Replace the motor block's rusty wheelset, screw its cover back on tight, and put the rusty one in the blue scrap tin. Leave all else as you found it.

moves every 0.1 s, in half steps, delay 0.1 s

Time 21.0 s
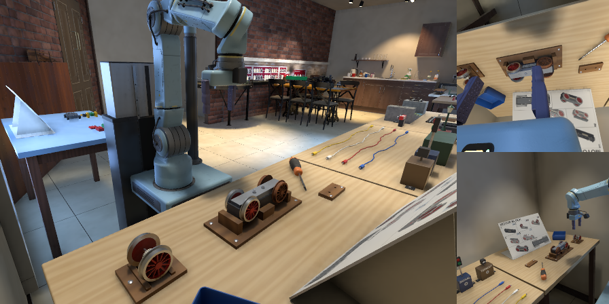C520 R502528408500600500571500571072e448466469

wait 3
R500502500e500490498
Re502482498
Re502480498
Re502478496
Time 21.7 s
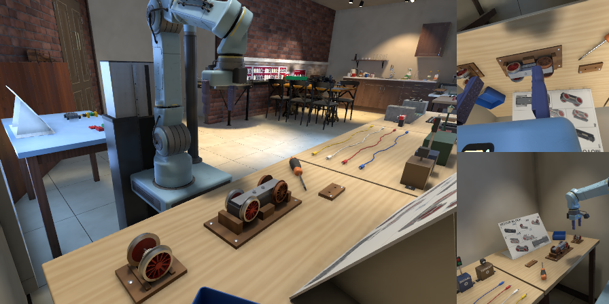C520 R502528408500600500571500571072e449464469

Re504474496
Re505470494
Re505468492
Re507464493
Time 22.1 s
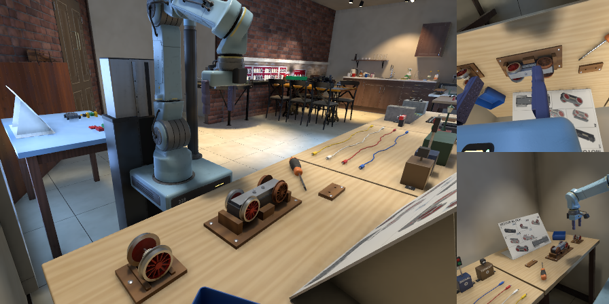C520 R502528408500600500571500571072e449458468

R500502498e509462491
Re509460491
Re509460491
Re509460489
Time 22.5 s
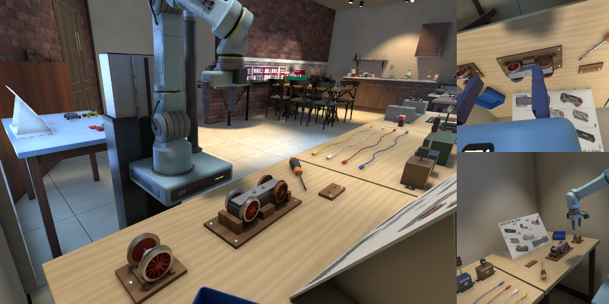C520 R502528408500600500571500571072e451450466

Re511460487
R502500500e513460487
Re514460485
Re514460483
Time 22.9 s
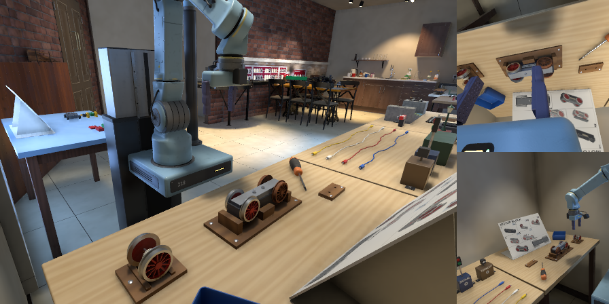C520 R502528408500600500571500571072e454441463

Re514460483
Re516460484
Re518462482
Re518462482
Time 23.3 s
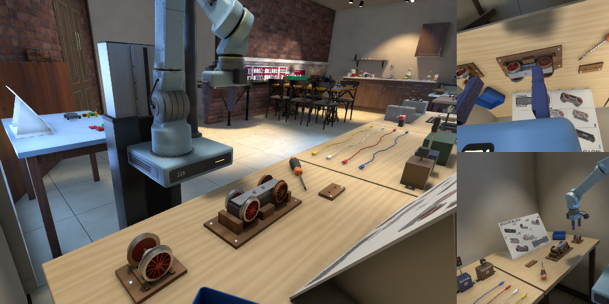C520 R502528408500600500571500570072e457432460

Re516464480
R500500498e514470483
Re514476485
R500498500e511480489
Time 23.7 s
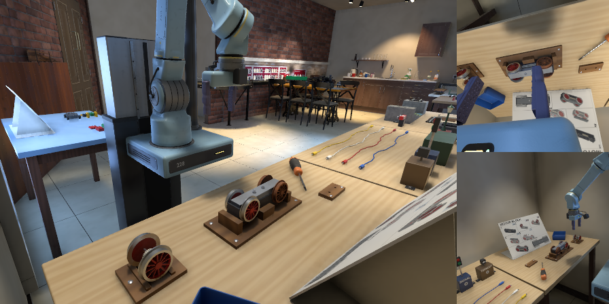C520 R502528408500600500571500570072e461425456

Re507484491
hold
Re504492496
hold
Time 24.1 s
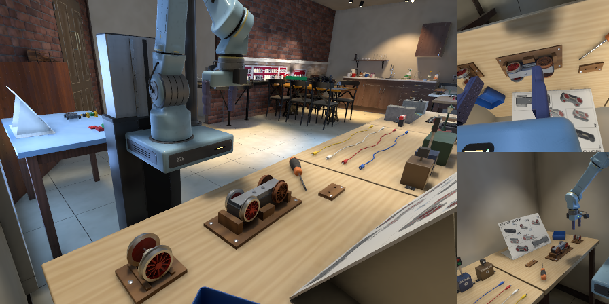C520 R502528408500600500571500570072e462421453

hold
hold
hold
R517510514505478507484
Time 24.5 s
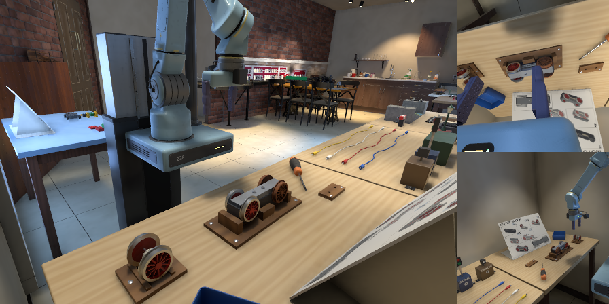C520 R502528408500600500571500570072e463421453

R533522528511456513500
R548534537512442519500
R552538542512432523500
R556540544509428525500
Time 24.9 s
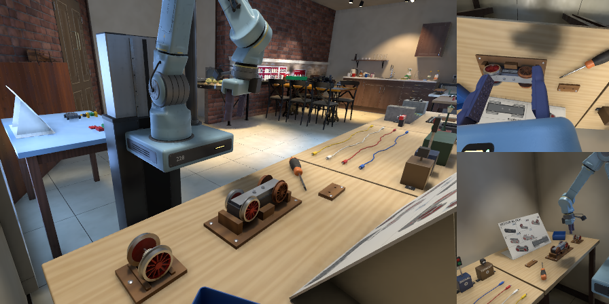C520 R509533415488599505542500591056e470423449

R556540542505428527500
R556540542501430528500
R556540540497428528500
R556540540493428527500
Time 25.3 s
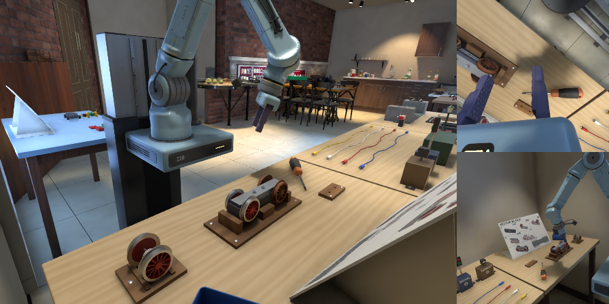C520 R520541423468595498495500600056e488430444

R556538540491428525500
R558538538487426525500
R558538538484428522500
R560538539480428518500
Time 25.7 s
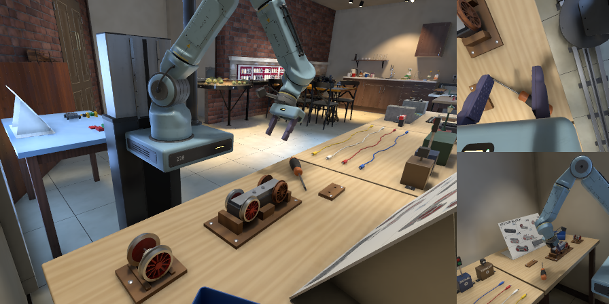C520 R534551432459585467437500578056e507439450

R562538539476428516500
R562536541474428513500
R562536541475428509500
R555530534477440506500
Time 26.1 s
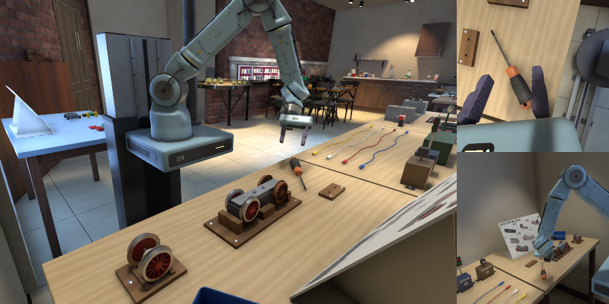C520 R545558440473574438408500539056e521449465

R542522525482454502500
R523512512490474501500
R506504505
hold
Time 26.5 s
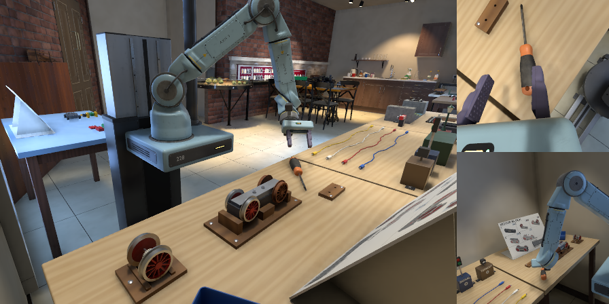C520 R555564446496564423400499504056e526455477

hold
hold
R494524497500502498500
R492548497500504498500
R494564499
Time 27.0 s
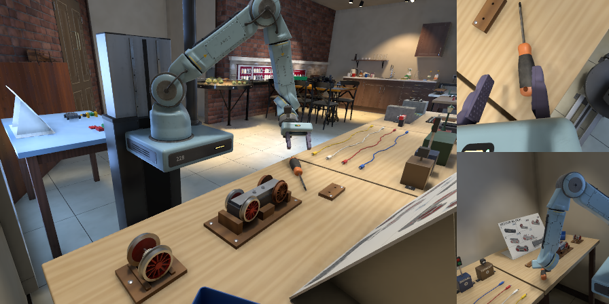C520 R554567445496564424400500506056e527456477

R500564500500502500500
R504554498
R508540499
R504520500
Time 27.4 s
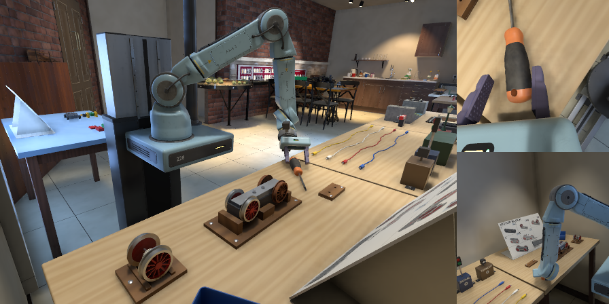C520 R554579445494564424400500507056e535467478

R502506500
hold
hold
R500500500500500500460
R500500500500500500460
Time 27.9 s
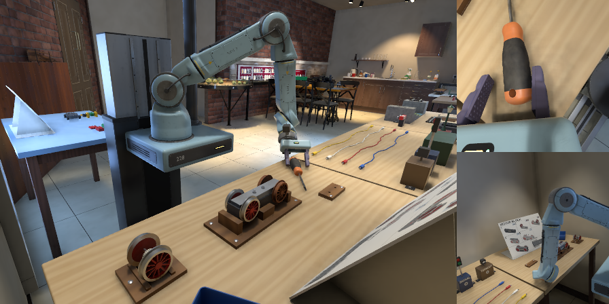C520 R554581445495564424400500507056e536469478

R500500500500500500460
R500500500500500500460
R500500500500500500467
hold
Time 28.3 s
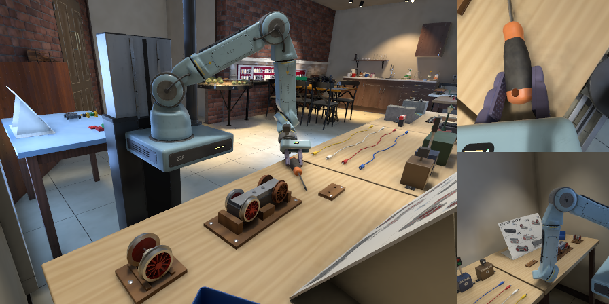C520 R554581445495564424400500507033e536469478

R502490500502502500500
R508472499508506501500
R512456497512510499500
R513450493516514498500
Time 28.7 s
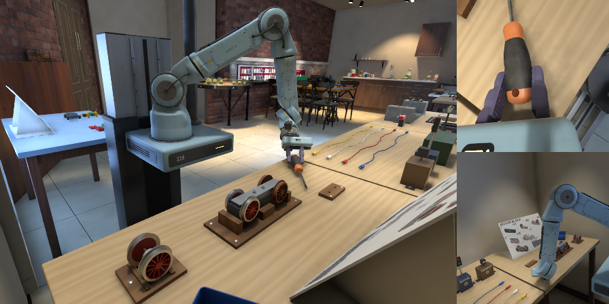C520 R556577445492567426400500510032e535467477

R513444487525520495500
R515438475533528493500
R512434463539532490500
R509436455542534486500
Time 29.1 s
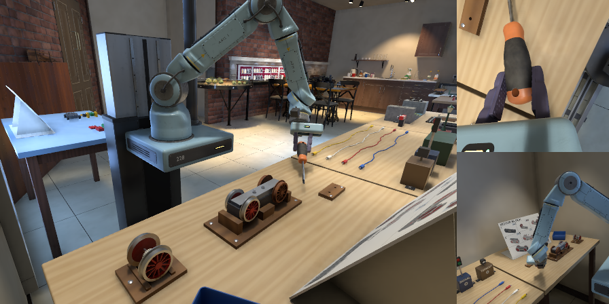C520 R559565442484581444404500527032e527455464

R503438448542536484500
R496442443540536482500
R492446439539536478500
R491452435537536476500
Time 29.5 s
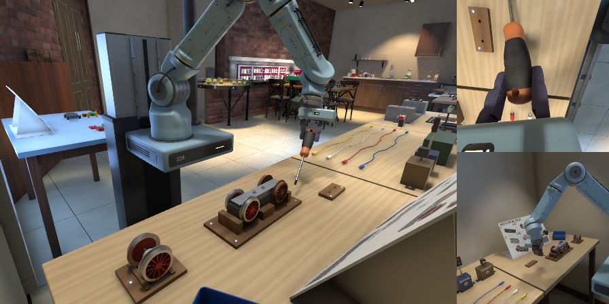C520 R559551430485596475414500551032e512445445

R492464441531532477500
R493476453524526478500
R493484469516516486500
hold
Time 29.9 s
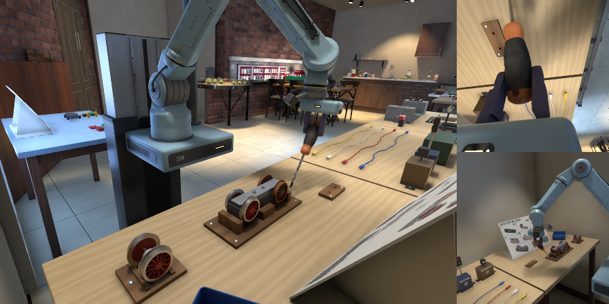C520 R558544419499600498427500569032e498440430

R500500498
R500502500500500500500
hold
hold
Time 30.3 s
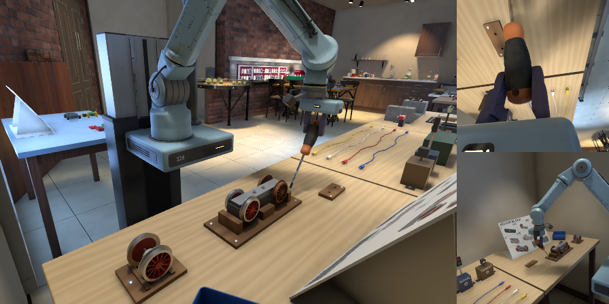C520 R558544418500600500428500570032e496440429

R485502486
R469502471
R460490462
R458476459
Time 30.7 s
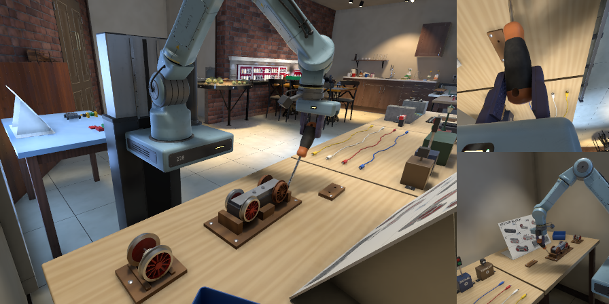C520 R553544414500600500428500570032e494440427

R454470455
R453472453
R453478453e459488488
R452484455
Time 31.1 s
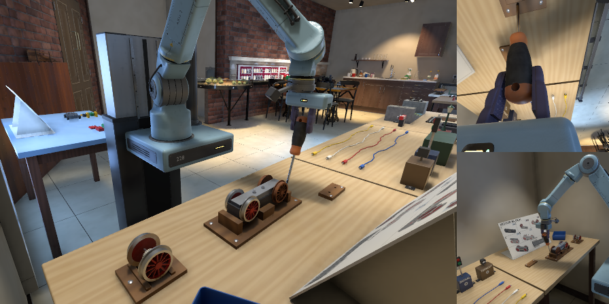C520 R544538404501600500428501569032e485436426

R456490457500502504500
R464494464
R467498466
R471500471
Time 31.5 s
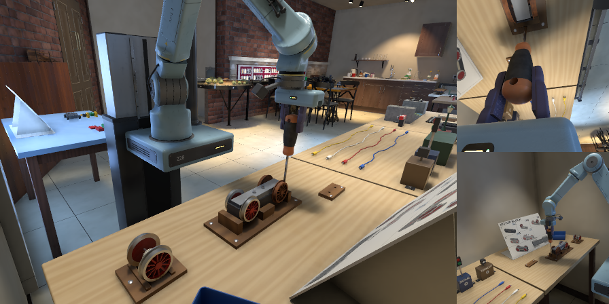C520 R536536396501600501428500570032e478434423

R482500482
hold
hold
hold
R505480507498502504500
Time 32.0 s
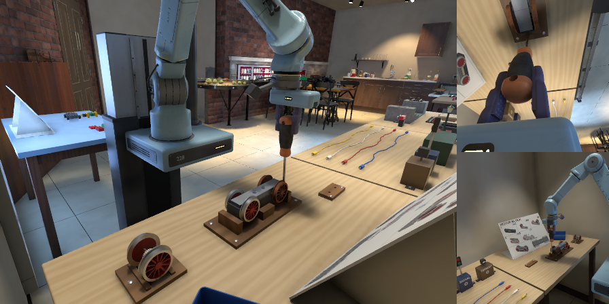C520 R533536393501600501428500570031e476434422

R512458515498510504500
R514442522496540502500
R510438519496574502500
R507442511498596504500
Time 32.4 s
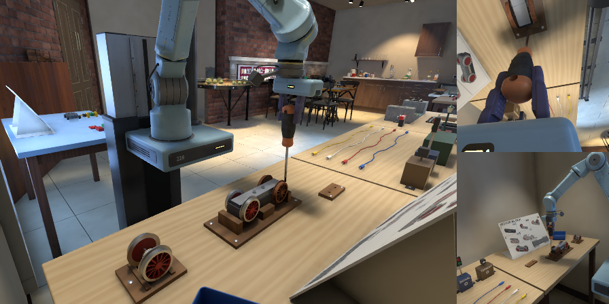C520 R534529395499600499439500579031e476431427

R504456500500604504500
R497476486500606504500
R491490473500608504500
R488500463500610504500
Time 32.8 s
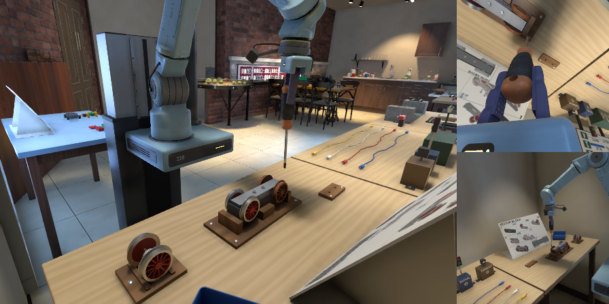C520 R535519395495600500511500599031e477429434

R485502454502610504500
R481504450504606502500
R478506445504604502500
R477504451502592502500
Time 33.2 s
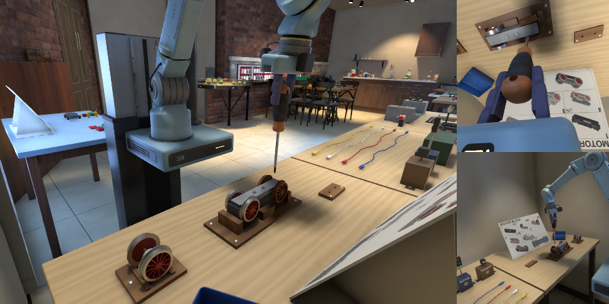C520 R532519386495600506580501560031e480431431

R480502462502570500500
R490500479502538500500
hold
R500500500
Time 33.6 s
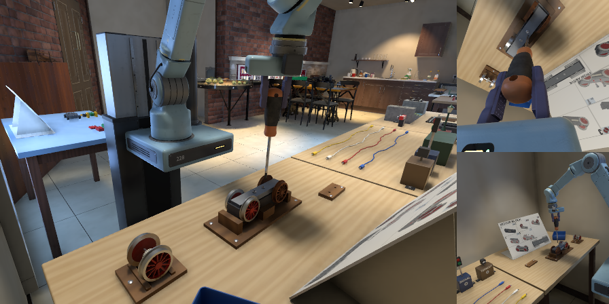C520 R528520378498599510599501511031e481433428

hold
hold
hold
R497506508498500500500
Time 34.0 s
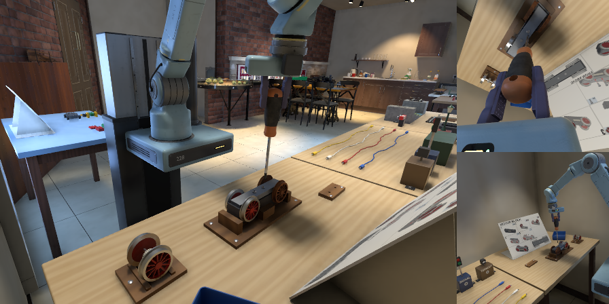C520 R528520378498599510599501510031e481433428

R495514514
R497516510498500500500
R500516502
R500516500
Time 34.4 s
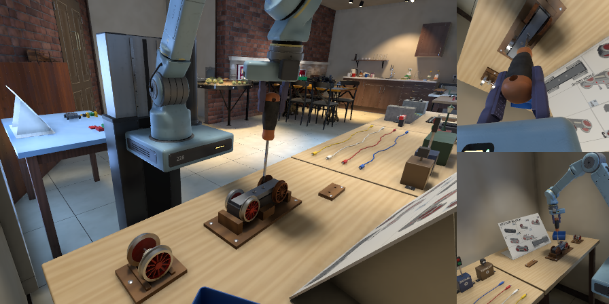C520 R527523379498600509599501510031e481432429

R500516500
hold
hold
hold
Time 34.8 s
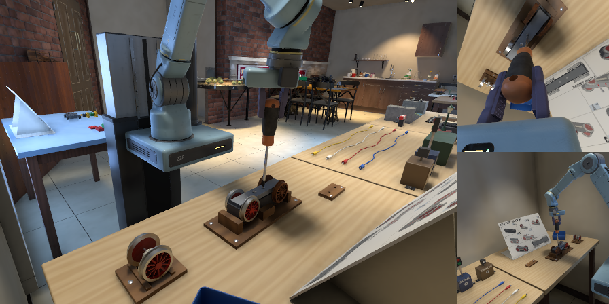C520 R527526379498600509599501510031e482433428

R498504500
R498508498
hold
hold
R497508506500452500500
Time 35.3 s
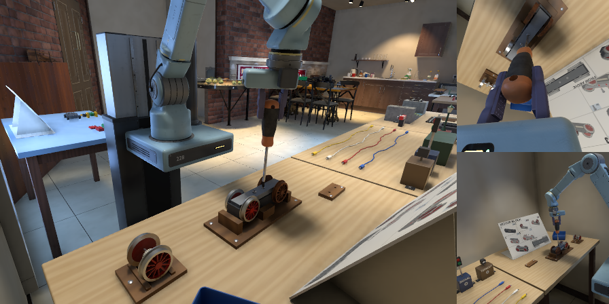C520 R527526379498600509599501510031e482433428

R493510509500404500500
R491510511500386500500
R489512509500384500500
R487510507500384500500
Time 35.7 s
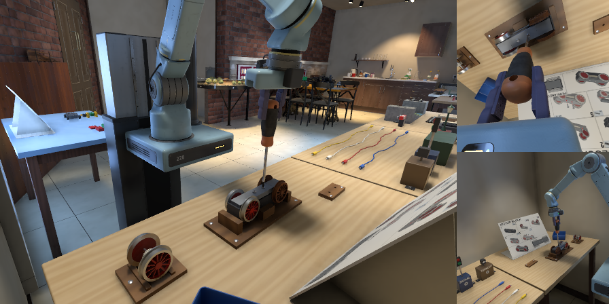C520 R526526381494600507579501562031e480433427

R485508504500386500500
R484508500500386500500e471494493
R484510496500384500500
R485510492500382500500
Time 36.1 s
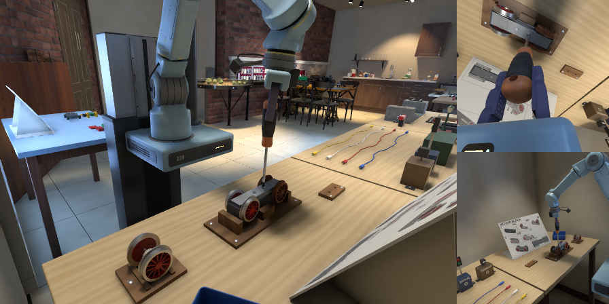C520 R523526382490600500504500600031e475432426

R487510491500384500500
R489510489500386500500
R491510487500390498500
R494510485500392498500
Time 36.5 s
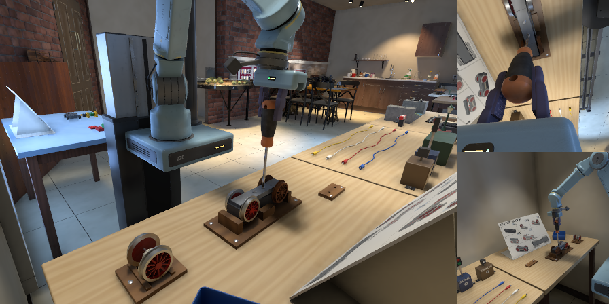C520 R520526381493600493426500567031e469430425

R497510486500394500500
R500510484500396500500
R502510484502398500500
R503510488502418500500
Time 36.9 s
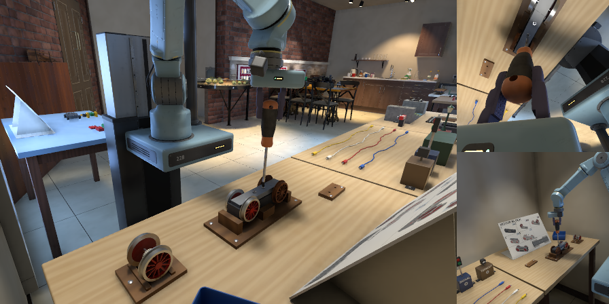C520 R519526378500600490400500494031e463431422

R503510494500458500500
hold
hold
R500498500500506500500
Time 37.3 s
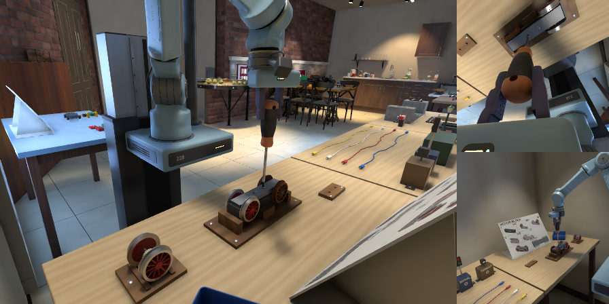C520 R519526377504600491409500458031e459432419

R500488502500520500500
R499482508500552500500
R499484514500584500500
R501490514498600500500
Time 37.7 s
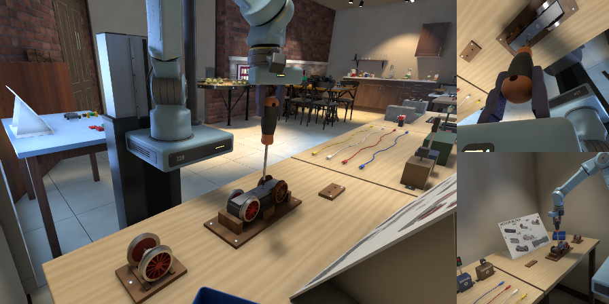C520 R519524377502600491403500477031e461431422

R503496512498602498500
R505498513498602498500
R507500513500606500500e523502507
R511500513500608500500
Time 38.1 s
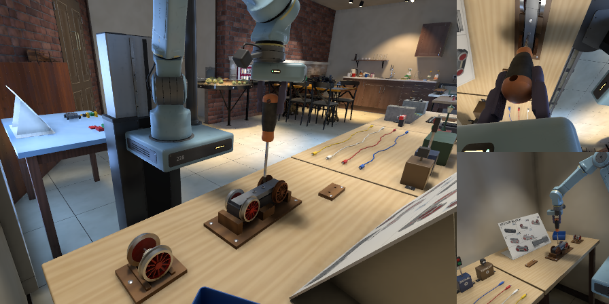C520 R519523380496600492414501550031e466429427

R511500509500610500500
R513498507498612500500
R516500504498614500500
R516500500500616498500
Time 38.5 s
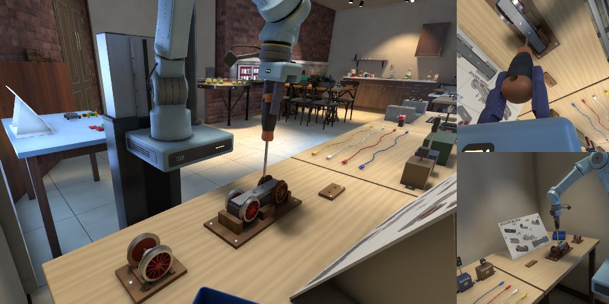C520 R522523382491600497480501598031e472430428

R517500496500618498500
R515498494500618500500
R513500491500616500500
R509500489500616500500
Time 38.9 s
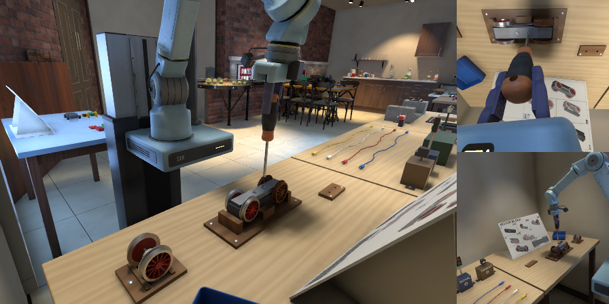C520 R525523382493600505564501577031e477432428

R505500486500618500500
R504498484498616500500
R499498486500614500500
R496498485500612498500
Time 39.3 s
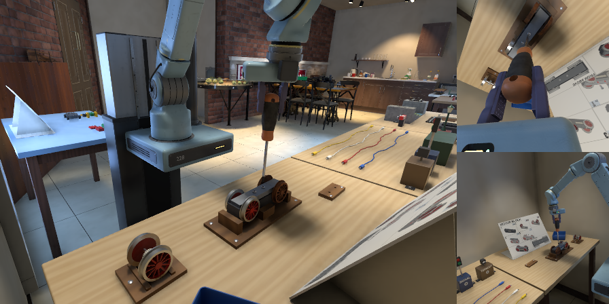C520 R527523379499600509600501499031e481432429

R493500487498610500500
R491500489500612500500
R489498491500610500500
R487498493500606500500
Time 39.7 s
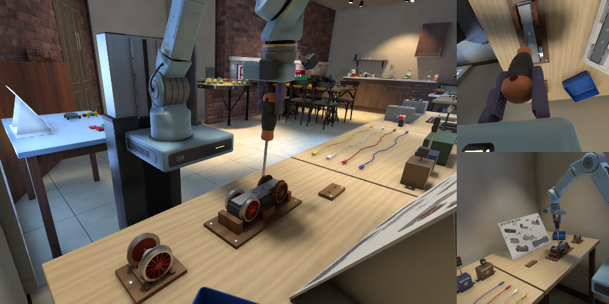C520 R525523376506600506564501423031e483432432

R488500497500604498500
R486500501498604500500
R486500503500602500500e505492525
R487498505500602500500e507494525
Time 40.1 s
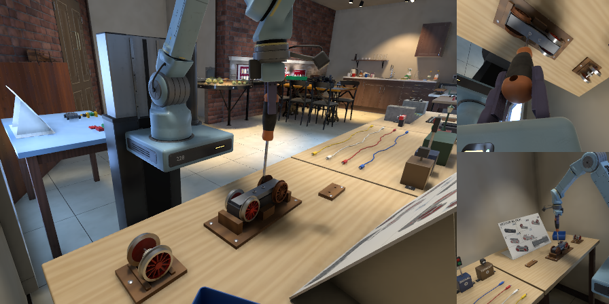C520 R522523375509600499489500401031e485430437

R487498505500602500500
R491500511500600500500
R493500511500598500500
R495500508498568500500
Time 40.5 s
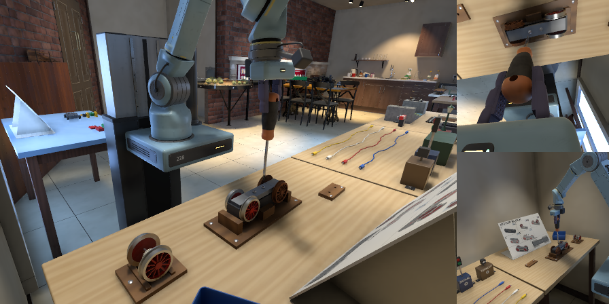C520 R520522376506600494423500437031e488430443

R498500504498528500500
hold
hold
R498506498500506500500
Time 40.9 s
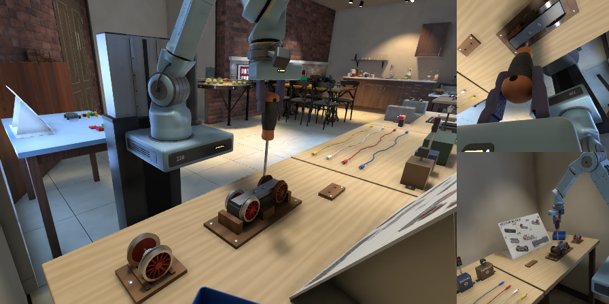C520 R519523377504600491407500463031e490430446

R497514494502512500500
R499520494502510500500e521512496
R500520496500496500500e518510498
R504512496500456500500e499502488
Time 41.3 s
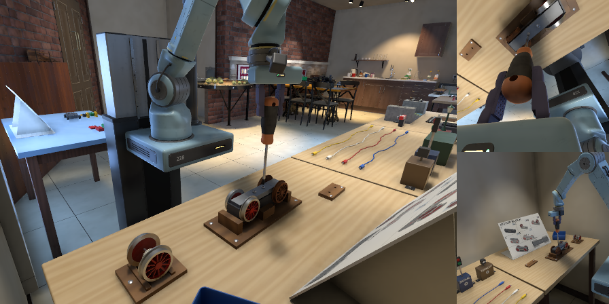C520 R519525376503600492405500468031e492431445

R507506491500418500500
R509506489502398500500
R513506491502396500500
R515506496500394500500
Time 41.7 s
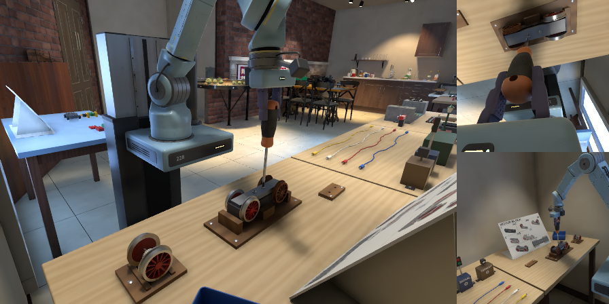C520 R520526374507600494433500426031e490431441

R516506498500392500500
R516506500500390500500
R516506504500390500500
R513506507500390500500
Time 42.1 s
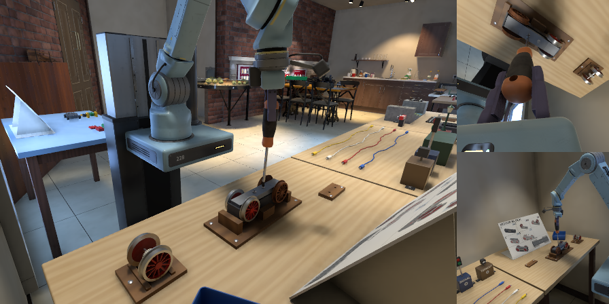C520 R523526374508600501508500400031e486432434

R513506511500386500500
R511506513500384500500
R508506515500382500500
R504506517502382502500
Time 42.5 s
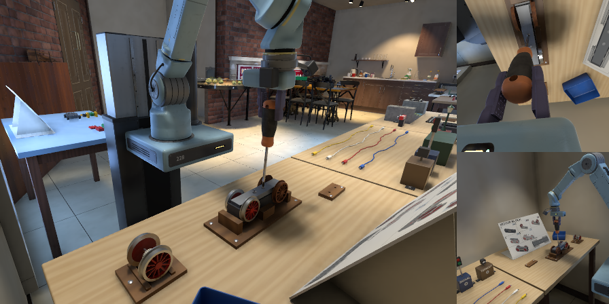C520 R526526376505600507579500439031e484433430

R500506516500386500500
R494506517500386500500
R492506515500384500500
R489506513502384502500e479498490
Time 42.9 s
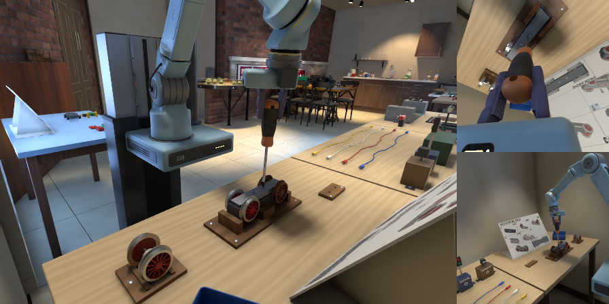C520 R526526380497600508598501522031e481433428

R487506511502382502500
R483506508502384500500
R481506504500384500500
R480506500500382502500
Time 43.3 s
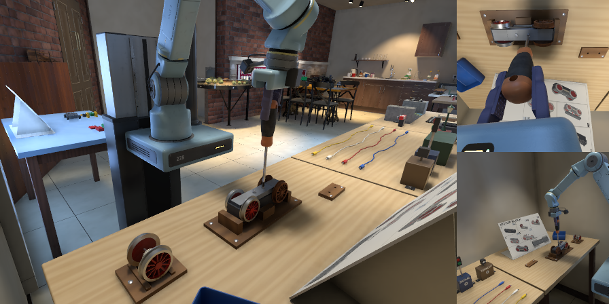C520 R524526382492600503546501589031e477432427

R482506496500384502500
R483506492500386502500
R483506488500388502500
R485506486500388502500
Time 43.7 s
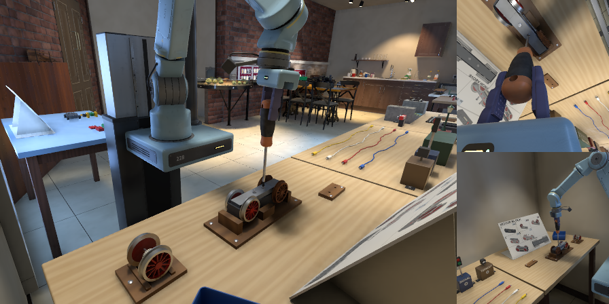C520 R521526382492600497472501596031e471430426

R490506485500392502500
R492506483500396502500e470506479
R494506483500402502500e470508475
R496508483500406502500e471510473
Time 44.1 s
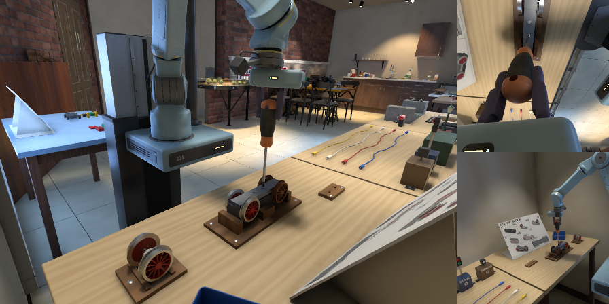C520 R519526379498600492407501536031e465430424

R499508486500408502500e469514467
R502508484500404502500e470518463
R503508486500414502500e476518465
R501508492498450502500e488512479
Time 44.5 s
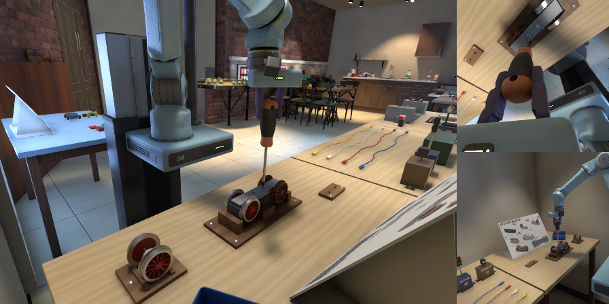C520 R519526376504600492406502466031e458433417

hold
R498508498
hold
R498504498498502504500
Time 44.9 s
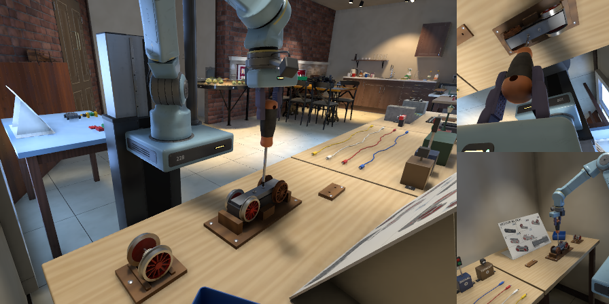C520 R519526376506600493416502446031e455434415

R498494500498508504500
R496484502500524502500
R495480508498560502500
R497484514498588500500
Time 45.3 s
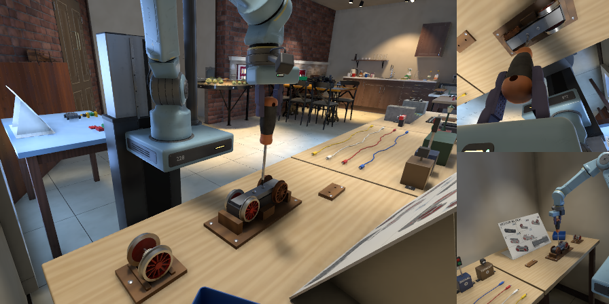C520 R519524376504600492409501459031e456433417

R498492516498600500500
R499496514500602500500
R503500514500602498500
R504498515498602498500
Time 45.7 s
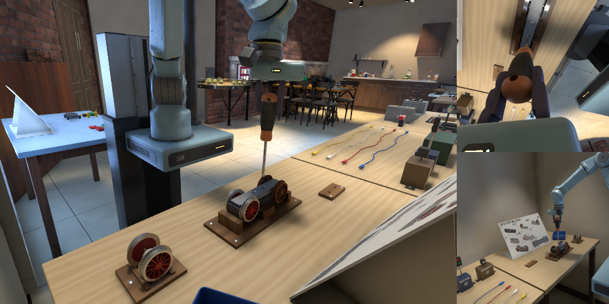C520 R518522379497600492406500534031e462430424

R506498515498602500500
R511500513500606500500
R513500511500608500500
R515500508500608500500
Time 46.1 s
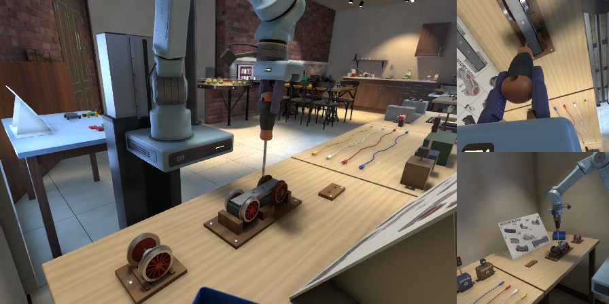C520 R520522382492600496458501591031e468429427

R518500504500612500500
R518500500498614500500
R516500498498616500500
R517500494500618498500
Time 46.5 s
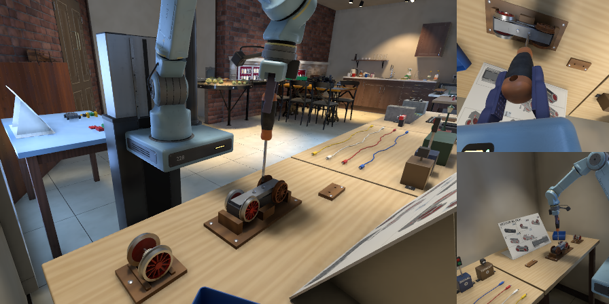C520 R524522382491600503541501591031e474431427

R513500489500618498500
R511500487500616500500e512506497
R507500487500618500500e510504499
R504500482500614500500
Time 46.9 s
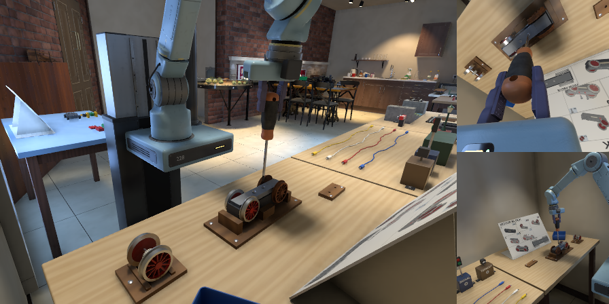C520 R526522380497600508597501525031e478432427

R502498484500612500500
R498498484500612500500
R494498485498612500500
R489498487498610500500
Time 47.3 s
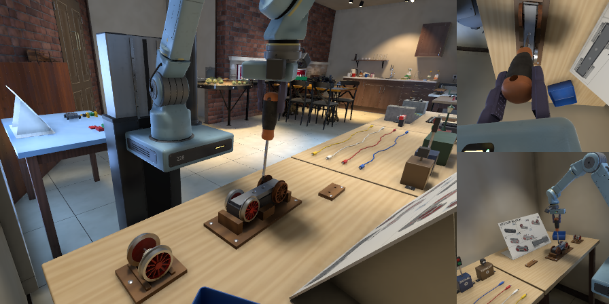C520 R526522376504600508582501442031e480432429

R487500489500608498500
R487500493500606498500
R484500496500604500500
R486498499500602500500
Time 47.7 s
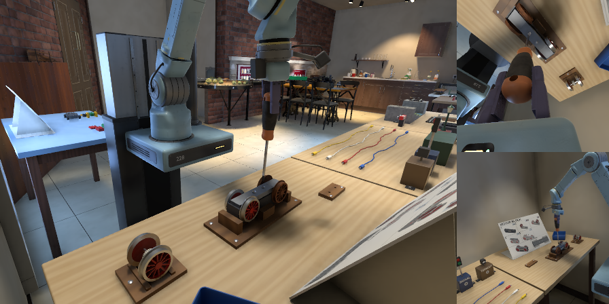C520 R524522374509600502514501401031e482431433

R486498501500602500500
R485500504500602500500
R485500508500600500500
R487500509498596500500
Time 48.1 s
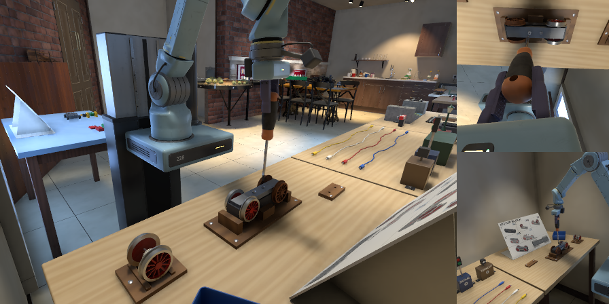C520 R520522375507600496440501420031e485430439

R491500507500572500500e508498519
R498498504500534500500e501498506
hold
hold
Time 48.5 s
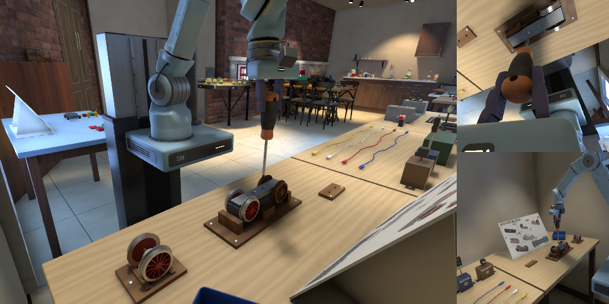C520 R519522376505600492412501452031e487429443

R500502500500500500500
R500508498500506500500
R500514498500512500500
R500518500
R500520500498496500500
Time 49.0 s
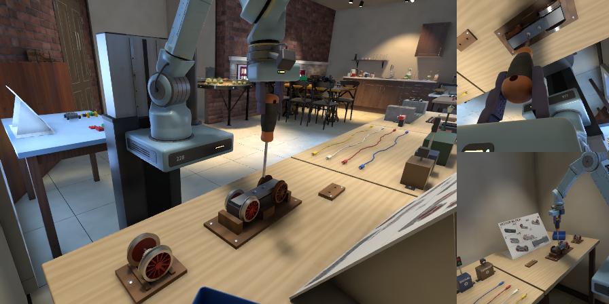C520 R519524376504600492410500456031e488430443

R505512494498458500500
R509506491500418500500
R511504491502400500500
R513504493502398500500
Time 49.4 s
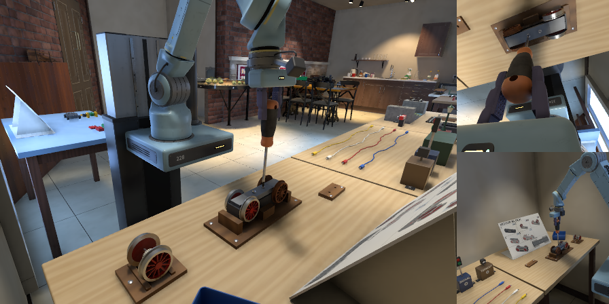C520 R520526375507600493428500431031e487430440

R514504497500396500500
R516504500500394500500
R516504502500392500500
R516506504502392502500
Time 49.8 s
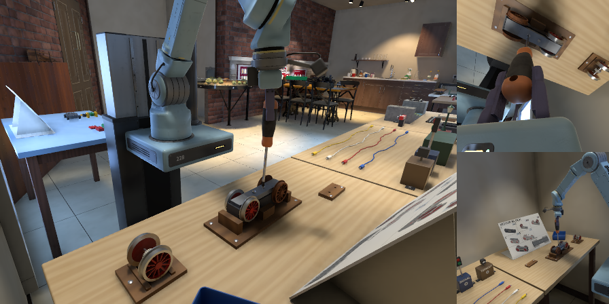C520 R523526374509600500497500400031e483431433

R513504507500392500500
R511504511500388500500e485508474
R508504515500386500500e487508474
R506506515500388502500
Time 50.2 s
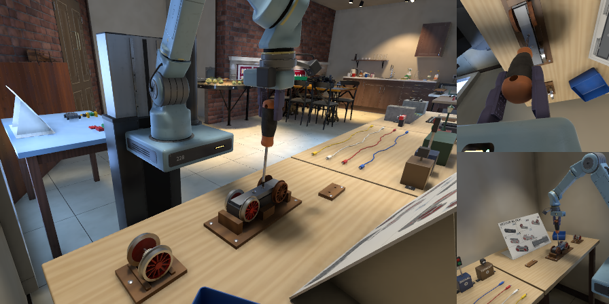C520 R526526376506600507572501430031e481433428

R502506516500386500500
R498506516500386500500
R494506515500386500500
R492506515500386502500
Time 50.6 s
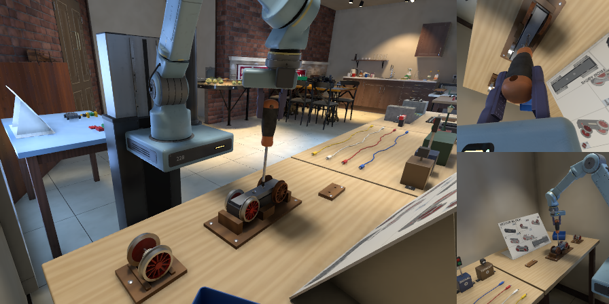C520 R527526379499600509600501508031e479433425

R489506513500386502500
R485506508500386500500
R483506506500386500500
R482506502500386502500e475496493
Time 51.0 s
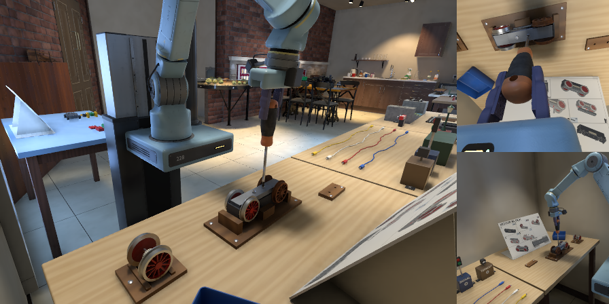C520 R525526382492600505560501580031e475433425

R482506498500386502500
R481506494500386502500
R483506492500388502500
R485506488500390502500
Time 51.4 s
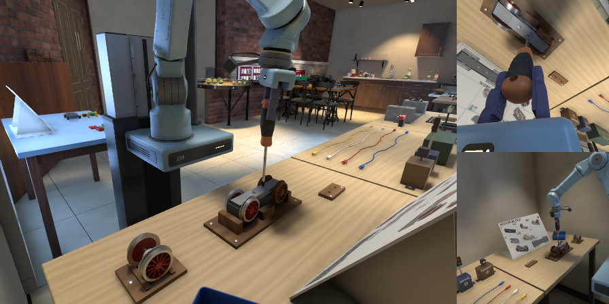C520 R521526382491600497478501598031e470431424

R487506487500390502500
R490506485500392502500
R492506483500392502500
R494506481500396502500e465510472
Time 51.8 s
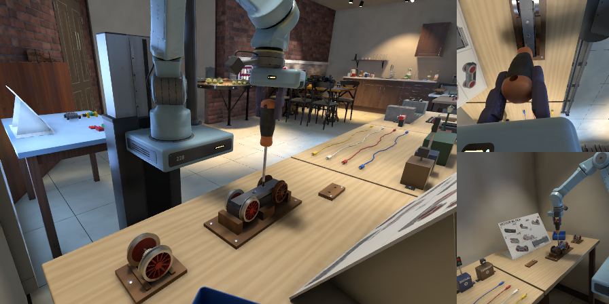C520 R519526380496600492414501550031e464431422

R498506482500396502500
R502506482500398502500
R504506484498400502500
R503506488498432502500
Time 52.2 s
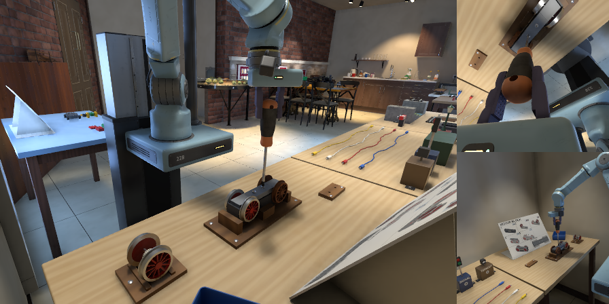C520 R519526377503600492403501474031e456433416

R499506494500472502500
hold
R498506498498500502500
hold
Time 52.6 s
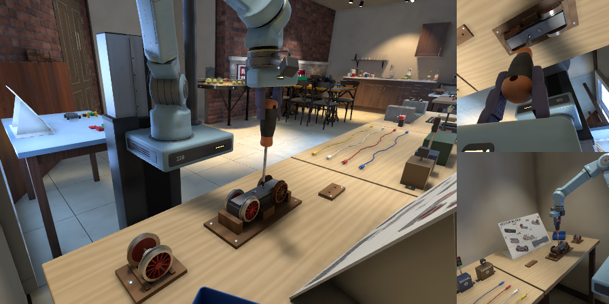C520 R519526375507600493416502446031e453435413

R498506498
R498498500498506502500
R496486500498514502500
R496480504498544502500
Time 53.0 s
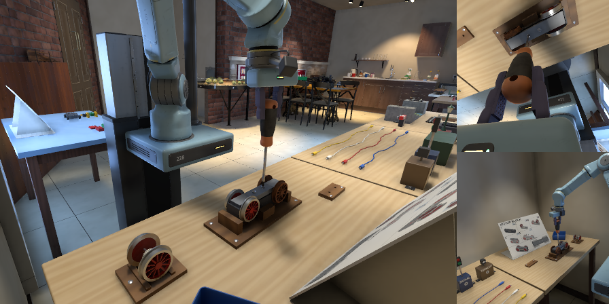C520 R519525375506600493414502449031e454435414

R495482512498580500500
R498490516500598500500
R498494516500602500500
R500498516500602500500
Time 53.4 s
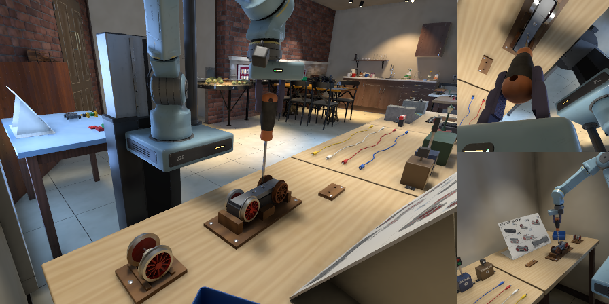C520 R518522378500600491400500507031e458431420

R504498517498604500500
R508500515498606498500
R511500513498608498500
R511498511500606500500e524504501
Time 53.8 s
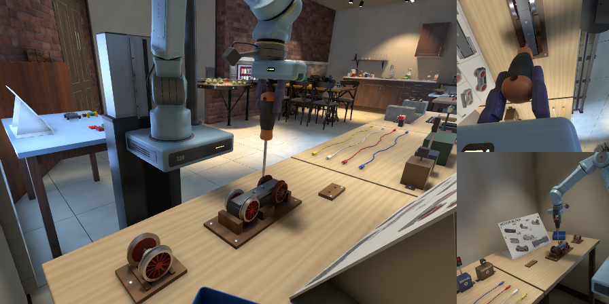C520 R519522381494600493436501576031e465430425

R515500508500608500500
R516500504500612500500
R518500502500614500500
R518500498498616500500
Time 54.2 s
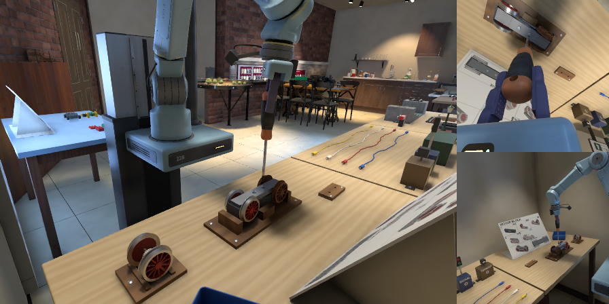C520 R522522382490600501514501599031e470431425

R517500494498616500500
R513500491500618498500
R511500489500616498500
R508500485500616500500
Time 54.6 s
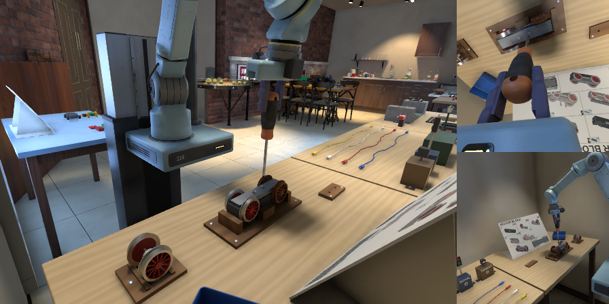C520 R526522381495600507586501552031e475432426

R506498485500616500500
R502498484500614500500
R498498484500612500500
R494500485500612500500e501496510
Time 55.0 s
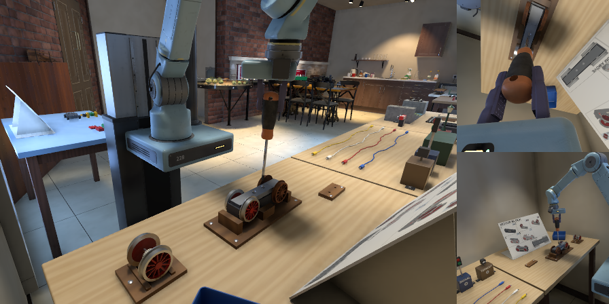C520 R526522377502600509595501468031e478432427

R491500487498612500500
R489500489498606498500
R489500491500606498500
R485500494500604500500
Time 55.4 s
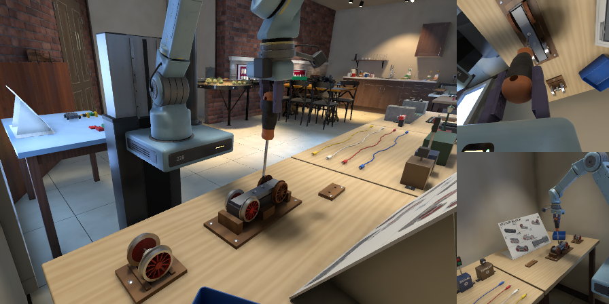C520 R525522375508600504539500408031e479431430

R484498498500602500500
R486498501500600500500
R486498503500600500500
R485500506500598500500
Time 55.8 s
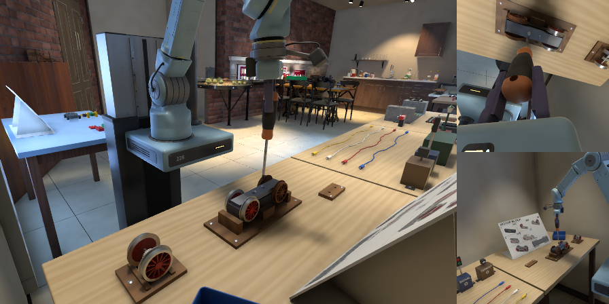C520 R521522374509600497463501407031e481430436

R487498509498598500500
R491500507500586500500
R495500506500548500500
R498500502500514500500
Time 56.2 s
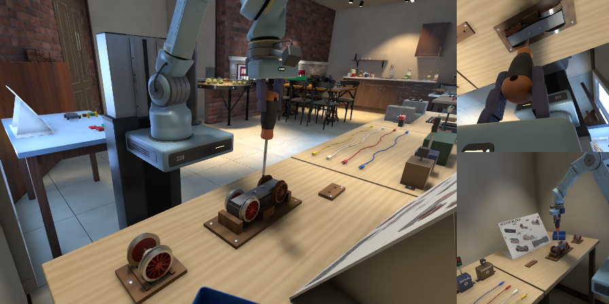C520 R519522376505600492414501449031e485429442

hold
R500500500500500500500
hold
R500502500500502500500
R502508500500508498500
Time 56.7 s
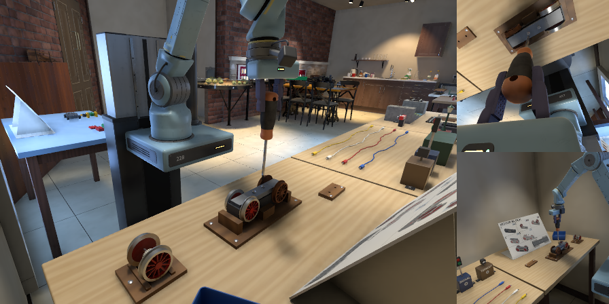C520 R519522376505600492413500451031e485429442

R502514500498512498500
R500518500498508500500
R502518498500490500500e513508495
R507512495500450500500
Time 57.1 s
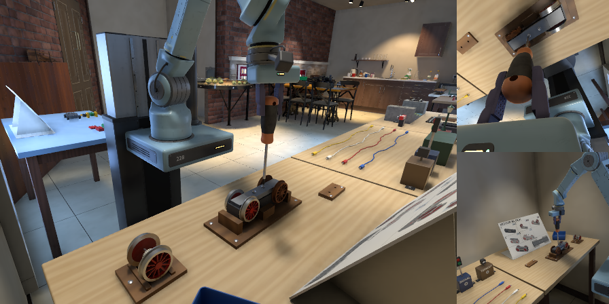C520 R519525376505599491410501457031e486429442

R509506491500418500500
R511504491500402500500
R515504492500398500500
R517504496500396500500
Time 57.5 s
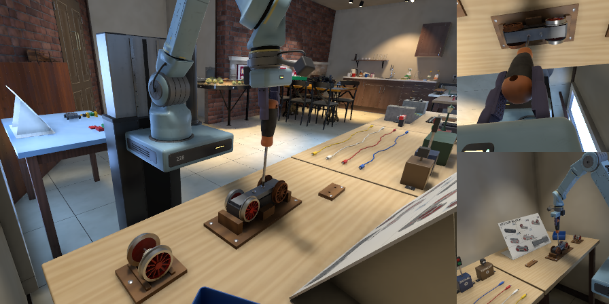C520 R520526374508600495444500417031e485430438

R516504498500392500500
R516504502500392500500
R515504506500392500500
R513504507500390500500
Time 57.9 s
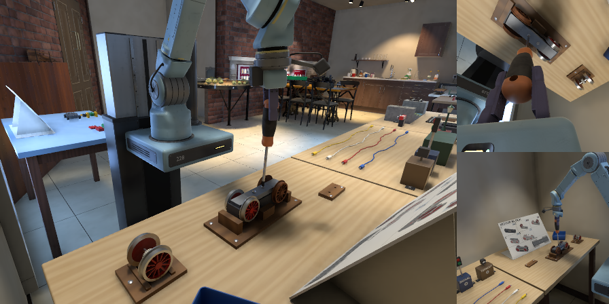C520 R524526374509600503520501402031e482432431

R511504511500390500500e487506472
R509504513500388500500
R504504515500386500500
R502504516500386500500
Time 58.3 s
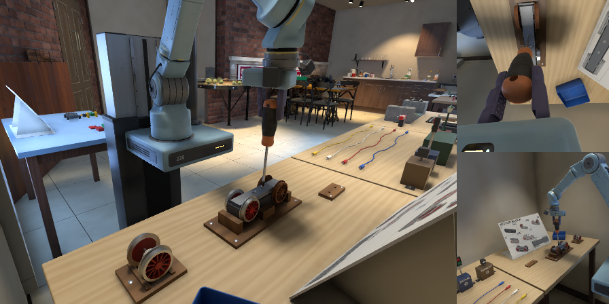C520 R527526376504600509586501448031e480433426

R498504516500388500500
R494504515500388500500
R491504513500386500500
R489504511500386500500
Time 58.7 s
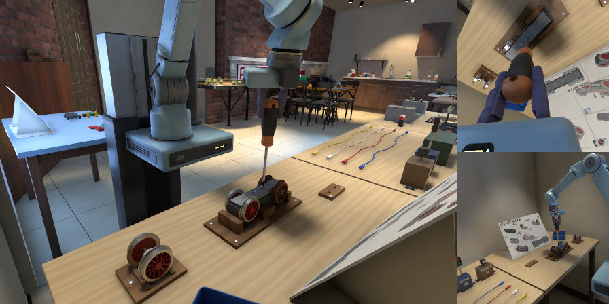C520 R526526380496600509595501531031e478433424

R487504509500386500500
R485504506500386500500
R484504502500386500500e472496495
R482504498500386500500
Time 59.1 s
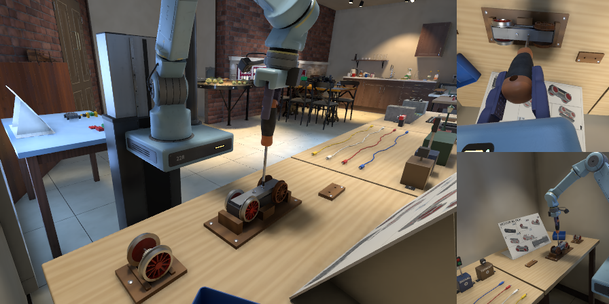C520 R524526382490599503539501592031e474432424

R483504494500388500500
R483506492500386500500
R485506488500388502500
R487506487500388502500
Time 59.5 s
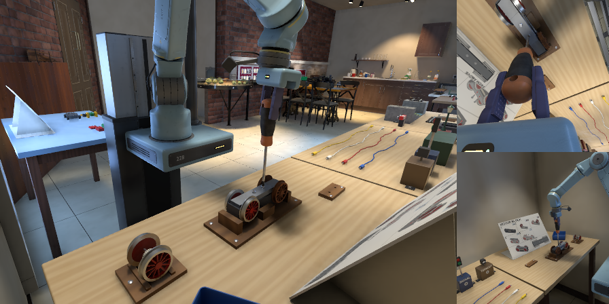C520 R520526382492600495456501590031e468431423

R490506483500390502500
R492506483500392502500e464508476
R496506481500396502500
R498506482500400502500
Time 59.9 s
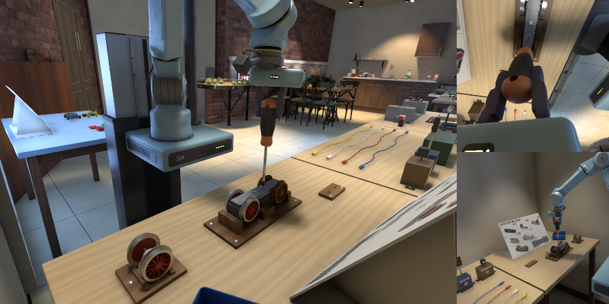C520 R519525379498600490404501528031e461431421

R502506484500404502500e466520462
R504506484500408502500e466522458
R501506488500436502500e479518470
R499506494498474502500
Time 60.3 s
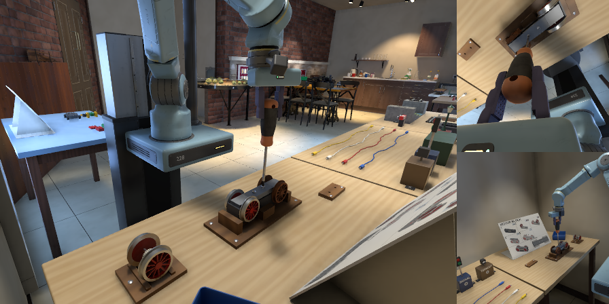C520 R519525376505600492410501457031e453435413

R498506498498494502500
hold
hold
R498498500498504502500
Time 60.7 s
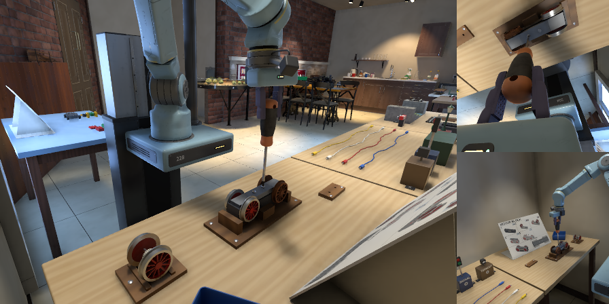C520 R519525375507600493416502446031e452436412

R498486500498512502500
R496480504498542502500
R495482512498578502500
R496488516500596500500
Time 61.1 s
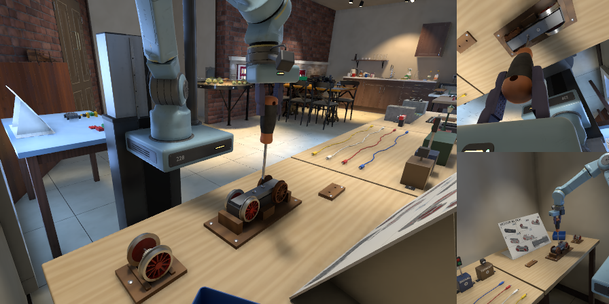C520 R519523376505599491408501460031e453434415

R498494516500602498500
R501498514498602498500
R504500515498604500500
R506498515500606500500
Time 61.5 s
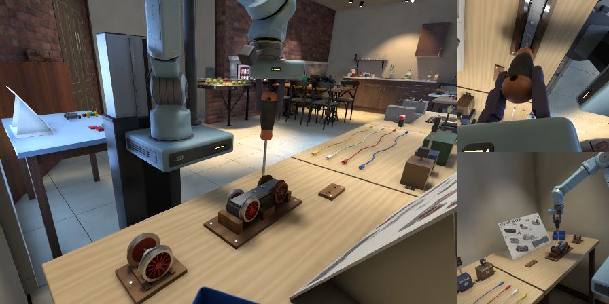C520 R518522379497599490406501533031e460431422

R511498513500608500500
R513500513498610500500
R515500510498612500500
R515500506500612498500e521508494
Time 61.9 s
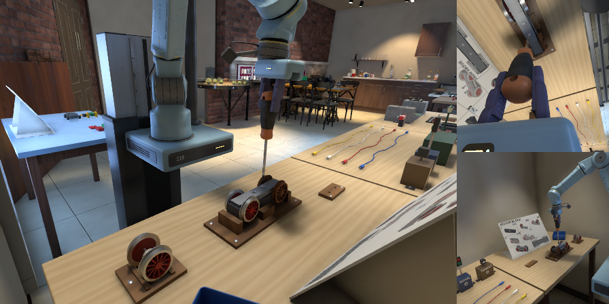C520 R520522382491599495461501592031e467430425

R518500500500614498500
R516500498500616500500
R517500496500616500500
R513500491500616500500
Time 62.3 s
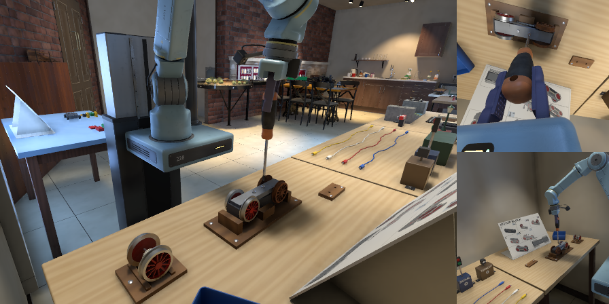C520 R524522382491599504546501589031e472432424

R511500487500616500500
R510500485500616500500
R506498483498616500500
R502500484498614500500
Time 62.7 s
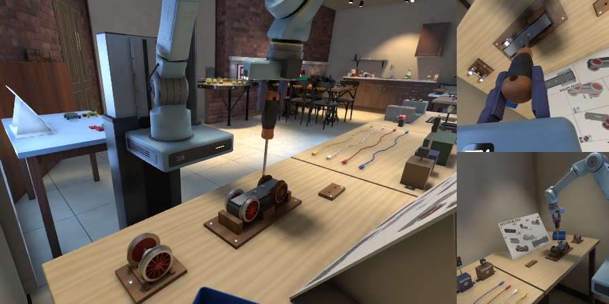C520 R526522380497599510598501521031e476433425

R497498486500614498500
R494498485500612498500
R490500485500610500500e501492514
R489500489500610500500e500492516
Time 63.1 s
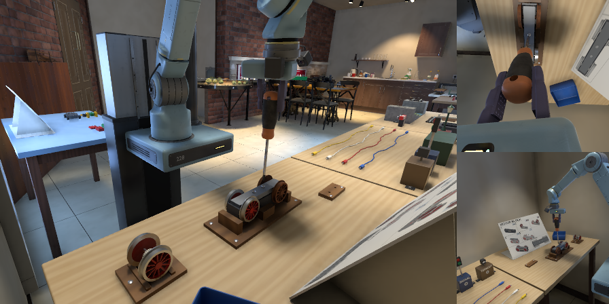C520 R526522376506599508579501439031e478432428

R487500491500606500500
R486498497500604500500
R486498499500602500500
R484498500500602500500
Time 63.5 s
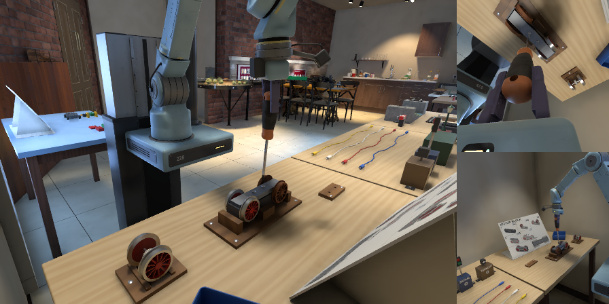C520 R524522374510600502511501401031e479430432

R486500503498598500500
R487500507498596500500
R487498509500598500500
R489498507500586500500
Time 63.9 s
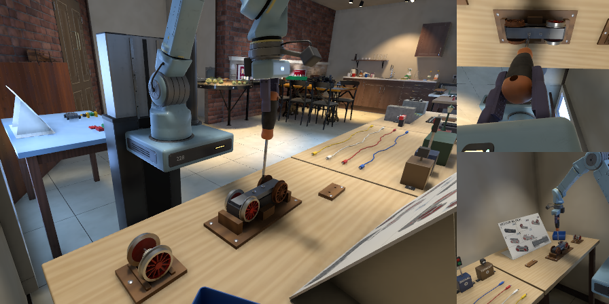C520 R520522375508600494439500421031e481429438

R495500506500548500500
hold
hold
R500506498500506498500
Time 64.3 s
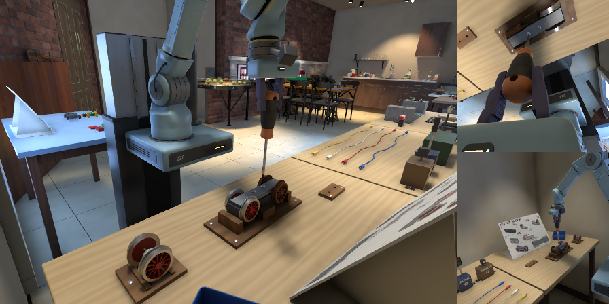C520 R519522376505600492413500451031e483428442

R500514498500512498500
R500520498500510500500
R502520500500496500500e516506498
R504512496500458500500e503504488
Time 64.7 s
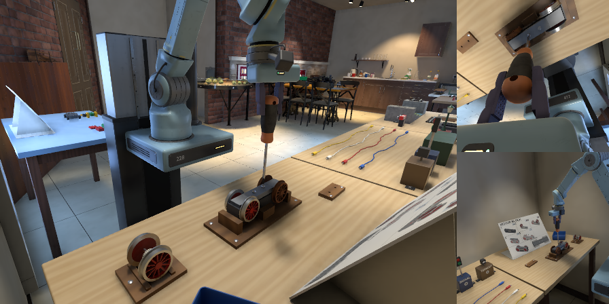C520 R519524375505600491410501457031e485429441

R509506493500420500500
R511504491500402500500
R515504492500400500500
R515504496500396500500
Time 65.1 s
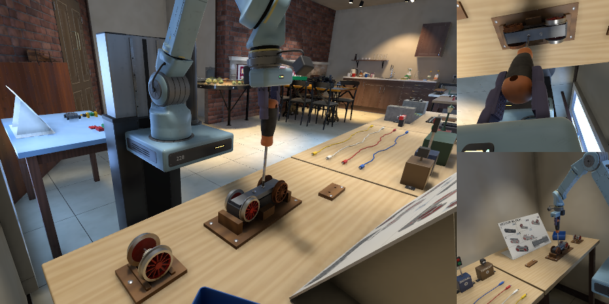C520 R520526374509599495441501419031e483430437

R514504497500396500500
R516504502500394500500
R516504504500392500500
R513504507500390500500
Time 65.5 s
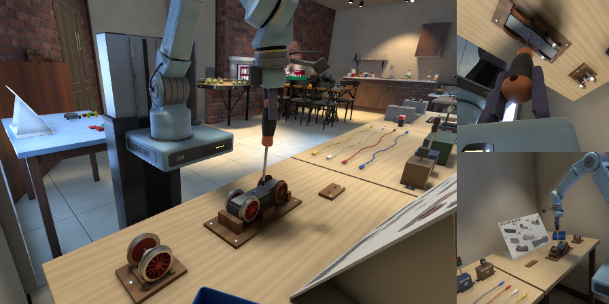C520 R524526374510600503516501401031e481431431

R511504511500390500500
R509504513500390500500e489510475
R506504515500388500500e488508477
R503504514500388500500e490506483
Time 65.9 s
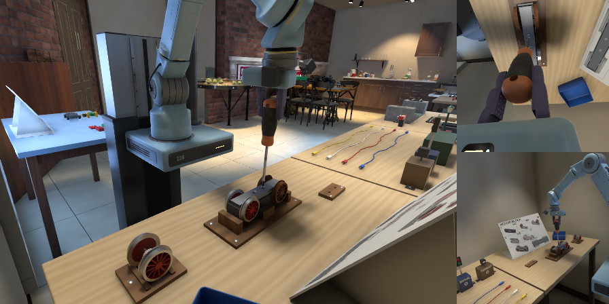C520 R526525376504599509584501446031e479433426

R500504516500388500500
R497504514500390500500
R493504513500388500500
R489504511500388500500
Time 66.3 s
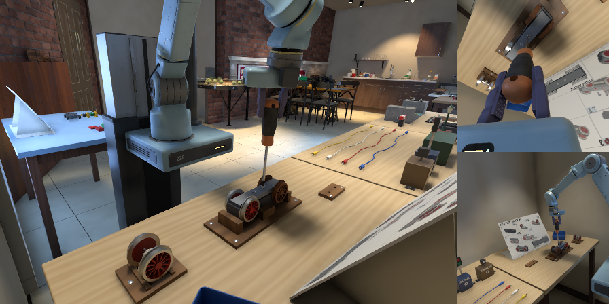C520 R527525380496599510597501526031e477434423

R487504511500388500500
R485504506500390500500
R483504504500390500500
R482504500500388500500e472494495
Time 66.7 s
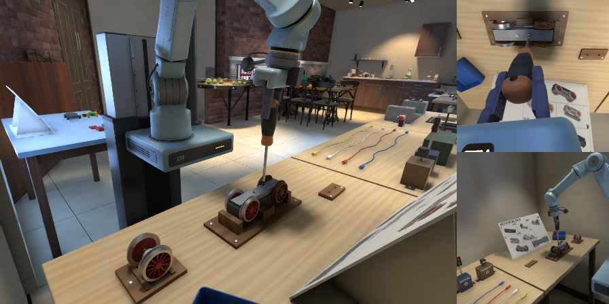C520 R524525382490599504545501589031e474433423

R482504496500388500500e469496493
R483504492500388500500
R485504490500390500500
R487504487500390502500
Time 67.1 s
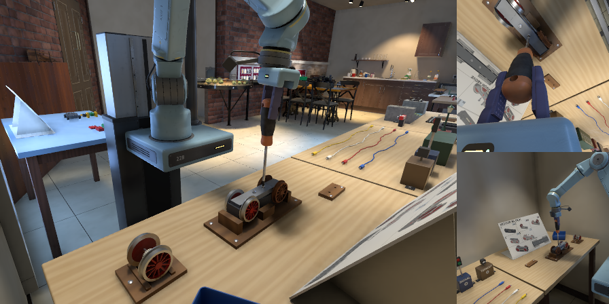C520 R521525382491599496464501593031e467432422

R490504485500392502500
R492506483500392500500
R494506483500394500500
R498506482500396502500e465514470
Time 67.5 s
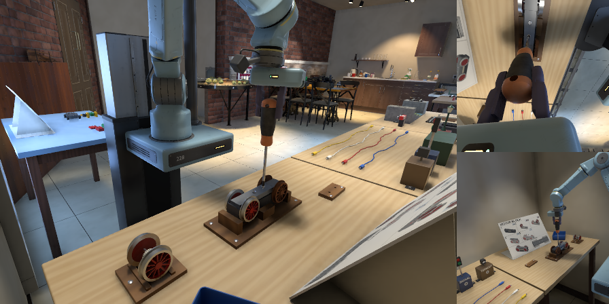C520 R519525379497600490407501537031e461432420

R502506482500396502500e462520460
R502506484500408502500e462524458
R501506490500446502500
hold
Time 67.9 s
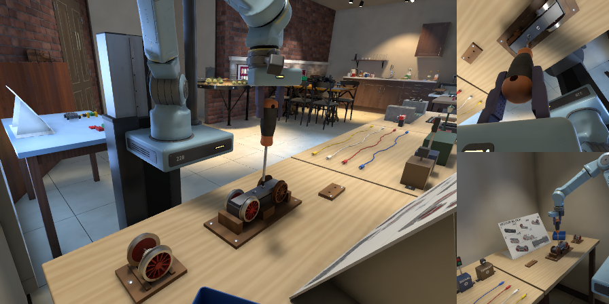C520 R519525376505599491407501463031e453435413

R498506498498498502500
hold
hold
R498498498
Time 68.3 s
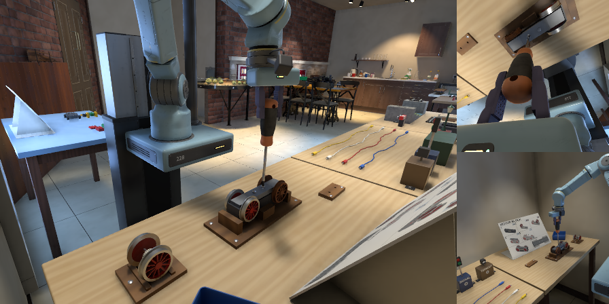C520 R519525376506599492410502456031e452436412

R498490498
R498484498
R498482500498506502500
R499486506500542500500
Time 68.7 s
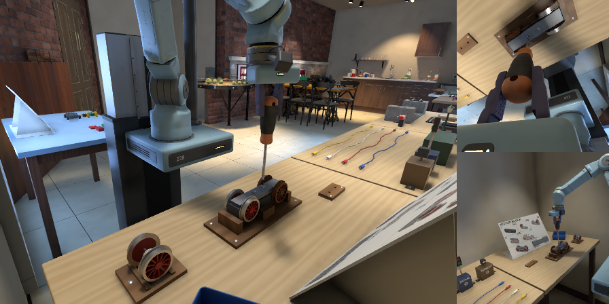C520 R519524375505599491410501456031e452435413

R497492512500582498500
R495496514498600498500
R495498512498604500500
R497500510500606500500
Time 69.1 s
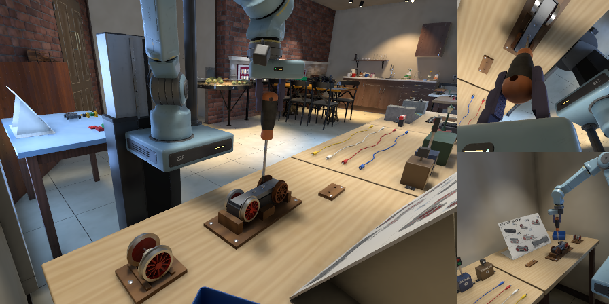C520 R518522377500599489400501506031e456432419

R501500510500606500500
R503498508498606500500
R505500507498610500500e524502501
R508502503500610498500
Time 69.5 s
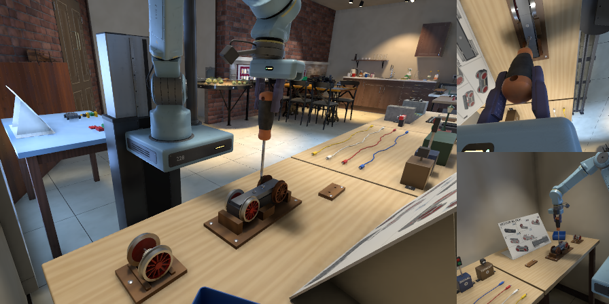C520 R518522379492599493436501577031e463431423

R508502499500610498500
R510500497500612500500
R511500493500610500500
R509500487498610500500
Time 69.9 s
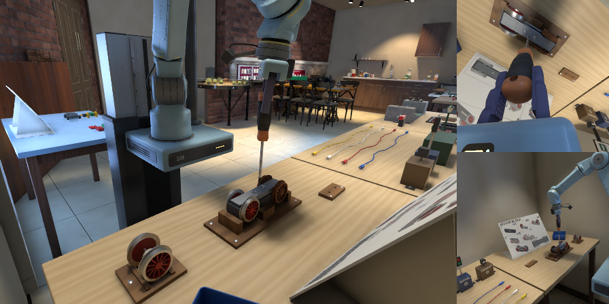C520 R519522379490599500505501600031e468432422

R507500487500610500500
R506500485500612500500
R504500480500612500500
R502500484500582500500
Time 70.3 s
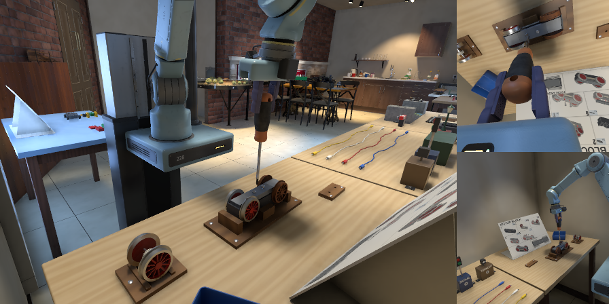C520 R521522376493599508584501554031e472433422

R501500492500536500500
hold
hold
R498508500500500500500
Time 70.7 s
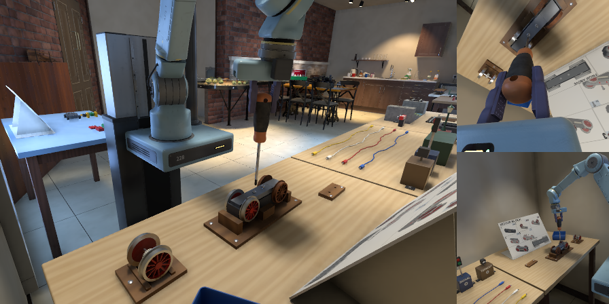C520 R522522374497599510598501520031e474434422

R496516500
R496520498
R498520500500492500500
R495514506500452500500e491504489
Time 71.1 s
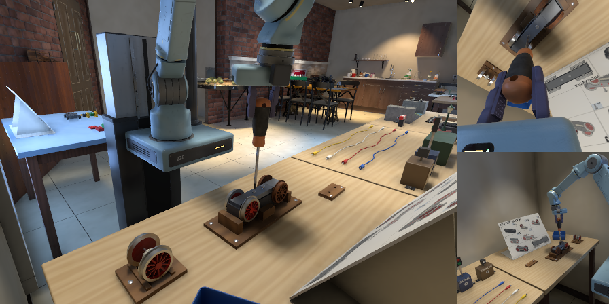C520 R521525374497599510598501520031e474434421

R493506511500410500500e483500492
R487506511502390500500
R485506508502386500500
R483504506500386502500
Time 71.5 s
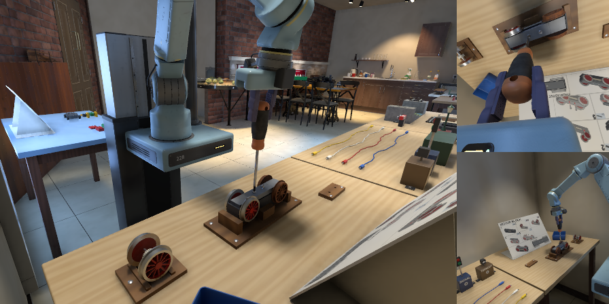C520 R520526376492599507572501569031e471434419

R483504504500388502500
R482504498500388502500
R481504494500386502500e468496497
R483504492500386502500
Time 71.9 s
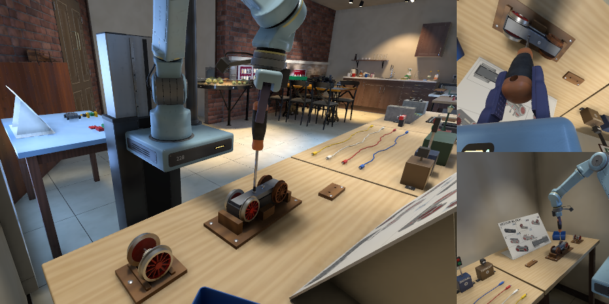C520 R517526377489599500506501600031e467433420

R485504488500388502500
R488504485500388502500
R490504483500390502500
R494504481500392502500e462510476
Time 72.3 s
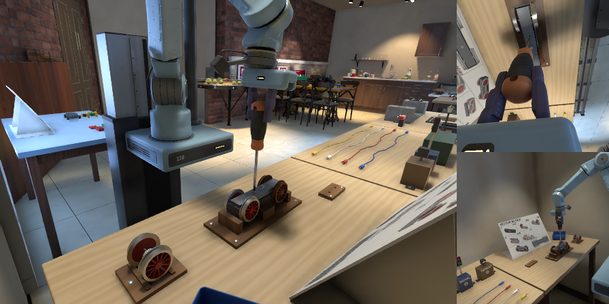C520 R513526375494599491422501562031e459432419

R496506481500396502500
R498506482500398502500
R502506484500400502500
R503506486500420502500
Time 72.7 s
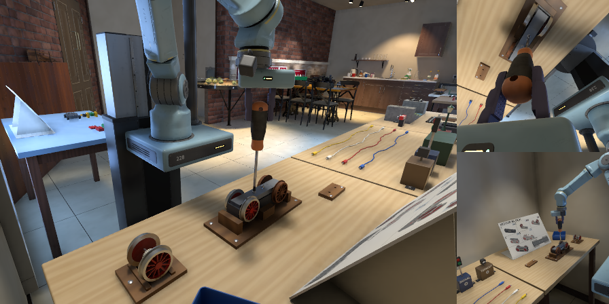C520 R513526372503599490401501487031e451435414

R501506492500460502500
hold
hold
hold
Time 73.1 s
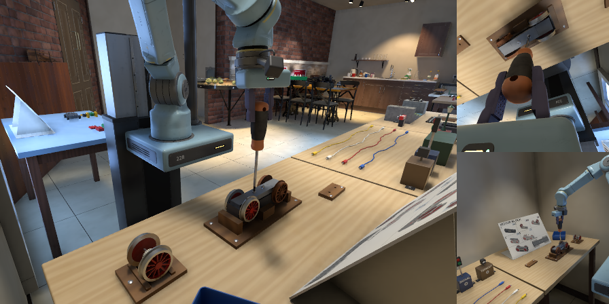C520 R514526370506599492412502452031e448437410

R496494500498508502500
R496484502498520502500
R495480506498552502500
R497484512498586500500
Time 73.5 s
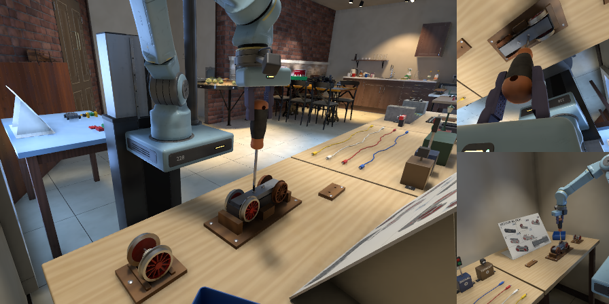C520 R513524370505599491409501458031e448436412

R498490516498600500500
R500494516500602498500e530488523
R504498515500602498500e528494517
R504500515498606500500e533496514
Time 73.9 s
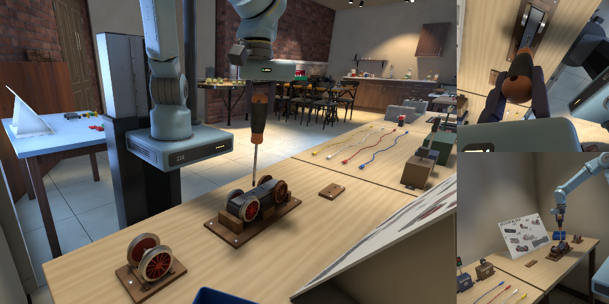C520 R513522373498599489404501527031e455432419

R508498515498608500500
R513498513500610500500
R515500510500612500500
R517500508498614500500
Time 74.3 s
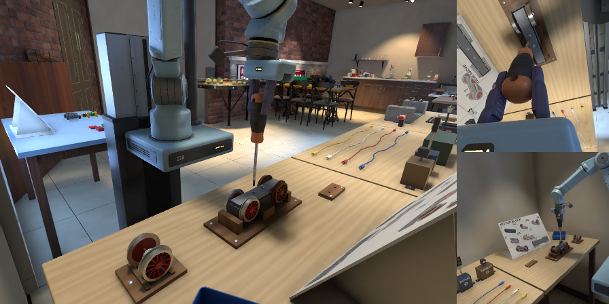C520 R514522376491599494454501589031e462431421

R518500504498616498500
R516500500500616498500
R517500494500618500500
R515500492500616500500
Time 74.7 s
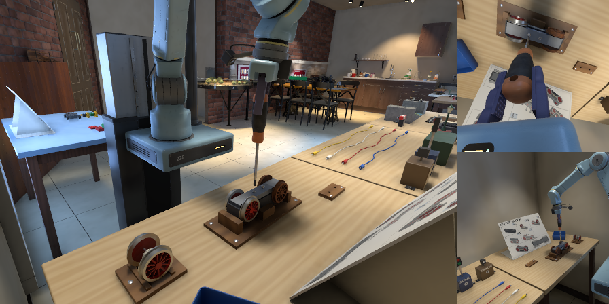C520 R518522377490599503539501592031e468432421

R513500489500618500500e513506495
R509500487500618500500
R506500485500616500500
R504498484498614500500
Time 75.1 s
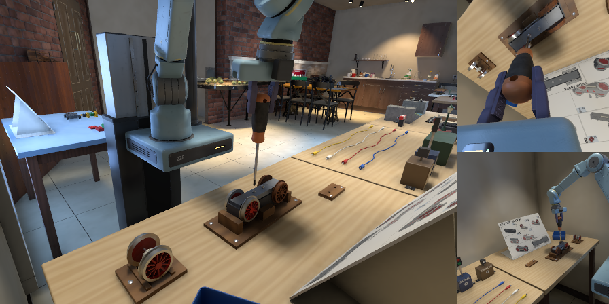C520 R521522374496599510597501526031e472434421

R500498484498610500500
R496498485500612498500
R492500485500612498500
R489500487500610500500
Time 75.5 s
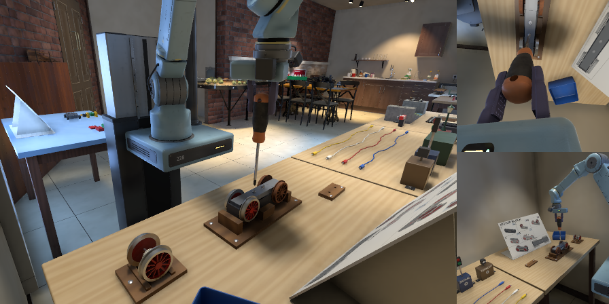C520 R521522371504599510588501453031e474433423

R487500491500606500500
R486498495500606500500
R484498496498602500500e503490524
R486500499498600500500e503490524
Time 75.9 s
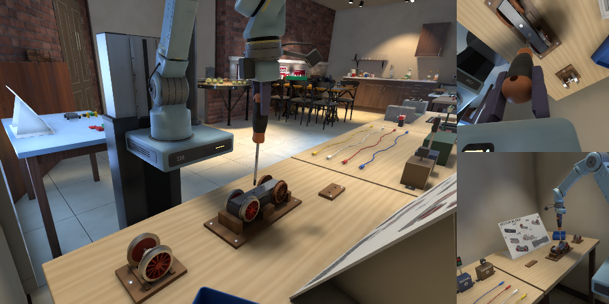C520 R518522369510599503514501401031e476431428

R486498503500600500500
R485498506500600500500
R487500509500598500500
R489500509500594498500
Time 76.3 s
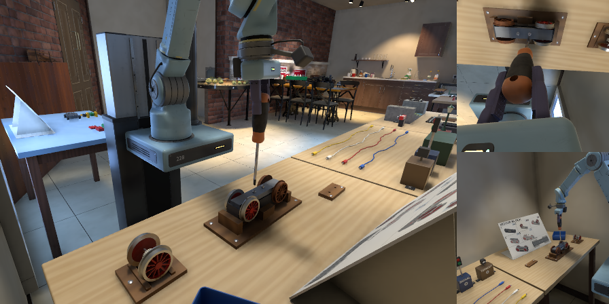C520 R515522369509599495442501419031e478429434

R493500507500572500500
R496498504498534500500
hold
R500500500500502500500
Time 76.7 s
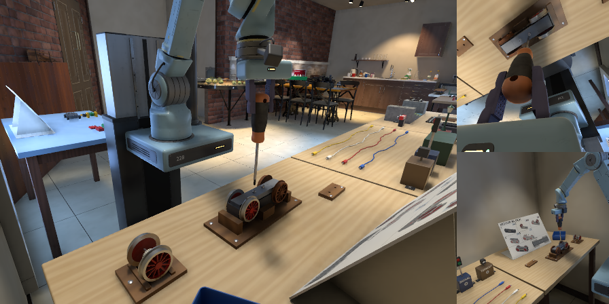C520 R513522370505599490410501457031e481429438

hold
R500500500
R498508500500502500500
R500524498500510500500
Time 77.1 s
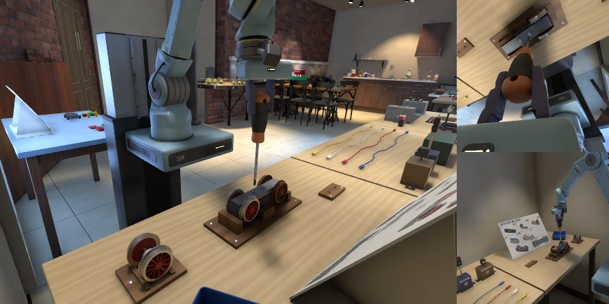C520 R513522370505599490409501458031e481429438

R504528496502488500500e517510490
R507514493500442500500
R509504491500412500500
R513504491502400500500
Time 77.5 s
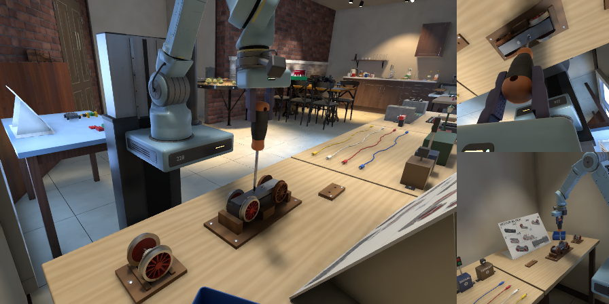C520 R514526370506599491417500444031e483430436

R515504494502400500500
R514504497500400500500
R516504500500396500500
R516504502502394500500
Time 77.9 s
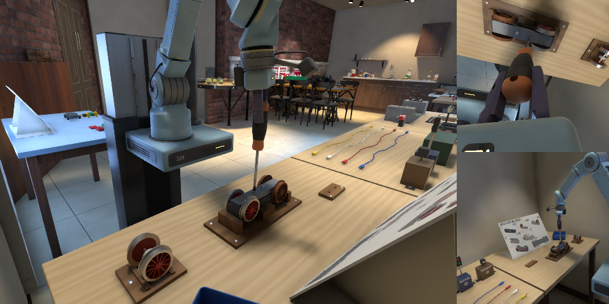C520 R517526368510599498478501402031e479431430

R515504506500392500500
R513504509500388498500e483510472
R511504511500388500500e485510472
R509504513502388500500
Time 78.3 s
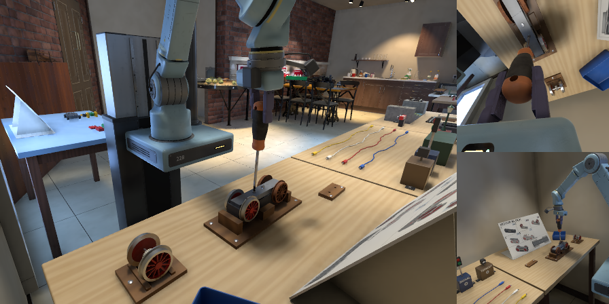C520 R520526369507600507557501418031e477433424

R506504517500386500500
R502504518500384500500
R498504518500384500500
R494504515502386500500
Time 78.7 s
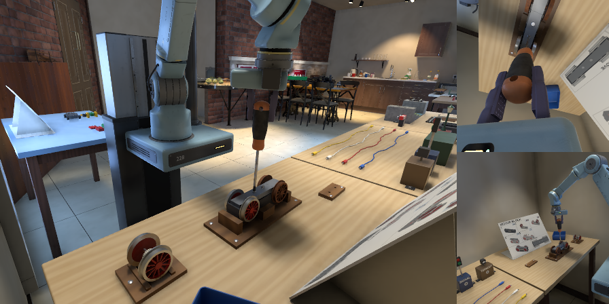C520 R521526373499599510599502489031e475435420

R491504513502386500500
R487504513500384500500e479498494
R485504510500386500500
R483504504500386500500
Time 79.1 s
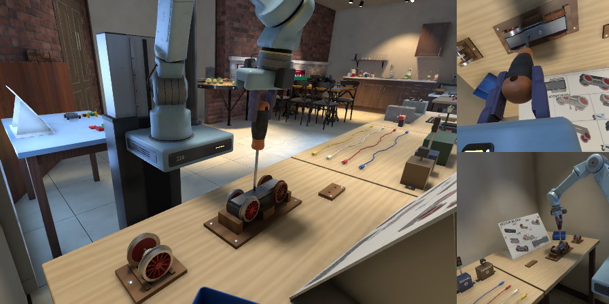C520 R520526376492599506572502569031e471434420

R482504500500384502500
R482504498500384502500
R481504494500384500500
R483504490500386500500
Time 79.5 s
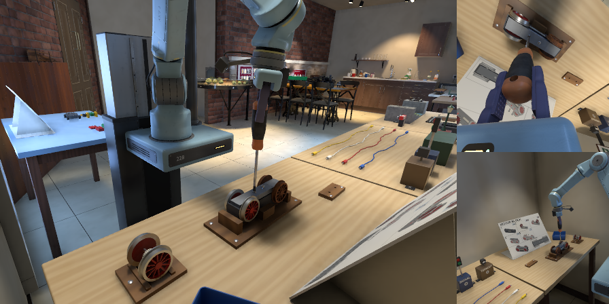C520 R516526377489599498494501600031e466433420

R485504486500388502500e465502488
R490504485500390502500e463504484
R492504483500394502500e466506482
R494506483500396502500
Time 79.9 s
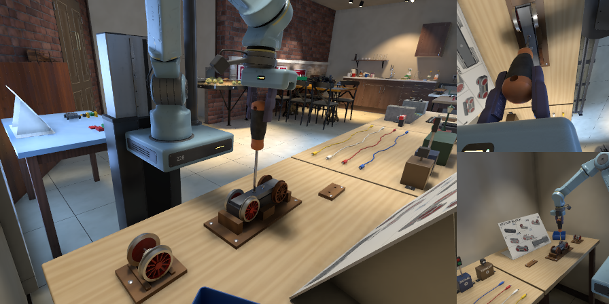C520 R513526375495599491421501561031e459433418

R498506484500400502500
R500506484500402500500
R502506484500402502500e460526460
R504506484500404502500e453538447
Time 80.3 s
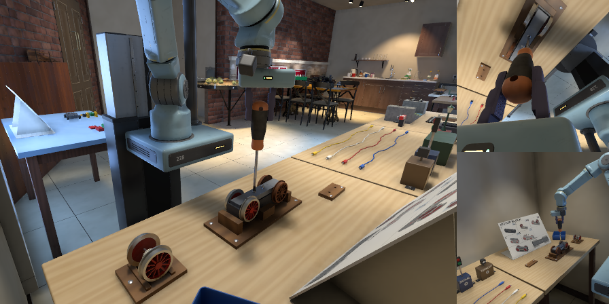C520 R513526372503599490401502489031e451435414

R503506488500430500500e459536451
R501506492500468500500e481522474
Re497508492
R498506498498500502500
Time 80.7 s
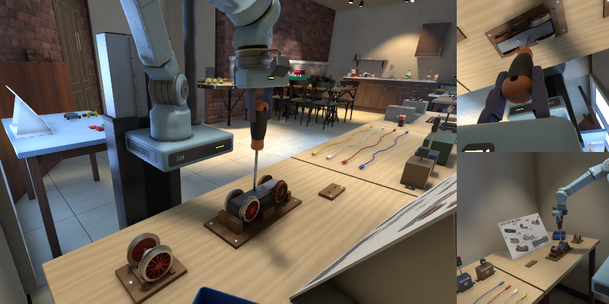C520 R514526370508599493419502442031e443441405

hold
R498498498498504502500
R498488500498512502500
R496480504498538502500
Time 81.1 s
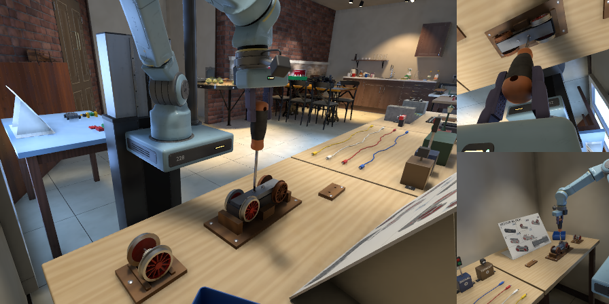C520 R514526369508599493418502442031e443441405

R495482512498574502500
R497488514498596500500
R496494516498602500500
R498498516500602498500
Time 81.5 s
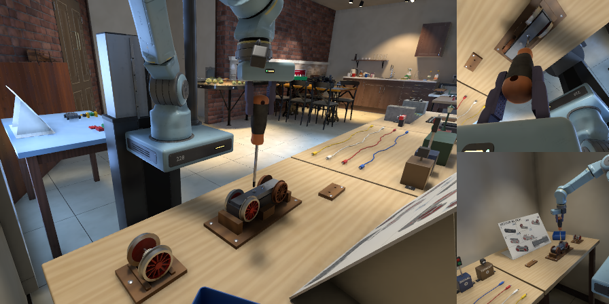C520 R513522371502599489401501488031e448436413

R502498516500602498500e530490519
R506498517498606500500e531492515
R508500515498608500500
R511500511500610500500
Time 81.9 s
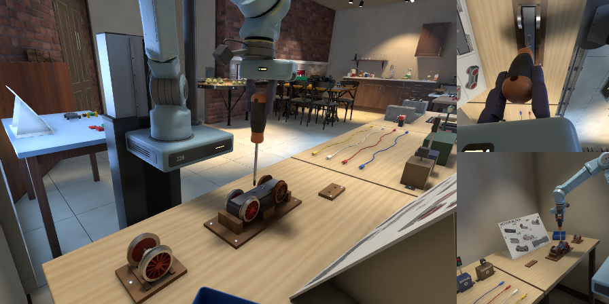C520 R513522375494599491422501562031e455433418

R513498509500612500500
R517498508498612500500
R518500504498612500500
R518500500500616498500
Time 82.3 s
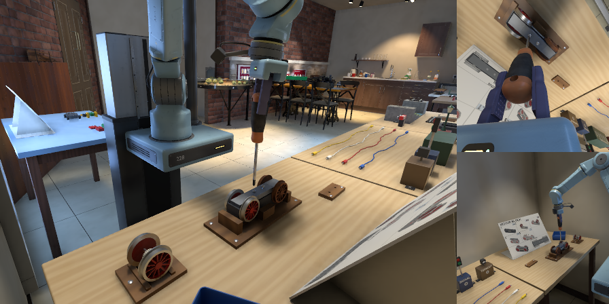C520 R516522377489599498495501600031e463432419

R517500496500618498500e519508494
R515500494500616500500e517506494
R513500489500616500500e516504498
R512500485498618500500e514502501
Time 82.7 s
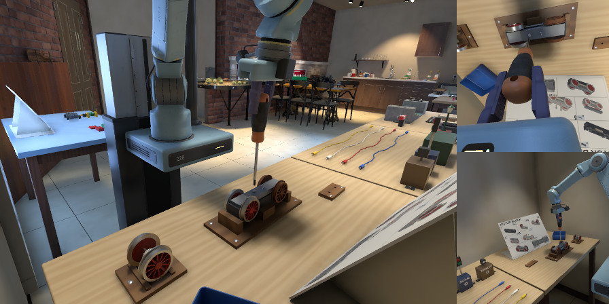C520 R519522376492599507574501567031e468434419

R508500485500614500500
R504498484500614498500
R500498484500612500500
R496498485500612500500
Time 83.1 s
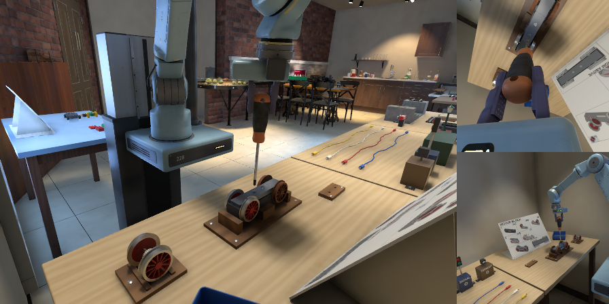C520 R521522373500599511599501485031e471434420

R494500485498610500500
R489500489498608500500
R487500491500608500500
R487498493500604498500
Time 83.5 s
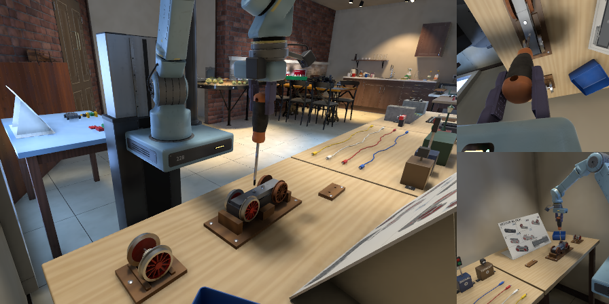C520 R520522370508600506554501416031e473432424

R485498494500602498500e502490522
R484500498500602500500e503490524
R486498503500598500500e509490527
R487498505500596500500e511492529
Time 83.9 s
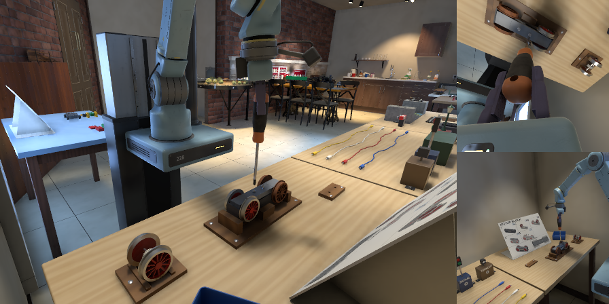C520 R517522368510599499479501402031e474430429

R487500507500594500500e513492528
R489500507500590500500e513494526
R493498505498554500500
R498500502500518500500
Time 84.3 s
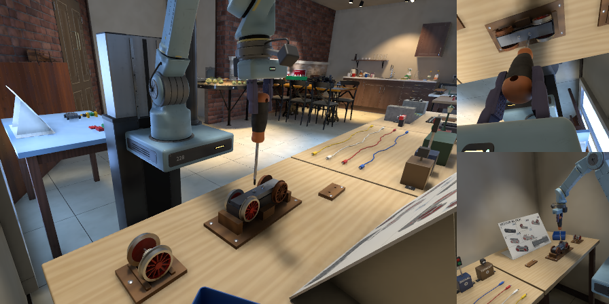C520 R514522370507599493420501440031e477429435

R500500500500502500500
R500500500
R500498502500500500500
R500502500500502500500
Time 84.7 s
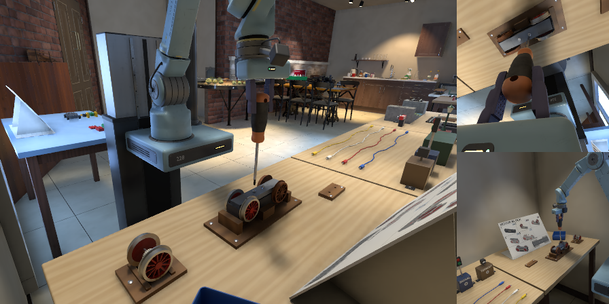C520 R514522370506599491416501446031e477428436

R500516498500508500500
R500530498500504500500
R504524496500466500500
R509508493500426500500
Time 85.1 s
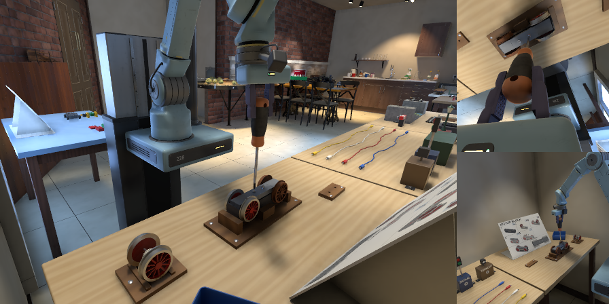C520 R514525370506599491414501449031e479429434

R513504493502406500500
R515504494502398500500
R514504497500394500500
R516504502500394500500e481512466
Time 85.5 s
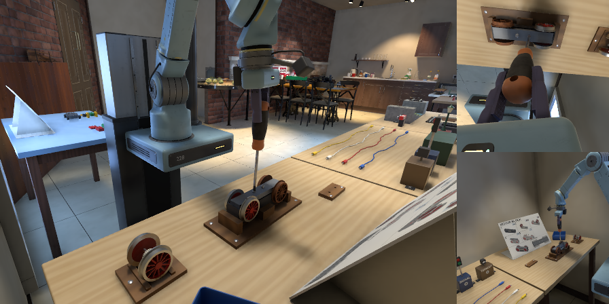C520 R516526368510599497462501407031e476431429

R516504504500394500500
R514504505502394500500
R513504509500390500500
R511504513500390500500
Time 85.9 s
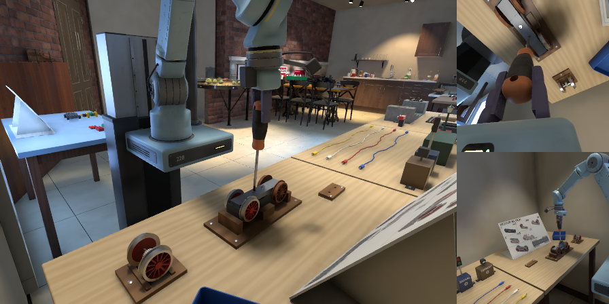C520 R519526369509599505541501409031e473433422

R506504515500388500500
R504504515502386500500e488510477
R500504516502386500500e486508478
R496504516500386500500e487504487
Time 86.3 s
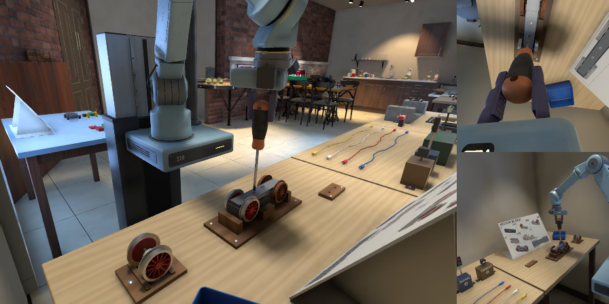C520 R521526372502599510595502469031e471435418

R494504515500388500500e489502493
R491504513500388502500e486502495
R487504513500386500500
R485504508500386500500
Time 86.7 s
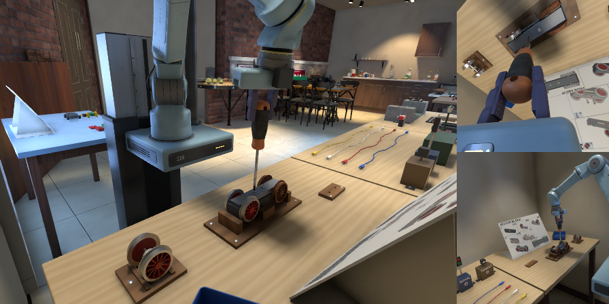C520 R520526375493599508586502551031e468436416

R483504504500386502500
R484504500500386502500
R482504498500388500500e470496497
R483504494500388500500e466498494
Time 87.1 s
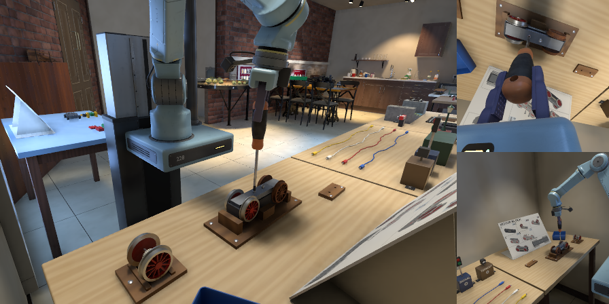C520 R517526377489599501517501599031e464435416

R483504490500386500500e467500492
R485504488500386502500e465502490
R488504485500388502500
R490504483500390500500
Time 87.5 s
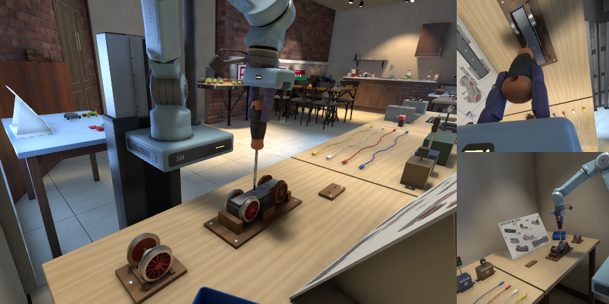C520 R514526376493599492437501577031e457434415

R494506481500392502500
R498506482500396502500
R500506482500398502500e463524468
R502506484500396502500e453538451
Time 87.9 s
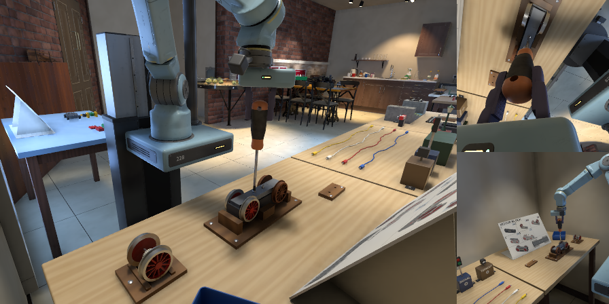C520 R513525372500599490400501508031e449436411

R506508485500400502500e441562427
R503506488500434500500e454556439
R499508494500474500500e477530471
hold
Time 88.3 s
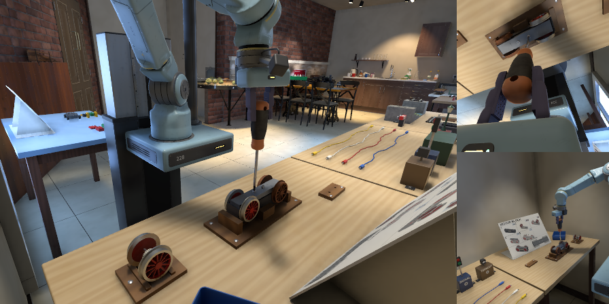C520 R514525370507599492417502444031e439446399

hold
R498496498500506502500
R496484500500518502500
R495480506498550502500
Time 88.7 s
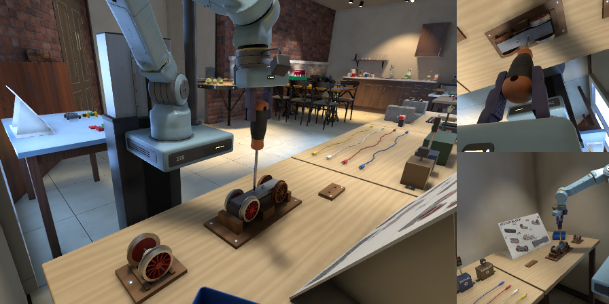C520 R514525369508599492418502443031e438447399

R495484512498582500500
R497490514500596500500e537458548
R496496516500600500500e543460547
R500498516498604500500e540470536
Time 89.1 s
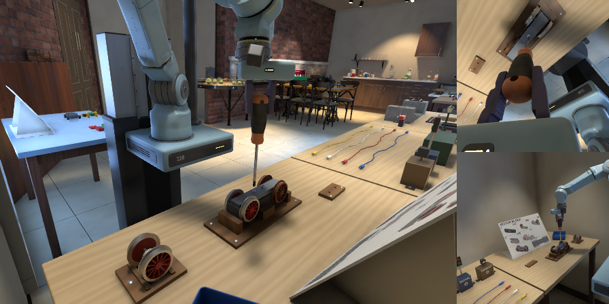C520 R513522371502599490400501493031e443440407

R502498516498604498500e535480526
R506498515498606498500e534486520
R509498513498606500500e537492514
R511500511500608500500e535496510
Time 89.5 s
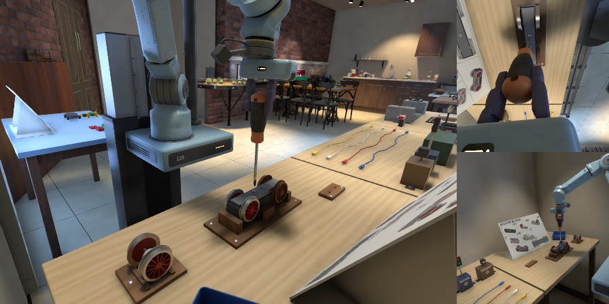C520 R513522375494599491425502566031e451435413

R513498509500610500500e533500508
R515498506498610500500e532502503
R518500502498612500500
R516500500500614500500
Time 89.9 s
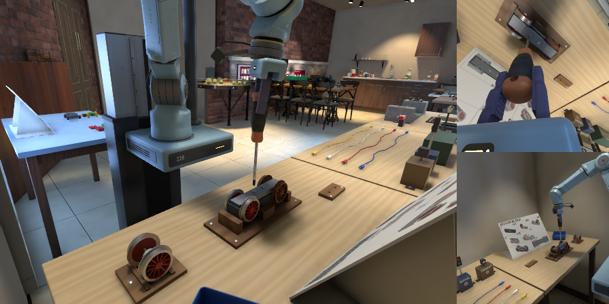C520 R516522377489599498499502600031e459435415

R517500496500612498500
R515500492498610498500
R513500489500612500500
R509498487500612500500e510502499
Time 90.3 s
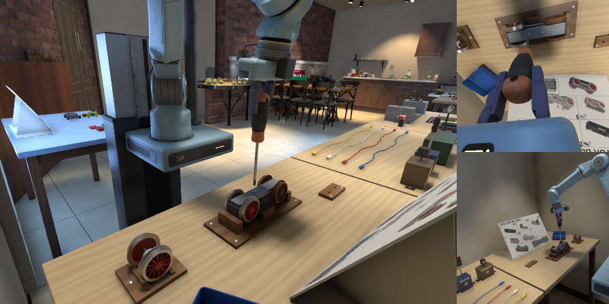C520 R519522376492599507575501566031e464435415

R506498485500612500500e506500503
R502498484500612500500e507496507
R502500484500610500500e509494513
R496500483498612500500e506492517
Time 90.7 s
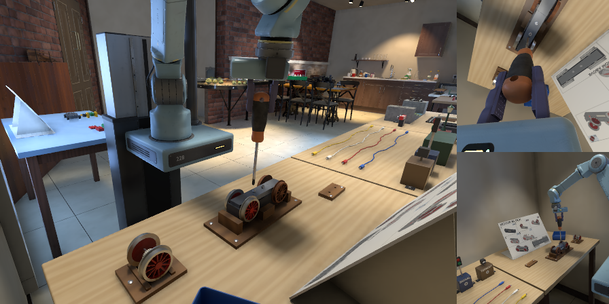C520 R521521373500599511599502487031e466435416

R492500485498612500500
R491498489500594498500
R497498494500550498500
hold
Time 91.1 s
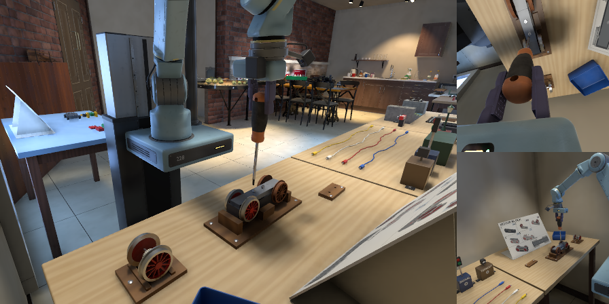C520 R520522370507599508564501423031e468433420

hold
hold
R500506500500508500500
R502514500500514500500
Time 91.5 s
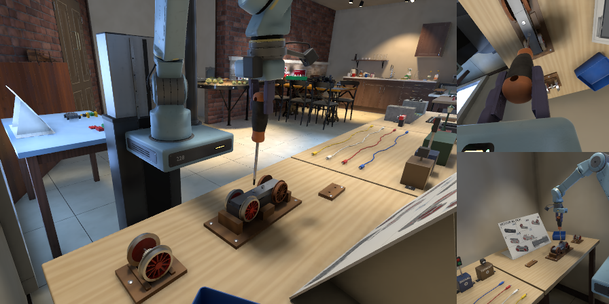C520 R520521369508599507554501416031e468433420

R502520500
R502520502500494500500
R503512506500454500500
R507506511500414500500
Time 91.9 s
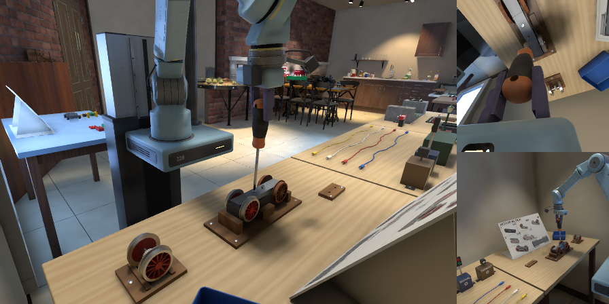C520 R520525369509599506550501414031e469434419

R507504513502396500500e489512475
R504504515502390500500e489512475
R500504516500390500500e490510483
R498504516500390500500e489508487
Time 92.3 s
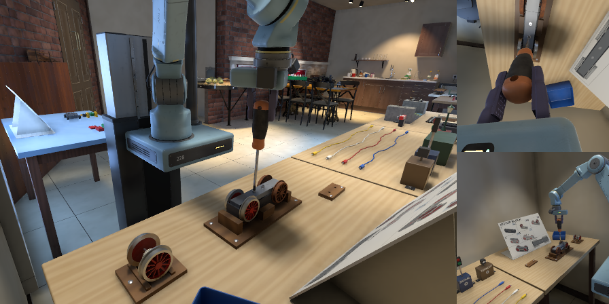C520 R521526372502599511595501469031e467436415

R494504515500390500500e489506489
R491504513500390500500e487502493
R489504511500392500500e485500494
R487504509500390500500e482500496
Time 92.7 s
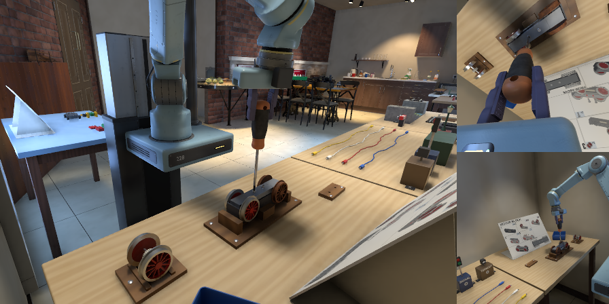C520 R520525376494599509587501549031e465437413

R483504504500390500500e480498498
R484504502500388500500e476498497
R484504498500390500500e474498497
R482504496500390500500e472498497
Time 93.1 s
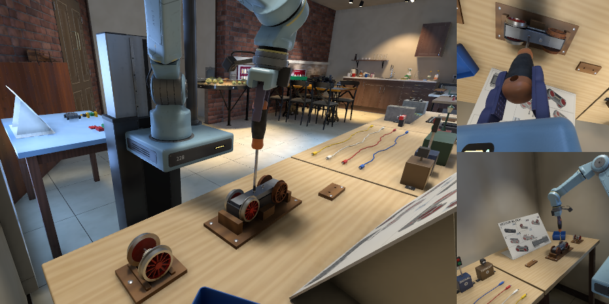C520 R517525377489599502523501597031e461437412

R483504492500390500500e468500495
R485504488500390500500e467504490
R488504485500390500500e465508488
R492504483500390502500e463510484
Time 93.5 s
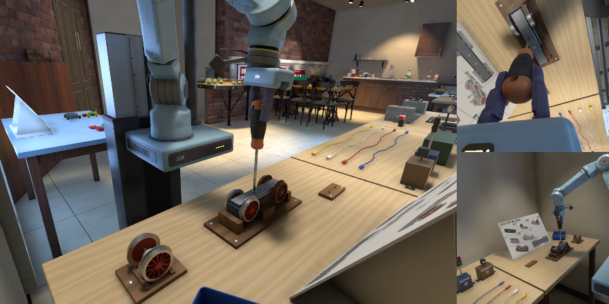C520 R514525376492599493443501582031e454436411

R494504483500394502500e464514480
R496504481500394500500e464518476
R500506482500398500500e459528466
R502506484500398502500e453546449
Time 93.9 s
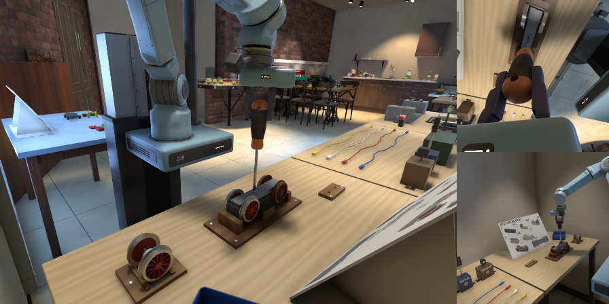C520 R513525373499599489401501515031e446439408

R506506485502400502500e445570430
R506508485502402500500e444590420
R505508488502422500500e461580435
R501508494502462500500e481544466
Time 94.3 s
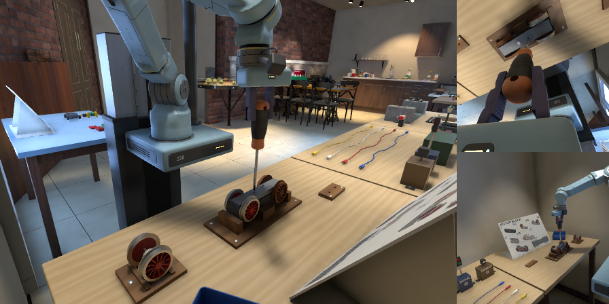C520 R514525370507599491418500443031e435452394

hold
hold
hold
R498496500500508502500
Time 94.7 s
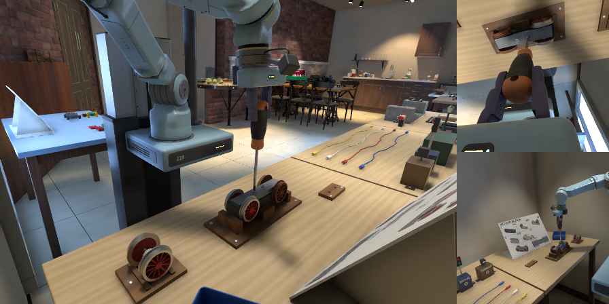C520 R515525369509599493429502430031e433458390

R498486502500520502500
R495480506500550502500e523444545
R493482511498582500500e534426562
R494488515498598500500e543426569
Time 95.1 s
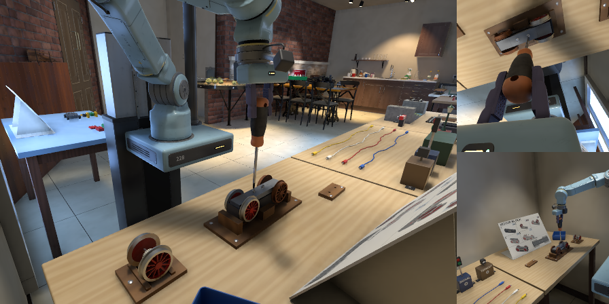C520 R514523369506599492417501445031e435452395

R495496514498600500500e562426577
R498496516498600500500e565440571
R500496516498602498500e549464549
R501498514498602498500e537482528
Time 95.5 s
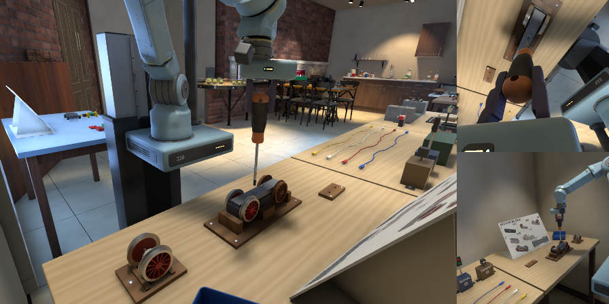C520 R513521373498599489402500517031e447437410

R506498515500602500500
R510498515500606500500
R513500511498608500500
R513500509498612500500
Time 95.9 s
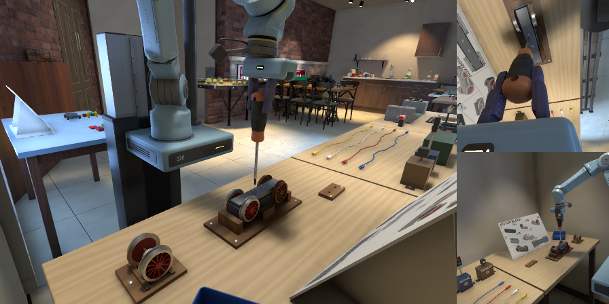C520 R514521376492599493443501582031e455434415

R517500506500614500500e528504499
R518500502500614500500e525506495
R516500498500616500500e523504496
R517498496498616500500e520504500
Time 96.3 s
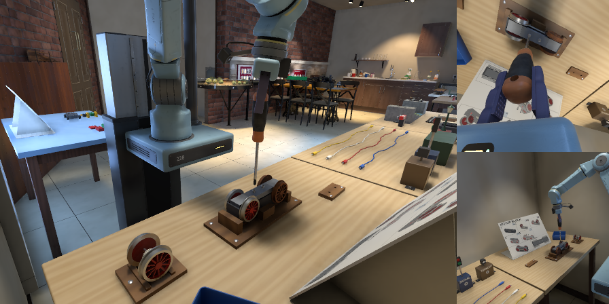C520 R517521377489599502526501596031e461435415

R515500490498616500500
R513500487500616500500
R509498487500616498500
R506498485498614498500
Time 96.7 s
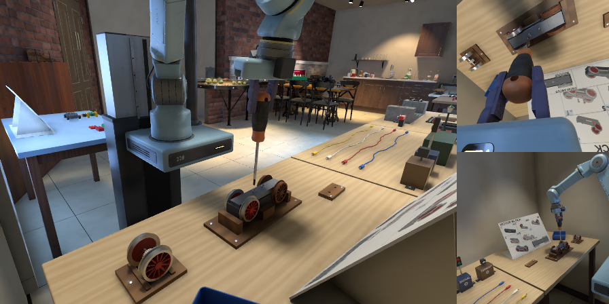C520 R521521375494599510591501541031e466435416

R502500484498612500500
R498500484500612500500e505494511
R494500485500610500500e501492512
R492498485500608500500
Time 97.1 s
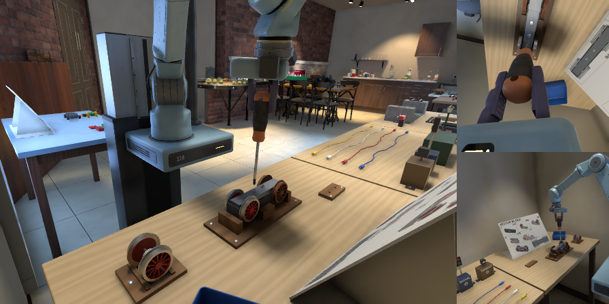C520 R521521372504599510590501457031e468434418

R491498489500606498500
R489500491500604498500
R485500494500602500500
R486498497500600500500
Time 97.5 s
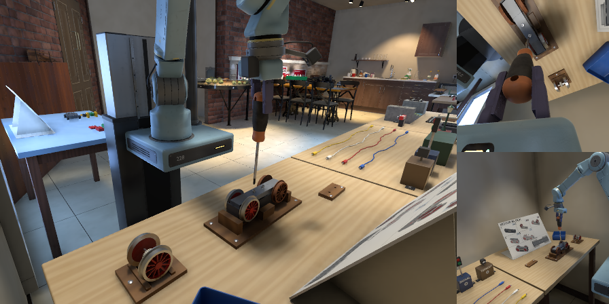C520 R519521369510599504530501405031e469432423

R486498501498598500500
R486498503498596500500
R485500504500596500500e507492525
R487500505500586500500
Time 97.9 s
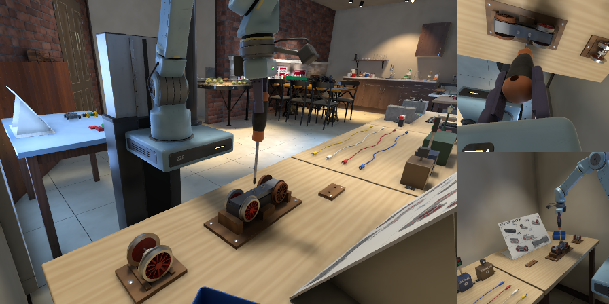C520 R516521369510599497466500406031e472429430

R492498503500550500500
R498498502500516500500
R500500500
R500500500500500500500
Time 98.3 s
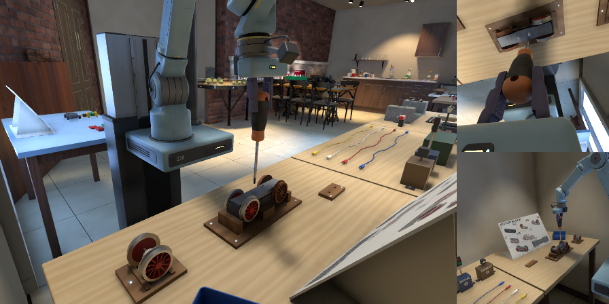C520 R514521369507599492425501434031e473428433

hold
R500502500500502500500
R500508500500508500500
R500514500498512500500
R500518498498508500500
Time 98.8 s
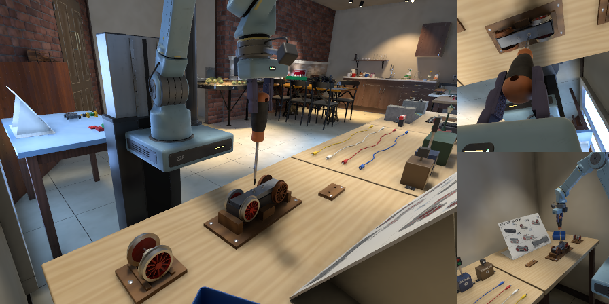C520 R514522369507599492423500436031e474429433

R502518498500494500500
R506512497500456500500
R511504495500420500500
R513502495502404500500
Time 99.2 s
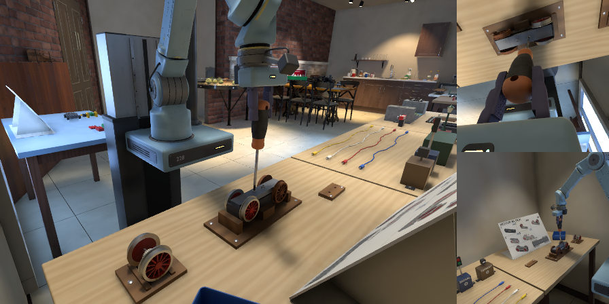C520 R515525369508599492430500428031e474430431

R515502496502402500500
R514502499500400500500e480512466
R514502503500400500500e481512466
R514502505500398500500e485514468
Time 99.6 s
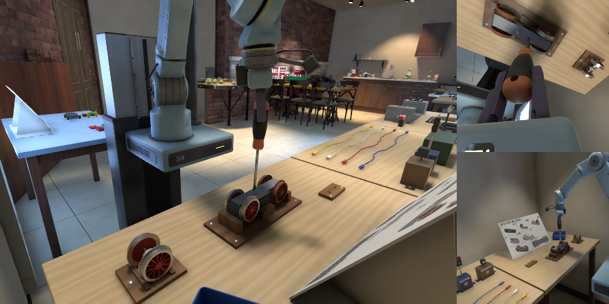C520 R518525368511599500496500400031e470432424

R513502507500396500500e489514471
R511502511500392500500e491514473
R509502513500390500500e493512475
R506502515500390500500e492512477
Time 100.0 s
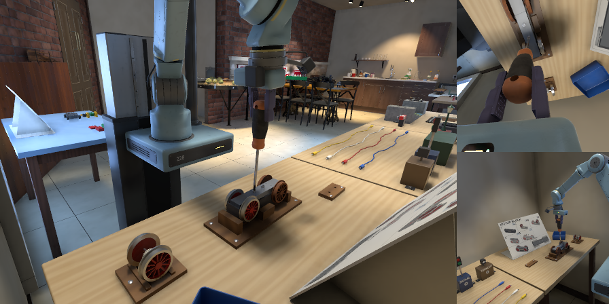C520 R521525370508599508569501428031e468434418

R502502516500390500500e492510481
R498502516500388500500e492508485
R494502515500386500500e491506489
R493502513500386500500e489504491
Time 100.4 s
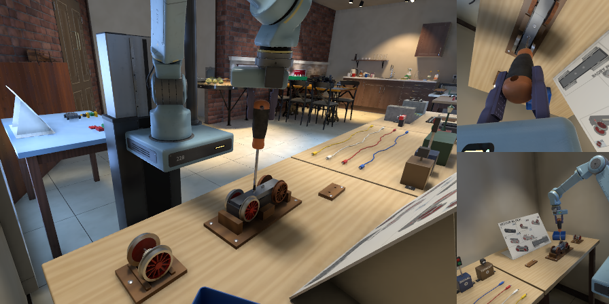C520 R521525374499599511600501503031e466437414

R489502513500388500500e486502495
R487502511500388500500e484498496
R483502506500388500500e482498498
R484502502500388500500e478498500
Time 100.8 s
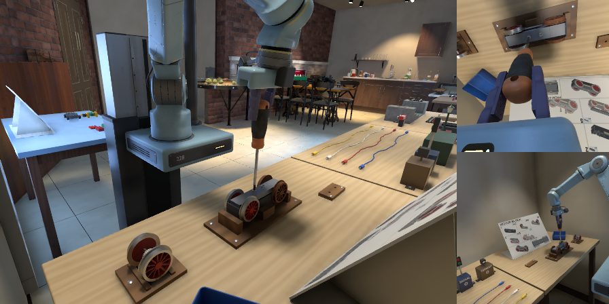C520 R519525377491599507563500578031e463437412

R482502500500388500500e476498499
R482504496500388500500e472498499
R485504492500388500500e470500495
R485504488500388502500e469502493
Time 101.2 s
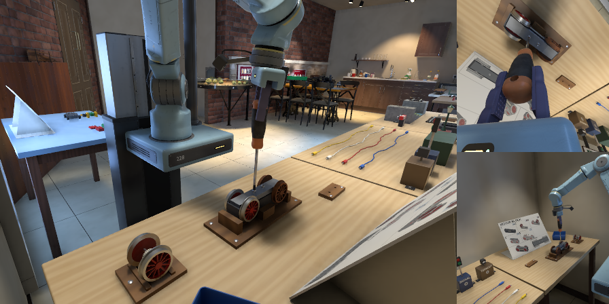C520 R515525377489599498483500599031e458436412

R487504487500390502500e467504490
R490504485500392500500e463508486
R494504483500396500500e466512482
R496504481500398502500e466518478
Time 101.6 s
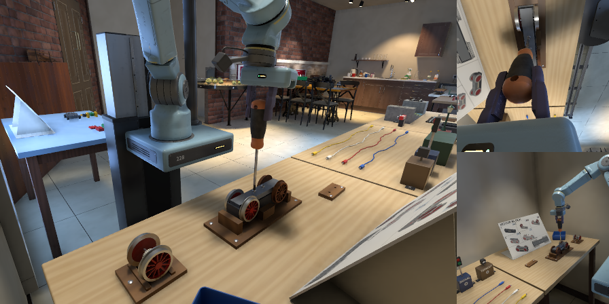C520 R513525374495599490415501553031e450437410

R500504484500400502500e465526470
R502506484502398502500e448550444
R504506484502402502500e438578421
R506506485502408500500e441596413
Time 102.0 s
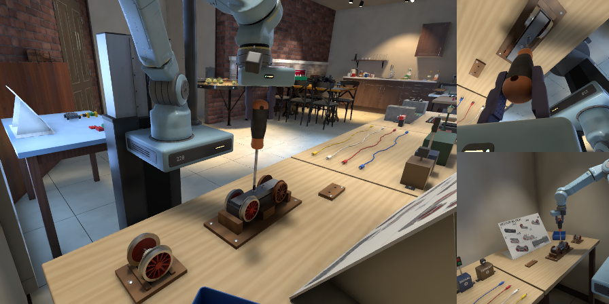C520 R513525371503599489403500478031e441443403

R505506488502424500500e461580434
R503506492500456502500e485544466
Re499512492
hold
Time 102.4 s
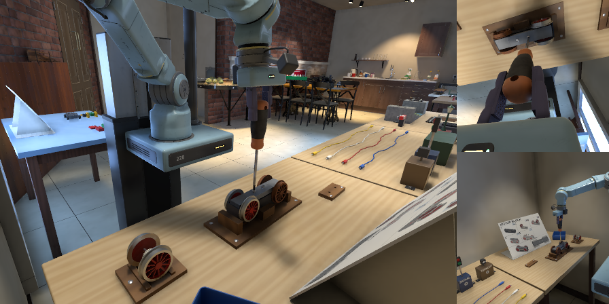C520 R515525369509599492428501430031e432458390

R500506498500502502500
R500502500500504502500
R498492500498510502500
R496482502498524502500e508472521
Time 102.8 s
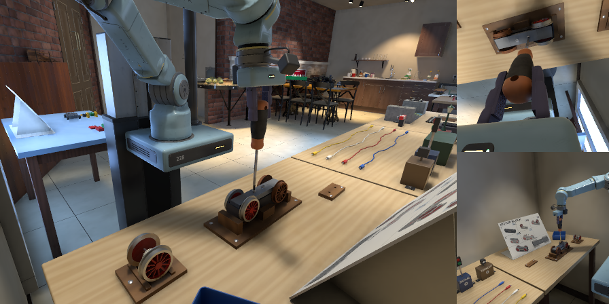C520 R515525369509599493428501430031e432459390

R493480505498558502500e518450538
R495484512500586500500e527444545
R494492515500596500500e533444548
R494496515498598500500
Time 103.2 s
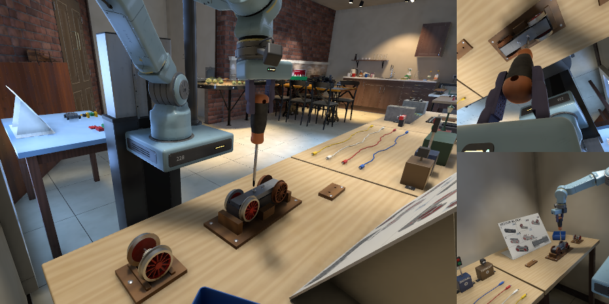C520 R513521370504599489407500464031e435450397

R498498516498600500500
R502498516498602498500
R506498517498604498500e531484515
R506498515500596500500
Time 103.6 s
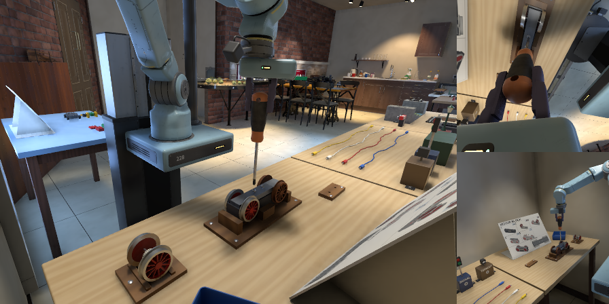C520 R513521374496599489408500538031e443442404

R503500508500558500500
R502500502500520500500
R500500500
hold
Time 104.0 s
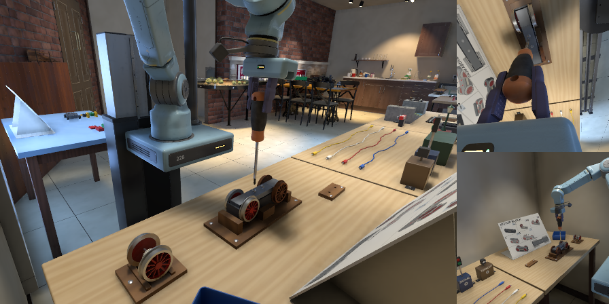C520 R514521376491599492435500576031e447440406

R502502502500500500500
R502516502498506500500
R502528500
R499522494500468500500
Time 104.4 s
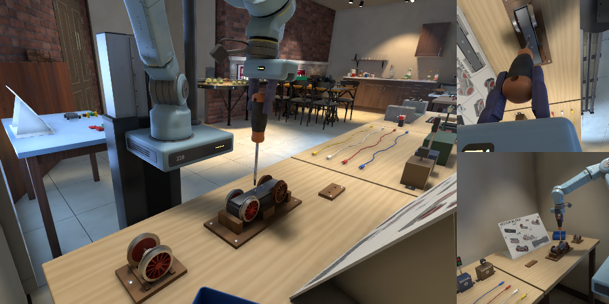C520 R514522376491599492436500577031e448441405

R493508489502426502500e475514487
R493504487500408500500e467516484
R496504485500404500500e466518482
R498504484502404500500e470520481
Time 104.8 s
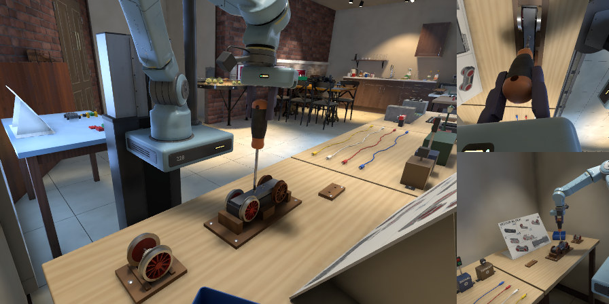C520 R513525374495599489409500542031e444444402

R500504484502402500500e470524479
R504504484500402500500e472528475
R505504486500410502500e478528476
R503504490500444502500
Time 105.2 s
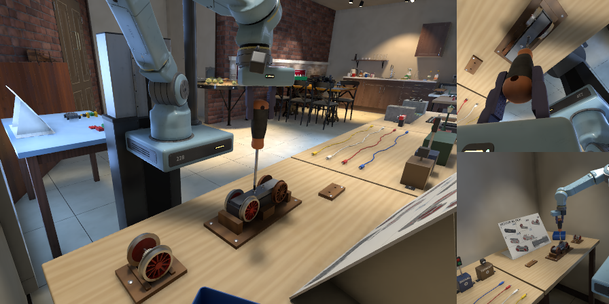C520 R514525371504599489404500471031e437448398

R500504496500480500500
hold
hold
R500480502498514500500
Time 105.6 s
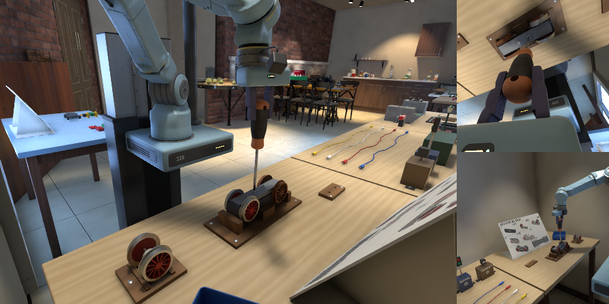C520 R514525370507599490415501448031e436451396

R505460513496526500500
R523460545492522497500
R545478573485512494500
R559490593481506492500e540462538
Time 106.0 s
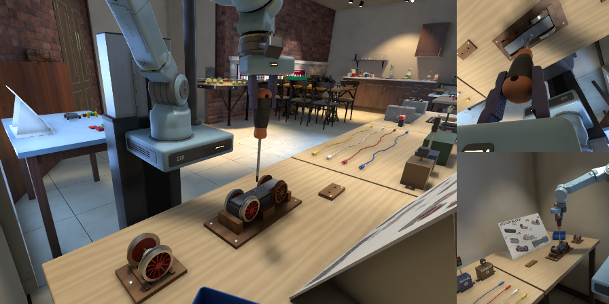C520 R516519374506599486409500460031e438445401

R564496601479502492500e548466537
R564504601479502490500
R562510599477506490500
R549520584477510492500e577480534
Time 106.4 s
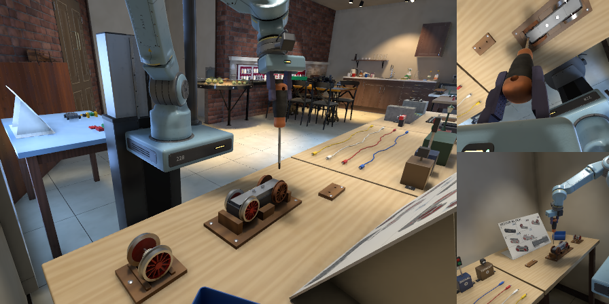C520 R529518395511595471407499463031e449437410

R539530568477514492500e576496520
R534538560479518492500e584502521
R532540556479518492500e592508522
R531542548479520494500e599516518
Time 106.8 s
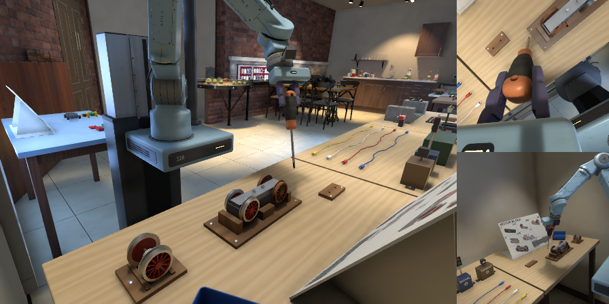C520 R538525412512588454404499473031e467435417

R526544543478520496500e601526517
R530546543478520496500
R532546542478520496500
R534548540478520498500
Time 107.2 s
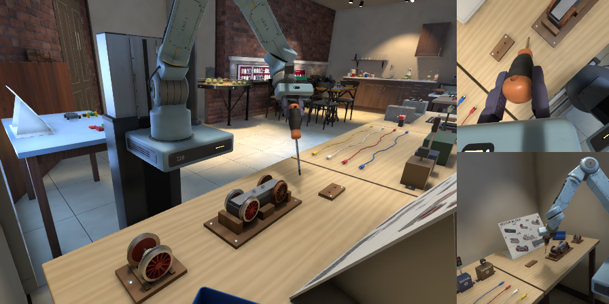C520 R544534421507579439401500487031e489440421

R534550540478520500500
R534554536480520500500
R529552527484516500500
R516546516e555548512
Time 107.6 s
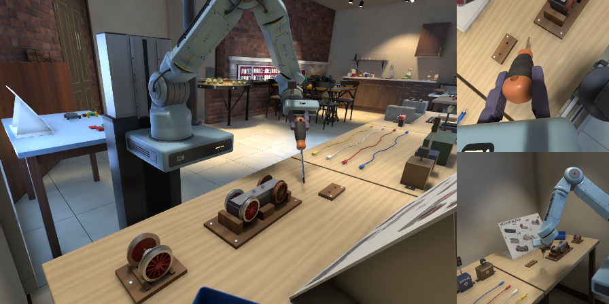C520 R552546430497567426400500503031e512452429

R505538513498502500500e534538500
R500534516
R503540530
R504556541
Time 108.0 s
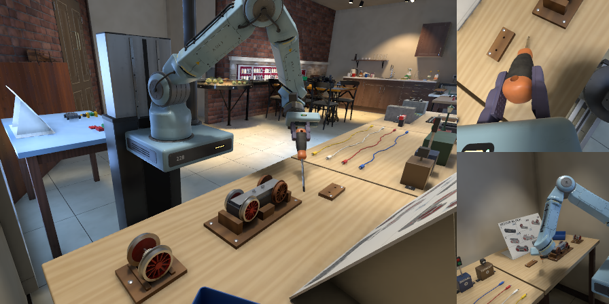C520 R554554433495564423400500507031e522460432

R504568541
R504576537e545568509
R503574528e540568506
R502564520e532558505
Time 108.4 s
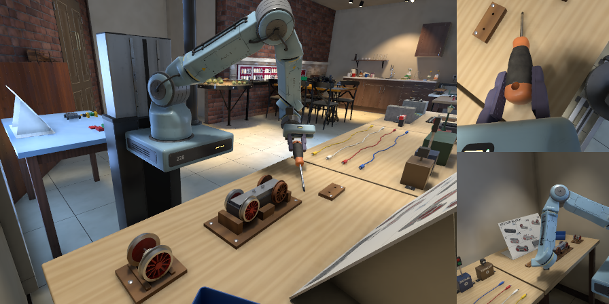C520 R555567442494563423400500507031e532472436

R501550514e522544500
R499538508504500500500e514534497
R500526504
R500512502
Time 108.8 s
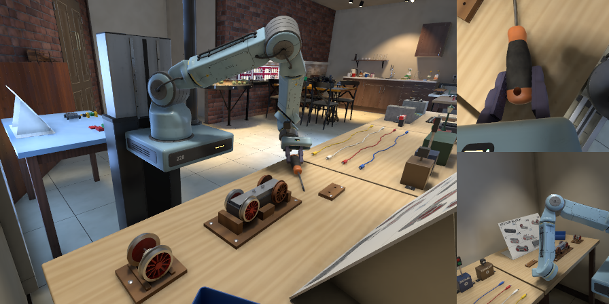C520 R555579445495563422400500507031e538482439

hold
hold
R498502500504500500515
hold
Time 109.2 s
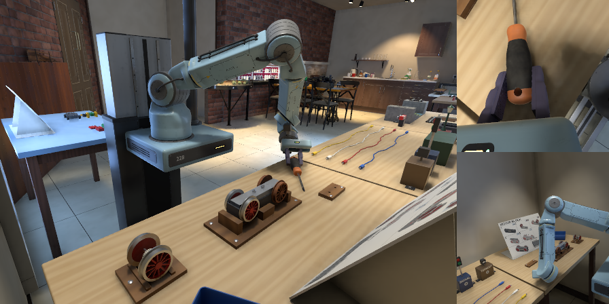C520 R555580445495563423400500507031e538483439

R500500500
hold
R498488500
R494466499
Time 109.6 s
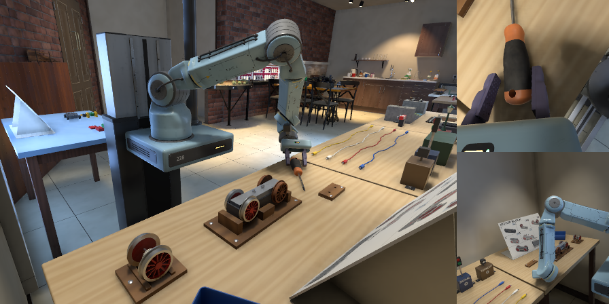C520 R555580445495564423400499506046e538483438

R485448488504504498500
R475442467512512497500
R462450438523520496500
R451464416531524495500e406426418
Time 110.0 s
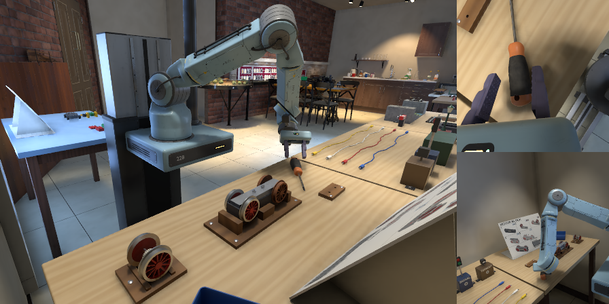C520 R552570442492567427401500511046e531474433

R442474403535528494500e394414438
R442478403537530490500e390414458
R442478401535530488500e391420470
R444476404534530485500e397432483
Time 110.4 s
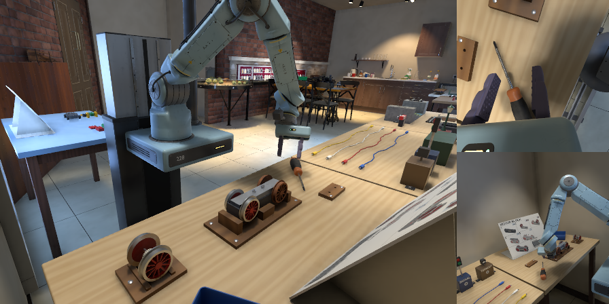C520 R540564422483584448405500531046e509456419

R444476406534530483500e405442490
R446476406534528483500e412454491
R446476406532528481500e419468485
R448476404531530477500e420480477
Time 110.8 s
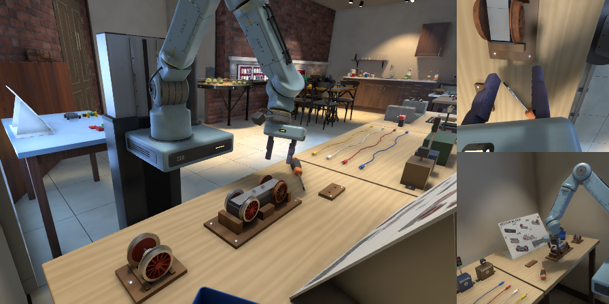C520 R528559402485596475414500551046e489444415

R451478412528528479500e429490472
R459482427522522482500e433502467
R475486451516516486500e447506470
R488494479e473504485
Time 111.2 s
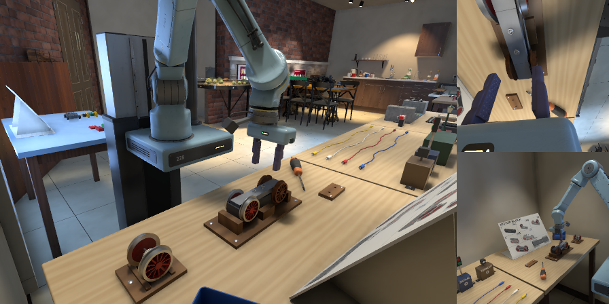C520 R518554382497600497427500568046e473441410

hold
hold
hold
hold
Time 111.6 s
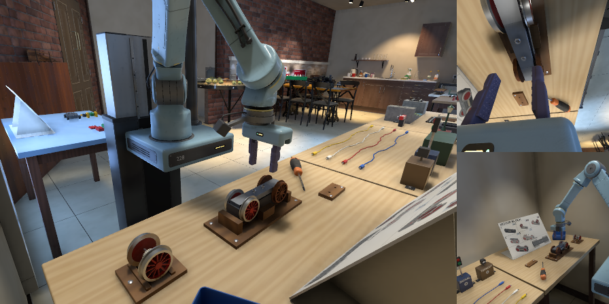C520 R517553380500600500429500570046e469442408

R496522500
R494546497
R496558496500502500500
R501560494
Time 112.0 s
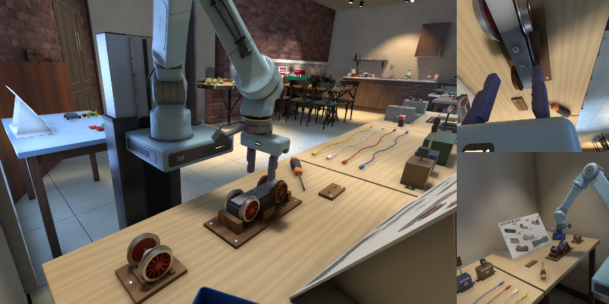C520 R516560379500600500429500570046e471444405

R505550494
R507536495
R504518496
R500506498
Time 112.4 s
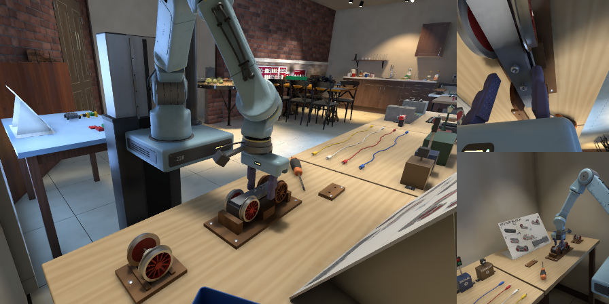C520 R517569378500600500429500571046e476451400

hold
hold
R500500500500500500460
R500500500500500500460
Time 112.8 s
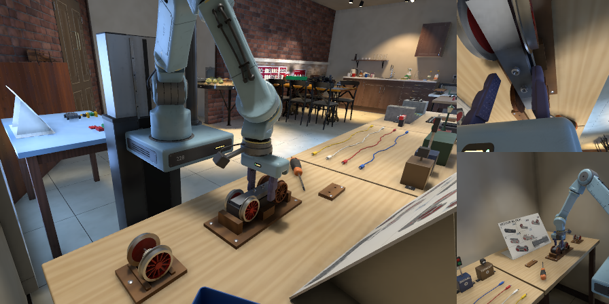C520 R517570378500600500429500571046e476451400

R500500500500500500460
R500500500500500500465
hold
hold
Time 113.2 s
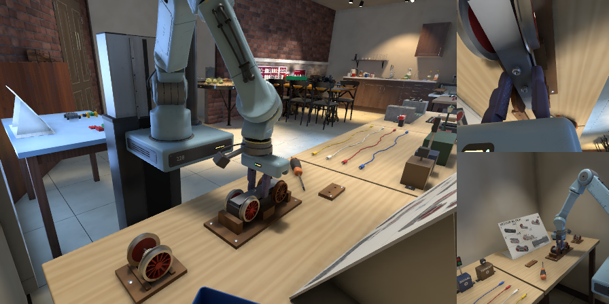C520 R517570378500600500429500571027e476451400

R498498502
R498492502
R500484502
R500480500
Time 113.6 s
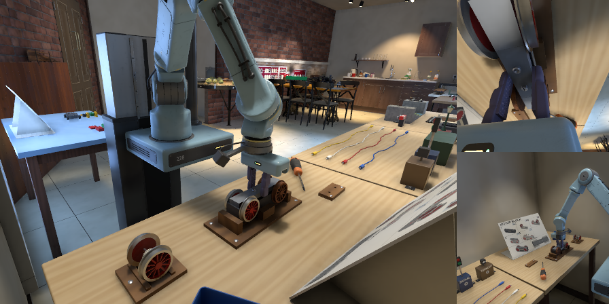C520 R517568378500600500429500571027e476451400

R500480500
R500488500
hold
hold
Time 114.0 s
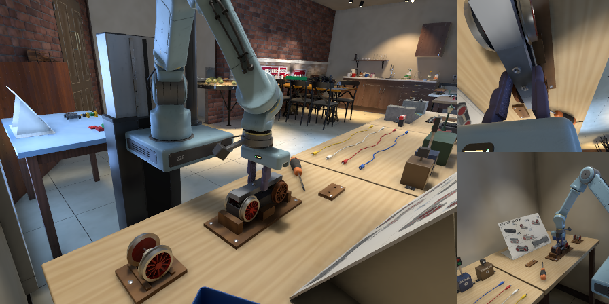C520 R517565378500600500429500571027e474448402

hold
R500476502
R493456507
R469460531
R444480556
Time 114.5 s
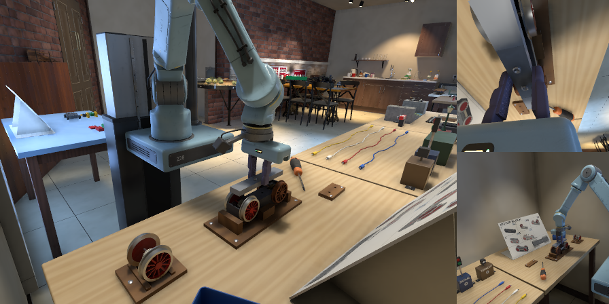C520 R516560379500600500429500571027e472445404

R428496573
R422512576
R437542562
R460568540500498502500
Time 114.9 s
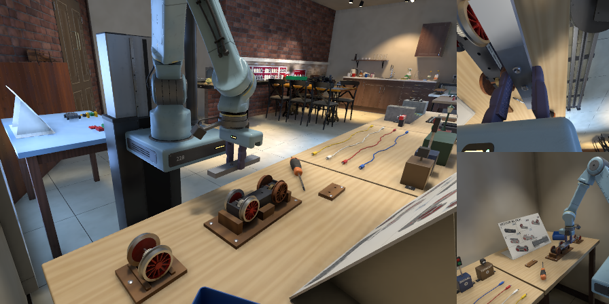C520 R501559393500600500429500571027e466437413

R480582520
R493580507
R500562500
R500542498
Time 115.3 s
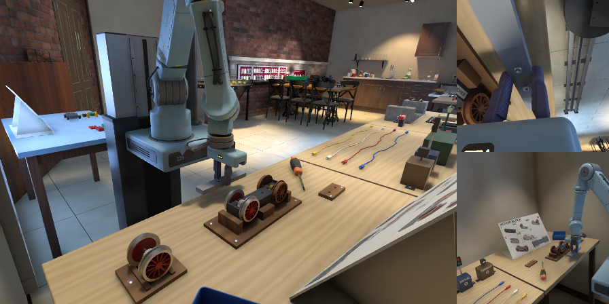C520 R496575399500600500429500570027e480445409

R500530500
R500524500
R500514500
hold
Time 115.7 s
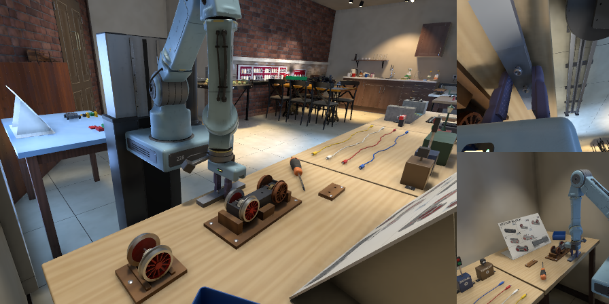C520 R496582399500600500429500571027e490450408

hold
R500510500500500500540
R500510500500500500540
R500510500500500500540
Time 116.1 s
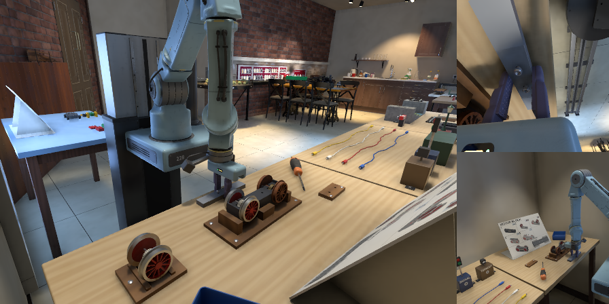C520 R496582399500600499429500571027e490450408

R500506498500500500536
hold
hold
hold
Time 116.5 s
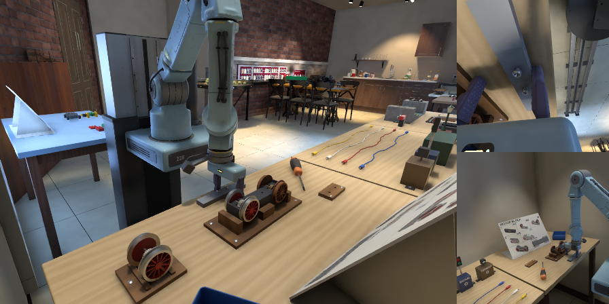C520 R496583399500600500429500571071e491451408

hold
R498492500
R496470504
R495440506500500500500
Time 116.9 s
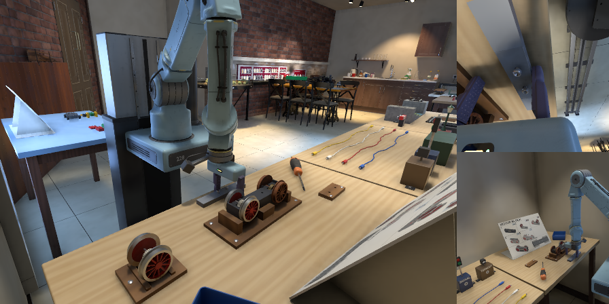C520 R495582399500600500429500571071e490450408

R498416504
R519414494
R556430484
R589450475
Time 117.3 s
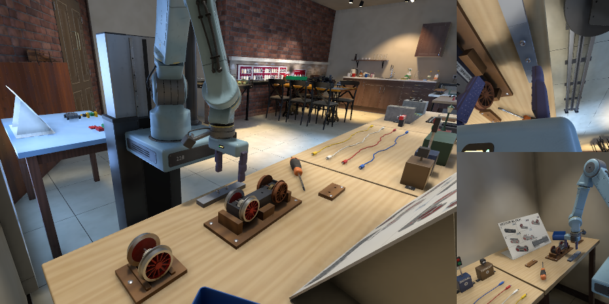C520 R498565399500600499429501570070e472439412

R603464473502502500500
R595474476
R575482480
R548488487
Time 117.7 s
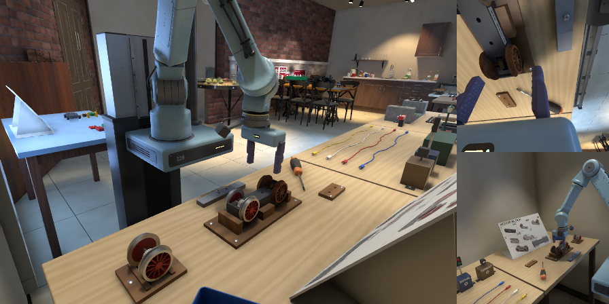C520 R519558393499600500429500571071e474440412

hold
R504500498
hold
hold
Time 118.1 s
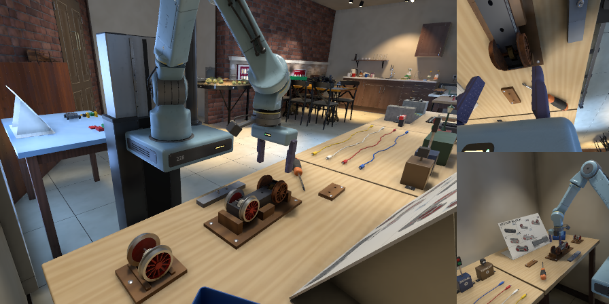C520 R523557392499600500429500571071e476441411

R498516498
R500536498
R502550496
R502556496
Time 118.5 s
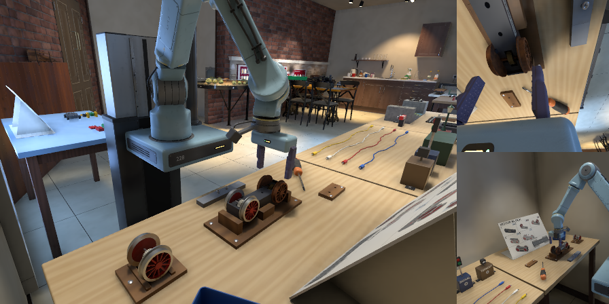C520 R523562392500600500429500571071e478444409

R502554496
R502546496
R502536496
R505528494
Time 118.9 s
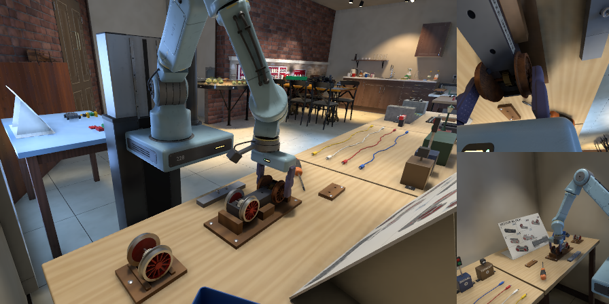C520 R524573391500600500429500571071e484450404

hold
R502504500500498500500
hold
hold
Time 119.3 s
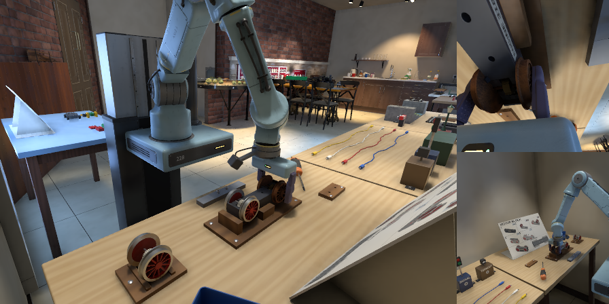C520 R524576391500600500429500570071e487453403

R498500500500500500460
R498500500500500500460
R500500500500500500460
R500500500500500500460
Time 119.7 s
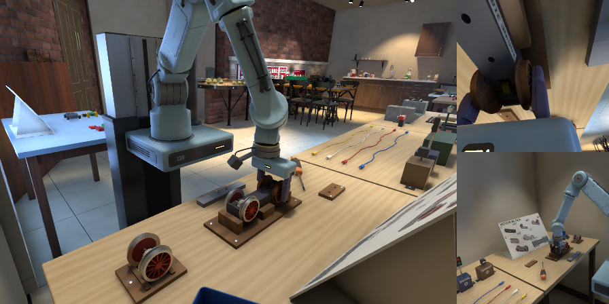C520 R524576390500600500429500570057e487453403

R500500500500500500490
R500500500500500500490
R500496500500500500490
R500480500
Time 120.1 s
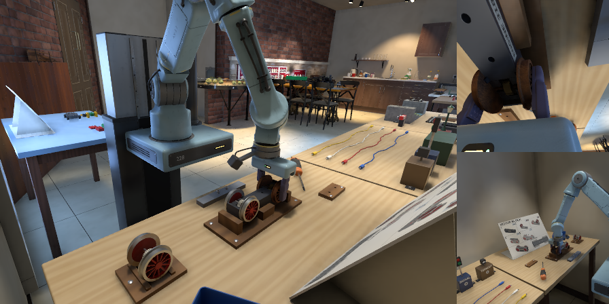C520 R524575390500600500429500570056e487453403

R500460500
R500440500
R494428495
R469432471
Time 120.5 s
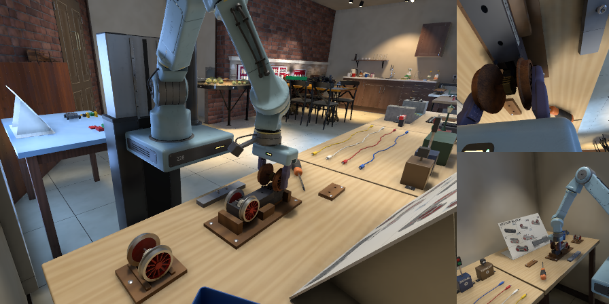C520 R524566390500600500429500570056e482448405

R442446444500502500500
R425464426
R422478421
R418490419
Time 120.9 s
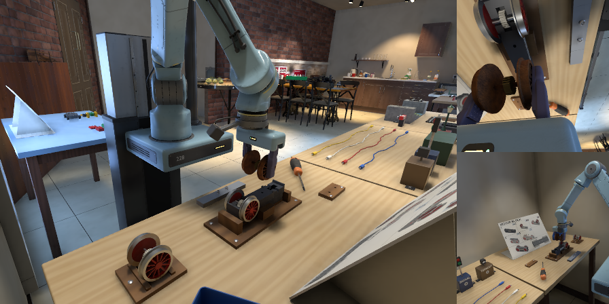C520 R511555378500600500429500571056e468442407

R416500419
R418508419
R420516421
R425530428
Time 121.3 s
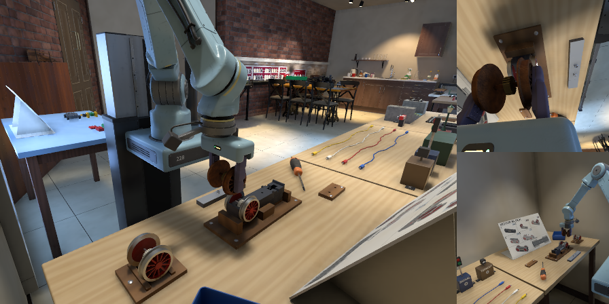C520 R494556360500600500429500571056e455445401

R440538441500500500500
R467544466
R489542489
R500526500
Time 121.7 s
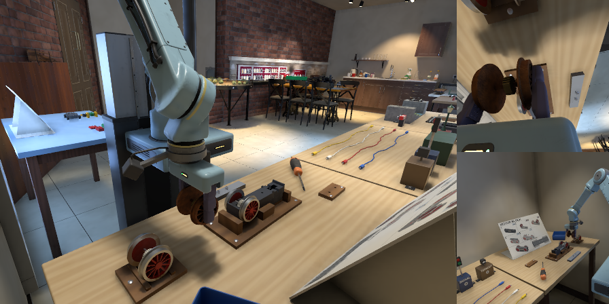C520 R483564350500600500429500571056e448452393

hold
hold
hold
R500524500
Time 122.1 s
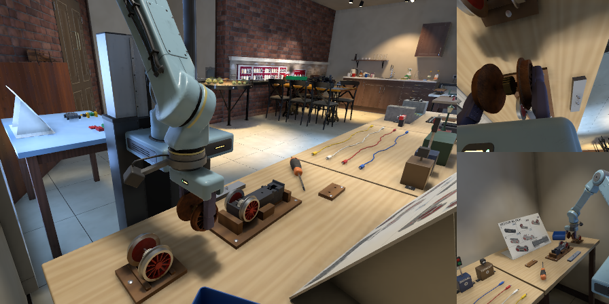C520 R483566350500600500429500571056e449454392

R500548498
R500558498
R500550500
R498540500
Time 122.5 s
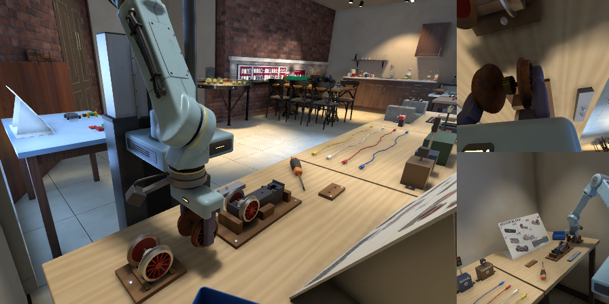C520 R483576350500600500429500571056e451459388

R500528500500498500500e501520486
R500514500e499512492
Re500506496
hold
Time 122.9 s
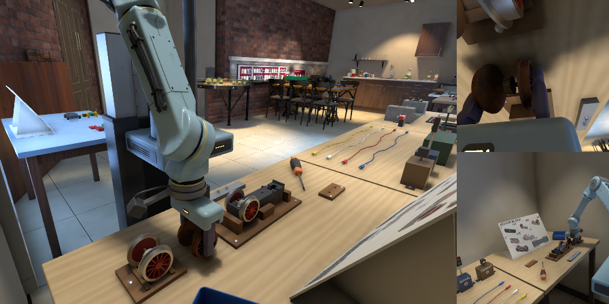C520 R483580349500600500429500570056e452463385

hold
R500506500500500500514
hold
hold
hold
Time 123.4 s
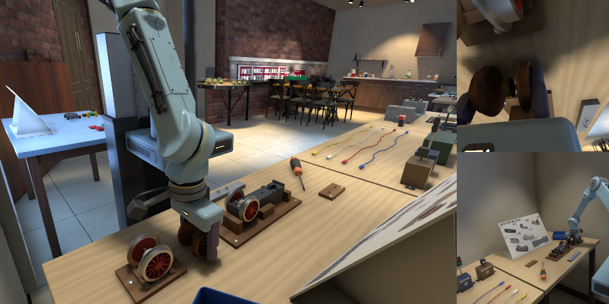C520 R483581349500600500429500570070e452463385

R498488502
R495470506
R495446506
R498426504
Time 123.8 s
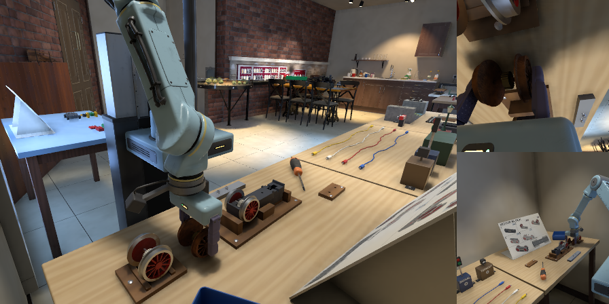C520 R483577350500600500429500570070e451461386

R489422491
R469434473502502500500
R449456452
R436478441500502500500
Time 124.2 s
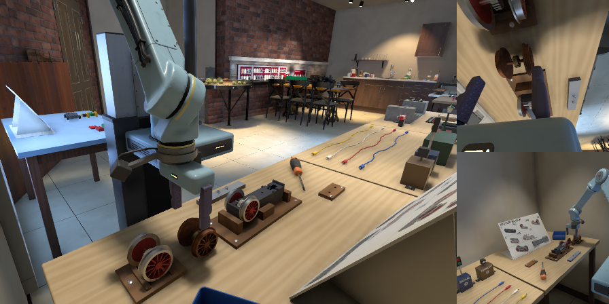C520 R478562346500600500429500571070e445453393

R438490441500502500500
R451496455
R469498473
R487500489
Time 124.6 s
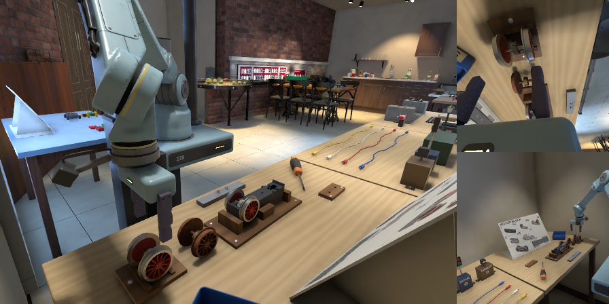C520 R466559335500600500430500571070e438456391

hold
hold
R500516504
R497534506
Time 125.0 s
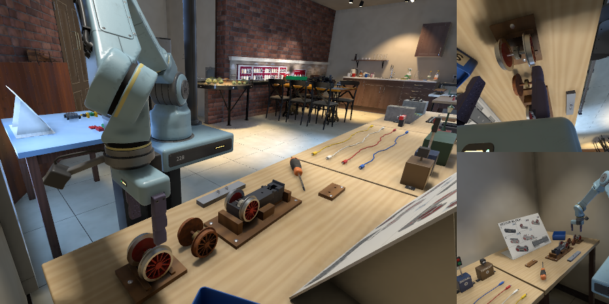C520 R465560334500600500430500571070e437457390

R497550506
R497556506
R500554502
R502548498
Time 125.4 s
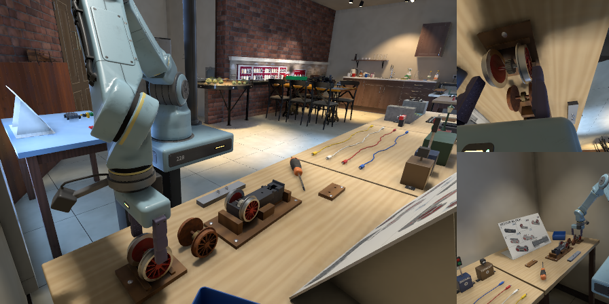C520 R465571335500600500430500571070e437461387

R504538496
R504528496
R502514496
hold
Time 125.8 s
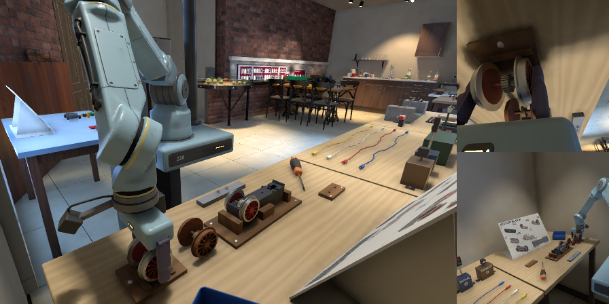C520 R466578335500600500430500571070e438467383

hold
hold
R500500500500498500460
R500500500500498500460
R500500500500500500460
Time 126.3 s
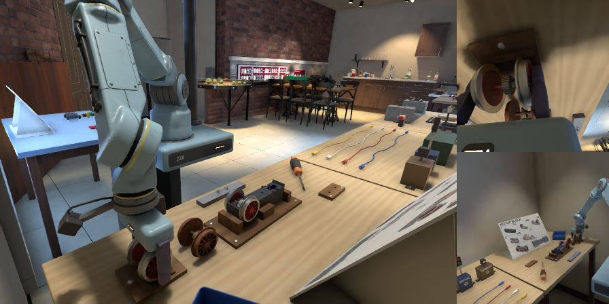C520 R466578335500600500430500571067e438467383

R500500500500500500460
R500500500500500500490
R500500500500500500490
R500488500500500500490
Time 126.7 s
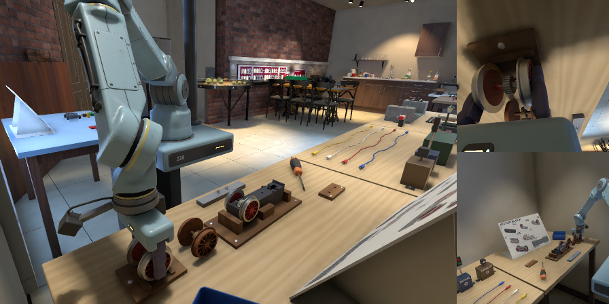C520 R466578335500600500429500571056e438467383

R500466500
R502442502
R502422502e489458531
R518420518
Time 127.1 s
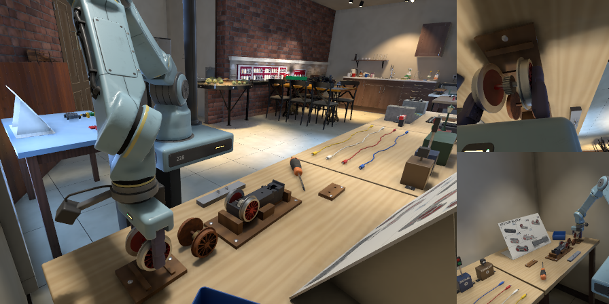C520 R466571335500600500429500571056e438463386

R548434545
R573454568
R584472577
R590484582
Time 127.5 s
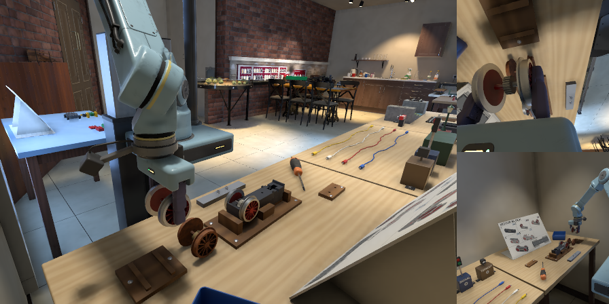C520 R475557343500600500429500571056e441452394

R592490584
R589494586
R590498584
R592504584
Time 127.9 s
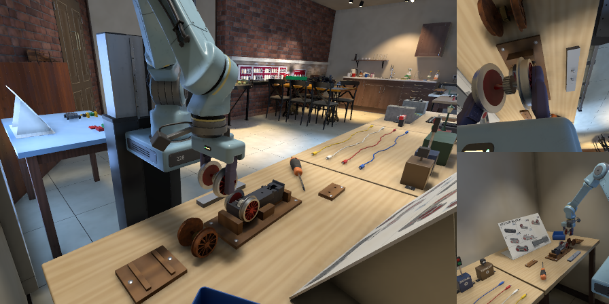C520 R494555362500600500429500571056e454444401

R590510584
R588514584
R586516580
R575514570
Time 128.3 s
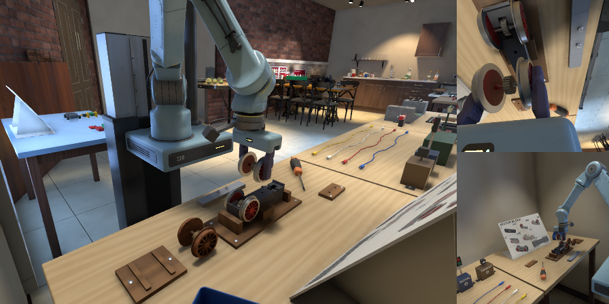C520 R514556381500600500429500571056e469443406

R559510554
R537506534
R515502514
R504500502
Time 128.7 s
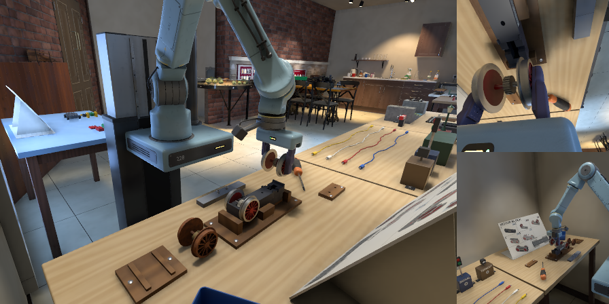C520 R526559393499600500429499571056e480443410

hold
R500500500498500500500
hold
hold
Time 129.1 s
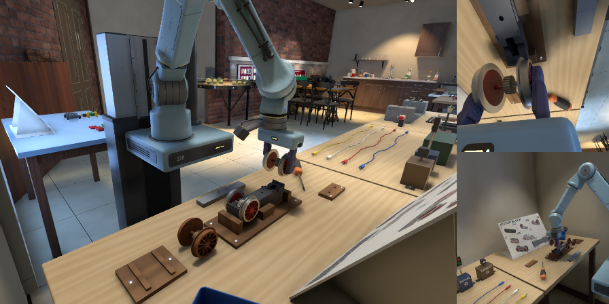C520 R527559393500600500429500571056e480443410

R493512491
R486524484
R486532484
R491536491
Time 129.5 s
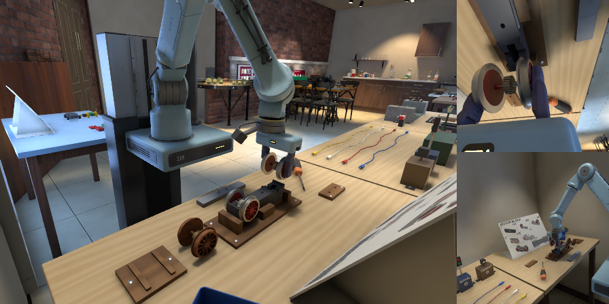C520 R525562392499600500429500571056e481445409

R494538495
R498536500
R500532500
R500530500
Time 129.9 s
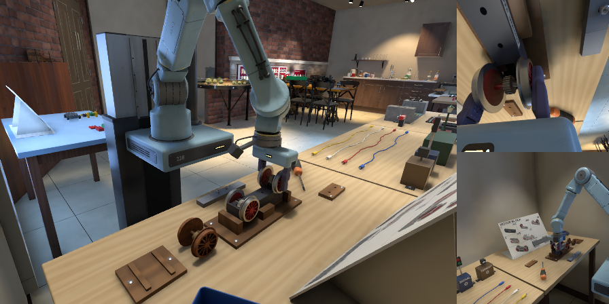C520 R524570390500600500430500571056e484449405

R500526500
R500522500
R500512500
hold
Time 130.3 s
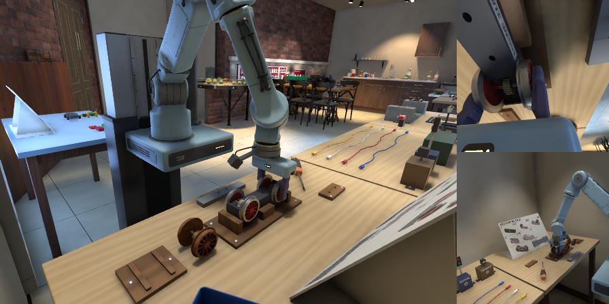C520 R524575390500600500429500571056e487453403

hold
R500506500500500500514
hold
R500502500
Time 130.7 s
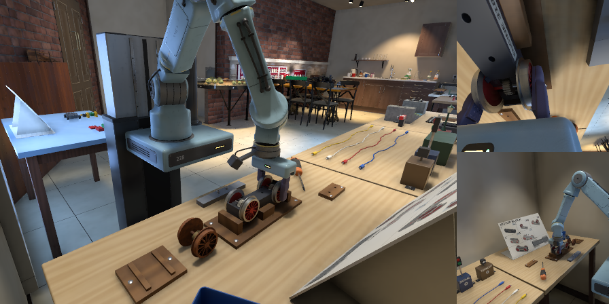C520 R524576390500600499429501571059e488453403

hold
R498486502
R498464504
R489438507
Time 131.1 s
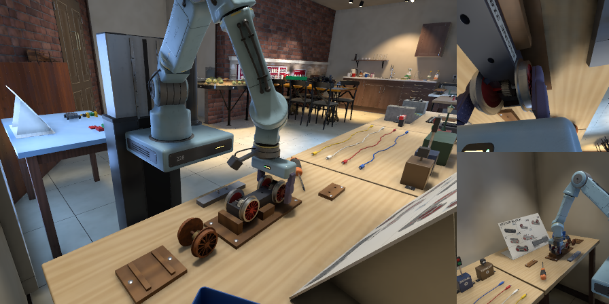C520 R524575390500600500429500571070e487452404

R479422510
R452434515
R415466525
R390496533502500500500
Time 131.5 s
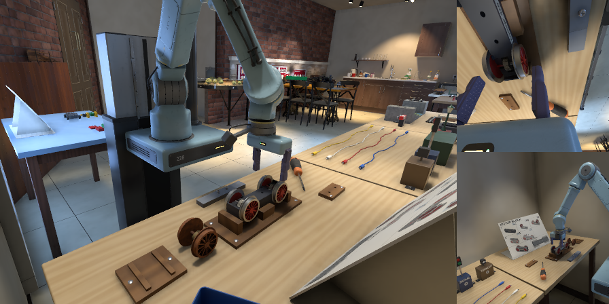C520 R519561393500600499429501571070e477442410

R390508533
R413520527
R454534519
R485534510
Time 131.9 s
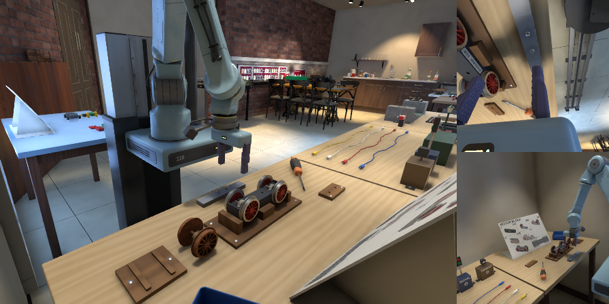C520 R496562399500600500429501571070e467436415

R496518504
hold
R500500500
hold
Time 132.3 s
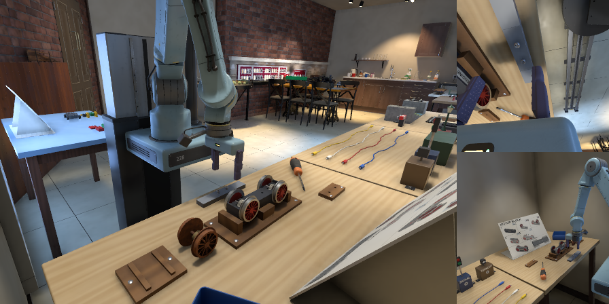C520 R494566401500600500430500571070e470438413

R500512500500500500474
R502532498500498502500
R504550496
R506558497
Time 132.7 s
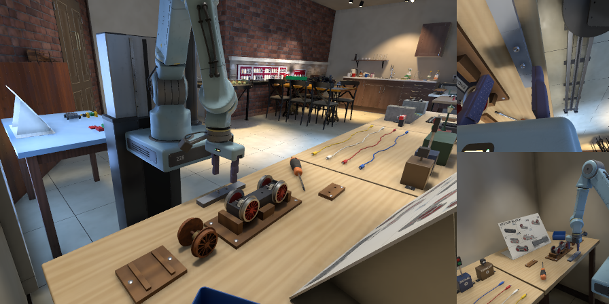C520 R495571401499600500429500570050e474440412

R504554496
R505544494
R505526494
R502510496
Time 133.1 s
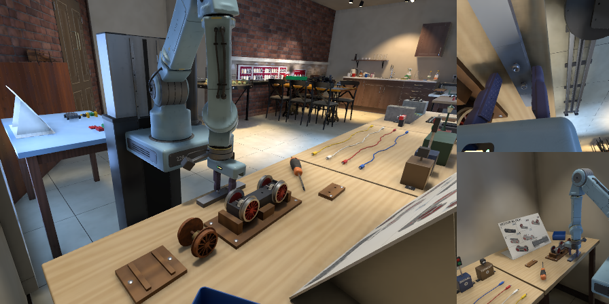C520 R496582400499600500429499570044e488449408

hold
hold
hold
R500500500500500500460
R500500500500500500460
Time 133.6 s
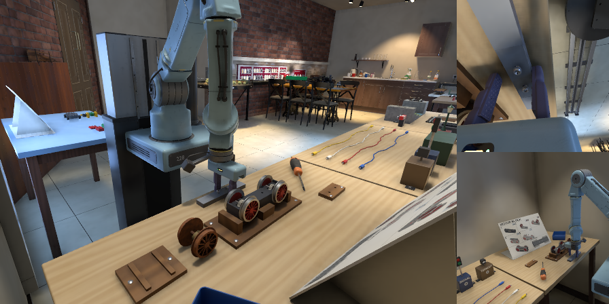C520 R496582399499600500429499570044e489450408

R500500500500500500460
hold
hold
hold
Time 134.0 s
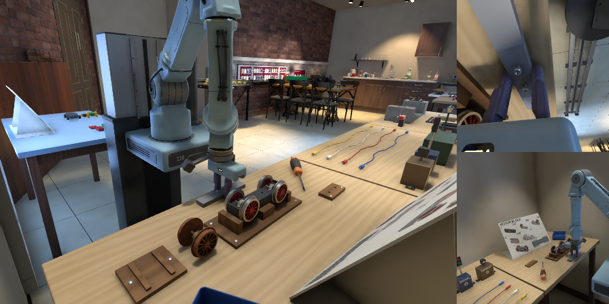C520 R496582399499600500429499570027e489450408

R500488500
R500466500
R500436500
R502410500
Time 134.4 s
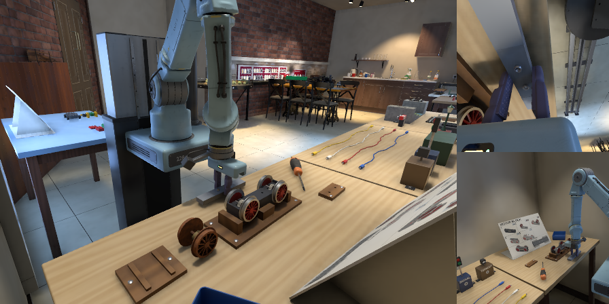C520 R496579399499600500429500570027e485447408

R516408486
R541424458
R565454435502502498500
R577484422
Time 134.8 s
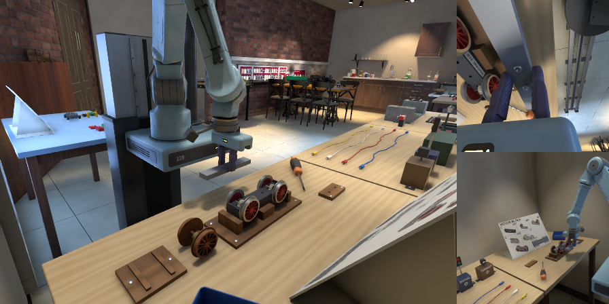C520 R500561395499600499429500570027e467437413

R572502427
R556506444
R534504463
R514502483
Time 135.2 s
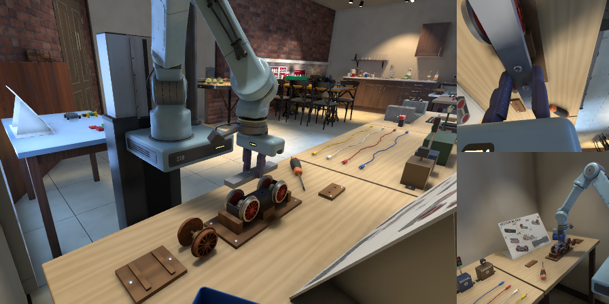C520 R515559380500600500429500571027e470445404

hold
hold
R502516500
R502534500
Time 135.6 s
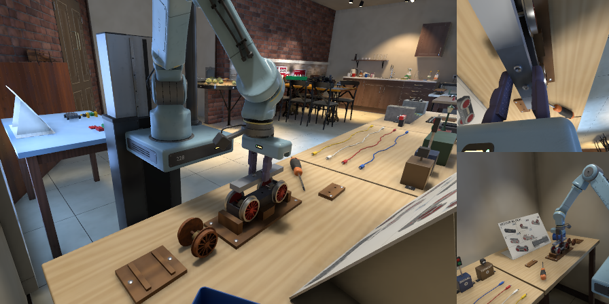C520 R517559378500600500429500571027e471446403

R502540500
R500536500
R500530500
R500524500
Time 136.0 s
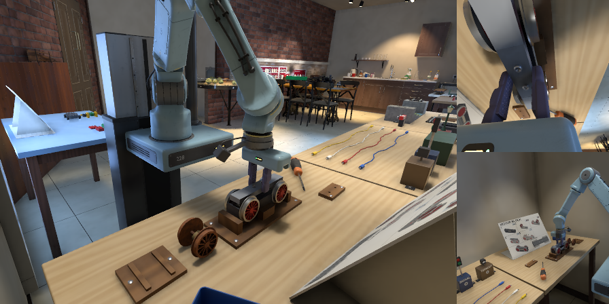C520 R517567378500600500429500571027e474450400

R500512500
R500506500
hold
hold
R500506500500500500529
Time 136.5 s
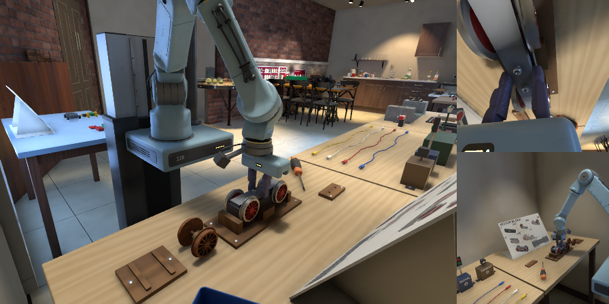C520 R517570378500600500429500571027e475452399

hold
hold
hold
hold
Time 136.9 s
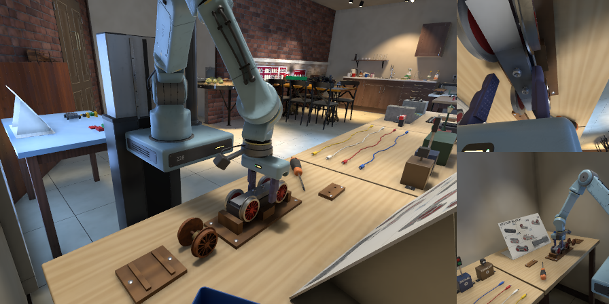C520 R517570378500600500429500571055e476452399

hold
R500490502
R495470506
R495446508
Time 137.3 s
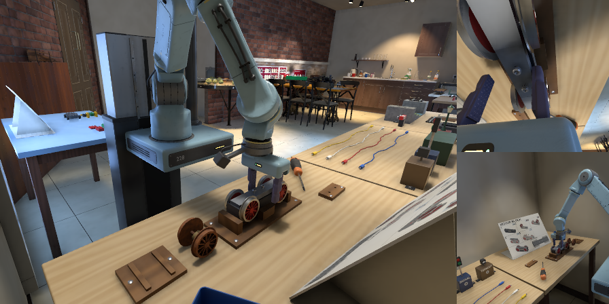C520 R517569378500600500429500571056e475451399

R499426508500500502500
R513436528493494507500
R530470557484482514500
R542498579478476520500e572482558
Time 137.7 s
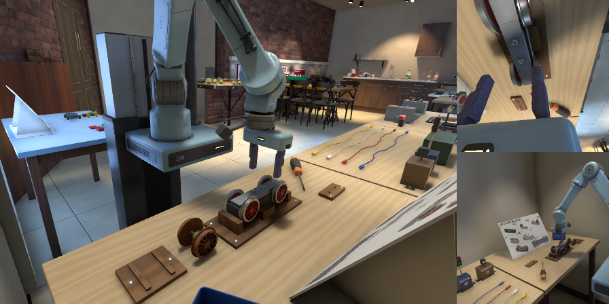C520 R518556383497600496427501568056e472443407

R545510583476474520500e575494550
R544512581474474519500e581500555
R547512583472474517500e586504565
R549512586472474515500
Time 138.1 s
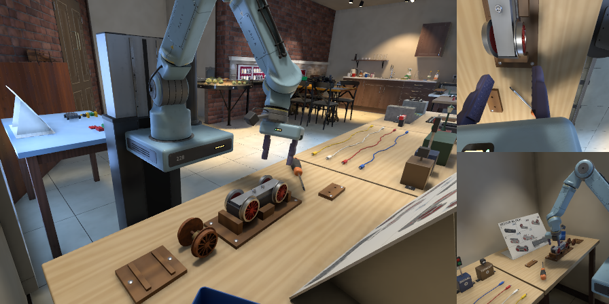C520 R528558401485596476415500552056e489441420

R549512586470474515500
R551512590468474515500
R554512594468472513500
R554512594469472511500
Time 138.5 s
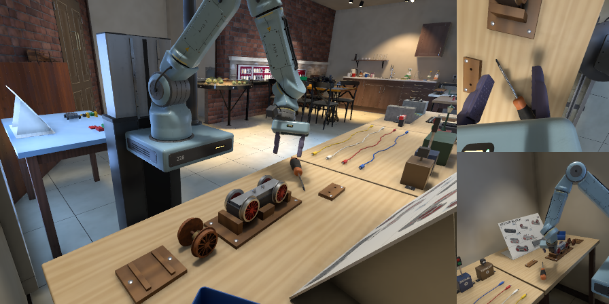C520 R538560420482586451406500534056e507444436

R553512592467472509500
R551512590467472507500
R544510577471476505500
R534508560477482504500
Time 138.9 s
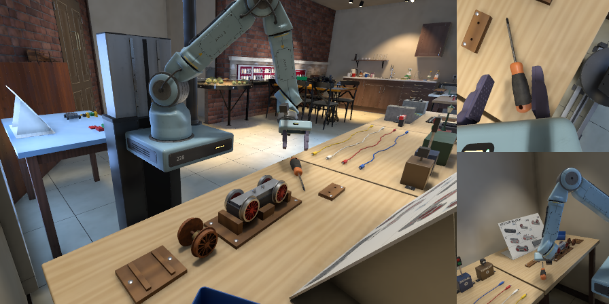C520 R549563440490570429401500514056e523452457

R519504532488490501500
hold
R500500500
hold
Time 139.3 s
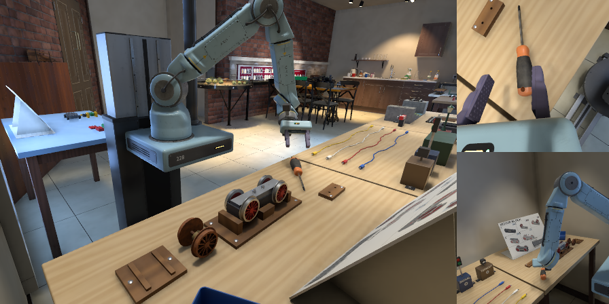C520 R553563445494564424400500507056e528456468

R500504500
R502524498500504500500e517522492
R504548498500508500500
R506562501
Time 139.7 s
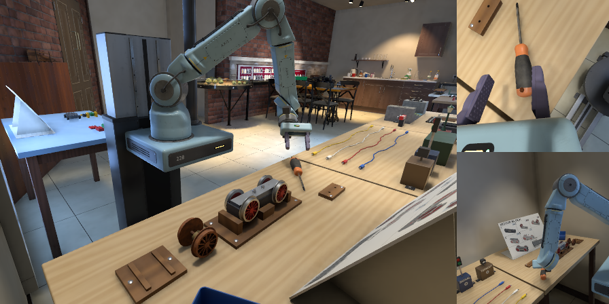C520 R553567445493564424400500509056e529458467

R504564500500502500500
R506554501
R508538499
R504520498
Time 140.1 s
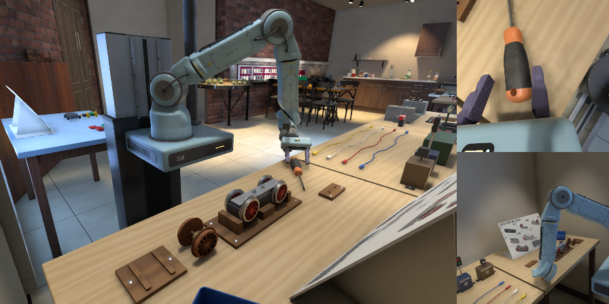C520 R554579445491564424401500511056e537469467

hold
hold
hold
R500500500500500500460
R500500500500500500460
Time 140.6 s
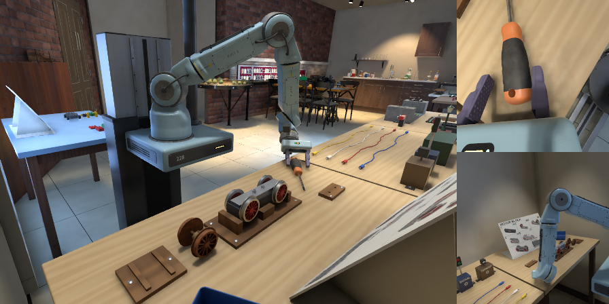C520 R555581445491564424401500511056e538471467

R500500500500500500460
R500500500500500500460
R500500500500500500465
hold
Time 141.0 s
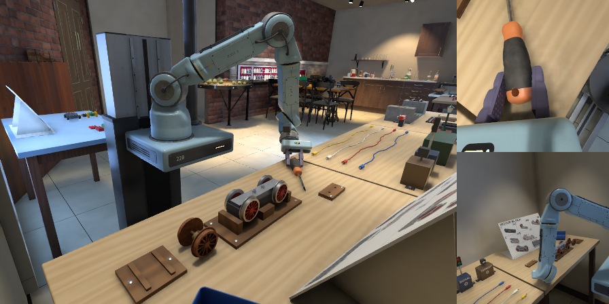C520 R555581445491564424401500511033e538471467

hold
hold
R502490500502502500500
R508472499508506499500
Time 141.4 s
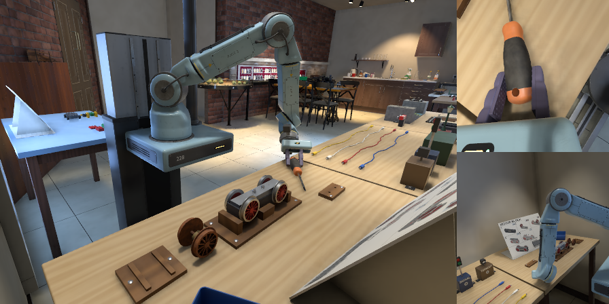C520 R555581445491564424401500511033e538471467

R512456497512510497500
R513450493516514498500
R514444485525520495500
R513438475533526491500
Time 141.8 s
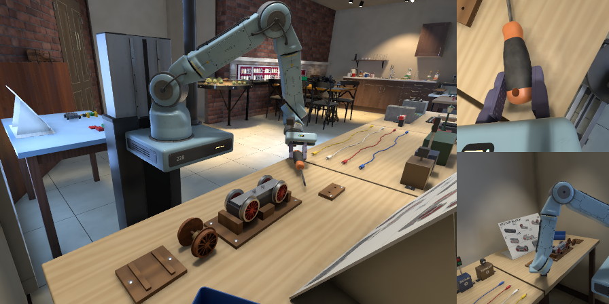C520 R557573445487571431402500518032e533464462

R510436465537530488500e437446411
R507436456540534486500
R501438448540534482500
R494442443540534480500
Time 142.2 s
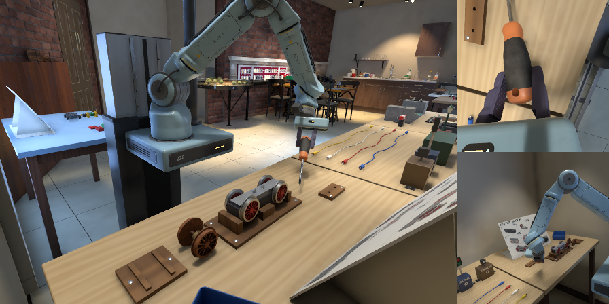C520 R560559438481588456408500539032e520452444

R490446439539534478500
R489454436537534476500
R488464444531530475500
R489474453524524478500
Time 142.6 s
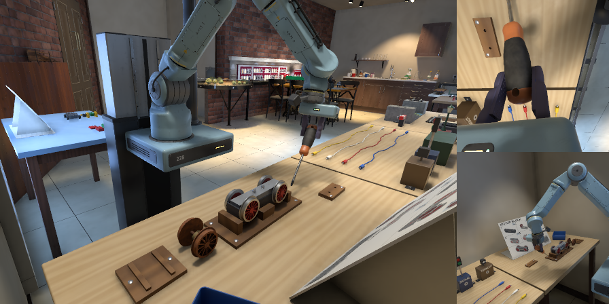C520 R558548425490599487421500561032e502444427

R493486469516516486500
hold
hold
hold
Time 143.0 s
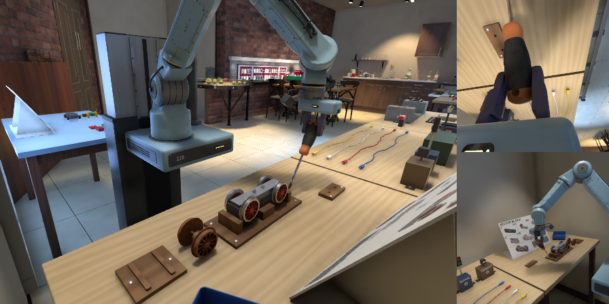C520 R557544418500600500429500571032e493442420

R498500498
hold
R496500498
R483502488
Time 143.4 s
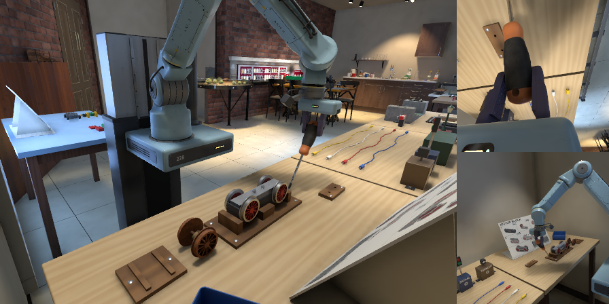C520 R557544418500600500429500571032e493442420

R469502475
R460488464
R456476459
R454472457
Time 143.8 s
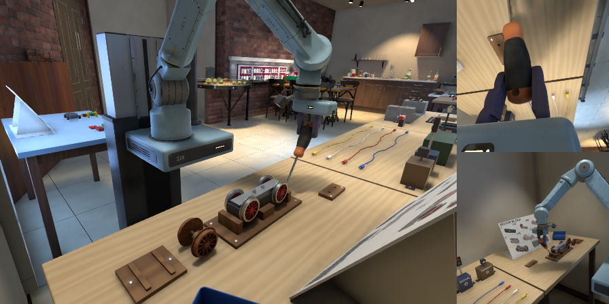C520 R551543413500600500429500571032e488441419

R454472455500502502500
R452478455
R451484455e459492490
R454492457e465496490
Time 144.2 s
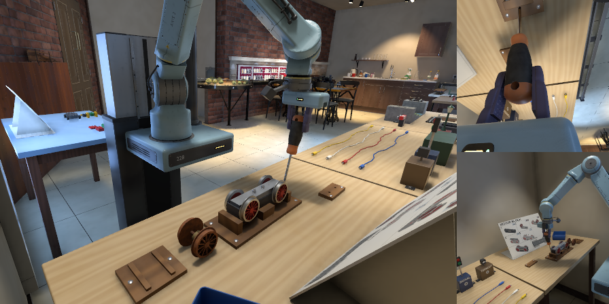C520 R541538404501600500430501571032e478437418

R462496464
R469498471
R473498473
R482498482
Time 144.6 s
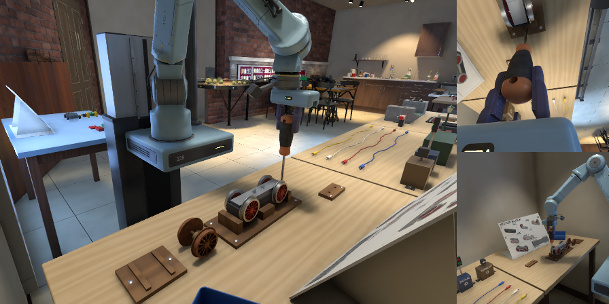C520 R533536396501600501430500571032e471436416

hold
hold
hold
R506482505
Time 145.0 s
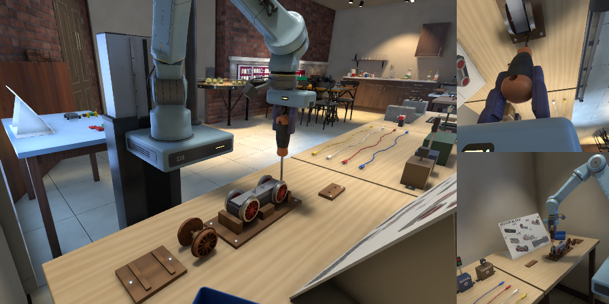C520 R531536394501600501430500571031e470436416

R511462511498504504500
R512440515498520502500
R507430511498542502500
R491438493495566506500
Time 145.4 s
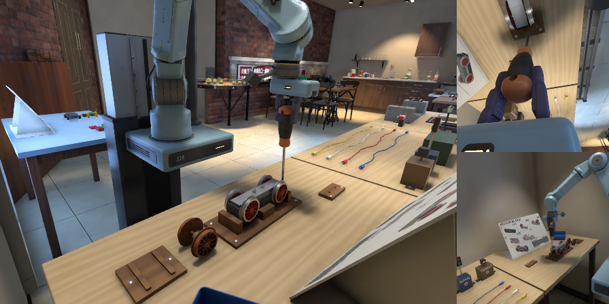C520 R533529396499600499435500576031e470433421

R477456473495586508500
R469478454497590510500
R464494444499588510500
R469504448499570508500
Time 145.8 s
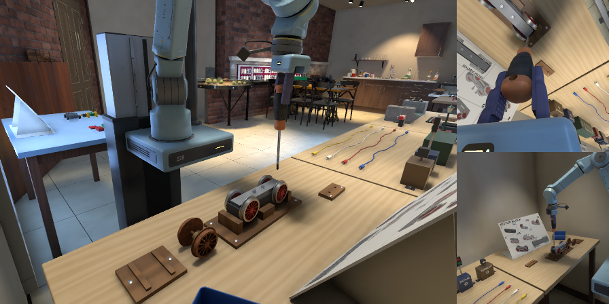C520 R529519391493600499489501599031e470430427

R478504461499548506500
R488502481500526502500
hold
hold
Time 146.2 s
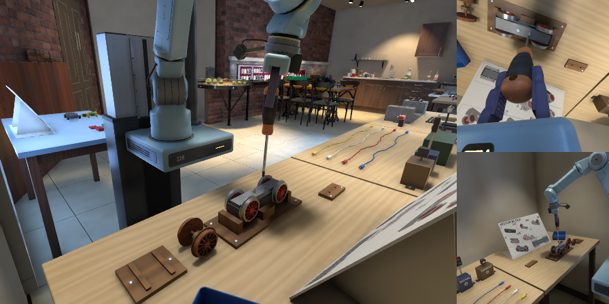C520 R524519382489599502528501596031e471432424

hold
R500510500
R500518502498500498500
R500522502
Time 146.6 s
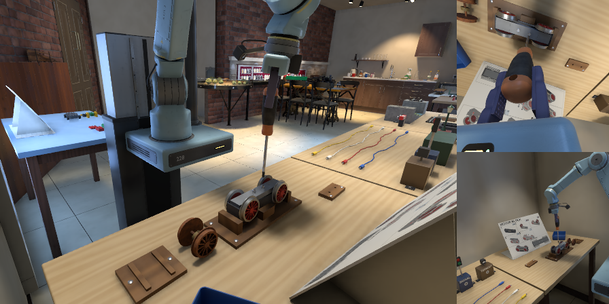C520 R523520382489599502528501596031e471432424

R500518502
R500516500
R500514498
R500510500
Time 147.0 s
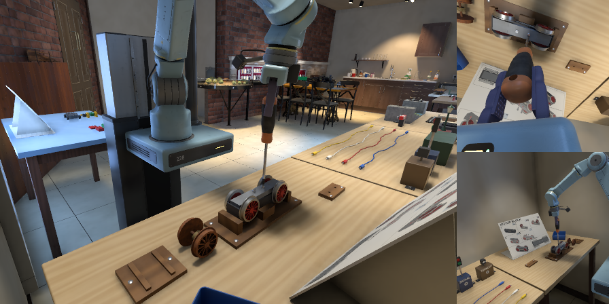C520 R523525383490599502528501596031e472432423

hold
hold
hold
R507508495500548500500
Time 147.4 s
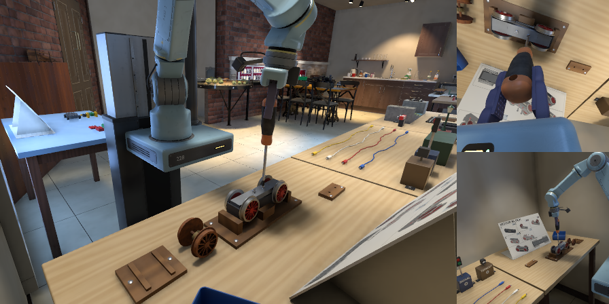C520 R524525383490599502528501596031e472433423

R513510491500596498500e515510488
R513510487500614500500
R512510485498616498500
R508510483498616500500
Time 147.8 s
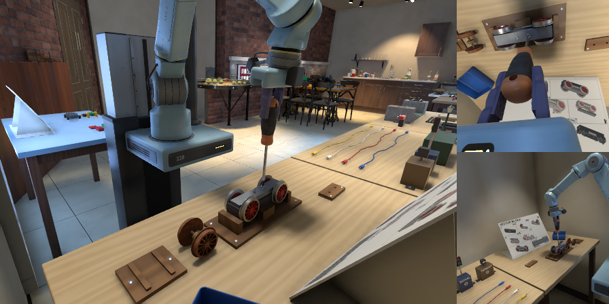C520 R526525381492599507575501566031e474434422

R506510483498616500500
R500508482498616500500
R498508484498616500500
R494508483500616500500
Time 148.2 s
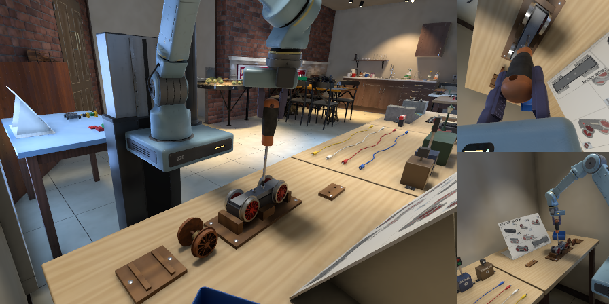C520 R527526378501600510599501484031e477434423

R490508485500614500500
R487508489500614500500
R487508493498612500500
R486508497500608500500e506492523
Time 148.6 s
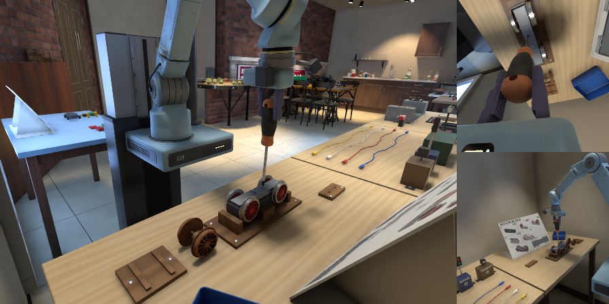C520 R525526375508599506552501415031e479432427

R484508498500606500500e506494521
R486508501500604500500
R485508504500602500500
R487508509500600500500
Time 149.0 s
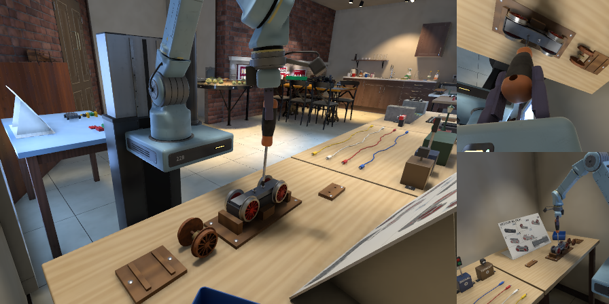C520 R522526374510599498474500403031e481430433

R489508511500602500500
R493508511500592500500
R495508508500554500500
R500508504502518500500
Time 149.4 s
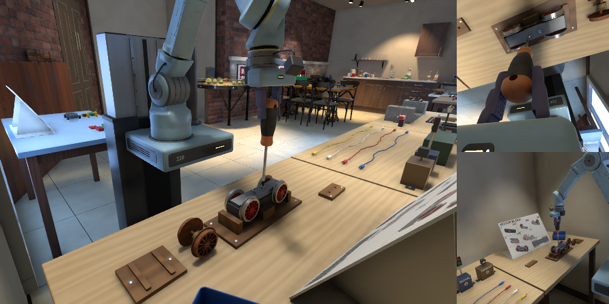C520 R519526376506599491416500446031e485429440

R500508500
hold
R500508502500500500500
R502506502
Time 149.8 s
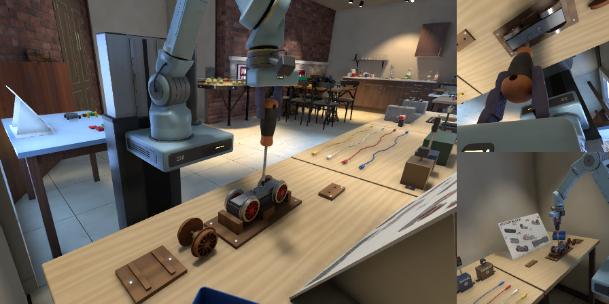C520 R519526376505599491412500452031e485429441

R502496500500494500500
R502486498502478500500
R505482494502446500500
R509484491500416500500
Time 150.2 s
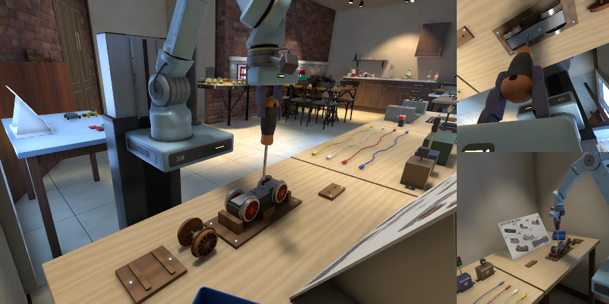C520 R519524376505600492416500446031e484429441

R511492491500404500500
R513496493500404500500
R515500496502402500500
R514500499502398500500
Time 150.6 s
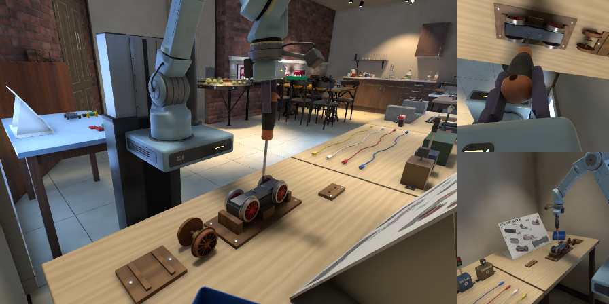C520 R521522374509599497468500405031e481429436

R514500501500398500500e487508468
R514500505500396500500
R513500507500394502500
R513500511500390502500
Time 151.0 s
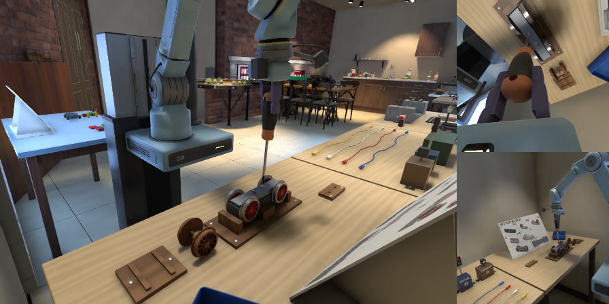C520 R524522375509600505544500410031e478431429

R511500513500388502500
R506500515502386500500
R502500516502384500500
R498500518500382500500
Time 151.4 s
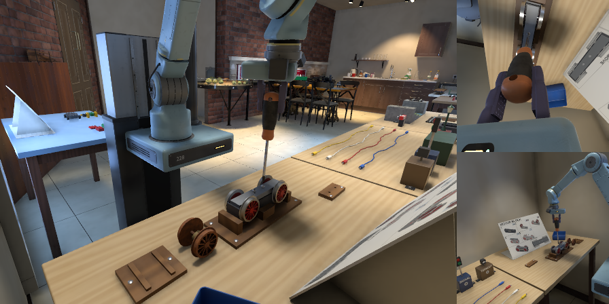C520 R527522377502600510596501473031e477433426

R496500518500384502500e485500492
R492500515500382502500
R489500513500384500500
R487498511500382500500
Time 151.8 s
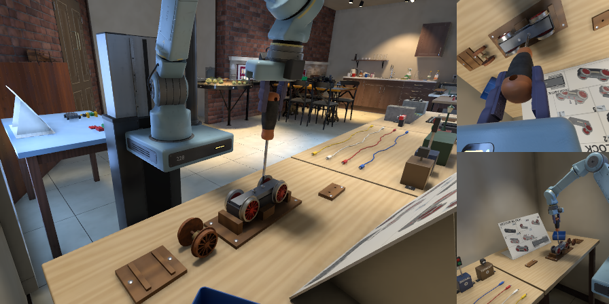C520 R526522381493599507581501559031e475433424

R483498508500384502500
R484500502500386502500
R484500500502386500500
R484500496502390500500
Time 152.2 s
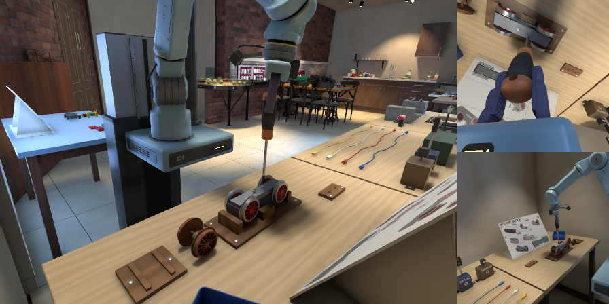C520 R523522383490599499505501600031e470431425

R485500492500392500500e468496495
R487498491500394500500
R487498489500392500500
R491500487500392502500
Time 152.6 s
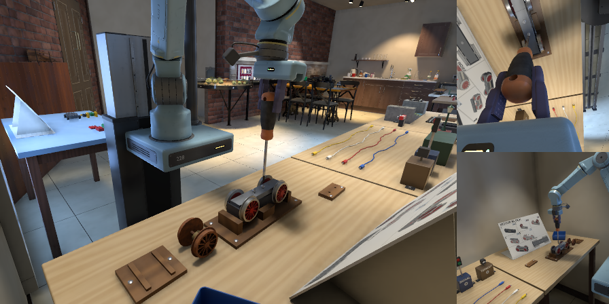C520 R519522381493599492430501571031e464430424

R496500485500396502500
R498500484502398500500
R500500484502398500500e463516466
R502500484502396500500
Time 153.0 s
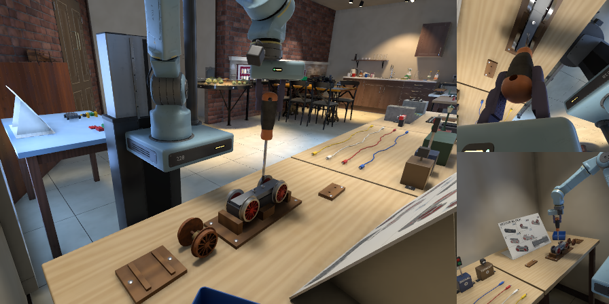C520 R518522378501599490400500499031e458431421

R503500488500424500500
R502500496500466500500
hold
hold
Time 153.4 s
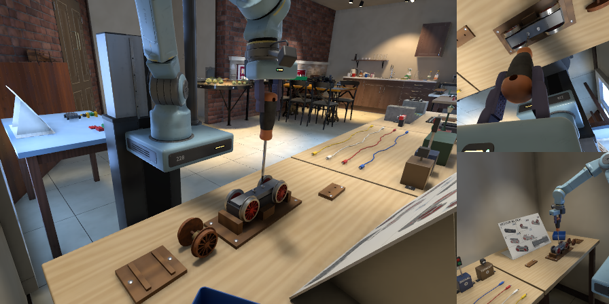C520 R519522376506599491415501448031e452434415

R500500498500500500500
R504506498500494500500
R508514499500488500500
R506520501
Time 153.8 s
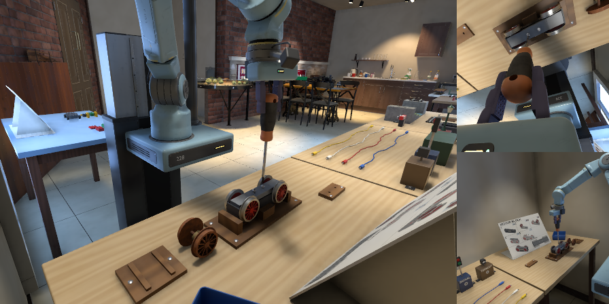C520 R519523376506599492417500445031e452434414

R502520502500504500500
R497512506500540500500
R495508510500578500500
R497508514500596498500
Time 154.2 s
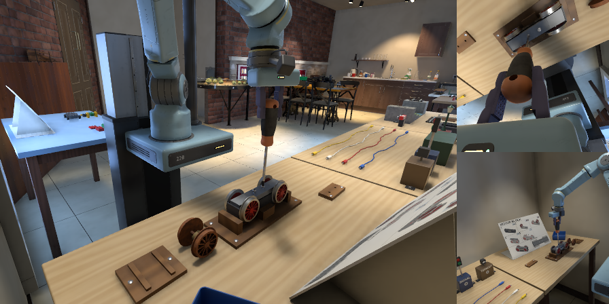C520 R519525377504599491408500461031e454435414

R500508516498602498500
R502508516500604498500
R506508515500606498500
R508508515500608498500
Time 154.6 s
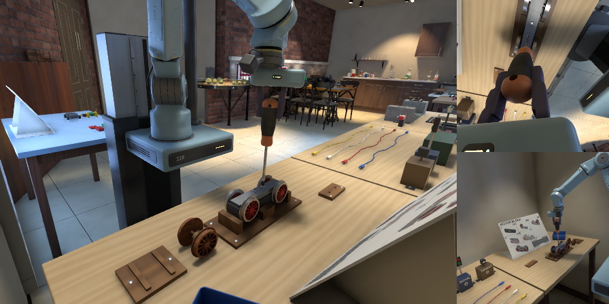C520 R519525380496599490407500536031e461432421

R513508513500612498500
R515508512500612496500e526506499
R517508508500614496500
R517508506500614496500
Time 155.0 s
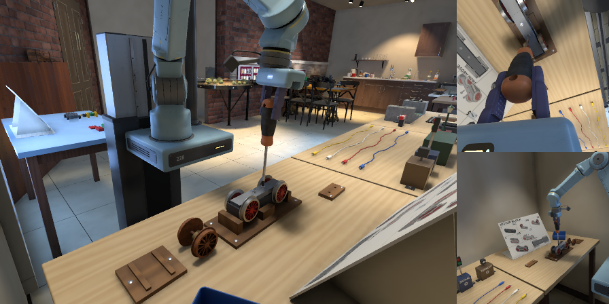C520 R521526382489599495464501593031e468432423

R520508502500612498500
R518508498500614496500
R517508494500614496500
R515508492500612496500
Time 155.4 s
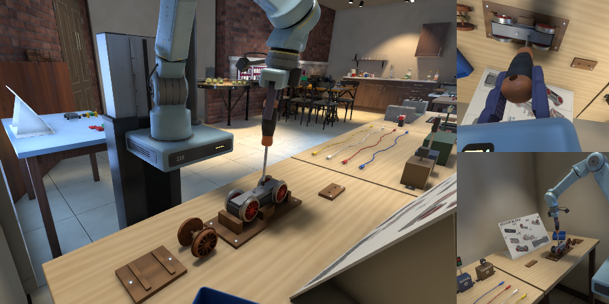C520 R525526382490599504547501588031e474433423

R515508490498612498500
R511508487498614498500
R508506485500614496500
R504506484500612496500
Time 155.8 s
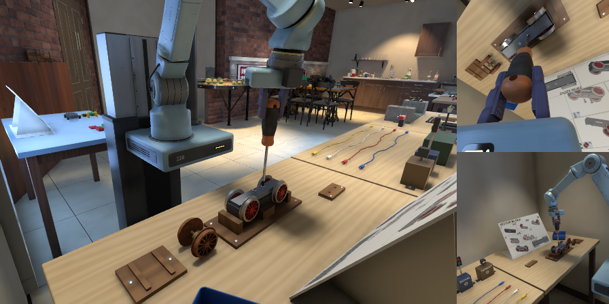C520 R527526380496599509597502523031e478434424

R502506484500614498500e504498504
R497508486500614498500
R493506487500614496500
R491508491500612498500
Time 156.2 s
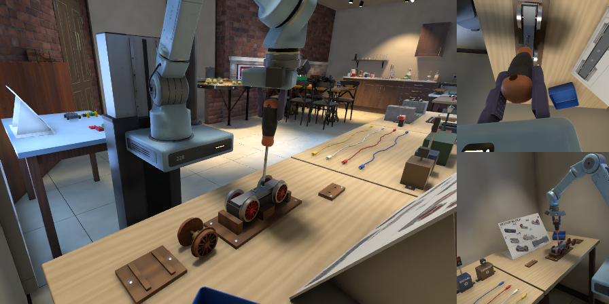C520 R526526376505600508581501442031e480433425

R491508493500610498500
R488508495500610498500
R488508499500606498500
R488508501502604498500
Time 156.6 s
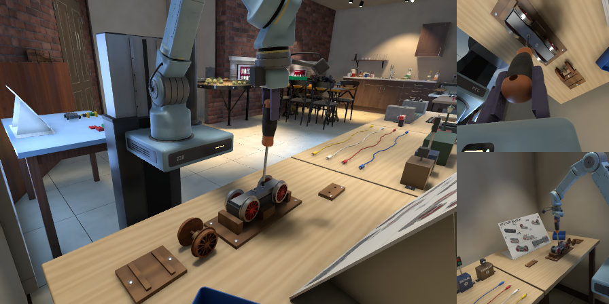C520 R524526374509600501512500401031e481431431

R487508505502604498500
R487508507502604498500
R489508511502602498500
R493508513502600498500
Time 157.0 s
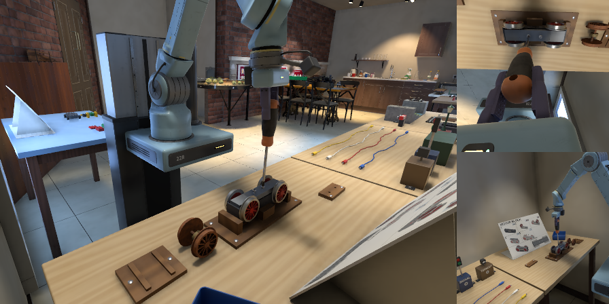C520 R520526375508599493440499420031e484430438

R497508512502574498500
R499508508502534498500e504500504
hold
hold
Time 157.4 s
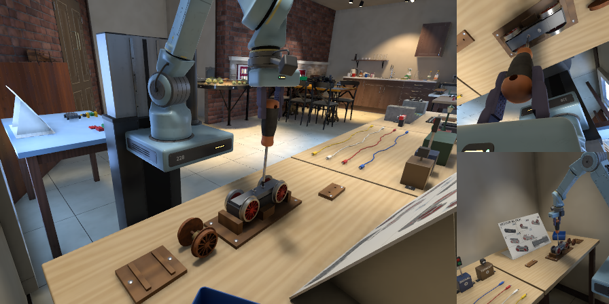C520 R519526376504599490412498452031e488430443

R504506502
R504496502502494498500
R504486500502482498500
R506480497502450498500
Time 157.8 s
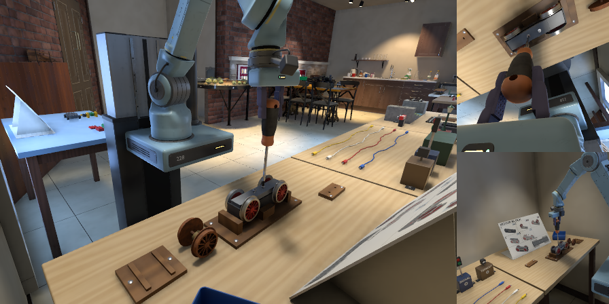C520 R520525376505599490414499449031e487430442

R507484491502418498500
R511492491502404500500
R513496493500402500500
R514498497500400500500
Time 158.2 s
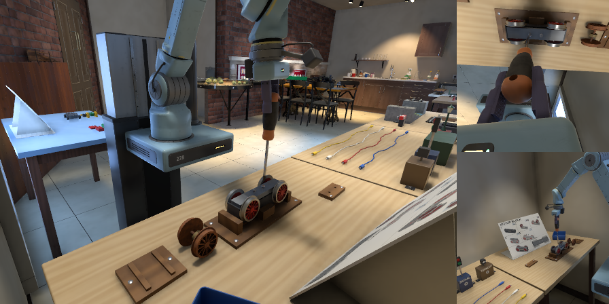C520 R522522375509599496458500409031e483429438

R512500499500400500500
R514502501500398500500
R514502503500396502500
R513500507500396502500
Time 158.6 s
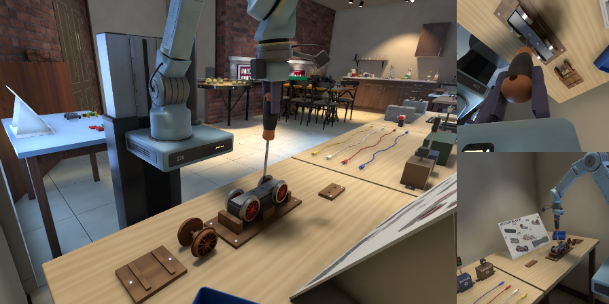C520 R525522375510599504534500406031e481431433

R511498511500392500500
R509500513502390500500e488508477
R506500515500388500500e490508479
R503500514500384500500e492504485
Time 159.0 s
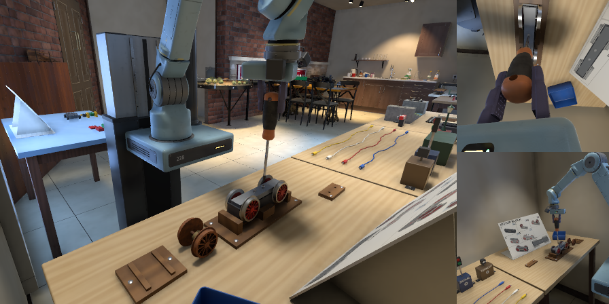C520 R527522377504599510592500461031e479432428

R500500518500382502500e493502489
R496500516500382502500
R492500515500384500500
R489498513500384500500
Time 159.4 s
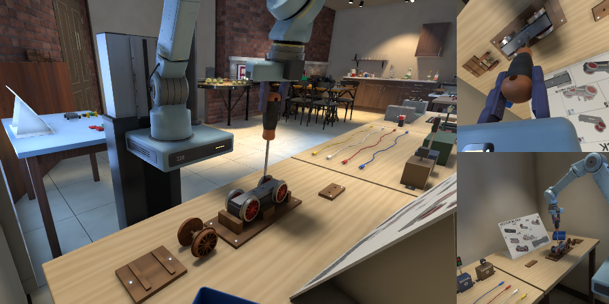C520 R527522381495599509588501547031e477433425

R487500511500382502500
R485500508500382502500
R483498504500384500500
R482498500500386500500
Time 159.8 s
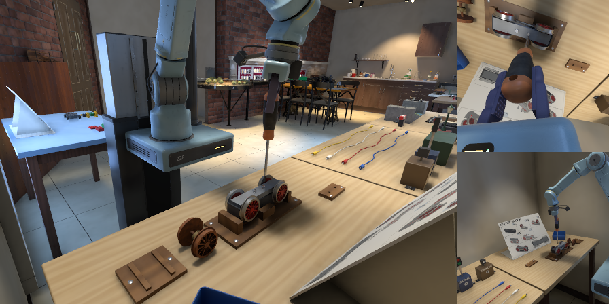C520 R524522383489599501518501598031e474432426

R484500496500388500500
R485500492500388502500e468496495
R487498489500390502500
R489500487502392500500
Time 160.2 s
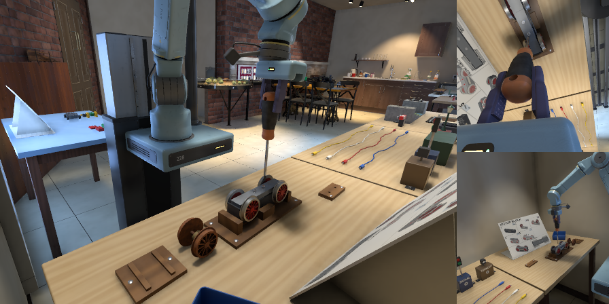C520 R520522382492599492437501578031e467430426

R491500487502394500500
R494500485500396500500
R497500486500396500500
R501500486502398502500
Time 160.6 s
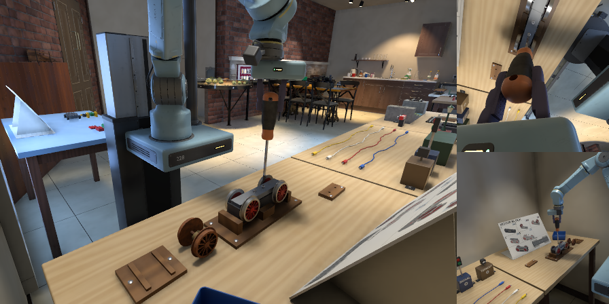C520 R519522379500599489400500508031e461430423

R503500486502400502500
R503500488502424500500e471516469
R501500494500466498500
hold
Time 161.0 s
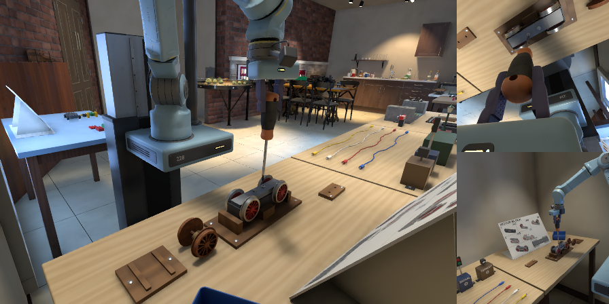C520 R519522376506599491414500448031e455433418

hold
R502500500500498500500
R502506498500492500500
R504514498500488500500
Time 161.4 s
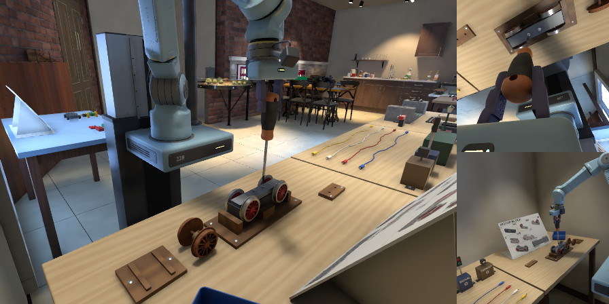C520 R520522376506599491415500447031e454433417

R502520498
R500520500500504500500
R497512506498540500500
R495508512500578500500
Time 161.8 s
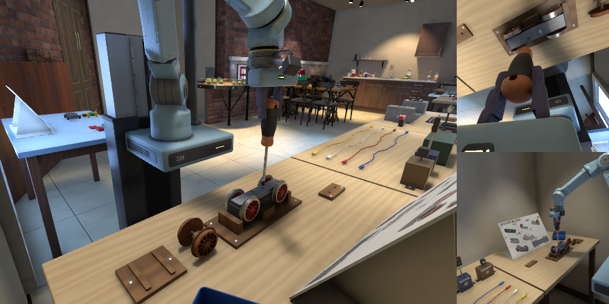C520 R520526376506599491415500448031e455434415

R497508514500596500500
R498508516500604498500
R502508516500606498500
R506508515500608498500
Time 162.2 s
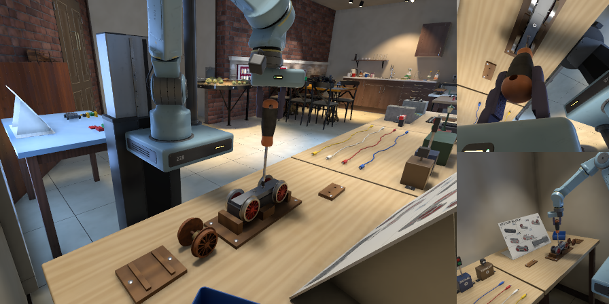C520 R519526379498599488401500517031e461431421

R510506515500610498500
R513506513500610496500
R515506512500612496500
R517506508500614496500
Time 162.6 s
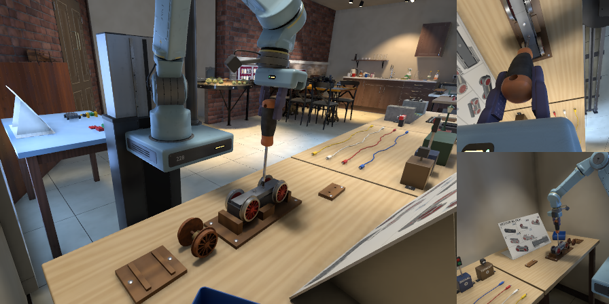C520 R521526382490599493446500584031e469431425

R519506506500614496500
R520506502500614496500
R518506498498616496500
R519506494498614496500e515508492
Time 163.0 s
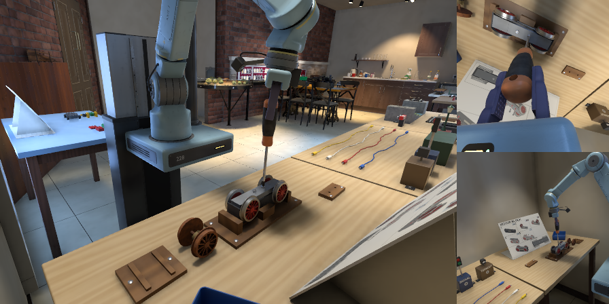C520 R524526383488599502528501596031e475432425

R517506490500614496500
R513506487500614496500
R509506487498616496500
R508506485498614498500
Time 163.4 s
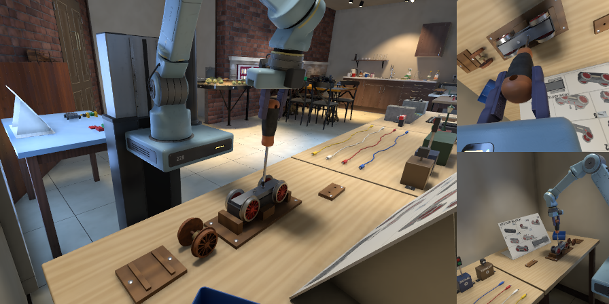C520 R526526381493599509586501550031e479434424

R504506482500614498500
R500506484500614498500
R497506486498614498500
R495506487500614498500
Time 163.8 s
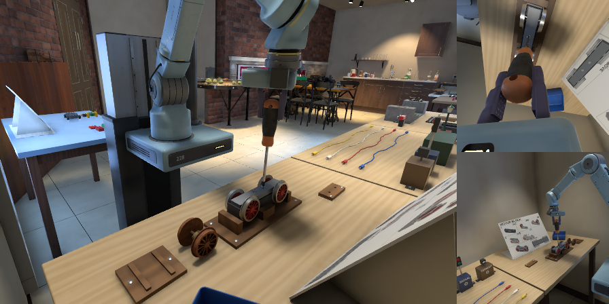C520 R527526377504599510591501458031e481434426

R491506489500614498500
R489506491500612498500
R486506495500608498500
R486506499500606498500
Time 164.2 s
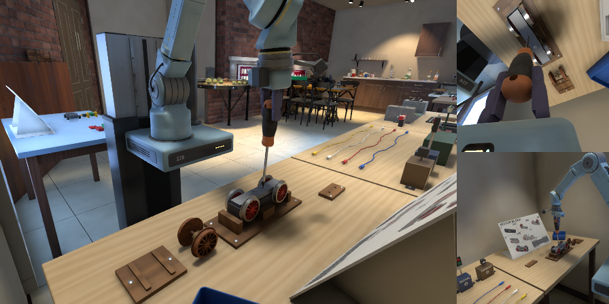C520 R525526374510599503529500404031e483432431

R486506503500606498500
R489506505502602498500
R489506507502600498500
R491506511502600498500e517498526
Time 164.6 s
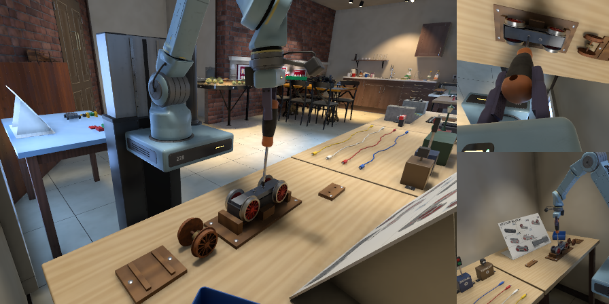C520 R521526374509599494453499412031e485430438

R493506513502598498500e519500526
R495506512502576498500e518502520
R499506508502538498500
hold
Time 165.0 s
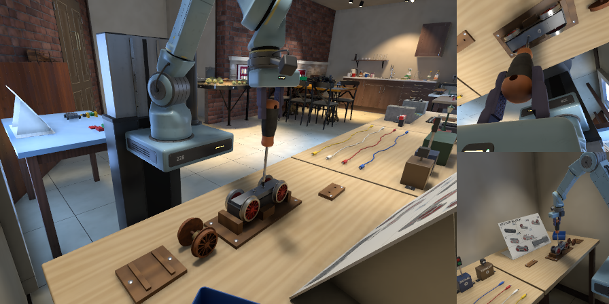C520 R519526376504599489411499454031e489430444

hold
R504494502504494498500
R504484500504480498500
R506480497504448498500
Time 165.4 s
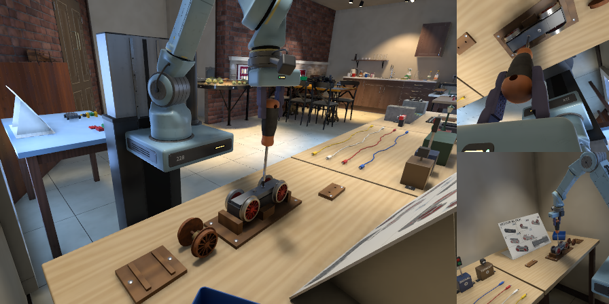C520 R520525376504599489412499453031e489430444

R507486491502420498500
R509492491500406498500
R513496493500402500500
R513498495500402500500
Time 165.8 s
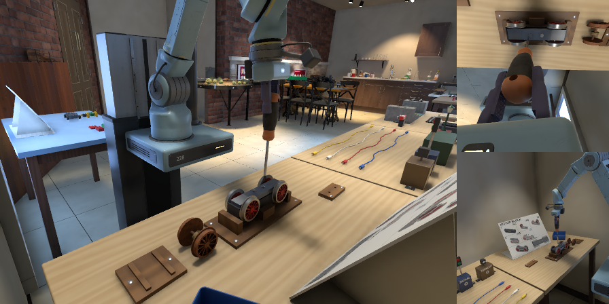C520 R521522375510599495454500411031e484429440

R514502497500400500500
R514500501500398500500
R514500505500396502500
R514500505500394502500
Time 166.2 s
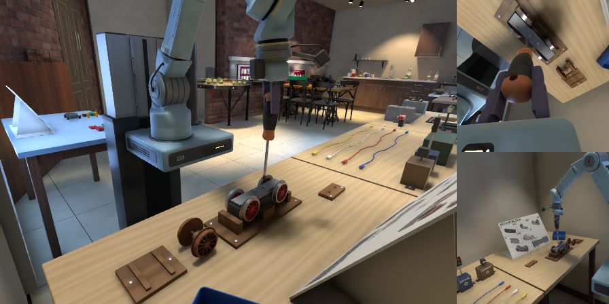C520 R525522375510599504530500405031e482431434

R511500509500392500500
R511500513502390500500
R506500515500388500500
R504500517500384500500
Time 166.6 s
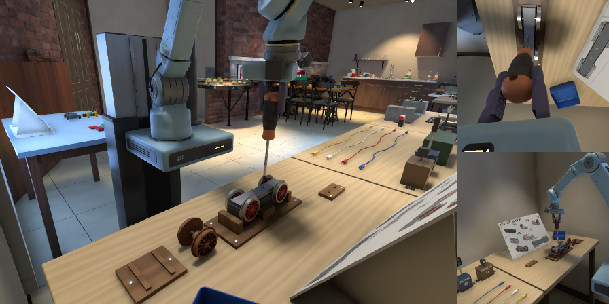C520 R527522377504599510591501457031e481432429

R500500516500384502500
R496500516500382502500e487500491
R492500515500382500500e483498492
R489498513500384500500e482496498
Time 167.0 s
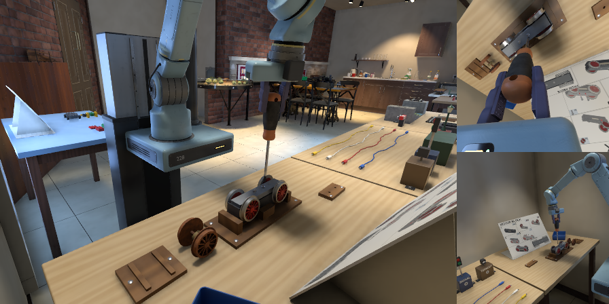C520 R527522381494599510590501544031e479433426

R489498511500384502500
R485498508500382502500
R483500504500384500500
R484500500500384500500
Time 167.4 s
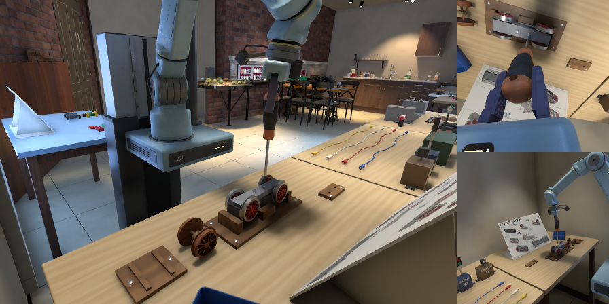C520 R524522383489599502522501598031e475432427

R484500496500384500500
R485498494502386500500
R485498490500390502500
R487500489500392500500
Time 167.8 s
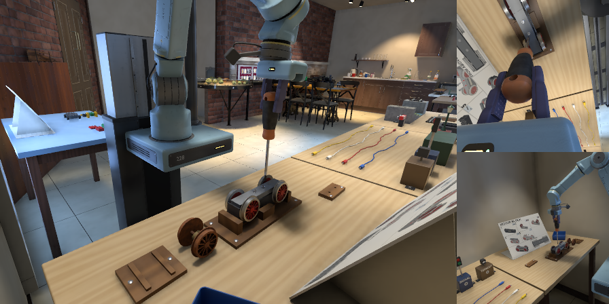C520 R521522382491599493439500579031e469430427

R491500487502392500500
R496500485502396500500e466502480
R497500486500398500500
R499500486500400500500
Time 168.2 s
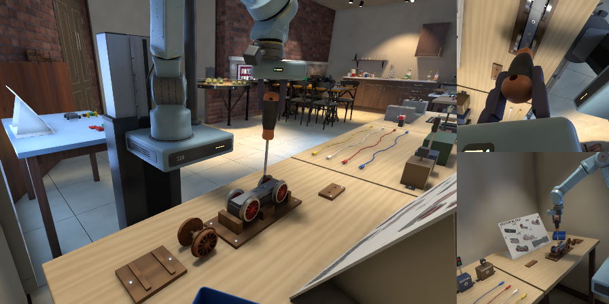C520 R519522379499599489401500510031e463429425

R503500486500402502500
R503500488500428502500
R500500496502468500500
hold
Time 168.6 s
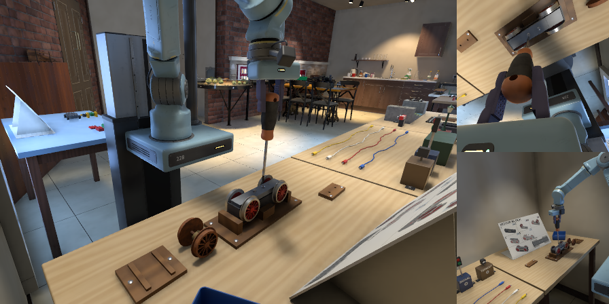C520 R519522377505599490412500452031e457431420

hold
R500502498500500500500
R500508496500494500500
R503514494500488500500
R502518496
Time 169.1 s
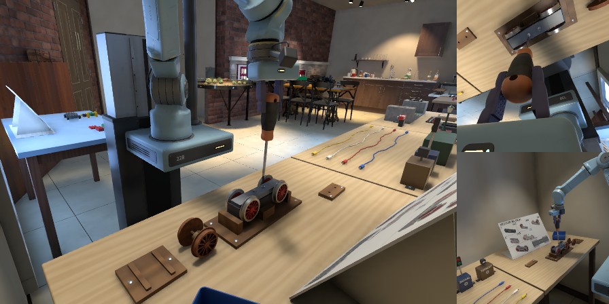C520 R520523376506599491414500449031e457432419

R500520500498504500500
R497514506498540498500
R495506512500578498500
R499506514500596500500
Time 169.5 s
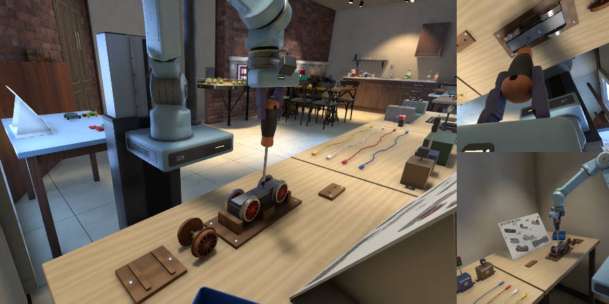C520 R519526376505599489409500458031e458432419

R502506516500602500500
R504506517500604498500
R506506515500608496500
R510506515500610496500
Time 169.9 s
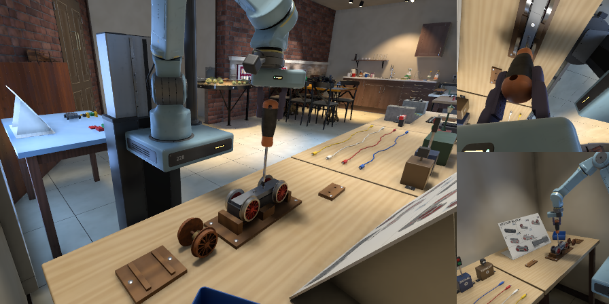C520 R519526379496599488405499531031e466430424

R513506513498610496500
R517506510498614496500
R517506506500616496500
R520506504498616496500
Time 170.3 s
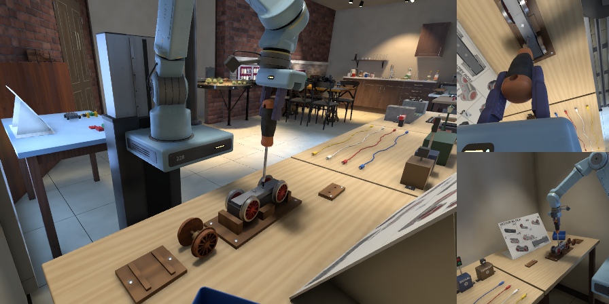C520 R521526382488599495459500591031e473431426

R520506500498614496500
R519506496498612496500e517510492
R517506492498612496500e513510491
R515506490498616496500
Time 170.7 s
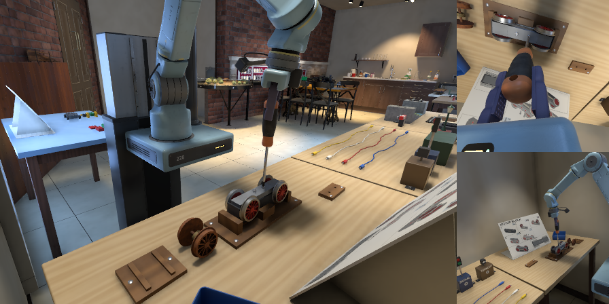C520 R525526382488599505542501591031e478433426

R513506487498614498500
R512506485498614498500
R506506485498614498500
R502506484498616498500
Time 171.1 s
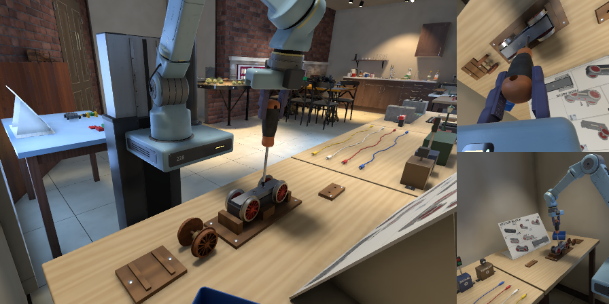C520 R527526380495599511596502527031e481434426

R500506484498614498500
R496506485500614498500
R494506485500614498500
R491506489500614498500
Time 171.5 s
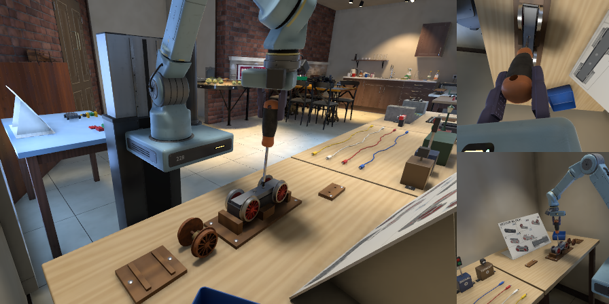C520 R527526376505599510583501445031e483434428

R489506493500612498500
R486506497500610498500
R486506499500608498500
R488506503502606498500
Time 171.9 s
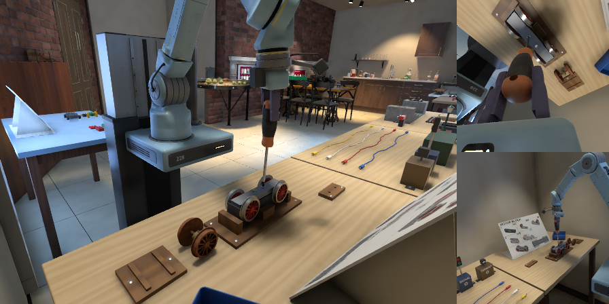C520 R524526374511599502515500401031e485432434

R489506505502604498500
R489506509502604498500
R491506511502602498500
R493506513502600498500
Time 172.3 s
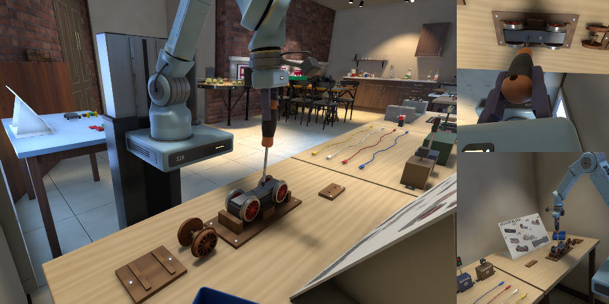C520 R521526375509599493440499420031e489431441

R497506512502574498500
R501506508502534498500
Re496498496
R504506502502502496500
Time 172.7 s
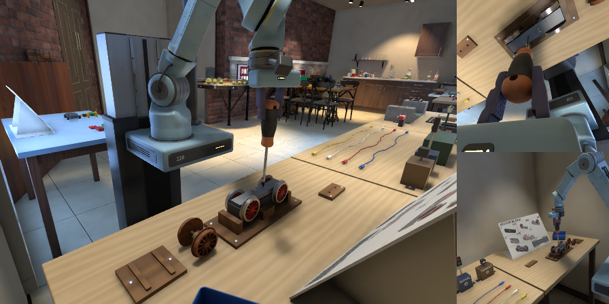C520 R519526376504599488408499460031e493432447

hold
hold
R504498502502496498500
R504488502502490498500
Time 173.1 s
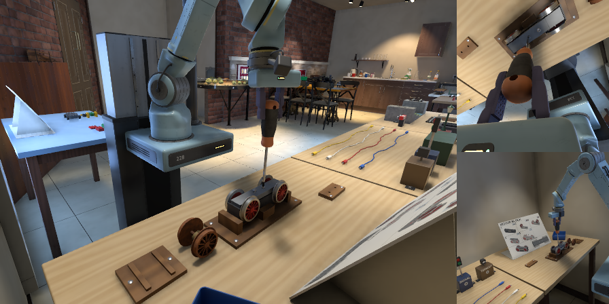C520 R519526376504599488408499460031e493431446

R506480499502464496500
R505482492502430498500
R507490489502408500500
R513494491500402500500
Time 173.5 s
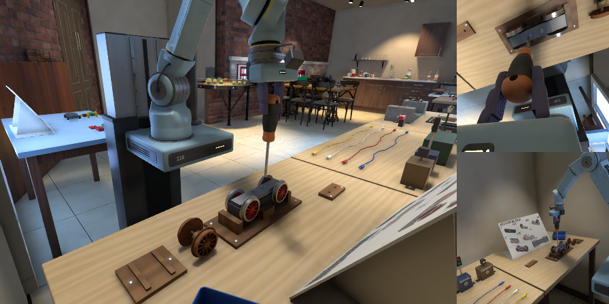C520 R520523376507599491423500436031e489430444

R513498495500404500500
R512500497500400500500
R512500497500398500500
R514500501500396500500
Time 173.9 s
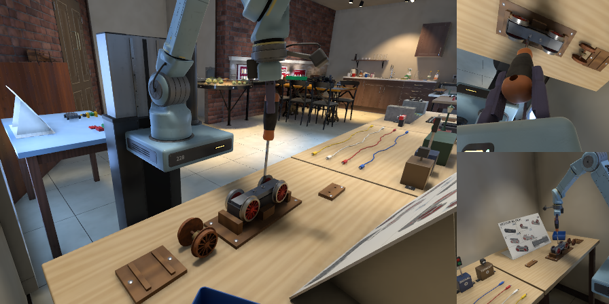C520 R523523375511599499488500401031e485430438

R514500505500396502500
R513500507500394502500
R511500511500390500500
R509500513502386500500
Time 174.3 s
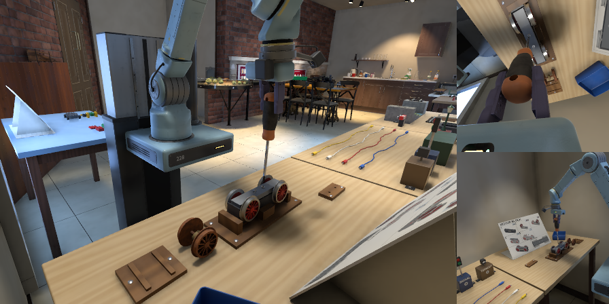C520 R526522375508599507562500422031e483432432

R506500515500386502500
R504500517500384502500
R498500518500384500500
R494500515500380500500
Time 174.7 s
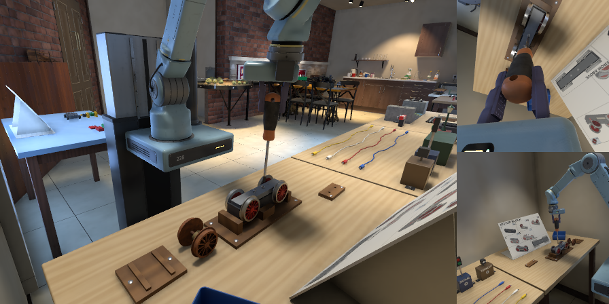C520 R527522379499599511600501497031e482433428

R493500513500382500500
R489500513500384502500
R485500510500382502500
R483498506500382500500e474492499
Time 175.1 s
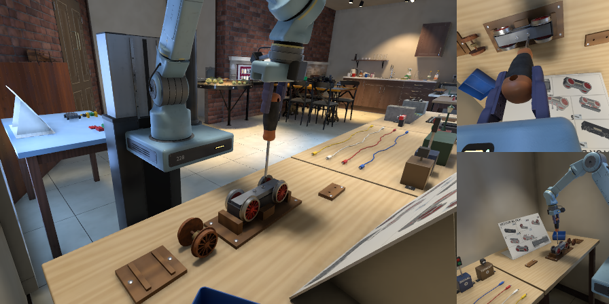C520 R526523382491599507564501577031e479432428

R484498502500384500500e470492499
R484500498500384500500
R484500496500386502500
R485498492500388502500
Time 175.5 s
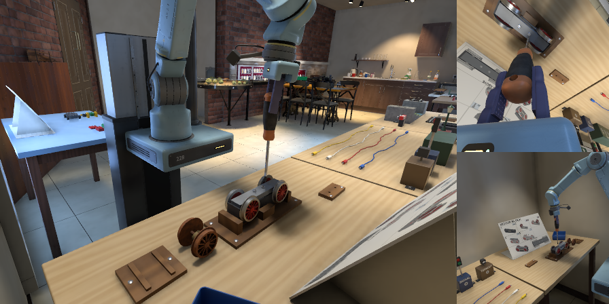C520 R522523383489599497480501598031e473430428

R487498491502390500500
R489500489502392500500
R493500487500396500500
R496500485500400500500
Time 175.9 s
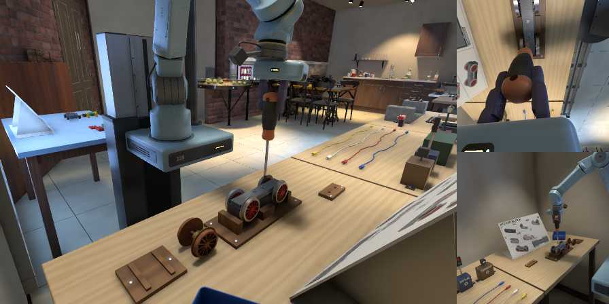C520 R519522381494599490414500551031e467429428

R497500486500402500500
R501500486502402500500
R503500486502412502500
R501500492500450500500
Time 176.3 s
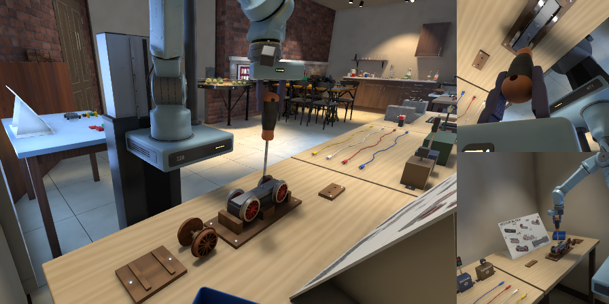C520 R519522378503599489403500477031e461429425

R500500498500482500500
hold
hold
R502516498500494500500
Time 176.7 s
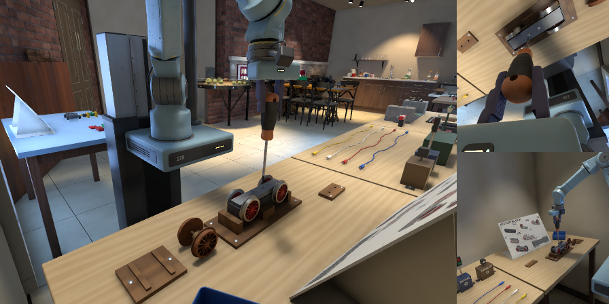C520 R519522377505599490411500455031e459430422

R502530496
R500524502500532500500
R497508512498576498500
R496508516498596500500
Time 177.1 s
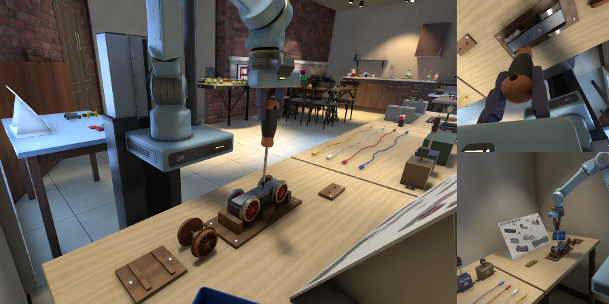C520 R519526376505599490407500462031e461431421

R501508514500602498500
R503508514500606498500
R506508515500608498500
R511508513500608498500
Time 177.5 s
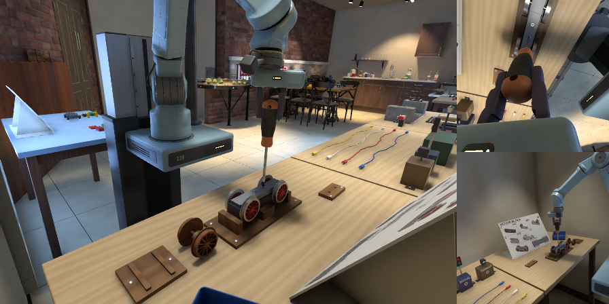C520 R519526380496599488406500535031e468430426

R513508511500610496500
R515508510500614496500
R519508506500616496500
R520508504498618498500
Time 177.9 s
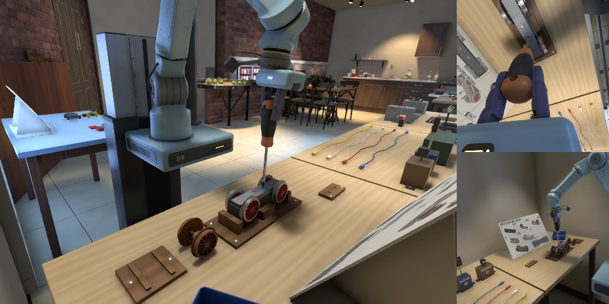C520 R521526382488599495463500593031e475431428

R520508500498618498500e521512490
R519508496498620496500
R517508490498620496500
R515508488498620496500
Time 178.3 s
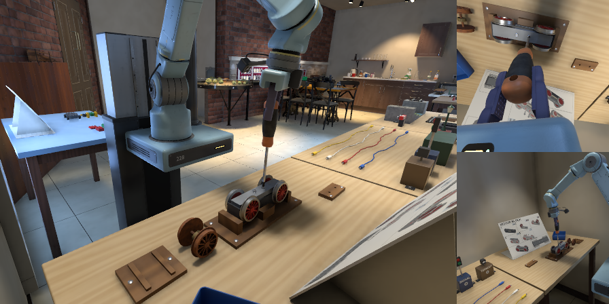C520 R525526382488599505549501587031e480433427

R512508485498620496500
R508508485498616496500
R505508486500600498500
R503508488500584498500
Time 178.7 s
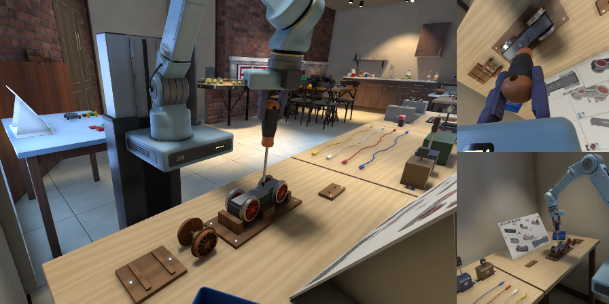C520 R527526379497599511598501518031e483434427

R501508490500576498500
R499508490500574498500
R499508490500574498500
R497508492498570498500
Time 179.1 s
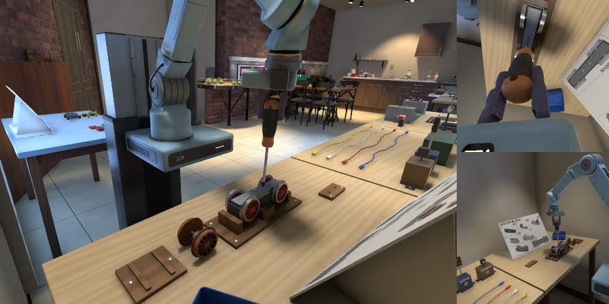C520 R527526377503599511592501461031e485434428

R498508496498546498500
hold
hold
hold
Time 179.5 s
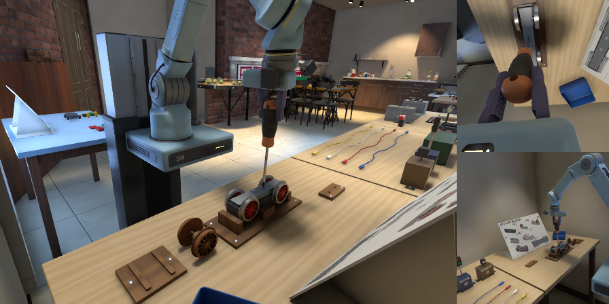C520 R526526376506599509576501435031e485434430

R502498500500498498500
R502486502500486498500
R505480509500446498500
R505480513500406500500
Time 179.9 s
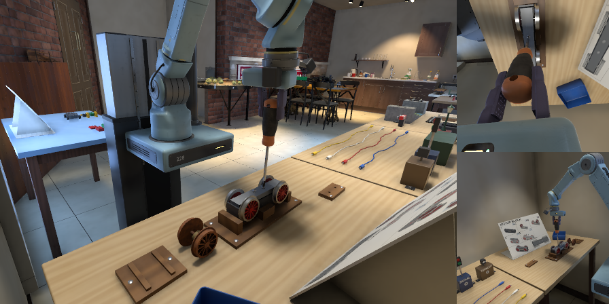C520 R527525376506599509582500443031e485433430

R495490506502394502500
R486494501502392502500
R478496498500390500500
R476496497500388500500
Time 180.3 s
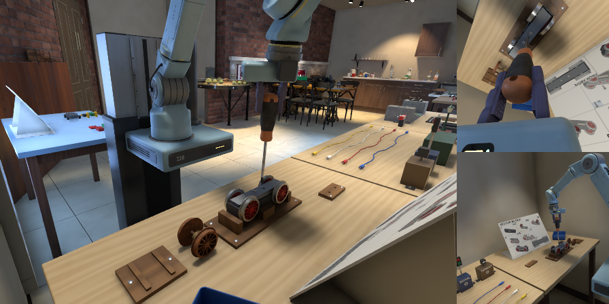C520 R525522377497599511598501520031e482433428

R472494495500386500500
R471494493500392500500
R478496496500430500500
R492498499500476502500
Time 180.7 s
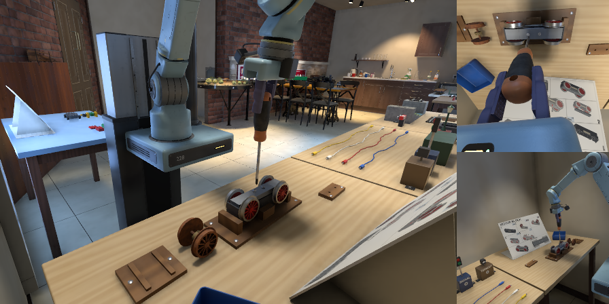C520 R519521376490599506553500585031e477432427

R500500500
R502500500500500500500
R500502500
R498508502
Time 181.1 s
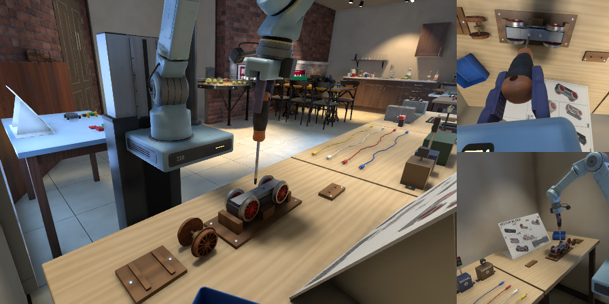C520 R519521376489599505549501587031e476432427

R498516502498500500500
R498520502
R500520500500504500500
R504514496500544500500
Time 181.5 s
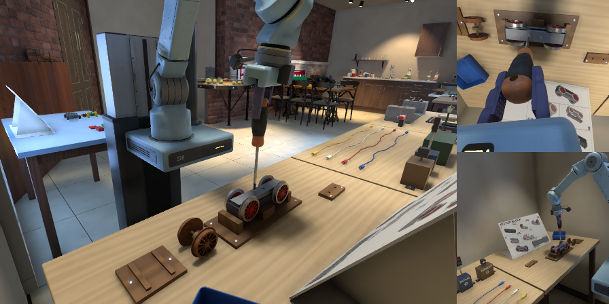C520 R519525377489599505549501587031e477432426

R509508491500588500500
R509508487500610500500
R508508485500614500500
R506508485498616500500
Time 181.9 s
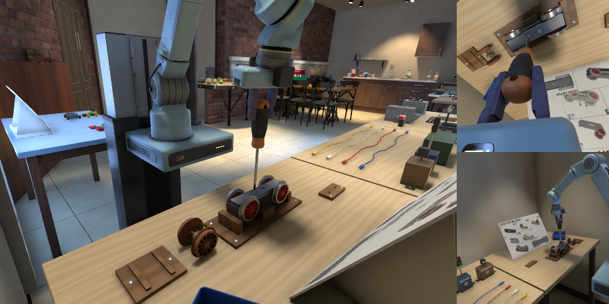C520 R520525375495599510592500540031e479434425

R502506484498616500500
R498506484500616500500
R494506483500616500500
R491506487500614502500
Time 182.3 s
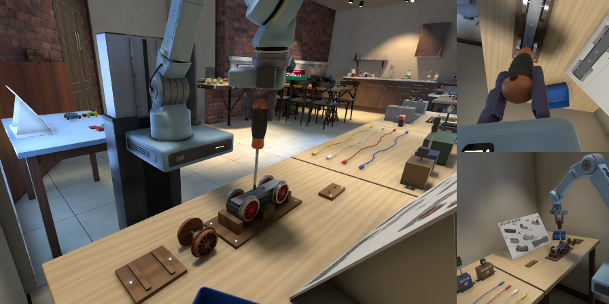C520 R521525371505599510589500455031e482434427

R489506489500614502500
R487506491502612502500
R485506494502610502500
R484506498500608502500
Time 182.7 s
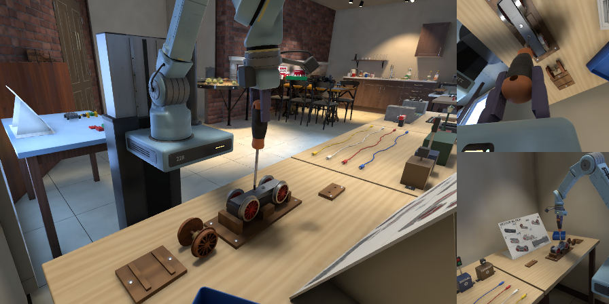C520 R518526369511599503525500403031e485433431

R484506502500606502500
R485506506502606500500
R485506508502606500500e521500528
R489506511502604500500
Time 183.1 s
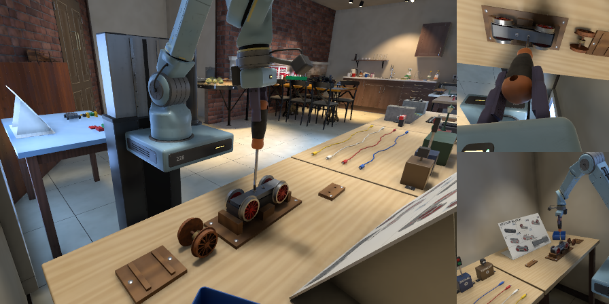C520 R515526369510599493447500415031e488432438

R491506513504604500500
R495506514502592500500
R499506512502552500500
R499506506
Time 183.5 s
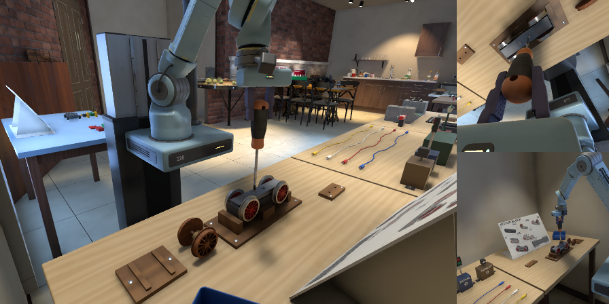C520 R513526371504599488405500468031e494433445

hold
hold
R502494502504494500500
R502484500504482500500
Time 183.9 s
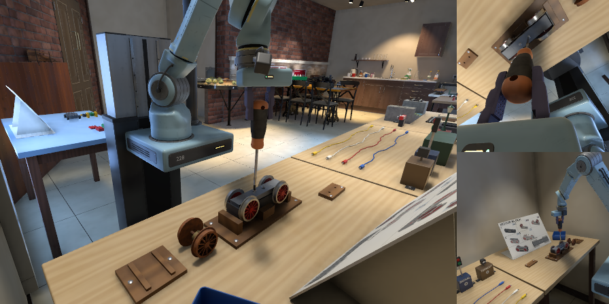C520 R513526371504599488405500470031e495433446

R504480496504448500500
R507484491502416500500
R509492487500400500500
R511496491500398500500
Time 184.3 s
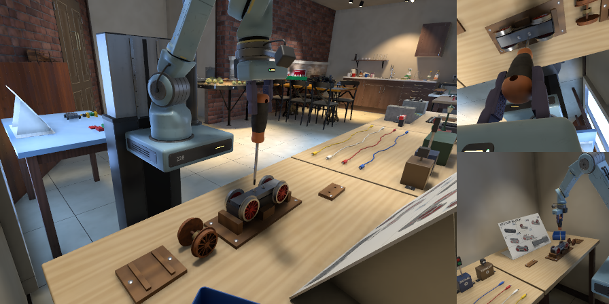C520 R514522370508599493428500431031e490431443

R513498493500398500500
R514500497500398500500
R514500499500398500500
R514500503500394500500
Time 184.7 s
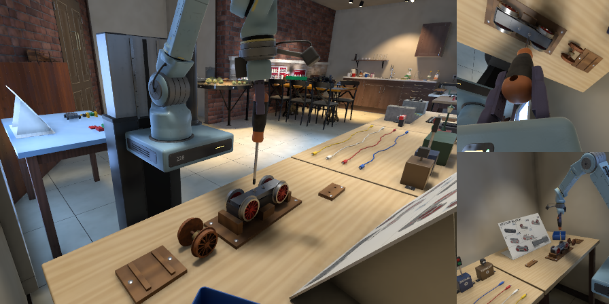C520 R517522369511599500498500400031e485431436

R514500505502392500500
R513500507500392500500
R511500511500390500500
R508500515500386502500
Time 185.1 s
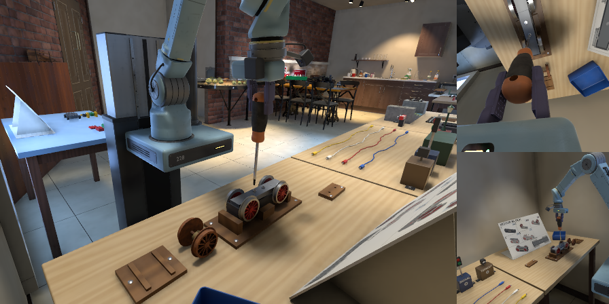C520 R520522370508599508572500431031e483433430

R504500515500384502500
R502500516500384500500
R498500516500384500500
R494500515500382502500
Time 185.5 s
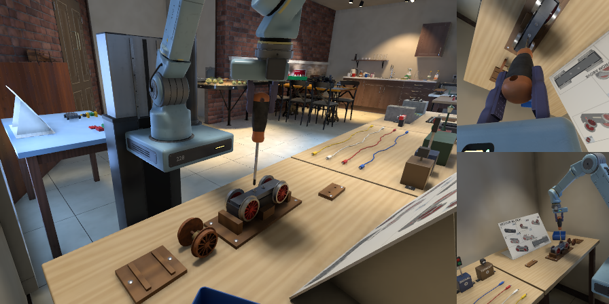C520 R521522374498599511599500511031e481433428

R490500515500382502500
R489498513500382500500
R487498511500384500500
R483500504500382502500
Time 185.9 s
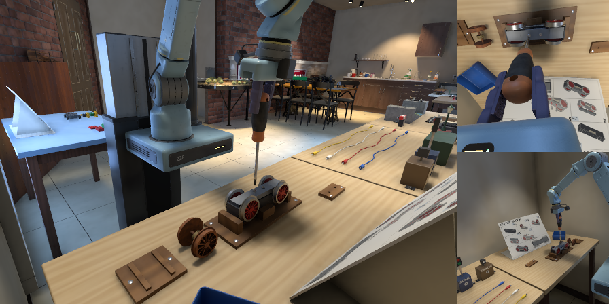C520 R519522377490599505553501585031e478432428

R482500502500382502500
R484498498502386500500
R484498496502386500500
R485500492500390500500
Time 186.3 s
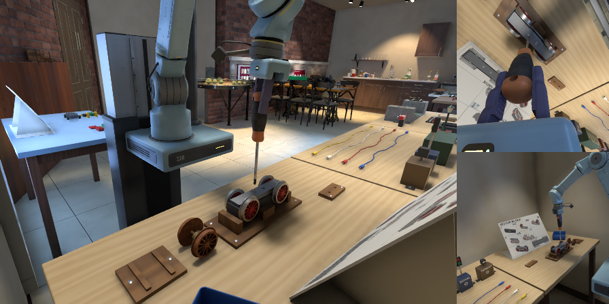C520 R515522377489599496468500595031e472430429

R489500491500394500500e466494494
R491500489500400500500
R494500485500400500500
R496500485500400500500
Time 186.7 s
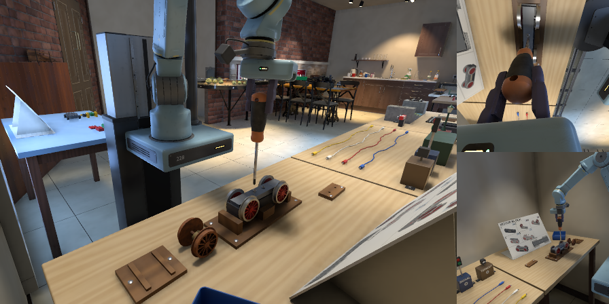C520 R513522375495599489410501543031e466428428

R497500486502402500500
R499500486502404502500
R501500490500428500500
R502500496500468500500
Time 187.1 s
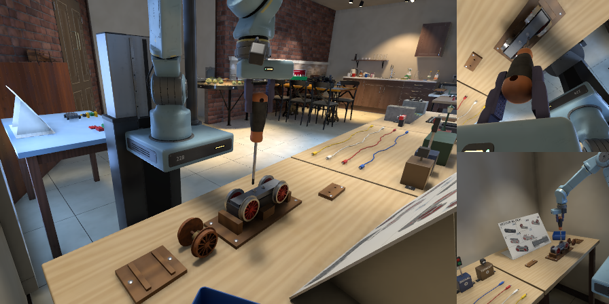C520 R513522372503599489404500473031e460429425

hold
hold
R500500498500498500500
R502506496500492498500
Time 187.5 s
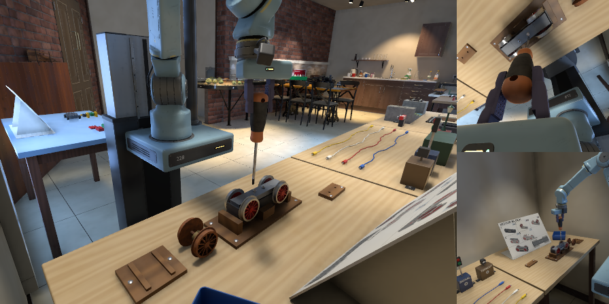C520 R513522372504599489406500466031e459429424

R507514495500488498500
R506520497500492500500
R504520498500504500500
R497512506500540500500
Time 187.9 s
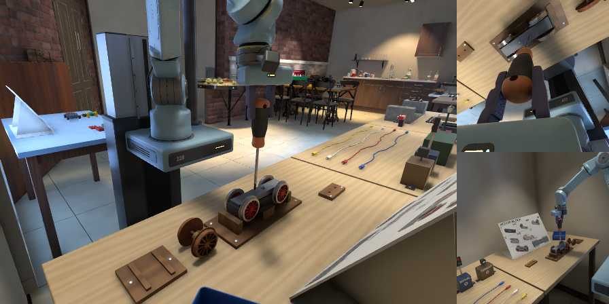C520 R514525371505599490408500461031e459431422

R497508512500576500500
R499508514500592500500
R501508514500598498500
R504508515500602498500
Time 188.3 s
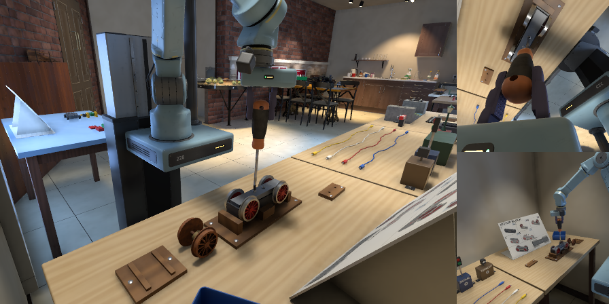C520 R513525373498599488401500515031e464430425

R508506515500604498500
R511506513500606498500
R513506511500608496500
R515506510498614496500
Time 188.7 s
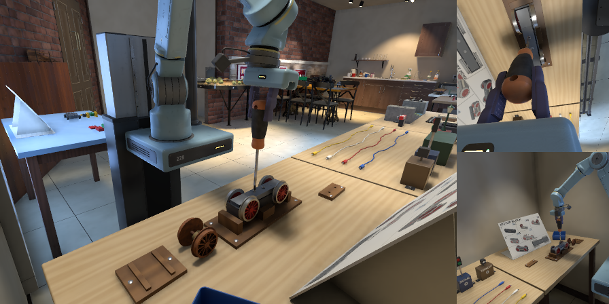C520 R514526376490599493441500581031e471430427

R517506506498616496500
R520506502498616496500
R520506498498614496500
R519506494498616498500
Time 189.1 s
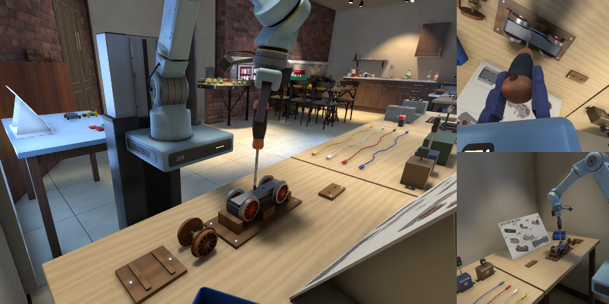C520 R518526377488599502524501597031e477432427

R517506492498614496500
R513506489498614496500
R511506487498614498500
R510506483498614498500
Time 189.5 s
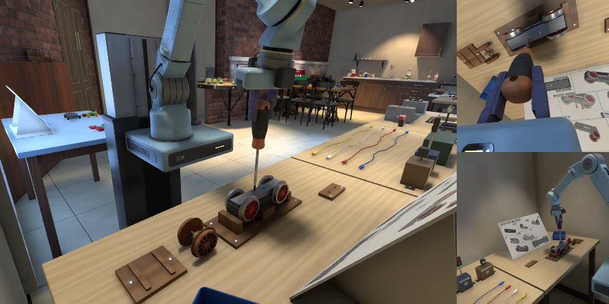C520 R521526375493599510589502545031e482434427

R504506482498618498500
R500506484498616498500
R498506484498614498500
R496506485498618498500
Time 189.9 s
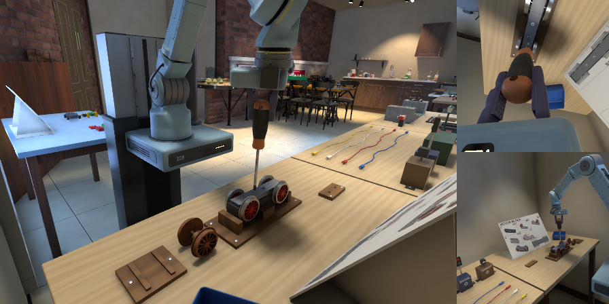C520 R521526371503599511592501461031e485434427

R491506487500616498500
R489506491500614498500
R487506493500614498500
R486506497500612498500
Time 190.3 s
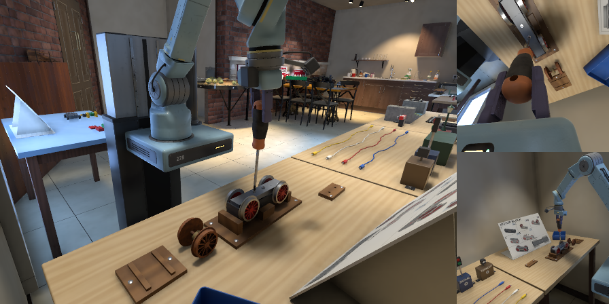C520 R519526369510599504530501404031e487434431

R488506501500612498500
R487506505500610500500
R489506507500608498500
R489506509502608498500
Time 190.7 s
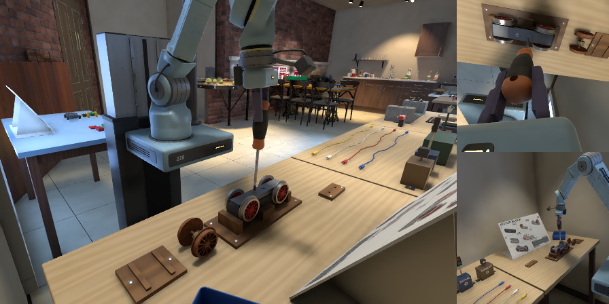C520 R516526369509599494450499414031e491433438

R493506513502608498500
R494506517502610498500
R499506514500580498500
R501506508502538498500
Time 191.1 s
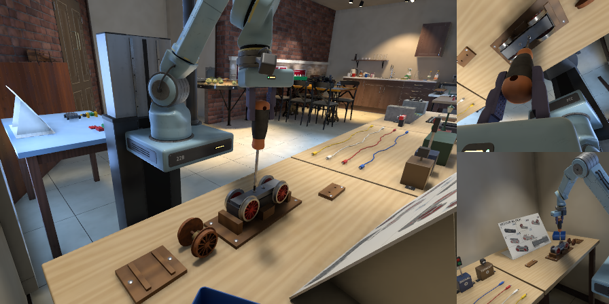C520 R513526371502599488403499474031e500435447

hold
hold
R504504502
R504494502502494496500
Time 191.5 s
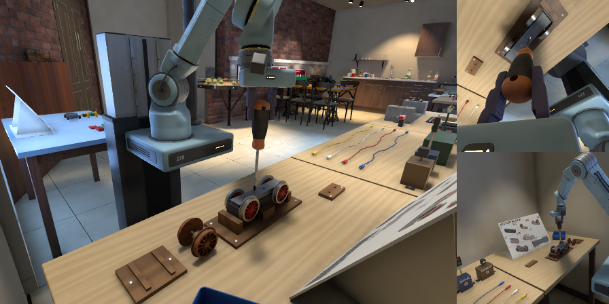C520 R513526371501599488401499483031e502436449

R502484500502480496500
R504480496502446496500
R505484488502412498500
R507492487502398500500
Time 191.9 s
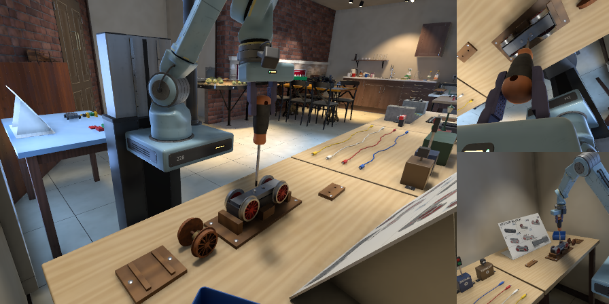C520 R514523371506599490411500455031e498434447

R511496489500398500500
R513498493500396500500
R512500497500394500500
R514500497500394500500
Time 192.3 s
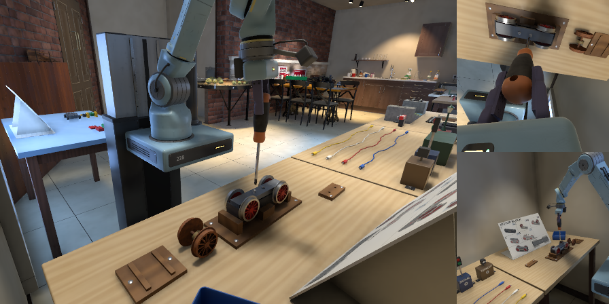C520 R516522369510599496460501408031e490432439

R514500501500392500500
R514500505500392500500
R513500507500390500500
R513500509500388502500
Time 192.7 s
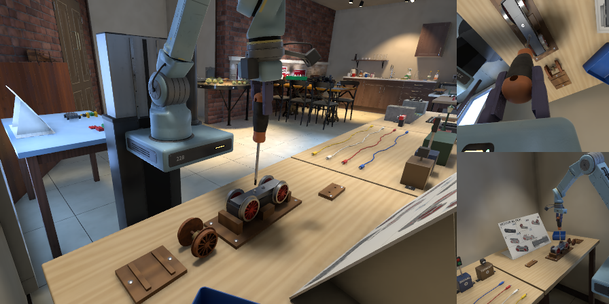C520 R520522369510599506548500413031e486433433

R509500513500386502500
R504500517500384500500
R502500516500382500500
R500500516500384502500
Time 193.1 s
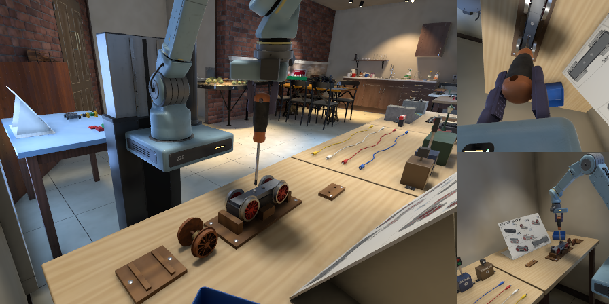C520 R521522372502599511598500482031e484433429

R496500516500384502500
R490500515500382500500
R489500513500384500500
R487498509500384500500
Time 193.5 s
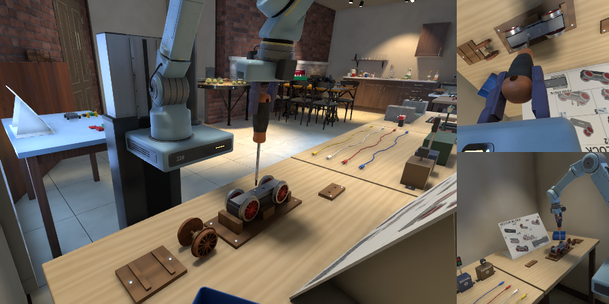C520 R520522376492599508576501565031e481433428

R485498506500384502500
R484500502500384502500
R484500498500384500500
R484498496500388500500
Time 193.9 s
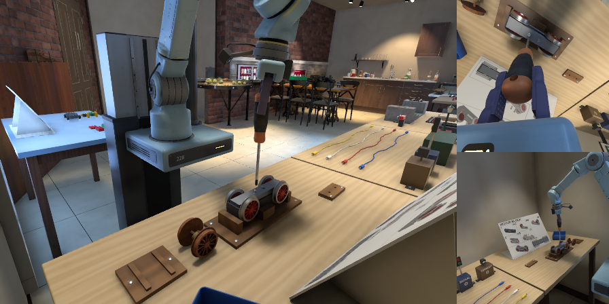C520 R517522377488599499496501600031e476430429

R485498494500392500500
R489500491500392500500
R489500487500396500500
R493500487502398500500
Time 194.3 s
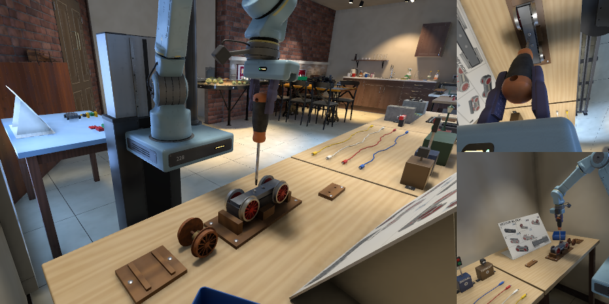C520 R514522375493599491424501565031e470429430

R495500487502402502500
R497500486500402500500
R499500486500408500500
R499500492500438500500
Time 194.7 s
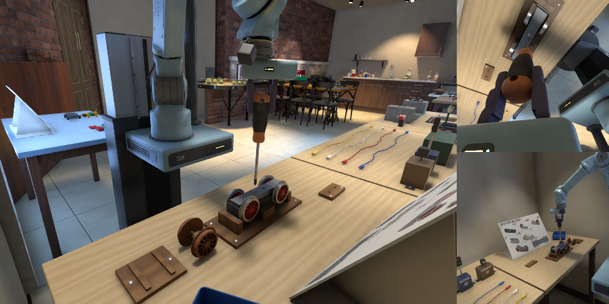C520 R513522372501599488400501496031e464428428

hold
R502498500
hold
R500500500500500500500
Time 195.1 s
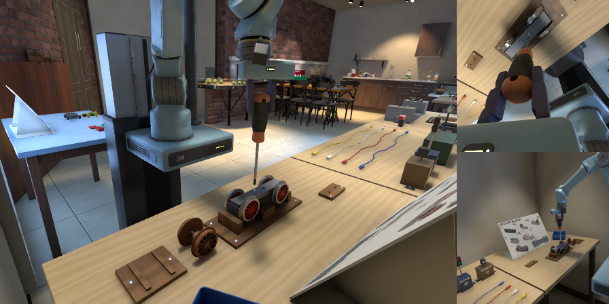C520 R513522372503599489403501478031e462429426

R500506498500494500500
R500514496498488500500
R500520496498490500500
R500520500500500500500
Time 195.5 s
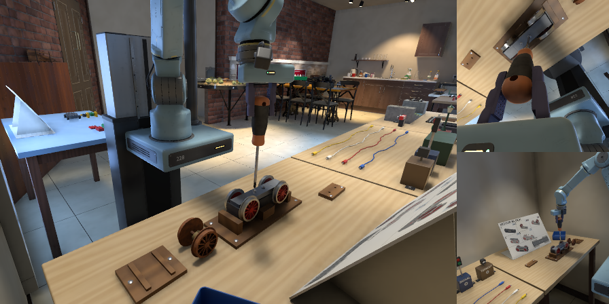C520 R514524371504599488404500472031e462429425

R500514504500536498500
R499506510500576498500
R503508514500596500500
R504508515500600498500
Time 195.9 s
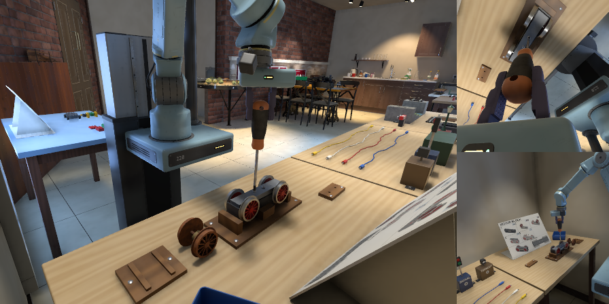C520 R513526372499599488400500509031e465429426

R506508515500604498500
R509508513500606498500
R513506511498608498500
R515506510498612496500
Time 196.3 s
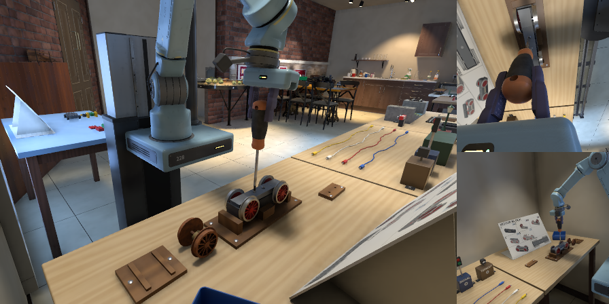C520 R514526375490599492435500576031e472430429

R517506506498614496500
R518506502498612496500
R518506500498612498500
R519506496498614498500
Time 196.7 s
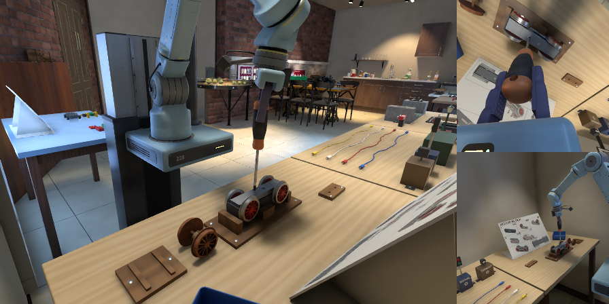C520 R517526377487599501515501599031e478432429

R517506494498612498500
R515506490498614498500
R513506487498614498500
R510506485498614498500
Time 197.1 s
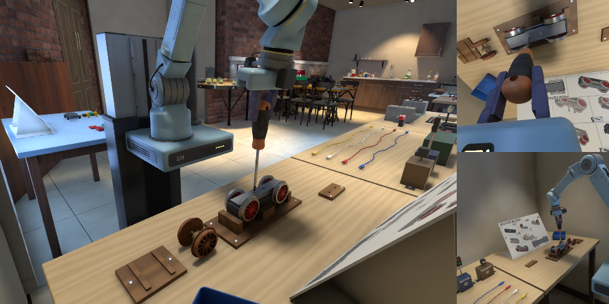C520 R520526375492599510584502554031e483434428

R508506485498614498500
R504506484498612498500
R500506484498612500500
R496506485498614498500
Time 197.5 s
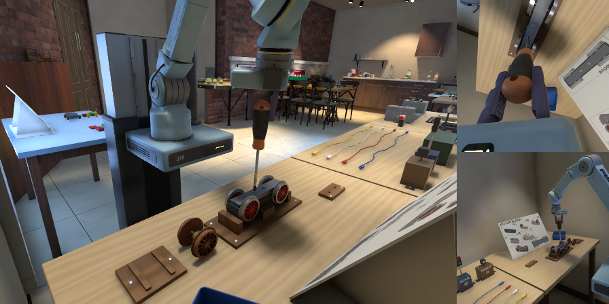C520 R521526372502599512596502472031e486435428

R494506485498614498500
R491506489500614500500
R489506491500614500500
R486506495500614498500
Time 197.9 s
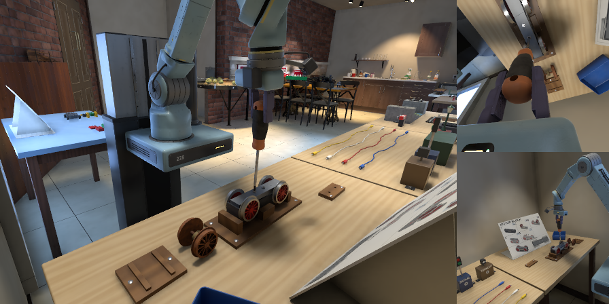C520 R519526369510599506541501409031e489434431

R486506499500612498500
R488506503500612500500
R489506505502608500500
R489506509502606498500
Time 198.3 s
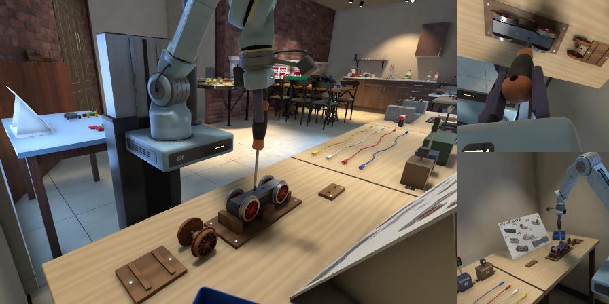C520 R516526368511599495460500408031e493434438

R491506513502608498500
R494506515502612498500
R498506516502604498500
R501506512502562498500e528514519
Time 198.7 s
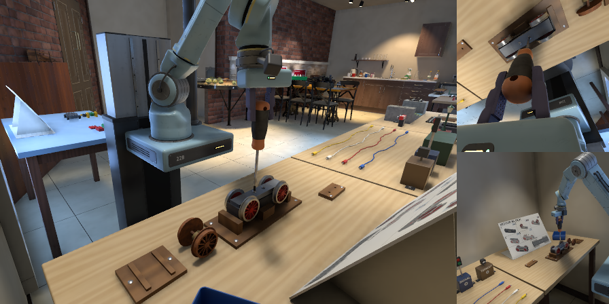C520 R513526370504599488406500466031e502436447

hold
hold
hold
R504494502502494498500
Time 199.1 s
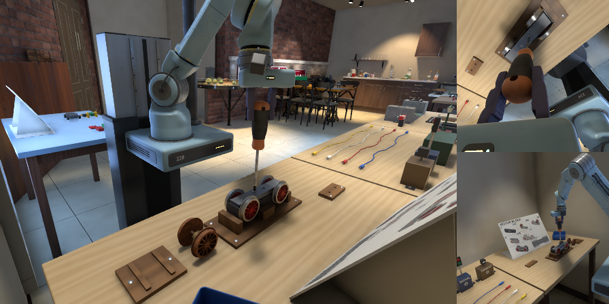C520 R513526371502599487401499483031e505438450

R504484500502482496500
R506480497502446496500
R505484488502412498500
R507492487500396500500
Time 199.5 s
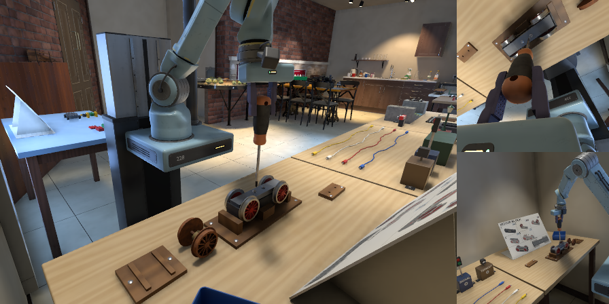C520 R514523371506599489411501455031e501435449

R511496489500394500500
R513498493500392500500
R515500496500392500500
R514500499500392500500
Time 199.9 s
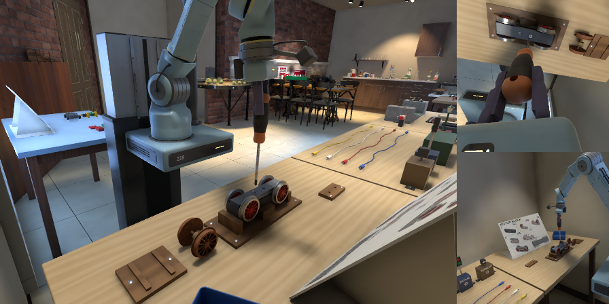C520 R517522369512599497471501404031e492433440

R514500501500390500500
R514500503500388500500
R513500507500388502500
R511500511500388502500
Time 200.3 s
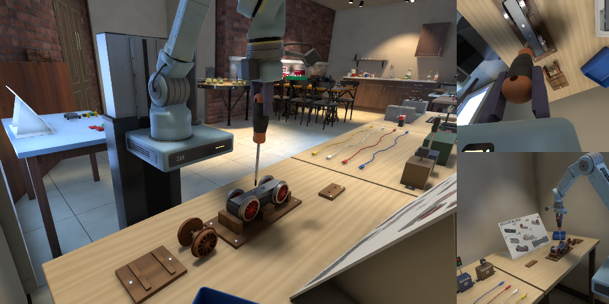C520 R520522369510599507552501415031e487433433

R508500515500386500500
R504500515500384500500
R502498516500384502500
R498500516500384502500
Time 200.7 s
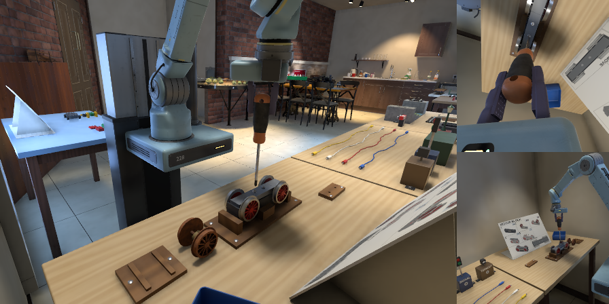C520 R521522372501599512599501486031e485434429

R494500515500384500500
R490500515500384500500
R489500513500382502500
R487500509500382502500
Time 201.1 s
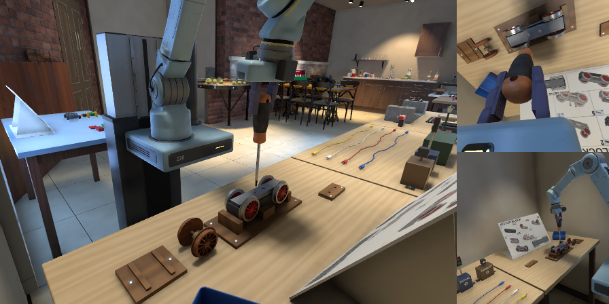C520 R520522376491599508573501568031e482433429

R485498504500384500500
R484498502500384500500
R484500500500386502500
R484500496500388502500
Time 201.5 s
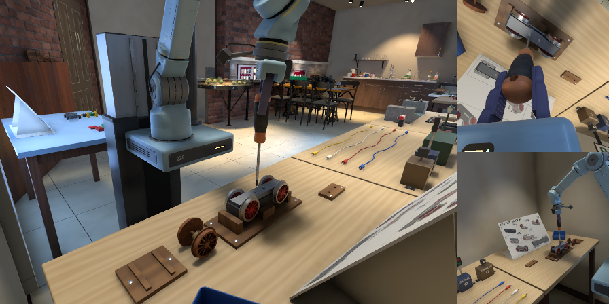C520 R517522377488599498493501600031e477430430

R485500492502390500500
R487498489502392500500
R491498487500396500500
R493500487500402500500
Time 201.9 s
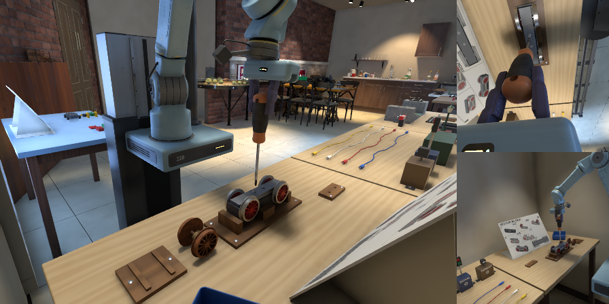C520 R514522375493599490421501562031e471429431

R495500487500404500500
R499500488502404500500
R501500488502412500500
R501500492500446500500
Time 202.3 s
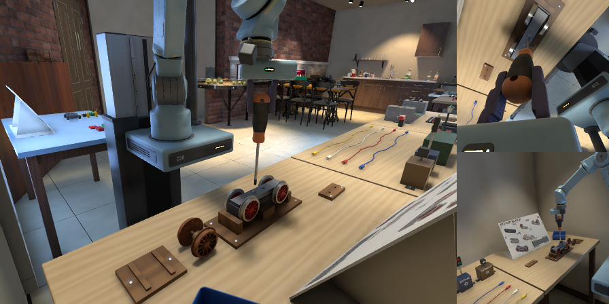C520 R513522372501599488400501493031e465428429

R498500496500482500500
R500498500500496500500
hold
hold
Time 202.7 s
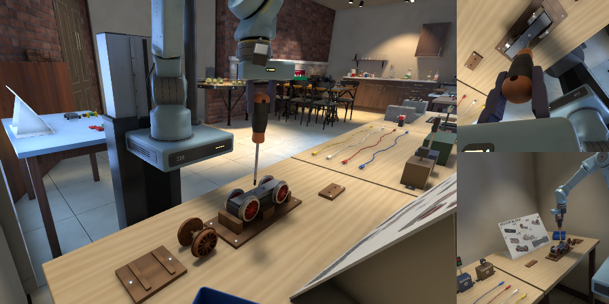C520 R513522372504599488403501477031e463429427

R500508498500494500500
R501516494500488500500
R501520494
R500518500500504500500
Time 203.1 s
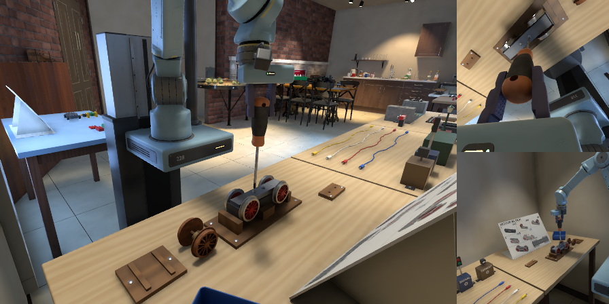C520 R513524371504599489404501472031e463429426

R499512506500538500500
R499508512498574498500
R501508514500592498500
R504508515500596498500
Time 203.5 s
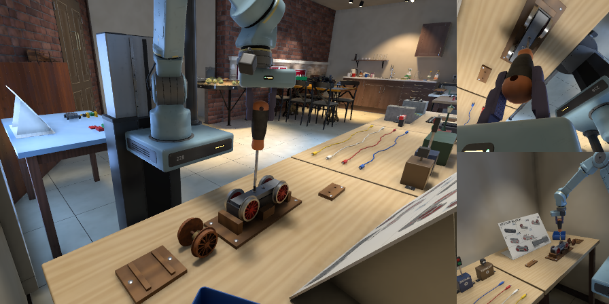C520 R513526372500599487400501509031e466429426

R507508513500600498500
R511508513498604498500
R513508511498608496500
R515508508498610496500
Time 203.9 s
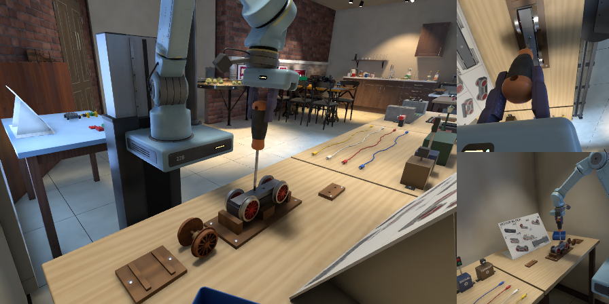C520 R514526375490599491434500576031e473430429

R517508506498612496500
R520506502498612496500
R518506500498612498500
R519506496498614498500
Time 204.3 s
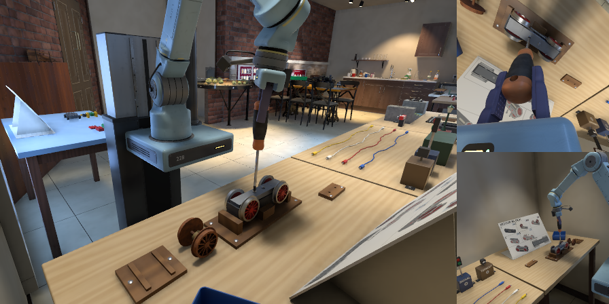C520 R517526376487599501512501599031e479432429

R517506494496614498500
R515506492496614498500
R513506487498614498500
R510506485498614498500
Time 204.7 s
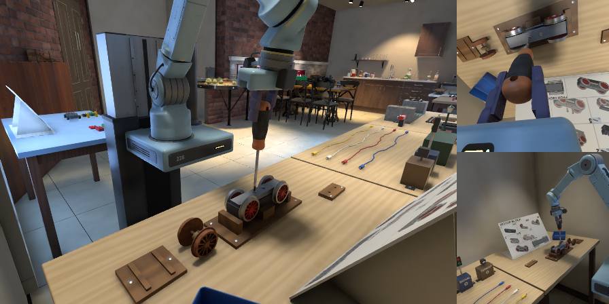C520 R520526375491599510583502555031e484434428

R508506485498612498500
R504506484498612498500
R502506482498612498500
R498506484498614498500
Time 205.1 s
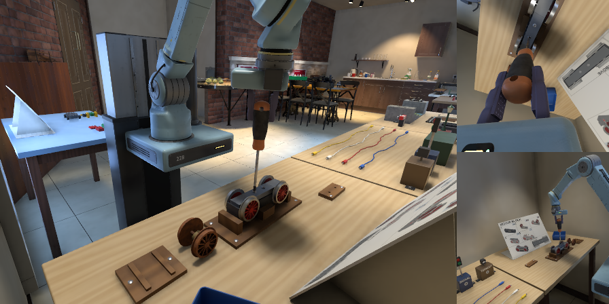C520 R521526372501599512597502474031e488435428

R494506485498614498500
R491506489498612498500
R489506491498612498500
R489506493500614500500
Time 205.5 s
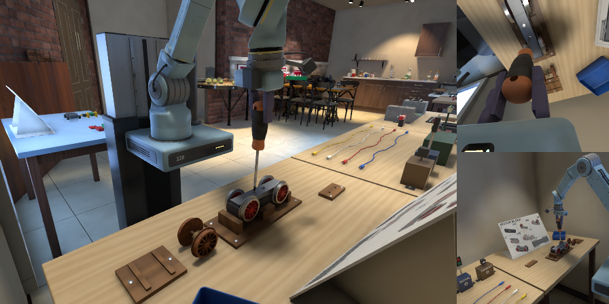C520 R519526369510599506544501410031e490435432

R488506497500614500500
R488506503500612498500
R487506505500612498500e536506540
R489506509500614498500
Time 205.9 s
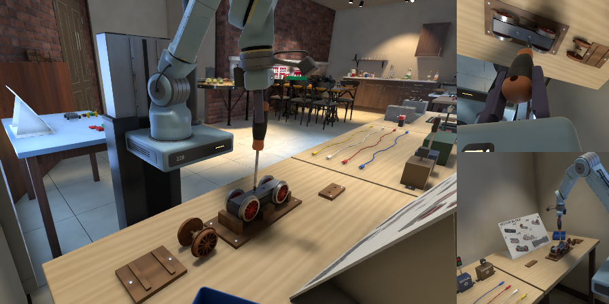C520 R516526368511599496461501408031e494434438

R491506513500614498500
R492508515500614498500
R499506514502600498500
R503506510502556498500
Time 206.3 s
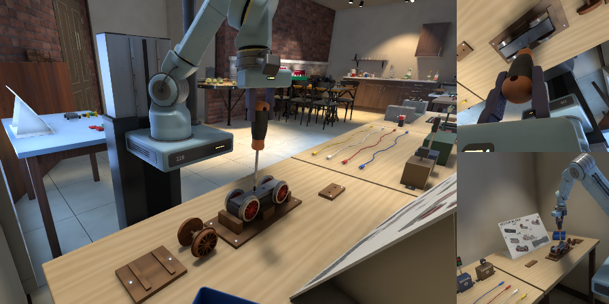C520 R513526370504599488405500467031e505438448

R504506504502520496500
hold
hold
R504496502502494496500
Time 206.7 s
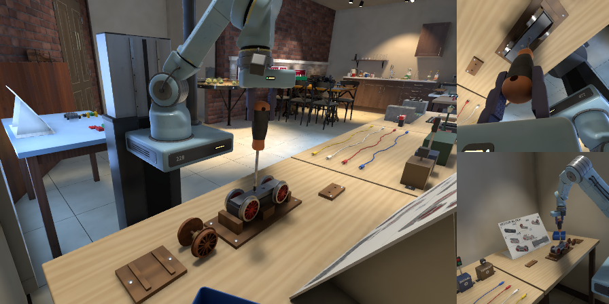C520 R513526371502599487401500483031e509441451

R504484500502480496500
R507480495502442496500
R505484488502408498500
R507490487500394498500
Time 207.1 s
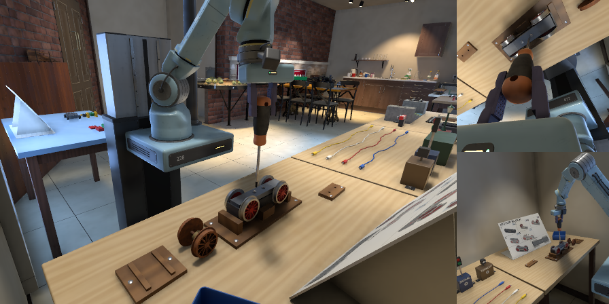C520 R514523370506599490411501454031e505437450

R511496491500392500500
R513498493500390500500
R515500496500390500500
R514500499500390500500
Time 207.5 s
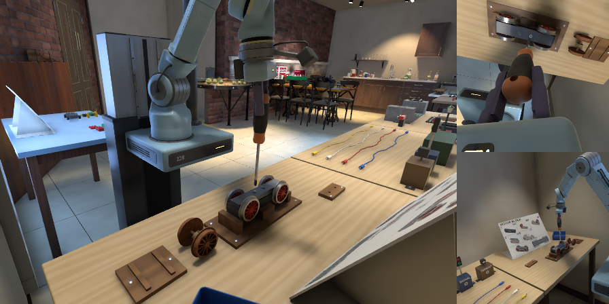C520 R517523368512599498474501403031e494434441

R516500504500388500500
R515500506500386500500
R513500509500386500500
R511500511500382500500
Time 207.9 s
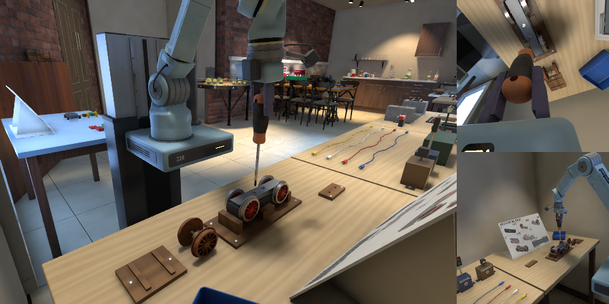C520 R520523369509599508556501417031e489434434

R506500515500382502500
R504500517500382502500
R502500516500384500500
R496500516500382500500
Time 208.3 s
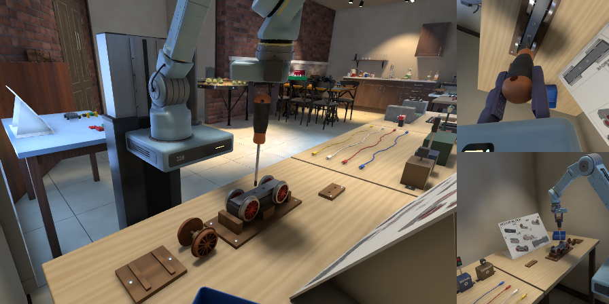C520 R521523373499599512600501493031e487434430

R492498515500384502500
R491498513500382502500
R489500511500382500500
R485500508500382500500
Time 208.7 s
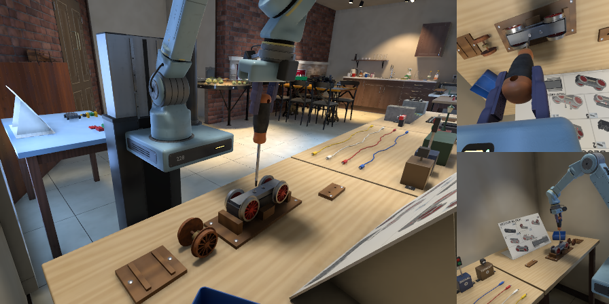C520 R520522376490599507568502574031e483433430

R483500504500384500500
R484500500500384500500
R484498498500386500500
R484498496500388502500
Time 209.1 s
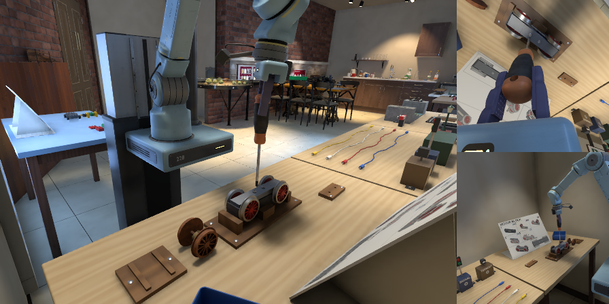C520 R517523376488599497486501599031e478430431

R487500491500390502500
R489500489500394500500
R491500489502398500500
R493498487502400500500
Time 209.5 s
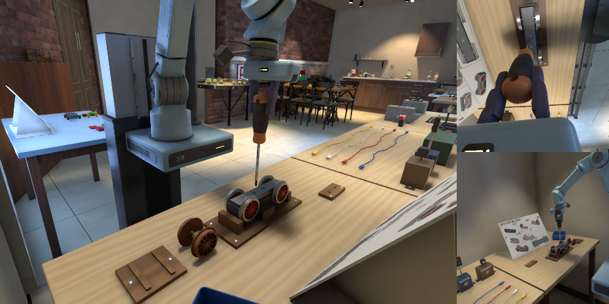C520 R514522375494599489418501557031e471428431

R497500486500404500500
R499500486500406500500
R501500490500422500500
R501500494500456500500
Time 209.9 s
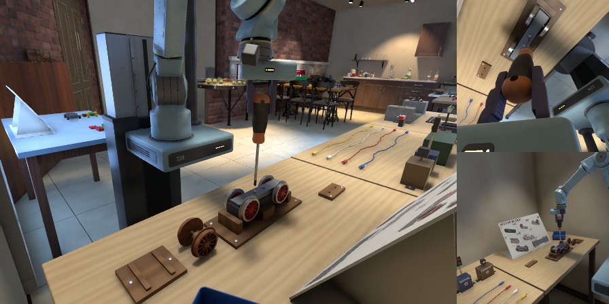C520 R513522372502599488401501489031e465428429

hold
hold
hold
R498516496500494500500
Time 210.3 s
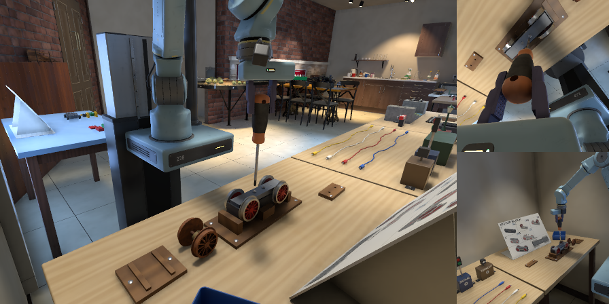C520 R514522372504599488403501477031e464428428

R500530496
R500524502500530498500
R499508510500572498500
R503508514500592500500
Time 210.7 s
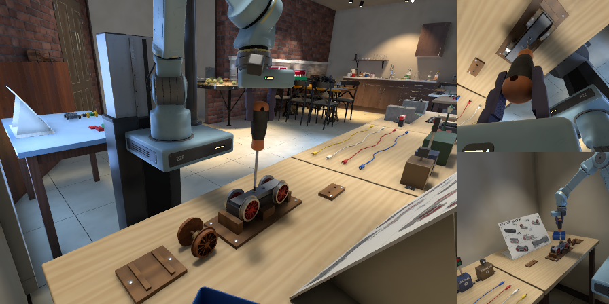C520 R513526372502599487400501492031e465429426

R504508515500598498500
R506508515498602498500
R509508513500602496500
R513508511500606496500
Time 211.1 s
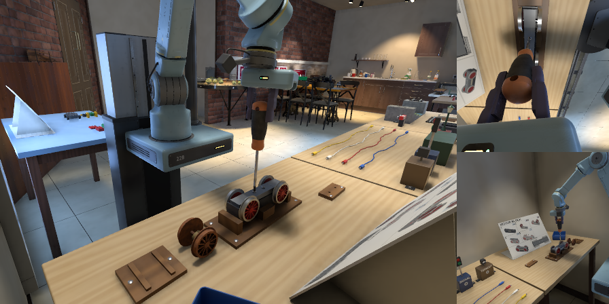C520 R514526375492599489421501561031e472429430

R515508510498612496500
R519508508498616498500
R520508502498618498500
R520508500498620496500
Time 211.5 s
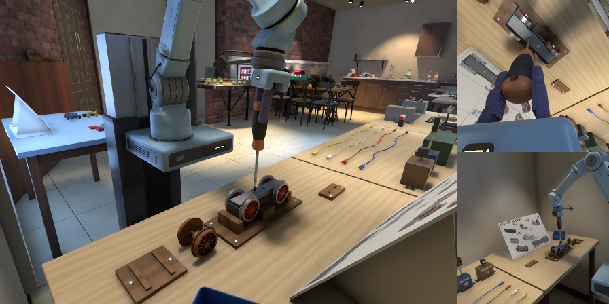C520 R516526377486599498494501600031e479431430

R519508496496618496500
R519508492496618498500
R517508488498618498500
R514508485498618498500
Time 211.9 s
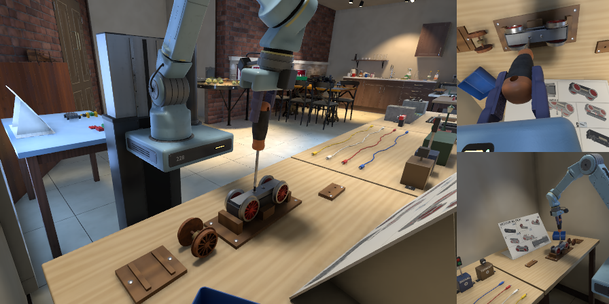C520 R520526376489599509574502567031e485434429

R508508485498620498500e524510503
R506510483498618498500
R504510484498610500500
R501510486498598500500
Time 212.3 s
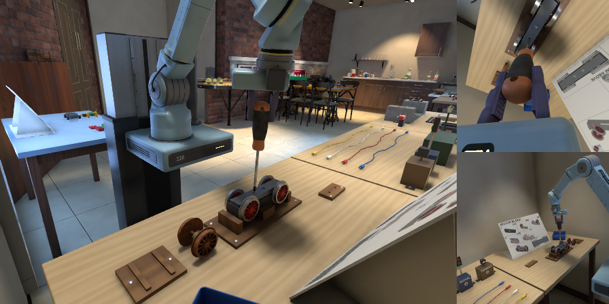C520 R521526372500599513599502486031e489436429

R497508488498592498500
R495510487498592498500
R493510489498592498500
R493510491498590498500
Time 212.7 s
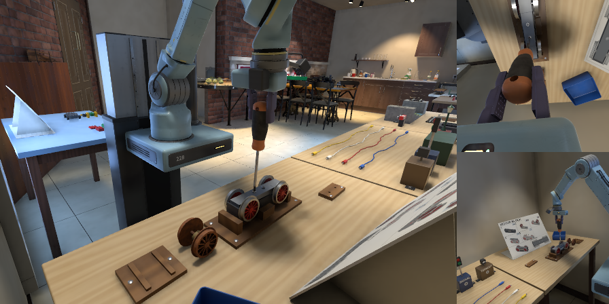C520 R520526370507599510568502427031e492436431

R494510495498560500500
R500510498500526500500
hold
hold
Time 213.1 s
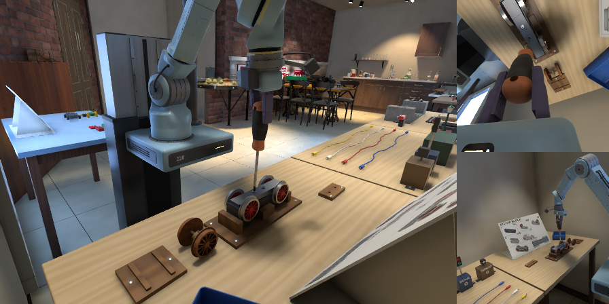C520 R519526369510599507542502409031e493436433

R504486502500490498500
R507466507500468498500
R514462516502436496500
R522474520504408496500
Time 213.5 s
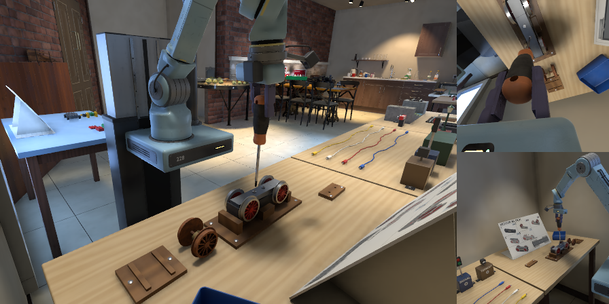C520 R520522370510599509557501418031e491435434

R530490523506394497500
R531496527506392497500
R533498528508392497500
R537498528508392499500
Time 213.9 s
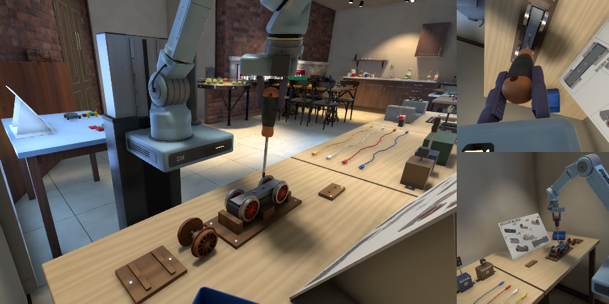C520 R527520375502598518599502483031e489435431

R539500530508392501500
R539500534508392503500
R540500538508392505500
R540498540505392507500
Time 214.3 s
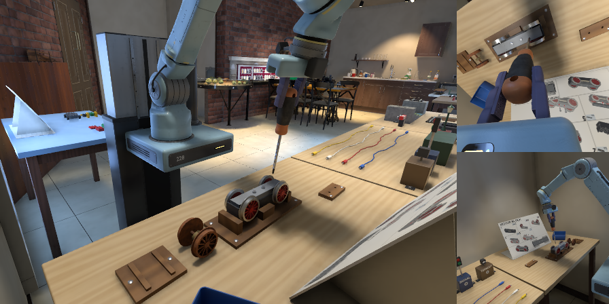C520 R535519382484597519579501562031e493438429

R535498546505392509500
R533500550503392508500
R529502551501392508500
R526502555501390510500
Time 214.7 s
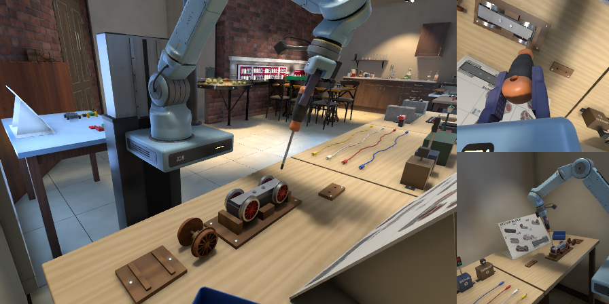C520 R543519392469595501507501600031e497438433

R522506557497394512500
R522512561493396513500
R519520564488402515500
R519530564484414516500
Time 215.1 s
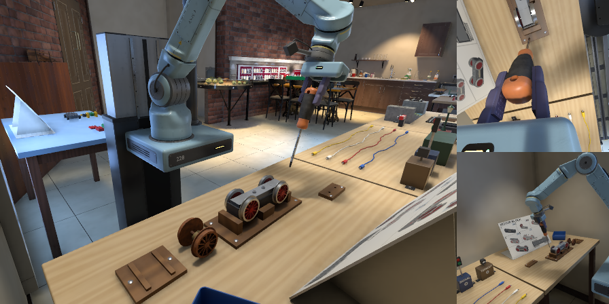C520 R548521405470591472432501574031e496434442

R521548567476426516500
R525564571470440515500
R523576569466452513500
R521580565463462510500
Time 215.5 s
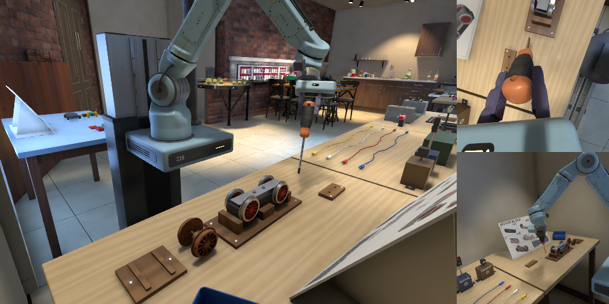C520 R552533420482580443404500529031e501435453

R514572554467470505500
R508562541476476503500
R502550522486486501500
R501542510
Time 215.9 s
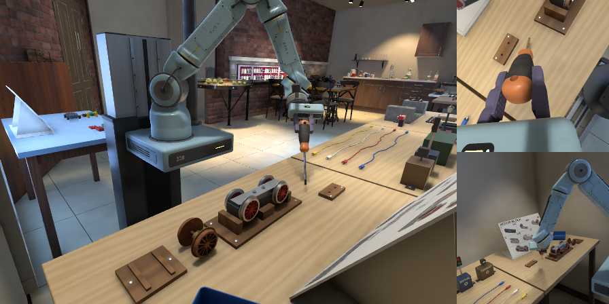C520 R554548431494565424400500508031e515443464

R503536512
R503536524500500500500
R504548537
R504562543
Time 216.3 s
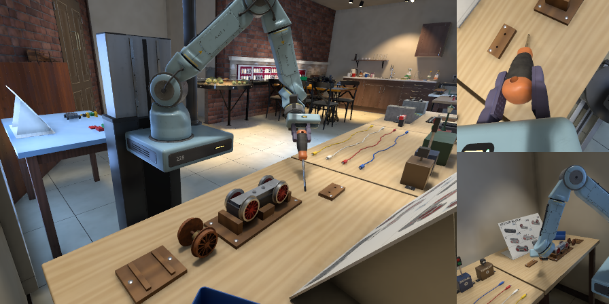C520 R555556435495563423400500507031e522450467

R504572539
R504576535
R503570526
R502558516
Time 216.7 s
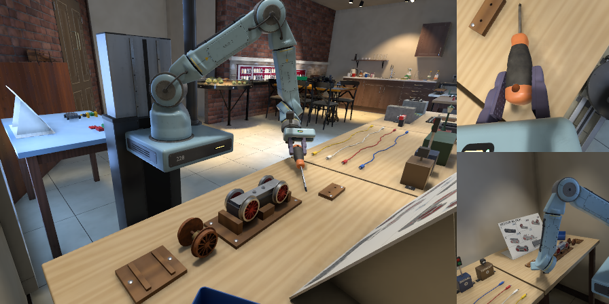C520 R556571443494563423400500507032e531461472

R501544510
R501534506
R500518504
hold
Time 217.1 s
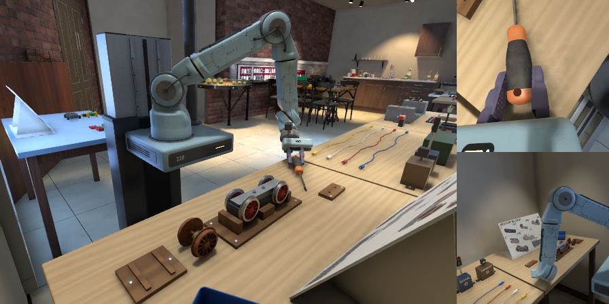C520 R556580445495563422400500507031e536469475

hold
hold
R500502500504500500539
hold
hold
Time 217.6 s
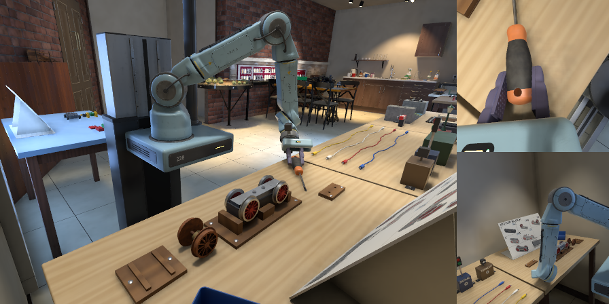C520 R556580445495563423400500507031e537470475

hold
hold
hold
R498496500
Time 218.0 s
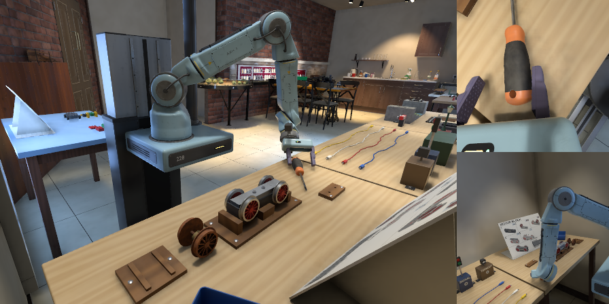C520 R556580445495564424400500507070e537469474

R496478500
R490456497
R480440480506506499500
R468436456512514499500
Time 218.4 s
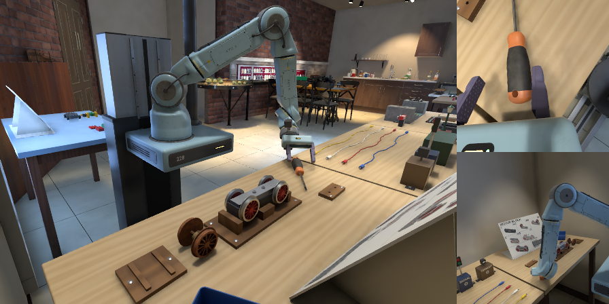C520 R555575445495564424400500507070e534465474

R452452424520522498500
R436470401529528495500
R429478390531532493500
R429478390531532491500
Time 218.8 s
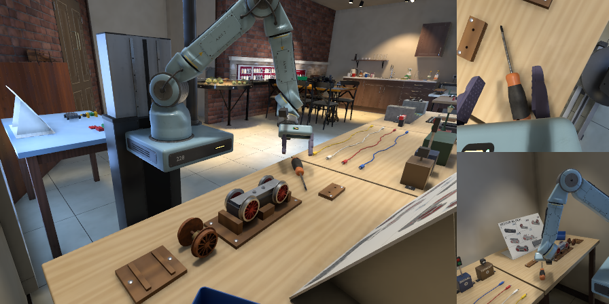C520 R545565430486575436402500522070e522451458

R433478394531530489500
R435478397530530487500
R433478396528532487500e424470438
R433478396528530485500e434478455
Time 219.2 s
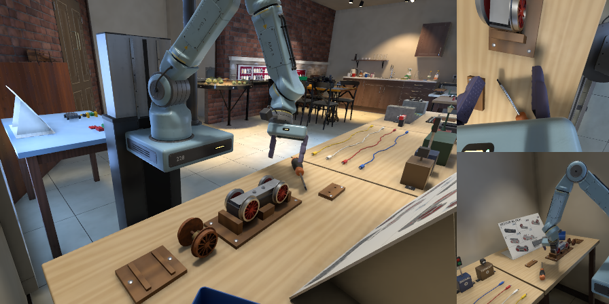C520 R530560407480589459410500545070e504442436

R431478394526530483500e435484451
R429482396524528482500e435492445
R424492401522522482500e442502444
R421500409518516484500e448508444
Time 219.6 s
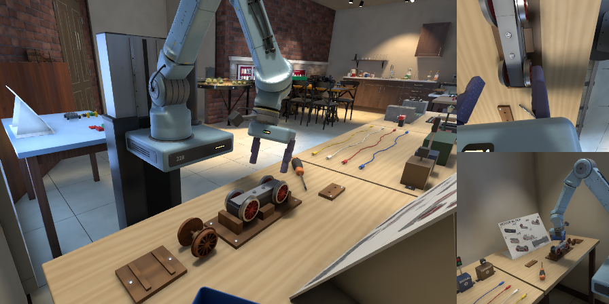C520 R515555384484597481423500564070e490438425

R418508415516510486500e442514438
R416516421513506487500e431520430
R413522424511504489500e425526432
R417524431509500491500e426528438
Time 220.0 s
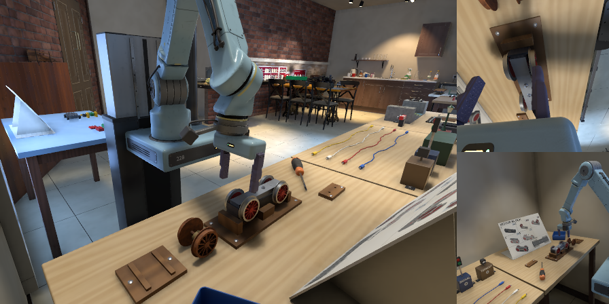C520 R498557364494600494429500570070e477441411

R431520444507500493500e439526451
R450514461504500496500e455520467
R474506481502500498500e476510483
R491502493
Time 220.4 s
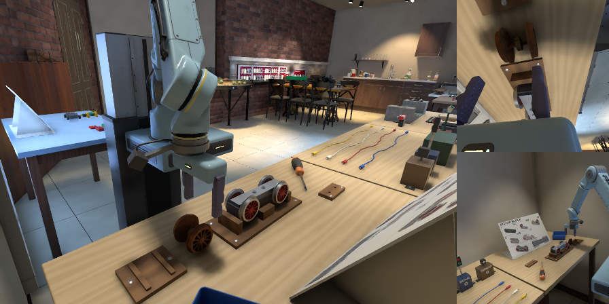C520 R483561352499600500429500571070e464447400

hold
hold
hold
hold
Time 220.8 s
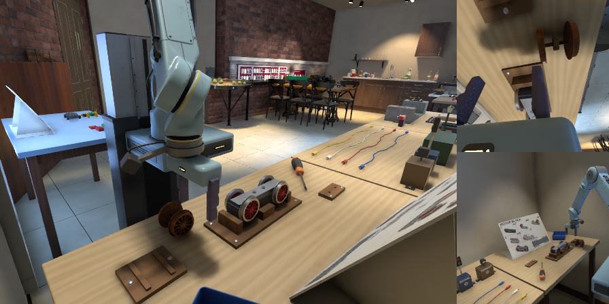C520 R482561351500600500429500571070e463447399

R482500518
R462502540
R444502556500502500500
R441508560500504500500
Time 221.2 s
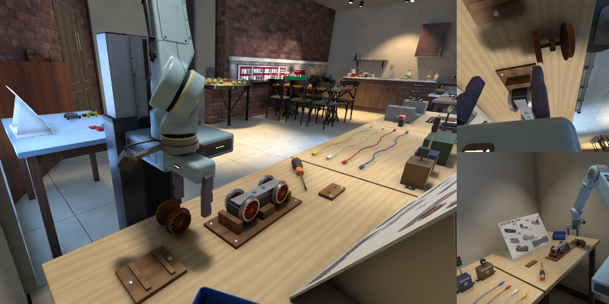C520 R479561354500600500429500571070e460445401

R455530546
R475554524
R491566507
R498566500
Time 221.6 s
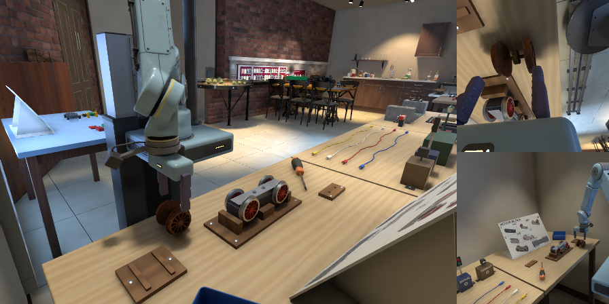C520 R468568365500600500431500572070e456445401

R504554496
R507540495
R504520496
hold
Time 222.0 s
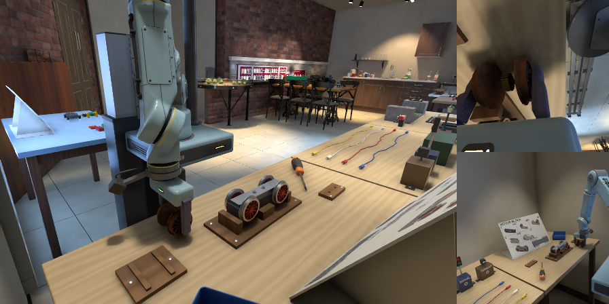C520 R469580365500600500431500572070e459453394

hold
R500500500500500500460
R500500500500500500460
R500500500500500500460
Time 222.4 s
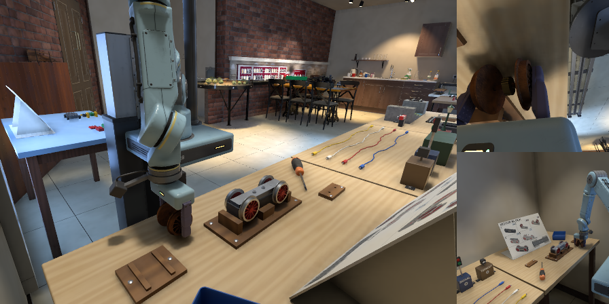C520 R469580364500600500431500572068e459453393

R500500500500500500460
R500500500500500500490
R500500500500500500490
R500496500500500500490
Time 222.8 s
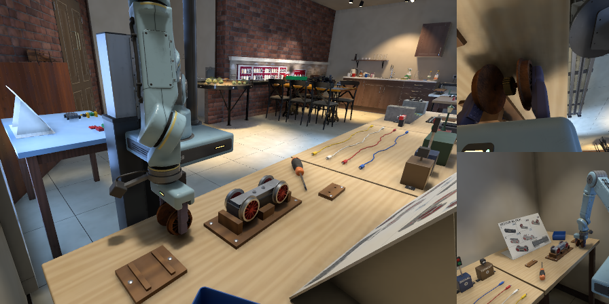C520 R469580364500600500431500572056e459453393

R500476500
R500452500
R500424498
R505410486
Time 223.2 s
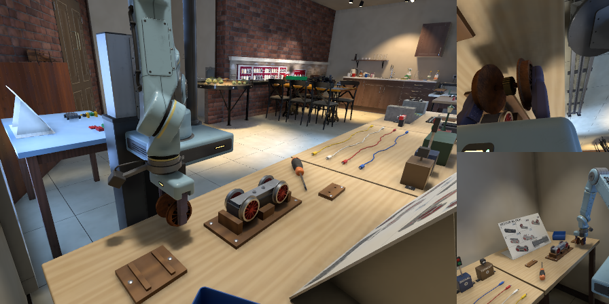C520 R469573364500600500431500572056e458450396

R521426452e499476526
R537454415e515510490
R547478394e522536464
R548488388500498500500
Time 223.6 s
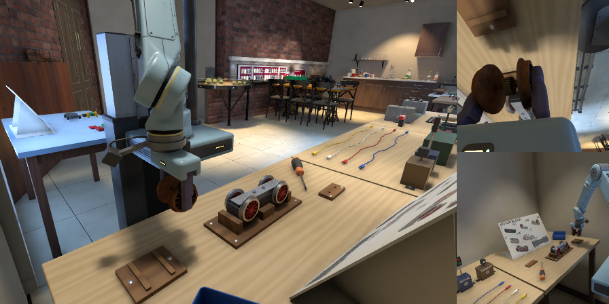C520 R475559351500600500431500572056e458444402

R548496388
R548500388
R547504394
R545506400498498500500
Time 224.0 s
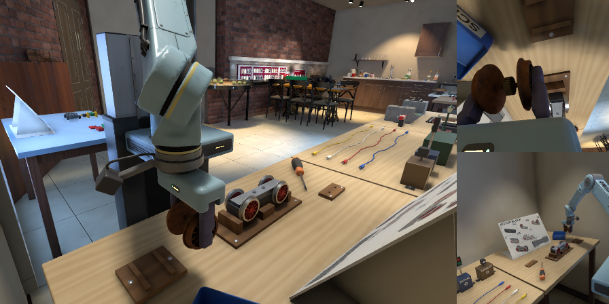C520 R485559327500600501430499572056e463457390

R538508411
R532508425
R529508433
R527506438
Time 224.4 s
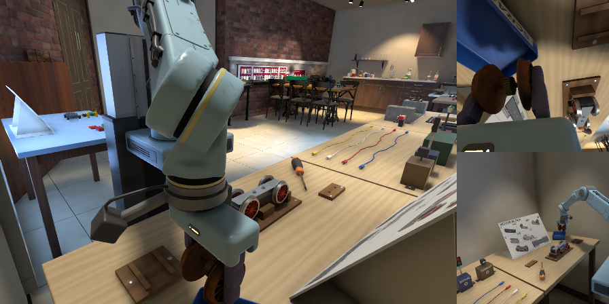C520 R493560308500600500430499571056e469475380

R524506446
R519504458
R510502477
hold
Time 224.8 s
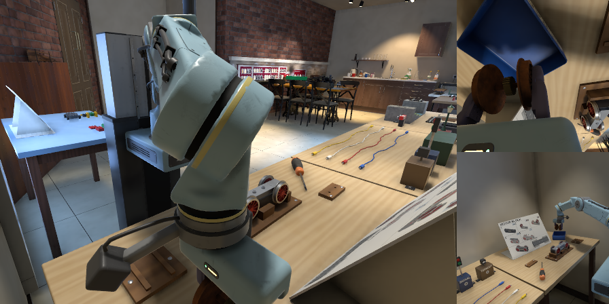C520 R498562298500600500430499571056e474493374

hold
hold
R492516501
R484534502
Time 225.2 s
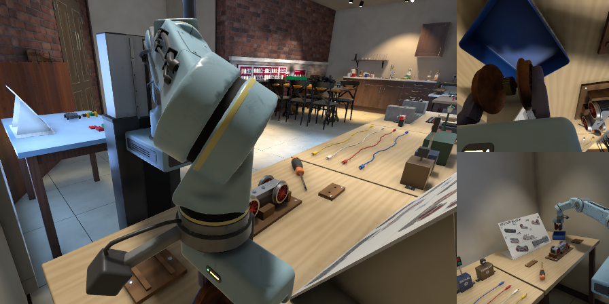C520 R498562297499600500429500571056e474495374

R482550500
R486558501
R492556501
R496546500
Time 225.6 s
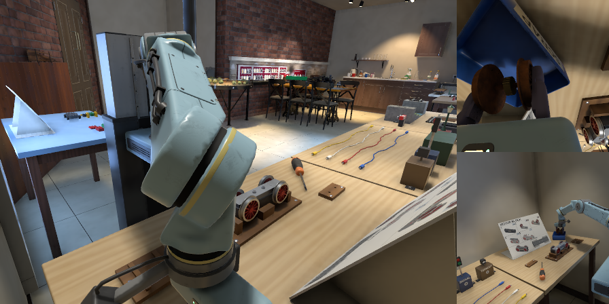C520 R494573298499600500430499571056e472498373

R500534498
R500524500
R500512500
R500504500500498500500
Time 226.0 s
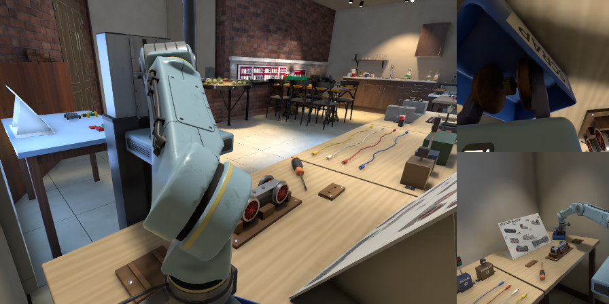C520 R494580298500600500430500571056e472503372

hold
R500500500500500500500
hold
R500502500500500500514
hold
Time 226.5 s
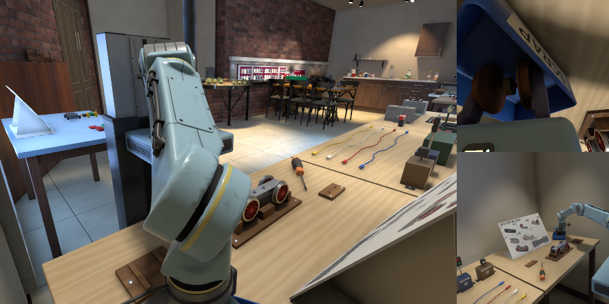C520 R494580298500600500429500571056e472503372

hold
hold
R498496502
R498480504
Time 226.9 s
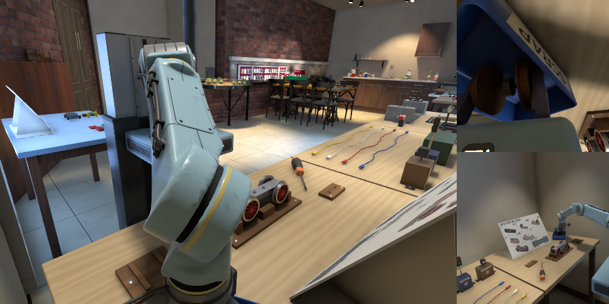C520 R494580298500600500429500571070e472503372

R496460504
R496436504
R498418502
R500408502
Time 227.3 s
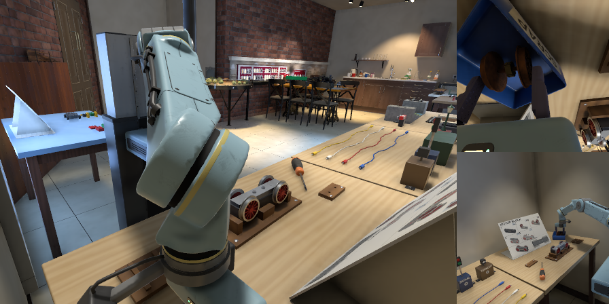C520 R493570298500600500429500571070e471496373

R502412502
R500428502
R500448500
R500474500
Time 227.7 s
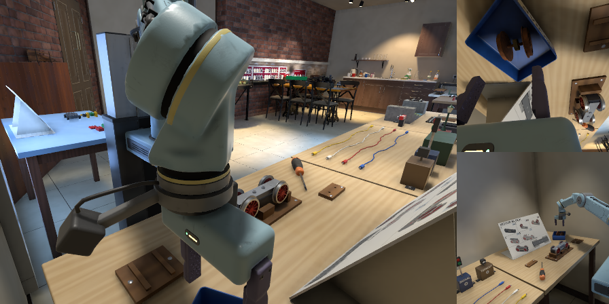C520 R493552299500600499429500570070e471487376

hold
hold
R500500500
hold
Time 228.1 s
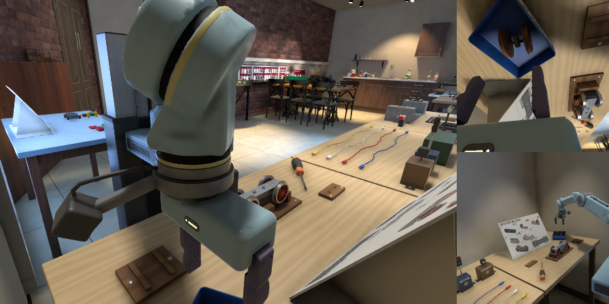C520 R494550299500600500429500570070e471486376

hold
hold
hold
hold
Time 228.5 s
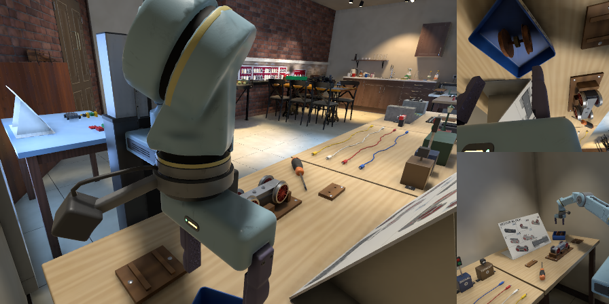C520 R494550299500600500429500570070e471486376

hold
hold
hold
hold
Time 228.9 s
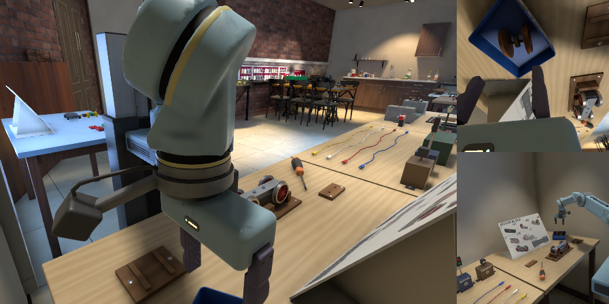C520 R494550299500600500429500570070e471486376

done
